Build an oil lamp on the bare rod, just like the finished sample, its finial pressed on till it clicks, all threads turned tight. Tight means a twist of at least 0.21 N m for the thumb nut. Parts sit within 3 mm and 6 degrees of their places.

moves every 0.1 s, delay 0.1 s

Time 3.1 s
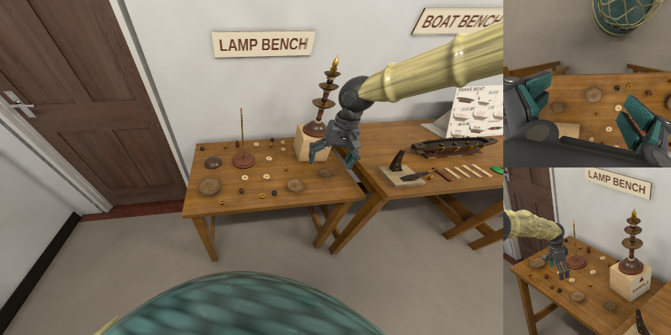C544 R568598358500600501402500520112e623478271

hold
B500500504
B500500515
B500500529
R498500501 B500500542
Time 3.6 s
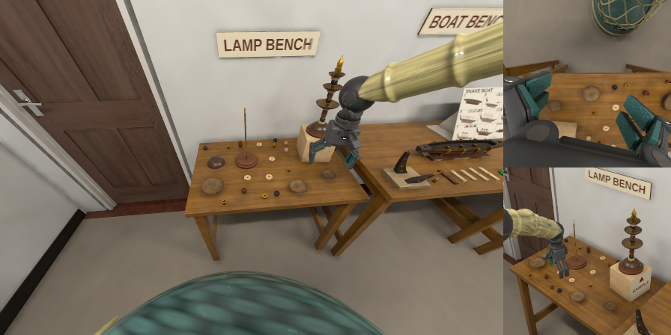C544 R568598358500600501402500520112e623478269

R498500501 B500500554
B500500563
R499500501 B500500570
B500500573
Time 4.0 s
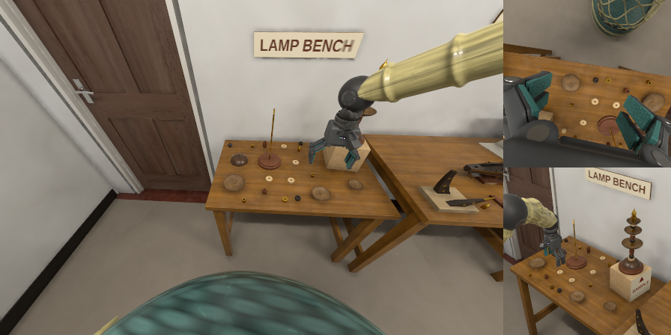C544 R568598358500600501402500520112e624478268

R499500500 B500500573
B500500570
B500500563
B500500553
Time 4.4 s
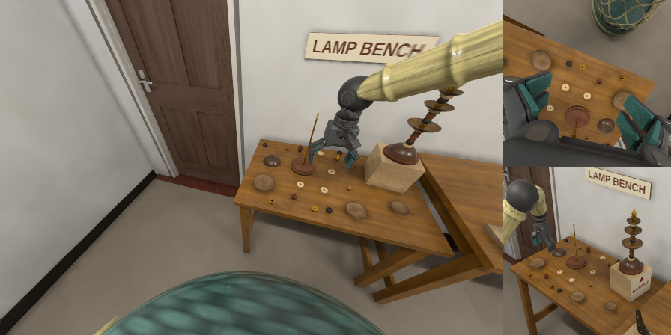C544 R568598358500600501402500520112e623478269

B500500542
R501500499 B500500529
B500500515
R502500499
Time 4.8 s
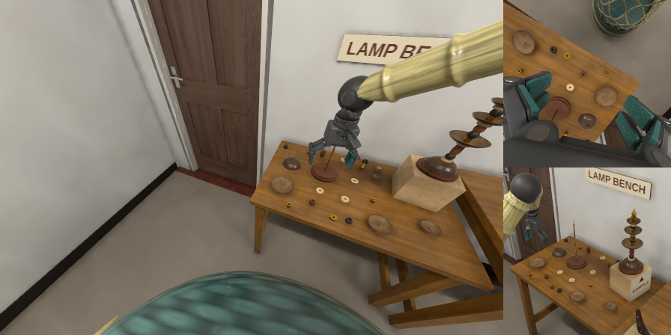C544 R568598358500600500402500520112e622478271

hold
hold
hold
R498504505501498499460
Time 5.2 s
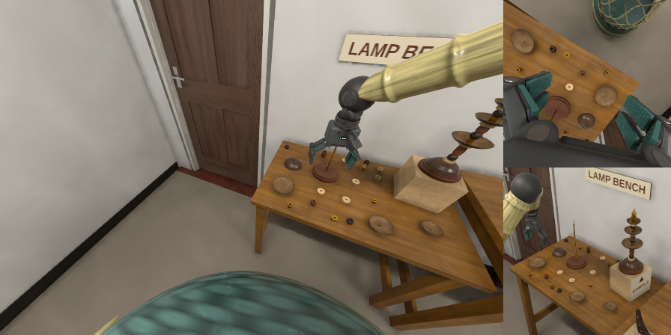C544 R568598358500600501402500520112e623478271

R497509512503496498460
R495516522506494496460
R494522529508492495460
R492527535510490494500e474503532
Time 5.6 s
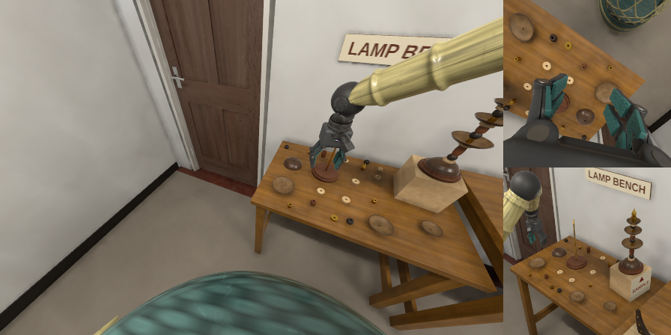C544 R566605366505600508401504511060e616478280

R492529538511489493500e469504534
R492530540511488493500e463504535
R491530540512488493500e458505535
R489530541512488493500e453505534
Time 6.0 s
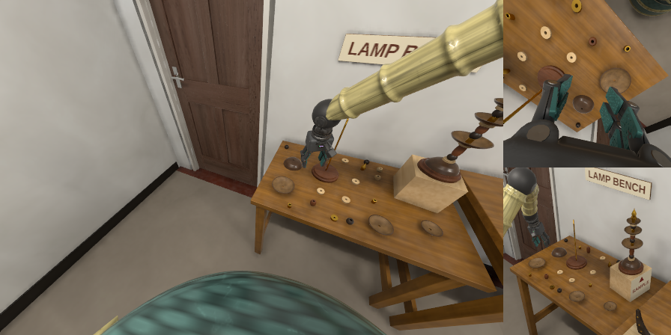C544 R562620386513595527401515494061e601481295

R490530540512488492500e447507534
R491529541512488492500
R491529540512488493500e438511532
R491527537512488494500e445515529
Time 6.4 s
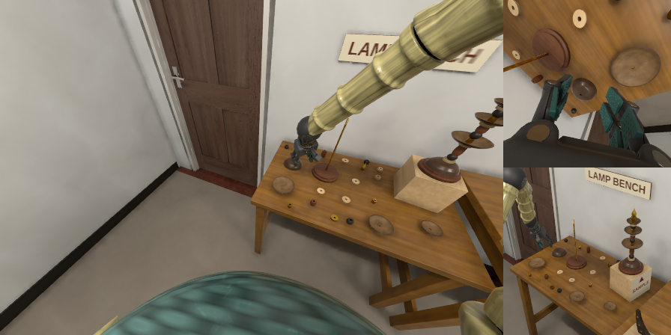C544 R559631402517589543405527481061e578485310

R492526534511489494500e475523527
R494525532511489495500e520535527
R495525532512488495500e545543526
R497524532513488496500e548546523
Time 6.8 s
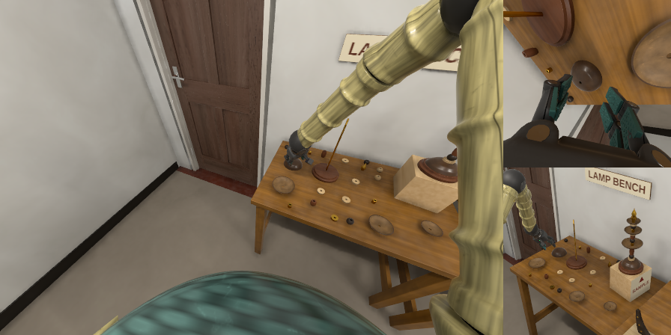C544 R555644418514578561413539469061e579499322

R496522529513488497500e545546520
R497518523512490498500e539540515
R500513515509493499500e529531509
R501507508505496500500
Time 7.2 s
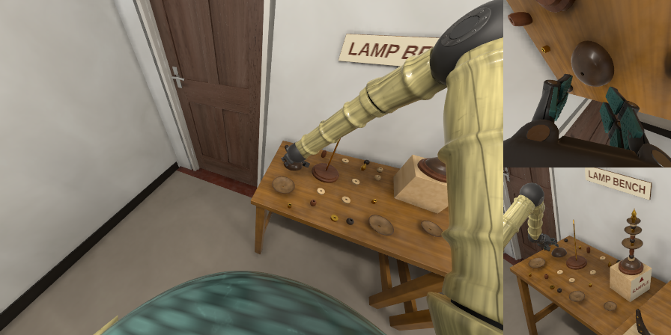C544 R555651426508569572419546465061e593515329

hold
hold
R501500500501500500500
hold
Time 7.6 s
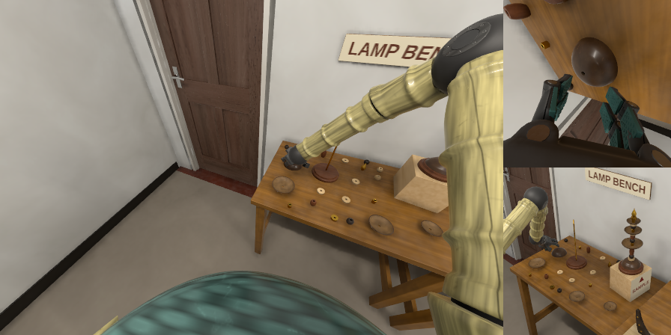C544 R555651427507568573419547465061e596517329

R499500500
hold
hold
hold
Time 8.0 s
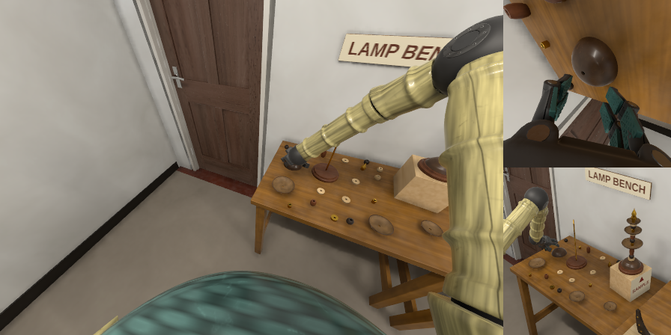C544 R555651427507567573419547465061e596517329

R499504503
R496507507
R494511510
R493512511
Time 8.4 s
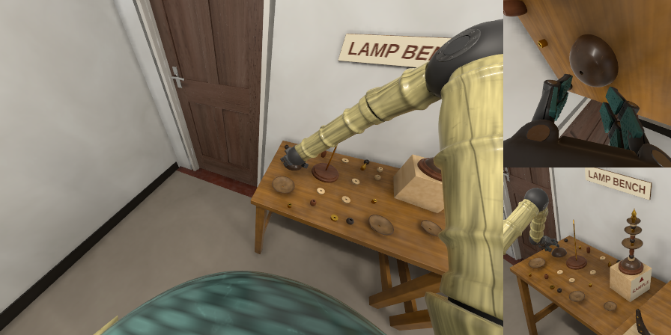C544 R553655430507568573419547465061e595520331

R495512508
R497509504
R499508501500499500500
R499507500
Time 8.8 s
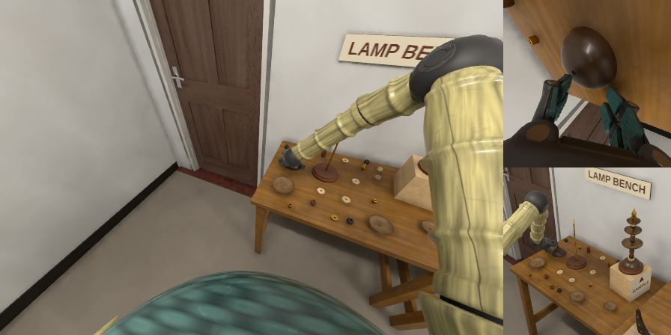C544 R552659432507568573419547464061e593524334

R500504500
hold
hold
R500501500500500500489
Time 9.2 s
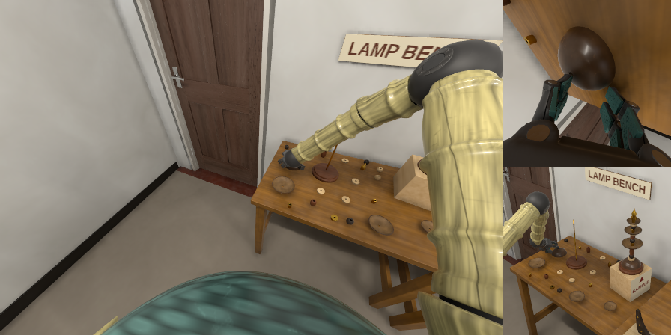C544 R552659432507568573419547464061e594525334

hold
hold
hold
R503504502
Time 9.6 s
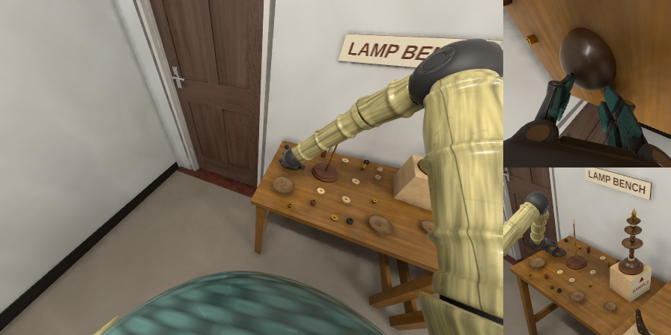C543 R552659432507567574419547465053e594525334

R509504506
R517503513500500499500
R523503518e501504502
R524503519502501495500e495504504
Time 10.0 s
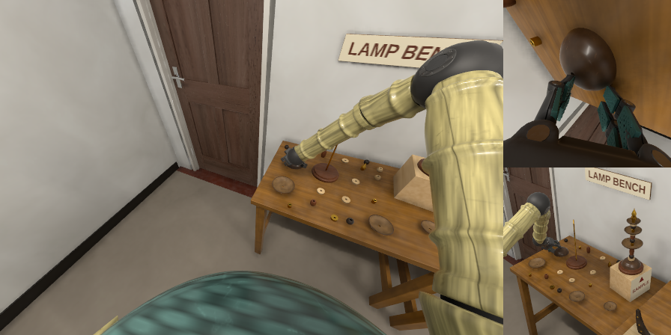C544 R558659437507568573419547464053e595526334

R521502517505501488500
R517502515507500485500
R515502513507500485500
R514502511505500489500
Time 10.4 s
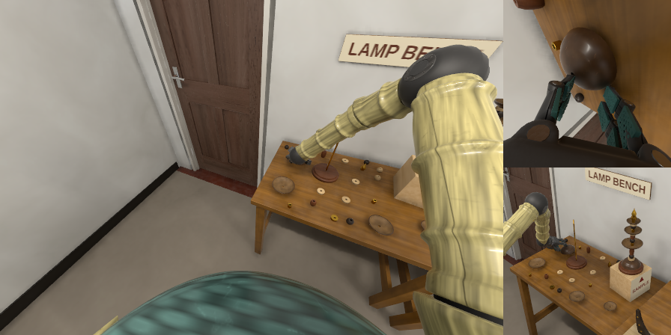C543 R566658444520558579430565469052e589528337

R515502512
R512502510500500500500
R507501506498501503500
R503501502498501503500
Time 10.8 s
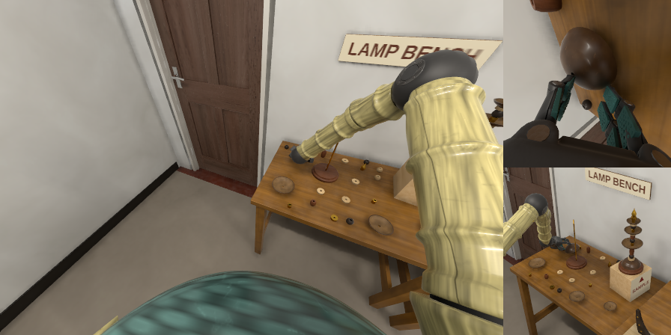C544 R570658447519559578430564469052e590529337

R501501501
hold
hold
R501496500500502502540
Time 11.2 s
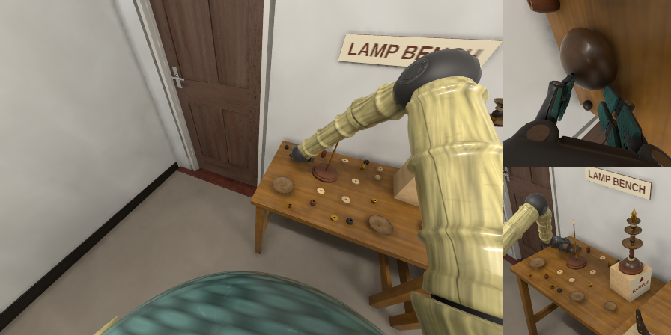C544 R570658447519559578429564469051e590529337

R502492500501505504540
R503493500501509506540
R504497500501512507538e496499501
R504501501502514508500e496503502
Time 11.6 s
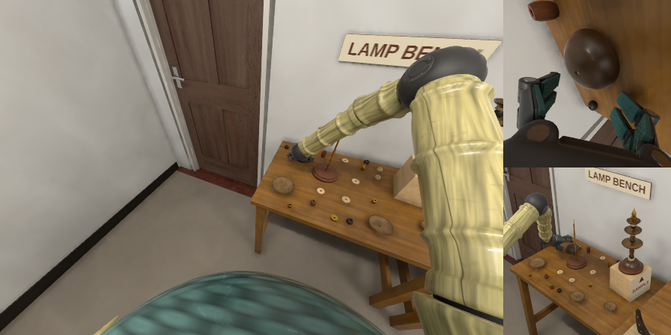C544 R571656447524560576421557479105e590528336

R504503501502515509500
R505504500503515509500
R505503500503514509500
R504504500503514508500
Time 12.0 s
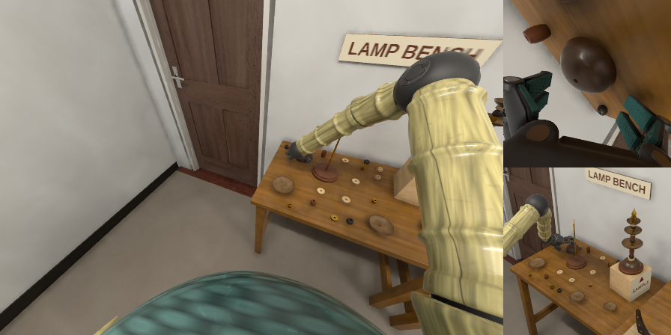C544 R573657447532561572411546500112e592531337

R504503501504515508500
R503503501505514508500
R504503500505514508500
R504503500505514507500
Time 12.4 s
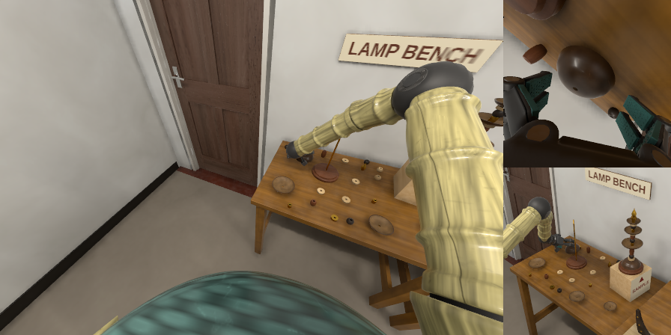C544 R575658447539561569409534523112e593535338

R504502500506514507500
R504502500506515507500
R505502500507515506500
R505501501507514505500
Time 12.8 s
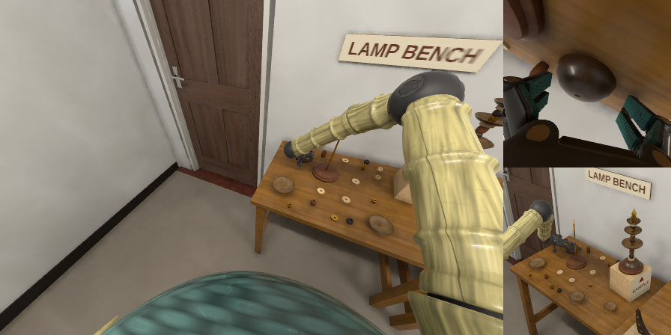C544 R577659448548559565413521545112e593539340

R504500501507514506500
R504500500508514506500
R504501500507513505500
R503501501505510503500e499509503
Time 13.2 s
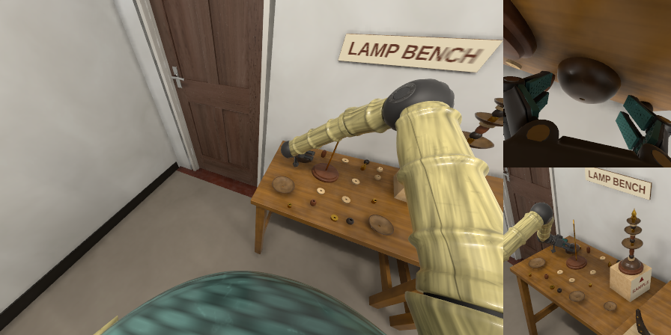C544 R579660448556557560424508564112e593543341

R501500500504507502500
R500500499502504501500
R500500500
hold
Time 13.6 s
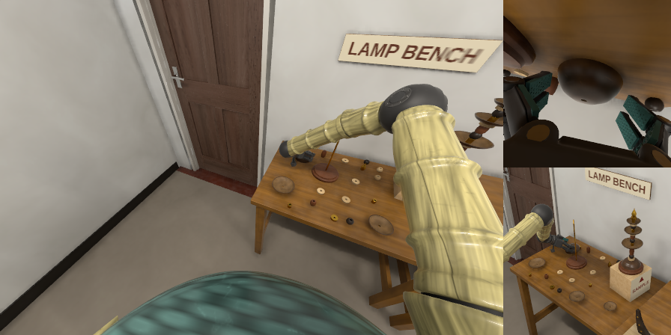C544 R580660448559556558428504570112e593545342

hold
hold
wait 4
R502505500501500501500
R504510501
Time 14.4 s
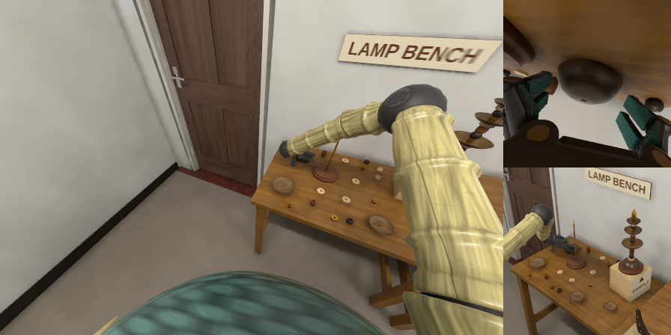C544 R580661448559556558428503570112e593546342

R506511502501500501500
R505507504502500500500
R505503504501500500500
R505501505
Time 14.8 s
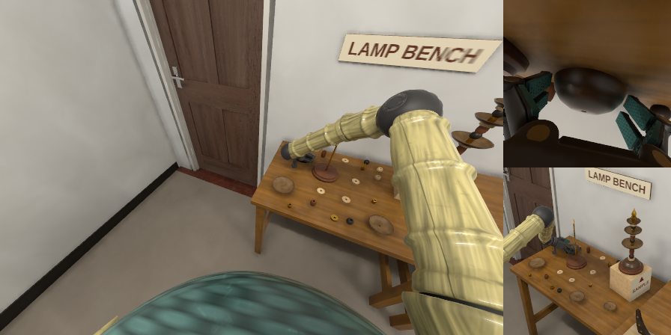C544 R583664450558556559428501570112e594549342

R506499506
R506499506
R506499506
R505500505
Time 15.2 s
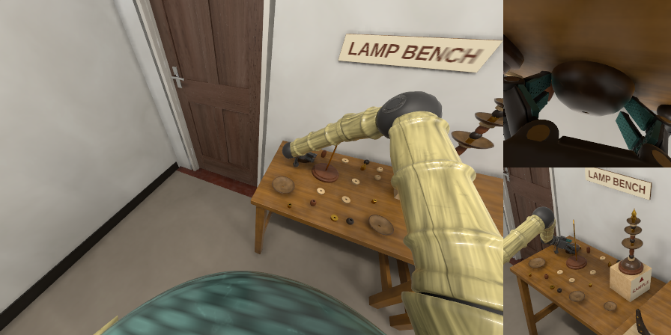C544 R585664452558556559428502570112e594549342

hold
hold
R500499500
hold
hold
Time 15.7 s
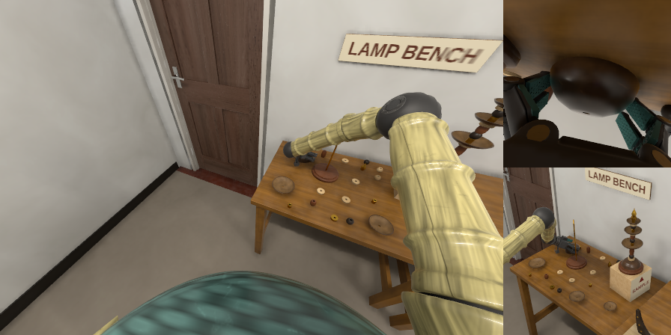C544 R586664453558556559428502570112e594550342

R500500500500500500460
R500499500500500500460
R500499500500500500460
R500500500500500500490
R500499500500500500490
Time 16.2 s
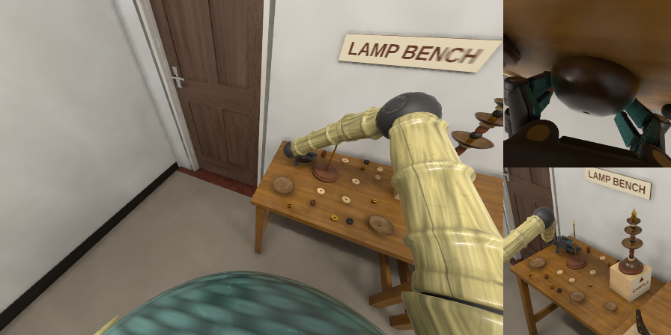C544 R586664453558556559428502570107e594550342

R500492500500500500490e504497498
R500484500
R502474499500499500500
R504466497499498501500
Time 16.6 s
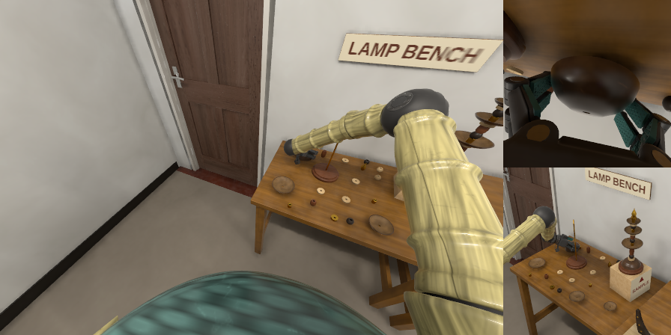C544 R586655452558556560427502569107e596545340

R508457496498496502500e519467483
R512451495498495502500e524463478
R515448495497494502500e525462475
R515447494497494502500e524462472
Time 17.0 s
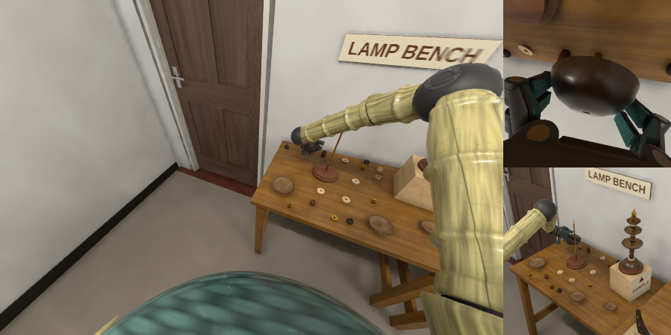C544 R592634450551559562422502562107e605529332

R514448494497494502500e523465471
R514448494497494503500e522467471
R514447495497494503500e521469470
R514447494497494502500e521472469
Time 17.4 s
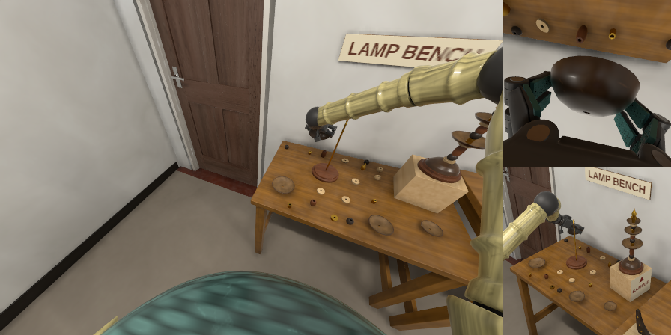C544 R597614448544563564417501556107e615515319

R514447494498494502500e520475469
R515448493498494502500e520477469
R517451488497494502500e522480467
R520453482497494502500e526483463
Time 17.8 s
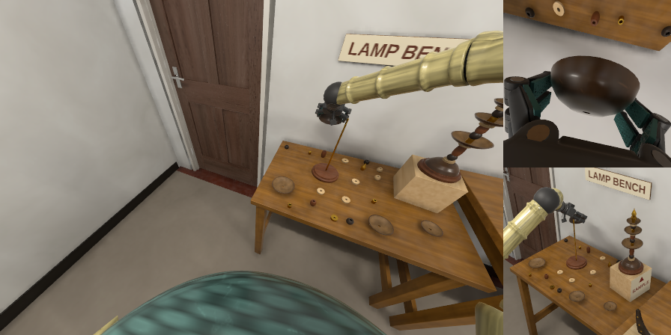C544 R604589442535567565411501546107e624505305

R524460474497494502500
R526469467497494502500
R525480465498496502500
R522489466498497501500
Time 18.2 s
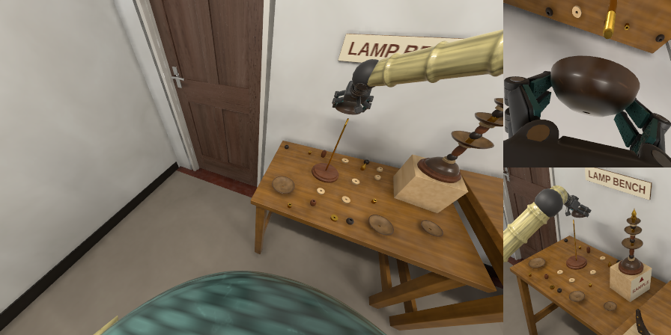C543 R614577430528569566408500540107e637499286

R517496474e522501472
R511499483499499501500e515504483
R505501493
R502501497
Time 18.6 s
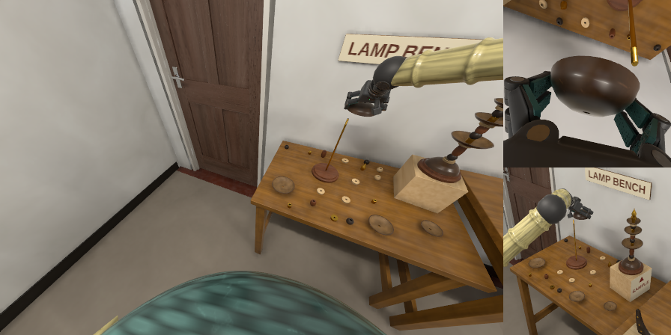C544 R619576422526571566407499538107e643500277

hold
hold
hold
R499500501
hold
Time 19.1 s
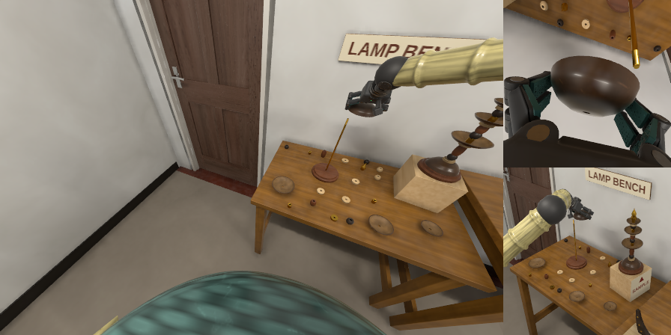C544 R619576422526571566407499538107e644500277

hold
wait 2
R499500500
hold
hold
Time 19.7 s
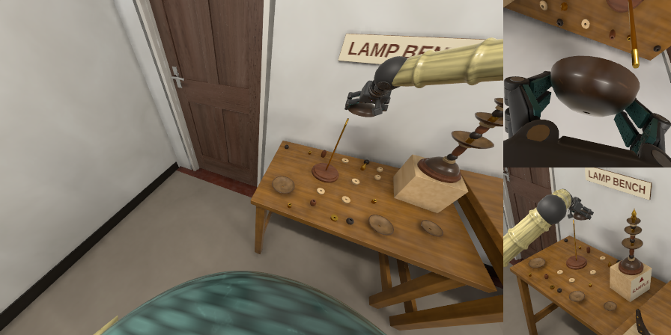C544 R619576422526571566407499538107e643500277

R493501498
R485503496
R476506494
R472509493e491495507
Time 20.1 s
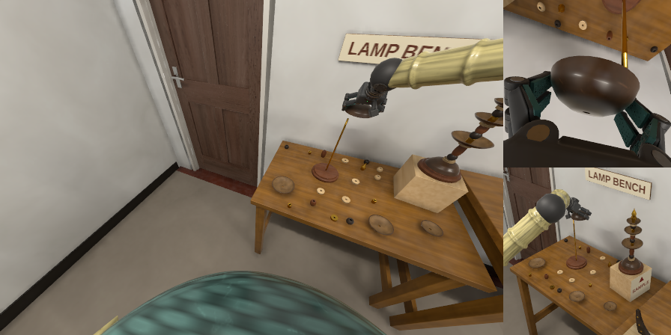C544 R611578420526571566407499538107e641498278

R476515494e493499509
R485520496e496503510
R494523499e500507509
R498522500e501508508
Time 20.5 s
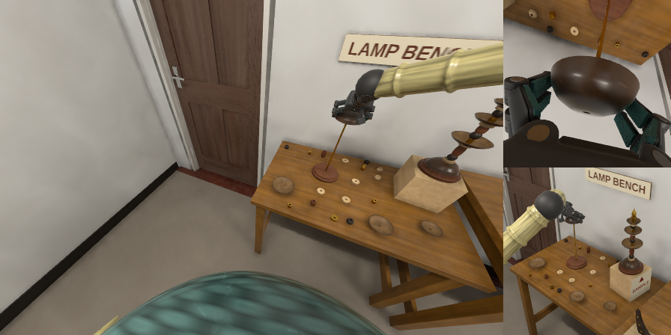C544 R606587419526571566407499538107e639499282

R499517499e501506506
R499512499e501504505
R500510500e501504504
R500510500e501505504
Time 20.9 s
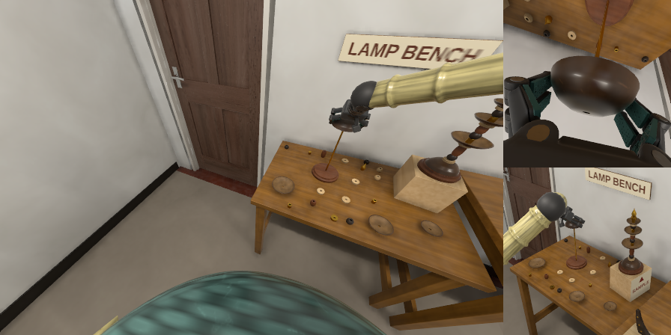C544 R606593419526571566407499538107e640501285

R500512500
R500513500
R500512500
R500509500
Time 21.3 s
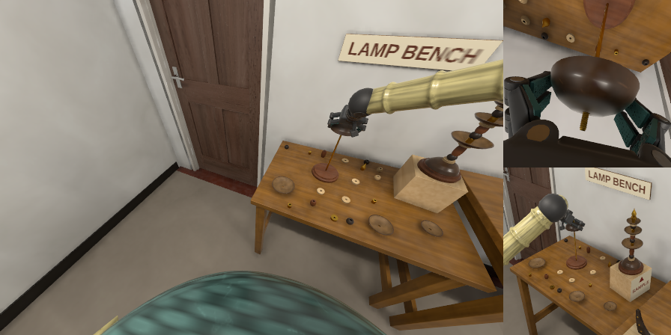C544 R606598419526571566407499538108e640503286

hold
R500504500
hold
hold
R500502500
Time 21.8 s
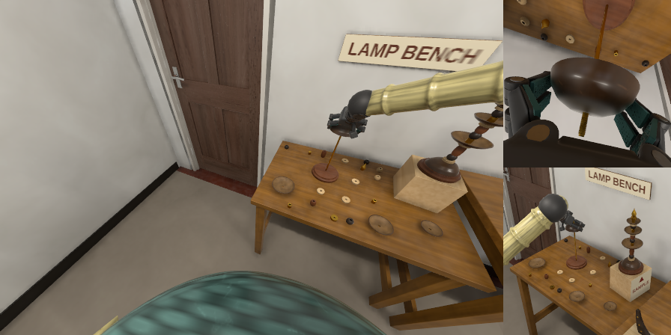C543 R606598419526571566407499538107e640503287

R500500500
R500499500
R500500499
R500502499
R500504500
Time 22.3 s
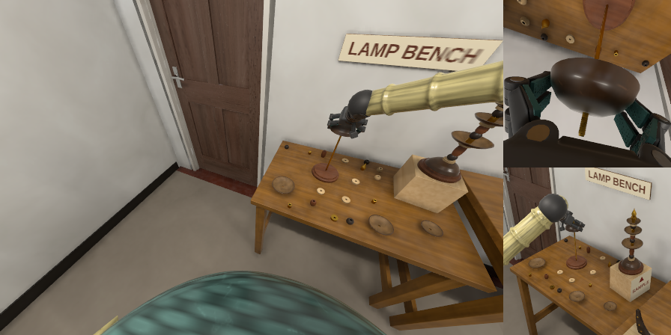C544 R606598418526571566407499538107e640503286

R500503500
hold
hold
R500499500
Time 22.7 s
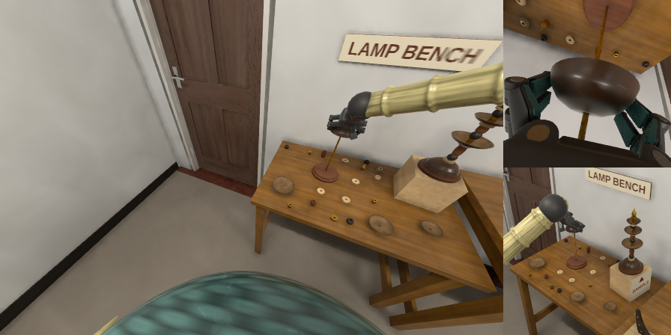C544 R606599419526571566407499538107e640503287

hold
R500504500
R500511500
R500522500
R499533500e503517513
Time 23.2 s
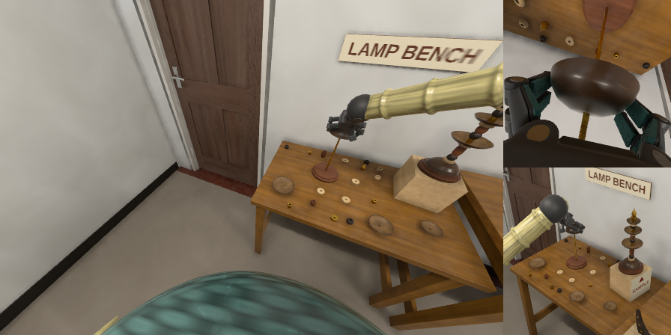C544 R606604419526571566407499538107e640505289

R499541500e505522516
R500544499e505524517
R500544499e504524517
R500545499e503526517
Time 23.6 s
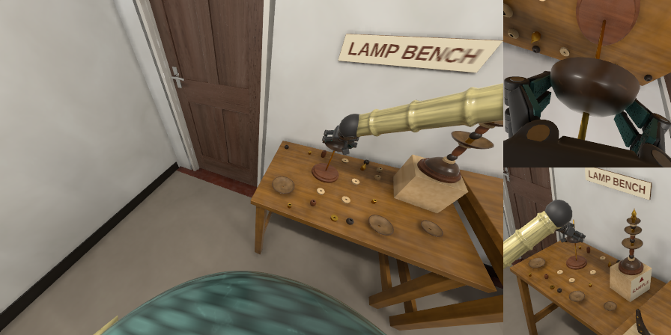C544 R606623419526571566407499538107e642515296

R500544500e503528517
R500544499e504529516
R499544499e503529516
R499545499500500499500e502530516
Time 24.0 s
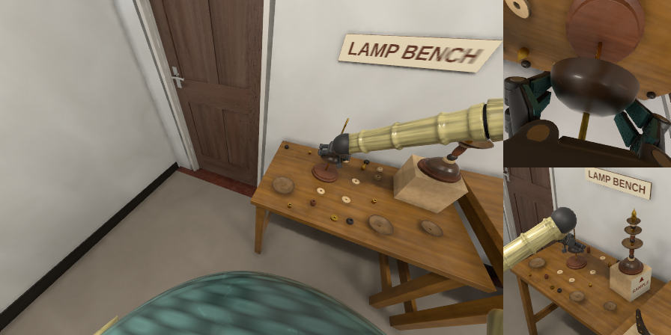C544 R606645419527571566407500538107e643528303

R500540500
R500533499
R499523499
R499515499
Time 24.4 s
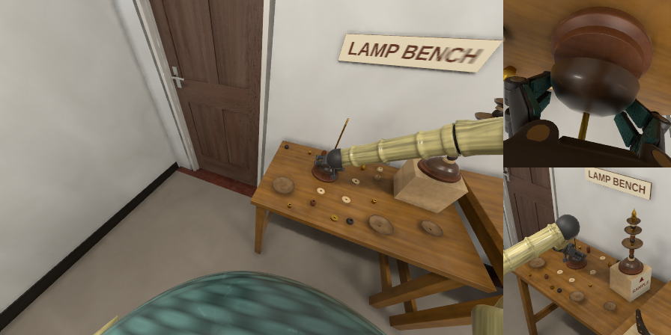C544 R606657419527571565408500538107e644538308

R499509499
hold
R500502500
hold
hold
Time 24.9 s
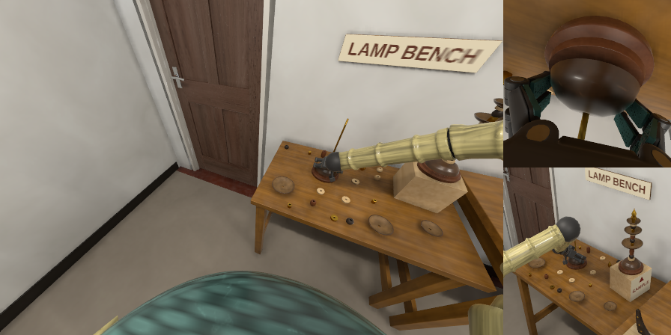C544 R606659419527570566408500538107e644540309

R500502500500500500510
hold
hold
hold
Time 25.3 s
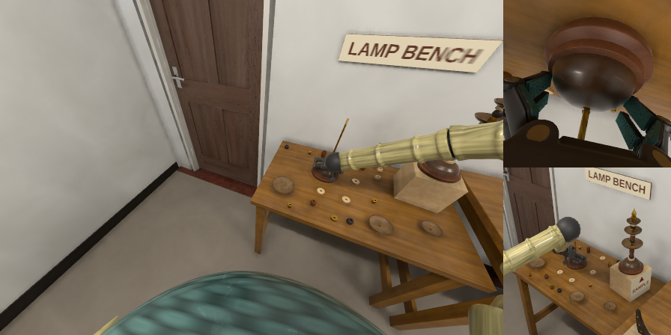C544 R606660419527570566408500538112e644540309

R499499497
R496496491
R494493483
R493490475
R496489467499500500500
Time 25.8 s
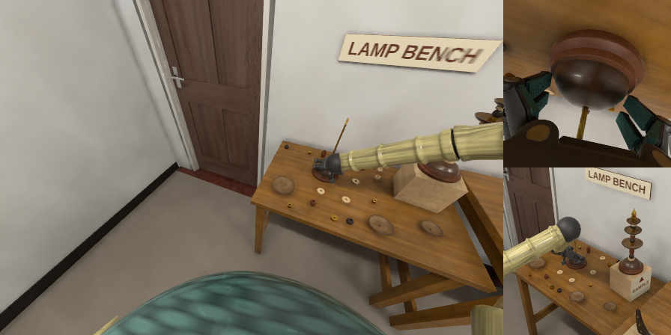C544 R604657411527570566407500538112e647537305

R503491461498500501500
R509492455497500501500
R512492451497500501500
R512492450497500501500
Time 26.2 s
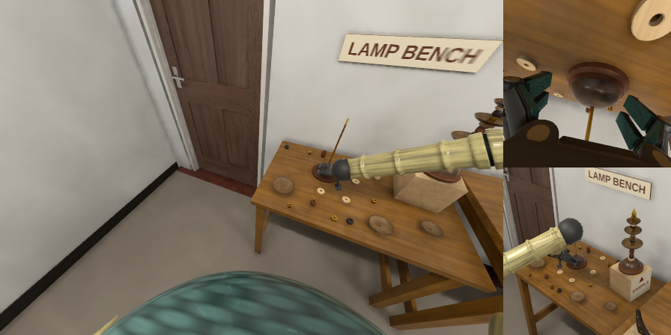C544 R606653392526573564407500538112e656533291

R513492450497500501500
R513493453497500501500
R512493457497501501500
R509495466497501500500e512494470
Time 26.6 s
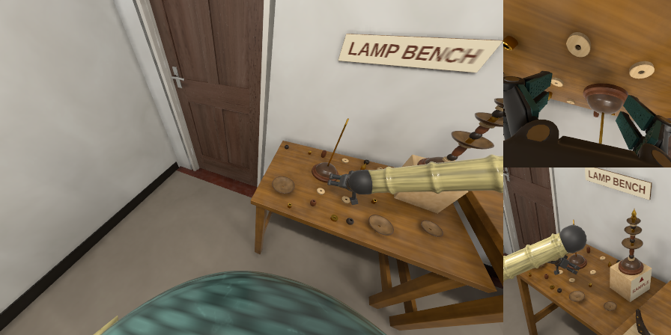C544 R611650372524575561407499537112e666532273

R506497476e507496480
R504498486e505498487
R502500494499500500500
hold
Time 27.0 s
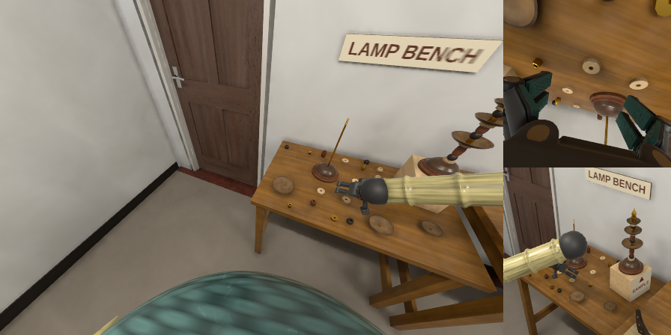C544 R613649365524576560407500538112e668531266

R500500501
hold
hold
hold
R499500501
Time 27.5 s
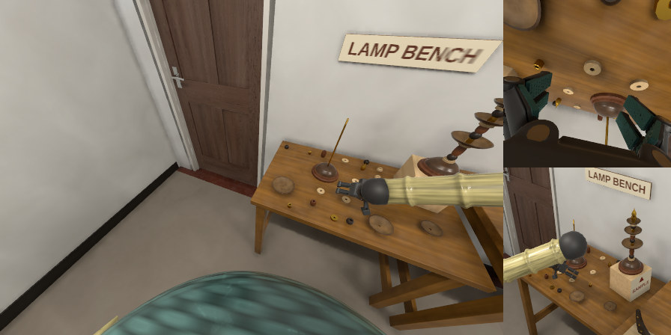C544 R613649365524577560407500538112e668531266

hold
hold
hold
R501504502500500500460
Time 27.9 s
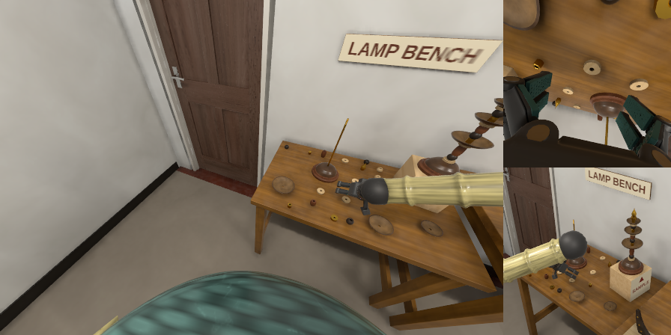C544 R613649365524576560407500538112e668531267

R502510506500500500460
R503517510500500500460
R504521511500500500460
R504519509
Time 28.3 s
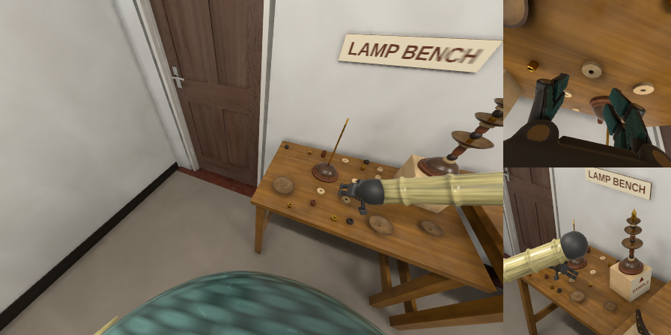C544 R615657369525577559407500538057e667534272

R502515505
R501512502
R500510500
R500505500
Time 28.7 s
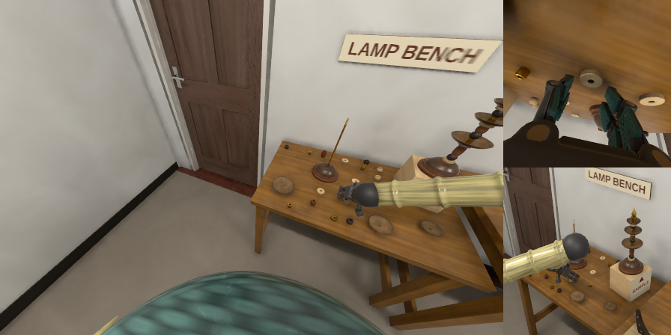C544 R615662370525577559407500538057e667538275

hold
R499500500
hold
R500500500500500500460
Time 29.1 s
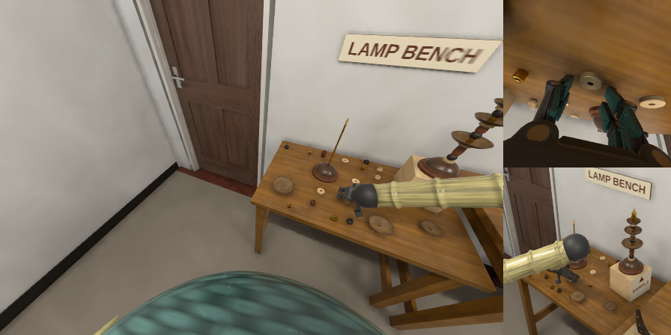C544 R615662370524577560407500538057e667539275

R500500500500500500460
R500500500500500500460
R500500500500500500463
R500498500
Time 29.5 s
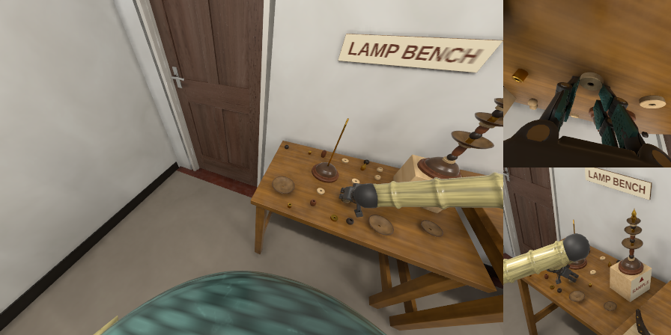C544 R615662370524577560407500538037e667539275

R500492500
R499485501
R499476503500499500500
R498467507e494476492
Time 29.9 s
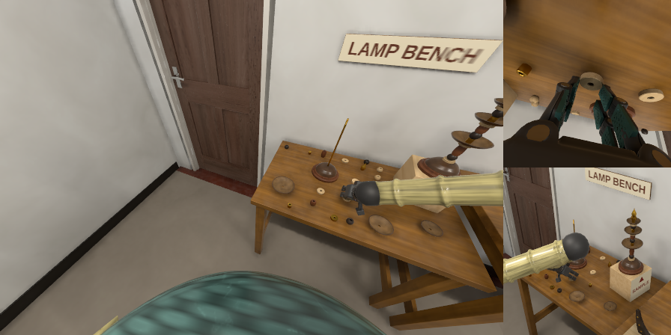C544 R615654371524576560407500537037e667535272

R497459513500499500500e490468493
R497454519500498500500
R497452521499498500500
R497451521499498500500
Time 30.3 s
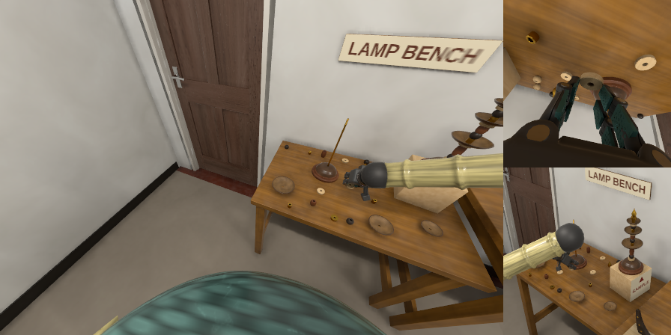C544 R614634379522577560406500534037e662521269

R496450522500498500500
R495450521500498500500
R496450522500498500500
R496451522500498500500
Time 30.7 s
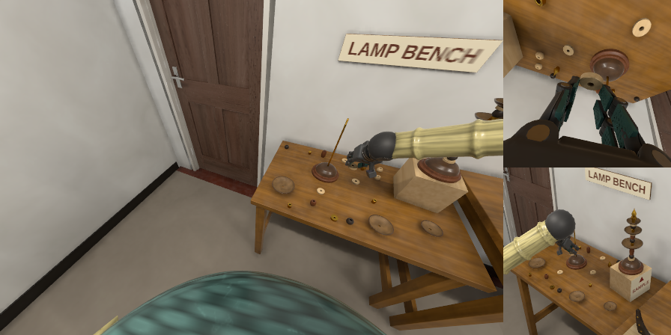C544 R612612388520577561405500531037e654506267

R496451522501497500500
R496451521
R497451521500498500500e487482495
R496451522500497500500e489486497
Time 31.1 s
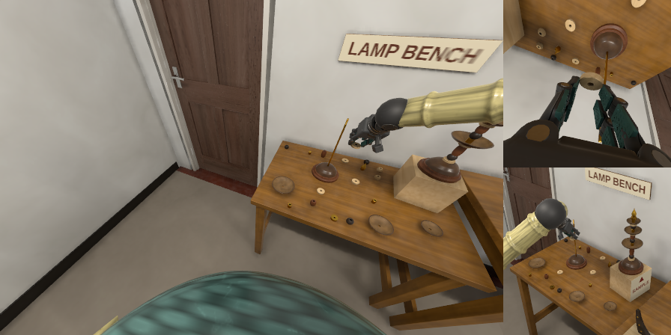C544 R610590398517577562404500528037e647496265

R495452523500497500500e490489500
R493455525500497500500e489491505
R490466530501497500500e488495514
R488479533501497499500e488499521
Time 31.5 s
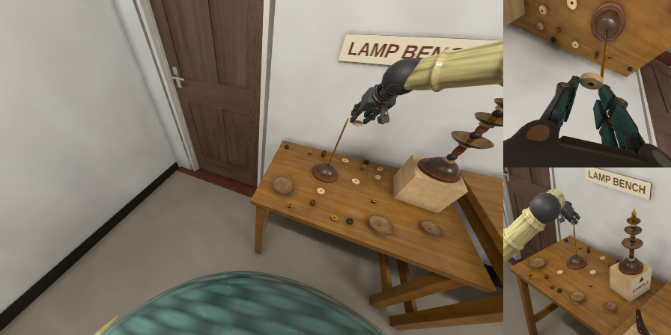C543 R607573410515577562403500523036e643492267

R490491527501497499500
R493497517501498500500
R497499507
R499500502
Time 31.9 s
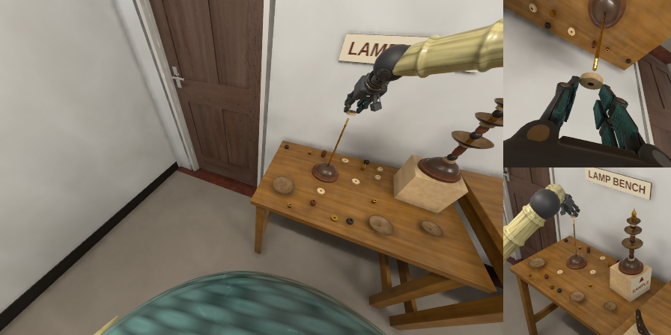C544 R605572416514576563402500521036e639493274

hold
hold
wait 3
R500505499502500500500
R500511498504500500500
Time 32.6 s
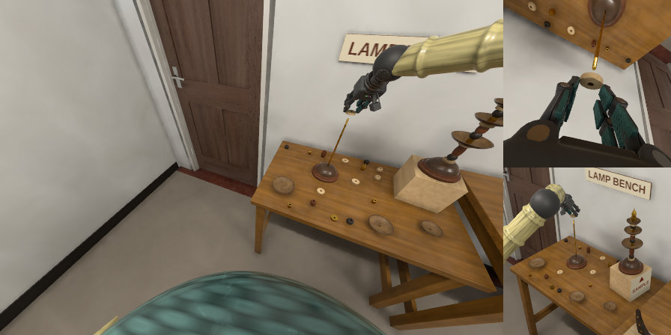C544 R605573416514576564402500521036e639493273

R499513499
R499512500
R500511500
R500510499
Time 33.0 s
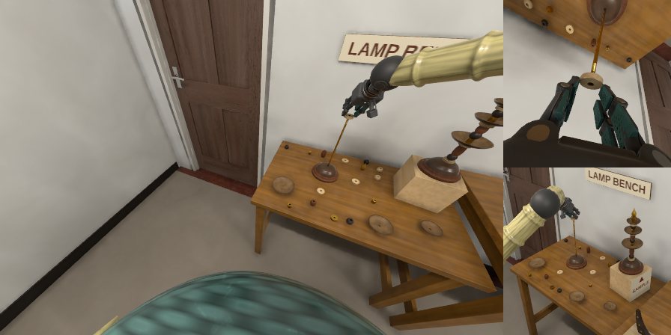C544 R605578416514574566402499521036e639493274

R500515499
R499523500e502508508
R499532500e503511511
R501538500e503512514
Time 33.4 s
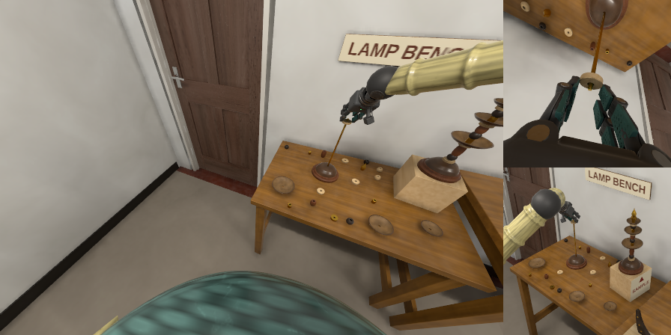C544 R604586416514574566402499521036e640496278

R500541500e503514515
R499542499e503516516
R500543499e505519516
R500541500e506521516
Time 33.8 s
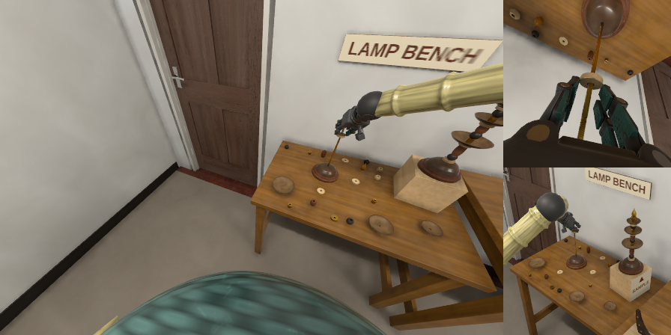C544 R605606415514574566402499521036e641503285

R500542500
R500541500
R499542499
R499542499
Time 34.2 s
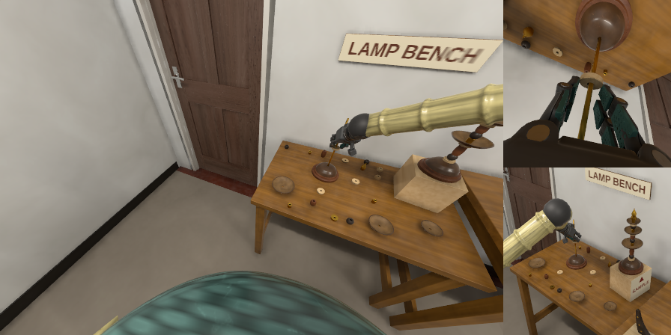C544 R605625416514574566402499521036e644513292

R500541499
R500540499
R500533499
R500526499
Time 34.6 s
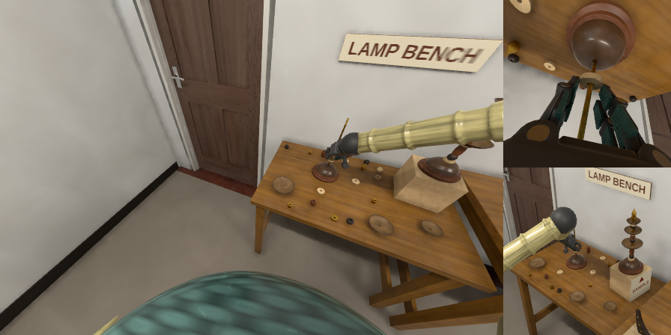C544 R604642415514574566402499521036e647525298

R500517499
R500511499
R500505499
hold
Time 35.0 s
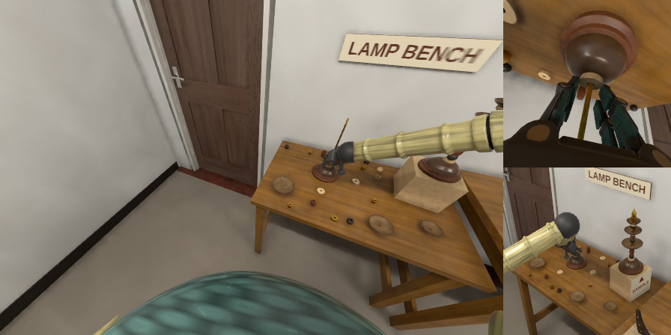C544 R605647416514574566402499521036e648529299

hold
R500501499500500500520
hold
hold
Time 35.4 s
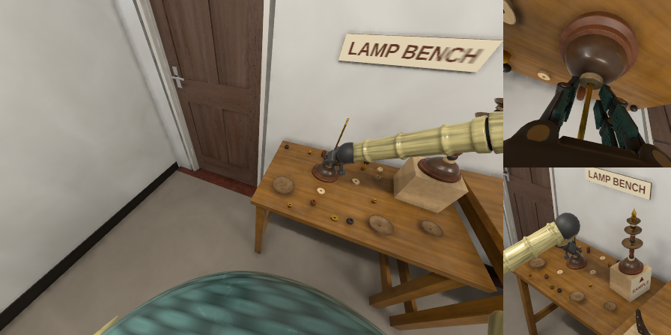C544 R605647415514574566402499521057e648530299

R499499501
R498498497
R497496491
R495493484
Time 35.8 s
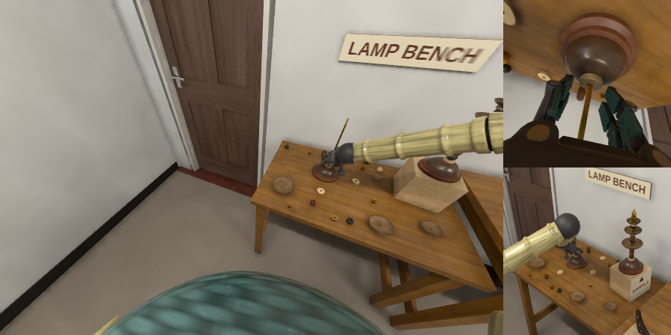C544 R604647414514574566402499521057e649529298

R492490478
R483490474499499500500
R471494474499498500500
R465498490499498500500
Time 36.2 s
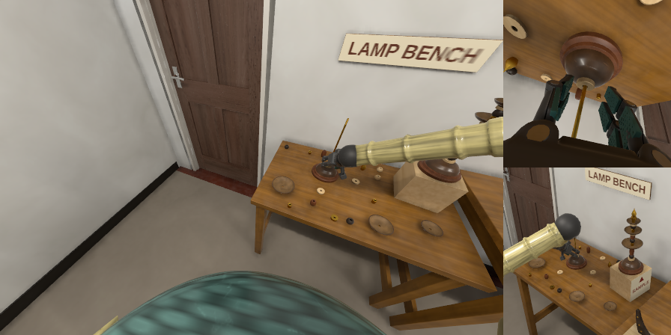C543 R596643403512574566402499520057e650526294

R467501516499497500500
R472504535499497500500
R476504543499497500500
R478503545500497500500
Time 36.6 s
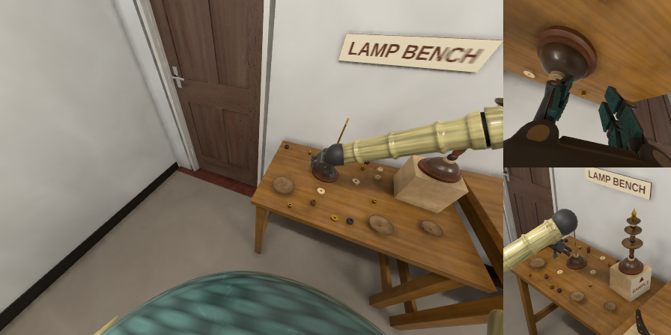C544 R584644415510575565401499516056e639526307

R478503545500497500500
R477503547500497500500
R477503547500497500500
R477503547500497500500
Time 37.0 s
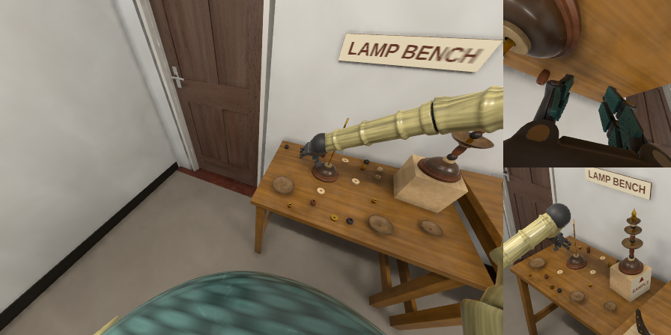C544 R575646432508576565401500512057e624529320

R478503546499497500500
R479503546500497500500
R478503546500497500500
R479503543500497500500
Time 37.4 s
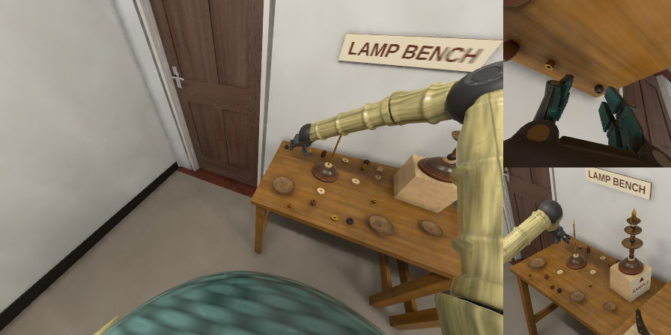C544 R566647453505577564400500508056e608534332

R482502538500497500500
R487501530
R492501521501499500500
R495500513
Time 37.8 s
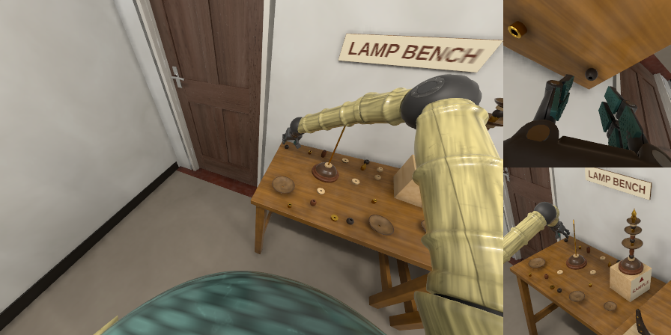C544 R559648468503577564400500504057e599541339

hold
hold
hold
hold
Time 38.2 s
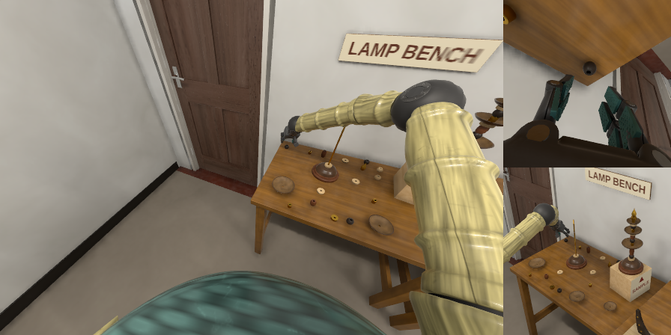C544 R558648470502577564400500504057e598542339

hold
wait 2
R501505503500500500492
R502510506
R503517509
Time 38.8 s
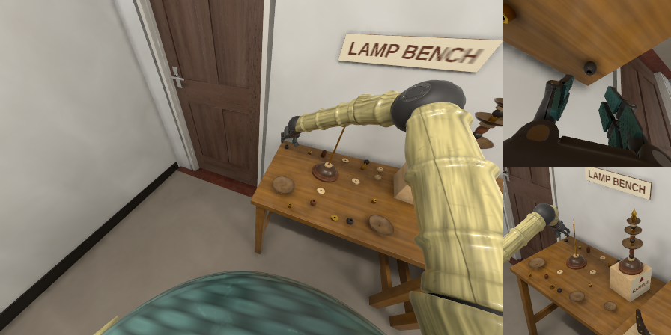C544 R558650471502577564400500504056e597544340

R503521510e498523507
R502520509
R502516505
R500512502
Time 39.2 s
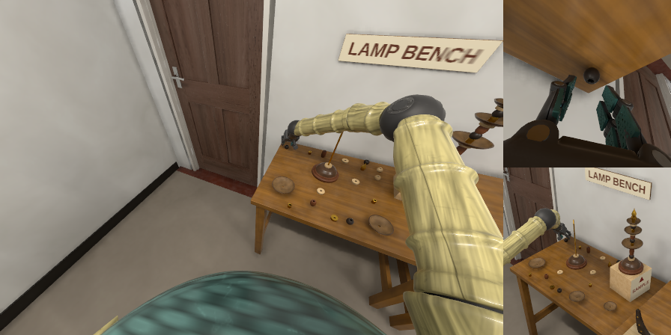C544 R560659475502577564400500504048e596553342

R500509501
R500506500
hold
hold
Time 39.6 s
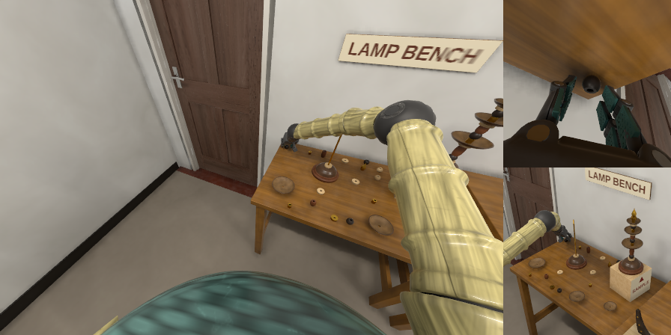C544 R560662475502577564400500504049e595555343

R499499500
hold
hold
R500500500500500500460
R500500500500500500460
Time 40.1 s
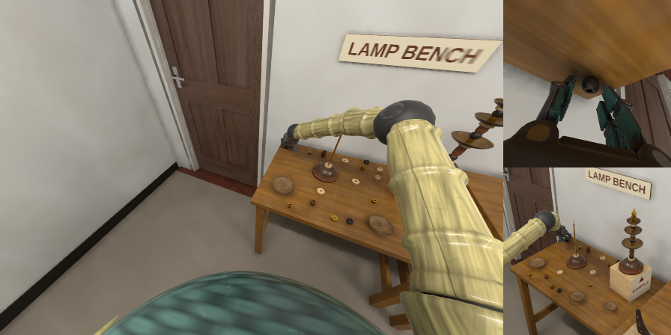C544 R560662475503577564400500504049e595555343

R500500500500500500460
R500500500500500500472
hold
hold
R500496500
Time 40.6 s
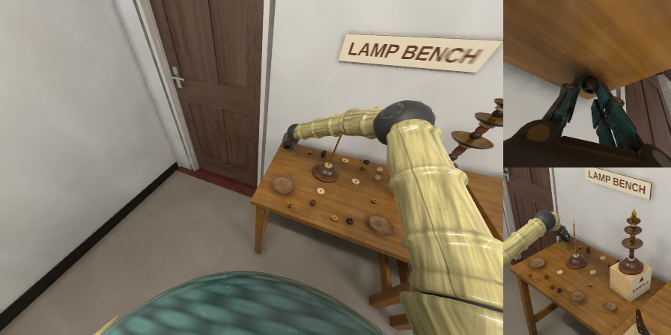C544 R560662475502577564400500504028e595555343

R500489500
R502480497
R505472493e511480492
R510465487500501500500e517472487
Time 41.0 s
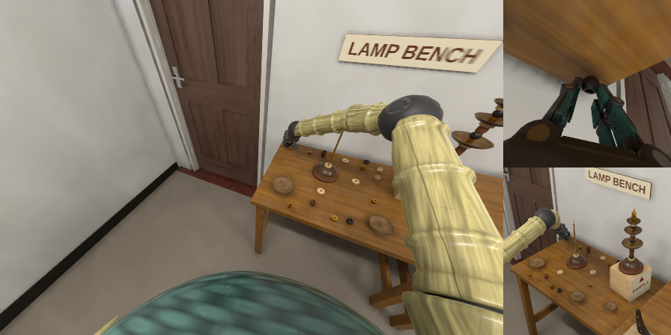C544 R561652473503576565400500504028e597548341

R517462480e522465482
R521460476499501500500e524462478
R522459474499502500500e525463475
R521458474499502500500e524464474
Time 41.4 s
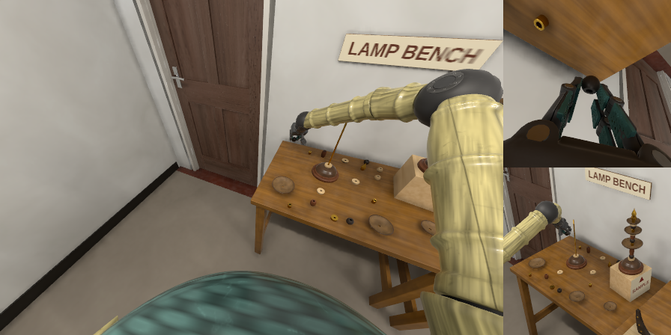C544 R570634462504576565400500506028e607532332

R521459473499502500500e524466472
R522458473499502500500e524467470
R522459473499502500500e524471469
R523459473499502500500e523472468
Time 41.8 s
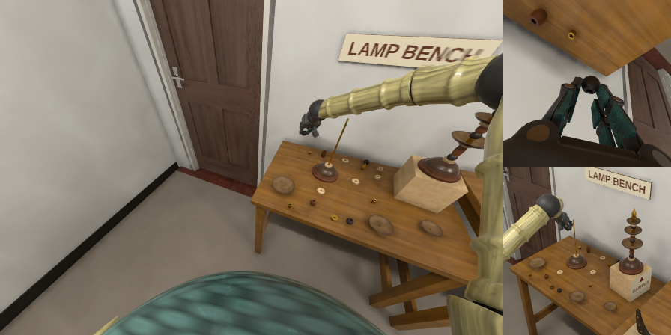C544 R578618452506576564400500509028e618517319

R522459474499502500500e522474467
R522458474499502500500e522475466
R522459474499502500500e521478466
R523459474500502500500e521480464
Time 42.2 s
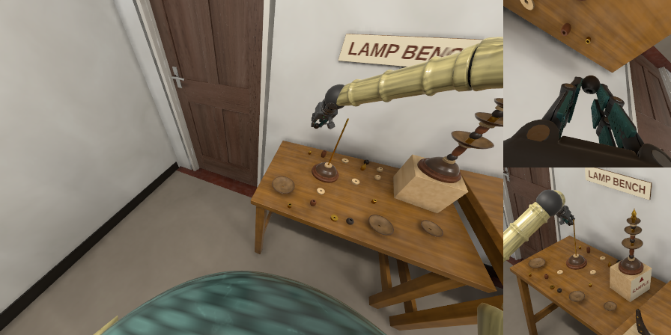C544 R587600440507576564401500511028e627507304

R522459473500502500500e520482464
R522459472499503500500e519483463
R522461471499503500500e518485463
R522466471499504500500e517487464
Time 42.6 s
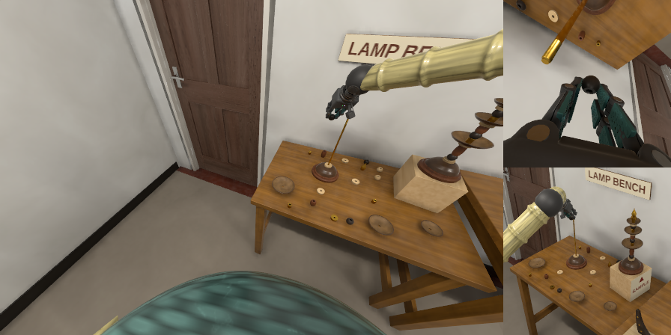C544 R596582428509576564401500515028e635499287

R522472471499504500500
R518480475499504500500
R513488482499503500500
R507495490499502500500
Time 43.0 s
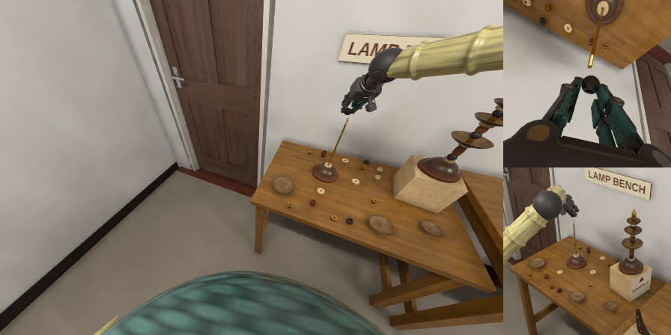C543 R604573417513577563402500520028e641495275

R503498496
R502500499500501500500
hold
R500500500
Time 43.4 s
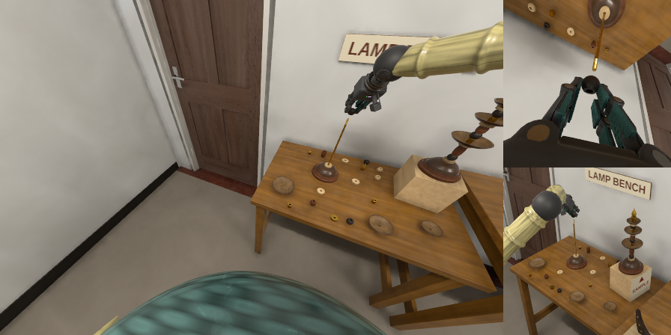C544 R605573416513577563402500521028e641495274

R499500500
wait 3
R499506501
R499512501
R499513500
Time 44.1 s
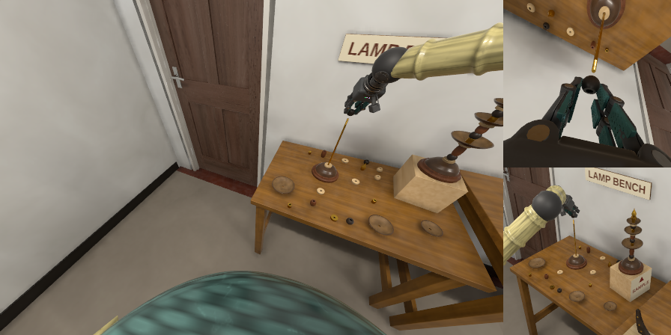C544 R605576416513577563402500521028e641495275

R499511499e502504503
R500510499e502504503
R500512500e501504504
R500519500e501505506
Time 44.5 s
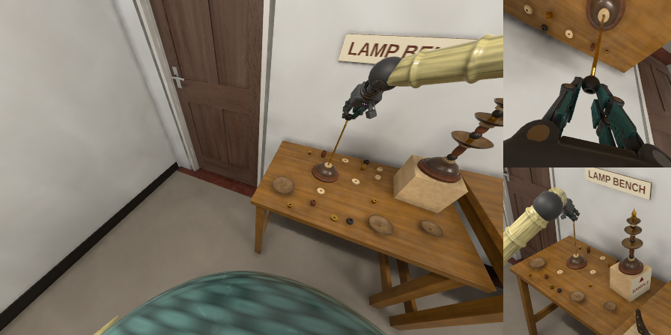C544 R604581416513577563402500521028e641496276

R500528500e501507509
R500537500e500509512
R500542500e500512515
R499545499e502514516
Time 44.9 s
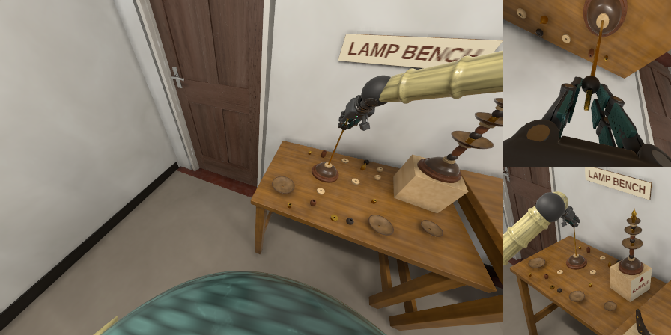C544 R605596416513577563402500521028e641500281

R500545499e502516517
R500545499e503519517
R500545499e504521517
R500545499e505523517
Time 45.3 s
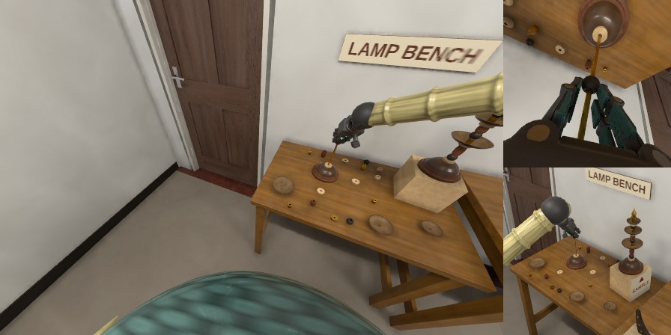C544 R605618416513577563402500521028e642508289

R500544500e505525517
R499545499e506528517
R499543499e506528515
R500537499e505525513
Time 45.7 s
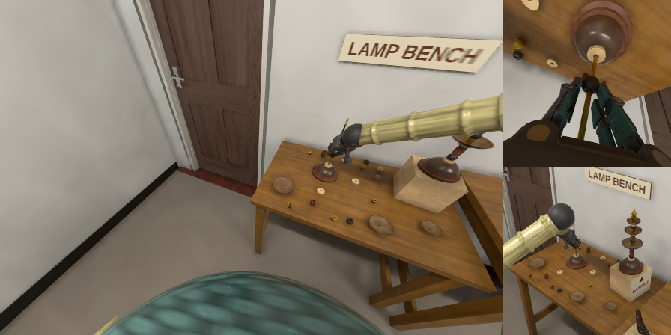C544 R605637416513577563402500521028e645520296

R500529499e504520510
R499519499e503514507
R500512500e502510504
R500506499
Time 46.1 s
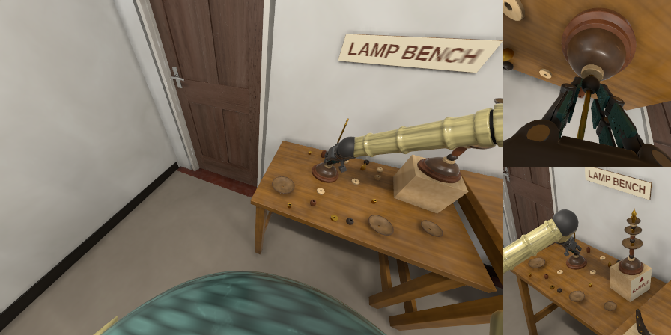C544 R605645416513577563402499521028e646527300

hold
hold
R500500500500500500520
hold
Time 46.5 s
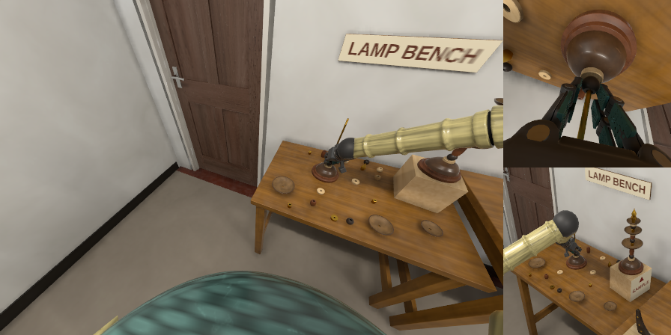C544 R605645416513576563402500521028e646527300

hold
hold
R500499499
R499497494
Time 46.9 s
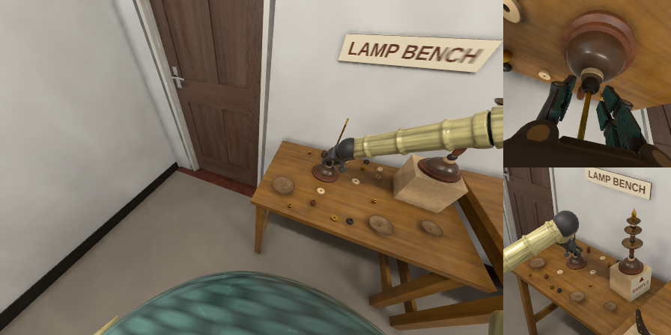C544 R605645416513577563402500521048e646527299

R498494487
R498489479
R500486473500499500500
R507480470499498500500
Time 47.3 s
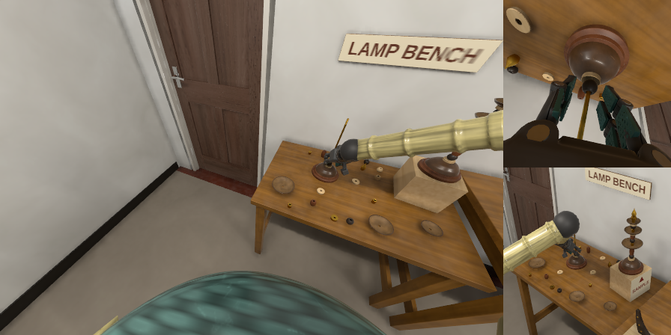C544 R604641408513576563402500520048e650524293

R515476467499497500500
R520471467500496500500
R524471472500495500500
R525475494499492500500
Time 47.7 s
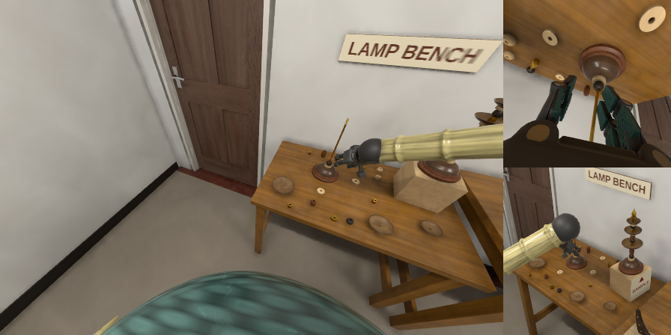C543 R613628393508576564401499513048e658517273

R525481520499490500500
R520490540499490500500
R514498547500490499500
R507504546500491499500
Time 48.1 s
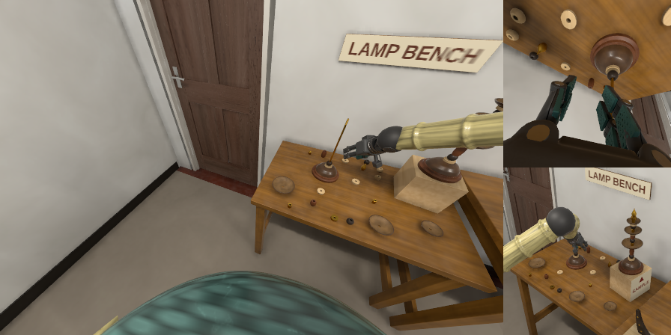C544 R621625410499577564400500498048e650509279

R503508545501492500500e483509536
R499513545501491500500e504534528
R496519545500490500500e515552525
R491524545500490500500e513558527
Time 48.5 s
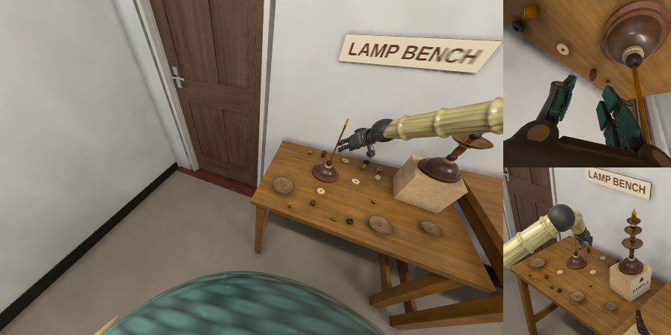C544 R620631430490577563401500484048e649521292

R486527543501490500500
R486526537501492501500
R489523532501493501500
R492518524501494500500
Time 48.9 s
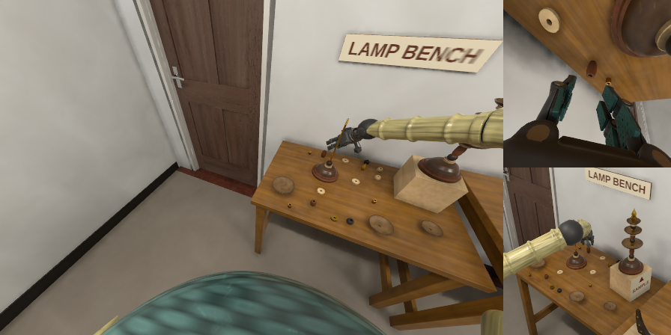C544 R615641445482577561404500472048e650543304

R493513516501496500500
R495506508
R498502503501499500500
hold
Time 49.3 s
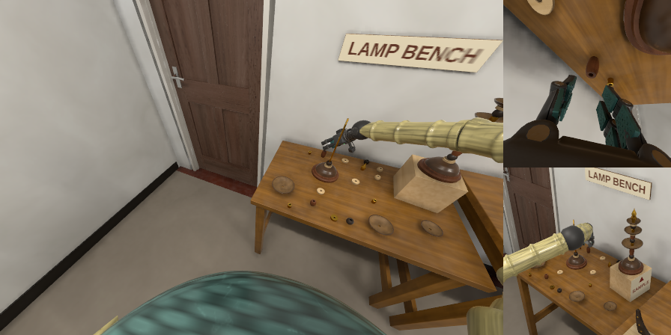C544 R614644448480577561405500469048e649550307

hold
hold
hold
hold
R499506502500500500497
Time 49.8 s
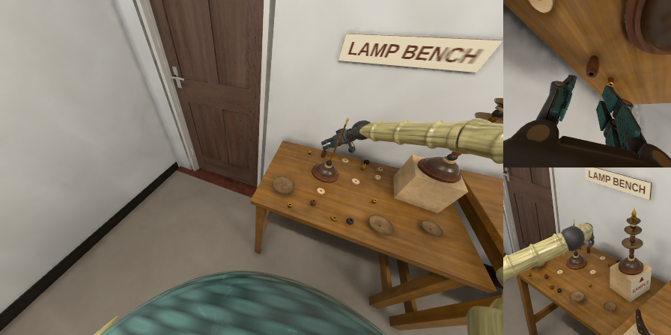C544 R614644448480577561405500469048e649550307

R498513505
R497521508
R497525510
R497524508e494519511
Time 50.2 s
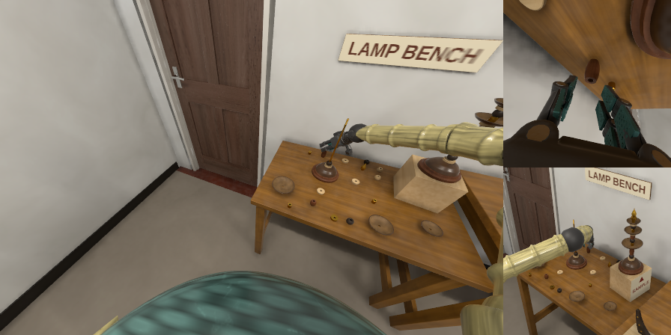C544 R613654452480577561405500469045e647556311

R499519505e497515506
R499515502e497509505
R498511501e497505504
R499506500e499504502
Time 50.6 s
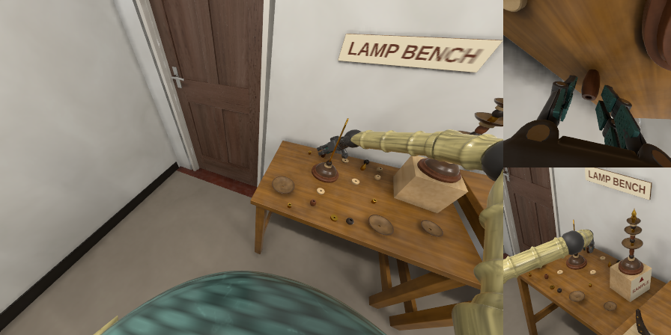C544 R612660453480577561405500469045e645561314

R500502500e500500499
hold
hold
R500500500500501500460
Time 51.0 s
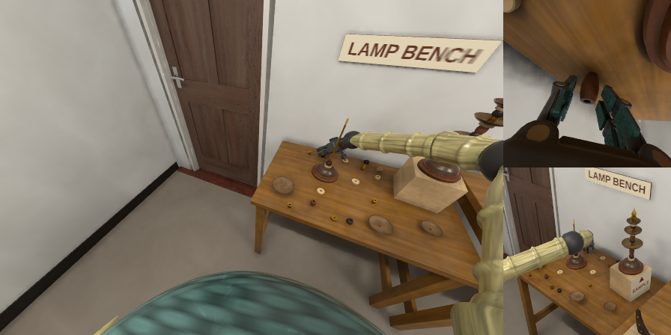C544 R612660453480577561405500469045e645561314

R500500500500501500460
R500499500500500500460
R500499500500499500474
R500499500
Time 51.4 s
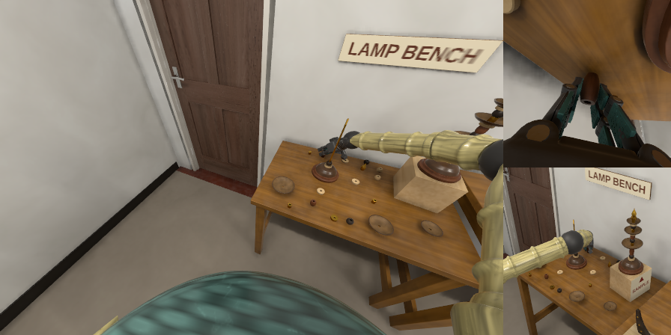C544 R612660453480577561405500469026e645561314

R500493500
R500485499
R500476498
R500469497e504481491
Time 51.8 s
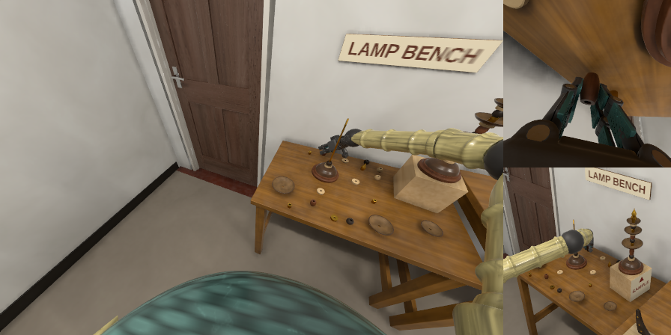C544 R612654453480576561405500469026e646557313

R501459494500501500500e507477487
R501453491
R501450489
R502449489
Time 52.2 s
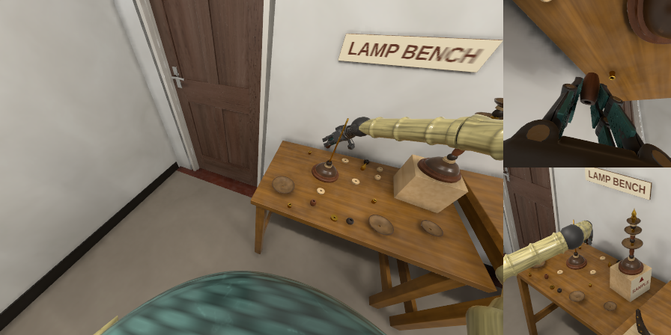C544 R613635449481576562405500470026e649545306

R503449489499500500500e507475482
R502449489e507477481
R502449490e506478481
R501450489500501500500e504477482
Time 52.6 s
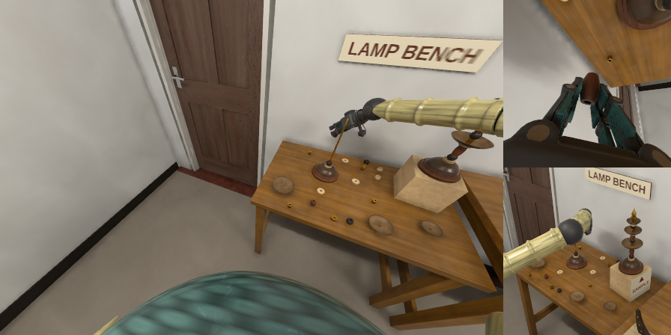C544 R614610444481576562404500470026e652534297

R500450487500502500500e503474480
R498451483499504500500e501472479
R496453479499506500500
R492456475499508500500
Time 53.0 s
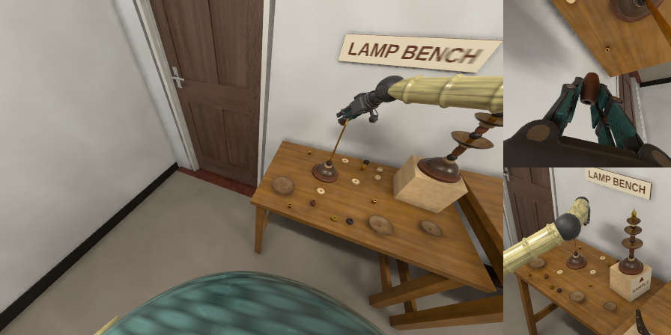C544 R613589435485576563403500478026e652521288

R488459470499510500500
R485463467500512499500e486455472
R485470467500513499500e484458474
R486478470499513500500
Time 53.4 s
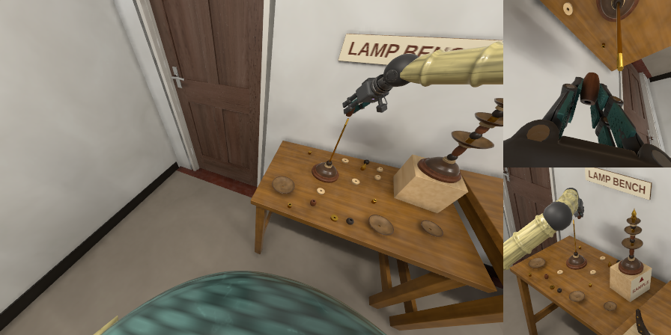C544 R607574421497576565400500495026e647503276

R489486478498510500500
R493492486499507500500
R496497493
hold
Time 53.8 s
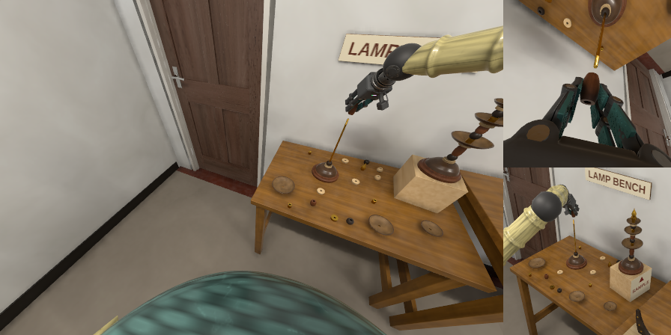C544 R604571416502576565400500504026e642493271

hold
hold
hold
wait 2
R500506501
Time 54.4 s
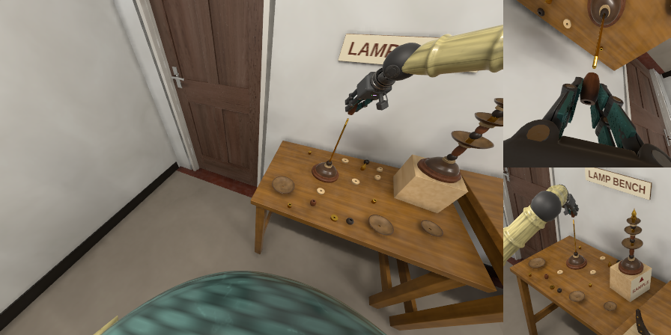C544 R604571416502576564400500504026e642493271

R500511501
R499513500e501504504
R500511500
R500510500
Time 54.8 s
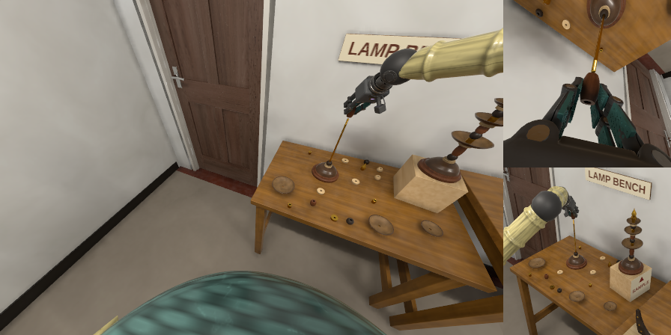C544 R604576416502576564400500504026e642495272

R500511500
R499517500
R499524499
R500533499e499506511
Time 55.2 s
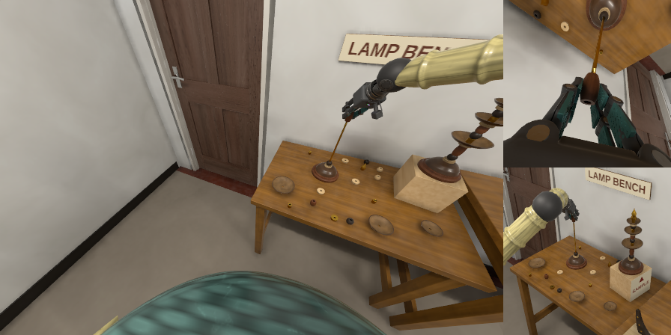C544 R604584416502577564400500504026e641495275

R500539500e500509514
R500542500e498509516
R500542499e497509517
R499541499e498511517
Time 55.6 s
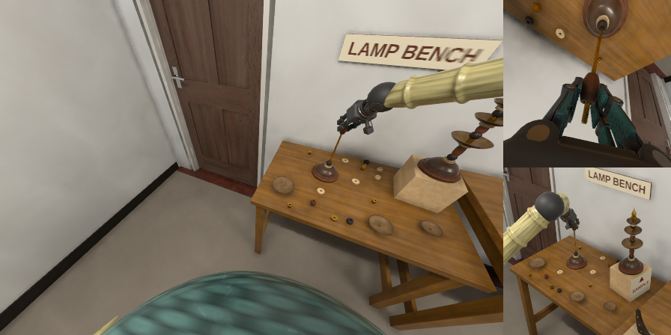C544 R604602416502577564400500504026e640499281

R500542499e500515518
R500543500e503519517
R500542499e507524516
R500541499e510527515
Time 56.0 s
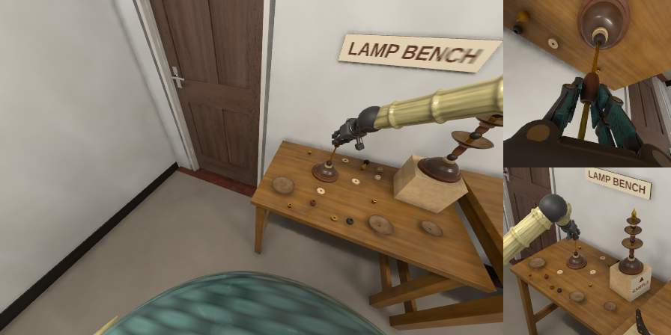C544 R604620416502577564400500504026e641507289

R500540499e511529514
R500534499e510526511
R500526499e508521508
R499517499e505514505
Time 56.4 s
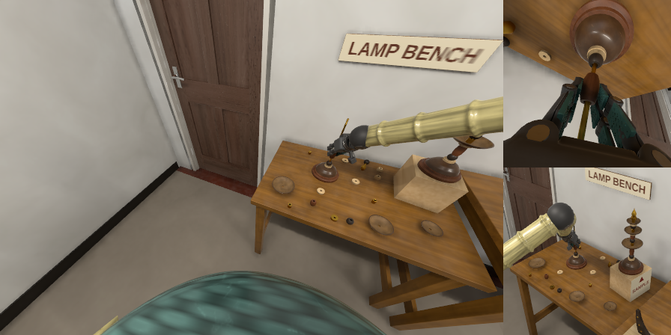C544 R604635416502577564400500504026e645518294

R500511499e504510503
R500505499e501503501
Re500501501
hold
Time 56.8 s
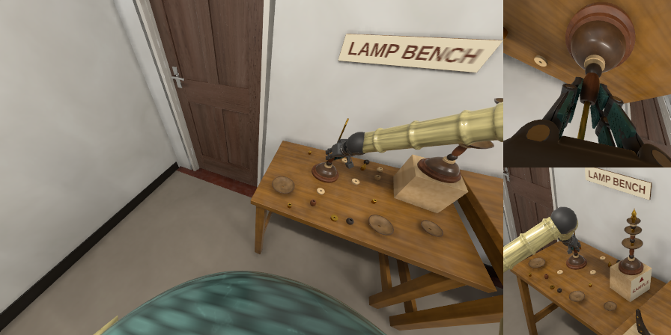C544 R604638416502576565400500504026e646521295

hold
R500501499499500500520
hold
R500499500500500500500
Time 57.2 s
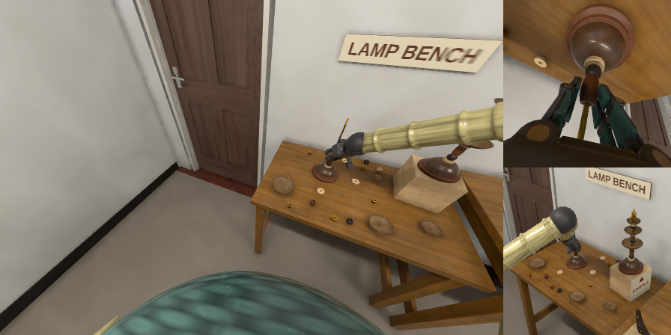C544 R604638416502577564400500504046e646520295

R500499500
R500499499
R499497494
R499494487
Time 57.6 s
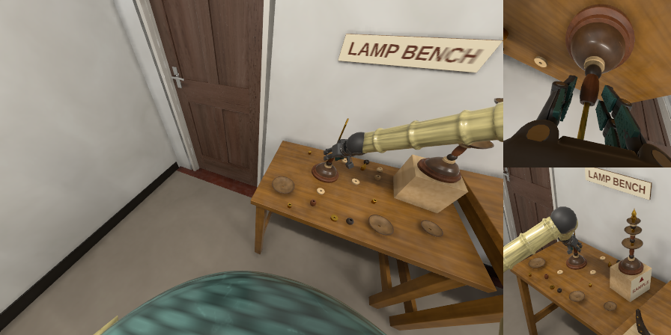C544 R604638415502577564400500504046e647520294

R497493477
R494496470500502500500
R487505464500504500500
R481515461500505500500
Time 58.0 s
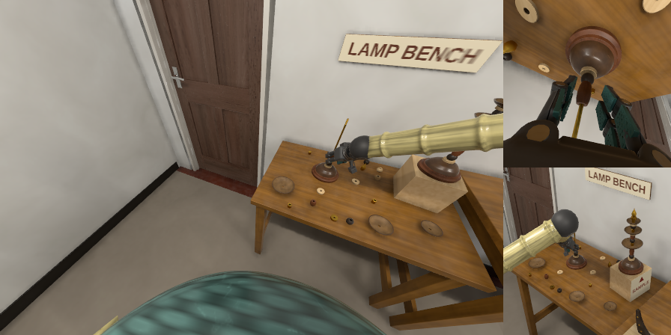C544 R601637403504576564400500507046e653521287

R478520459500507500500
R477521459499507500500
R479519462499506500500
R482516467500506500500
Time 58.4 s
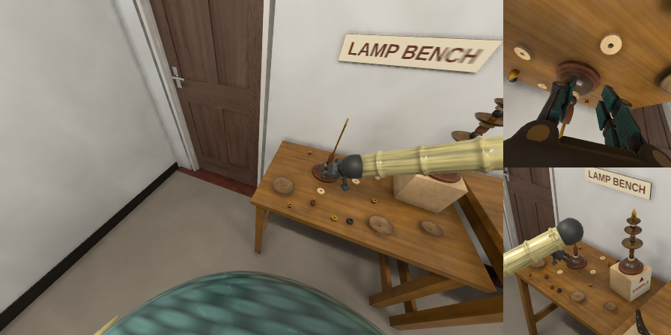C544 R592645385511577563401500517046e658529286

R487512476500504500500
R492508485500502500500
R495504493
hold
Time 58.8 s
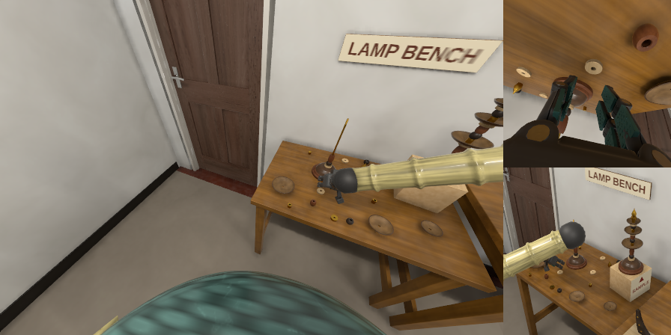C544 R588649378513576563402500521046e658533287

hold
hold
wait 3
R500505503500501500510
R501510507
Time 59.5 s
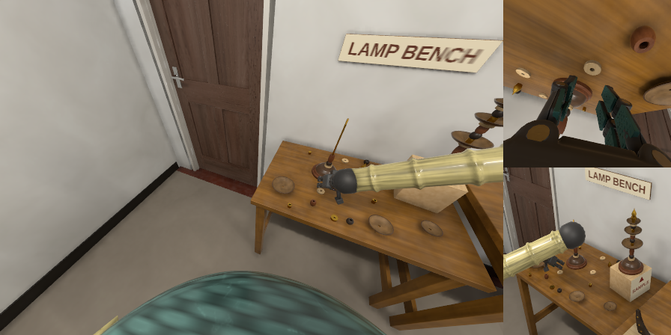C544 R588649378513576563402500521046e658533288

R502516511
R502520512
R501520509
R501516506
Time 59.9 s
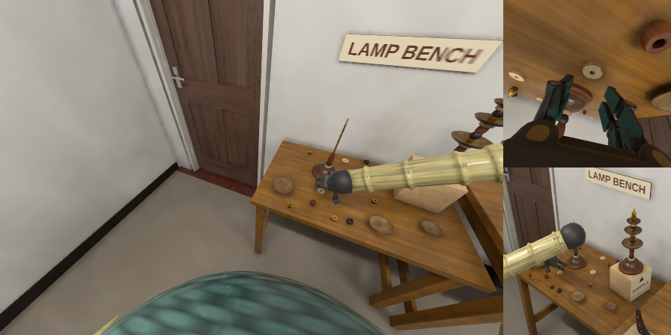C544 R588657382514577563402500522056e657538293

R500512502
R500510500
R500506501
hold
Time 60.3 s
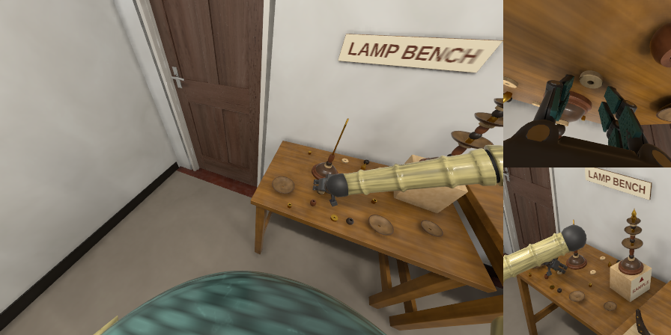C544 R589662384514576563402500522056e656542295

hold
hold
R500500499499500500460
R500500499499500500460
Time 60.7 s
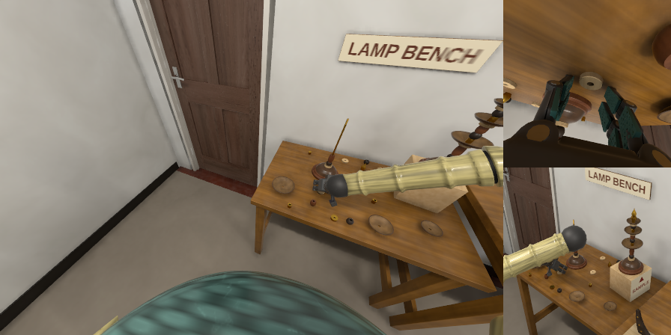C544 R589662384514577562402500521051e656541295

R500499500500500500460
R500500500500500500460
R500500500500500500490
R500500500500500500490
R500496500500500500490
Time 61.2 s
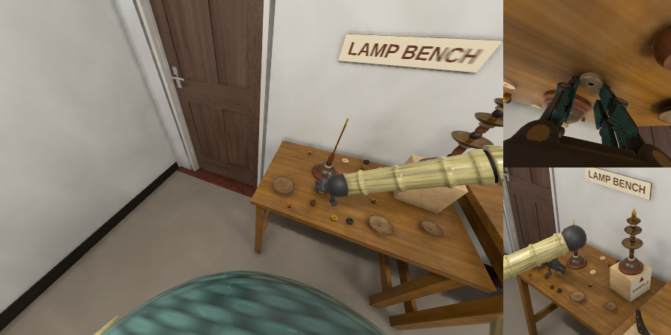C544 R589662384514577562402500521037e656541295

R500489500
R500481501
R502473503500499500500e498478490
R505465507
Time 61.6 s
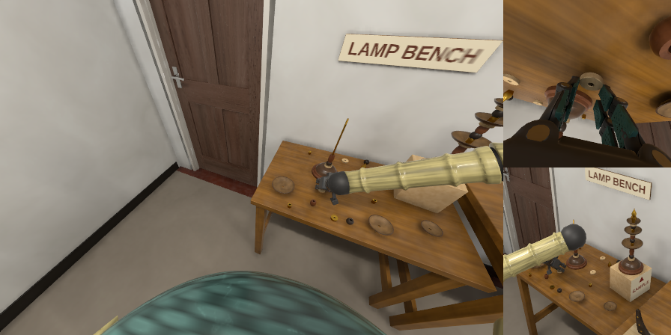C544 R589656384513577563402500521037e656535292

R508457510500498500500
R509453512500497500500
R510451514500497500500
R511450515500497499500
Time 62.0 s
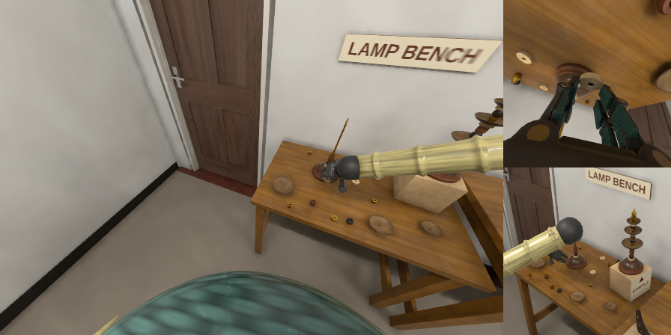C544 R593634389510577563401500517037e656522283

R510451514500497499500
R510451514500497500500
R511451514
R511451514500498500500
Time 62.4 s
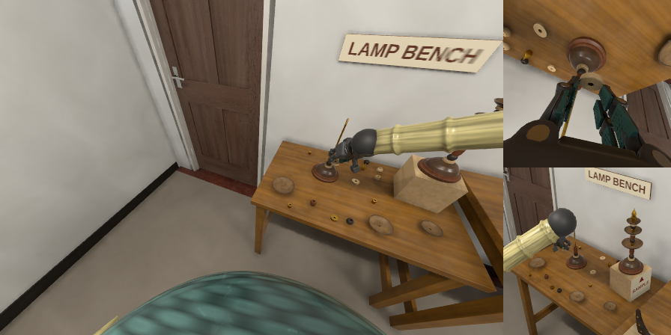C544 R598613395508577564401500513037e652508274

R510450514500497500500
R510451514500497500500e495482483
R511451514500497500500e498488485
R511451515500497500500e499492487
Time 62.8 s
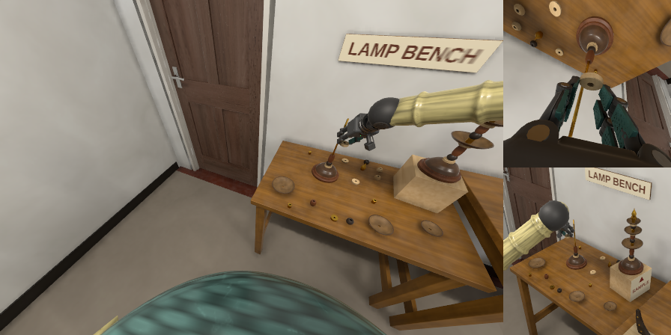C544 R603591401505577564400500508037e650500266

R509452516500497500500e500495491
R506458521e498497500
R501471527500498500500
R498485528
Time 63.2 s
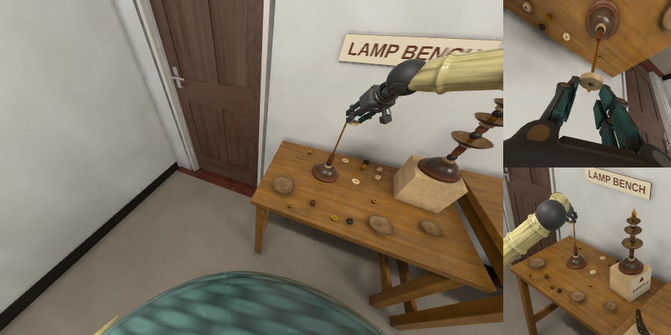C543 R605574410503577563400500504037e648499267

R496494522
R497498512
R499499504
R500499501
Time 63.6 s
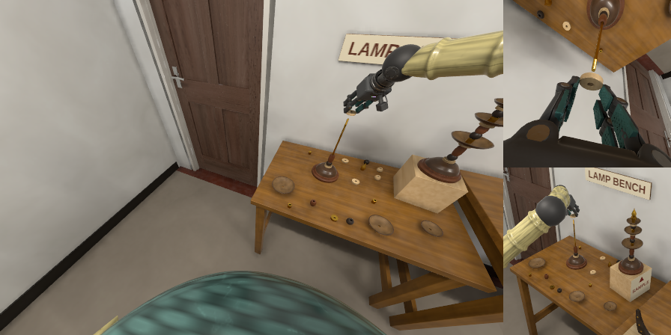C544 R604572416502577564400500504037e646498272

hold
R499500500
hold
hold
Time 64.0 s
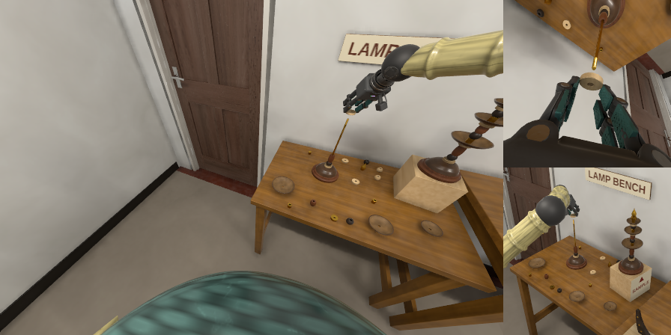C544 R604572416502577564400500504037e645498272

hold
R500506500
R500512499
R500514499e502504502
R500512499e502505502
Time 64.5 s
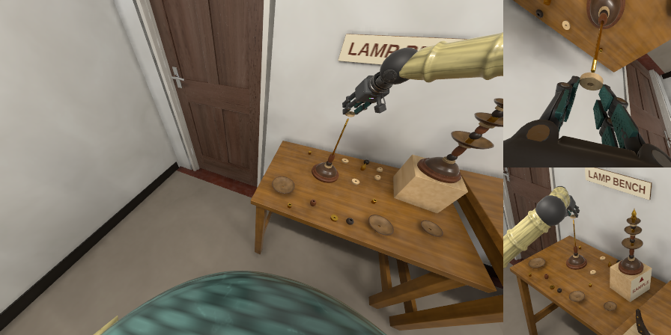C544 R604576416502577564400500504037e646499272

R500510500e501503502
R500510500e500502503
R499514500e500502504
R500520499e500504506
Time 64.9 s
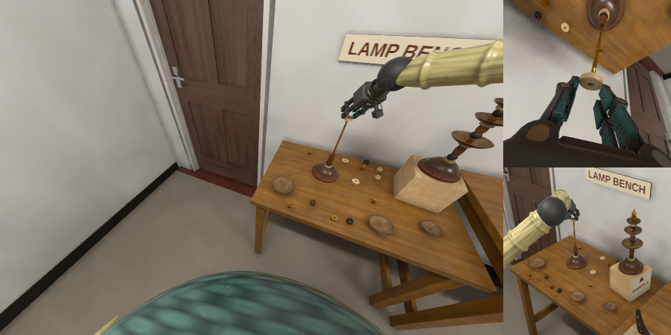C544 R604581416502577564400500504037e646500274

R500528500e500506508
R500536500e500508511
R500541500e500510513
R500542499e500511514
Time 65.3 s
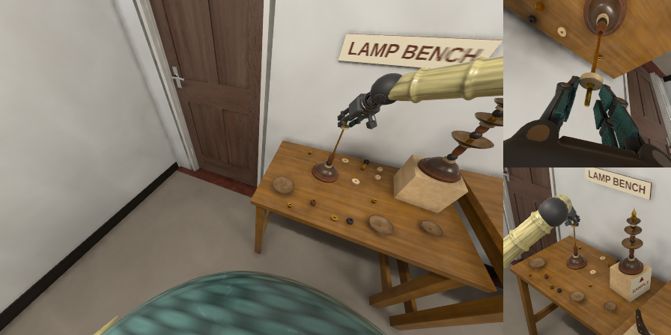C544 R604596416502577564400500504037e646503279

R500542499e500512515
R499542499e501515516
R499542500e503518516
R500540500e504519515
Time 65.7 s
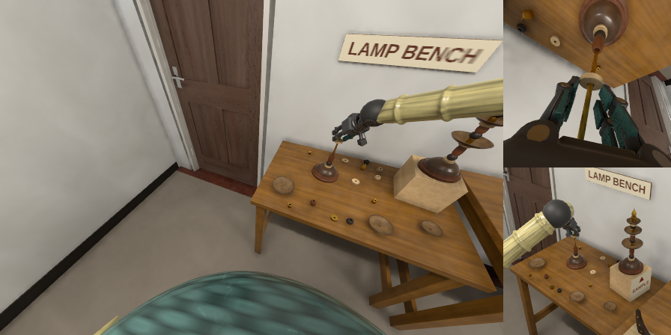C544 R604615416502577564400500504037e646510286

R500533499e504518512
R500525499
R500517499
R500511499
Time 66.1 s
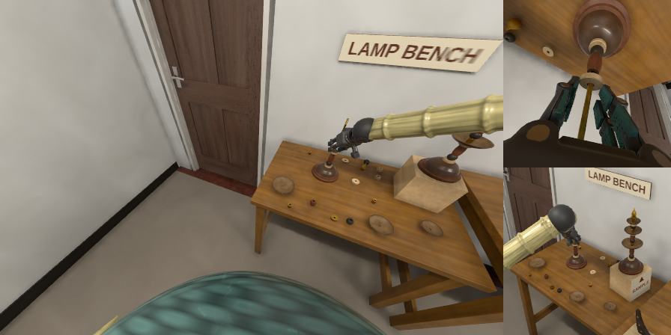C544 R604627416502577564400500504037e648516290

R500506499
hold
hold
R500501500500500499519
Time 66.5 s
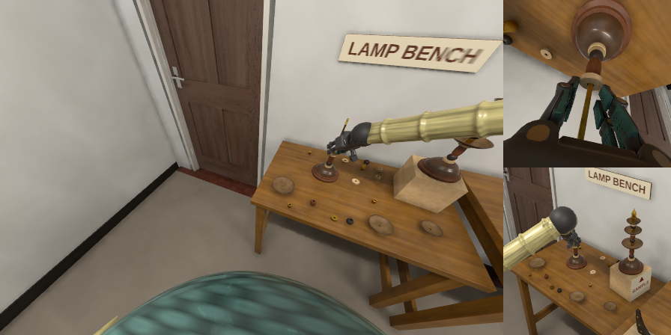C544 R604628416502577564400500504037e648518290

hold
hold
hold
R499497496
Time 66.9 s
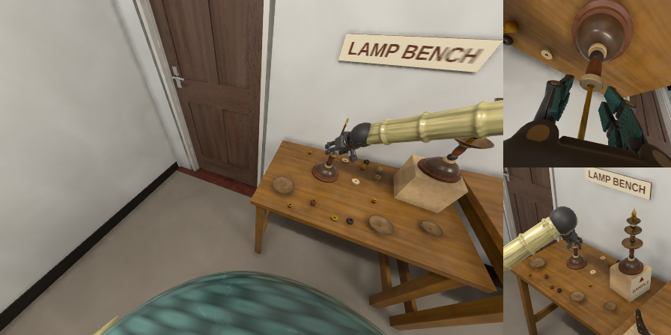C544 R604628416503577564400501504056e648518290

R499495489
R496494481499499500500
R492494473498498498500
R482500469496495495500
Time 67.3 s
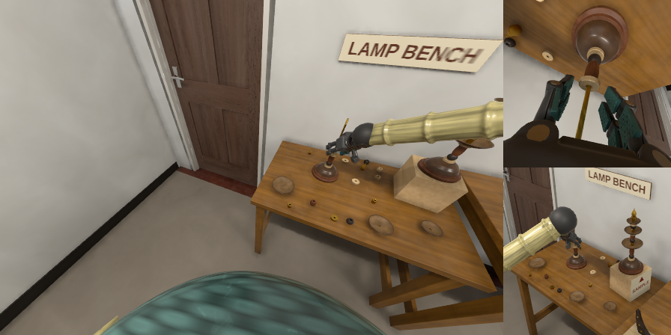C544 R602626408503577563400502502056e650515285

R470509468494491491500
R462516471493489488500
R461518473493488487500
R460517475493488487500
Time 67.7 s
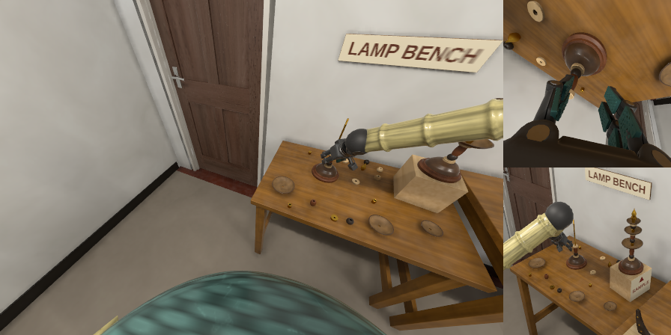C544 R588631395507582557402517486056e642508290

R460516478494489487500
R460516482496489486500
R460516484496488485500
R460514485496488486500e455493531
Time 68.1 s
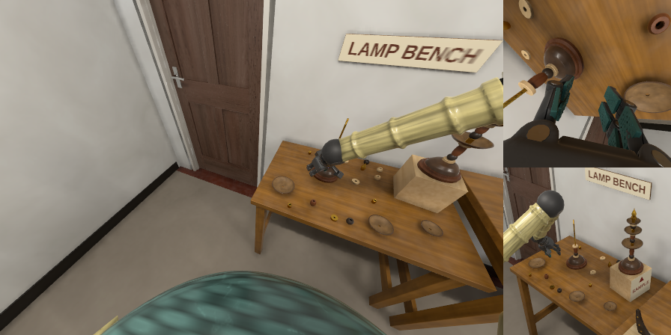C544 R571639387515583553412536468056e624503303

R459514485497488486500
R460515485497489486500
R460515485497489486500
R460514484497488486500
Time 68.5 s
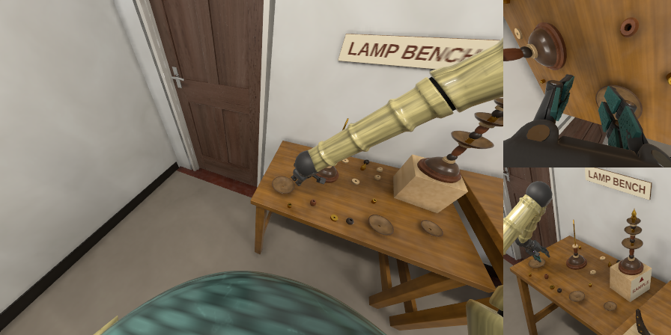C544 R555644381522582553426550454056e601501316

R461515484497488486500
R462515485497489486500
R463514486497490486500
R469511488497491489500e451506513
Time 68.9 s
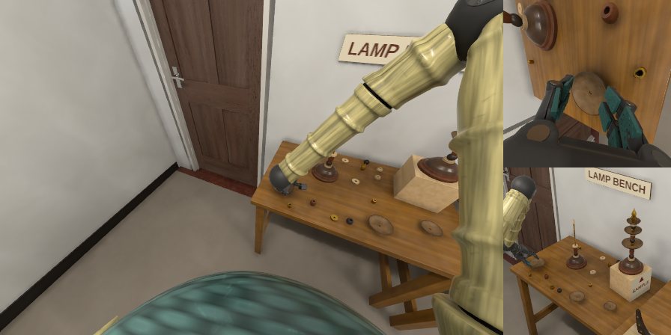C544 R538651374531579554448561441056e574502326

R478508491498493492500e467506508
R488504495499496496500
R494502498
hold
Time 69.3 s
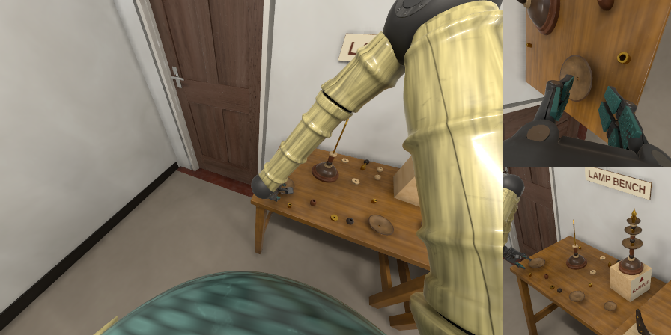C544 R530654371534576555460564435056e565504328

hold
hold
hold
hold
hold
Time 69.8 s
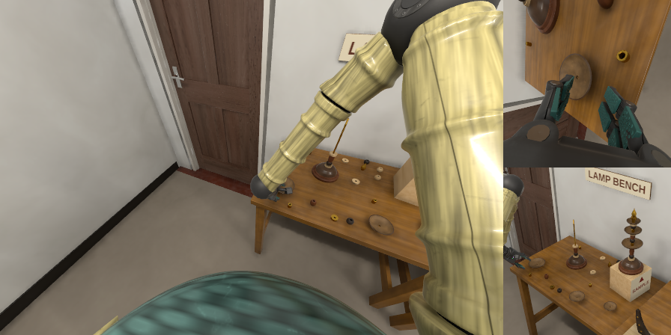C544 R530654371534577555459564435056e565504328

R502505503500500500460
R504510506500500500460
R505513509500500500461
R504513510
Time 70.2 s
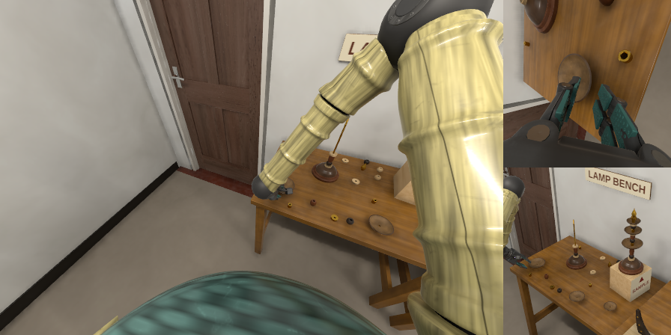C544 R532658374534577554459564435015e565507330

R504513508
R505511507
R504509506
R503508505
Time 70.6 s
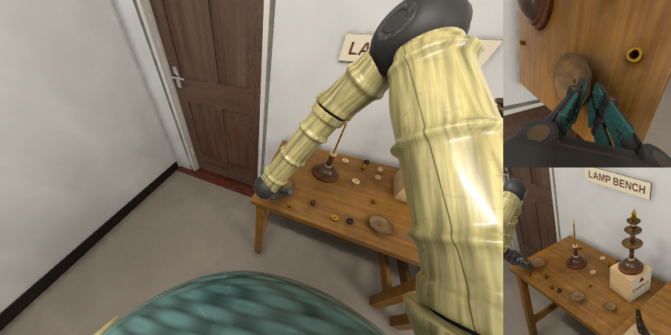C544 R533662377534577554459564435015e566511333

R502505504
hold
hold
hold
R500500500500500500486
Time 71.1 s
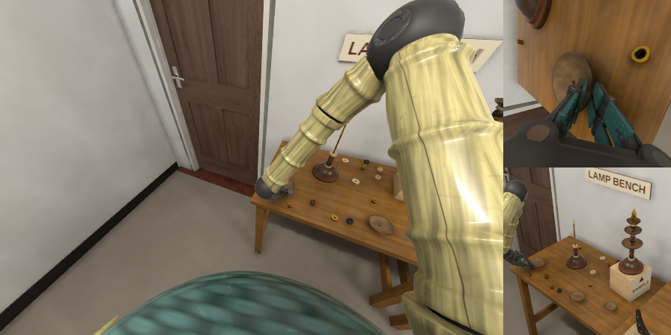C544 R534664378534577555459564435015e566512334

hold
hold
hold
R500496500
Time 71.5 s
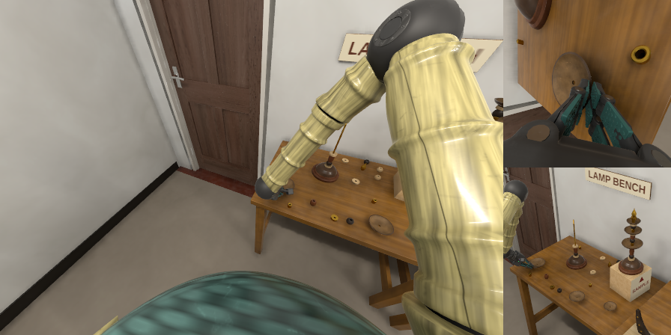C544 R534664378534577555459564435007e566512334

R500488500
R502478501
R506470504500501500500e509476484
R512463508e514472479
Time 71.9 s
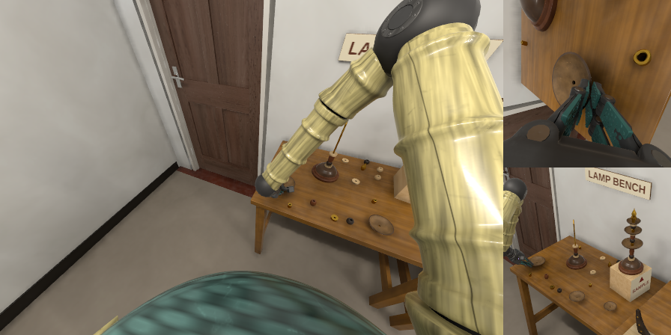C544 R535657378534577555459564435007e568505329

R518458512500502500500e518468474
R522454514500503500500e519467471
R523453516e519468470
R523452516500502499500e519471469
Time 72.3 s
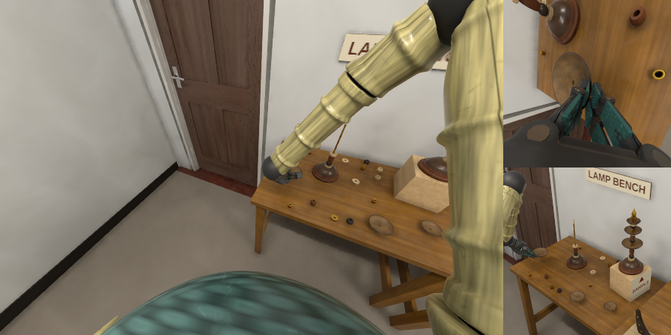C544 R543638384536577553457564436007e576491317

R523452516500503499500e518474469
R524452516e518476469
R524452516500502500500e518478471
R523453516500503500500e518482472
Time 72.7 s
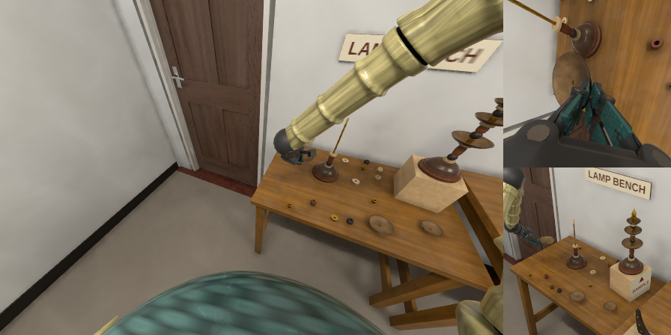C544 R554615391538577552455564438007e585480303

R523453516e518485473
R523453516501502500500e517487475
R523452515501503500500e517489477
R525453516500504499500e516492479
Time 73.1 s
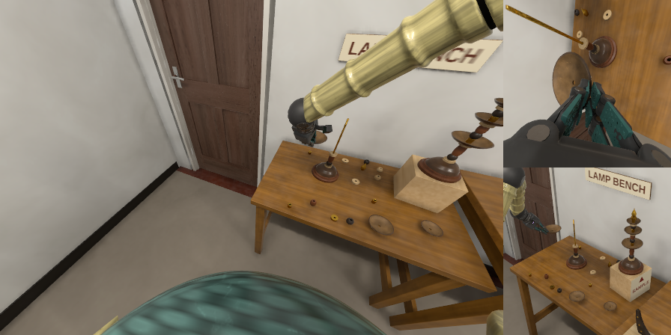C544 R563596397539577551453564439007e593474291

R528456517500505499500e515495483
R531459518500506500500e513497487
R534462518501508500500e511499492
R536467518501510499500e507501496
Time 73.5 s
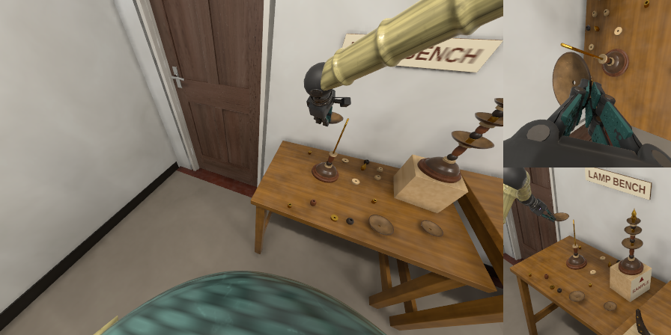C544 R578576406544577546447564444007e600473285

R536473517500511499500e504502501
R529481514500509499500e501502503
R521487510501507499500e500502503
R512493505501504499500
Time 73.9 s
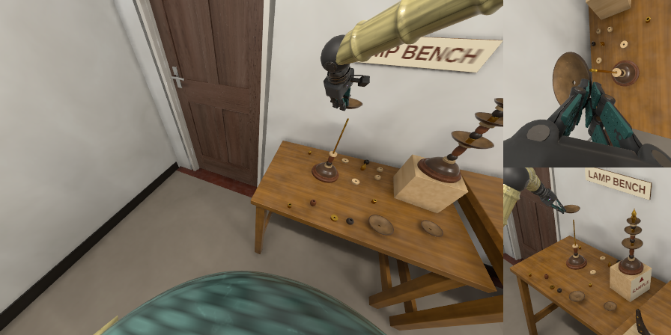C544 R590567411549577540440564451007e602474286

hold
hold
hold
hold
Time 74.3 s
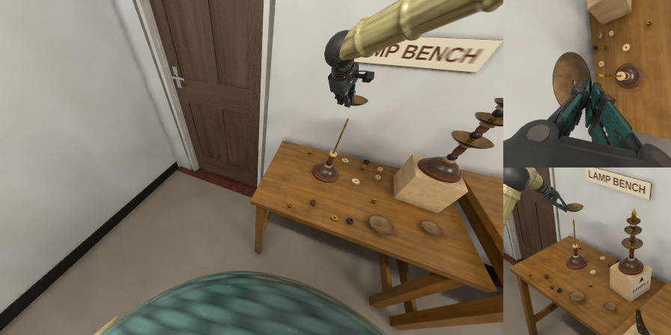C544 R592566412551576540440564453007e602474286

hold
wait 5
R500505497
R501512493
R501519489501500499500
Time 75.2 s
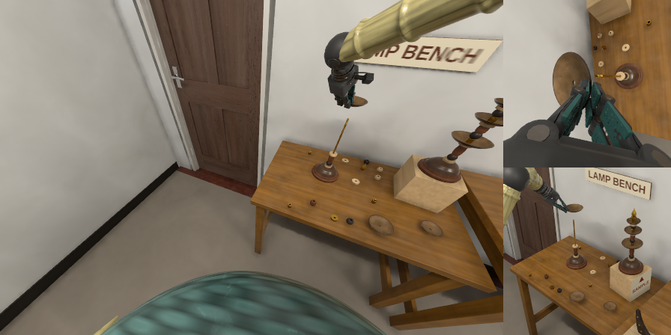C544 R593568411551576540440564453007e602474286

R501523487
R501522489501501500500e501501501
R501519493501501500500e503502503
R501515496
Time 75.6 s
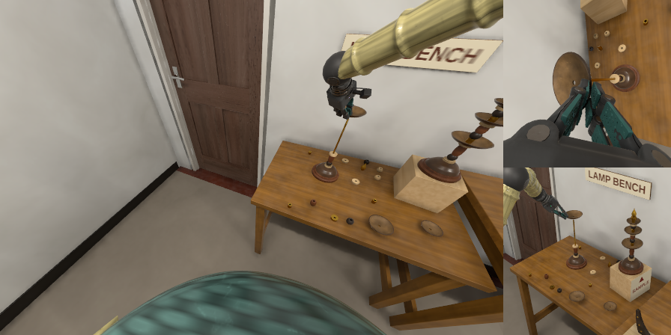C544 R593579406552575541440566455007e601475287

R500511498
R499508499
R500507500
hold
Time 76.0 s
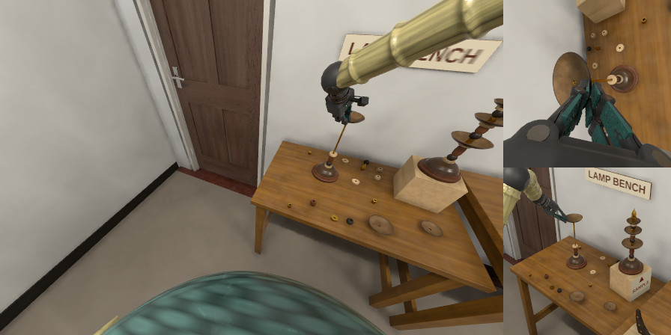C544 R593582406552575541440566454007e601475288

R500501500
hold
hold
R499506500
R499511500
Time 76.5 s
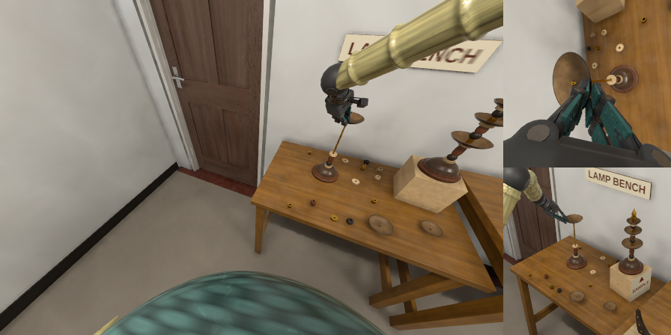C544 R593583406552575541440566455007e601476289

R499512500
R499510500e502504504
R500508499
R500507499
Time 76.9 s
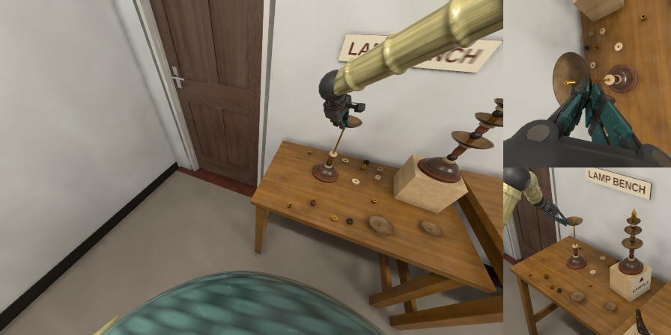C544 R593588406552575541440566455007e601477291

R499504500
hold
hold
hold
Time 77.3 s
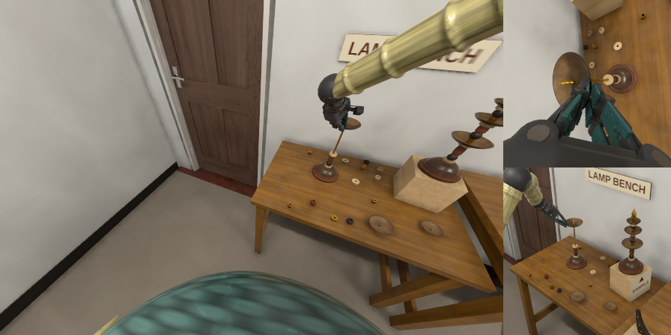C544 R593589406552575541440566454007e600477292

R500507500
R500515500
R500526500e498508512
R500534499e498512517
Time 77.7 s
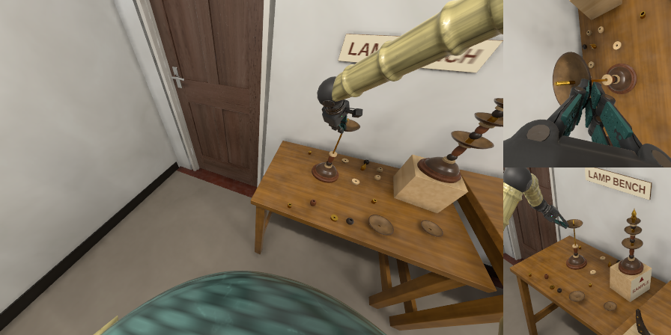C544 R593595406552575541440566454007e600479295

R500541499e497515521
R500542500e496516522
R500543500e496518523
R500541499e496519522
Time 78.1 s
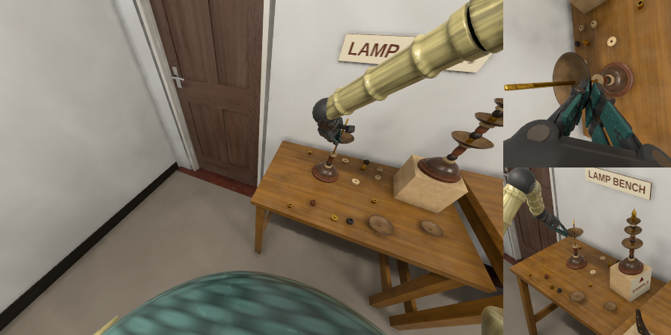C544 R593612406552575541440566454007e598487305

R499534499e497516518
R499526499e498513514
R500517499e499509509
R500511500e500506506
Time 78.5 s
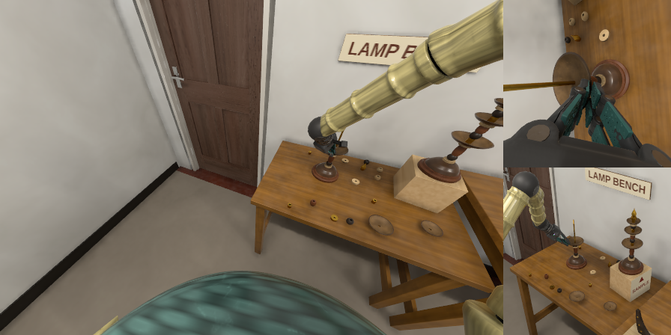C544 R593626406552575541440566454007e597493311

hold
R500501500
hold
hold
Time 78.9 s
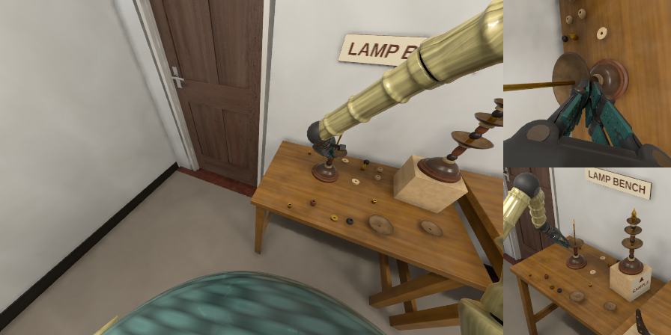C544 R593628406552575541440566455007e597494312

R500500500500499500510
R500500500500500500507
R500500500500500500500
hold
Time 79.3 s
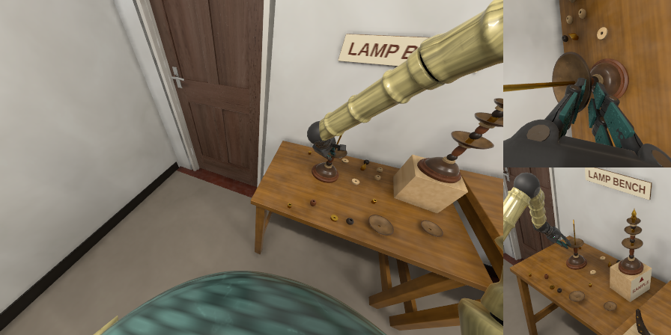C544 R593628406552575541440566454014e597494312

R498497498
R495492496
R490487492
R485483488500500501500
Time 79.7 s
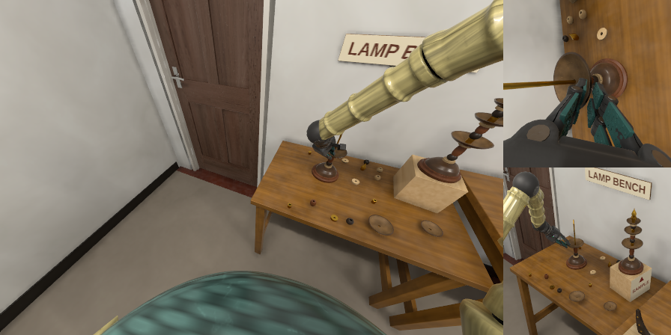C544 R590624403551575541440566454014e596491310

R481488482501500505500e505488485
R477500477502499510500e517494484
R476511474502499514500e525499486
R475517472502499517500e530504488
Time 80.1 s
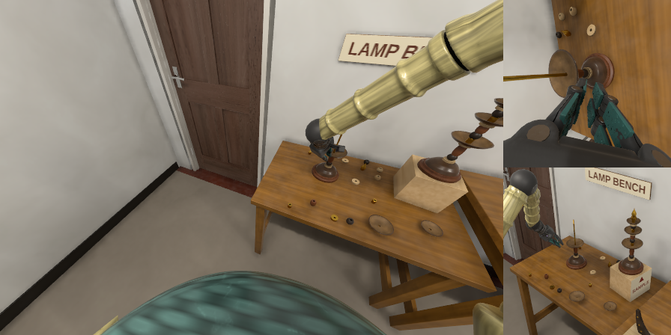C544 R579624393538581544431557455014e601488304

R475519471503498517500e534508489
R475520471503498518500e537513489
R475520471503499518500e540518490
R475520471503499518500e544525491
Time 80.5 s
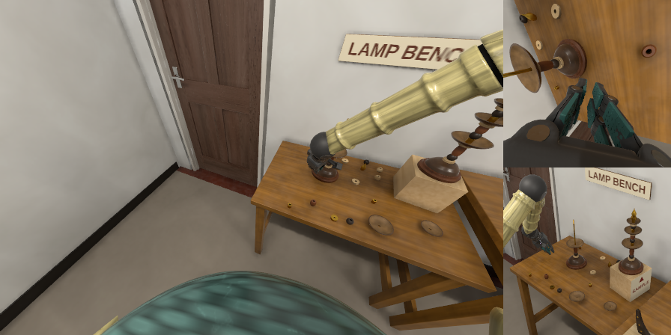C544 R569633380516586549419540456014e616493299

R475519472503498518500e547531492
R474520471503498518500e550538492
R475520471503498518500e551545492
R474520470503498518500e552553491
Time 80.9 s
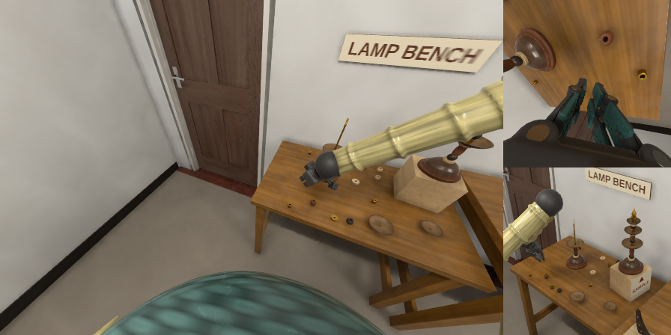C544 R559640370495585553413523456014e636508296

R475519471503498517500
R477518473503498516500
R481515478503498514500
R487510485502499511500
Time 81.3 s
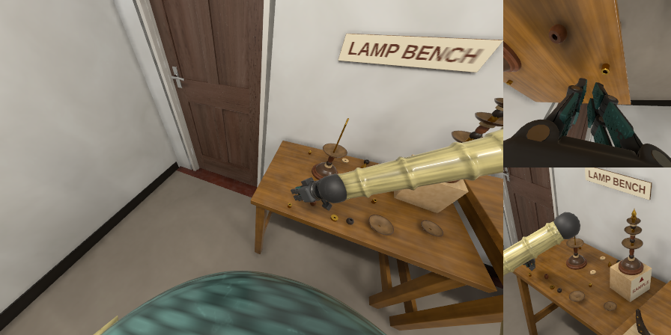C544 R548647358474578556411504454014e654531292

R492506491501499507500
R496503496
hold
hold
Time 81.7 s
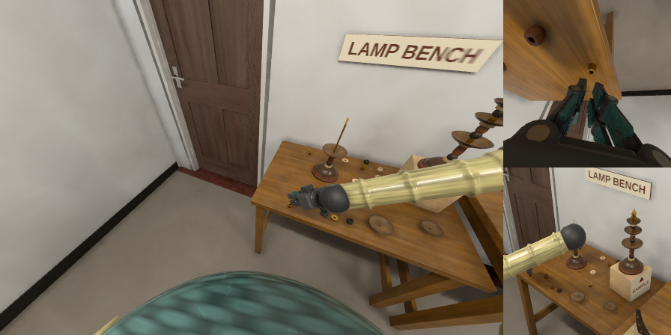C544 R547648356470577557412500453014e658537291

hold
hold
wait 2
R499505503500500500522
R497511506
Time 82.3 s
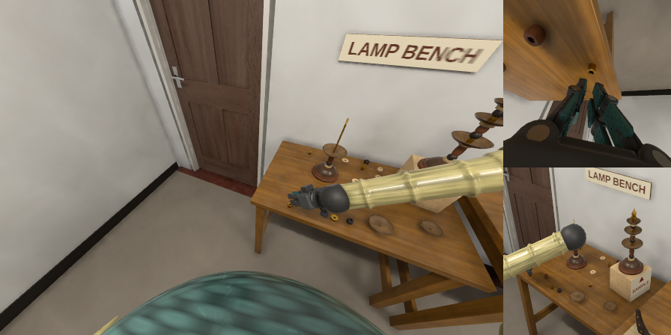C544 R547649356470577557412500453014e657538292

R495517510
R494520511
R495519509e494515515
R497516506e497513510
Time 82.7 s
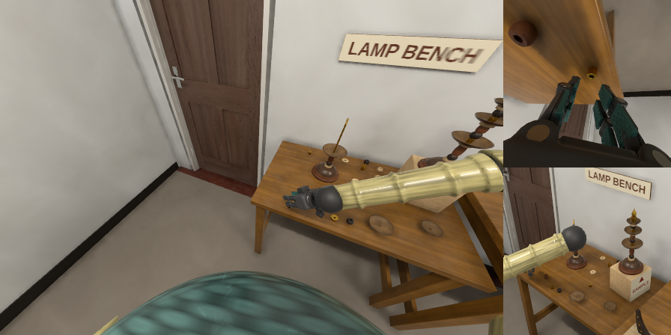C544 R545656360470577557412500453036e655544298

R499512502e498512506
R500510500
R500506500
hold
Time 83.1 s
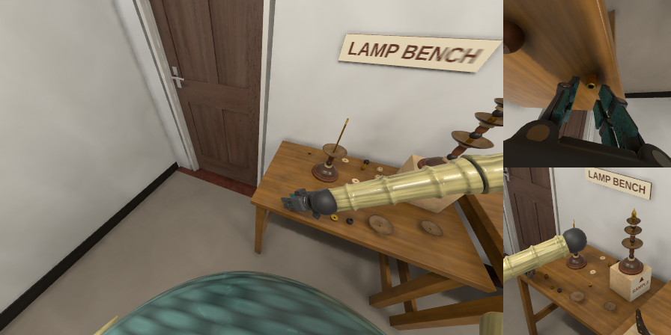C544 R544662361470577557412500453036e655548300

hold
hold
R499500500500500500464
hold
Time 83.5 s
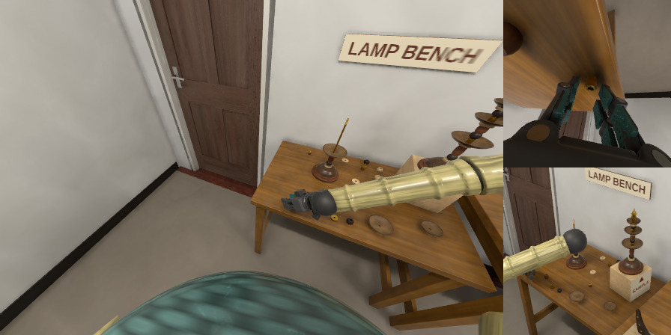C544 R544662362470577557412500453031e655548300

R500500500
hold
hold
hold
R500496500
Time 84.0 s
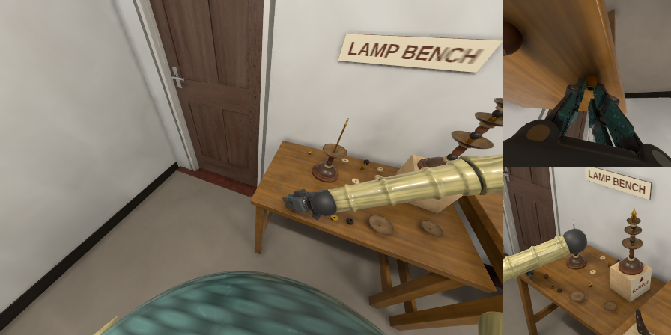C544 R544662362470577557412500453017e655548300

R500488500
R503479503500501500500
R507472507500502500500
R514466513500503500500e498464484
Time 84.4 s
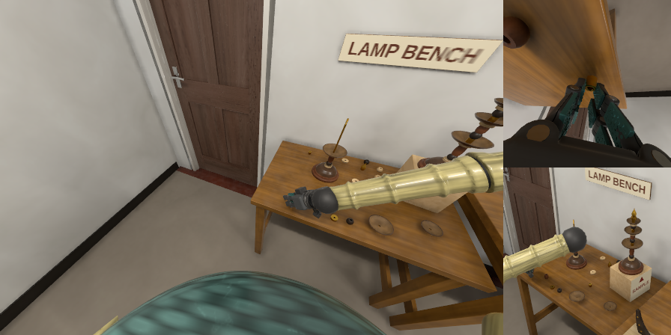C544 R546653363471577557411500455017e655541296

R521462520500505500500
R526459524500506500500
R528458525500506500500
R528459525500506499500
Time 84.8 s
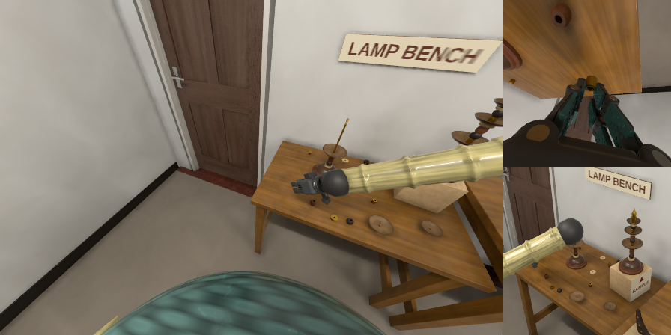C544 R556636372475576559408499462017e655524286

R527459526500506499500e485455480
R527459526500506499500
R528459525500507499500
R528458525500507500500
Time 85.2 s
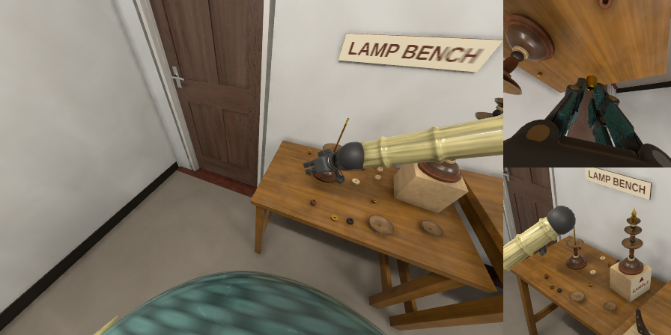C544 R569618383481576561405500470017e648505277

R528458525500506500500
R527459525500506499500
R527459526500506499500
R528459526500507499500e492485490
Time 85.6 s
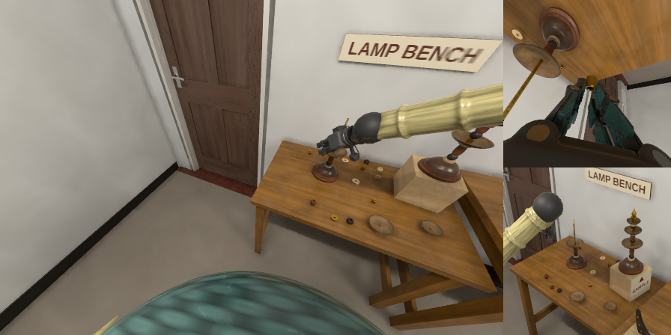C544 R579602392486577563403500478017e639491271

R528460526500507500500e503496490
R529462526500507500500e505501494
R529463528500508500500e501501498
R528467528500510500500e497499503
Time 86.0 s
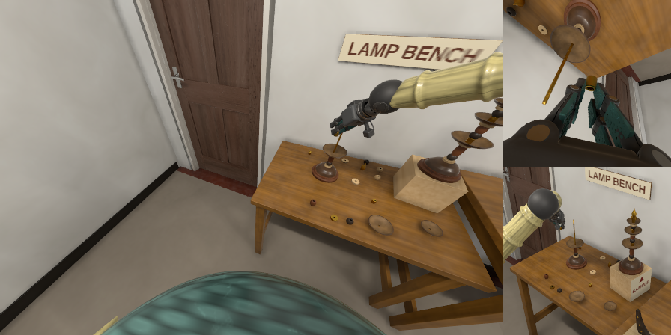C544 R593583405493577563401499490017e640491268

R527472528501510499500e493497507
R523480523501509499500
R516487516500507499500
R508492510500504499500
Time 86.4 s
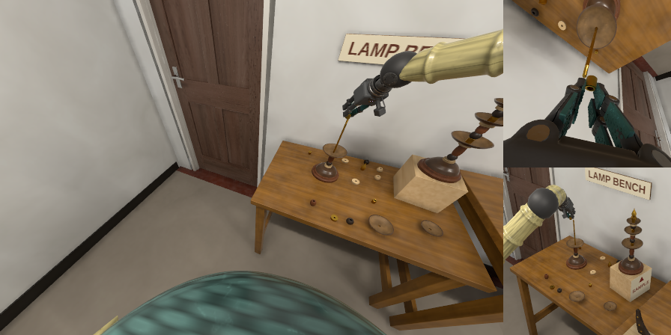C544 R603574415501577564400500502017e638490271

hold
hold
R500500499501500500500
hold
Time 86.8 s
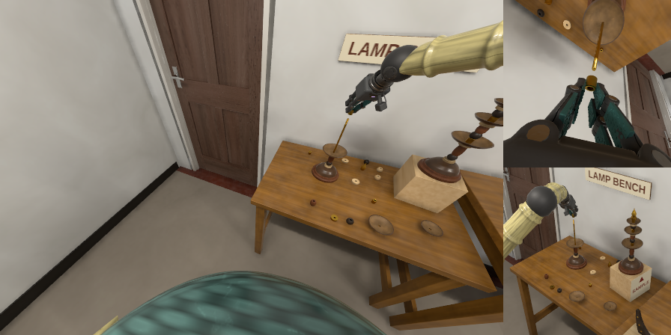C544 R604573416503577564400500504017e637489272

R500500500
hold
hold
hold
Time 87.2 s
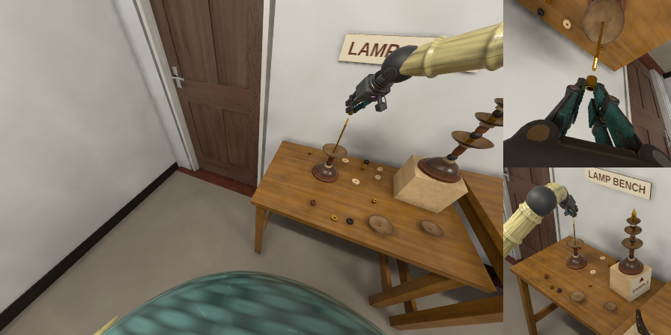C544 R604573416503577564400500504017e637489272

R500505500
R500511500
R500513500
R500511500
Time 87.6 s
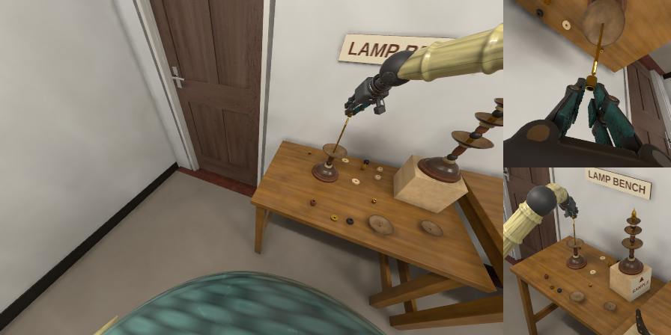C544 R604577416503577564400500504017e636490273

R499509499e502503503
R499511499
R500520500
R500529500
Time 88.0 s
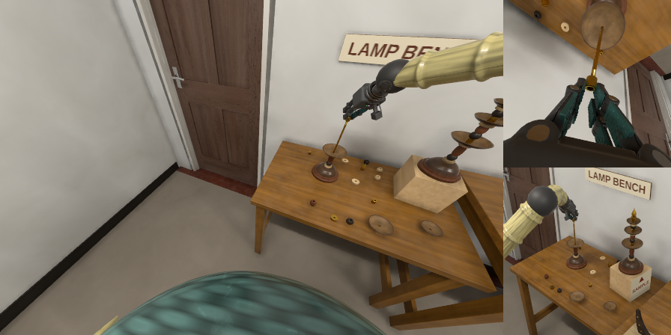C544 R604585416503577564400500504017e636491275

R500537500e495505515
R500540500e494506517
R500543500e492507520
R500544500e492508521
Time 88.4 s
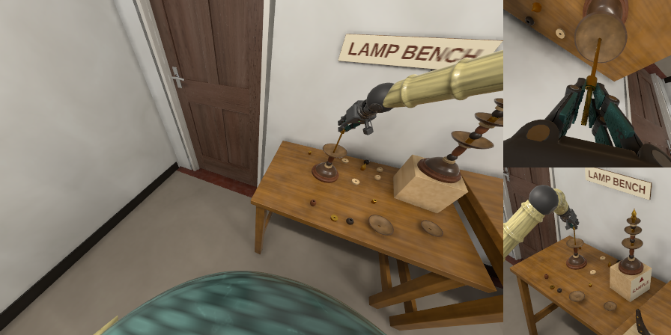C544 R604600416502577564400500504017e633493282

R500544499e496512521
R500542499e502518519
R500536499e508521515
R500528500
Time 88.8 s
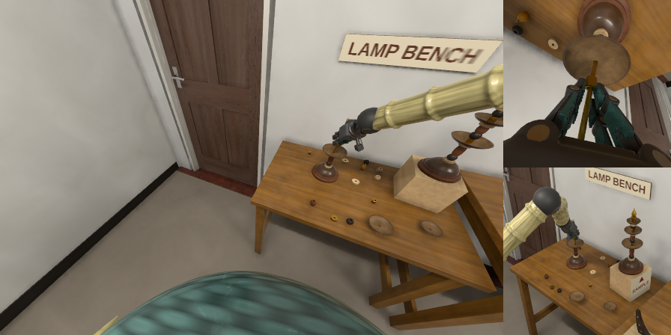C544 R604620416503577564400500504017e634500290

R500519499
R500512499
hold
R500501500
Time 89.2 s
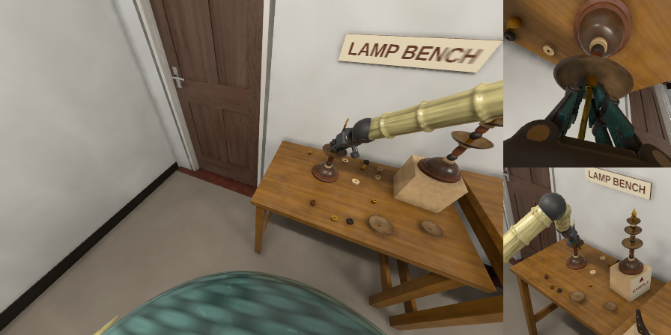C544 R604624416502576564400500504017e637505293

hold
hold
R500501500500500500519
hold
hold
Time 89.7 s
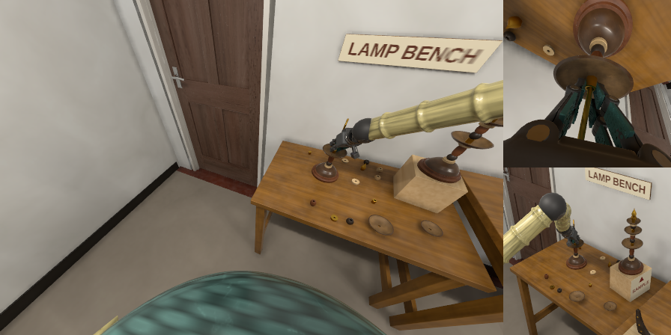C544 R604625416502576564400500504036e637505293

hold
R499497496
R499495490
R500494481500501500500
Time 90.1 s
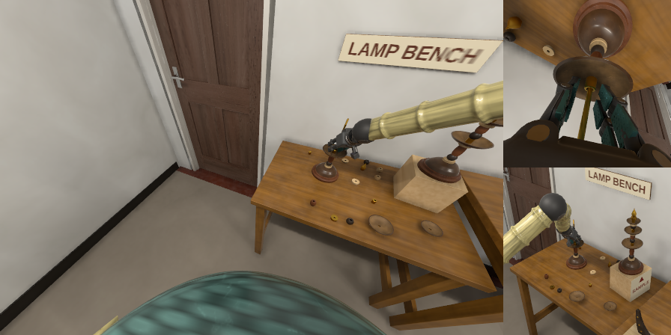C544 R604624414502576564400500504036e638505291

R499494472500504500500
R499500464499508500500
R499509460499513500500
R500516459500517500500
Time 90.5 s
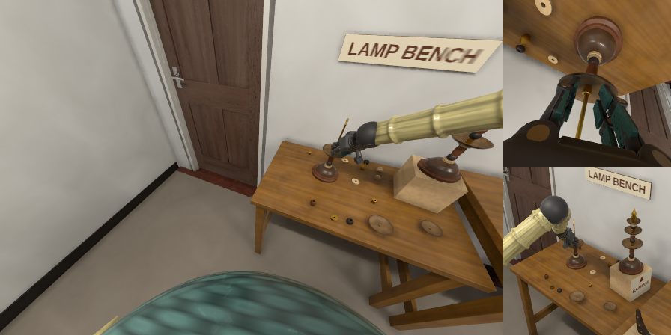C544 R604624400510577563401500515036e646506282

R500518458500518500500
R500517458499518500500
R500517456499519500500
R500517457500519499500
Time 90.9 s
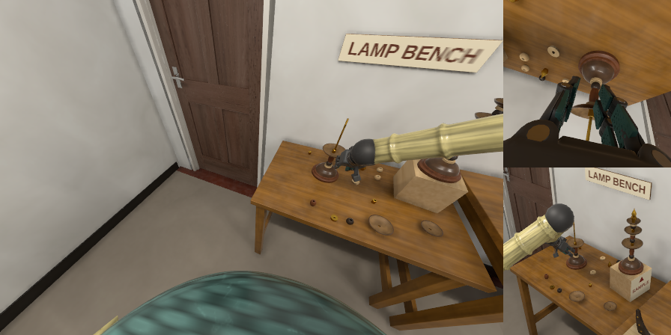C544 R604630383524577559408499538036e651511279

R500518458500519499500
R499518458499519500500
R498518457499519500500
R499518457499519499500
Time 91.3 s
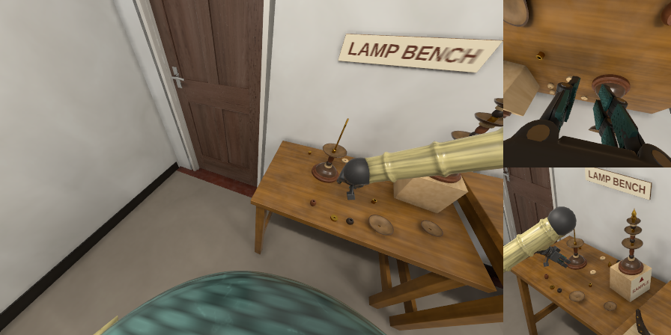C544 R604638363541577549424499565036e652514282

R500518458499519499500
R500517458499518500500
R499517460499517500500
R499514466499515499500
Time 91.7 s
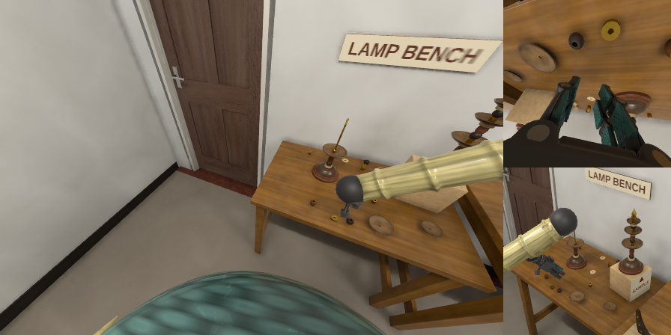C543 R603646345553577537444499583036e651518287

R499510476499511499500
R499506486499507500500
hold
R500501499
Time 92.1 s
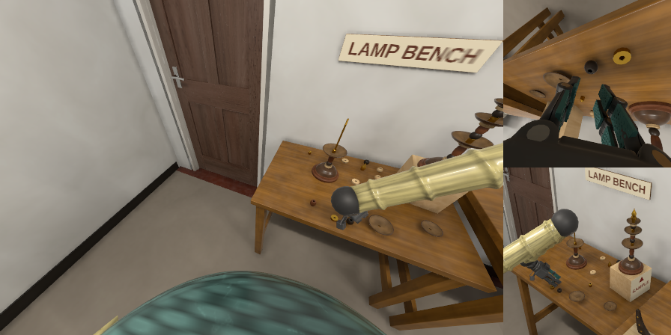C544 R603649338556577530453500588036e650520290

hold
hold
hold
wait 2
R503505501500500500512
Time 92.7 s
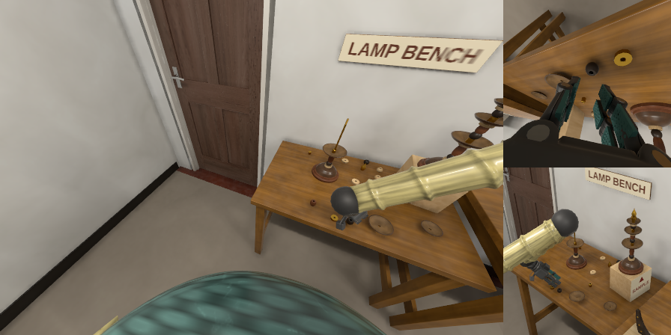C544 R603649338557577530453500588036e650520290

R506511502
R509517504
R510521505
R508520504
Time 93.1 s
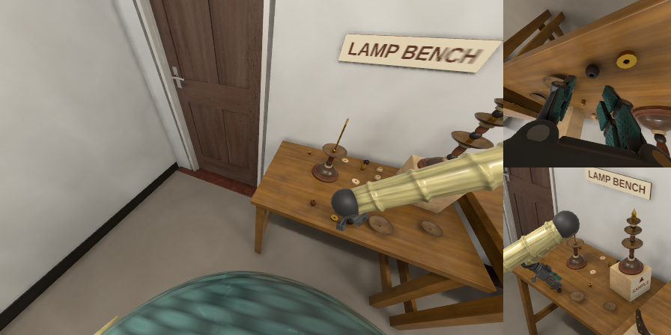C544 R607656339557577530454500589048e651525292

R505516503
R502512501e501512505
R500510500e501510505
R500506500e500506503
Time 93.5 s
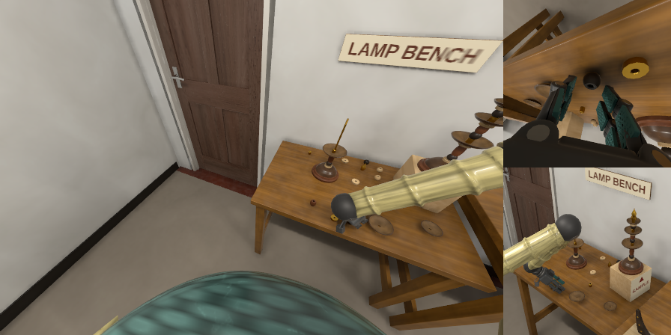C544 R608662340557577530454500589048e652530294

hold
hold
hold
R500500500500500500460
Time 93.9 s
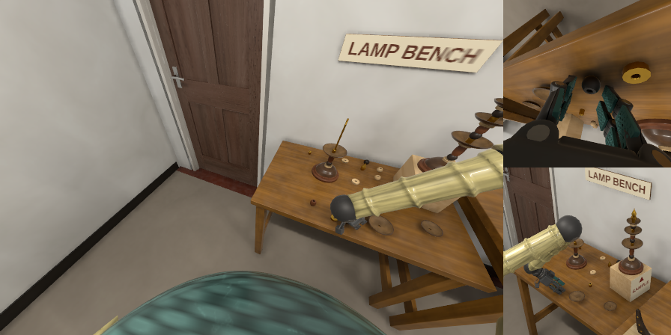C544 R608662340557577530454500589048e652530295

R500500500500500499460
R500500500500500499460
R499499500500500500468
R500498500
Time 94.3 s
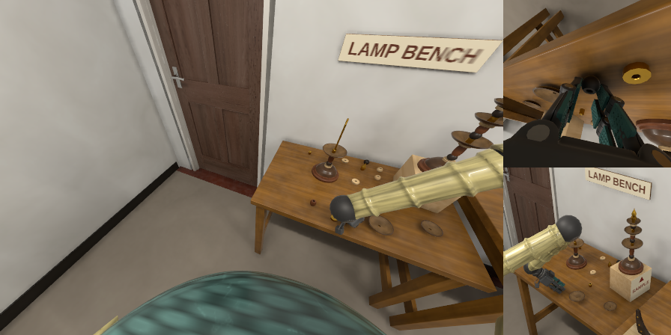C544 R608662340557577530454500589028e651530295

R500492500
R500485501500499500500
R499476506500497500500
R499469512500494500500
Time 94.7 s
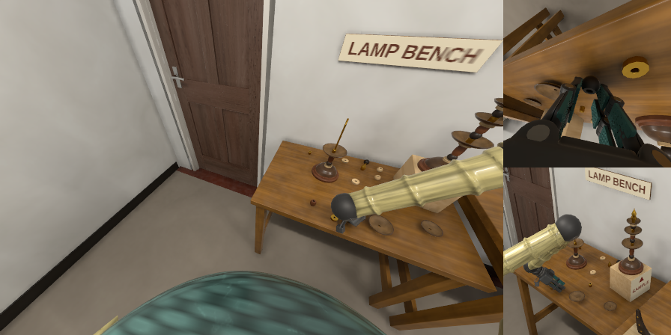C544 R608657341556577530452500588028e652525291

R499464522500489500500
R500461530500485500500e504475472
R500459534500483500500
R499458535501483501500
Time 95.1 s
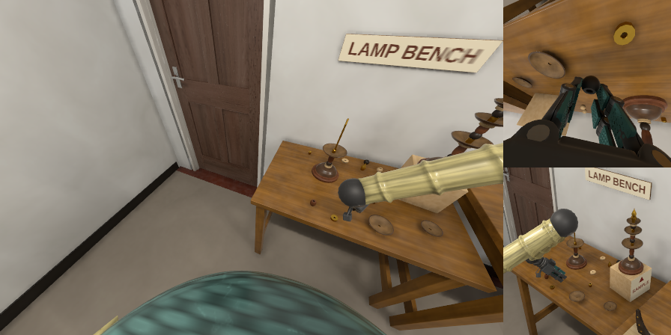C544 R608641351550577540437501578028e653514280

R498458535501483501500
R499458535501482500500
R500458534500482500500
R500458535500482500500
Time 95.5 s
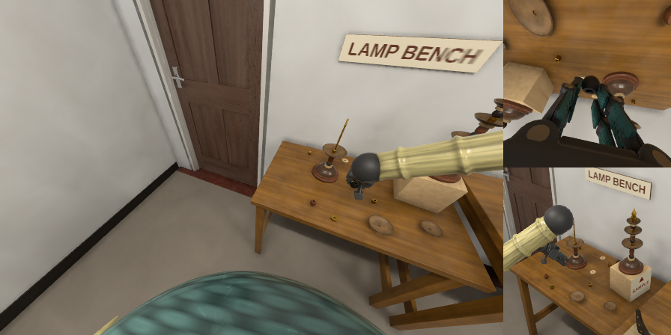C544 R608621368536577553417500556028e652504268

R498458534501483500500
R498458534501482500500e499490482
R499458534500482501500e499491484
R499459534500483501500e497491489
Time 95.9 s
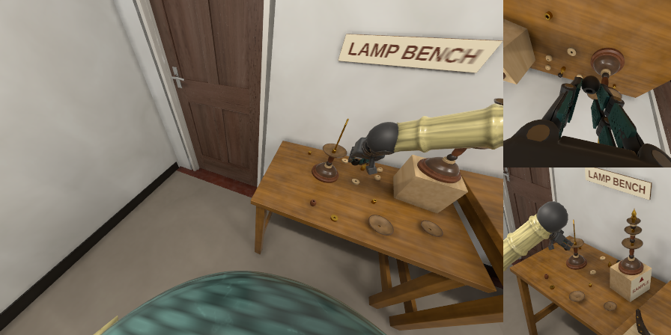C544 R607604381523577560406500535028e651498260

R498459536501484500500e495492496
R497460537501485500500e495496502
R497462539500487500500e495499509
R497467540500491500500e495502516
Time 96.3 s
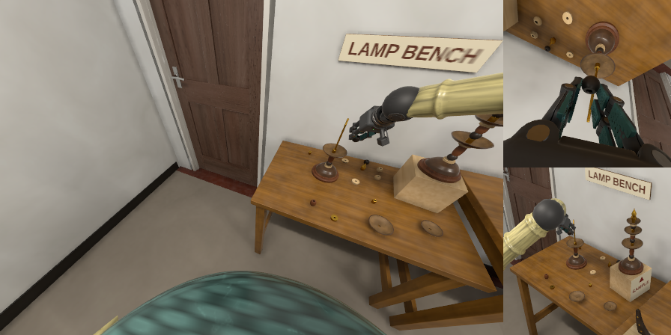C544 R606586397508577564401500512028e649496262

R496472539501494500500
R495477535501496500500
R496483526
R497491516
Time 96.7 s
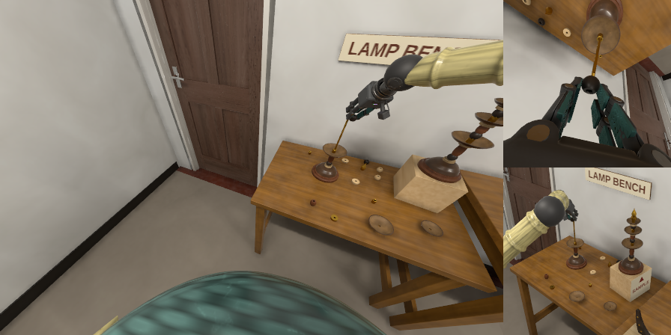C544 R605575413502577564400500504028e645497270

R499496508
hold
hold
hold
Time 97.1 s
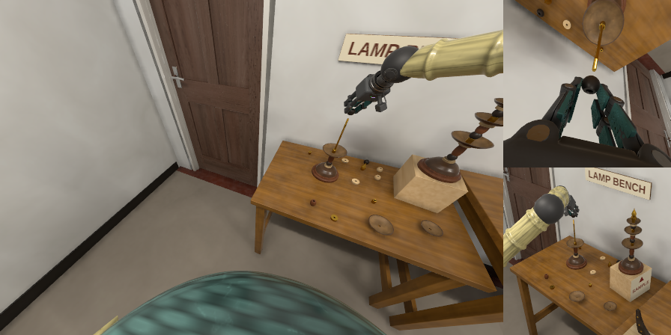C544 R604573416502577564400500504028e644496272

hold
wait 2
R500505499
R499510499
R499512499e502504502
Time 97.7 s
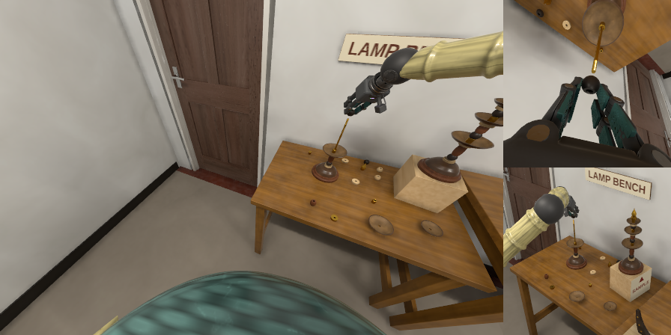C544 R604576416503577564400500504028e644497272

R500510499
R500509499
R500509500
R499515500
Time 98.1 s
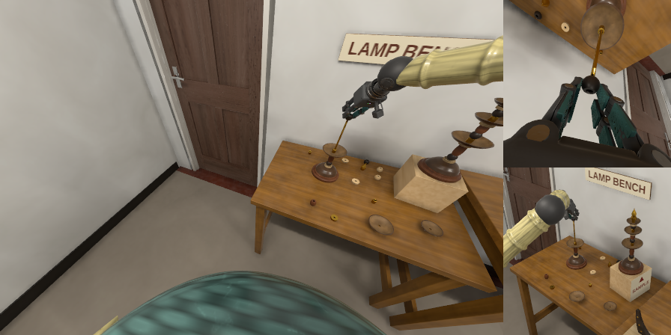C544 R604580416503577564400500504028e644498273

R499523500
R500531500e501507510
R500537500e502510513
R500541500e500510514
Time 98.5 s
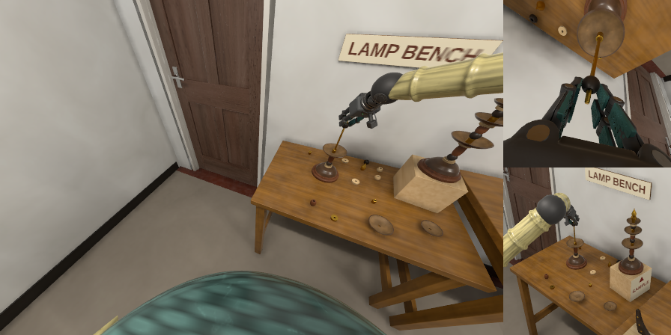C544 R604593416503577564400500504028e644501277

R499542499e499511515
R500540499e500512515
R500538499e501514515
R500532499
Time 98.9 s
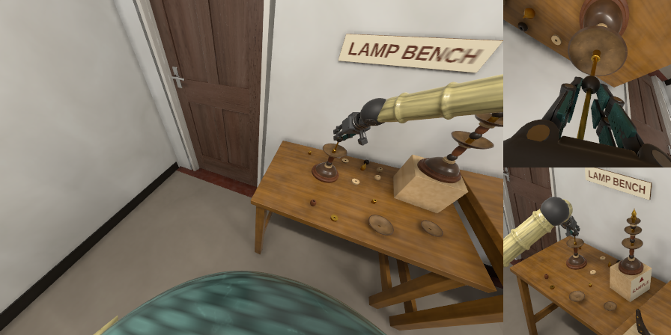C544 R604612416502577564400500504028e644506284

R500526499
R500517499
R500510499
R500505499
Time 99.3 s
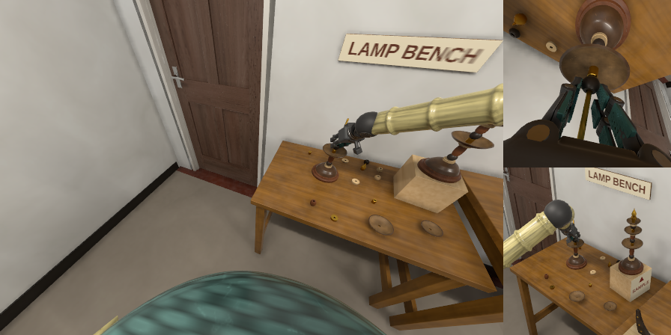C544 R604619416502576564400500504028e645510287

hold
hold
R500500499500500500520
hold
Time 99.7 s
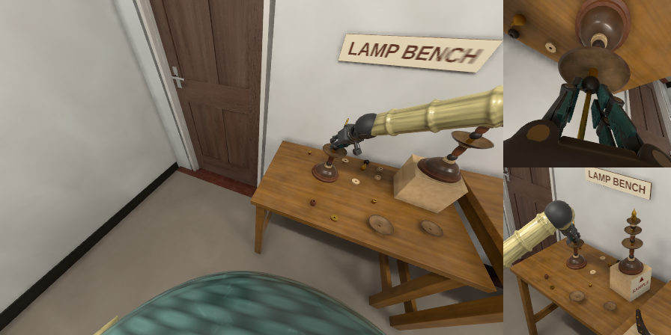C544 R604619416502576565400500504040e645510287

hold
hold
R499499499
R499497493
R499494486
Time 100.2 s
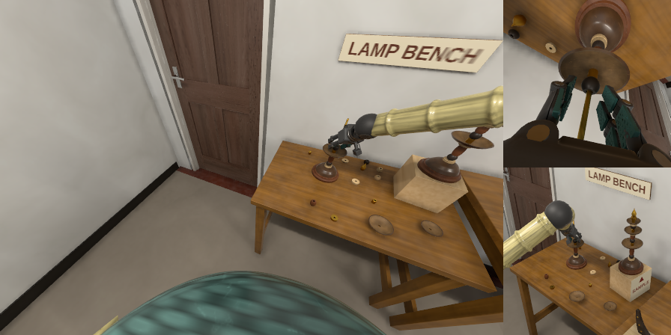C544 R604619414502576564400500504048e646510286

R498492476500499500500
R494494467500496500500
R489503459499492500500
R483512454499488500500
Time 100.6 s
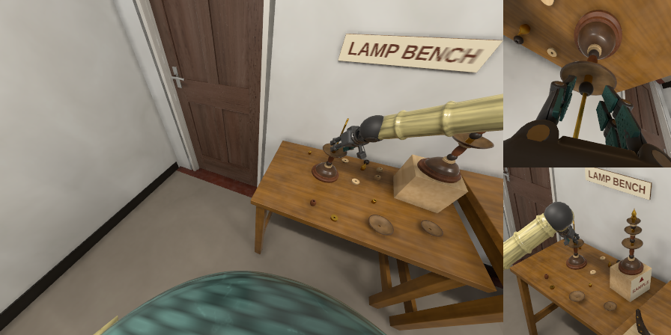C544 R602617403500576565400500500048e651508276

R479520456500485500500
R476527458500483500500
R475532460499482501500
R474534462499481501500
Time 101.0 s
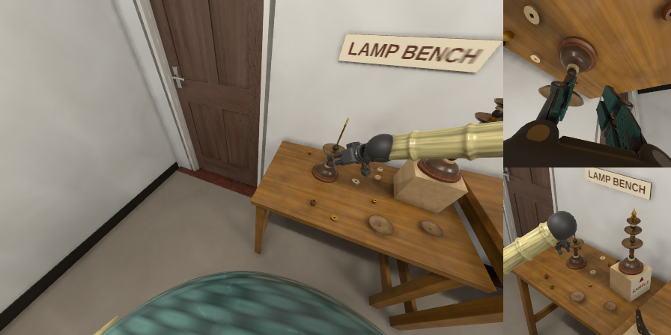C544 R591628382483576562404500474048e660515268

R474534463500481500500
R475533463500482500500
R477530466499483501500
R478527470499485501500
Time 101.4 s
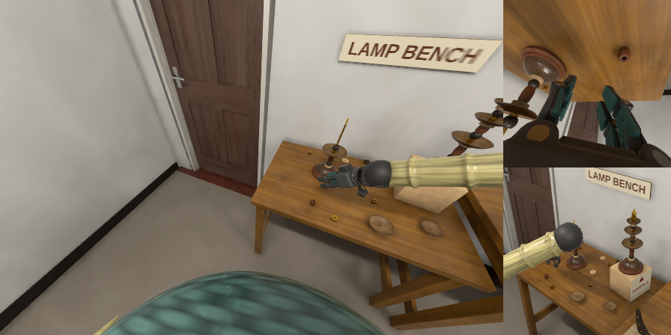C544 R582641368469576557413500452048e665524267

R483520479500489500500
R489513486500492500500
R496506493
hold
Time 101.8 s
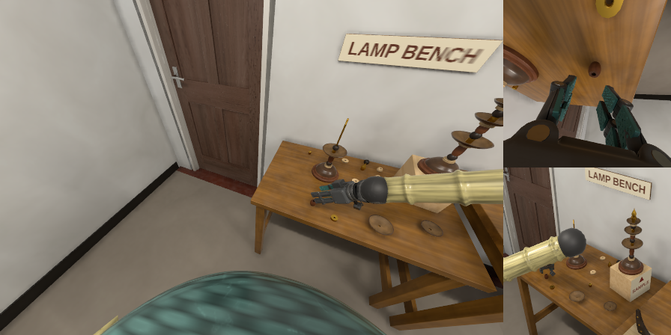C544 R575649360461576551421501439048e666528268

hold
hold
R499500501
hold
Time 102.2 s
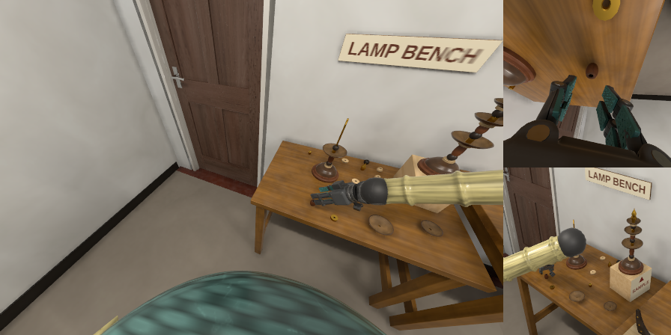C544 R575649360461576551421500439048e666528268

hold
hold
R498505502500500500497
R495510505
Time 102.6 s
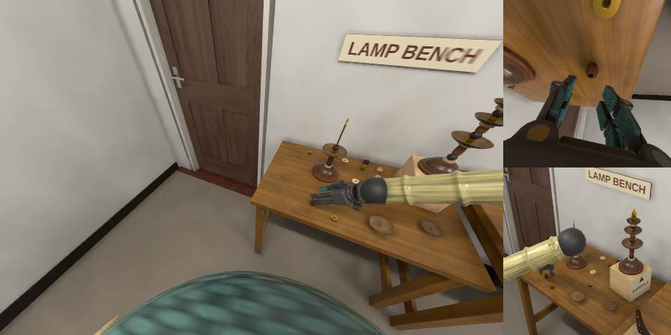C544 R575650360461577551421500439045e667529269

R493517509
R492521510
R492520508e499519517
R495516505e499514512
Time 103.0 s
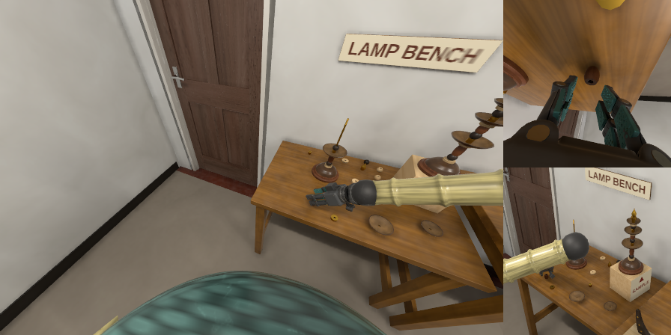C544 R572658364461577551421500439045e666538276

R497512502e502514505
R499510501e505514501
R500506500e503508500
Re501503500
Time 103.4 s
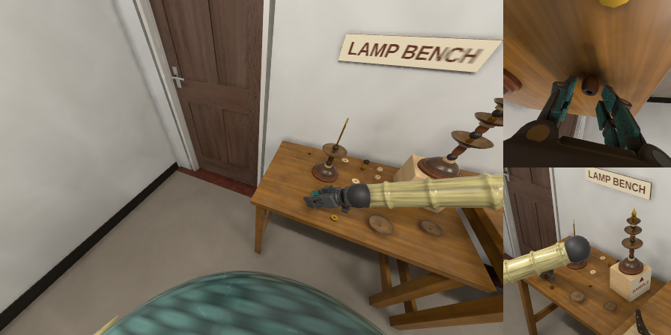C544 R571662365461577551421500439045e667543278

Re501500499
Re500500500
Re500500500
Re500500500
R500500500500500500460
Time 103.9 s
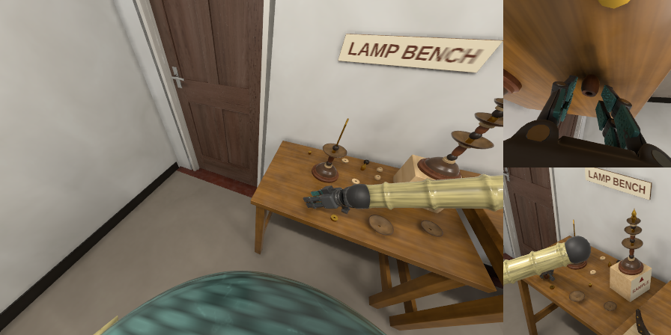C544 R571662365461576551421500439045e667543278

R500500500500500500460
R500500500500500500460
R500500500500500500469
R500498500
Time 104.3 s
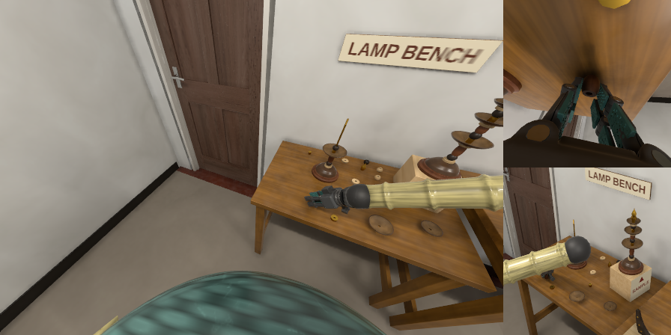C544 R571662365461576551421500439026e668543277

R500492500
R500484501
R502474504499502500500
R505467509499506500500
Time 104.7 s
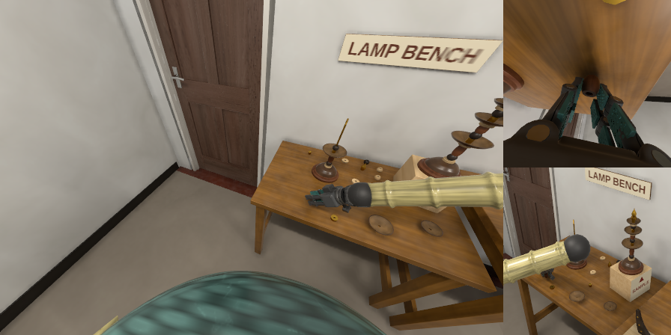C544 R572657365461576551421500439026e666536276

R509460516500511500500e489465492
R513455522500514500500e488465491
R515453524500515499500e487465491
R515453525500516499500
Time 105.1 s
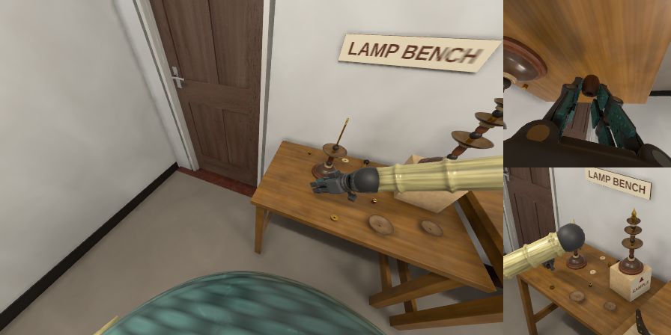C544 R576639372469576557411499453026e661521272

R515452525500517500500
R515452525500517500500
R515452525500516499500
R515452525500516499500
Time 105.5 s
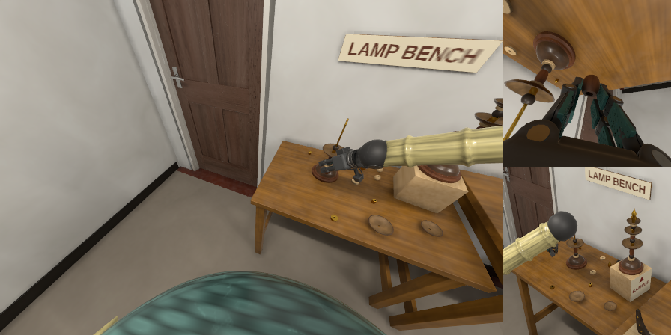C544 R584616384486577563402499479026e654507269

R515452525500517499500
R516452525500517499500
R516452526500516500500
R516455526500514500500
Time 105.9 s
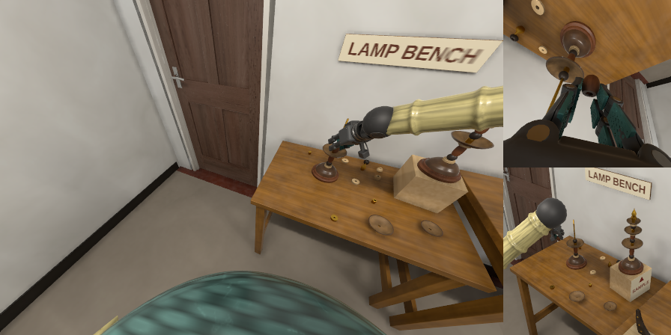C544 R590597394500577564400499501026e644495267

R519457530500512499500
R520461533501510499500e486491508
R520469533501507500500e492498510
R519476530501504500500e495502511
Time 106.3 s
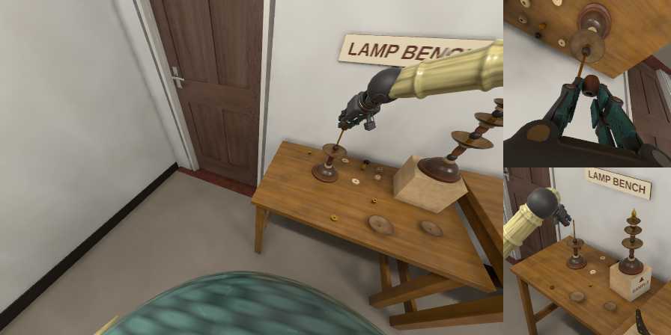C544 R599579407511577563402499518026e638490271

R515483523501502499500e498503509
R509490515
R505496507
hold
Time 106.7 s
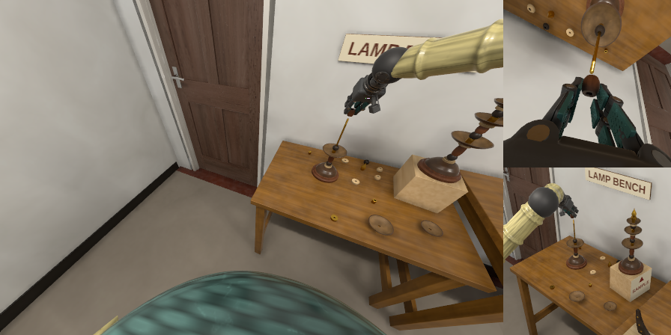C544 R604573416513577563402500521026e638491274

R500499500
hold
hold
hold
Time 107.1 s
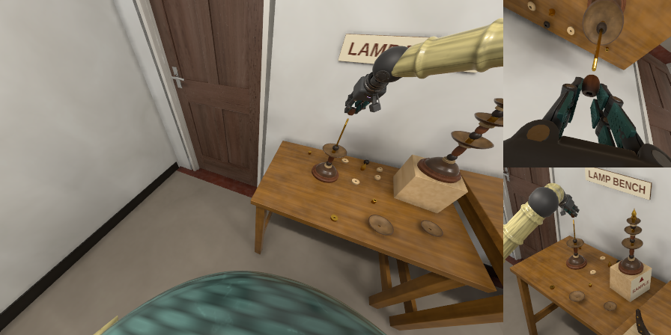C544 R605573416513576563402500521026e638491273

hold
R500506501
R500512502
R500513502
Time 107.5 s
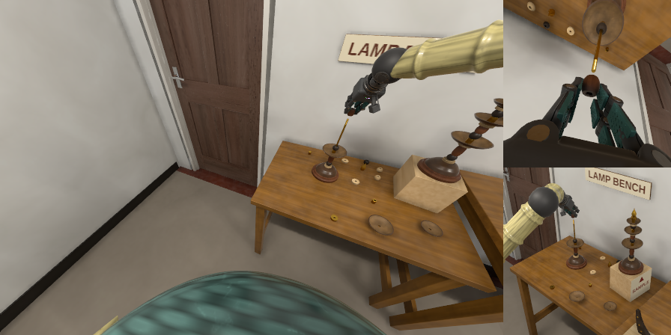C544 R605576416513576563402500521026e637492275

R500510500
R500510499
R499512500
R499519500e502506507
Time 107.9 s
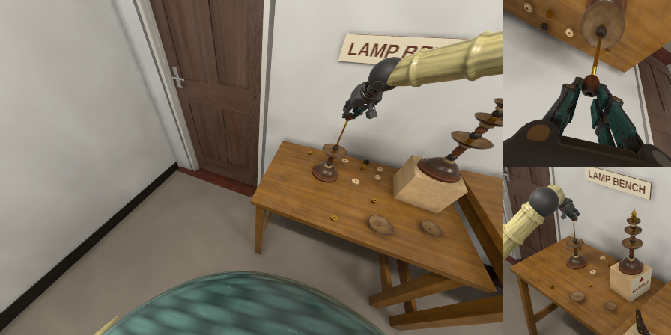C544 R605581416513576563402500520026e637492276

R500528500e502509510
R501536500e501510513
R500540500e500511515
R500543499e499512517
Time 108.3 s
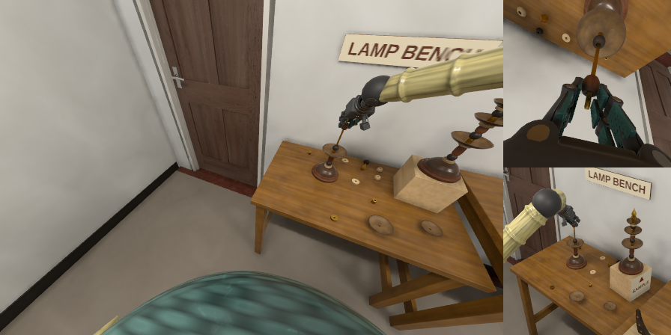C544 R605598416513576563402500521026e637497282

R500541499e500514516
R500535499e502514514
R500527499e503512511
R500518499e502509508
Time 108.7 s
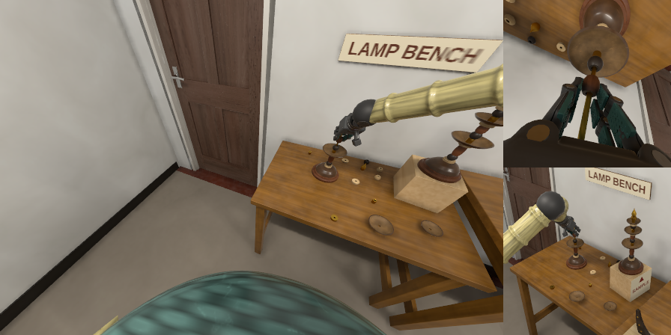C544 R605611416513576563402500521026e638502288

R500511499e502506504
R500505500e500503502
Re500501501
hold
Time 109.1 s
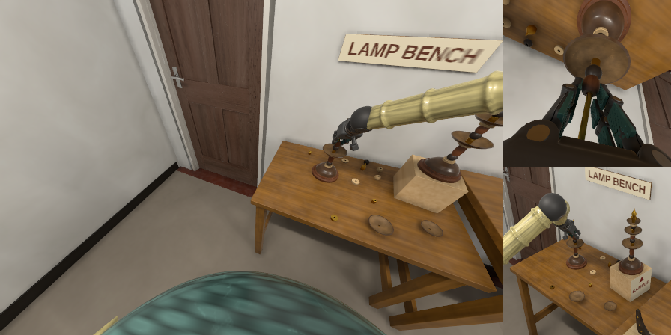C544 R605614416513576563402500521026e638504289

hold
R500500499500500500520
hold
hold
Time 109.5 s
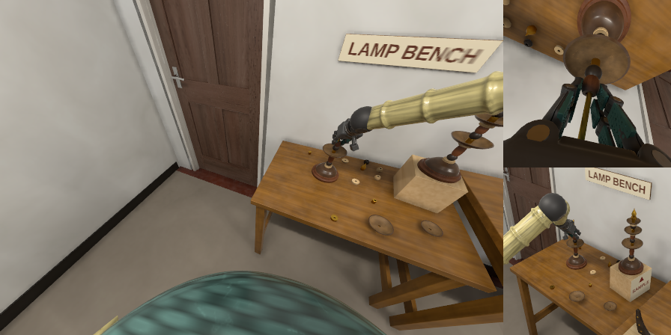C544 R605614416513576563402500521042e639504289

hold
R499499499
R498497494
R497494486
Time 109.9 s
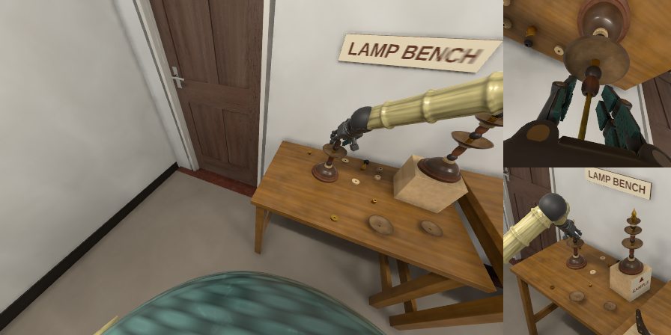C544 R604613415513576563402500521046e639503288

R499491476500501500500
R504492469499502500500
R515498463499504500500
R525506460500505500500e526505466
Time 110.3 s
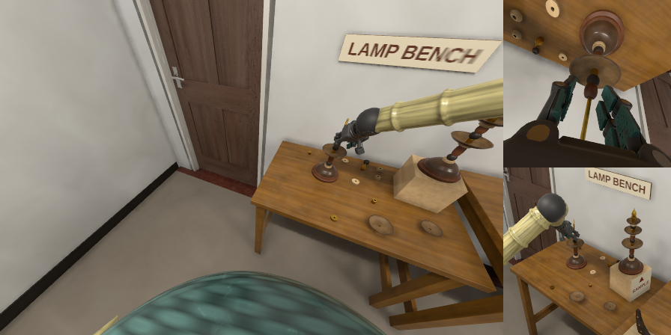C544 R607611402515577562403500524046e644500278

R532517465500506500500e528514472
R534528475499506500500e525520483
R532539489499505500500e520526497
R530544501500504500500
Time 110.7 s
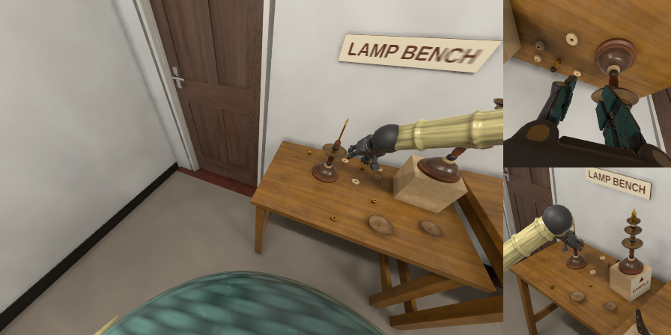C544 R621622391520577561405500531046e655509270

R530546506500503500500
R529545506500503500500
R526541505500503500500
R523535505500503499500
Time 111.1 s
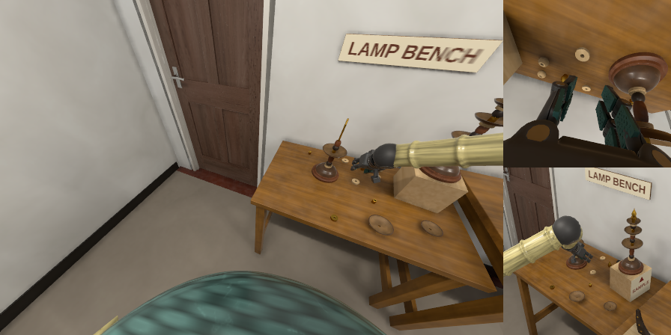C544 R633641394522577560407499536046e660522275

R517526504
R509516502500501500500
R504507501
hold
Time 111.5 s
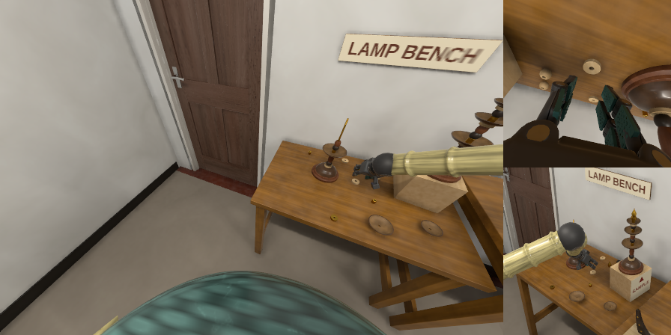C544 R638649395524577559407500538046e662528277

hold
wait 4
R501504502500500500510
R502510505
R504516508
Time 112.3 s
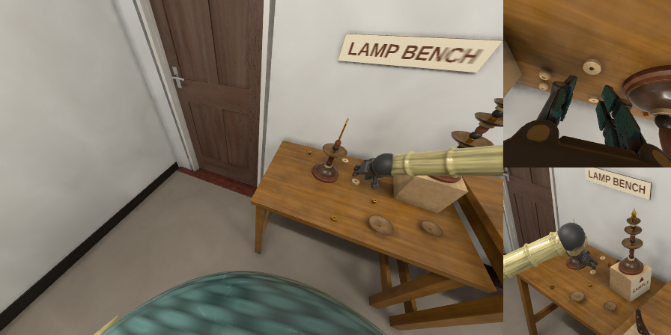C544 R639651396524577559407500538052e662530279

R505519509
R503519507
R502515505
R500511502
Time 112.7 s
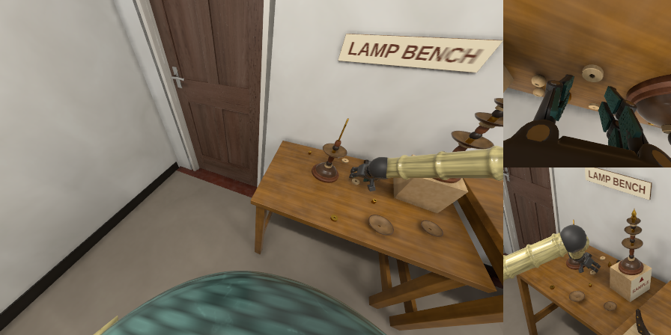C544 R640659399524577559407500538056e661535283

R500510500
hold
hold
hold
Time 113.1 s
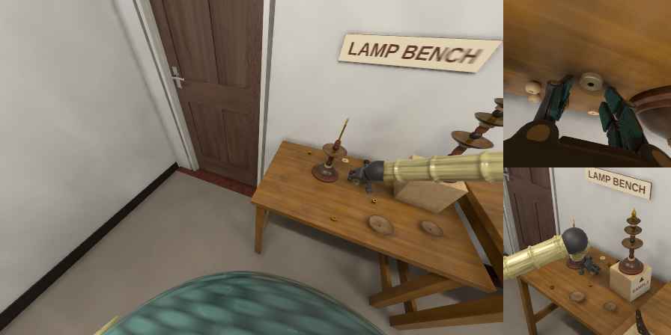C544 R640662399524577559407500538056e662537284

hold
hold
R500500500500500500460
R500500500500500500460
R500500500500500500460
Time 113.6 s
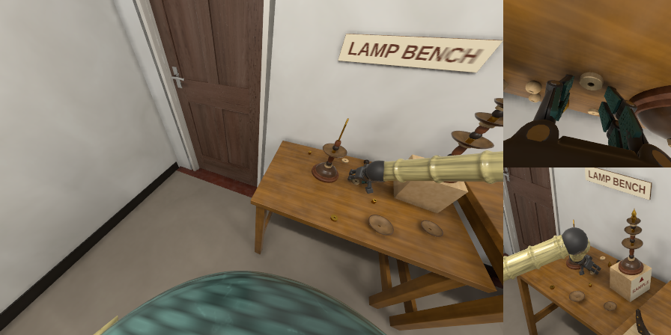C544 R641662399524577559407500538040e662537284

R500500500500500500460
hold
hold
R499496500
R499490500
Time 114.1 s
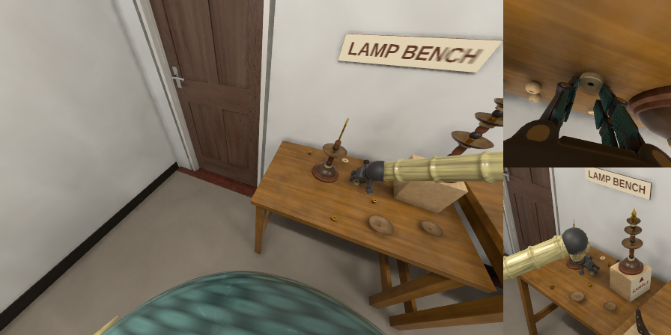C544 R640661399524577559407500538037e662537284

R499480500
R497471501
R493464502500499500500e491472494
R488456504
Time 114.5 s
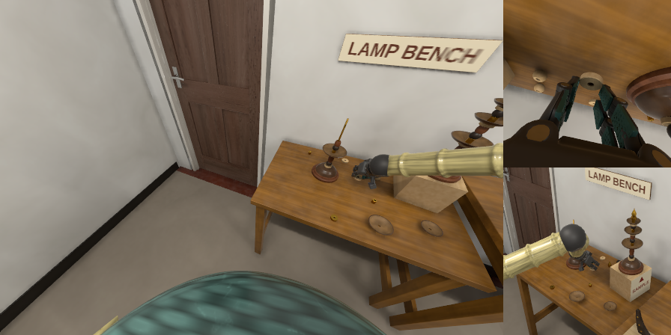C544 R638648400523577560407499537037e660529281

R486451505500499499500
R484449505
R484449505500499500500
R485449505
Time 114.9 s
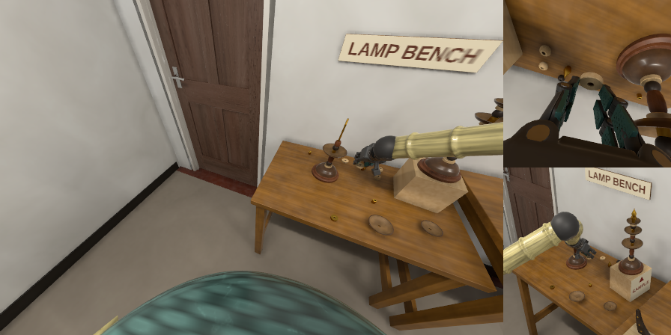C544 R633628402523576560407500536037e654513277

R485449505499498500500
R484450505
R484450505500499500500
R485450505500499500500
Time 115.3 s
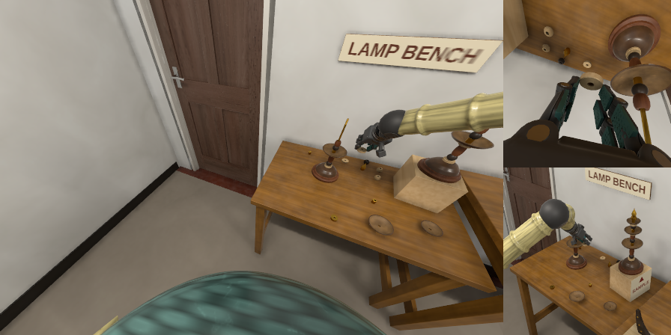C544 R626606404522577561406500534037e646499272

R486450505500498500500e490480487
R485450505e492484487
R482452508500498500500e491486491
R476455513500496500500
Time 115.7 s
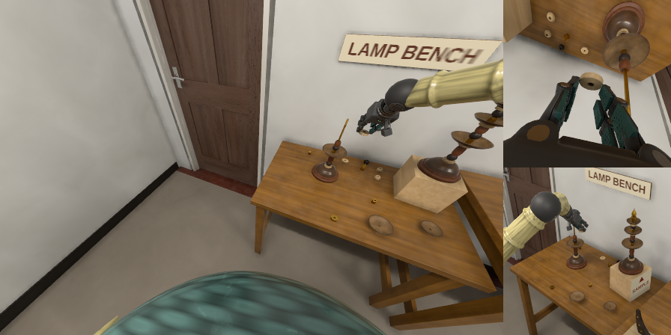C544 R619585406520577561405500531037e641491267

R472464517500495500500
R471476520500494500500
R475486520500495501500e492501515
R482494515500496501500e496503512
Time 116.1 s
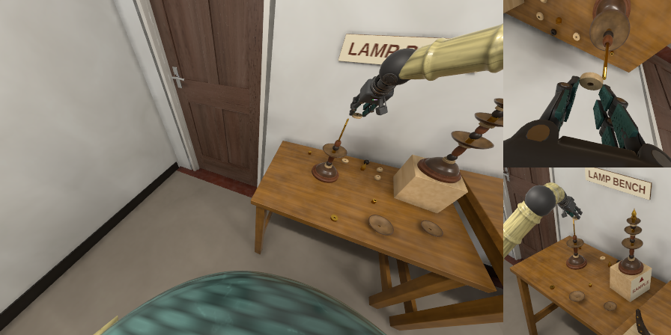C544 R606572415515577562403500523037e636489272

R490498508501497500500e498502507
R496498503
hold
hold
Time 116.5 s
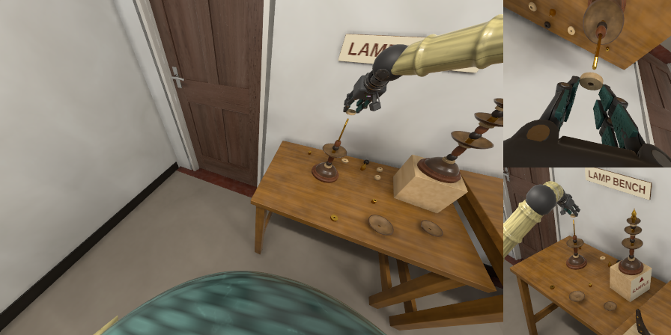C544 R605572416514576563402500521037e635489274

hold
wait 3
R499506499
R499512499
R500514500
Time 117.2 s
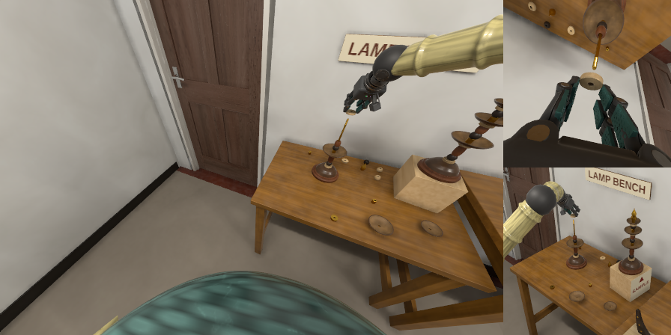C544 R604575416514576563402500521037e635489274

R500512500
R499510499
R499509499
R500512500
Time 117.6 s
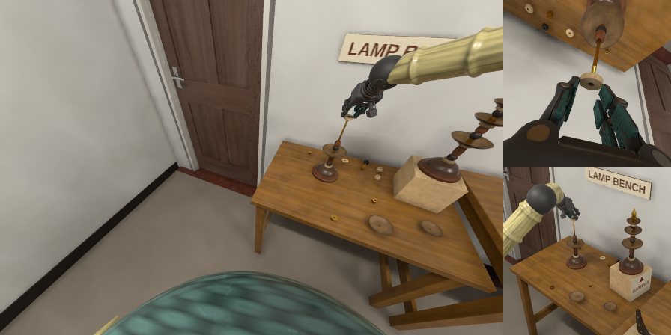C544 R604579416514576563402500521037e635490276

R500517500e502506506
R500525500e502508509
R500533500e500508512
R500538500e499509515
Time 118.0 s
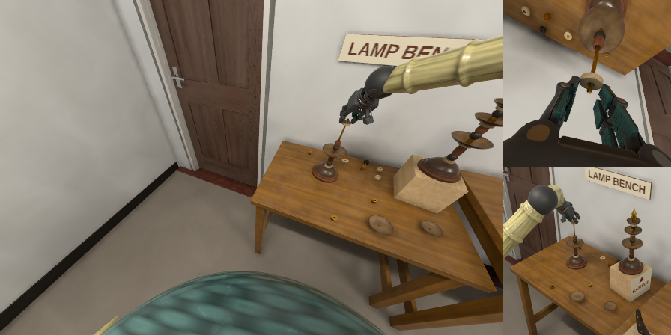C544 R605590416514577563402500521037e635493280

R499538500e499510515
R500531499e500510513
R500523499
R500516499
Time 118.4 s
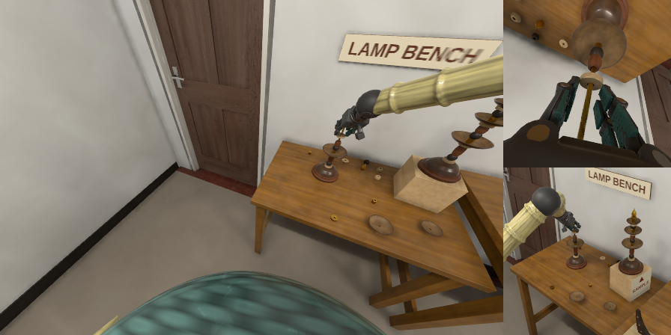C544 R605604416514577563402500521037e635497285

R499511500
hold
hold
hold
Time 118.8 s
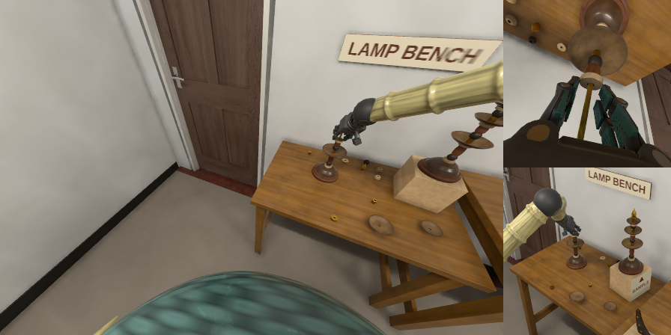C544 R604607416514576563402500521037e635498287

R500500500500500500519
hold
hold
hold
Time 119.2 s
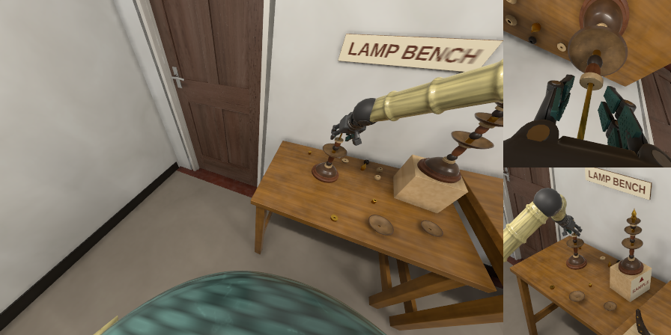C544 R604607416514576563402500521056e635498287

R500500499
R499498494
R497495487
R497492479500501500500
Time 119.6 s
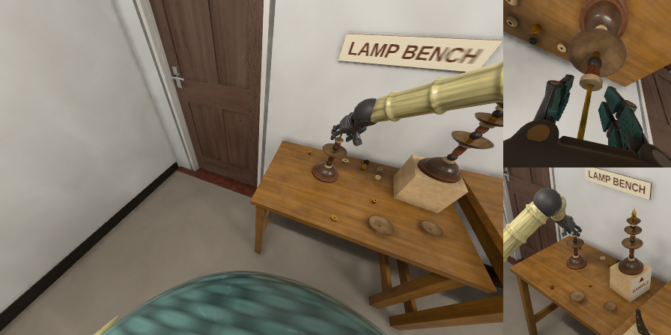C544 R604606413513577563402500521056e635497284

R499493472500503500500e508493480
R506506467500508500500e511498483
R513519464499513500500e511503488
R517526462499516500500
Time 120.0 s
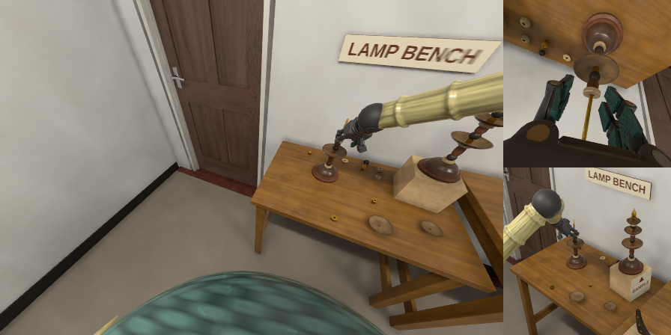C544 R606608399520577561405500532056e640496277

R518526460500517500500
R518526458500517499500
R519527458499517499500
R518527459499518500500
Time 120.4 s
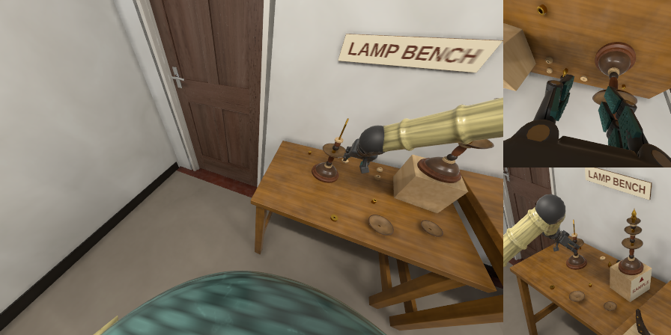C544 R615621379537577553418499557056e645499274

R518527459499518500500
R518527459499517499500e513514499
R519528458499517499500e513516499
R519528458500518500500
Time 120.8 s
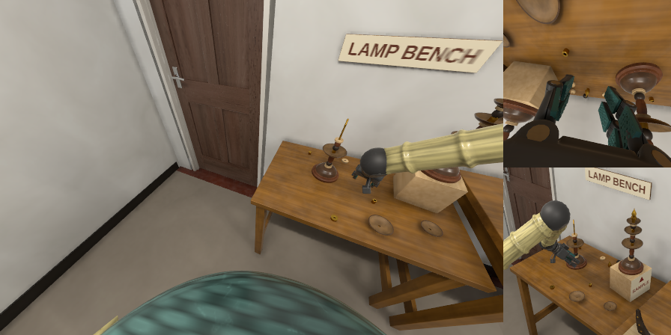C544 R623633361549577542435499576056e651505272

R518526459500518500500
R518526458499518499500
R518527459499517499500
R516525463499516500500
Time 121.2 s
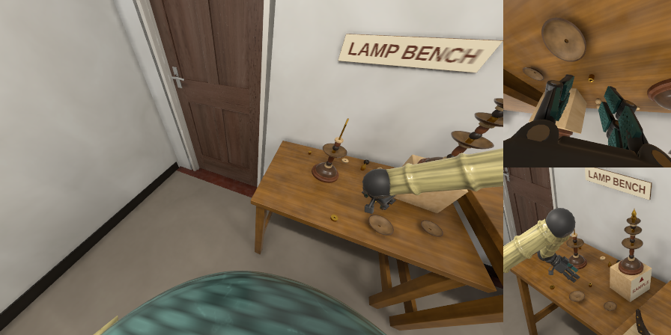C544 R631644343558577528457499590056e656512271

R514520469500514500500
R510515477499510499500
R506509485499506499500
R502504493
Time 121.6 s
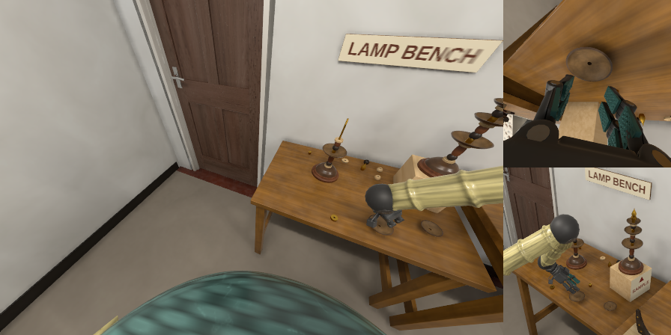C544 R634650335561577521468500595056e659516270

R501501497500501500500
hold
hold
hold
hold
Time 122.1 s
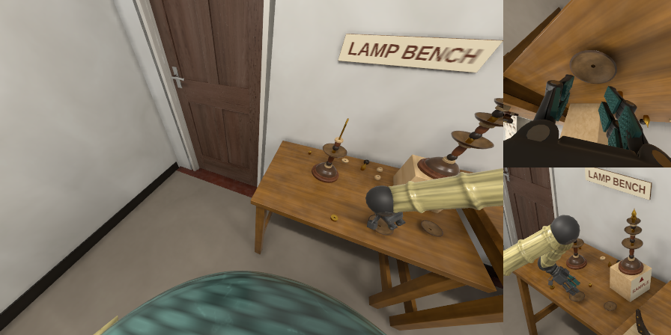C544 R635650334561577520469500595056e659516270

hold
R499500500500500500540
R499500500500500500540
R500500500500500500540
R500500500500500500531
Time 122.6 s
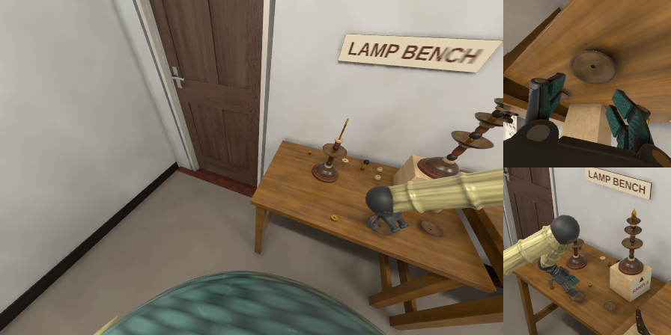C544 R635650334561577520469500595103e659516270

hold
hold
R501502501
R504507501e504507501
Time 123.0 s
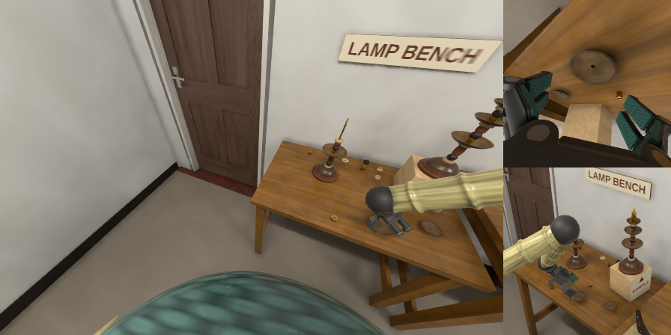C544 R635651334561577520469500595112e659517271

R508514502e505512503
R511520503e504515507
R510521504e504514508
R507518503500500500500e503512508
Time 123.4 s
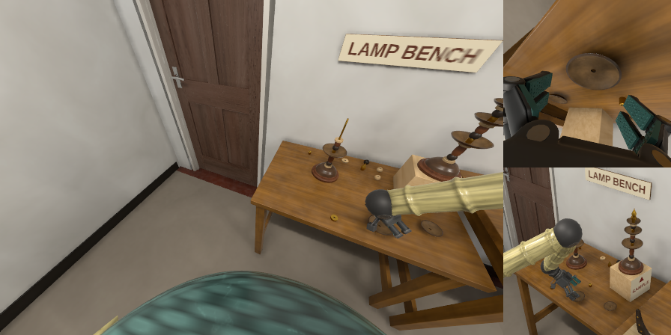C544 R639658336561577520469500595112e661523273

R504514501e501510507
R501511500e501508505
R500508500
hold
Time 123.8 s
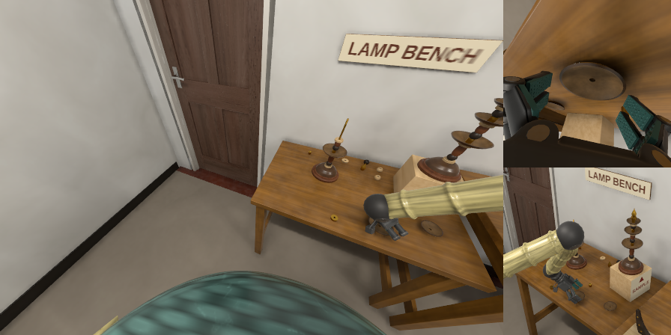C544 R640664336561577520469500595112e662526276

hold
hold
hold
R500500500500500500460
R500500500500500500460
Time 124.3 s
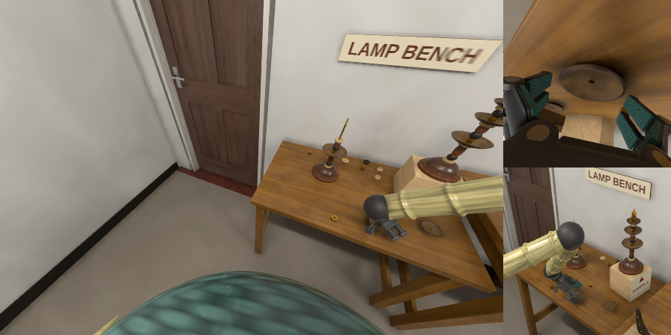C544 R640664336561577520469500595108e662526276

R500500500500500500460
R500500500500500500460
R499500500500500500490
R499500500500500500490
R500499500500500500490
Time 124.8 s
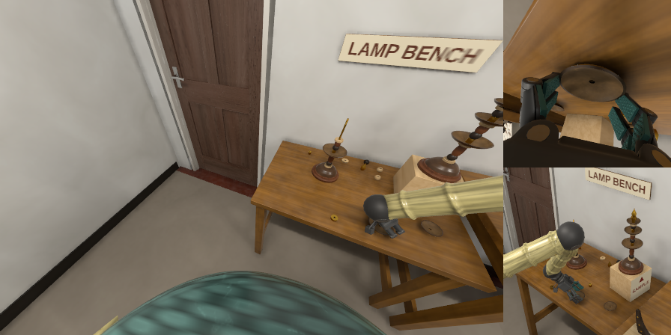C544 R640664336561577520469500595091e662526276

R500493500
R499484501
R498475506500498500500
R496468513500495500500
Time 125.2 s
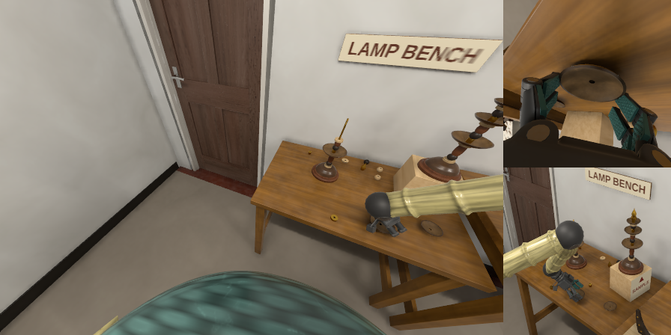C544 R639656338560577521467500594091e661522272

R492463522500490500500
R489460530500487500500
R488459533500486500500e490475489
R488458535500485500500e490476487
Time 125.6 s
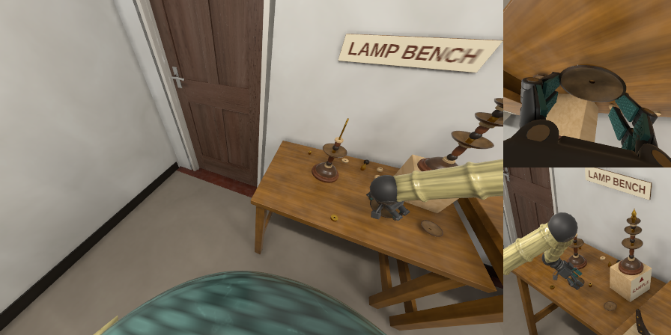C544 R635638351555577532449500586091e657510267

R488459534500485500500e490477487
R487459534500484500500
R487458534501484500500
R487458534501485500500
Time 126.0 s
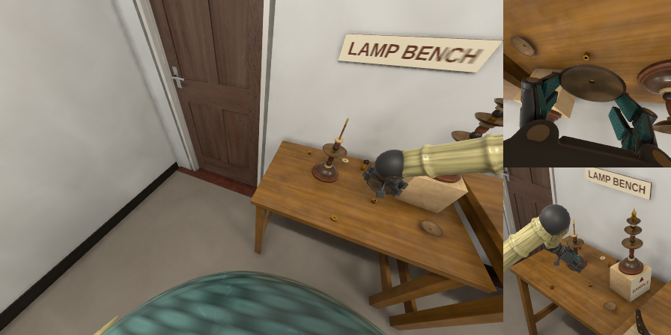C544 R629620365546577545430500572091e652500262

R487458534500485501500
R488458535500485501500
R488458533501485500500e493488492
R487458533501485500500e495491493
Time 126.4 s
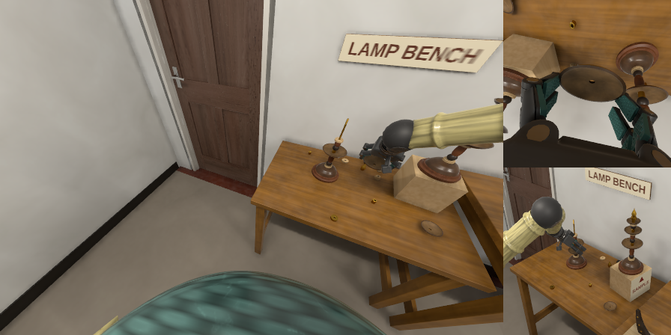C544 R624602380535577554416500554091e647493259

R488459533500485501500
R487460534500485501500
R485460535501485500500
R483462536501487500500e495499509
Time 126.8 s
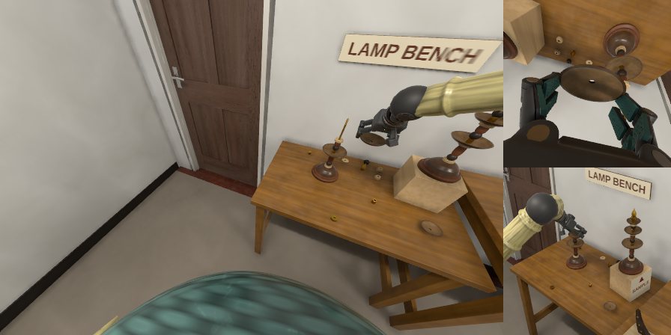C544 R618584395522577560406500534091e643489259

R481466538501489500500e494502516
R479471539501491500500e491501522
R477477537500493500500e488501525
R478482533500496500500
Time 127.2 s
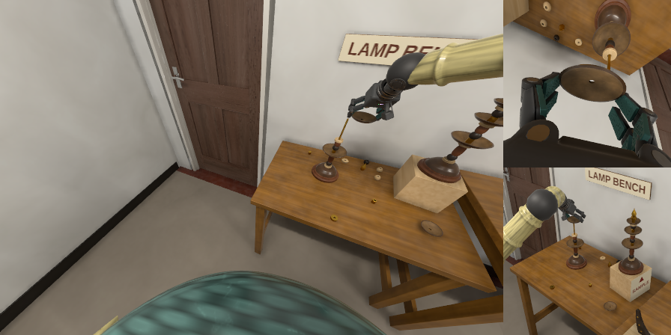C544 R609572412515577562403500523091e639489268

R484489525501498500500
R490494515
R495496507501499500500
hold
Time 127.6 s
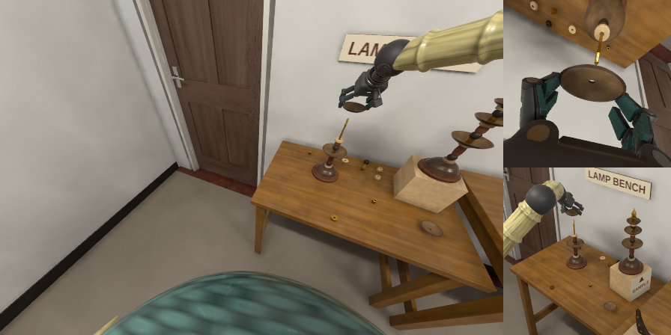C544 R605569418514577563402500521091e635489274

hold
hold
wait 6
R500507499
R500515499
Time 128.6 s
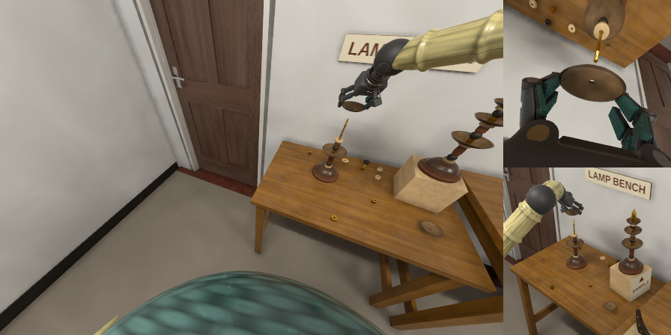C544 R605570418514577563402500521091e635489274

R500519500e502505505
R500520499
R500516499
R500511500
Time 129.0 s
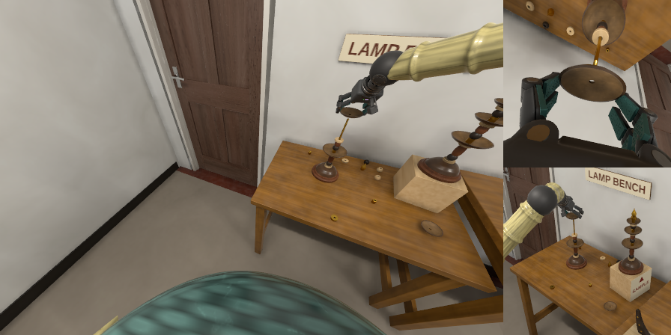C544 R605578417514577563402500521091e635491276

R499510500
R499512499
R500513500
R500513500
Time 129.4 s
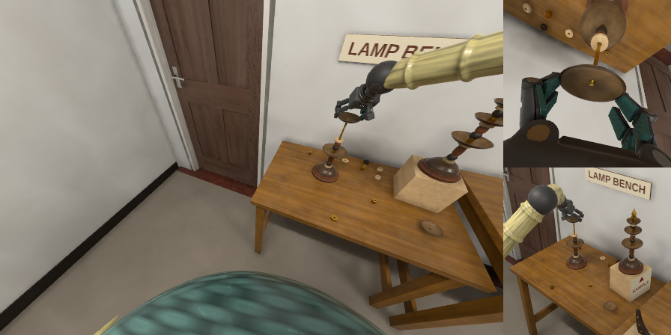C544 R605583417514577563402500521091e634491278

R500511500e502505504
R500508499
hold
hold
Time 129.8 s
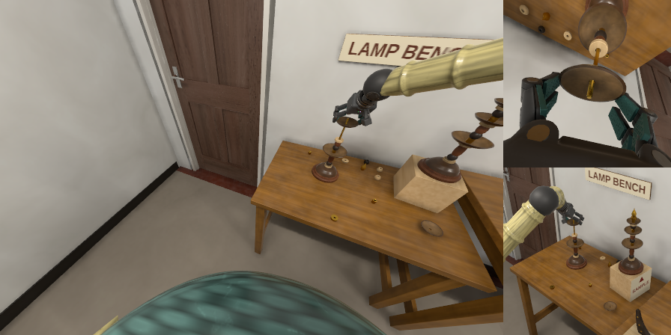C544 R605587417514576563402500521091e635493279

R499500500
hold
R500501500
R500506500
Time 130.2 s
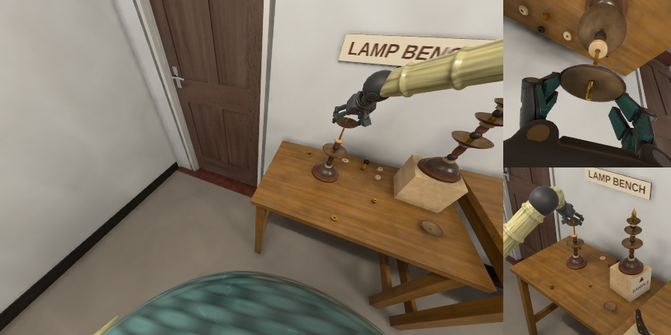C544 R605587417514577563402500521091e635493280

R500513500
R500524500
R500531499e501509512
R500529499e502510512
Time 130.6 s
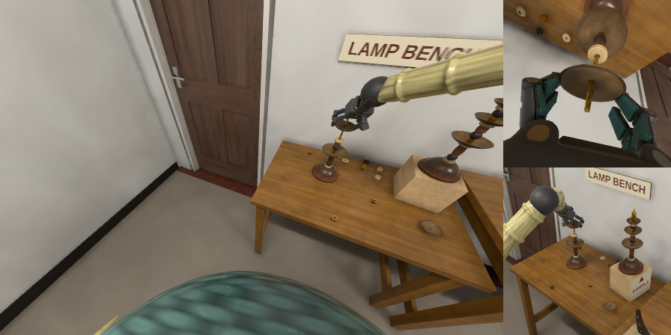C544 R605595417514577563402500521091e634495284

R500524499e502509510
R499517499
R500511499
hold
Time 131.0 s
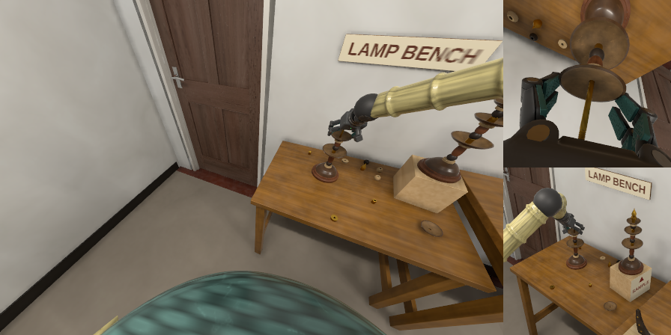C544 R605605417514576563402500521091e635498287

hold
R500500500
hold
R500500500500500500519
hold
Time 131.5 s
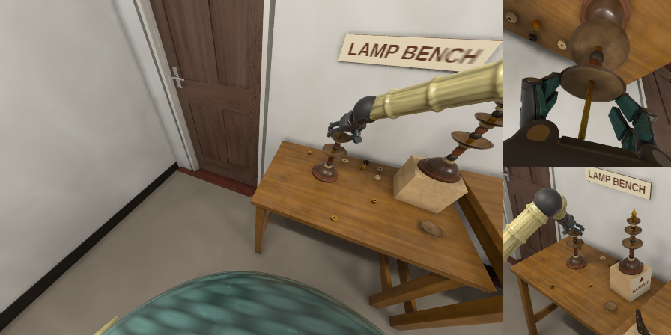C544 R605606417514577563402500521092e635498287

hold
hold
R499499499
R498496494
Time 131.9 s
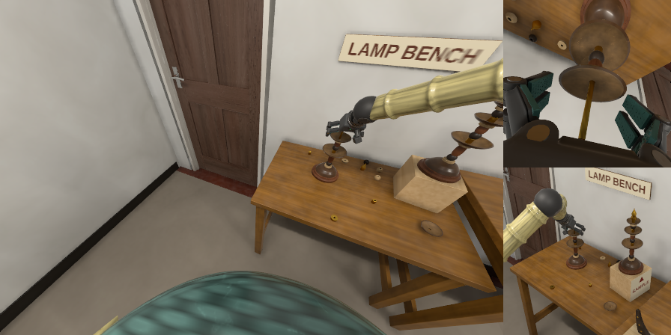C544 R605606417514577563402500521110e635498287

R498491488
R498488480
R499488473
R507499467e516497473
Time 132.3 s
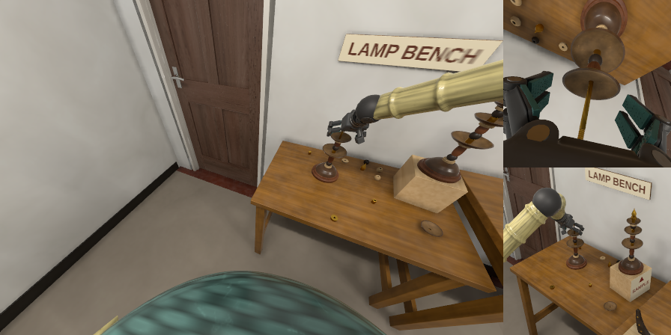C544 R604602411514576563402500521110e637494280

R516511462e524505470
R522520460499501500500e527510470
R523524460
R524526464500503500500
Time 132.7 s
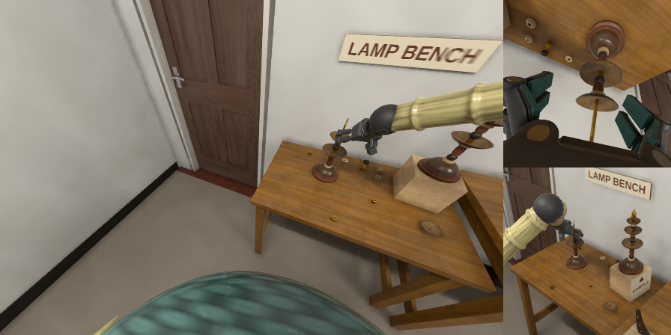C544 R611607394514576563402500522110e648498266

R526530467500505500500
R528534470499507500500
R528537473499509500500
R529537476500510500500
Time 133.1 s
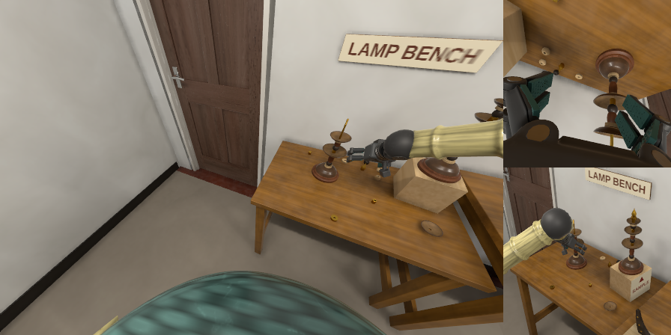C544 R624623379520577561405500531110e660509258

R529538476500510500500
R529537477500510500500
R528537477499510500500
R525533479499509499500
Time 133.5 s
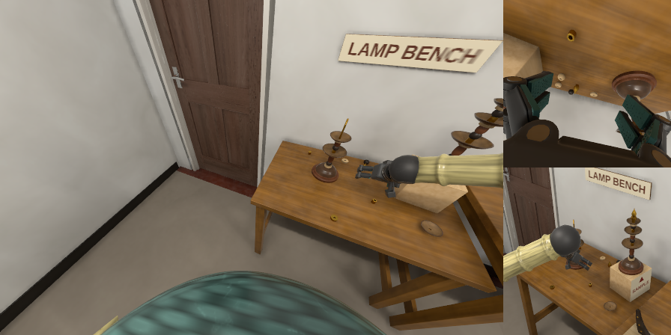C544 R635637370527577558410499543110e669523253

R521527482500508499500
R516520486500506500500
R510513491500504500500
R505506496
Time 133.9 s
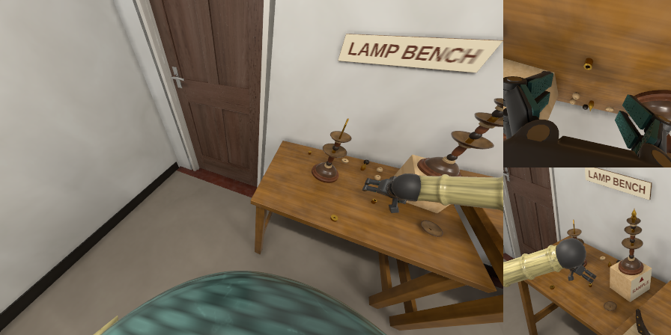C544 R644648363533577555415499553110e673531250

hold
hold
hold
hold
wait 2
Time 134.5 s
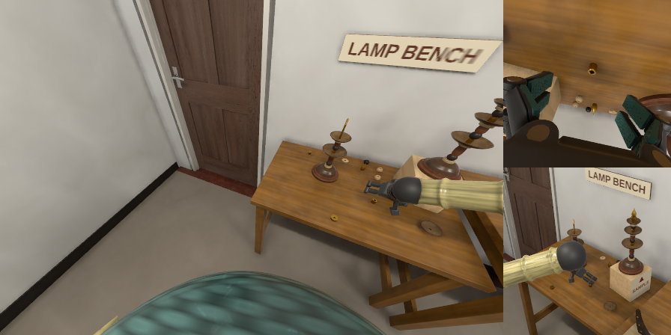C544 R645649362534577554415500553110e673531250

R501505502500500500460
R502510505500500500460
R505517509500500500460
R506520510
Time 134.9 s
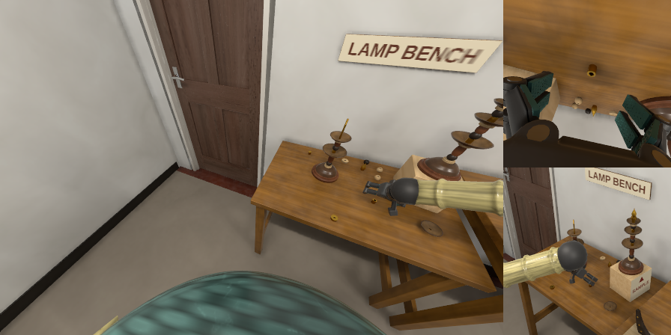C544 R646653365534577554416500554110e673533254

R504519508
R503515505
R501511502500499500460
R500509501500500500460
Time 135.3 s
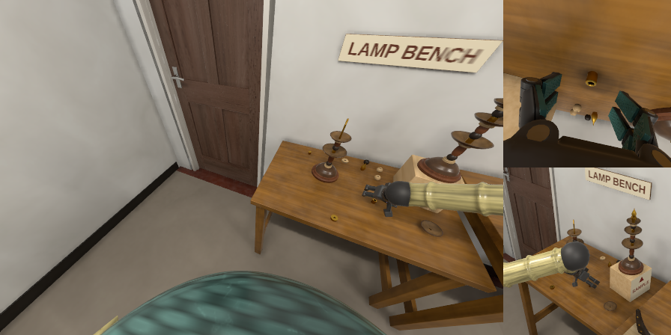C544 R647661367534577554415500553069e673537258

R500505500501500500467
hold
R500500499500500500500
hold
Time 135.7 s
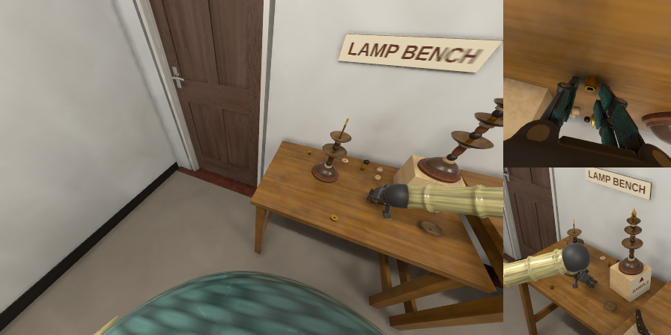C544 R648662367534577554415500553036e674539258

hold
hold
R499500500500500500464
hold
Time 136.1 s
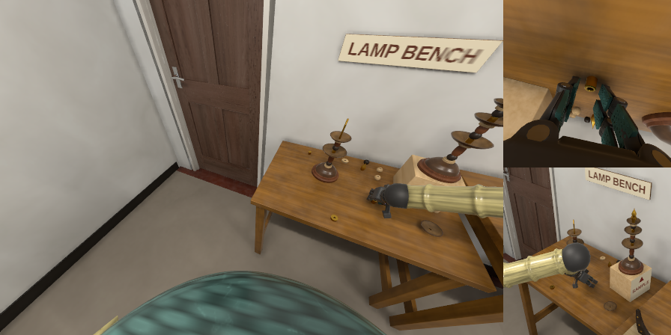C544 R647662367534577554415500553035e674539259

hold
R500499500
R500498500
R500493500
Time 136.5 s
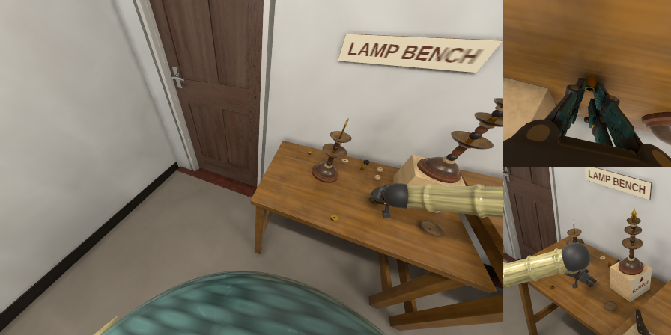C544 R647662367534577554415500553017e674538258

R499486501
R497477504500499500500
R494469508500498500500
R489463514500497500500e488471502
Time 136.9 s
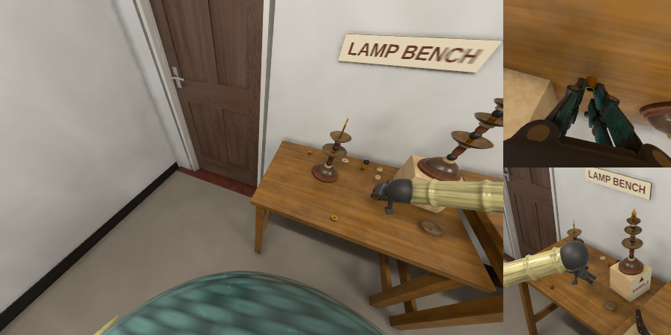C544 R646653369533577555414499552017e672533256

R485460519500496500500
R482458522499495500500
R481457522500495500500
R482457523500495500500
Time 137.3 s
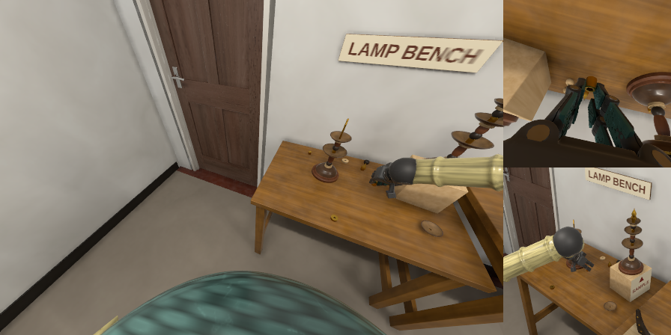C544 R638632379529577557411500545017e665518259

R482457523500495500500
R481456524500494500500
R481457523500495500500
R481457523500495500500
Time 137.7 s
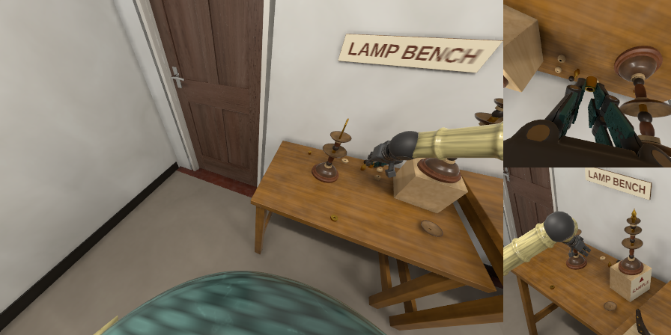C544 R631616388525577559408500539017e655505262

R481457523500494500500
R482457523501494500500
R482457522501495500500e484483502
R481458523500495500500e486487503
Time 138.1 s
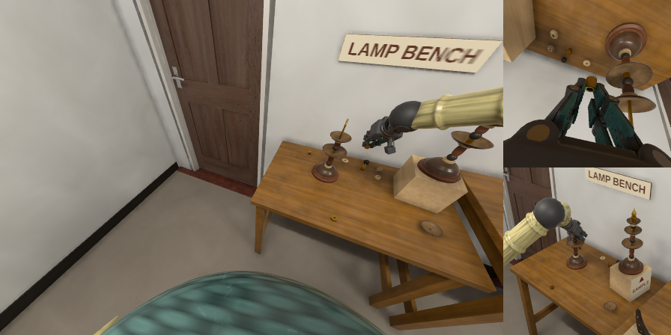C544 R623597397520577561405500531017e647495264

R481458524500495500500e487489505
R478460525500495500500e487490508
R475463525501495500500e487492512
R474472524501496500500e486494515
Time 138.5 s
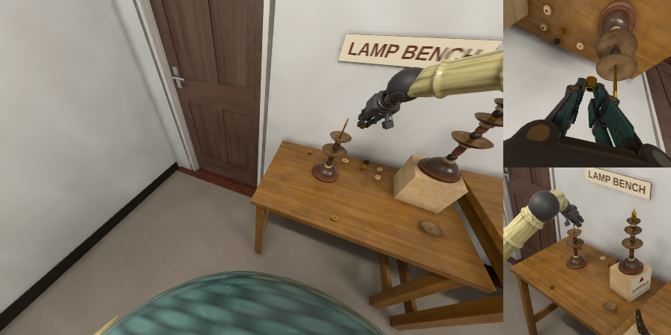C544 R612578409515577563403500523017e641491267

R475480522e485495516
R480487517500498500500
R487493511
R493496505
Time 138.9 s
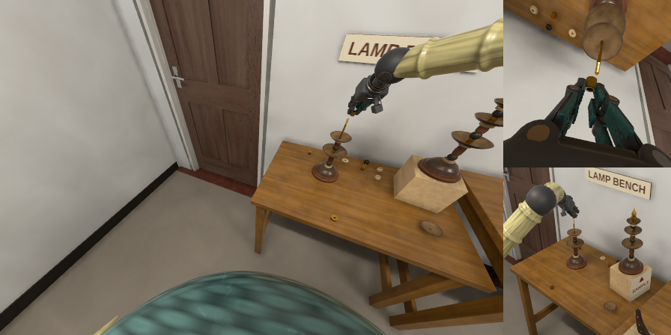C544 R605573416514577563402500521017e635489273

hold
hold
hold
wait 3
R500506499
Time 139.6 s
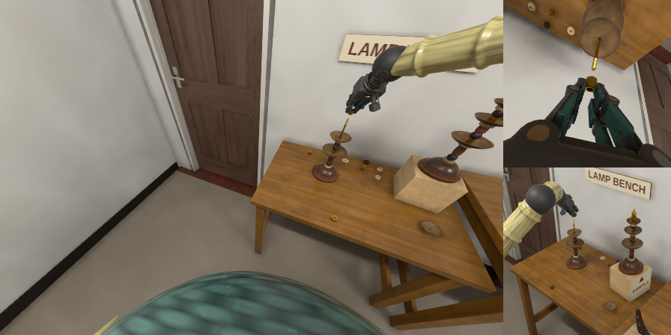C544 R604573416514577563402500521017e635489274

R500512499
R500513500
R500511500
R499510499
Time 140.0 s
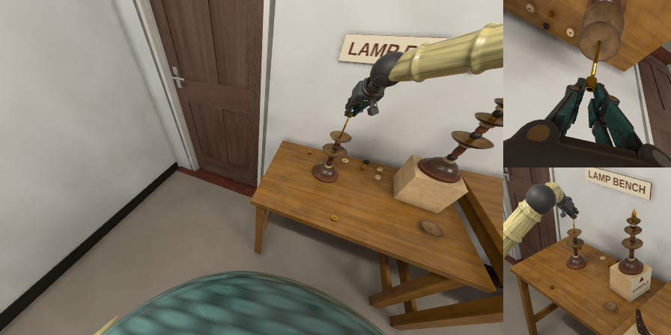C544 R605577416514577563402500521017e634489275

R499510500
R500516500e502506506
R500525500e502508509
R500534500e500508512
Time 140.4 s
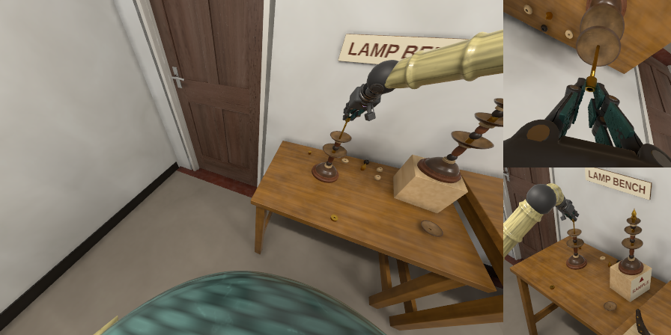C544 R605585416514577563402500521017e635491278

R500538500e499509515
R499534499
R500527499
R500518499
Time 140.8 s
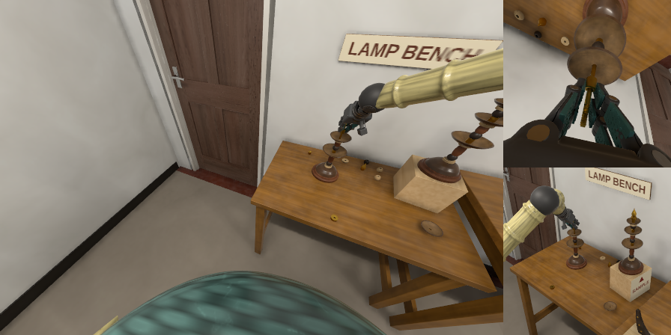C544 R604599416514577563402500521017e634495284

R500511499
R500506499
hold
hold
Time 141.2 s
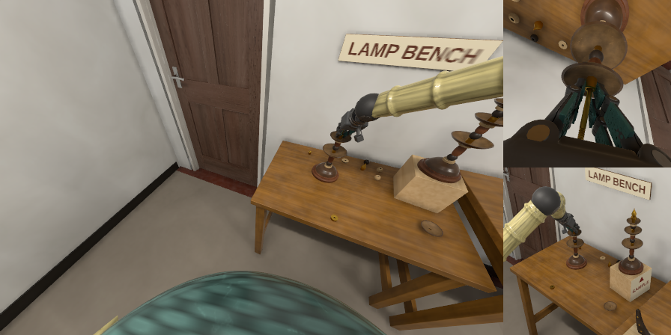C544 R605603416514576563402500521017e634496285

R500500499500500500519
hold
hold
hold
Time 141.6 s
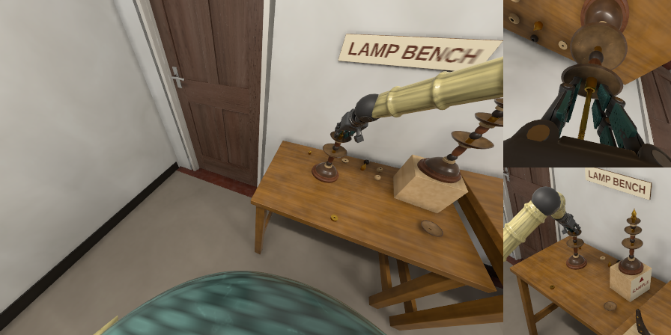C544 R605603416514576563402500521036e634496285

R499500499
R498497494
R498494486
R499490476e509493479
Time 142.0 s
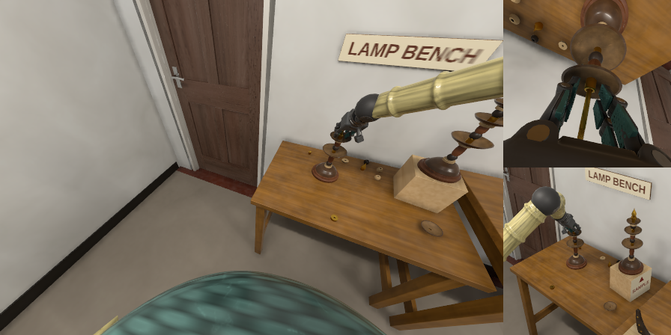C544 R604603414513576563402500521036e634494282

R503488469e513493471
R516492465499502500500e518495466
R529499468499503500500
R536513488500503500500
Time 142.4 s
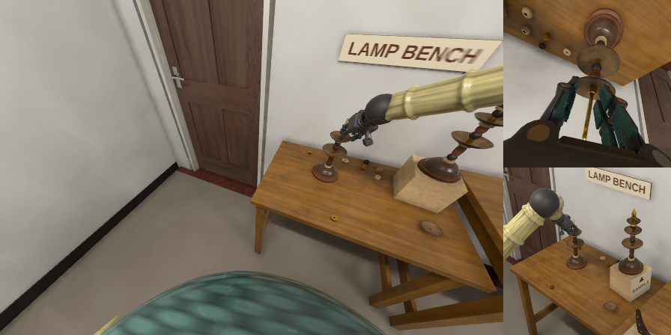C543 R610599399515577563403500523036e642493269

R539526509500504500500
R539533522499505500500
R538533524500505500500
R538531523500504500500
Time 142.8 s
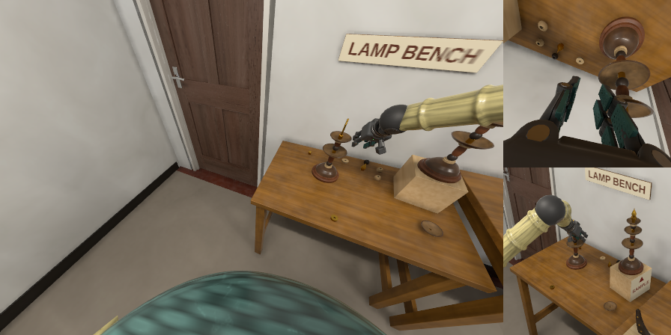C544 R625610404518577561404500528036e646501275

R538532523500504500500e507526522
R537532524500505499500e507528522
R537532524501505499500e504527523
R538532524501505500500
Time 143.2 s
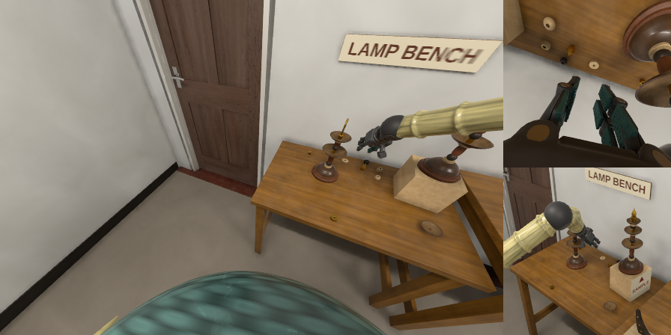C544 R642624414522577560406500535036e648513285

R538532524501505500500
R537532524501504500500
R537531524501504499500
R534529522501504499500
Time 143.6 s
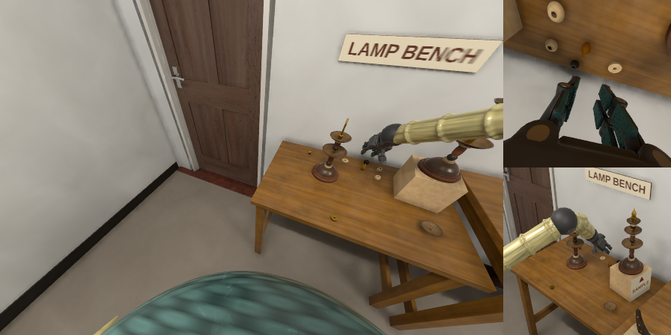C544 R660640426526577558409500542036e648525296

R529525519500504500500
R521518514500503500500e500522513
R513510510
R507504505501501499500
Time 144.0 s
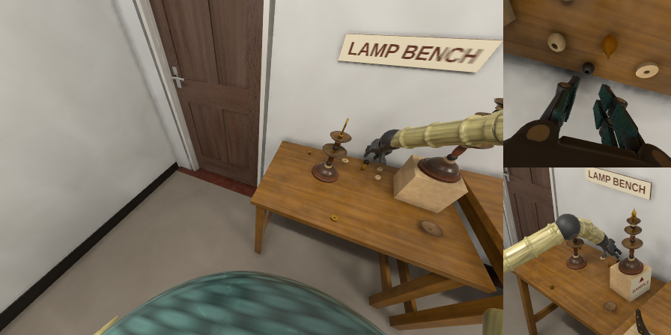C544 R670649432528577557411500545036e647535303

hold
hold
hold
hold
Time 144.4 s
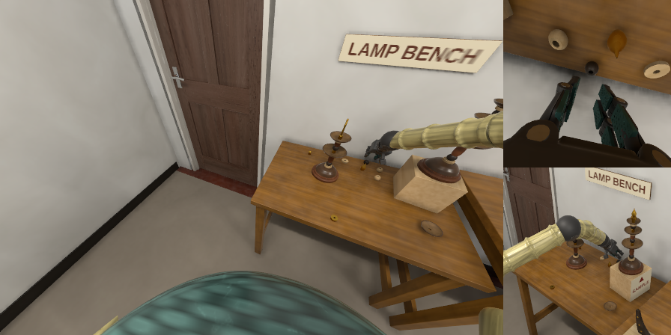C544 R671649433529577557411500546036e647535303

hold
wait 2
R501505502500500500512
R502510504
R504517507
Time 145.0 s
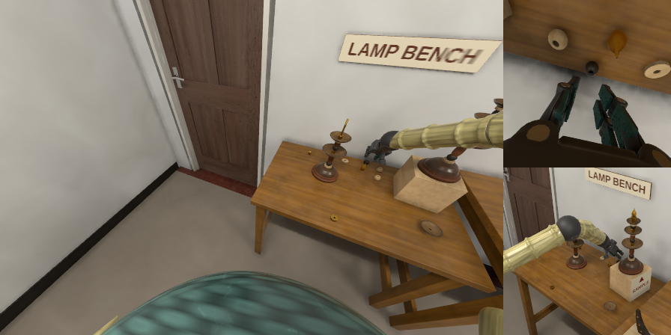C544 R672651434529577557411500546048e647537304

R505520508
R504519506
R503515504
R501511502
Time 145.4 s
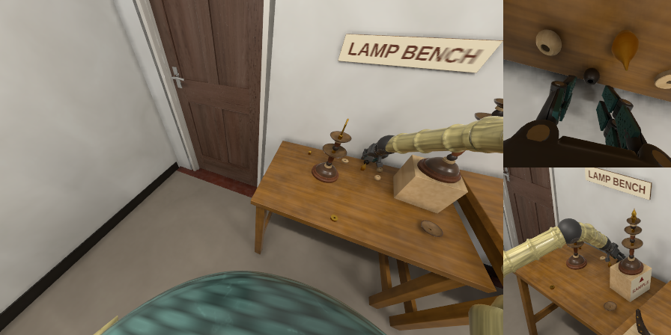C544 R673659436529577557411500546048e645543309

R500509501
hold
hold
hold
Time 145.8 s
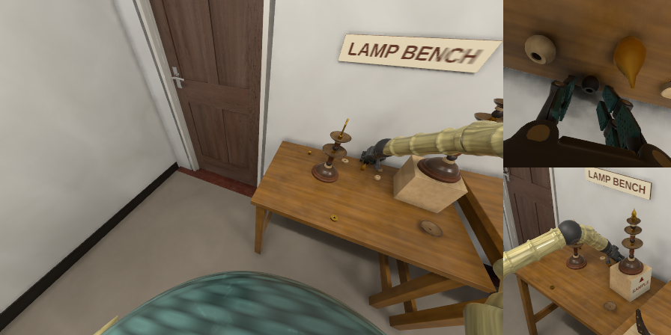C544 R673662437529577557411500546048e645545310

R500500499
R500500500500500500460
R500500500500500500460
R499500500500500500460e503503498
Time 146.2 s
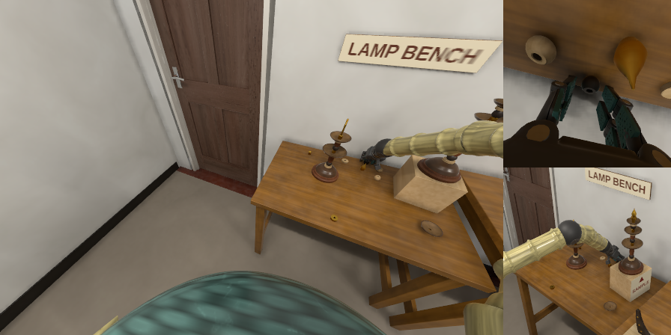C544 R674662437529577557411500546029e645545310

R500500500500500500490e503503498
R500499500500500500490
R499493500500500500490
R498485500
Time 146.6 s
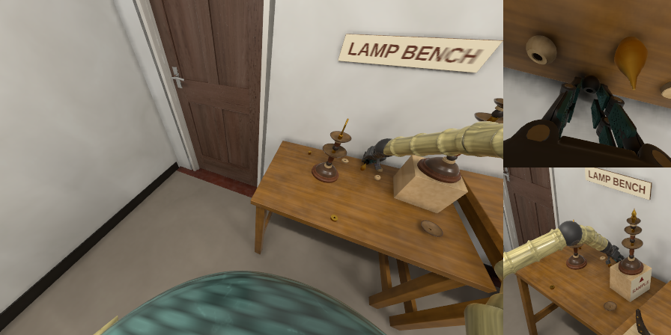C544 R673661436529577557411500546028e646544309

R495475499500499500500
R490468497
R481463494500499500500e500472487
R473460493e499470485
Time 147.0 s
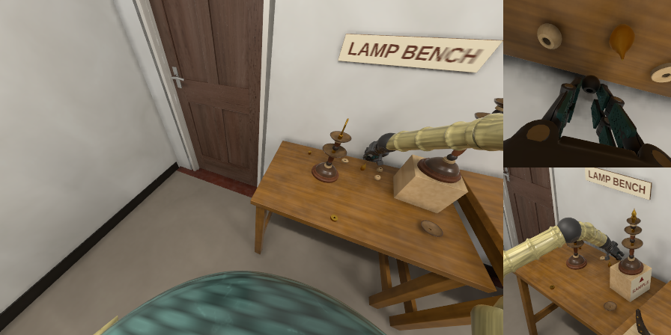C544 R670650436529576558411500545028e646535305

R469458492499498500500
R469458492499498500500
R469457492500498500500
R468457491500498501500e496471483
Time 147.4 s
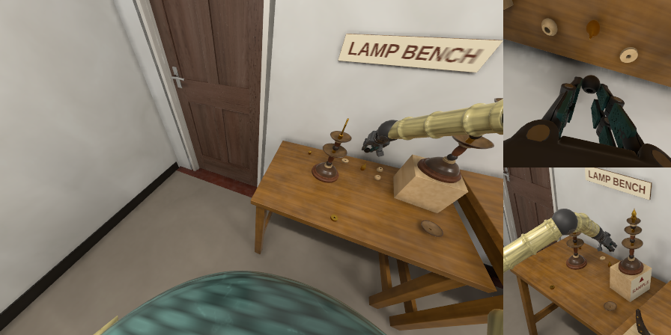C544 R657632432528576558410500543028e643520298

R468457491499498501500e496473483
R469458492499498500500e494474484
R468458493499498500500e493474485
R467457492e492475485
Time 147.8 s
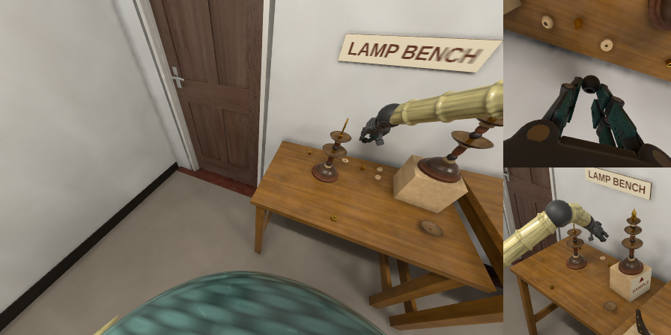C544 R644613428526576559408500540028e641508291

R468457492500498500500e492476485
R469457492500498500500e492477484
R468458492500498500500e492479485
R466458491500497500500
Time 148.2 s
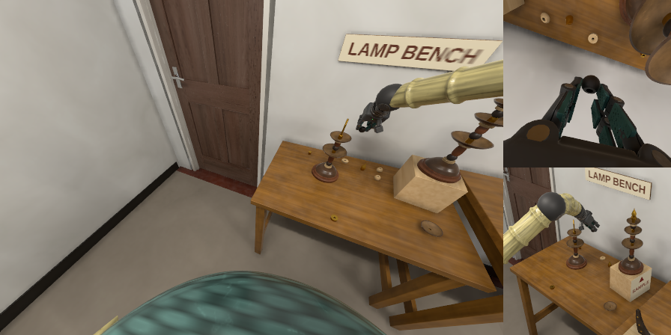C544 R628593424524576560407500537028e637498284

R464461489499495501500
R463464488499493501500
R464472487500492500500e498488485
R467479488500492500500e501492487
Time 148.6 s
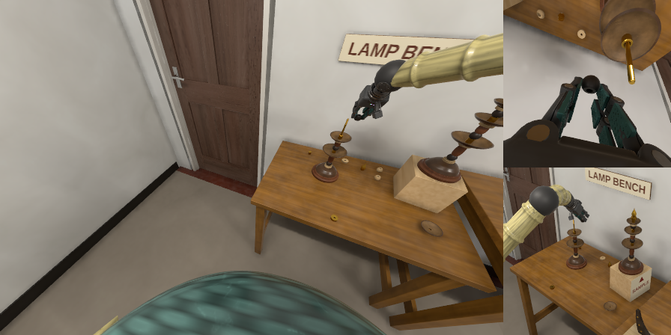C544 R614578420519576562404500530028e635490277

R475486491500494500500e501496491
R484491494499495501500e502498494
R492496497e502500497
R498499499500499500500e501500499
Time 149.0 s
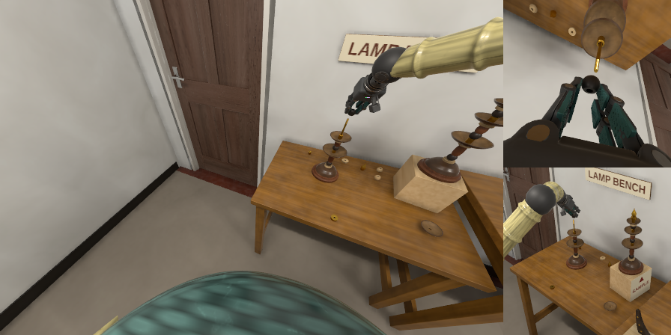C544 R604573416513577562402500521028e635489274

hold
hold
hold
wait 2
R500506500
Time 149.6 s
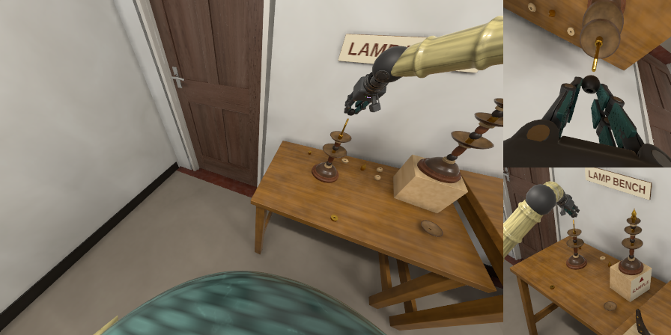C544 R605573416513577563402500521028e635489274

R500512500
R500513501
R499511501
R499511500
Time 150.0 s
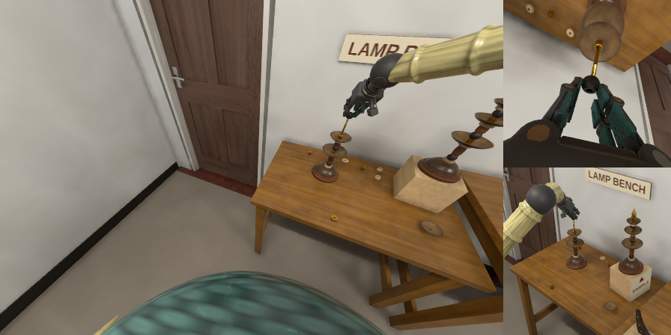C544 R605578416513577563402500521028e635490275

R499514499e501504504
R500524499e501507508
R500532500e500507512
R500533500e499507513
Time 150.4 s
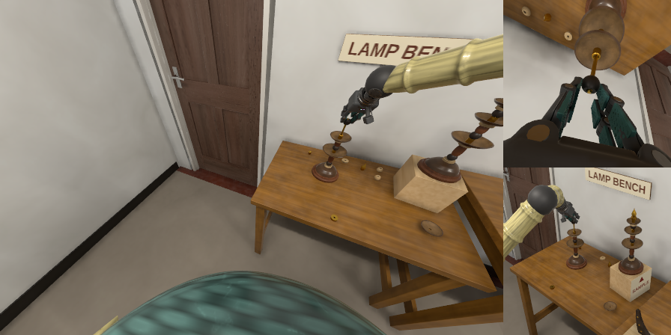C544 R605590416514577563402500521028e635492279

R499528500e499507511
R499520499
R500513499
hold
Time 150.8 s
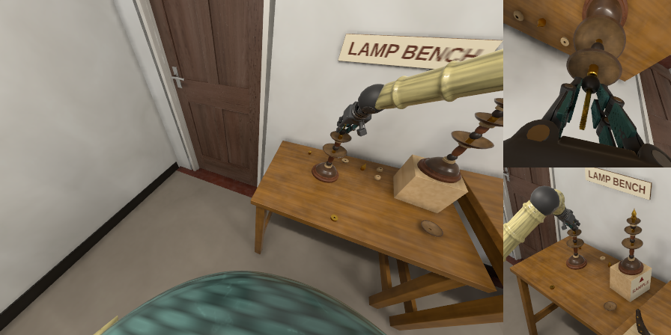C544 R604598416513577563402500521028e634494283

R500501500
hold
hold
R500500500500500500520
hold
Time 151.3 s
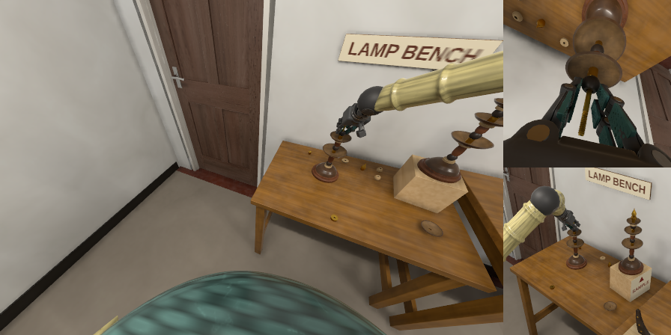C544 R604598416513577563402500521030e634494283

hold
hold
R499498496
R498495490
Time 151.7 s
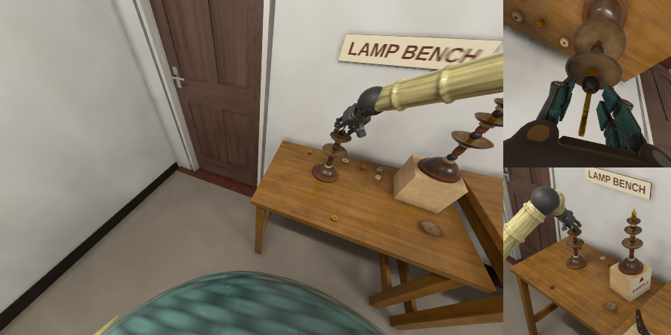C544 R604598415513577563402500521048e634494282

R498492482
R499492473
R506497465e516496470
R517505459
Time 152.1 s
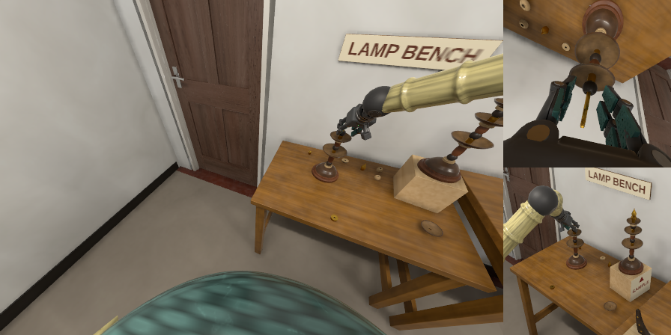C544 R606596402513576563402500521048e638491273

R528512463500498500500
R537517474500496500500
R540522491499494500500e528522481
R539527509499493500500e521524499
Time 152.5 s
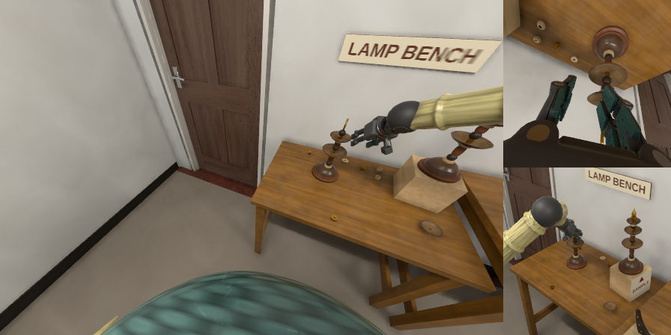C543 R619602393510576564401500515048e650497260

R532532522499493500500
R523535530500493500500
R516536535500494500500
R514537536500494500500
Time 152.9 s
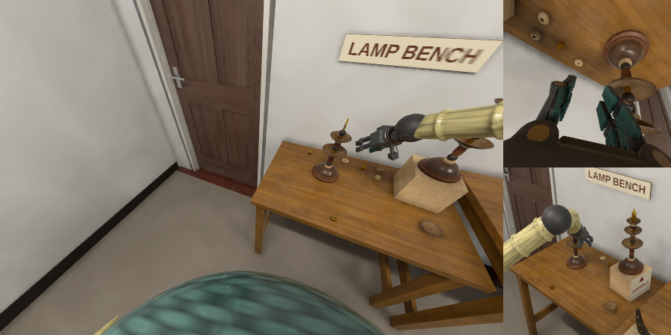C544 R631619407502577564400500504048e653507271

R514537536501494500500e501531535
R514537536501494500500e505537532
R514537536501494500500e508544529
R514536536501494500500e511550524
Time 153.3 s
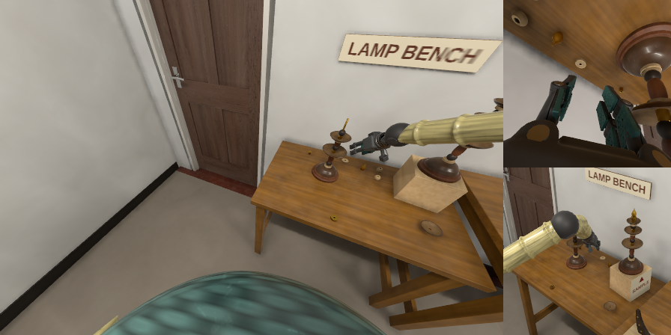C544 R637633421497577564400500495048e655523285

R513535534501494500500e511554522
R512532531501495500500e509551518
R509525524501496500500
R506517516
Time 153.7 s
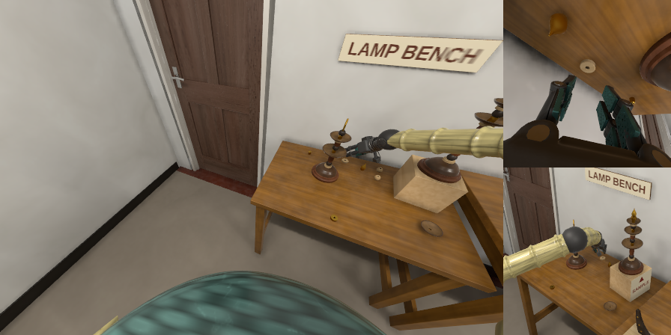C544 R643648434492577563401500487048e659545293

R503508510501499500500
hold
R499500501
hold
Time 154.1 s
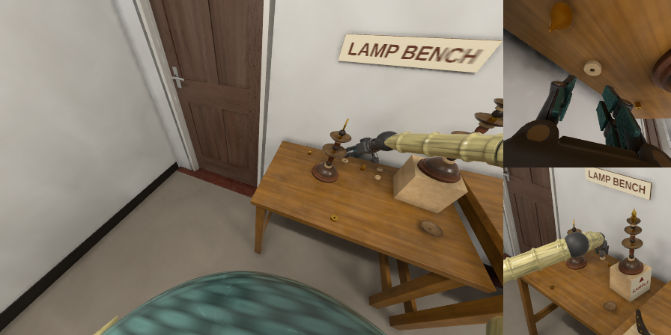C544 R644650436491577564401500487048e659549295

hold
hold
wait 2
R499504503500500500508
R499510506
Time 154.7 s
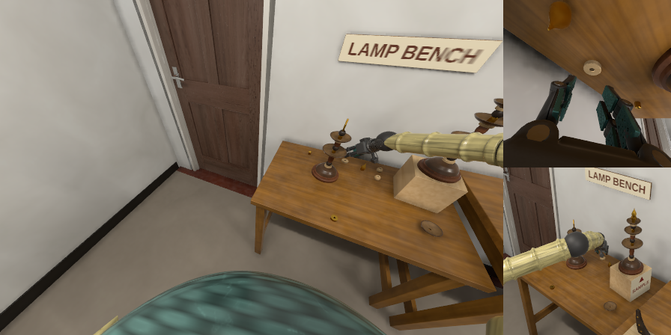C544 R643651437491577564401500487056e659549295

R498516509
R498519511
R498518510
R499515506
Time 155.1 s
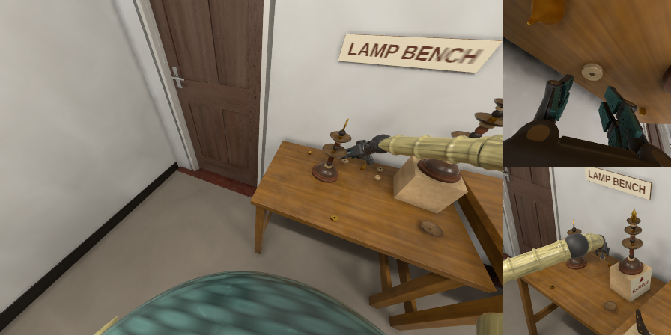C544 R643658441491577563401500487056e656555300

R499512502
R500510500
R500505500
hold
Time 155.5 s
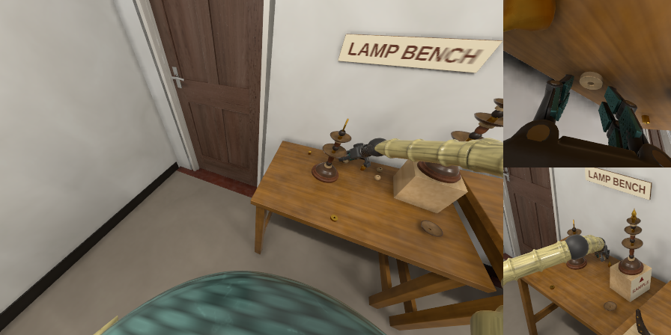C544 R643662442491577564401500487056e655558302

hold
hold
R500500500500500500460
R500500500500500500460
R500500500500500500460
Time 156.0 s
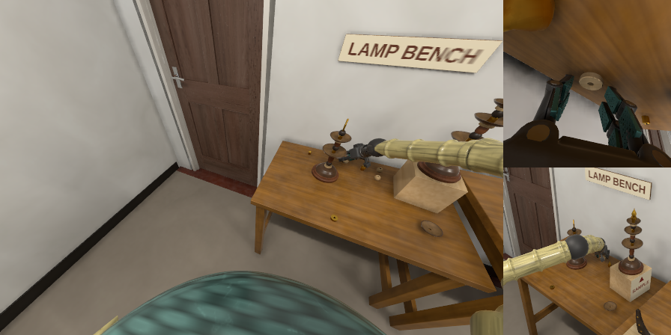C544 R643662442491577564401500487047e656558302

R499500500500500500464
R499498500
R499492500
R500485500e503495495
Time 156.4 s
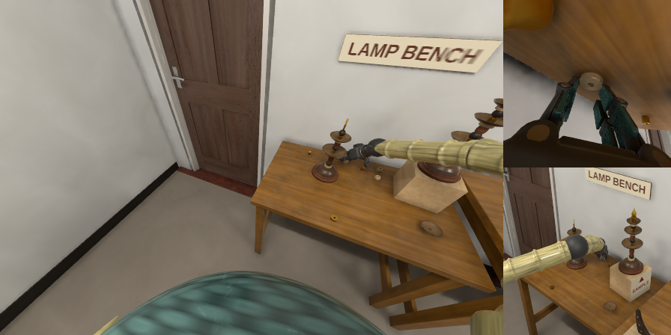C544 R643662442491577564401500487037e655557302

R498475498e504489492
R494467496
R489459493
R486453491
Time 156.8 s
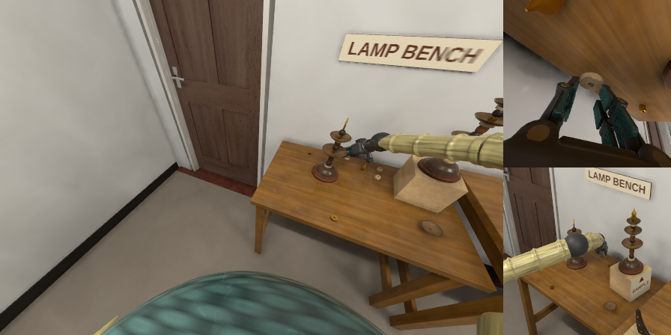C544 R641650440491576564401500487037e656547298

R484451490e501468484
R483450489
R483451489
R482449490
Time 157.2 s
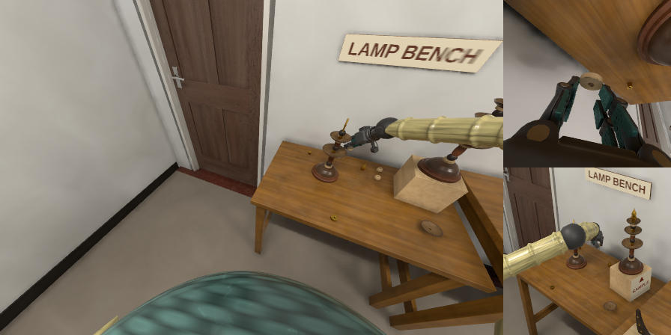C544 R634628436491576564401500487037e656533291

R482449490e499474483
R483450489
R483450489
R482450489
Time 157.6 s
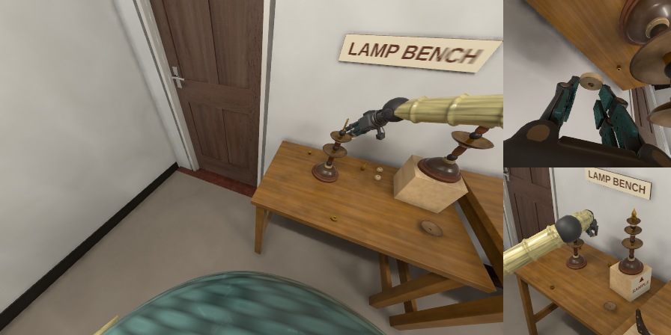C544 R627607431491576564401500487037e654520283

R481449489e497479484
R482450489e498482484
R479453487
R474458484
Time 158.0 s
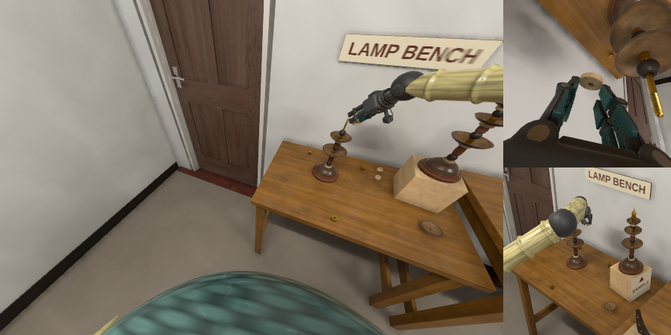C544 R618582425491576564401500487037e652510276

R470468482
R470479481e493482488
R477490485
R485496490
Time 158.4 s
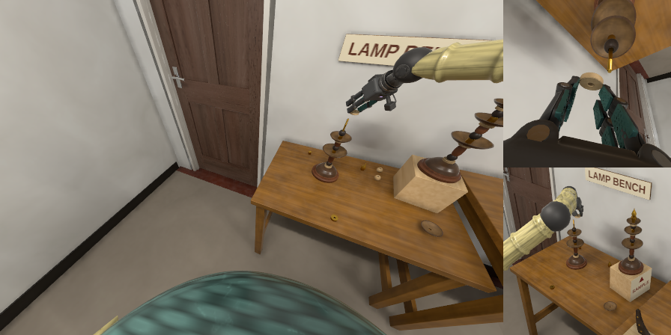C544 R607573418492576564401500487037e649502270

R491499495
hold
hold
hold
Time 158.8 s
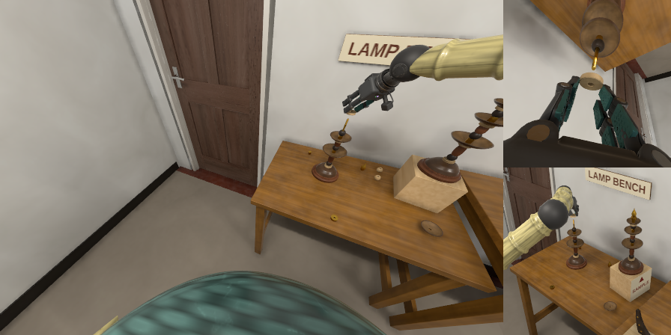C544 R604572416491577564401500487037e649501270

hold
hold
hold
R500506500
R500512500
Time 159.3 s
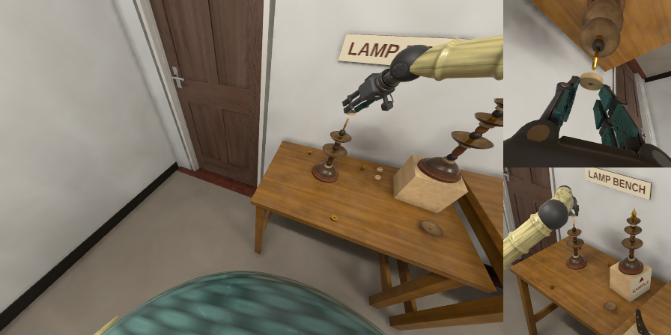C544 R604573416491577564401500486037e649501270

R500514500
R500513500
R500511500
R499510500
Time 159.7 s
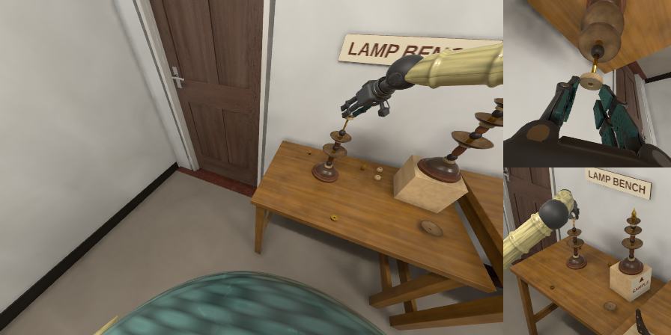C544 R604579416491577564401500486037e648502271

R499515500e502505504
R500520499
R501523500
R500523500
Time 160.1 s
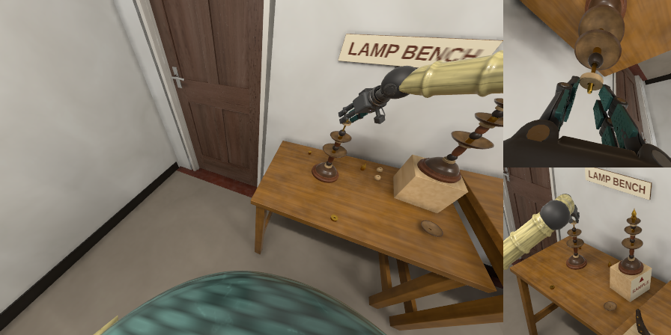C544 R604587416491577564401500486037e649503274

R499519500
R500512499
R500505499
hold
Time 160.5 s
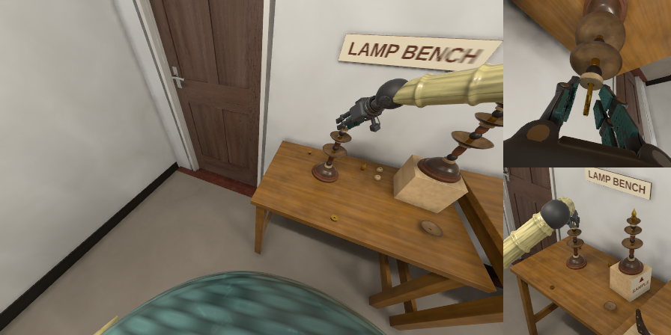C544 R604593416491577564401500486037e648504275

hold
hold
R500500500500500500519
hold
hold
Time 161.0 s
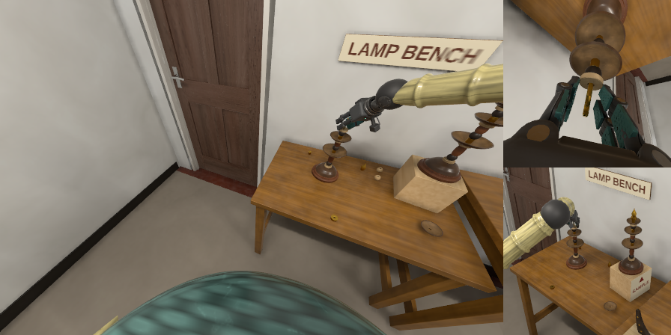C544 R604593416491577564401500486054e648504275

hold
R500499499
R501497494e505501493
R502495486e507499486
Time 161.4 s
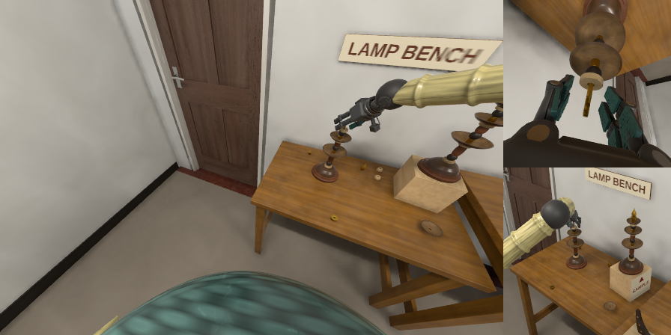C544 R604593415491577564401500486056e649504274

R506494477500502500500e507494478
R511497470500505500500e506490473
R519506467500511500500e501486474
R526516467500515500500e497485479
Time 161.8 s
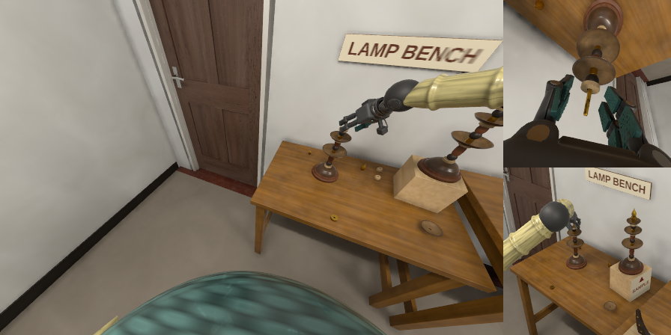C544 R608591405495576565400500492056e651500264

R529522467499517500500e500490482
R530523467499519500500e505498483
R531523467499519499500e509504484
R530522468499519499500e512508485
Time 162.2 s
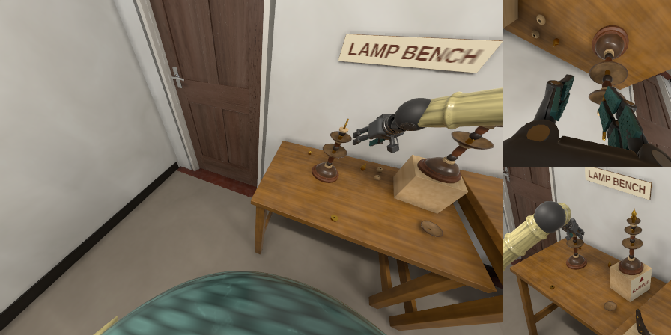C544 R620600390511576564402499518056e653499255

R529522470500519499500
R530523470499519499500
R530523472499519500500
R530522473499519500500
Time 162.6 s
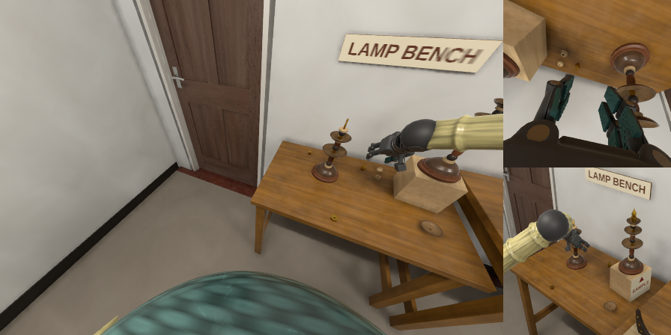C544 R635611376530577557412499548056e659504250

R530522474500519499500
R529523474500519499500
R529523474499519499500e509514498
R530522474499519499500
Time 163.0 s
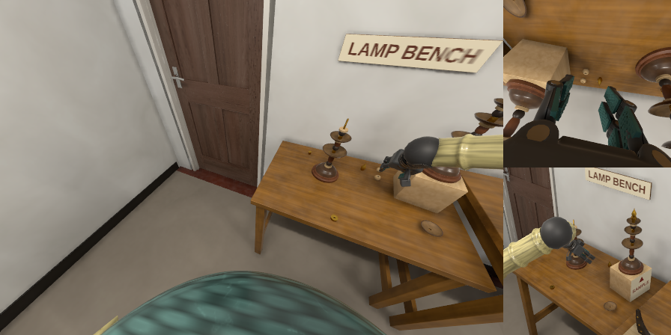C544 R648621364545576547428499570056e663509247

R530522475499519500500
R529522475499519500500
R529521475500518499500
R529522474500519499500
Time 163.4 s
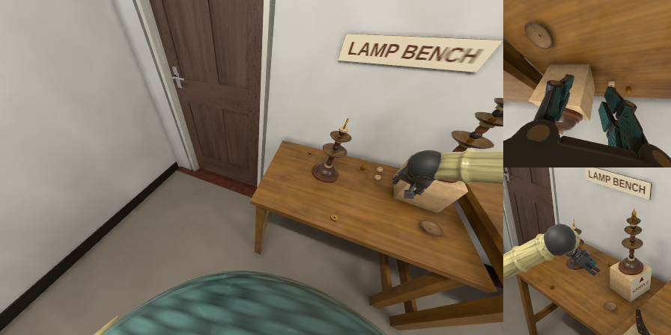C544 R660630353555577533450499587056e666514246

R529522474499519499500e508514501
R529522475499519499500
R529522475499519499500
R528522474500518500500
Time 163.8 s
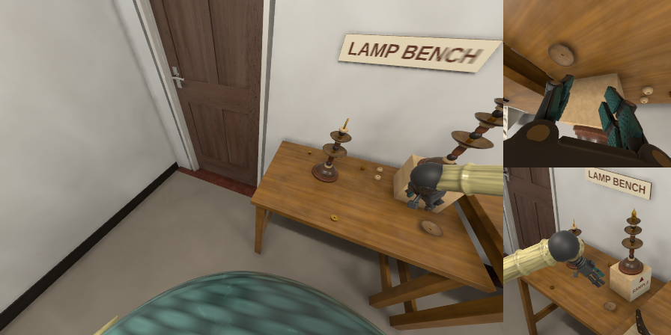C544 R672639344562577517473500596056e670521246

R526520476500517500500e508515497
R525518477500517499500e507515499
R519515483499513499500
R512509489499508500500
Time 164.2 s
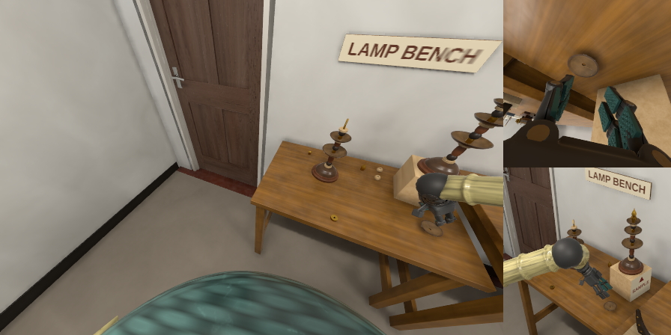C544 R683648333564577501498500600056e672527245

R505504494500504500500
hold
R500500500
hold
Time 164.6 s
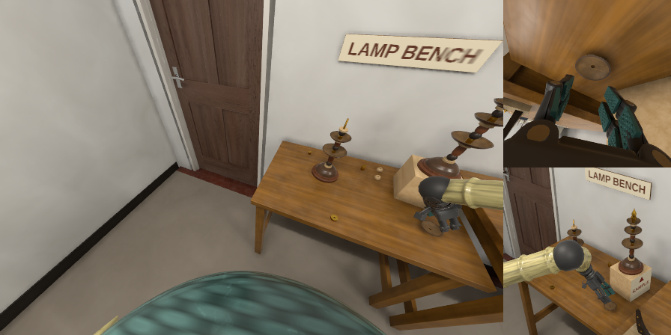C544 R685650331564577498504500600056e673527245

hold
hold
hold
R500499500500500500537
hold
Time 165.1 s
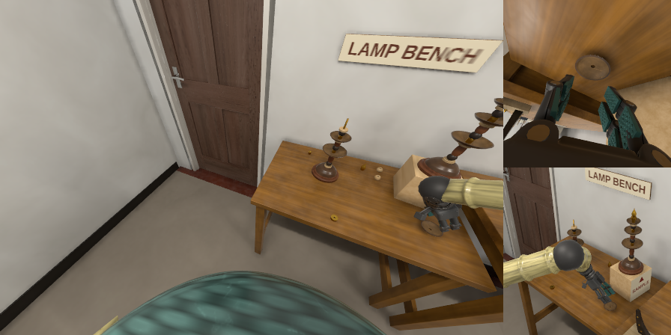C544 R685650331564577498503500600060e673527245

R499500500
hold
hold
hold
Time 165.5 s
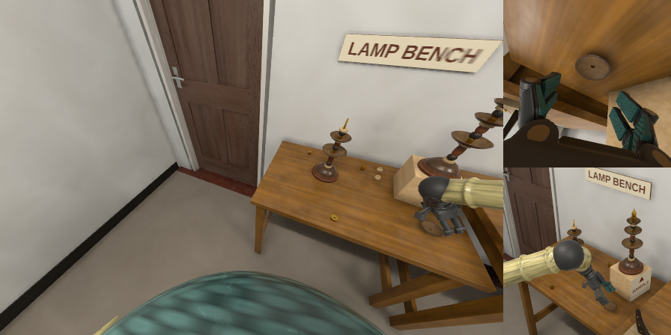C544 R685650331564577498503500600093e673527245

R502502500
R504507500
R507514500
R511519500
R511521500e504513505
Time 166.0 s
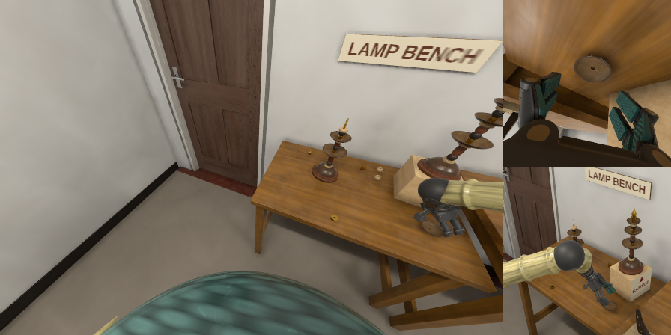C544 R688655331564577498504500600093e674530247

R508518499e504512504
R503514499e502509505
R501510500e501506505
R500508500
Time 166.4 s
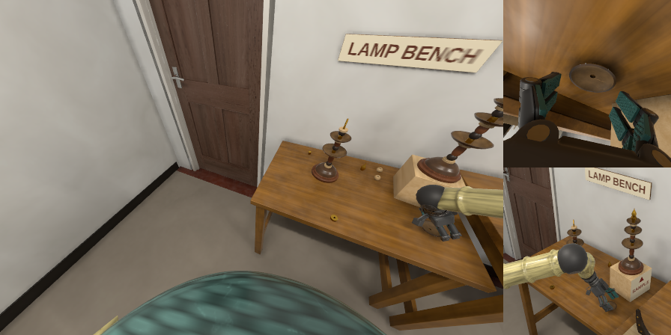C544 R691662331564577498504500600093e675534250

hold
hold
hold
hold
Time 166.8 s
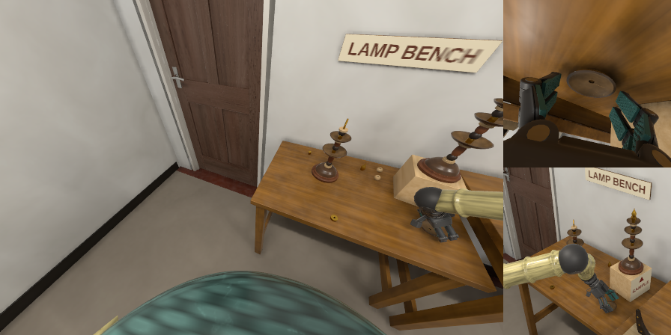C544 R691663331564577498504500600093e675535250

hold
R500500500500500500460
R500499500500500500460
R499499500500500500460
R499500500500500500460
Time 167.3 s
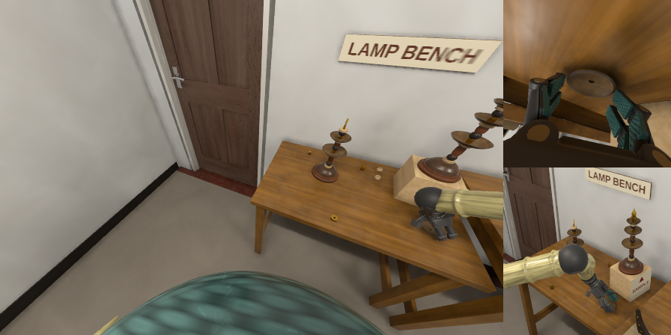C544 R691663331564577498504500600072e675535250

R500500500500500500490
R500500500500500500490
R500496500500500500490
R499489500
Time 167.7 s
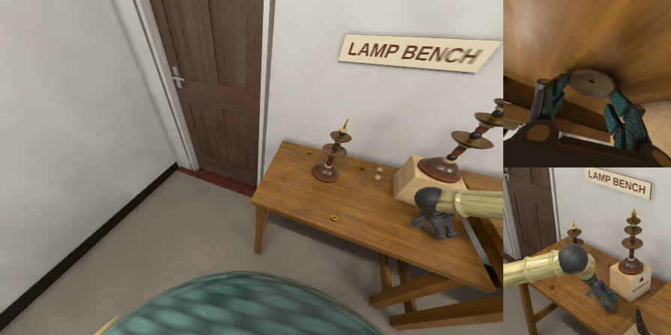C544 R691663331564577498503500600072e675534249

R496480503500498500500
R492473509500495500500e496487493
R485469517500491500500e494484495
R477468525500487500500e492481500
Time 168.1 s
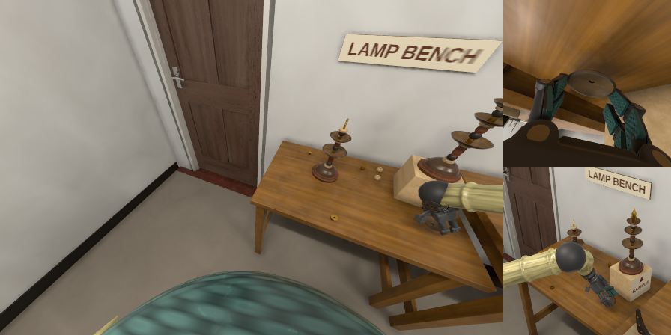C544 R687652335564577503495500600072e673528246

R472467530500484500500e491480503
R469466533500482500500e490480503
R470467532500481500500e490481502
R470467532500481500500e490481501
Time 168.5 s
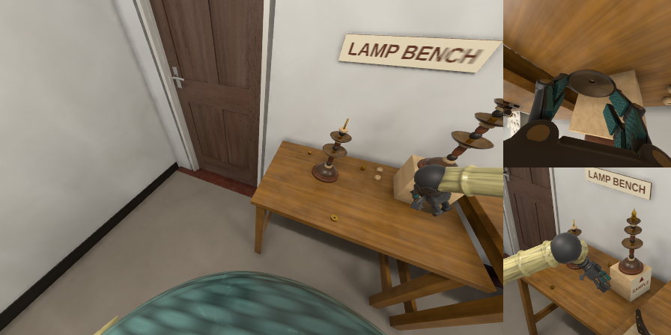C544 R673636350561576522466500594072e669520248

R470467532500482500500
R470467532500482501500
R469467532500482501500
R469467532501481501500
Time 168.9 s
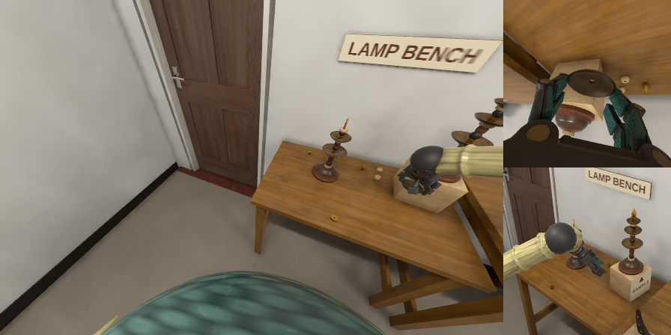C544 R659621364553577537442501582072e663511250

R470468531501481501500e492487499
R470467532501481500500e492488501
R470467532500482500500e490487503
R469467532500482501500e490488504
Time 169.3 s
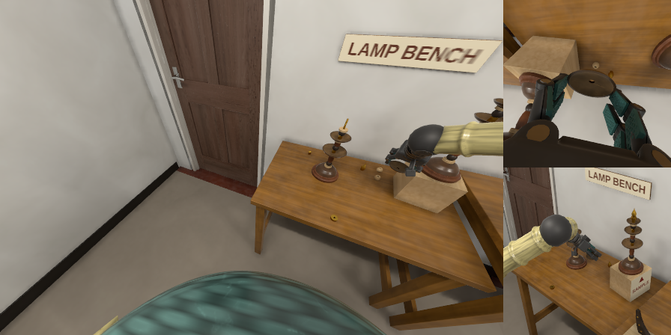C544 R646607378541577550422501562072e659504251

R469466532500482501500e490488504
R470467531501482501500
R470467532501481501500
R470467532500481501500
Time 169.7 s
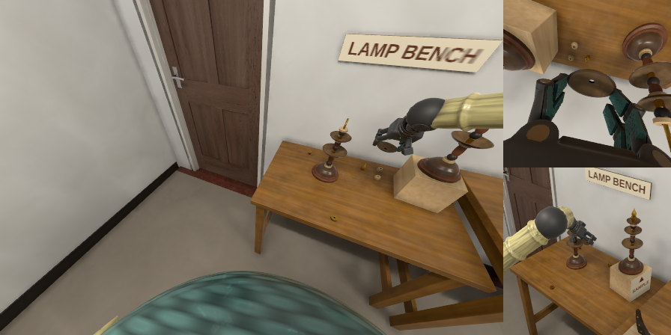C544 R635594390527577558409500542072e654499254

R469467532500481500500e494497510
R469467532501482500500e498502511
R470469531501482501500
R468472530500482501500
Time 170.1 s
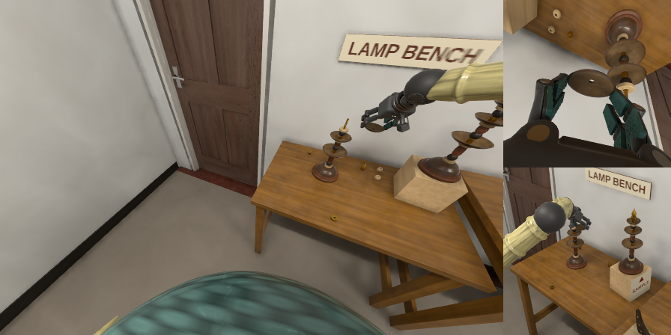C544 R619578406508577563401501512072e651498260

R467477528500482501500
R466483526501483501500e502513520
R472489520501487501500e502513518
R480495513501491501500
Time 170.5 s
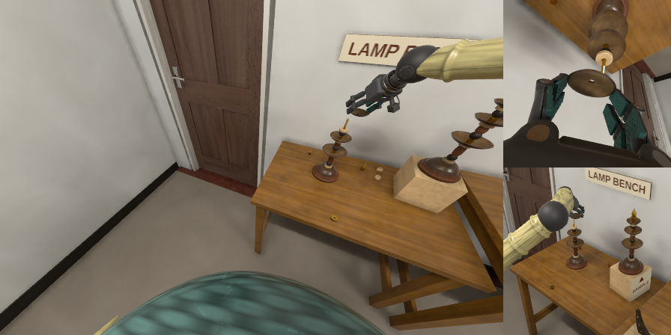C544 R606571415494577564401500489072e650502268

R488498507500495501500
R496499503500498500500
hold
hold
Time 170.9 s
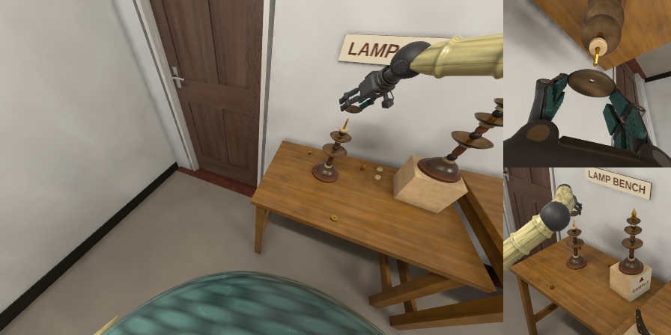C544 R604571417491577564401500486072e650503270

hold
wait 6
R499506499
R499513499
R500516500
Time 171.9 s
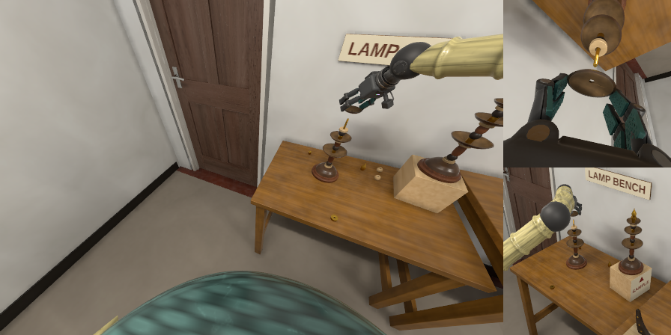C544 R604573416491577563401500486072e650503271

R500515501
R500513500
R499510499e503505502
R499510499e503505502
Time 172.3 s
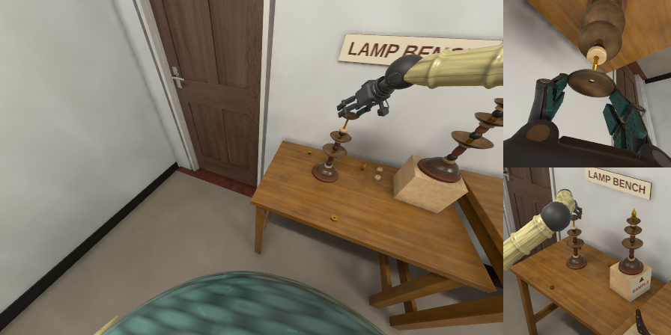C544 R604579417491577564401500486072e651505272

R500512500
R500513500
R499512500
R500509500
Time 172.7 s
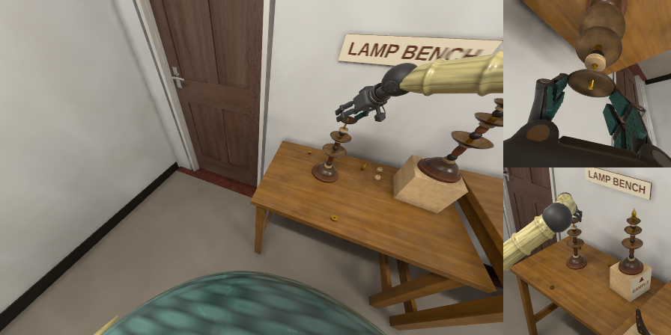C544 R604585417491577564401500486072e651506273

R500507500
hold
hold
hold
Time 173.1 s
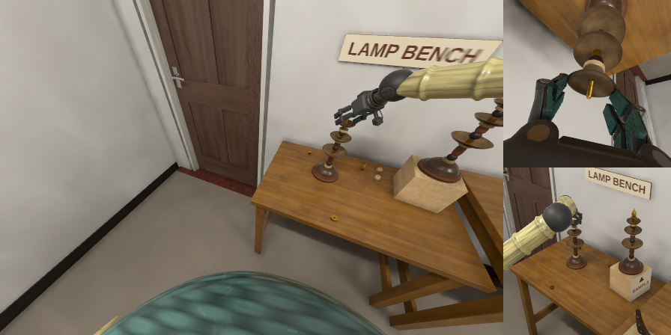C544 R604587417491577564401500486072e650506274

hold
R500504500
R500508500
R500509500
R499508500
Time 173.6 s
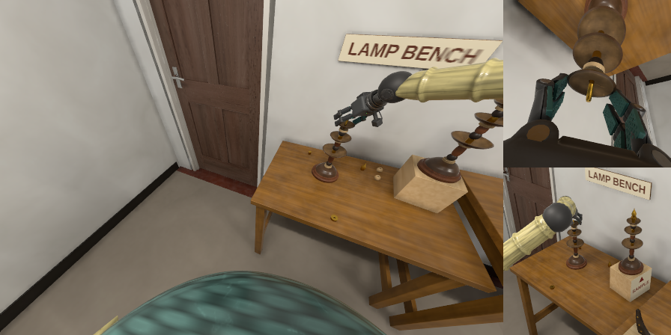C544 R604589417491577564401500486072e650506275

R499505499
hold
hold
hold
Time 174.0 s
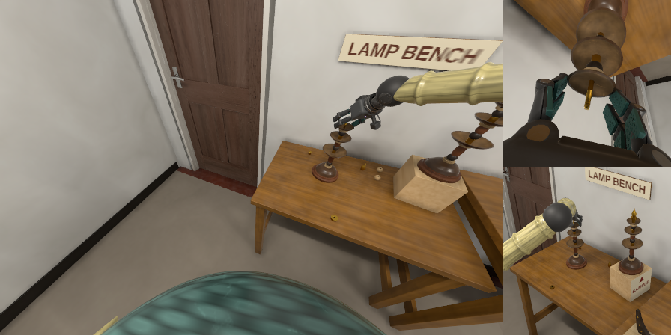C544 R604591417491577564401500486072e650506275

hold
R500500500500500500518
hold
hold
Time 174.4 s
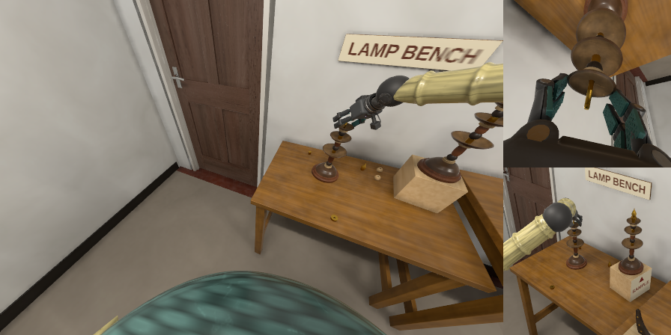C544 R604591417491577564401500486088e650506275

hold
R500498498
R500494493
R500490489500501500500e505498488
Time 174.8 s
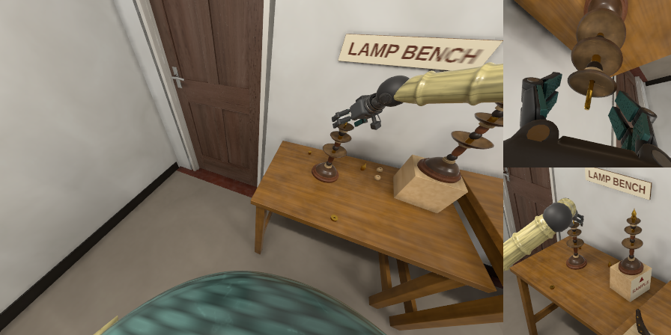C544 R604590416491577564401500486091e651506273

R499485491500504500500
R495486503500507500500
R487495524500511500500
R482503542500514500500e456482545
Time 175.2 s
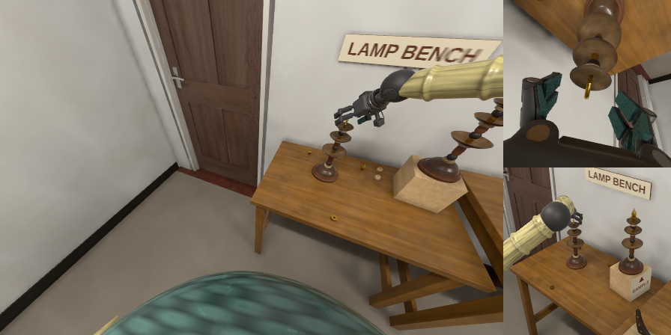C543 R602585415496576564400500494091e644500277

R481507550500516500500e450488552
R482510548500517500500e448493552
R484516543500517499500e447499550
R486525538501518499500e449504548
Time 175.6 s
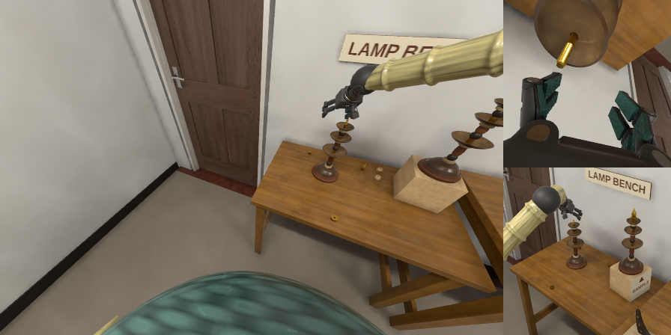C543 R594590438513577562402500521090e623498299

R489536531501518499500e453510544
R493543523501517499500e457515541
R496548515501517499500e462519537
R497552511501517500500e466523535
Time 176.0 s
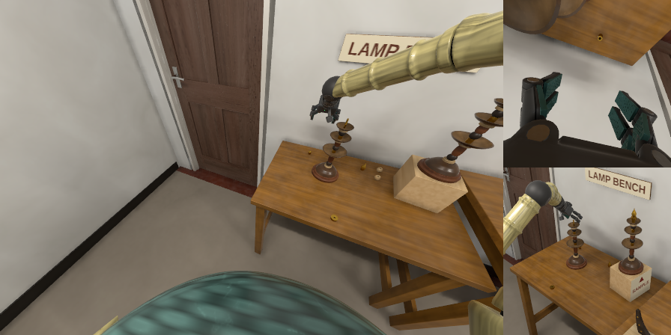C544 R591607448529577557411500546090e605504317

R498553509500516500500e469527533
R499554508500516499500e471531532
R498553508500516499500e473535531
R498551507500515499500e476537528
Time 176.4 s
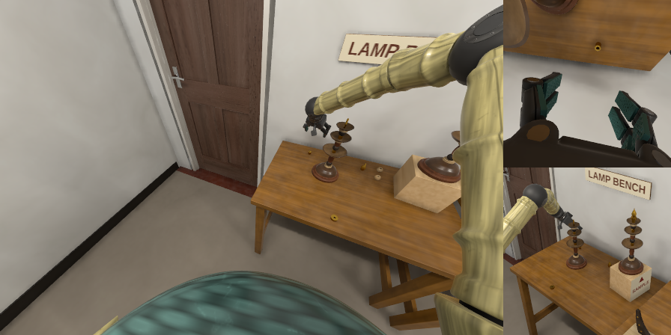C544 R591628452541577549423500564090e593518331

R498546506501513500500e479536524
R499538505501511500500e483532519
R499526504500508500500e488524513
R499516502500505500500e493515508
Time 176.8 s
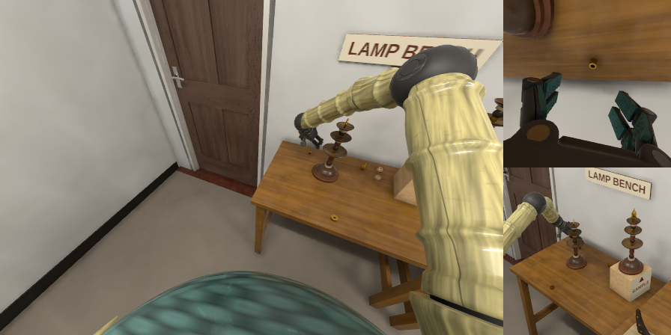C544 R590647455550577540437500578091e586531339

hold
hold
hold
hold
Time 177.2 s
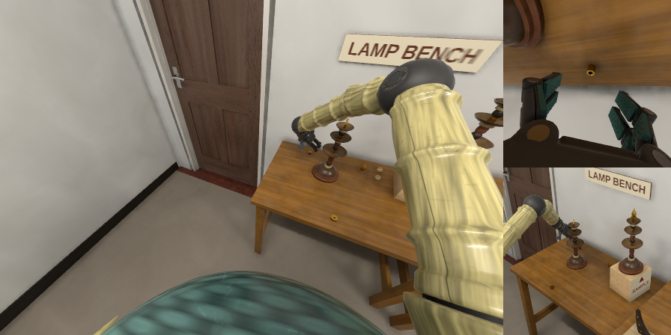C544 R590649455550577540439500579090e585533340

hold
R500500500
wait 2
R503505502500500500460
R506510504500500499460
R509517507500500499460
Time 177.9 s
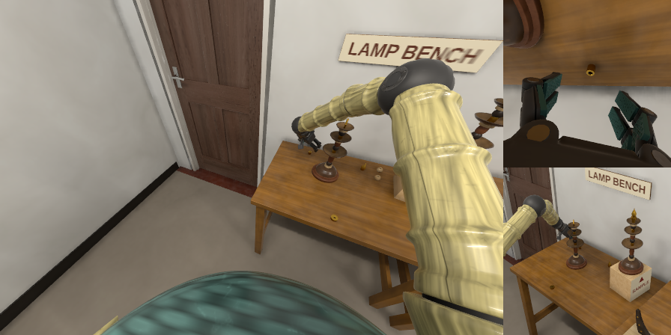C544 R591650456551577539439500579088e585535341

R511520509500500500460
R509519507500500500481
R506515504
R502512501e502510502
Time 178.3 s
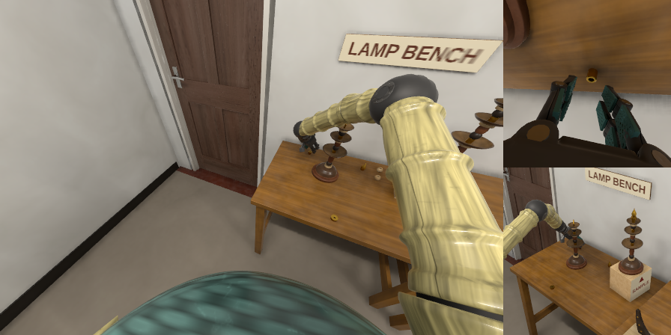C544 R595659459551577539439500579036e585543343

R501510500
hold
R500502500
hold
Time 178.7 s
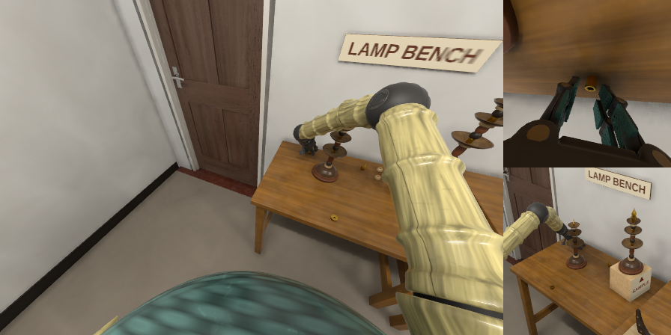C544 R596662459551576539439500579036e585545344

hold
R500500500500500500464
hold
hold
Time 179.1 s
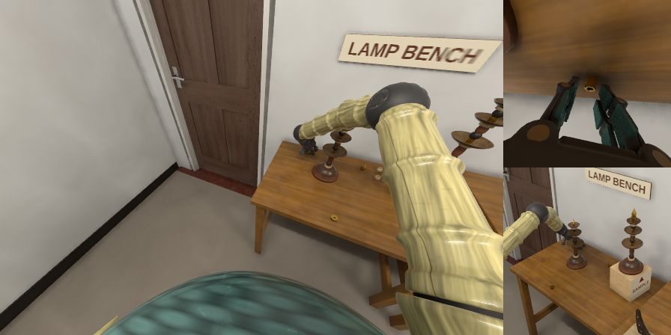C544 R595662459551576539439500579018e585545344

hold
R500499500
R500492500
R500484500500499500500
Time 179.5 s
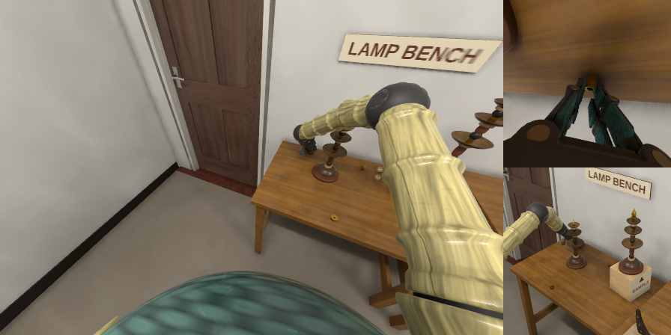C544 R595661459551576539439500579017e585544343

R499475498500497500500
R498467495500495500500e509472489
R497459492500491501500e516463483
R496453489500487501500e520457477
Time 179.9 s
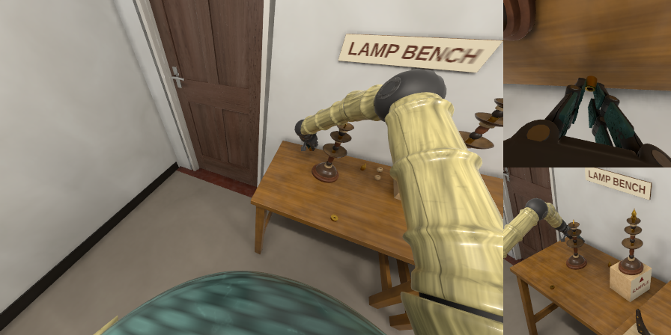C544 R595647457548576544432500574017e589532338

R494449487499485500500e520455473
R494448486499485500500e521457471
R494448486500485501500e523460469
R495450486500485501500e525465468
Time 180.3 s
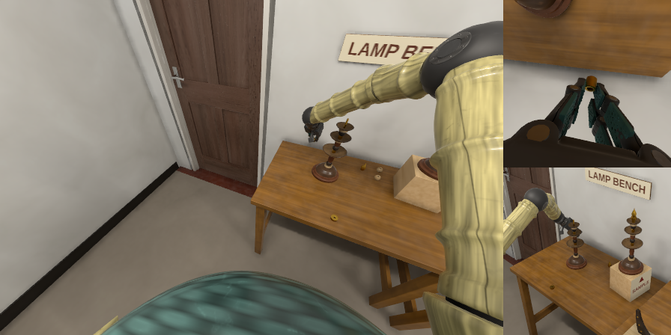C544 R592628452538576552419500559017e598513326

R497450484499484500500e528468465
R499450482499483500500e532472463
R502451479500483501500e537476460
R505453476500483501500e541481457
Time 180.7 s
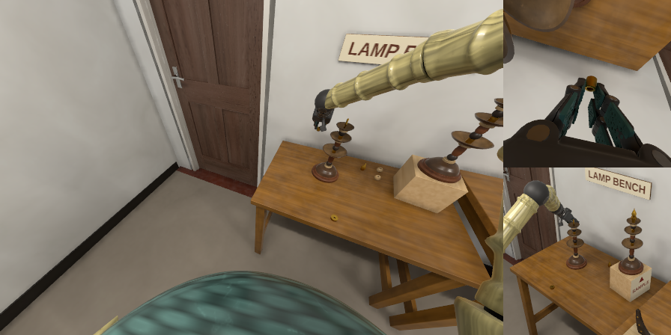C544 R591603443522576561406500534017e611499310

R509457473499482501500e545487455
R512459471499482500500e549494453
R516461468500482500500e553502450
R518464466500483501500e554510450
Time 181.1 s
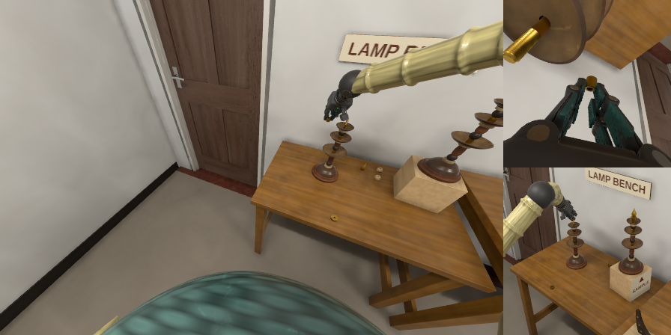C544 R596585430506576565400501508017e631496289

R519470467499485501500e550516454
R518477471499487501500
R513484479499490501500
R509490487500493500500
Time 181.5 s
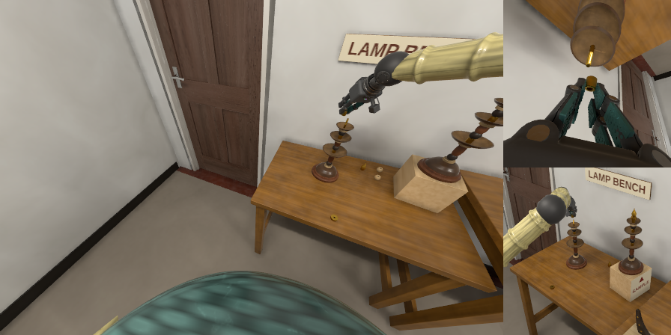C544 R602575418494576564400500491017e648502272

R504495494
hold
hold
hold
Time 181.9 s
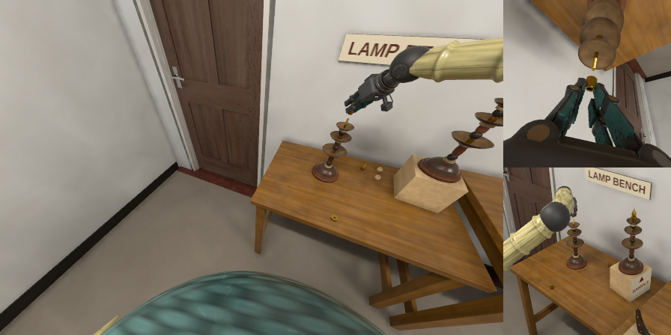C544 R604573416491576564401500486017e650503270

hold
hold
hold
R500505500
R500510499
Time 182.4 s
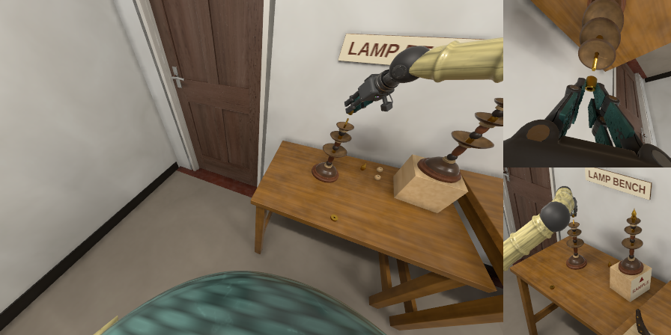C544 R604573416491576564401500486017e650503270

R500512499
R500510500
R499508500
R499508500
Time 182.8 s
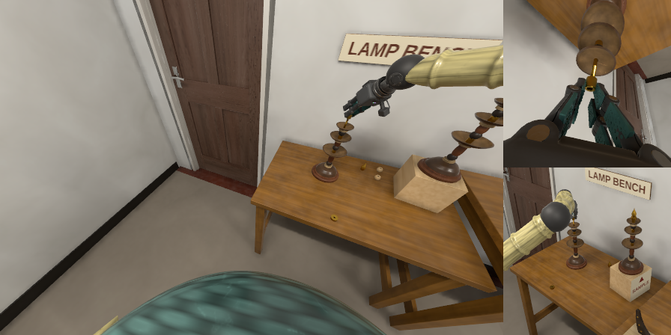C544 R604578416491576564401500486017e650504271

R500511500e503505503
R500514500
R500517500
R500517500
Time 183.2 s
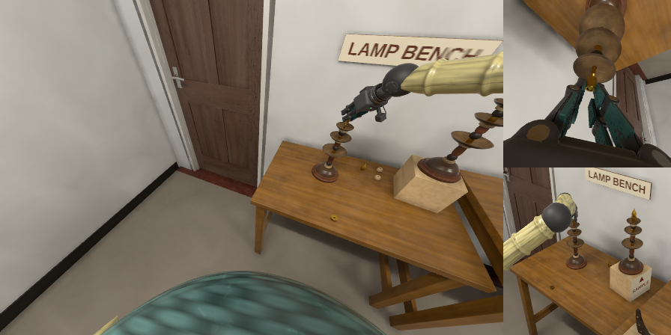C544 R604584416491576564401500486017e651505273

R500514499
R499509499
R499504500
R499501500
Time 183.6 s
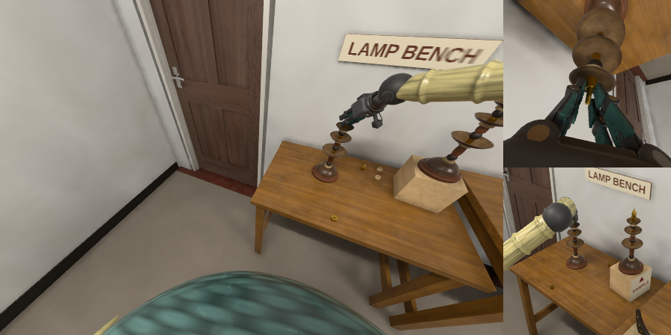C544 R604589416491576564401500486017e650506274

hold
hold
R500500500500500500519
hold
hold
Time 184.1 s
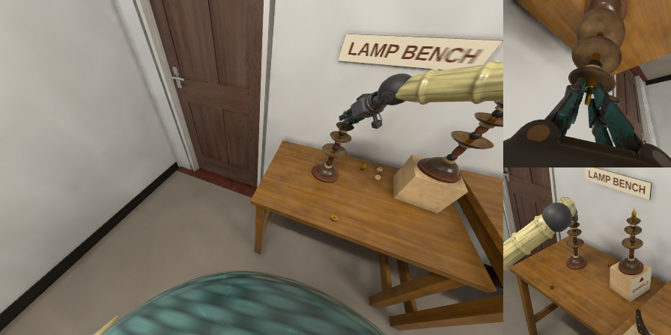C544 R604589416491576564401500486029e650506274

hold
R500500499
R501498494
R502496486499500500500
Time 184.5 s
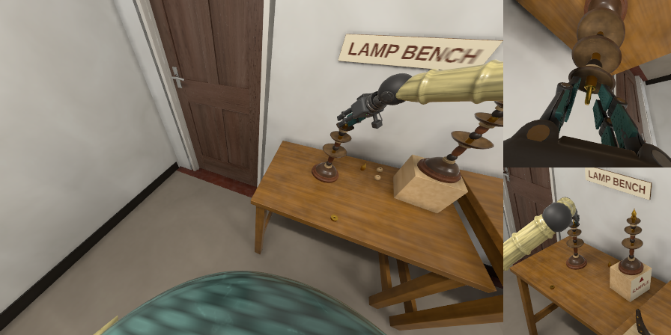C544 R604589415491576564401500486036e651505273

R502495476498498500500e512502480
R501498469497496499500e516506475
R498509465494493499500e517511478
R495522462491489498500e518516484
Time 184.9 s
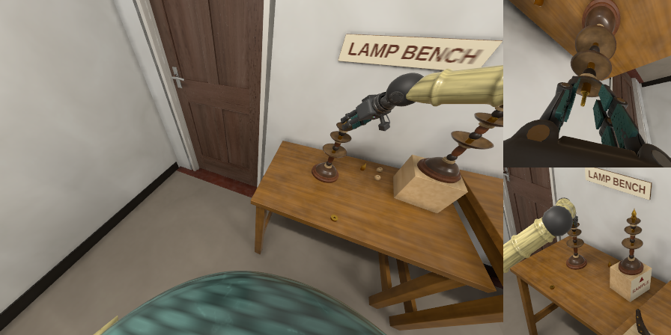C544 R604588404489578561402501482036e656507264

R493531462490487496500e516517489
R492535463490486495500
R492538465489486494500
R492540466490486494500
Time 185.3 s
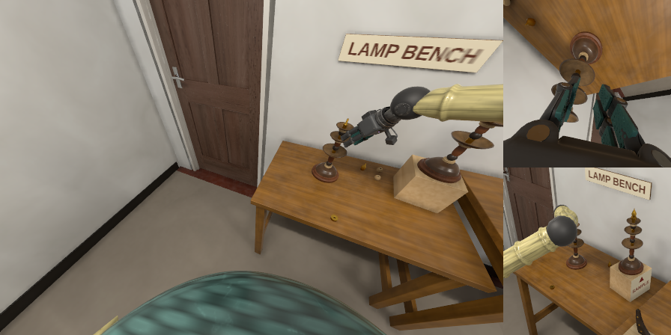C544 R601601388484587547407503464036e662513260

R492542466490486493500e504510505
R493540466490486493500e503509507
R492539466490487494500e500506509
R492540466490487493500e498505511
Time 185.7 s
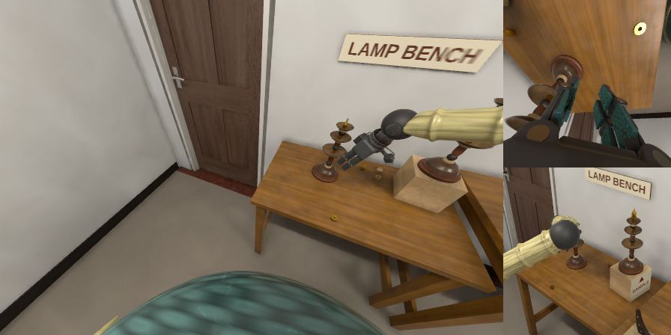C544 R598622371486595529418505442036e663517262

R493540466491486493500e497505513
R493539467491486493500e496504516
R492539466490487493500e494503519
R493539467490487493500
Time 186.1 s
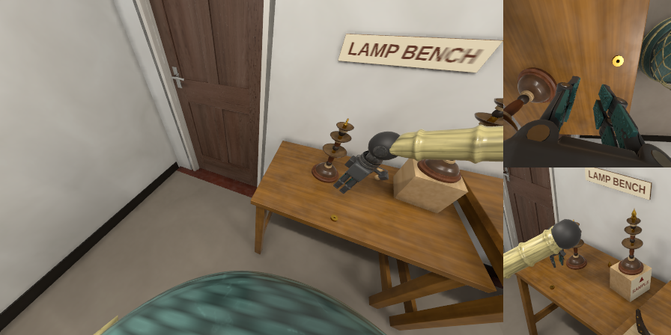C544 R595637359491598515431505428036e661519269

R493534470492488494500
R495530474493490495500
R496522481494492496500e494504516
R497514488496495497500
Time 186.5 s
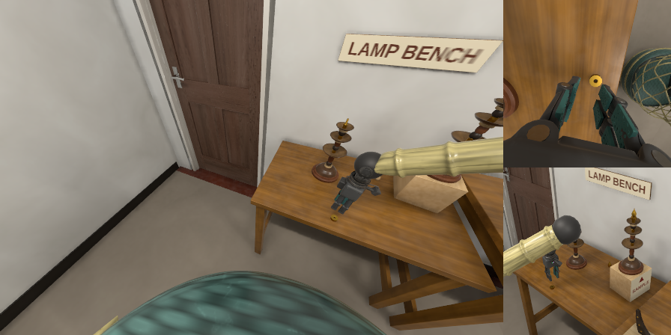C544 R592652346498600502444501417036e658520277

R499506494
hold
hold
hold
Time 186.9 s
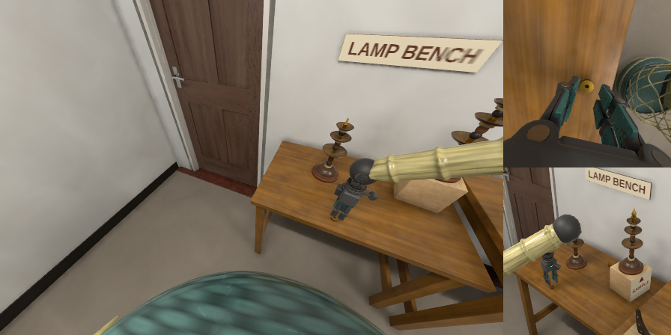C544 R592654344500600500447500415036e657520279

hold
R499500500
hold
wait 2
R500507500500499500512
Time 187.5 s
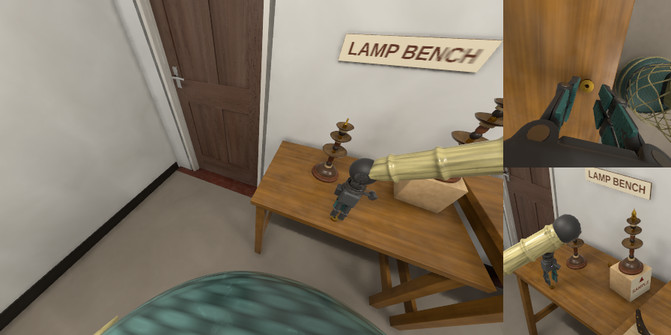C544 R592654344500600500447500416036e657520279

R500515500
R499520501
R499521501e499511512
R500518500
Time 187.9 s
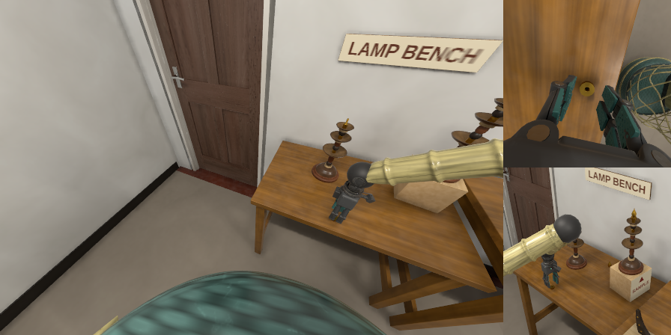C544 R592662344500600500447500415048e656524284

R500513500
R499506500
hold
R500500500
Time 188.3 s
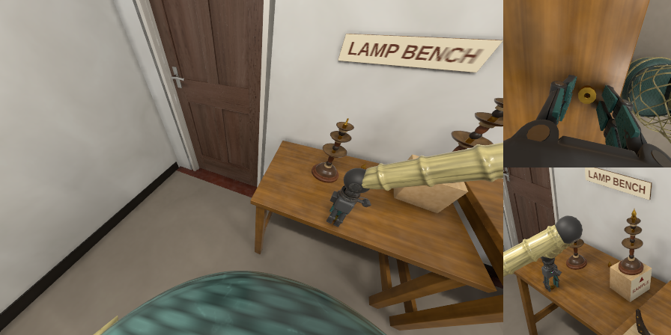C544 R592665344500600500447500415048e656525286

hold
R500500500500500500460
R500500500500500500460
R500500500500500500460
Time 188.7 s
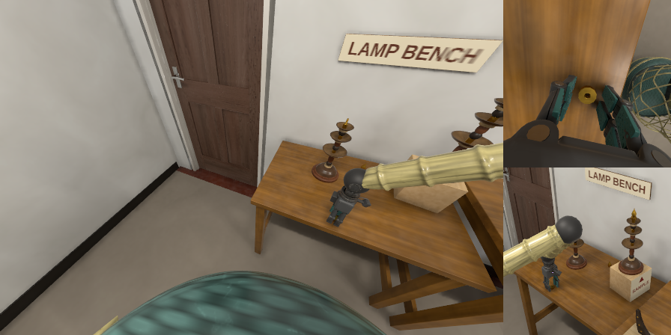C544 R592666344500600500447500415032e656525286

R500500500500500500468
R500498500
R499492500
R499485501
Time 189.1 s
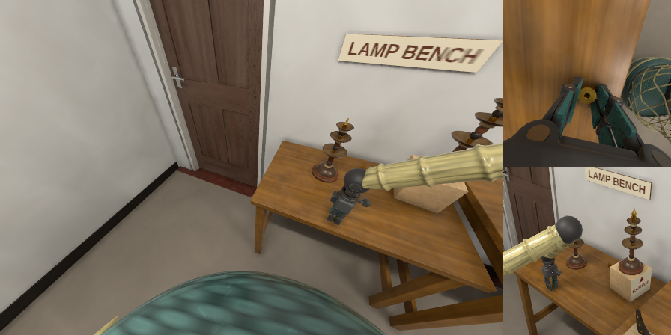C544 R592665344500600500447500415027e656525285

R500475506e503491488
R501468512
R502462521
R501459528e496487494
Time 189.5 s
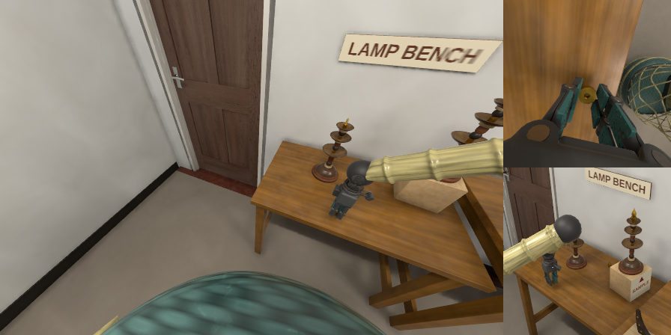C544 R592653348500600500447500415027e656519280

R501457532e495489497
R502457532e493488499
R502457533e492488500
R501457532e491489502
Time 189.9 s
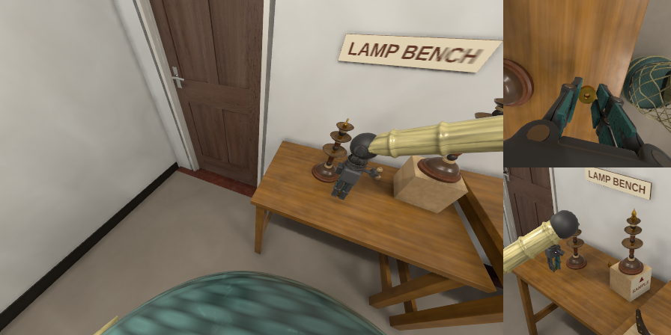C544 R593632363500600500447500415027e653514279

R501457532e490489504
R502456533e490489505
R502457533
R501457533
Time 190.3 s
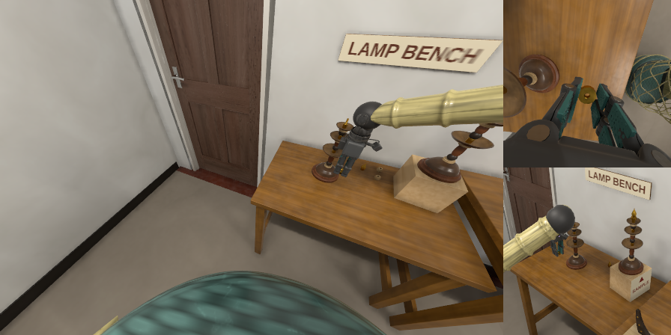C544 R594613377500600500447500415027e648509281

R501457533
R502456532e487492510
R502457532e487494511
R502458533e484493514
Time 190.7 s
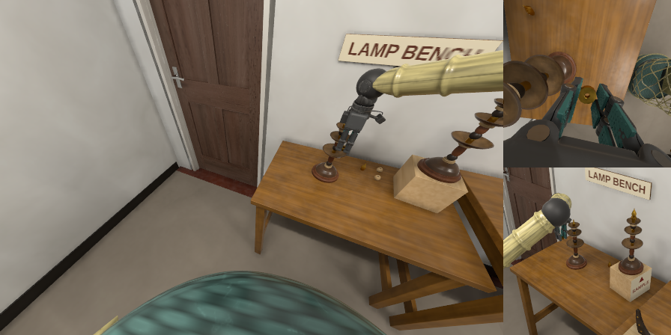C544 R595594391500600500447500415027e642505286

R503460536e482495517
R505464538
R508475538
R509485537
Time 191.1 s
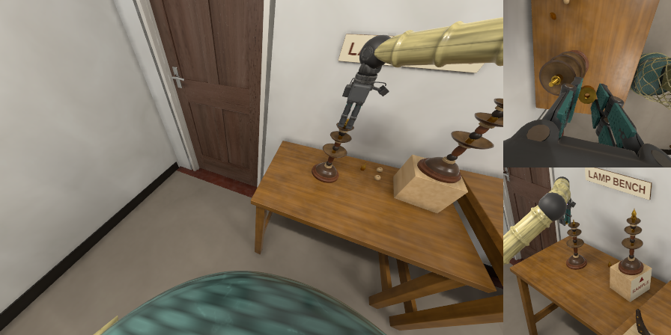C544 R597579405500600499447499415027e634504295

R508493529
R506498518
R503500508501500500500
hold
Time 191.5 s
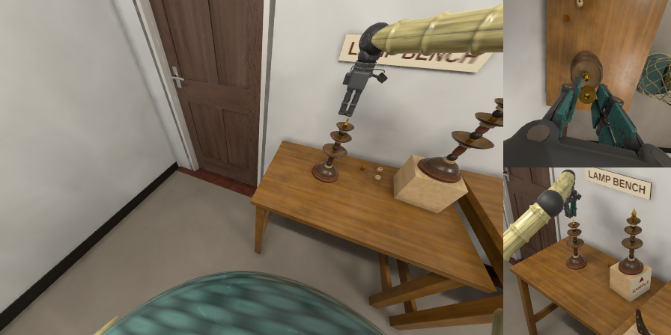C544 R600576416500600499447499415027e629506301

R500500500
hold
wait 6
R504503498
R508506495
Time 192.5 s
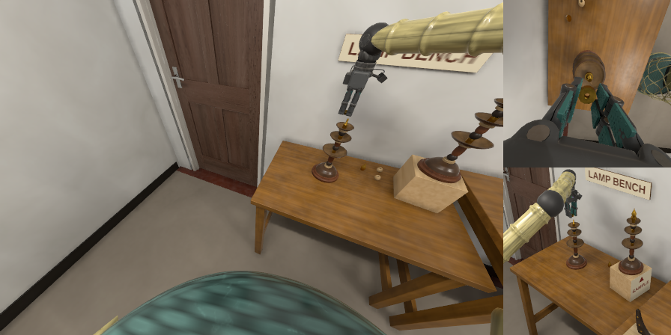C544 R601577416500600500447500415027e630506301

R510508494e510505495
R509508495e510506496
R505508497
R501507499
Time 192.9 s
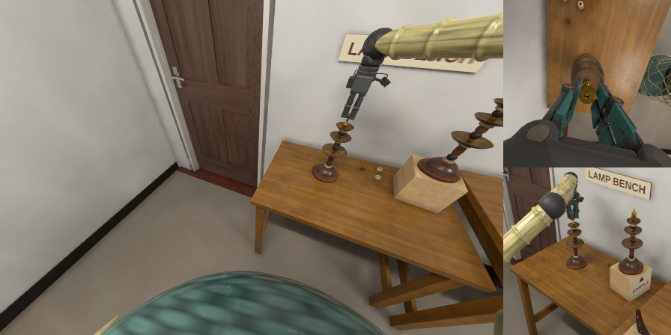C544 R604580414500600500447500415027e633508299

R499506500
R499506500
R500508500
R500508500
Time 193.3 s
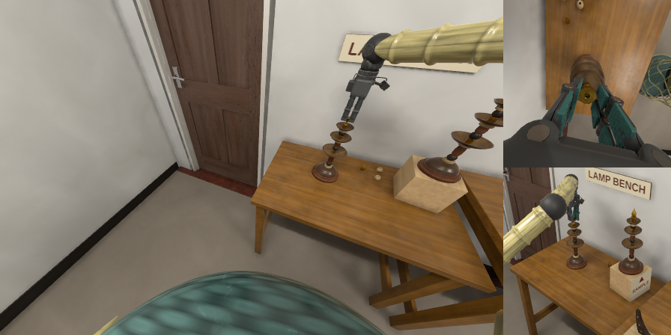C544 R604584414500600500447500415027e634509300

R500508500
R500507500
R500504500
hold
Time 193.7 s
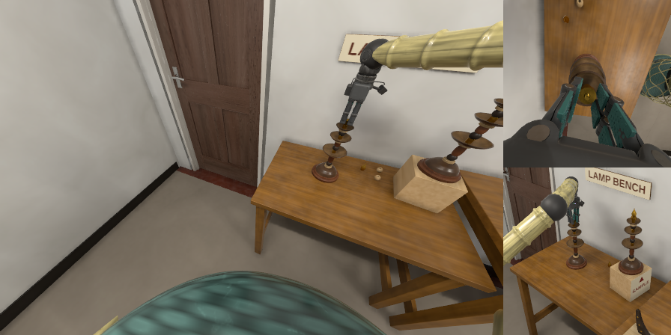C544 R604586414500600500447500415027e634510300

hold
R500502500500523500500
R500502500500545500500e489488499
R500502500500552499500
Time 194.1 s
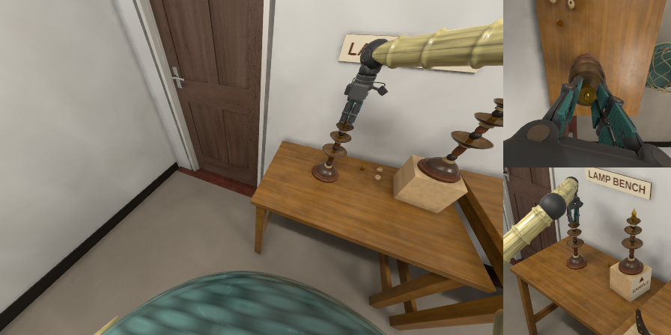C543 R604586414500600500422500437027e632507300

R500502500500552499500e485485500
R500502500500553499500
R500502500499554500500
R500501500499554500500e480484502
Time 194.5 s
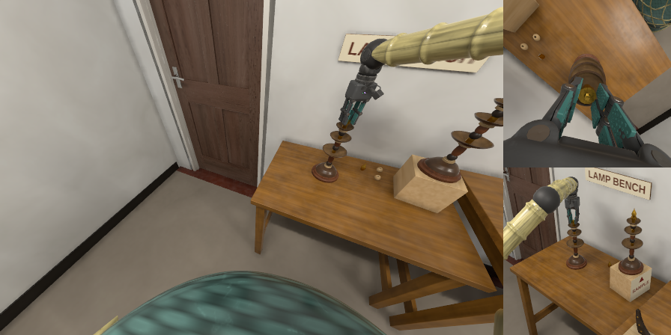C544 R604586414499600500402499522027e624500300

R500501500500553499500
R500501500500553499500e478484502
R500501500499553499500
R500501500499553499500
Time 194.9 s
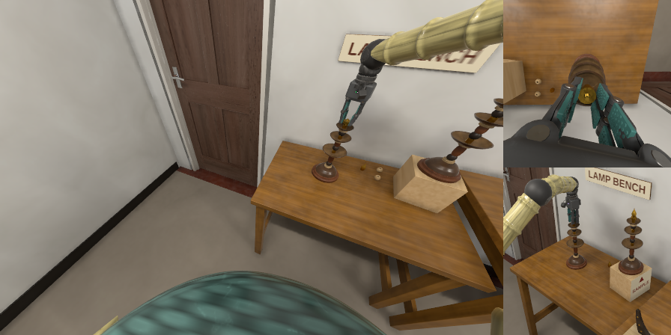C544 R604586414499600500440499580027e615493301

R500501500500552499500e472486504
R499501500500553499500
R500501500499553499500e470488505
R500501501499553499500
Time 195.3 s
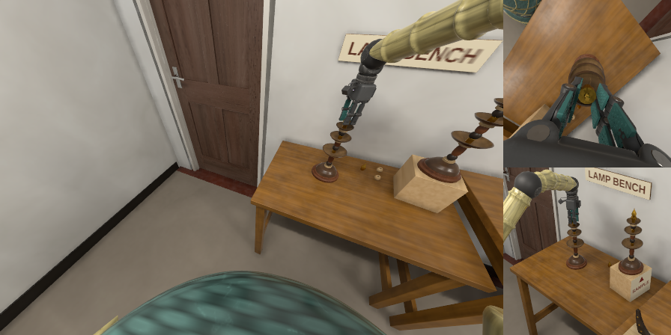C544 R604586414500600500515500599027e602487302

R500501501500553499500
R499500501500552499500e467492506
R500500501500553499500
R500500501500552500500
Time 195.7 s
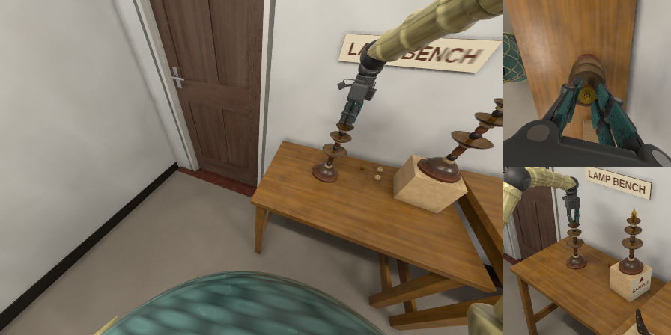C544 R604587414500600500582500558027e588483305

R500500501500549499500e467497508
R500500501500531499500
hold
hold
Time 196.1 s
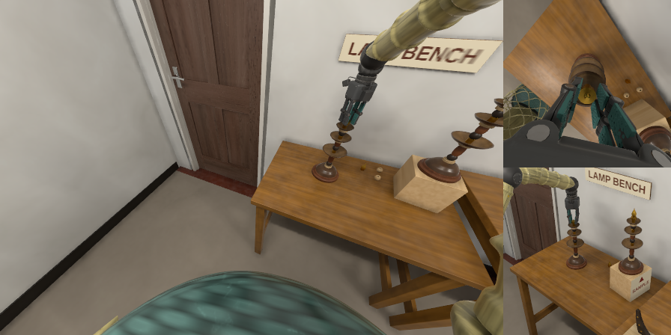C544 R604587414500600500599500513027e579482307

R500500501
R500500501500500500516
hold
hold
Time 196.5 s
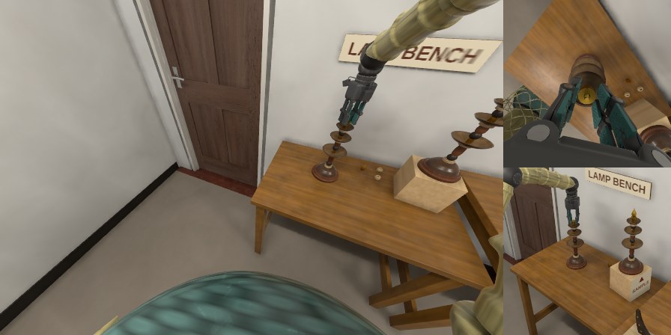C544 R604587414499600500599501513044e579482307

hold
R499500500500495500500
R500499500500476500500
R500499500500457500500e528501492
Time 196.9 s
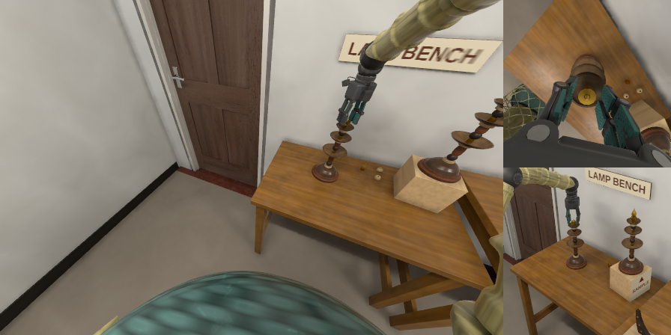C544 R605586414500600500593500537043e582483307

R501499499500448500500
R501500499500447500500
R499500500500446501500e536509493
R499500501500446501500
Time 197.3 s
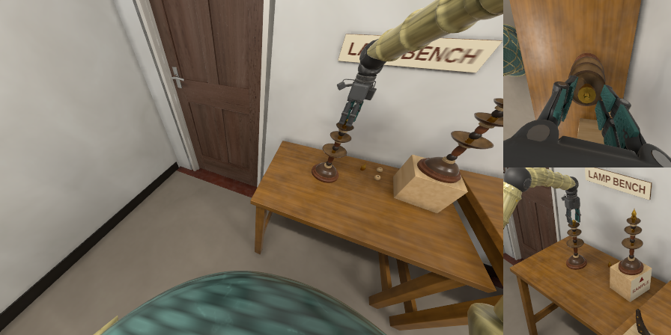C544 R604586414500600500545500589043e596485303

R501500500500447501500e534512494
R500500500500446500500
R499500500500445500500e531514496
R499500500500446501500
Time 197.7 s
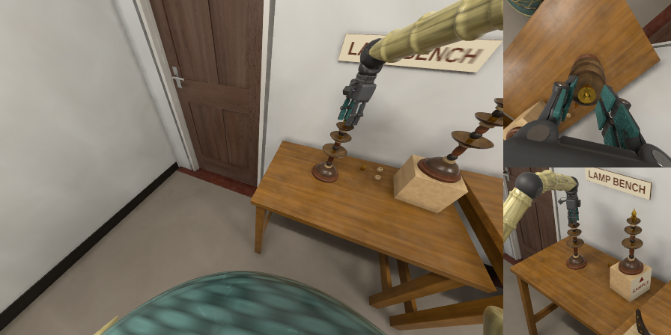C544 R604586414500600500456500590043e610490301

R501501500500447501500
R501500500500446500500e527517497
R499500500500446500500
R499500500500446501500
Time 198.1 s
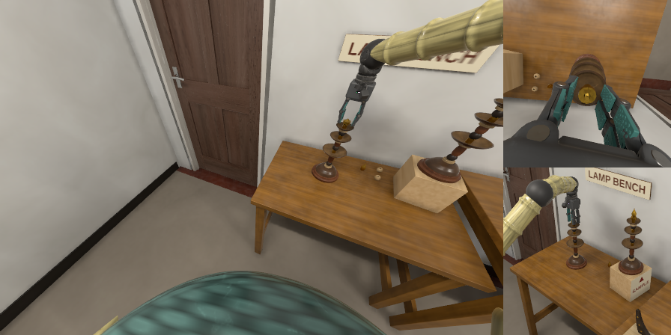C544 R605586414500600500408500539043e621497300

R499501499500446501500e521518499
R500501500500446500500
R500500500500446500500e518518501
R499500500500446501500
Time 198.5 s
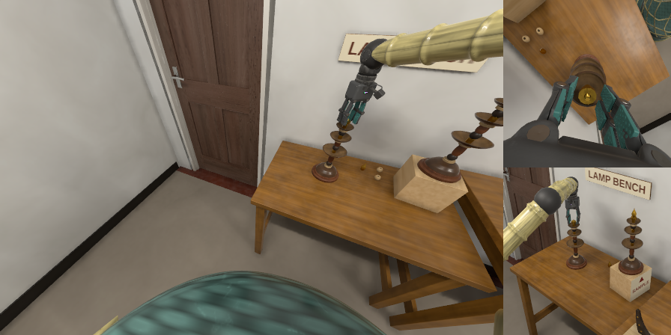C544 R604586414500600500409500459043e630505300

R500500499500446501500e516518501
R500500500500446500500
R500500500500447500500e513517502
R498501500500446500500
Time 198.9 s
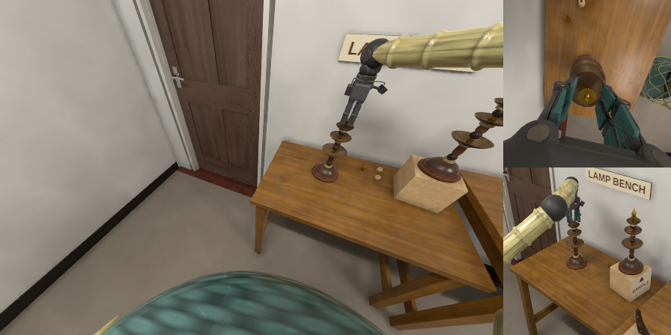C544 R604586414500600500478500403043e636512300

R500501500500446501500
R500500500500446501500e510515501
R499500500500447500500
R499501500500448500500e509515501
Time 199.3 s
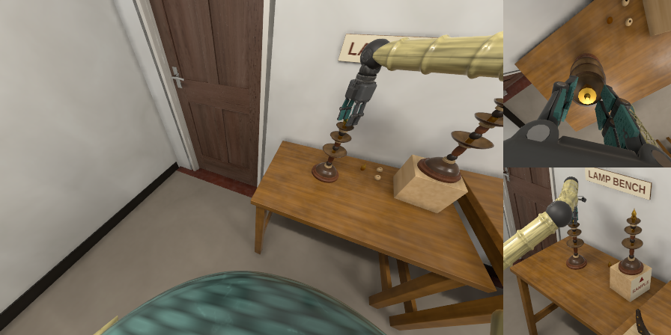C544 R604586414500600500547500412043e640518300

R499500500500449501500
R500500500500450501500
R500500500500466500500
R500500500500487500500
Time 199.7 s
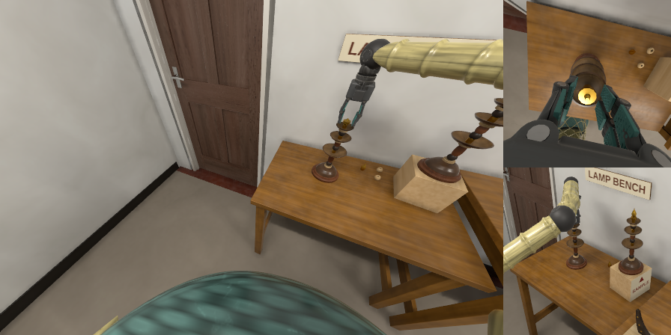C544 R604586414500600500592500461043e642523301

R499500500500498500500
hold
hold
R500499500
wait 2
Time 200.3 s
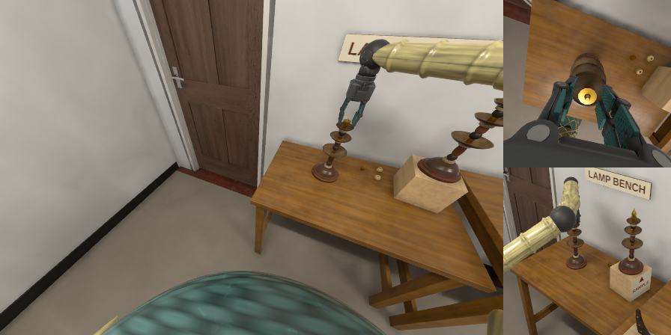C544 R604586414500600500593500462043e642523301

hold
R500500500500500500460
R500500500500500500460
R499500500500500500460
R499500500500500500471e502504500
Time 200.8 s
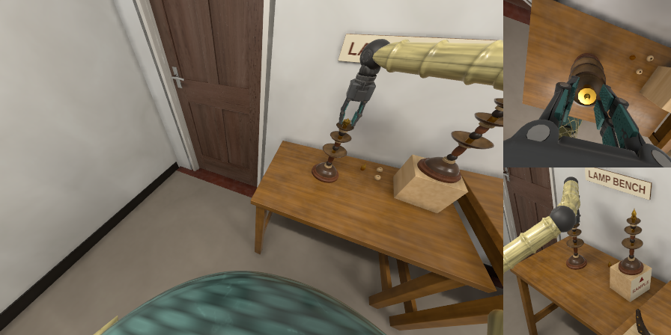C544 R605586414500600500593500462027e642523301

hold
hold
R500500500500508500500
R500500500500528500500
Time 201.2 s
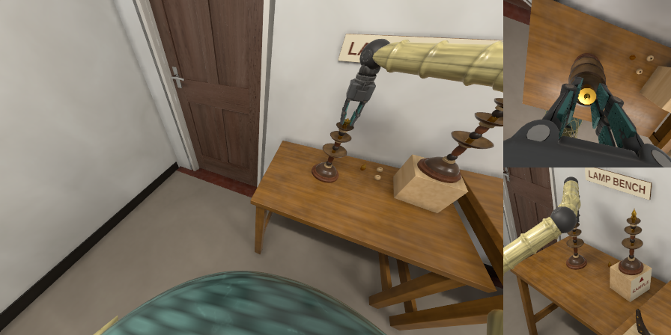C544 R604586414500600500591500458027e643523301

R500501500500544500500e495490499
R500501500500550499500
R500501500500551499500e493488499
R500501500500552499500
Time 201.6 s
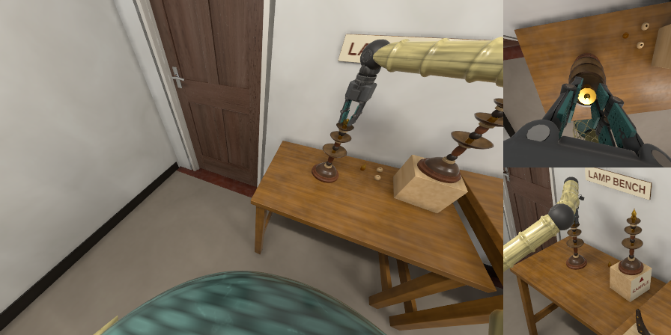C544 R605586414500600500550500413027e640518300

R500501500500551499500
R500501500500551499500e491487500
R500501500499552499500
R500501500499552500500
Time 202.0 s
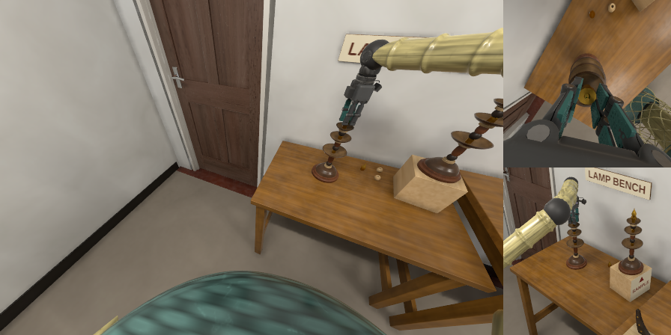C544 R605587414500600500474500403027e636512300

R499501500500551499500e488486500
R499501500500551499500
R500501500499551500500
R499501500499552500500e484485501
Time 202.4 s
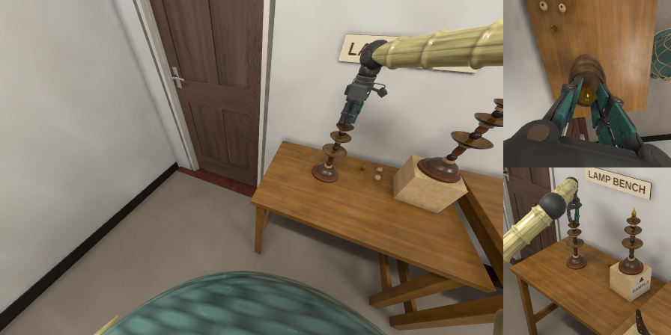C544 R604587414500600500409500459027e630505300

R499501500500551499500
R500502500500551499500e482485501
R499502500499550499500
R499502500499551499500e479485502
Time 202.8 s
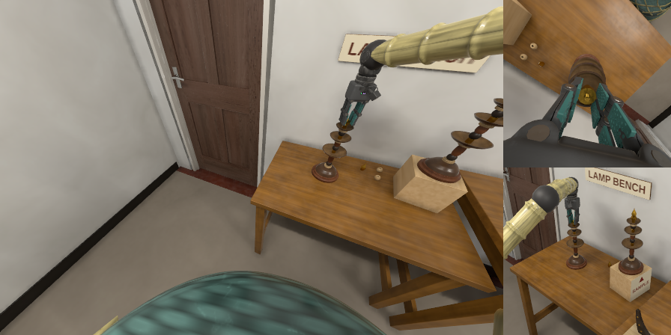C543 R604587414500600500403500525027e622498300

R499502500500551499500
R499502500500551499500
R499502500499551499500e475486504
R499502500499551500500
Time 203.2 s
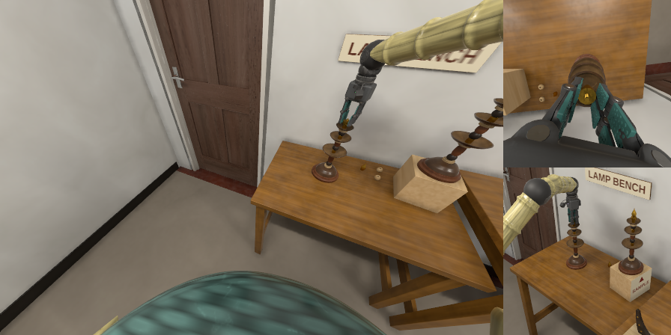C544 R604587414500600500449500586027e612492301

R499502500500551500500
R499502500500551499500e470488505
R498502500499551499500
R498502500500552500500e469490506
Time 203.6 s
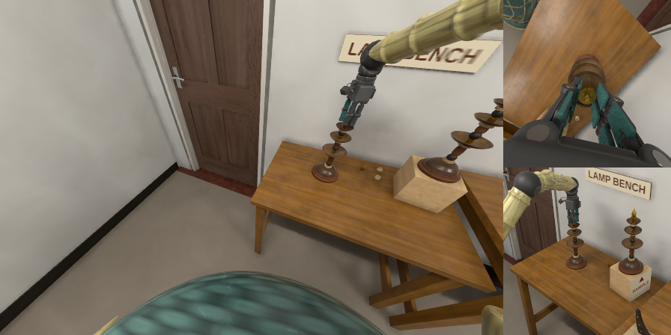C544 R604587414500600500524500597027e600486303

R498502500500551499500
R498502500499550499500e467494508
R498502500499551500500
R498502500500551500500
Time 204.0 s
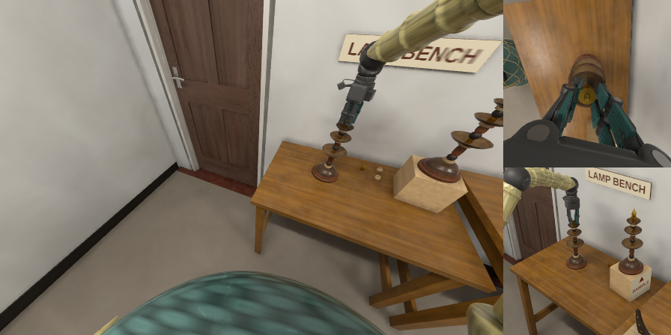C544 R604587414500600500590500544027e586483306

R498502500500543499500e470498507
R498502501500523499500
R499502500500506500500
hold
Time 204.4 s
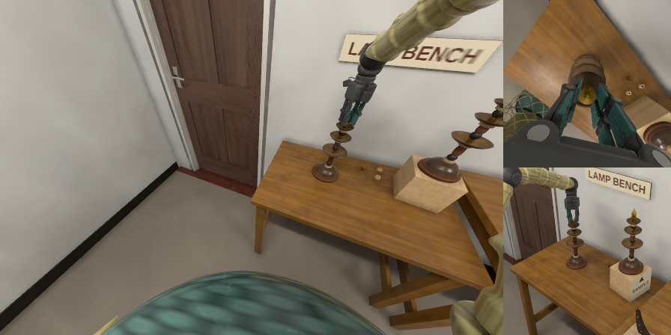C544 R604587414500600500600500505027e578482307

hold
R498501501500500500516
hold
hold
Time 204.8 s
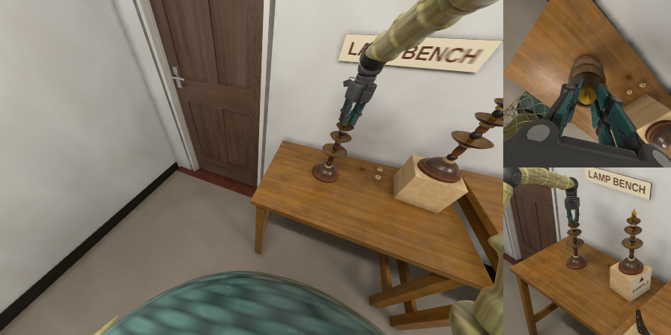C544 R604587414500600500600500504043e578482307

hold
R500500499500491500500
R500500499500471500500
R500499500499455500500
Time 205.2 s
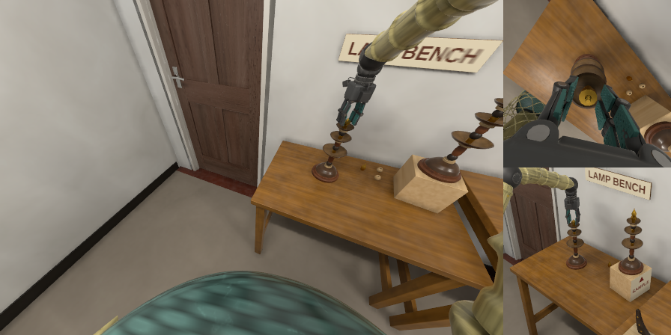C544 R604587414500600500597500524043e582482306

R500498500499449501500e535505493
R500499500500449501500
R501500500500449501500e536508493
R500500500500449500500
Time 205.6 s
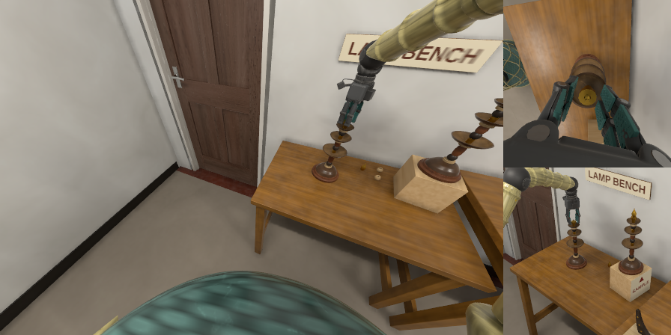C544 R604587414500600500552500585043e596485304

R500500500500449500500e532511494
R500500500500448501500
R501500500500448501500
R500500500500448501500e528514497
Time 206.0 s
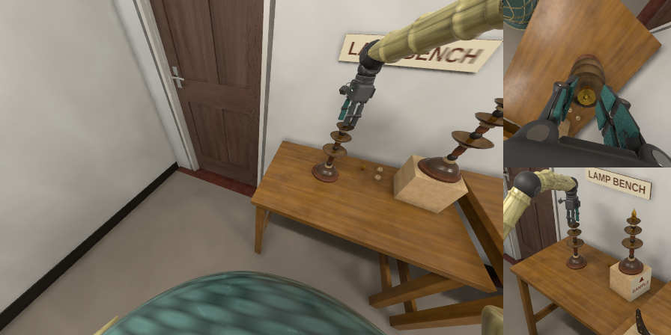C544 R604587414500600500486500599043e609490301

R499500500500449500500
R500500500500449500500e526516498
R500500500500448501500
R501500500500449501500
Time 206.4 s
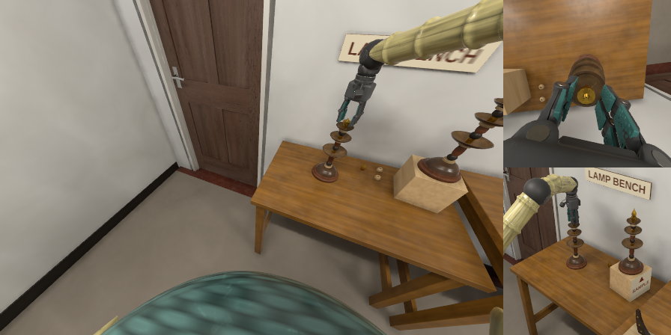C544 R604587414500600500415500552043e620497300

R500500500500449500500e520517499
R499500499500449500500
R500500500500448501500
R500501500500448501500e517517501
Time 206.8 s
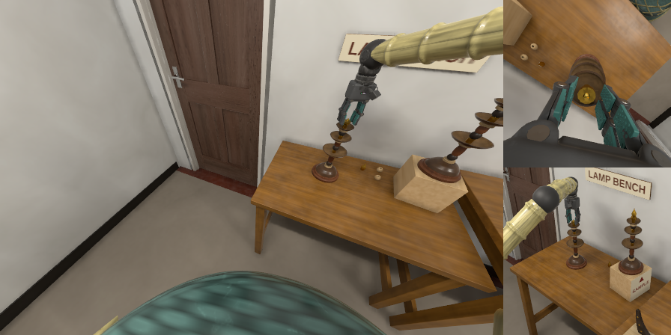C544 R604586414500600500403500477043e628503300

R500500500500448500500
R500500500500449500500e514516501
R499500500500449500500
R500501500500449501500e513516501
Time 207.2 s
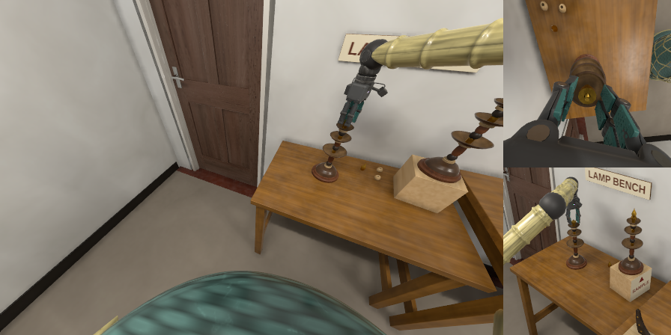C544 R604586414500600500448500415043e635511300

R500500500500449501500
R500500500500449500500e511516501
R500499500500448500500
R500500500500449501500
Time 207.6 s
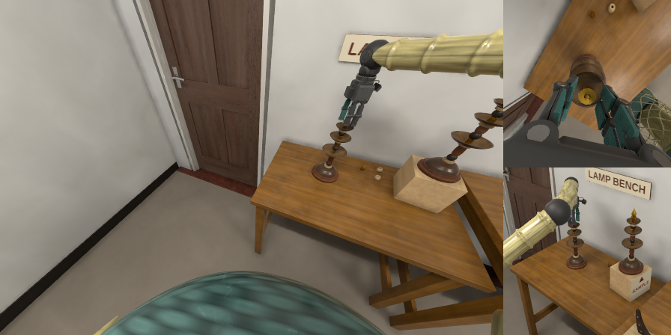C544 R604586414500600500514500401043e639517301

R500500500500449501500e509513500
R500500499500449500500
R500500500500448500500e507513501
R499500500500448501500
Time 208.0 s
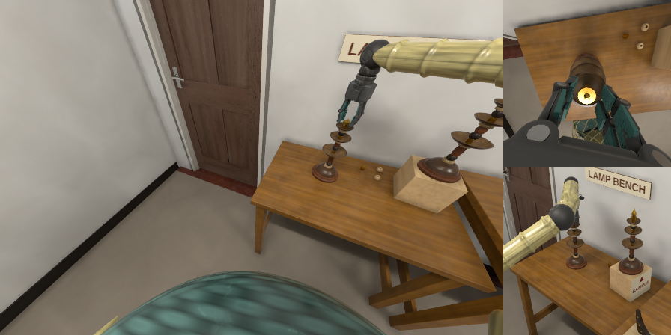C544 R605586414500600500580500439043e642523301

R500500500500448501500
R500499500500456501500e505510501
R499500500500477500500
R500501500500494500500
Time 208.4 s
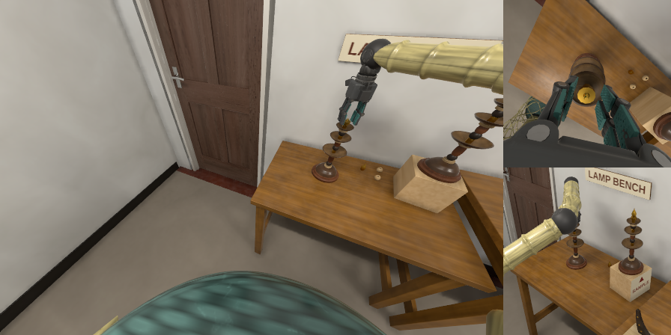C544 R605586414500600500600500504043e645527301

hold
hold
hold
hold
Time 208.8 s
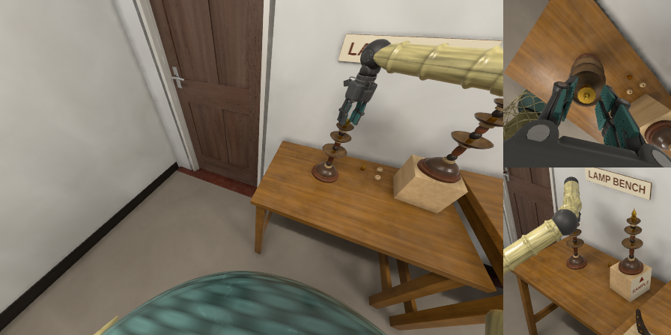C544 R605586414500600500600500505043e645527301

hold
R499500500500500500460
R499500500500500500460
R500500500500500500460
hold
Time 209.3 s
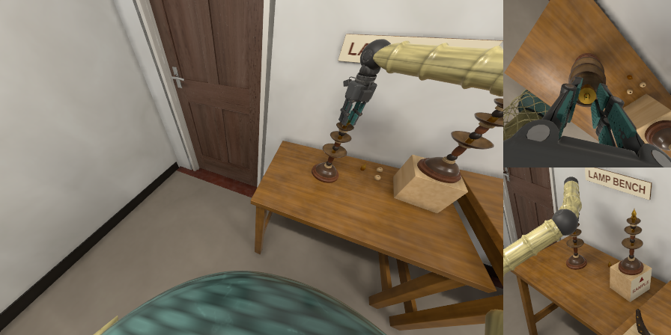C544 R605586414500600500600500505027e645527301

R500500500500508500500
R500501500500528499500
R500501500500545499500e496492499
R500502500500551499500
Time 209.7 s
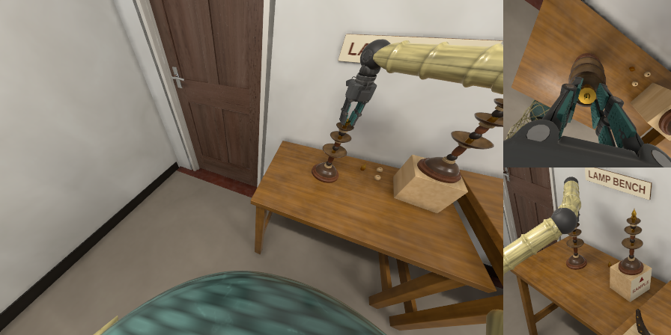C544 R605586414500600500591500459027e644524301

R500502500500552499500
R500502500500552499500e494489499
R500502500499552499500
R500502500499551499500
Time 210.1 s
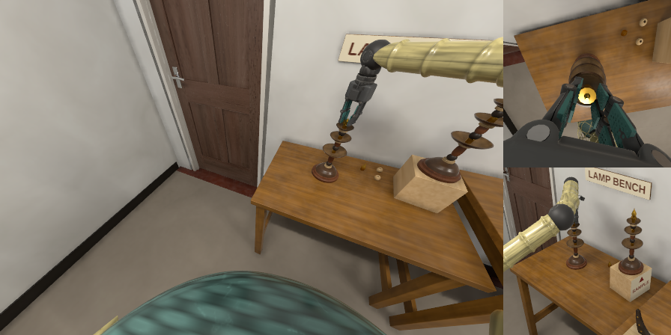C544 R604586414500600500544501410027e641519300

R499502500499552499500e491487500
R499502500499553499500
R500502500499553499500e489486500
R500502500499554499500
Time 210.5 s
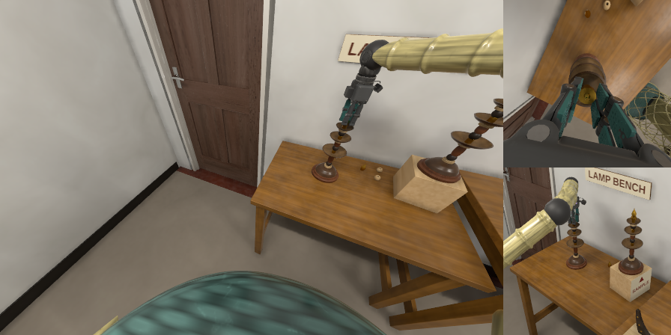C544 R604587414500600500466500406027e637513300

R499502500499555499500e487485500
R499502500500554499500
R499502500500554500500
R499502500500554500500e484485501
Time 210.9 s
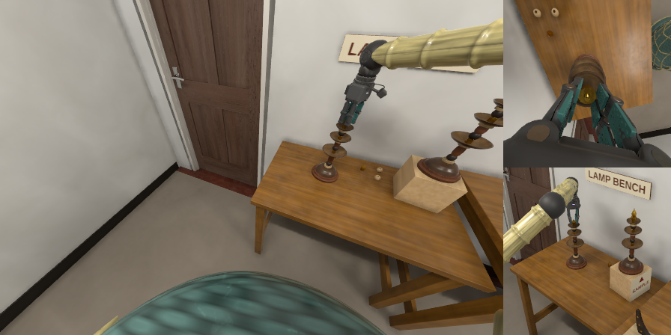C543 R604587414500600500404500472027e630506300

R499502500499554499500
R500502500499554499500e481485502
R499502500499554499500
R499502500500554499500
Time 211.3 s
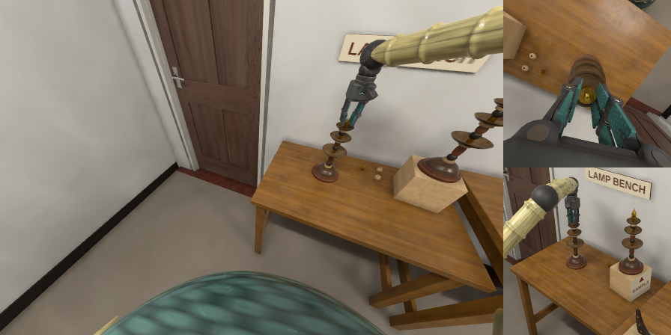C544 R604587414500600500409500542027e622498300

R499502500500554499500e477483502
R499502500500554499500
R499502500499554500500
R499502500499554500500e472487505
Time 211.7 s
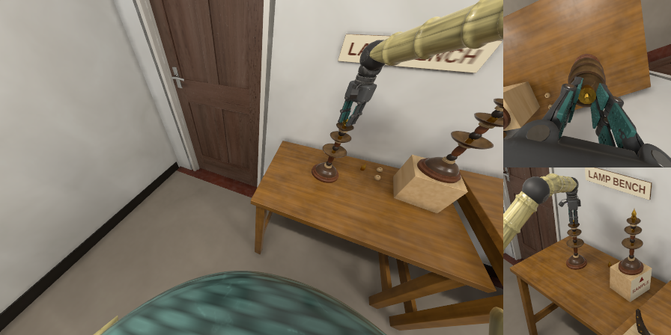C543 R604587414499600500469500595027e611491301

R499502500500554499500
R499502500500555499500e468487505
R498502500499554499500
R498502500499554499500e465491507
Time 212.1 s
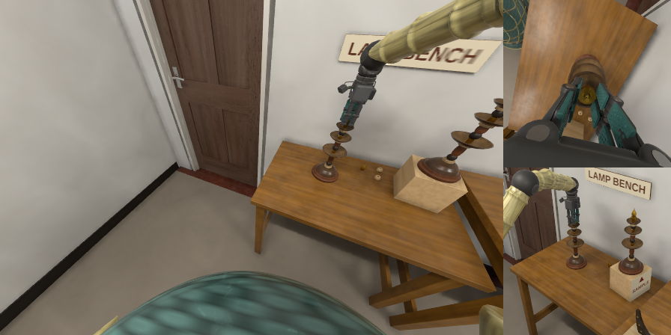C544 R604587414500600500558500582027e598486303

R498502500500554499500
R498502500500554500500
R498502500500552500500e466496509
R498502500499534499500
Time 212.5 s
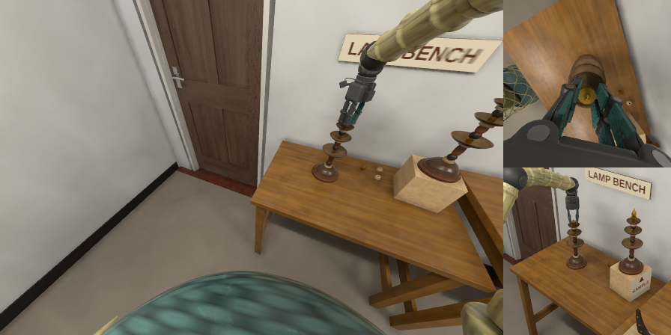C544 R604587414499600500597500525027e584482306

hold
R499502500500502500500
hold
R498502500500499500516
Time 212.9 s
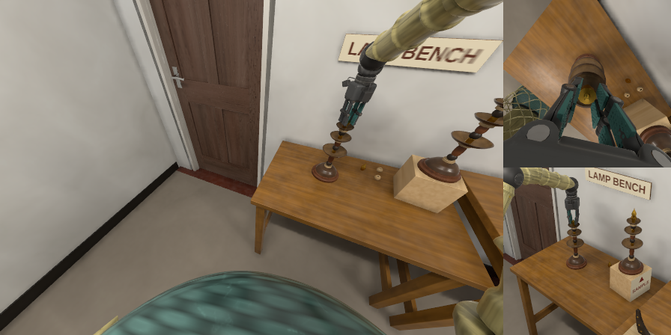C544 R604587414500600500599500513027e581482307

hold
hold
hold
R500499500500497500500
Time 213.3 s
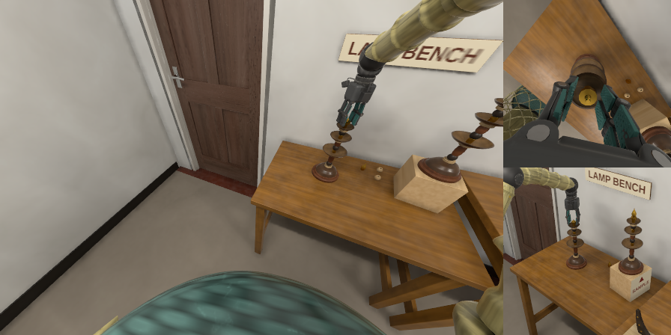C544 R604588414500600500599500514043e581482307

R500499500500479500500
R500499500500458500500e529503494
R501499500500449500500
R501499500500447501500e536508493
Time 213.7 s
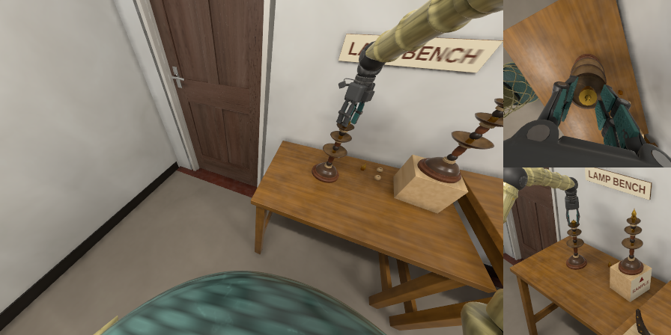C544 R604587414500600500572500569043e590483305

R499500500500446501500
R500500500500446500500e535511495
R500500500500446500500
R500500500500447501500
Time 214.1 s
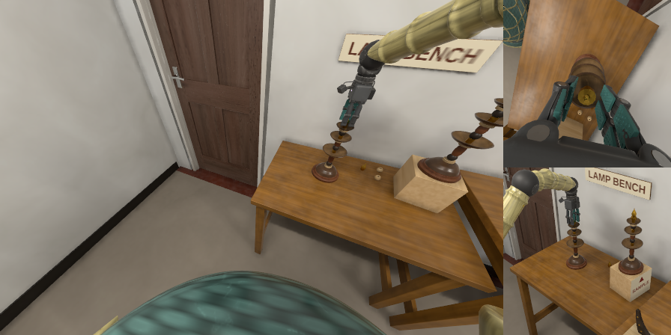C544 R604587414500600500498500600043e605488302

R500500500499447501500e530516497
R500500500500446500500
R501500500500446501500e527516497
R499500500500446501500
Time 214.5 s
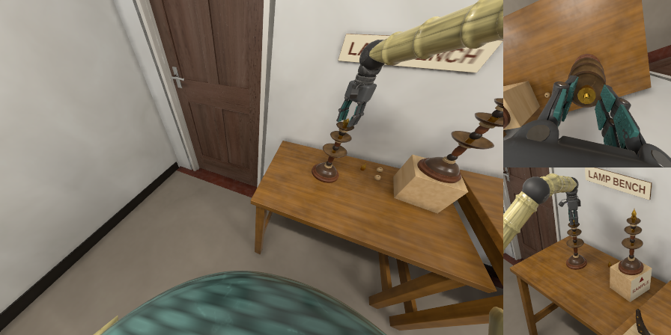C544 R604587414500600500426500567043e617495301

R500500500500446500500e524518498
R500500500500446500500
R500501499500447501500
R499500500500447501500e519518500
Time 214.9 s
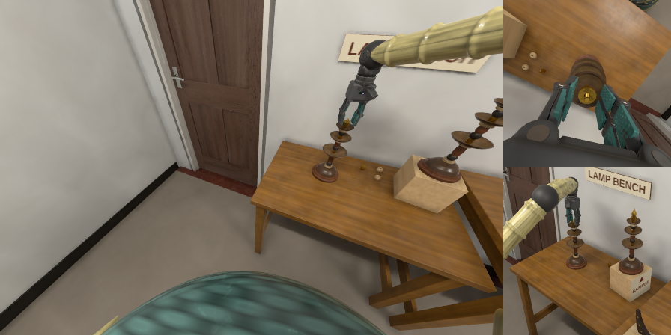C544 R604587414500600500400500491043e627502300

R500500500500446500500
R500500500500446500500e516517500
R499501500500446501500
R500500500500446501500
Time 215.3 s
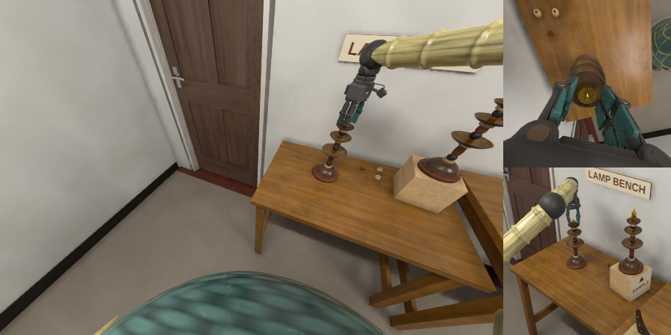C544 R604587414500600500431500428043e634510300

R500500500500446500500e512516501
R500500500500446500500
R500501500500447501500e511516501
R499500500500448501500
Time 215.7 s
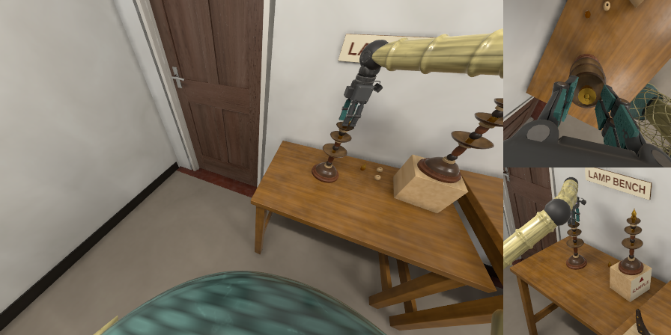C544 R604587414500600500516500401043e639516300

R500500500500448500500e509514501
R500499500500449500500
R500500500500449501500e508514501
R500500500500449501500
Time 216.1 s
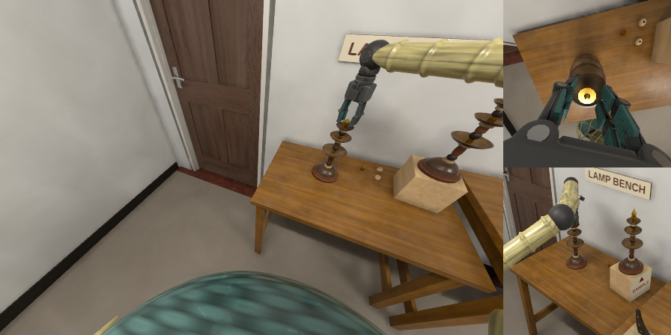C544 R605587414500600500574500433043e642522301

R500501499500462501500
R499500500500483500500
hold
hold
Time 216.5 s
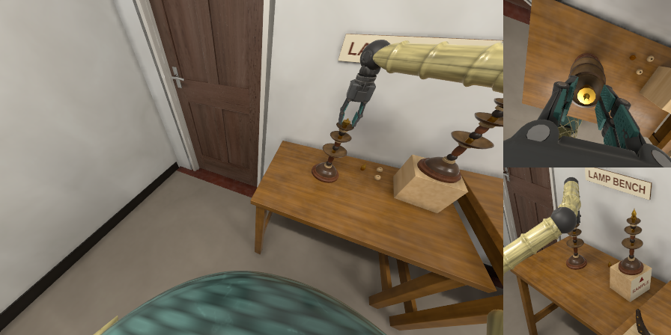C544 R605587414500600500593500463043e643524301

hold
hold
hold
R500499500500500500460
R500500500500500500460
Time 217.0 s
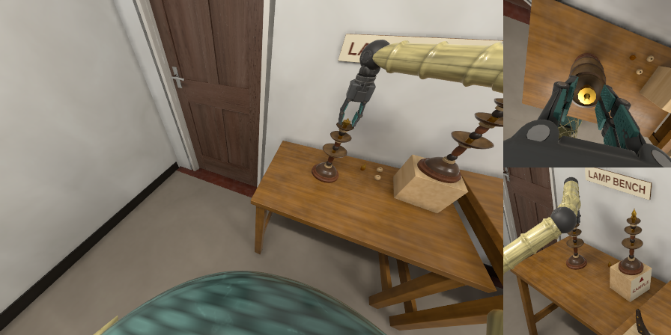C544 R605587414500600500593500463040e643524301

R500500500500500500460
hold
R500500500500505500500
R500501500500524500500e499497499
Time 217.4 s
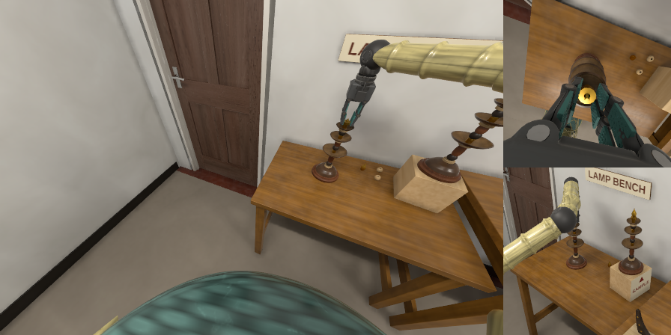C544 R605587414500600500590500455027e643524301

R500502500500543499500
R500502500500550499500e495490499
R500502500500551499500
R500502500500551499500e492488499
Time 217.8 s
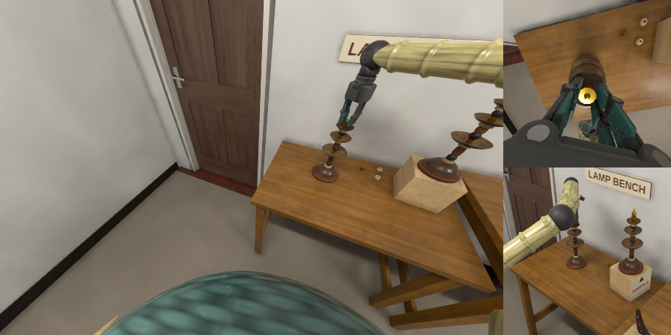C544 R604587414500600500535500406027e641520301

R500502500499552499500
R500502500499552499500e490487500
R499502500499553499500
R499502500499554499500e489486500
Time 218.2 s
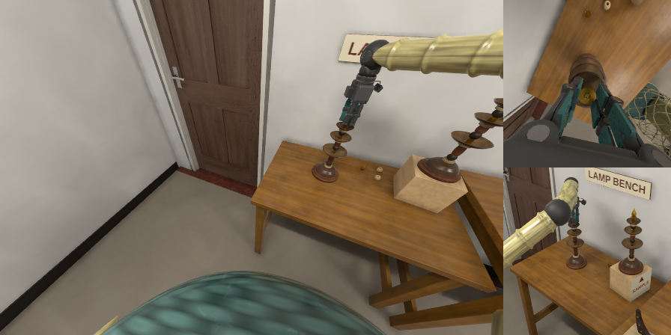C544 R604587414500600500466500406027e637513300

R499502500499554499500
R499502500500553499500
R499502500500553499500e486485500
R499502500499555499500
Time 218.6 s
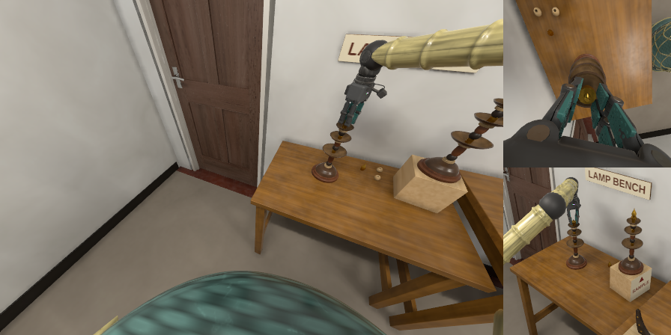C543 R604587414500600500408500461027e631507300

R499502500499554500500
R499502500500554499500e482483501
R499502500500554499500
R499502500500554499500e479484502
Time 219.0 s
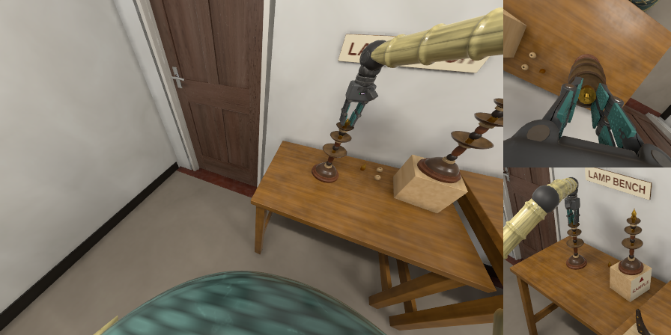C544 R604587414500600500409500541027e623499300

R499502500499554499500
R499502500499554500500
R499502500500554499500e473484504
R499502500499554499500
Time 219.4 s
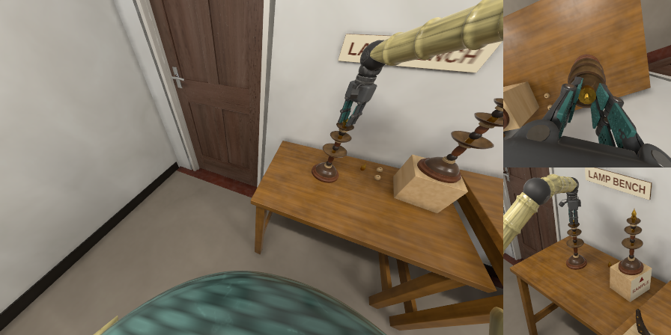C543 R604587414500600500478500598027e613492301

R499502500499554499500e470486505
R498502500499553499500
R498502500500554499500e467488506
R498502500500554499500
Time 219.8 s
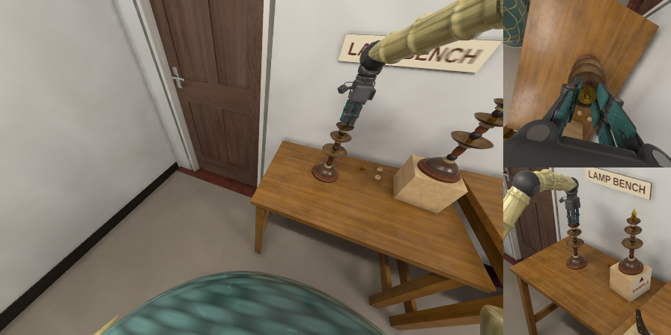C544 R604587414500600500557500582027e600486303

R499502500500554500500
R498502500500554500500e465493508
R498502500499553499500
R498501501499536499500
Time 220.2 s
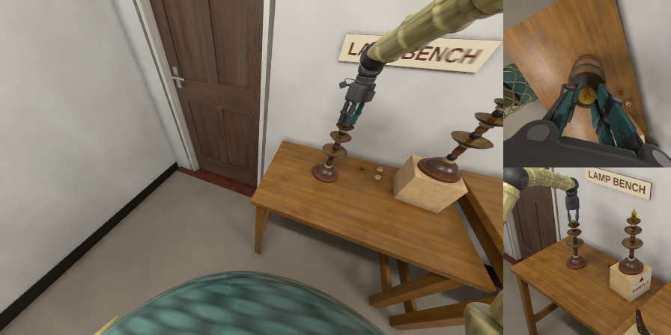C544 R604587414499600500597501525027e585483306

hold
R499501500500502500500
hold
hold
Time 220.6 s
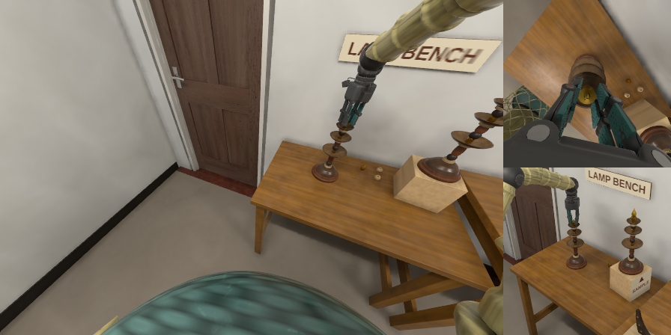C544 R604587414500600500599500513027e582483307

R498501500500499500516
hold
hold
hold
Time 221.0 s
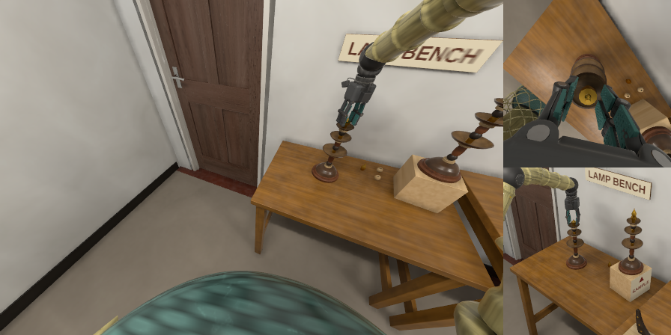C544 R604588414500600500599500514043e582483306

R500500500500495500500
R500500500500475500500e519502496
R500499500500455500500
R501499500500447500500e536506493
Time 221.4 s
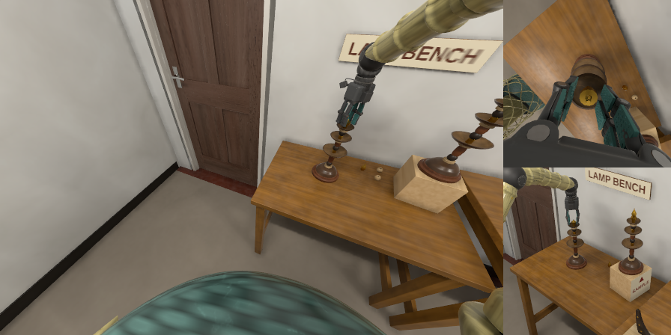C544 R604587414500600500582500557043e589483305

R501499500500447500500
R500499500500446501500
R500500500500446501500e534513495
R500500500500446501500
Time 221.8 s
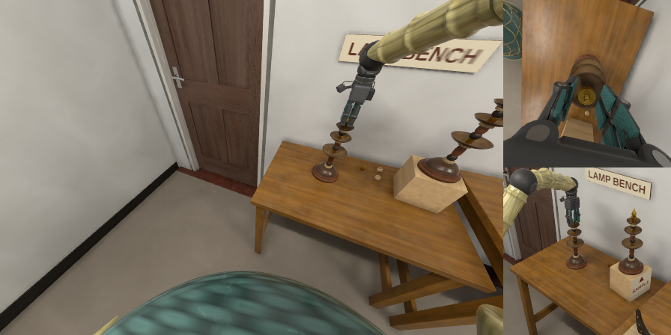C544 R604587414500600500514500599043e604487302

R500500500500447500500e531515496
R500500500500447500500
R500500500500446501500
R500500500500446501500e526517498
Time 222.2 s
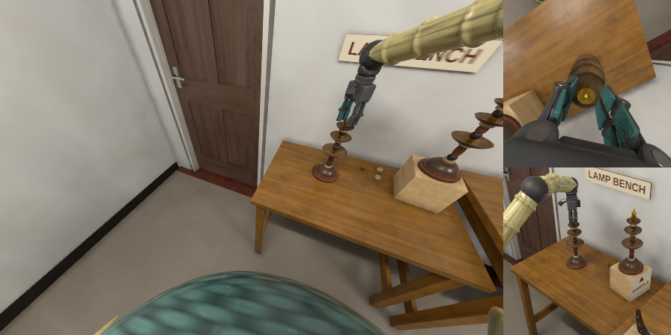C544 R604587414500600500446500584043e616494301

R500501500500446500500
R500501500500446500500e523518499
R499500499500446500500
R500500500500447501500e519518500
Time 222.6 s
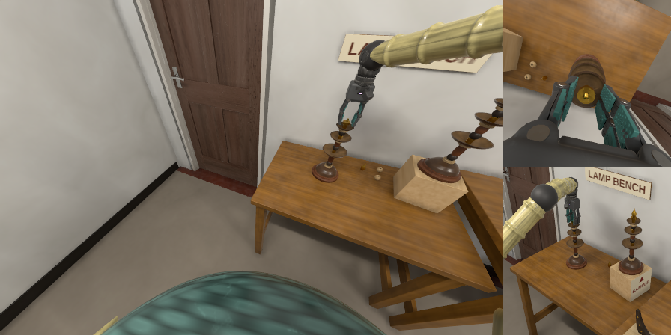C544 R604587414500600500400500507043e626501300

R500500500499446501500
R500501500500446500500e517518501
R500500500500446500500
R500500500500446501500
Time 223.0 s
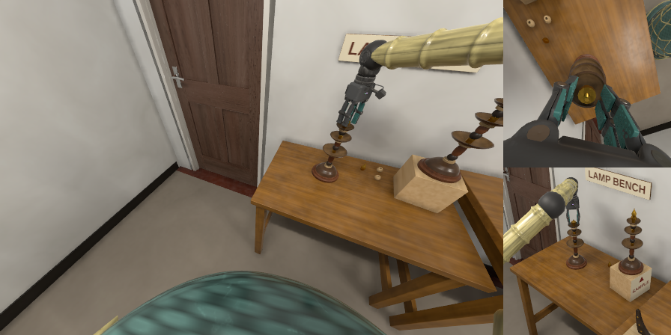C544 R604587414500600500420500439043e633509300

R500500500500446501500e514517500
R499500500500447501500
R500501500500447500500e511516501
R500500500500447500500
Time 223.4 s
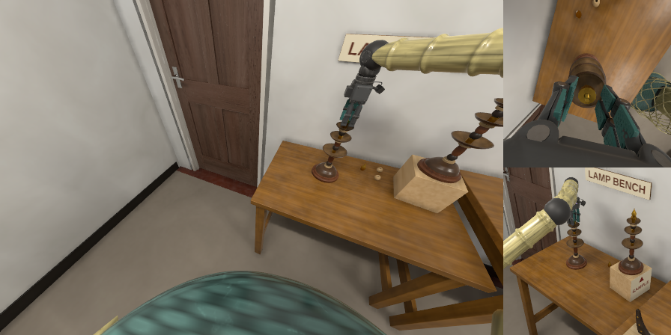C544 R604587414501600500500500400043e638516300

R500500500500448501500
R500500500500449501500e509514500
R500500499500449501500
R500500500500449501500e508513501
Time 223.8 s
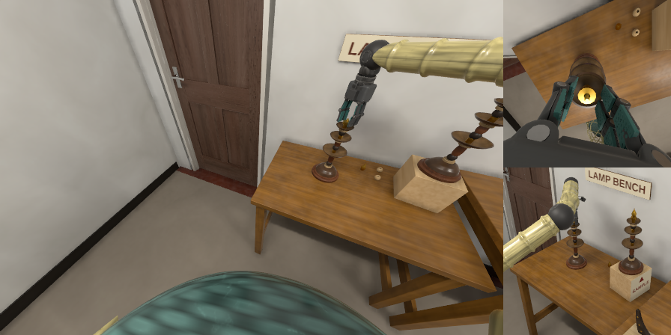C544 R605587414500600500571500429043e642522301

R500499500500451500500
R499501500500466500500
R499500500
R500500500500498500500
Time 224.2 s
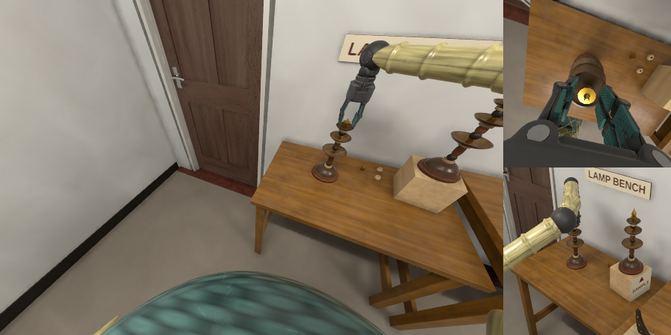C544 R605587414500600500593500462043e643525301

hold
hold
R499500500
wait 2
R500500500500500500460
R500500500500500500460
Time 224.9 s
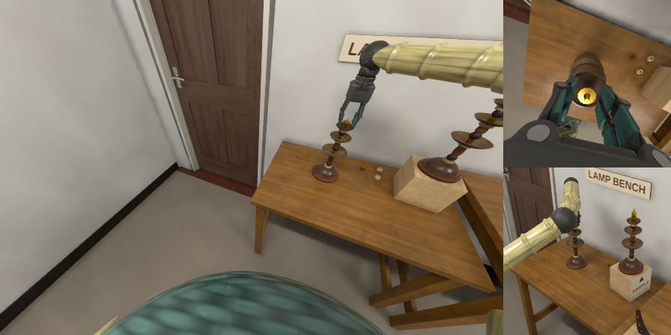C544 R605587414500600500593500462040e643525301

R500500500500500500460
hold
R500499500500501500500
R500500500500518500500e500499499
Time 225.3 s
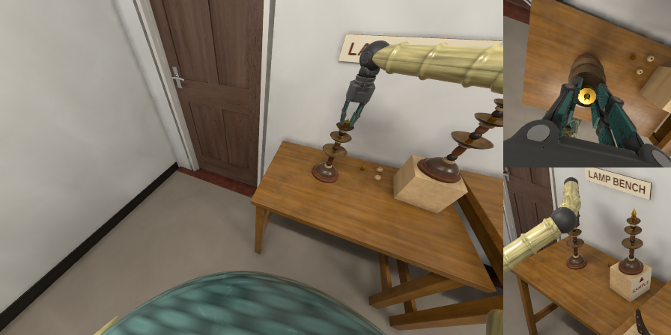C544 R605587414500600500592500462027e643525301

R500501500500539500500
R500502500500551499500e495490498
R499502500500553499500
R499503500500553499500
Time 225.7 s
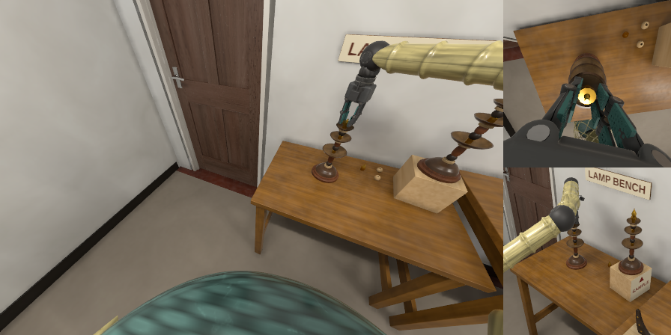C544 R604587414500600500538500408027e641521301

R499503500500552499500e492488499
R499503500499552499500
R500503500499553499500e490487500
R499503500499553499500
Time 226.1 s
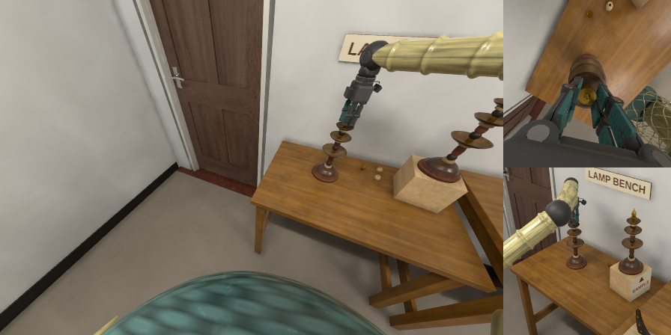C543 R604587414500600500470500405027e638515300

R499503500499553499500e488486500
R499503500500552499500
R499503500500553499500e487485500
R499502500500553499500
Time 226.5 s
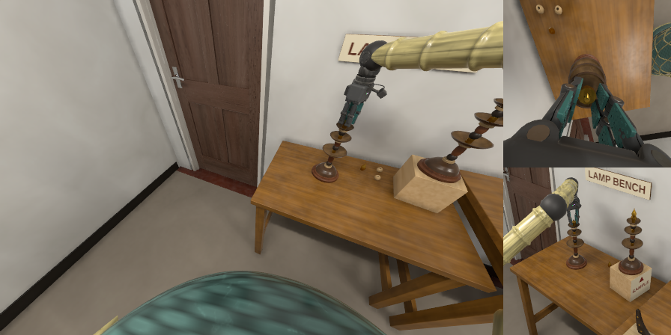C543 R604587414500600500411500455027e632508300

R499502500500553500500e484484501
R499502500499552499500
R499502500499553499500e482485502
R499502500500553499500
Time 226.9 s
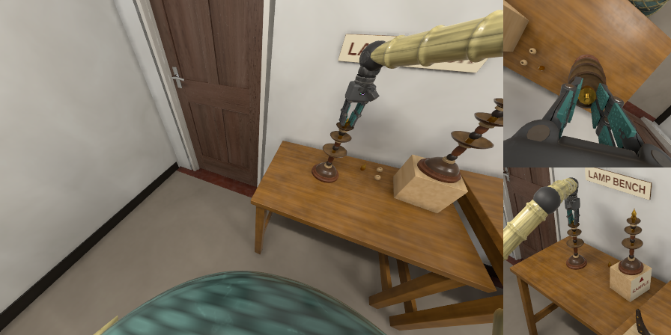C544 R604588414500600499406500533027e625501300

R499502500500553499500
R499502500500553499500e477484503
R499502500499553499500
R499502500499547500500
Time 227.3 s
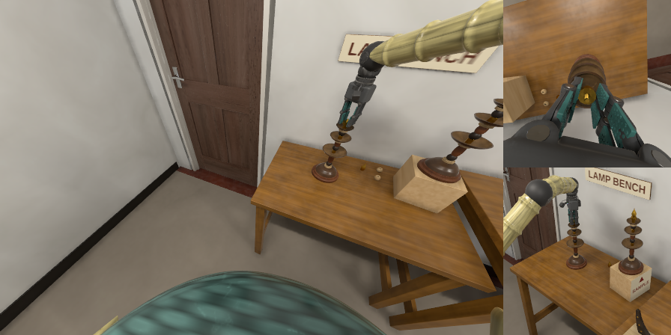C544 R604588414500600500458500591027e615494301

R499502500500538499500e481490503
R499502500500534499500
R499501500500533500500
R499501500500533500500
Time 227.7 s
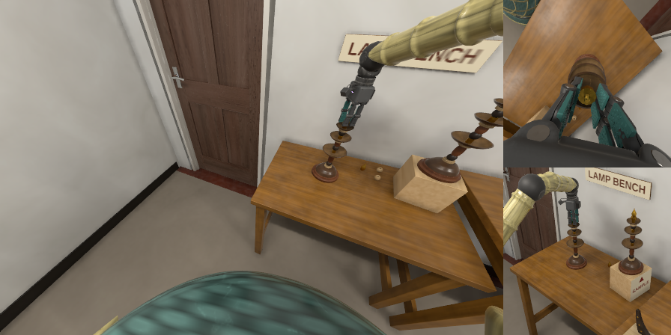C544 R604588414500600500510500599027e607489302

R499501500500533500500e482493503
R499501500499533499500
R499501500500533499500
R499501501500533500500e481494504
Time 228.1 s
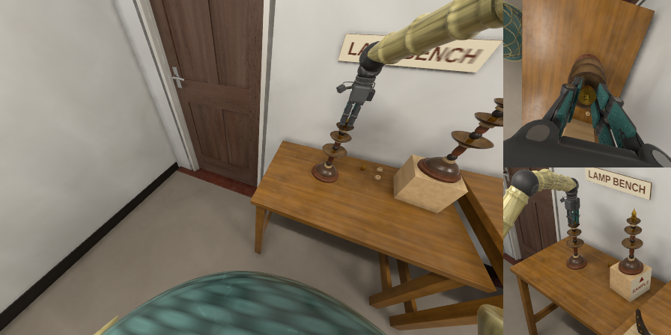C544 R604588414500600500555500583027e599486303

R499501501500532500500
R500501500500522499500
R500501499500509499500
R500501500500502500500
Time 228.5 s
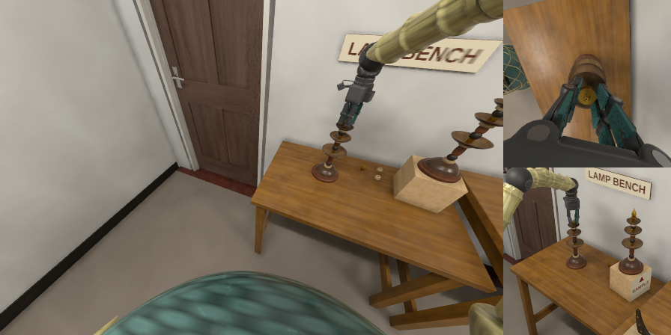C544 R604588414500600500578500562027e593484304

hold
R500501500500501500500
R500501500500510500500
R500501500500522500500e489498503
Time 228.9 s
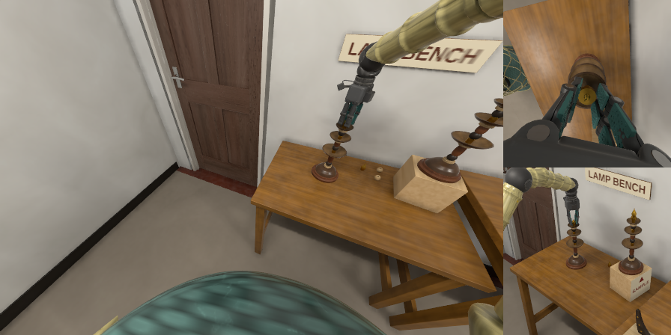C544 R604588414500600500584500555027e592484305

R500501501500528500500
R500501501500528500500
R499501500500520500500
hold
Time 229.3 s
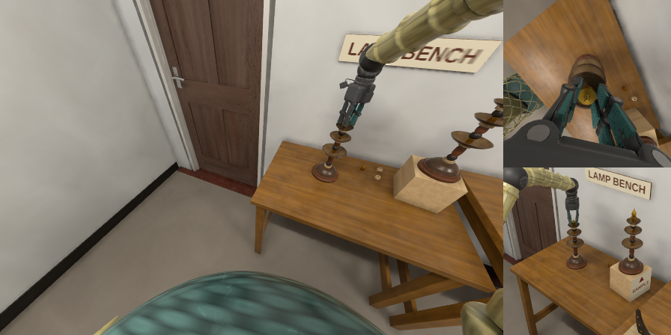C544 R604588414500600500597500525027e586483306

R500500500
hold
R500500500500501500521
hold
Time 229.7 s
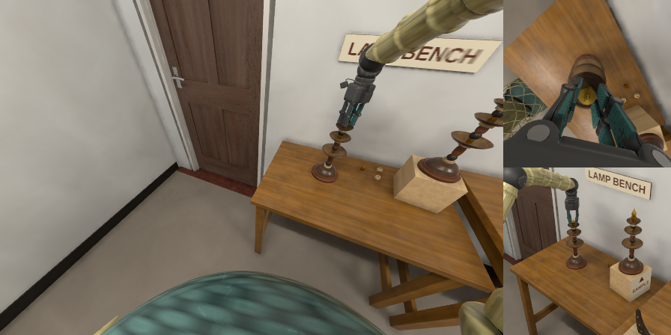C544 R604588414499600500597501525036e586483306

hold
hold
hold
R500495500
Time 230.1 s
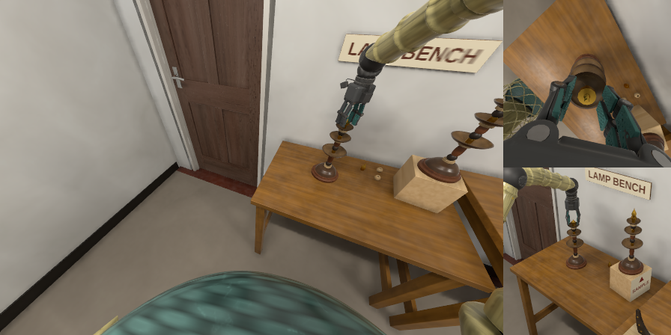C544 R604588414499600500597501524048e586483306

R500487500
R504477500e502496494
R509471501e505496493
R525482503500499500500e514503498
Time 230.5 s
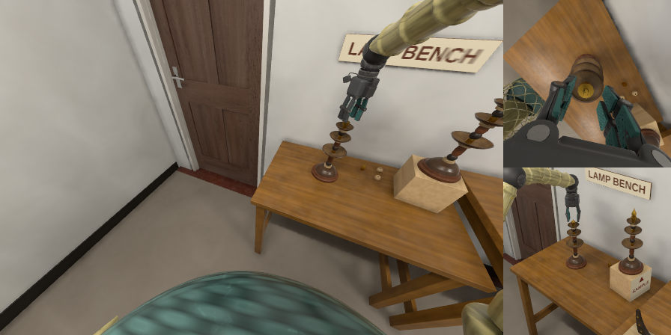C544 R606579414499600500597500524048e586481303

R540502506500498500500e523512505
R545523506499498500500e526519511
R542534506500498500500e525522513
R533540505e522523513
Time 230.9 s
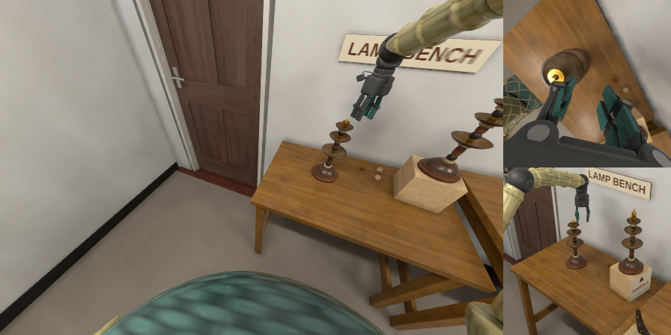C544 R625588417499600500596501528048e597489307

R528543504500499499500e519524514
R527546504e517525514
R527547504e518527514
R526546503501499500500
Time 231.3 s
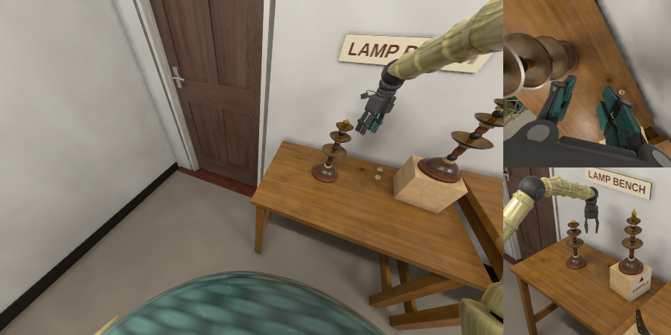C544 R636606418500600499596501528048e605500313

R526545503
R527545504
R526546504500499499500
R527546504e517535512
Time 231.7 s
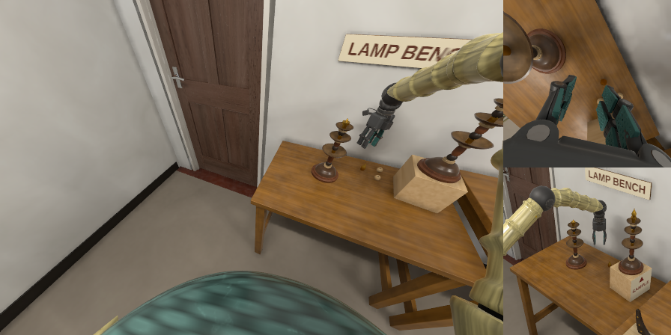C544 R649628420500600499595501530048e612514320

R526545503e519536510
R524542503501499500500
R521537503
R515527503
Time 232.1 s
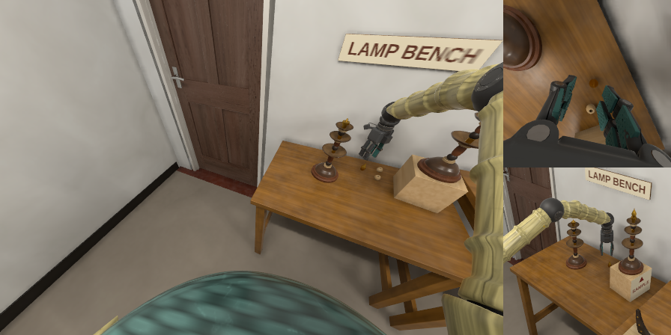C544 R659646422499600500595501531048e619529324

R510517502
R505508501
hold
hold
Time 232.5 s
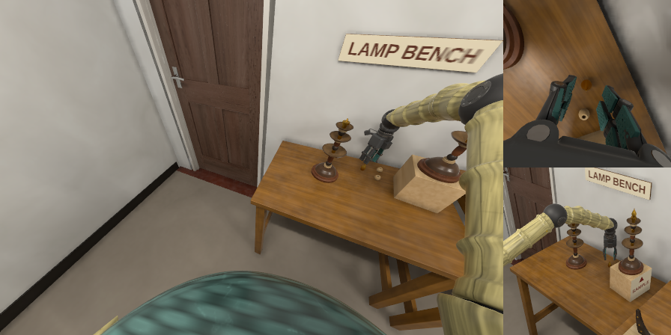C544 R661649422500600500595500530048e620534325

hold
hold
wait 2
R500505499
R499511499
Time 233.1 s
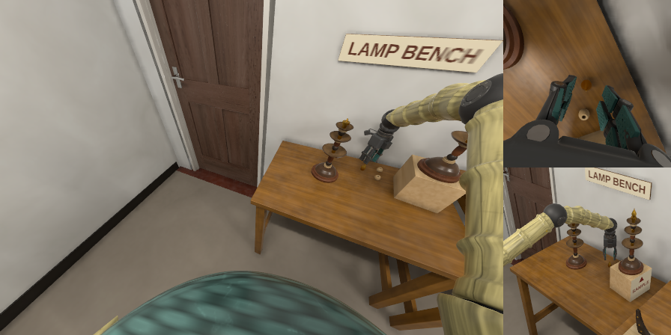C544 R661650422500600500595500531048e620534325

R499517498
R499519499
R500518499
R500515499
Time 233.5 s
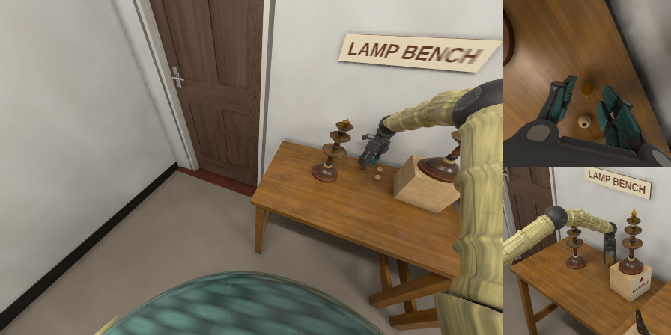C544 R661658421500600500595500531048e621538327

R500512499
R500511500
R499511500
R499510500
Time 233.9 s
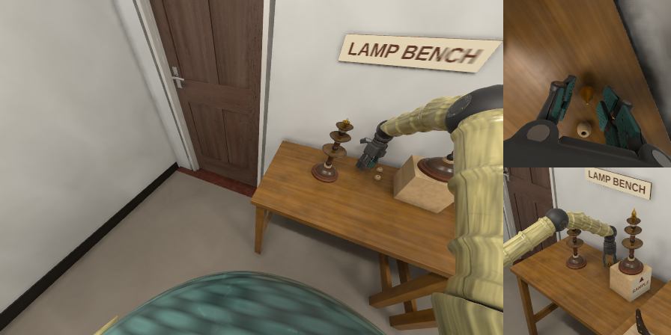C544 R661664421500600500595500531048e621542328

R500505500
hold
hold
hold
R500500500500500500460
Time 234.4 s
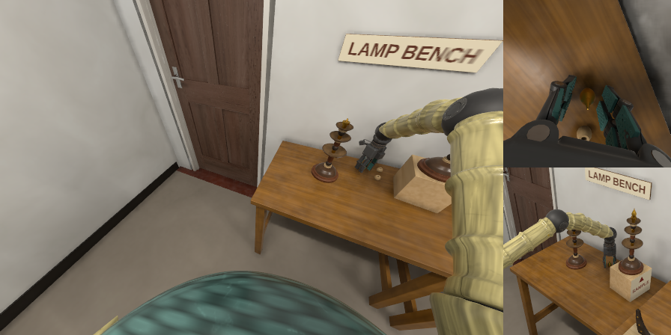C544 R661664421500600500595500531048e621543328

R500500500500500500460
R500500500500500500460
R499500500500500500478
R499498500
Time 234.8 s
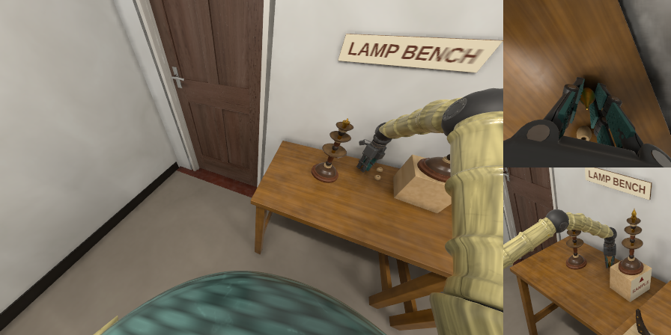C544 R661664421500600500595500531022e621543328

R500492500
R499484500500499500500e501489495
R496474499500497500500e502481491
R492467497500494500500
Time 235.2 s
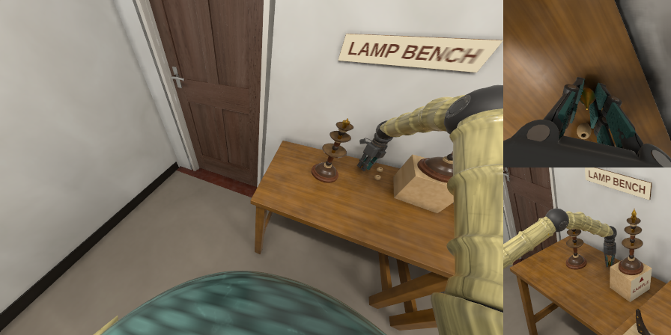C544 R660660421500600500595500532022e621538326

R486459496500489500500
R480453495499485500500
R477450495499483500500
R477451494499483500500e496464483
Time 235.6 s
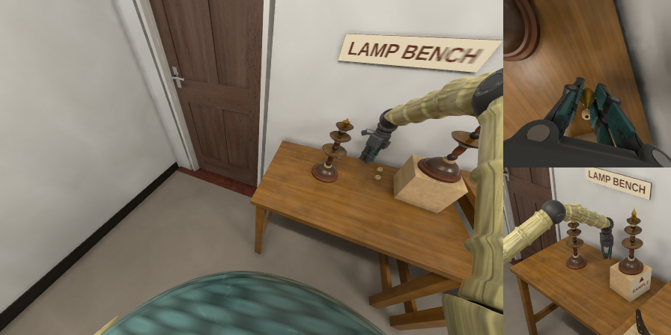C544 R652639419500600501586500551022e618522321

R478452494499483500500e497466481
R477451494499482501500e496468481
R476451494499482501500e495470481
R476451495500482500500e495472481
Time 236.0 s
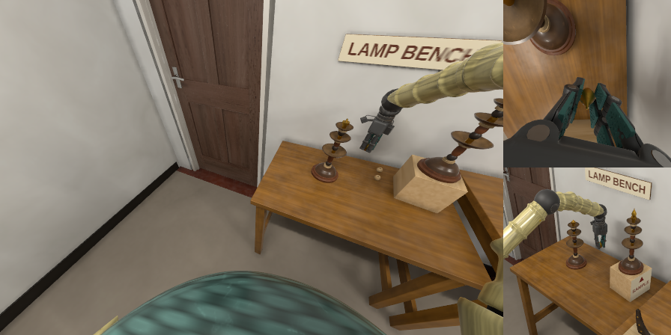C544 R644620417500600500572500570022e616507312

R477451494499482500500
R476451494499483501500
R472454496499483501500
R469456496500484500500e492478485
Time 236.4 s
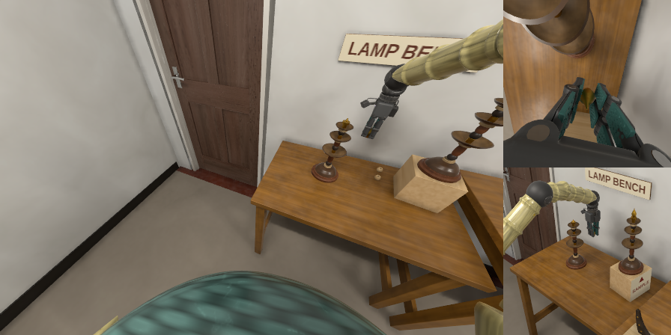C544 R631596414500600500548500588022e613495304

R464459497500485500500e491481487
R462463498499486501500e488483490
R462469499499487501500e486486494
R464476500499490500500e487488496
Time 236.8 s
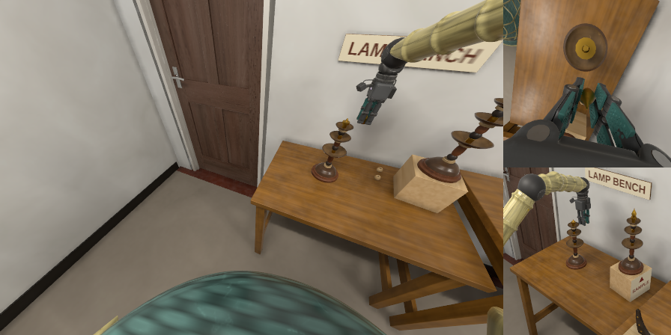C544 R615580413500600500528500596022e608487299

R474484500500493500500
R483490501500496501500
R492496500500498501500
hold
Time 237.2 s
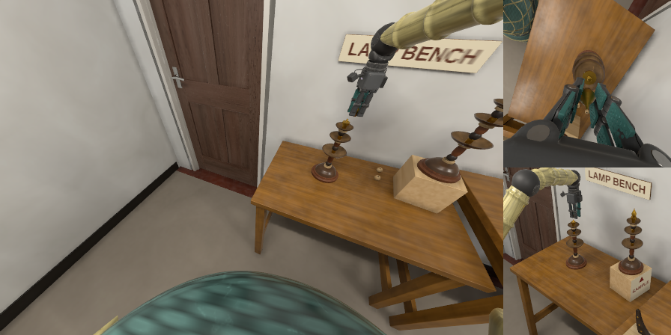C544 R607576413500600500521500598022e605485298

hold
hold
hold
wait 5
R495503501
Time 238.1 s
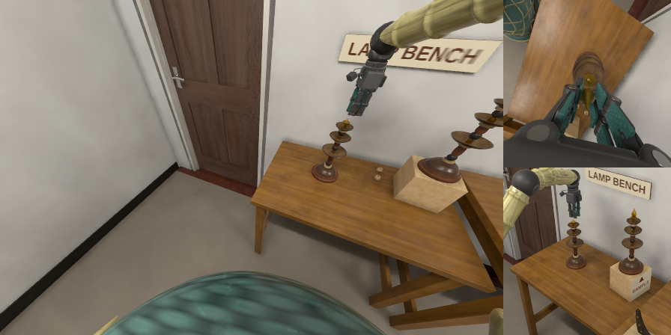C544 R607576413500600500521500598022e605485298

R490506502
R491508502
R494509502
R498508501
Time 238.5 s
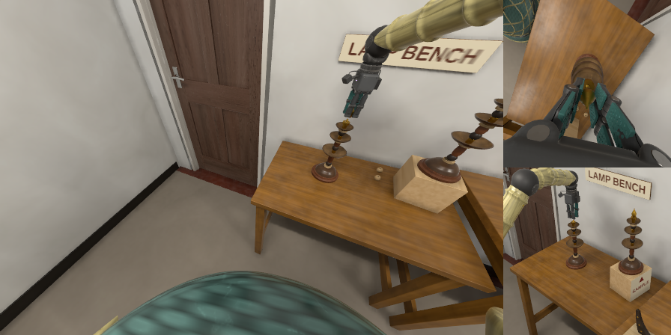C544 R604580414500600500521500598022e603485300

R500507500
R499505499
R499504499
R500503500
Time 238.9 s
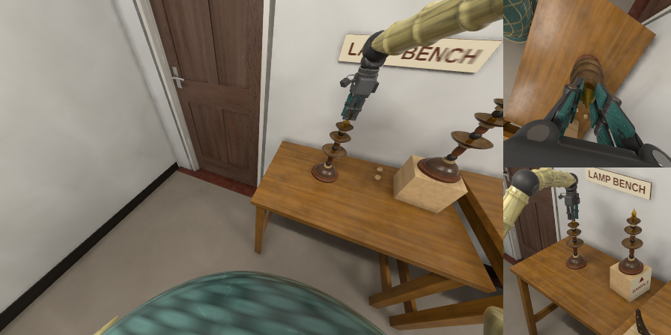C544 R604582414500600500521500598022e603486301

hold
hold
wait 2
R500502500
R500505500
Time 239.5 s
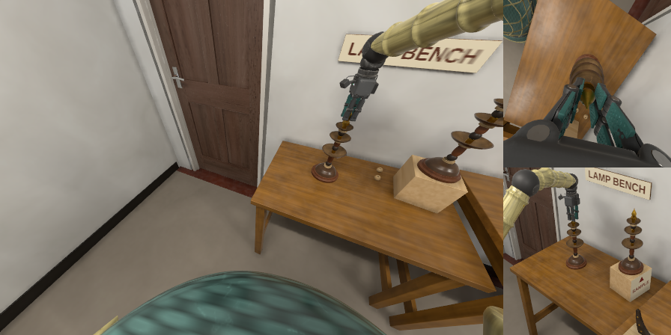C544 R604582414500600500521500598022e603486301

R500506500
R500506500
R500508500
R500510500
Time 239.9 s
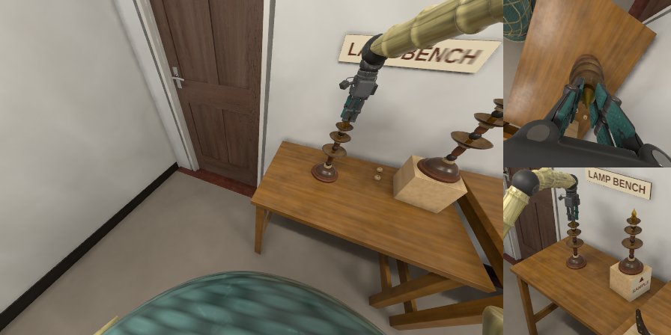C543 R604583414500600501521499598022e603486301

hold
hold
R500506500
R500503500
R500500500e502502500
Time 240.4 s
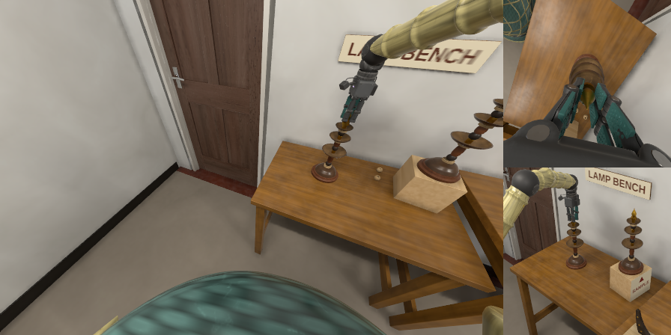C543 R604583414500600501521499598022e603486301

R500497500e502502500
Re501500500
R499496500
hold
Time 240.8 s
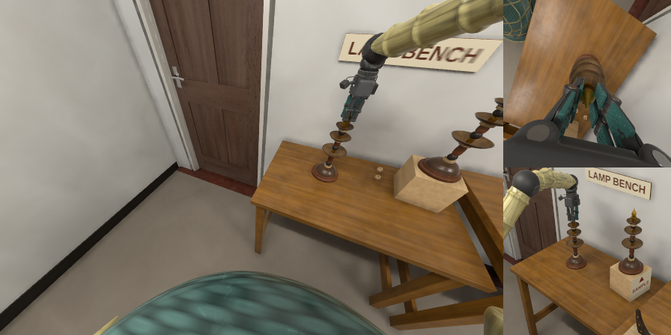C544 R604583414500600500521500598022e604486300

hold
R500496500500500500538
hold
R499497500
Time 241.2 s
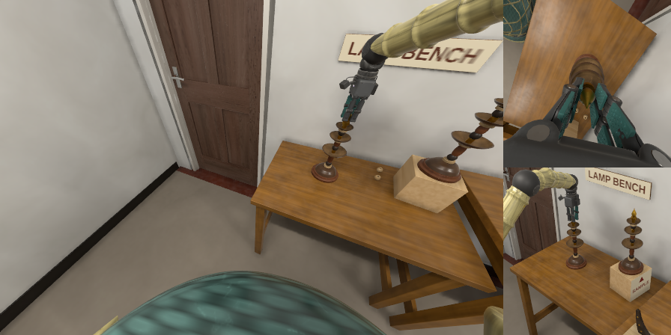C544 R604582414500600501521499598041e604486300

R499501500499500500500
R500502500
hold
R500499499
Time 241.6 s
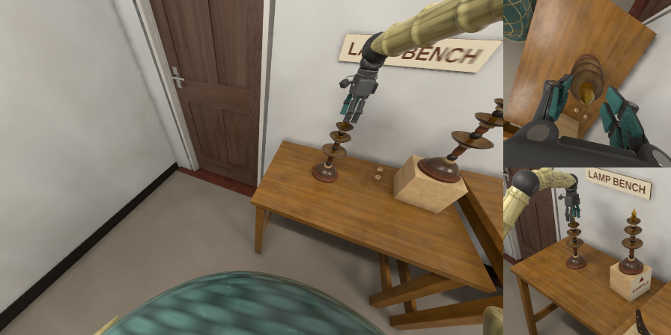C544 R604582414500600500521500598060e603486301

R500493500
R500485500
R499474499
R498467497e498491490
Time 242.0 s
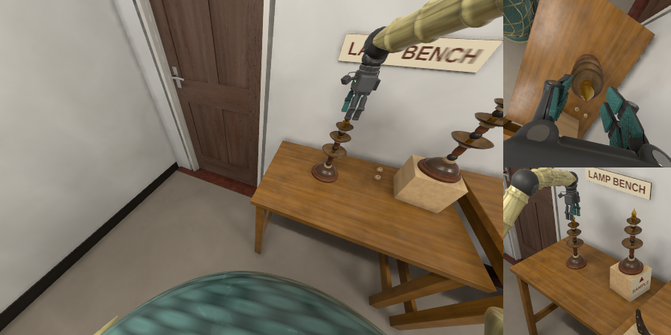C544 R604574414500600500521500598060e602484299

R496469485e501485480
R493476471e502479470
R491482460e502476464
R489487457e502476462
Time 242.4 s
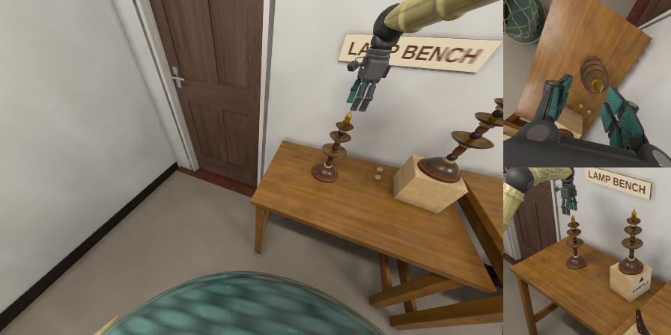C544 R601565403500600500521500598060e603476287

R489491459e502479463
R491492463e501483467
R494494472e501488476
R496496482
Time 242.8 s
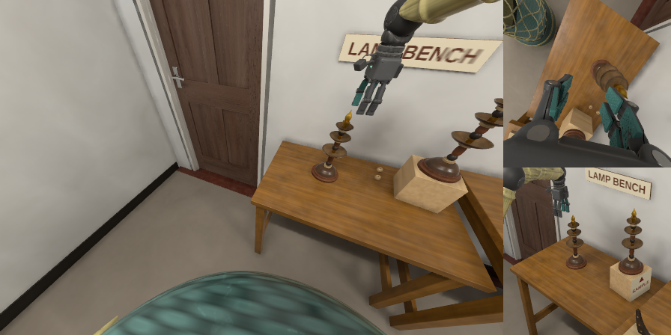C543 R597561387500600501521499598060e603468273

R498499492
hold
hold
hold
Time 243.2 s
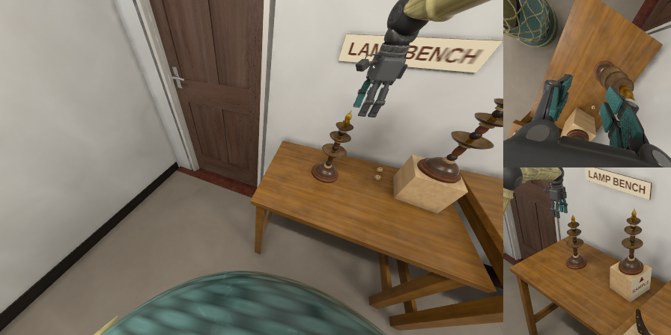C544 R596561385500600500521500598060e603467271

hold
hold
hold
hold
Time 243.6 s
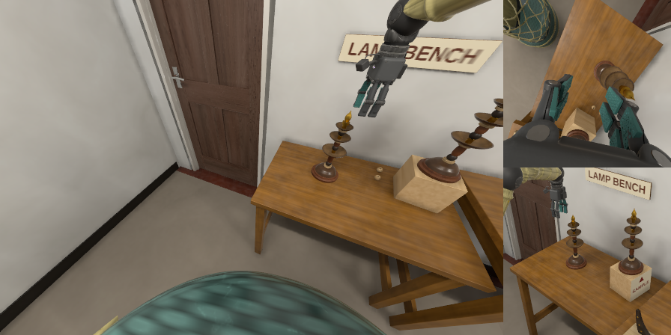C544 R596561385500600500521500598060e603467271

hold
hold
hold
hold
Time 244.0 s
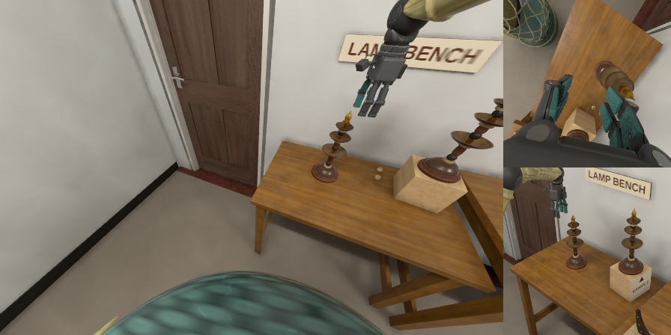C544 R596561385500600500521500598060e603467271

done
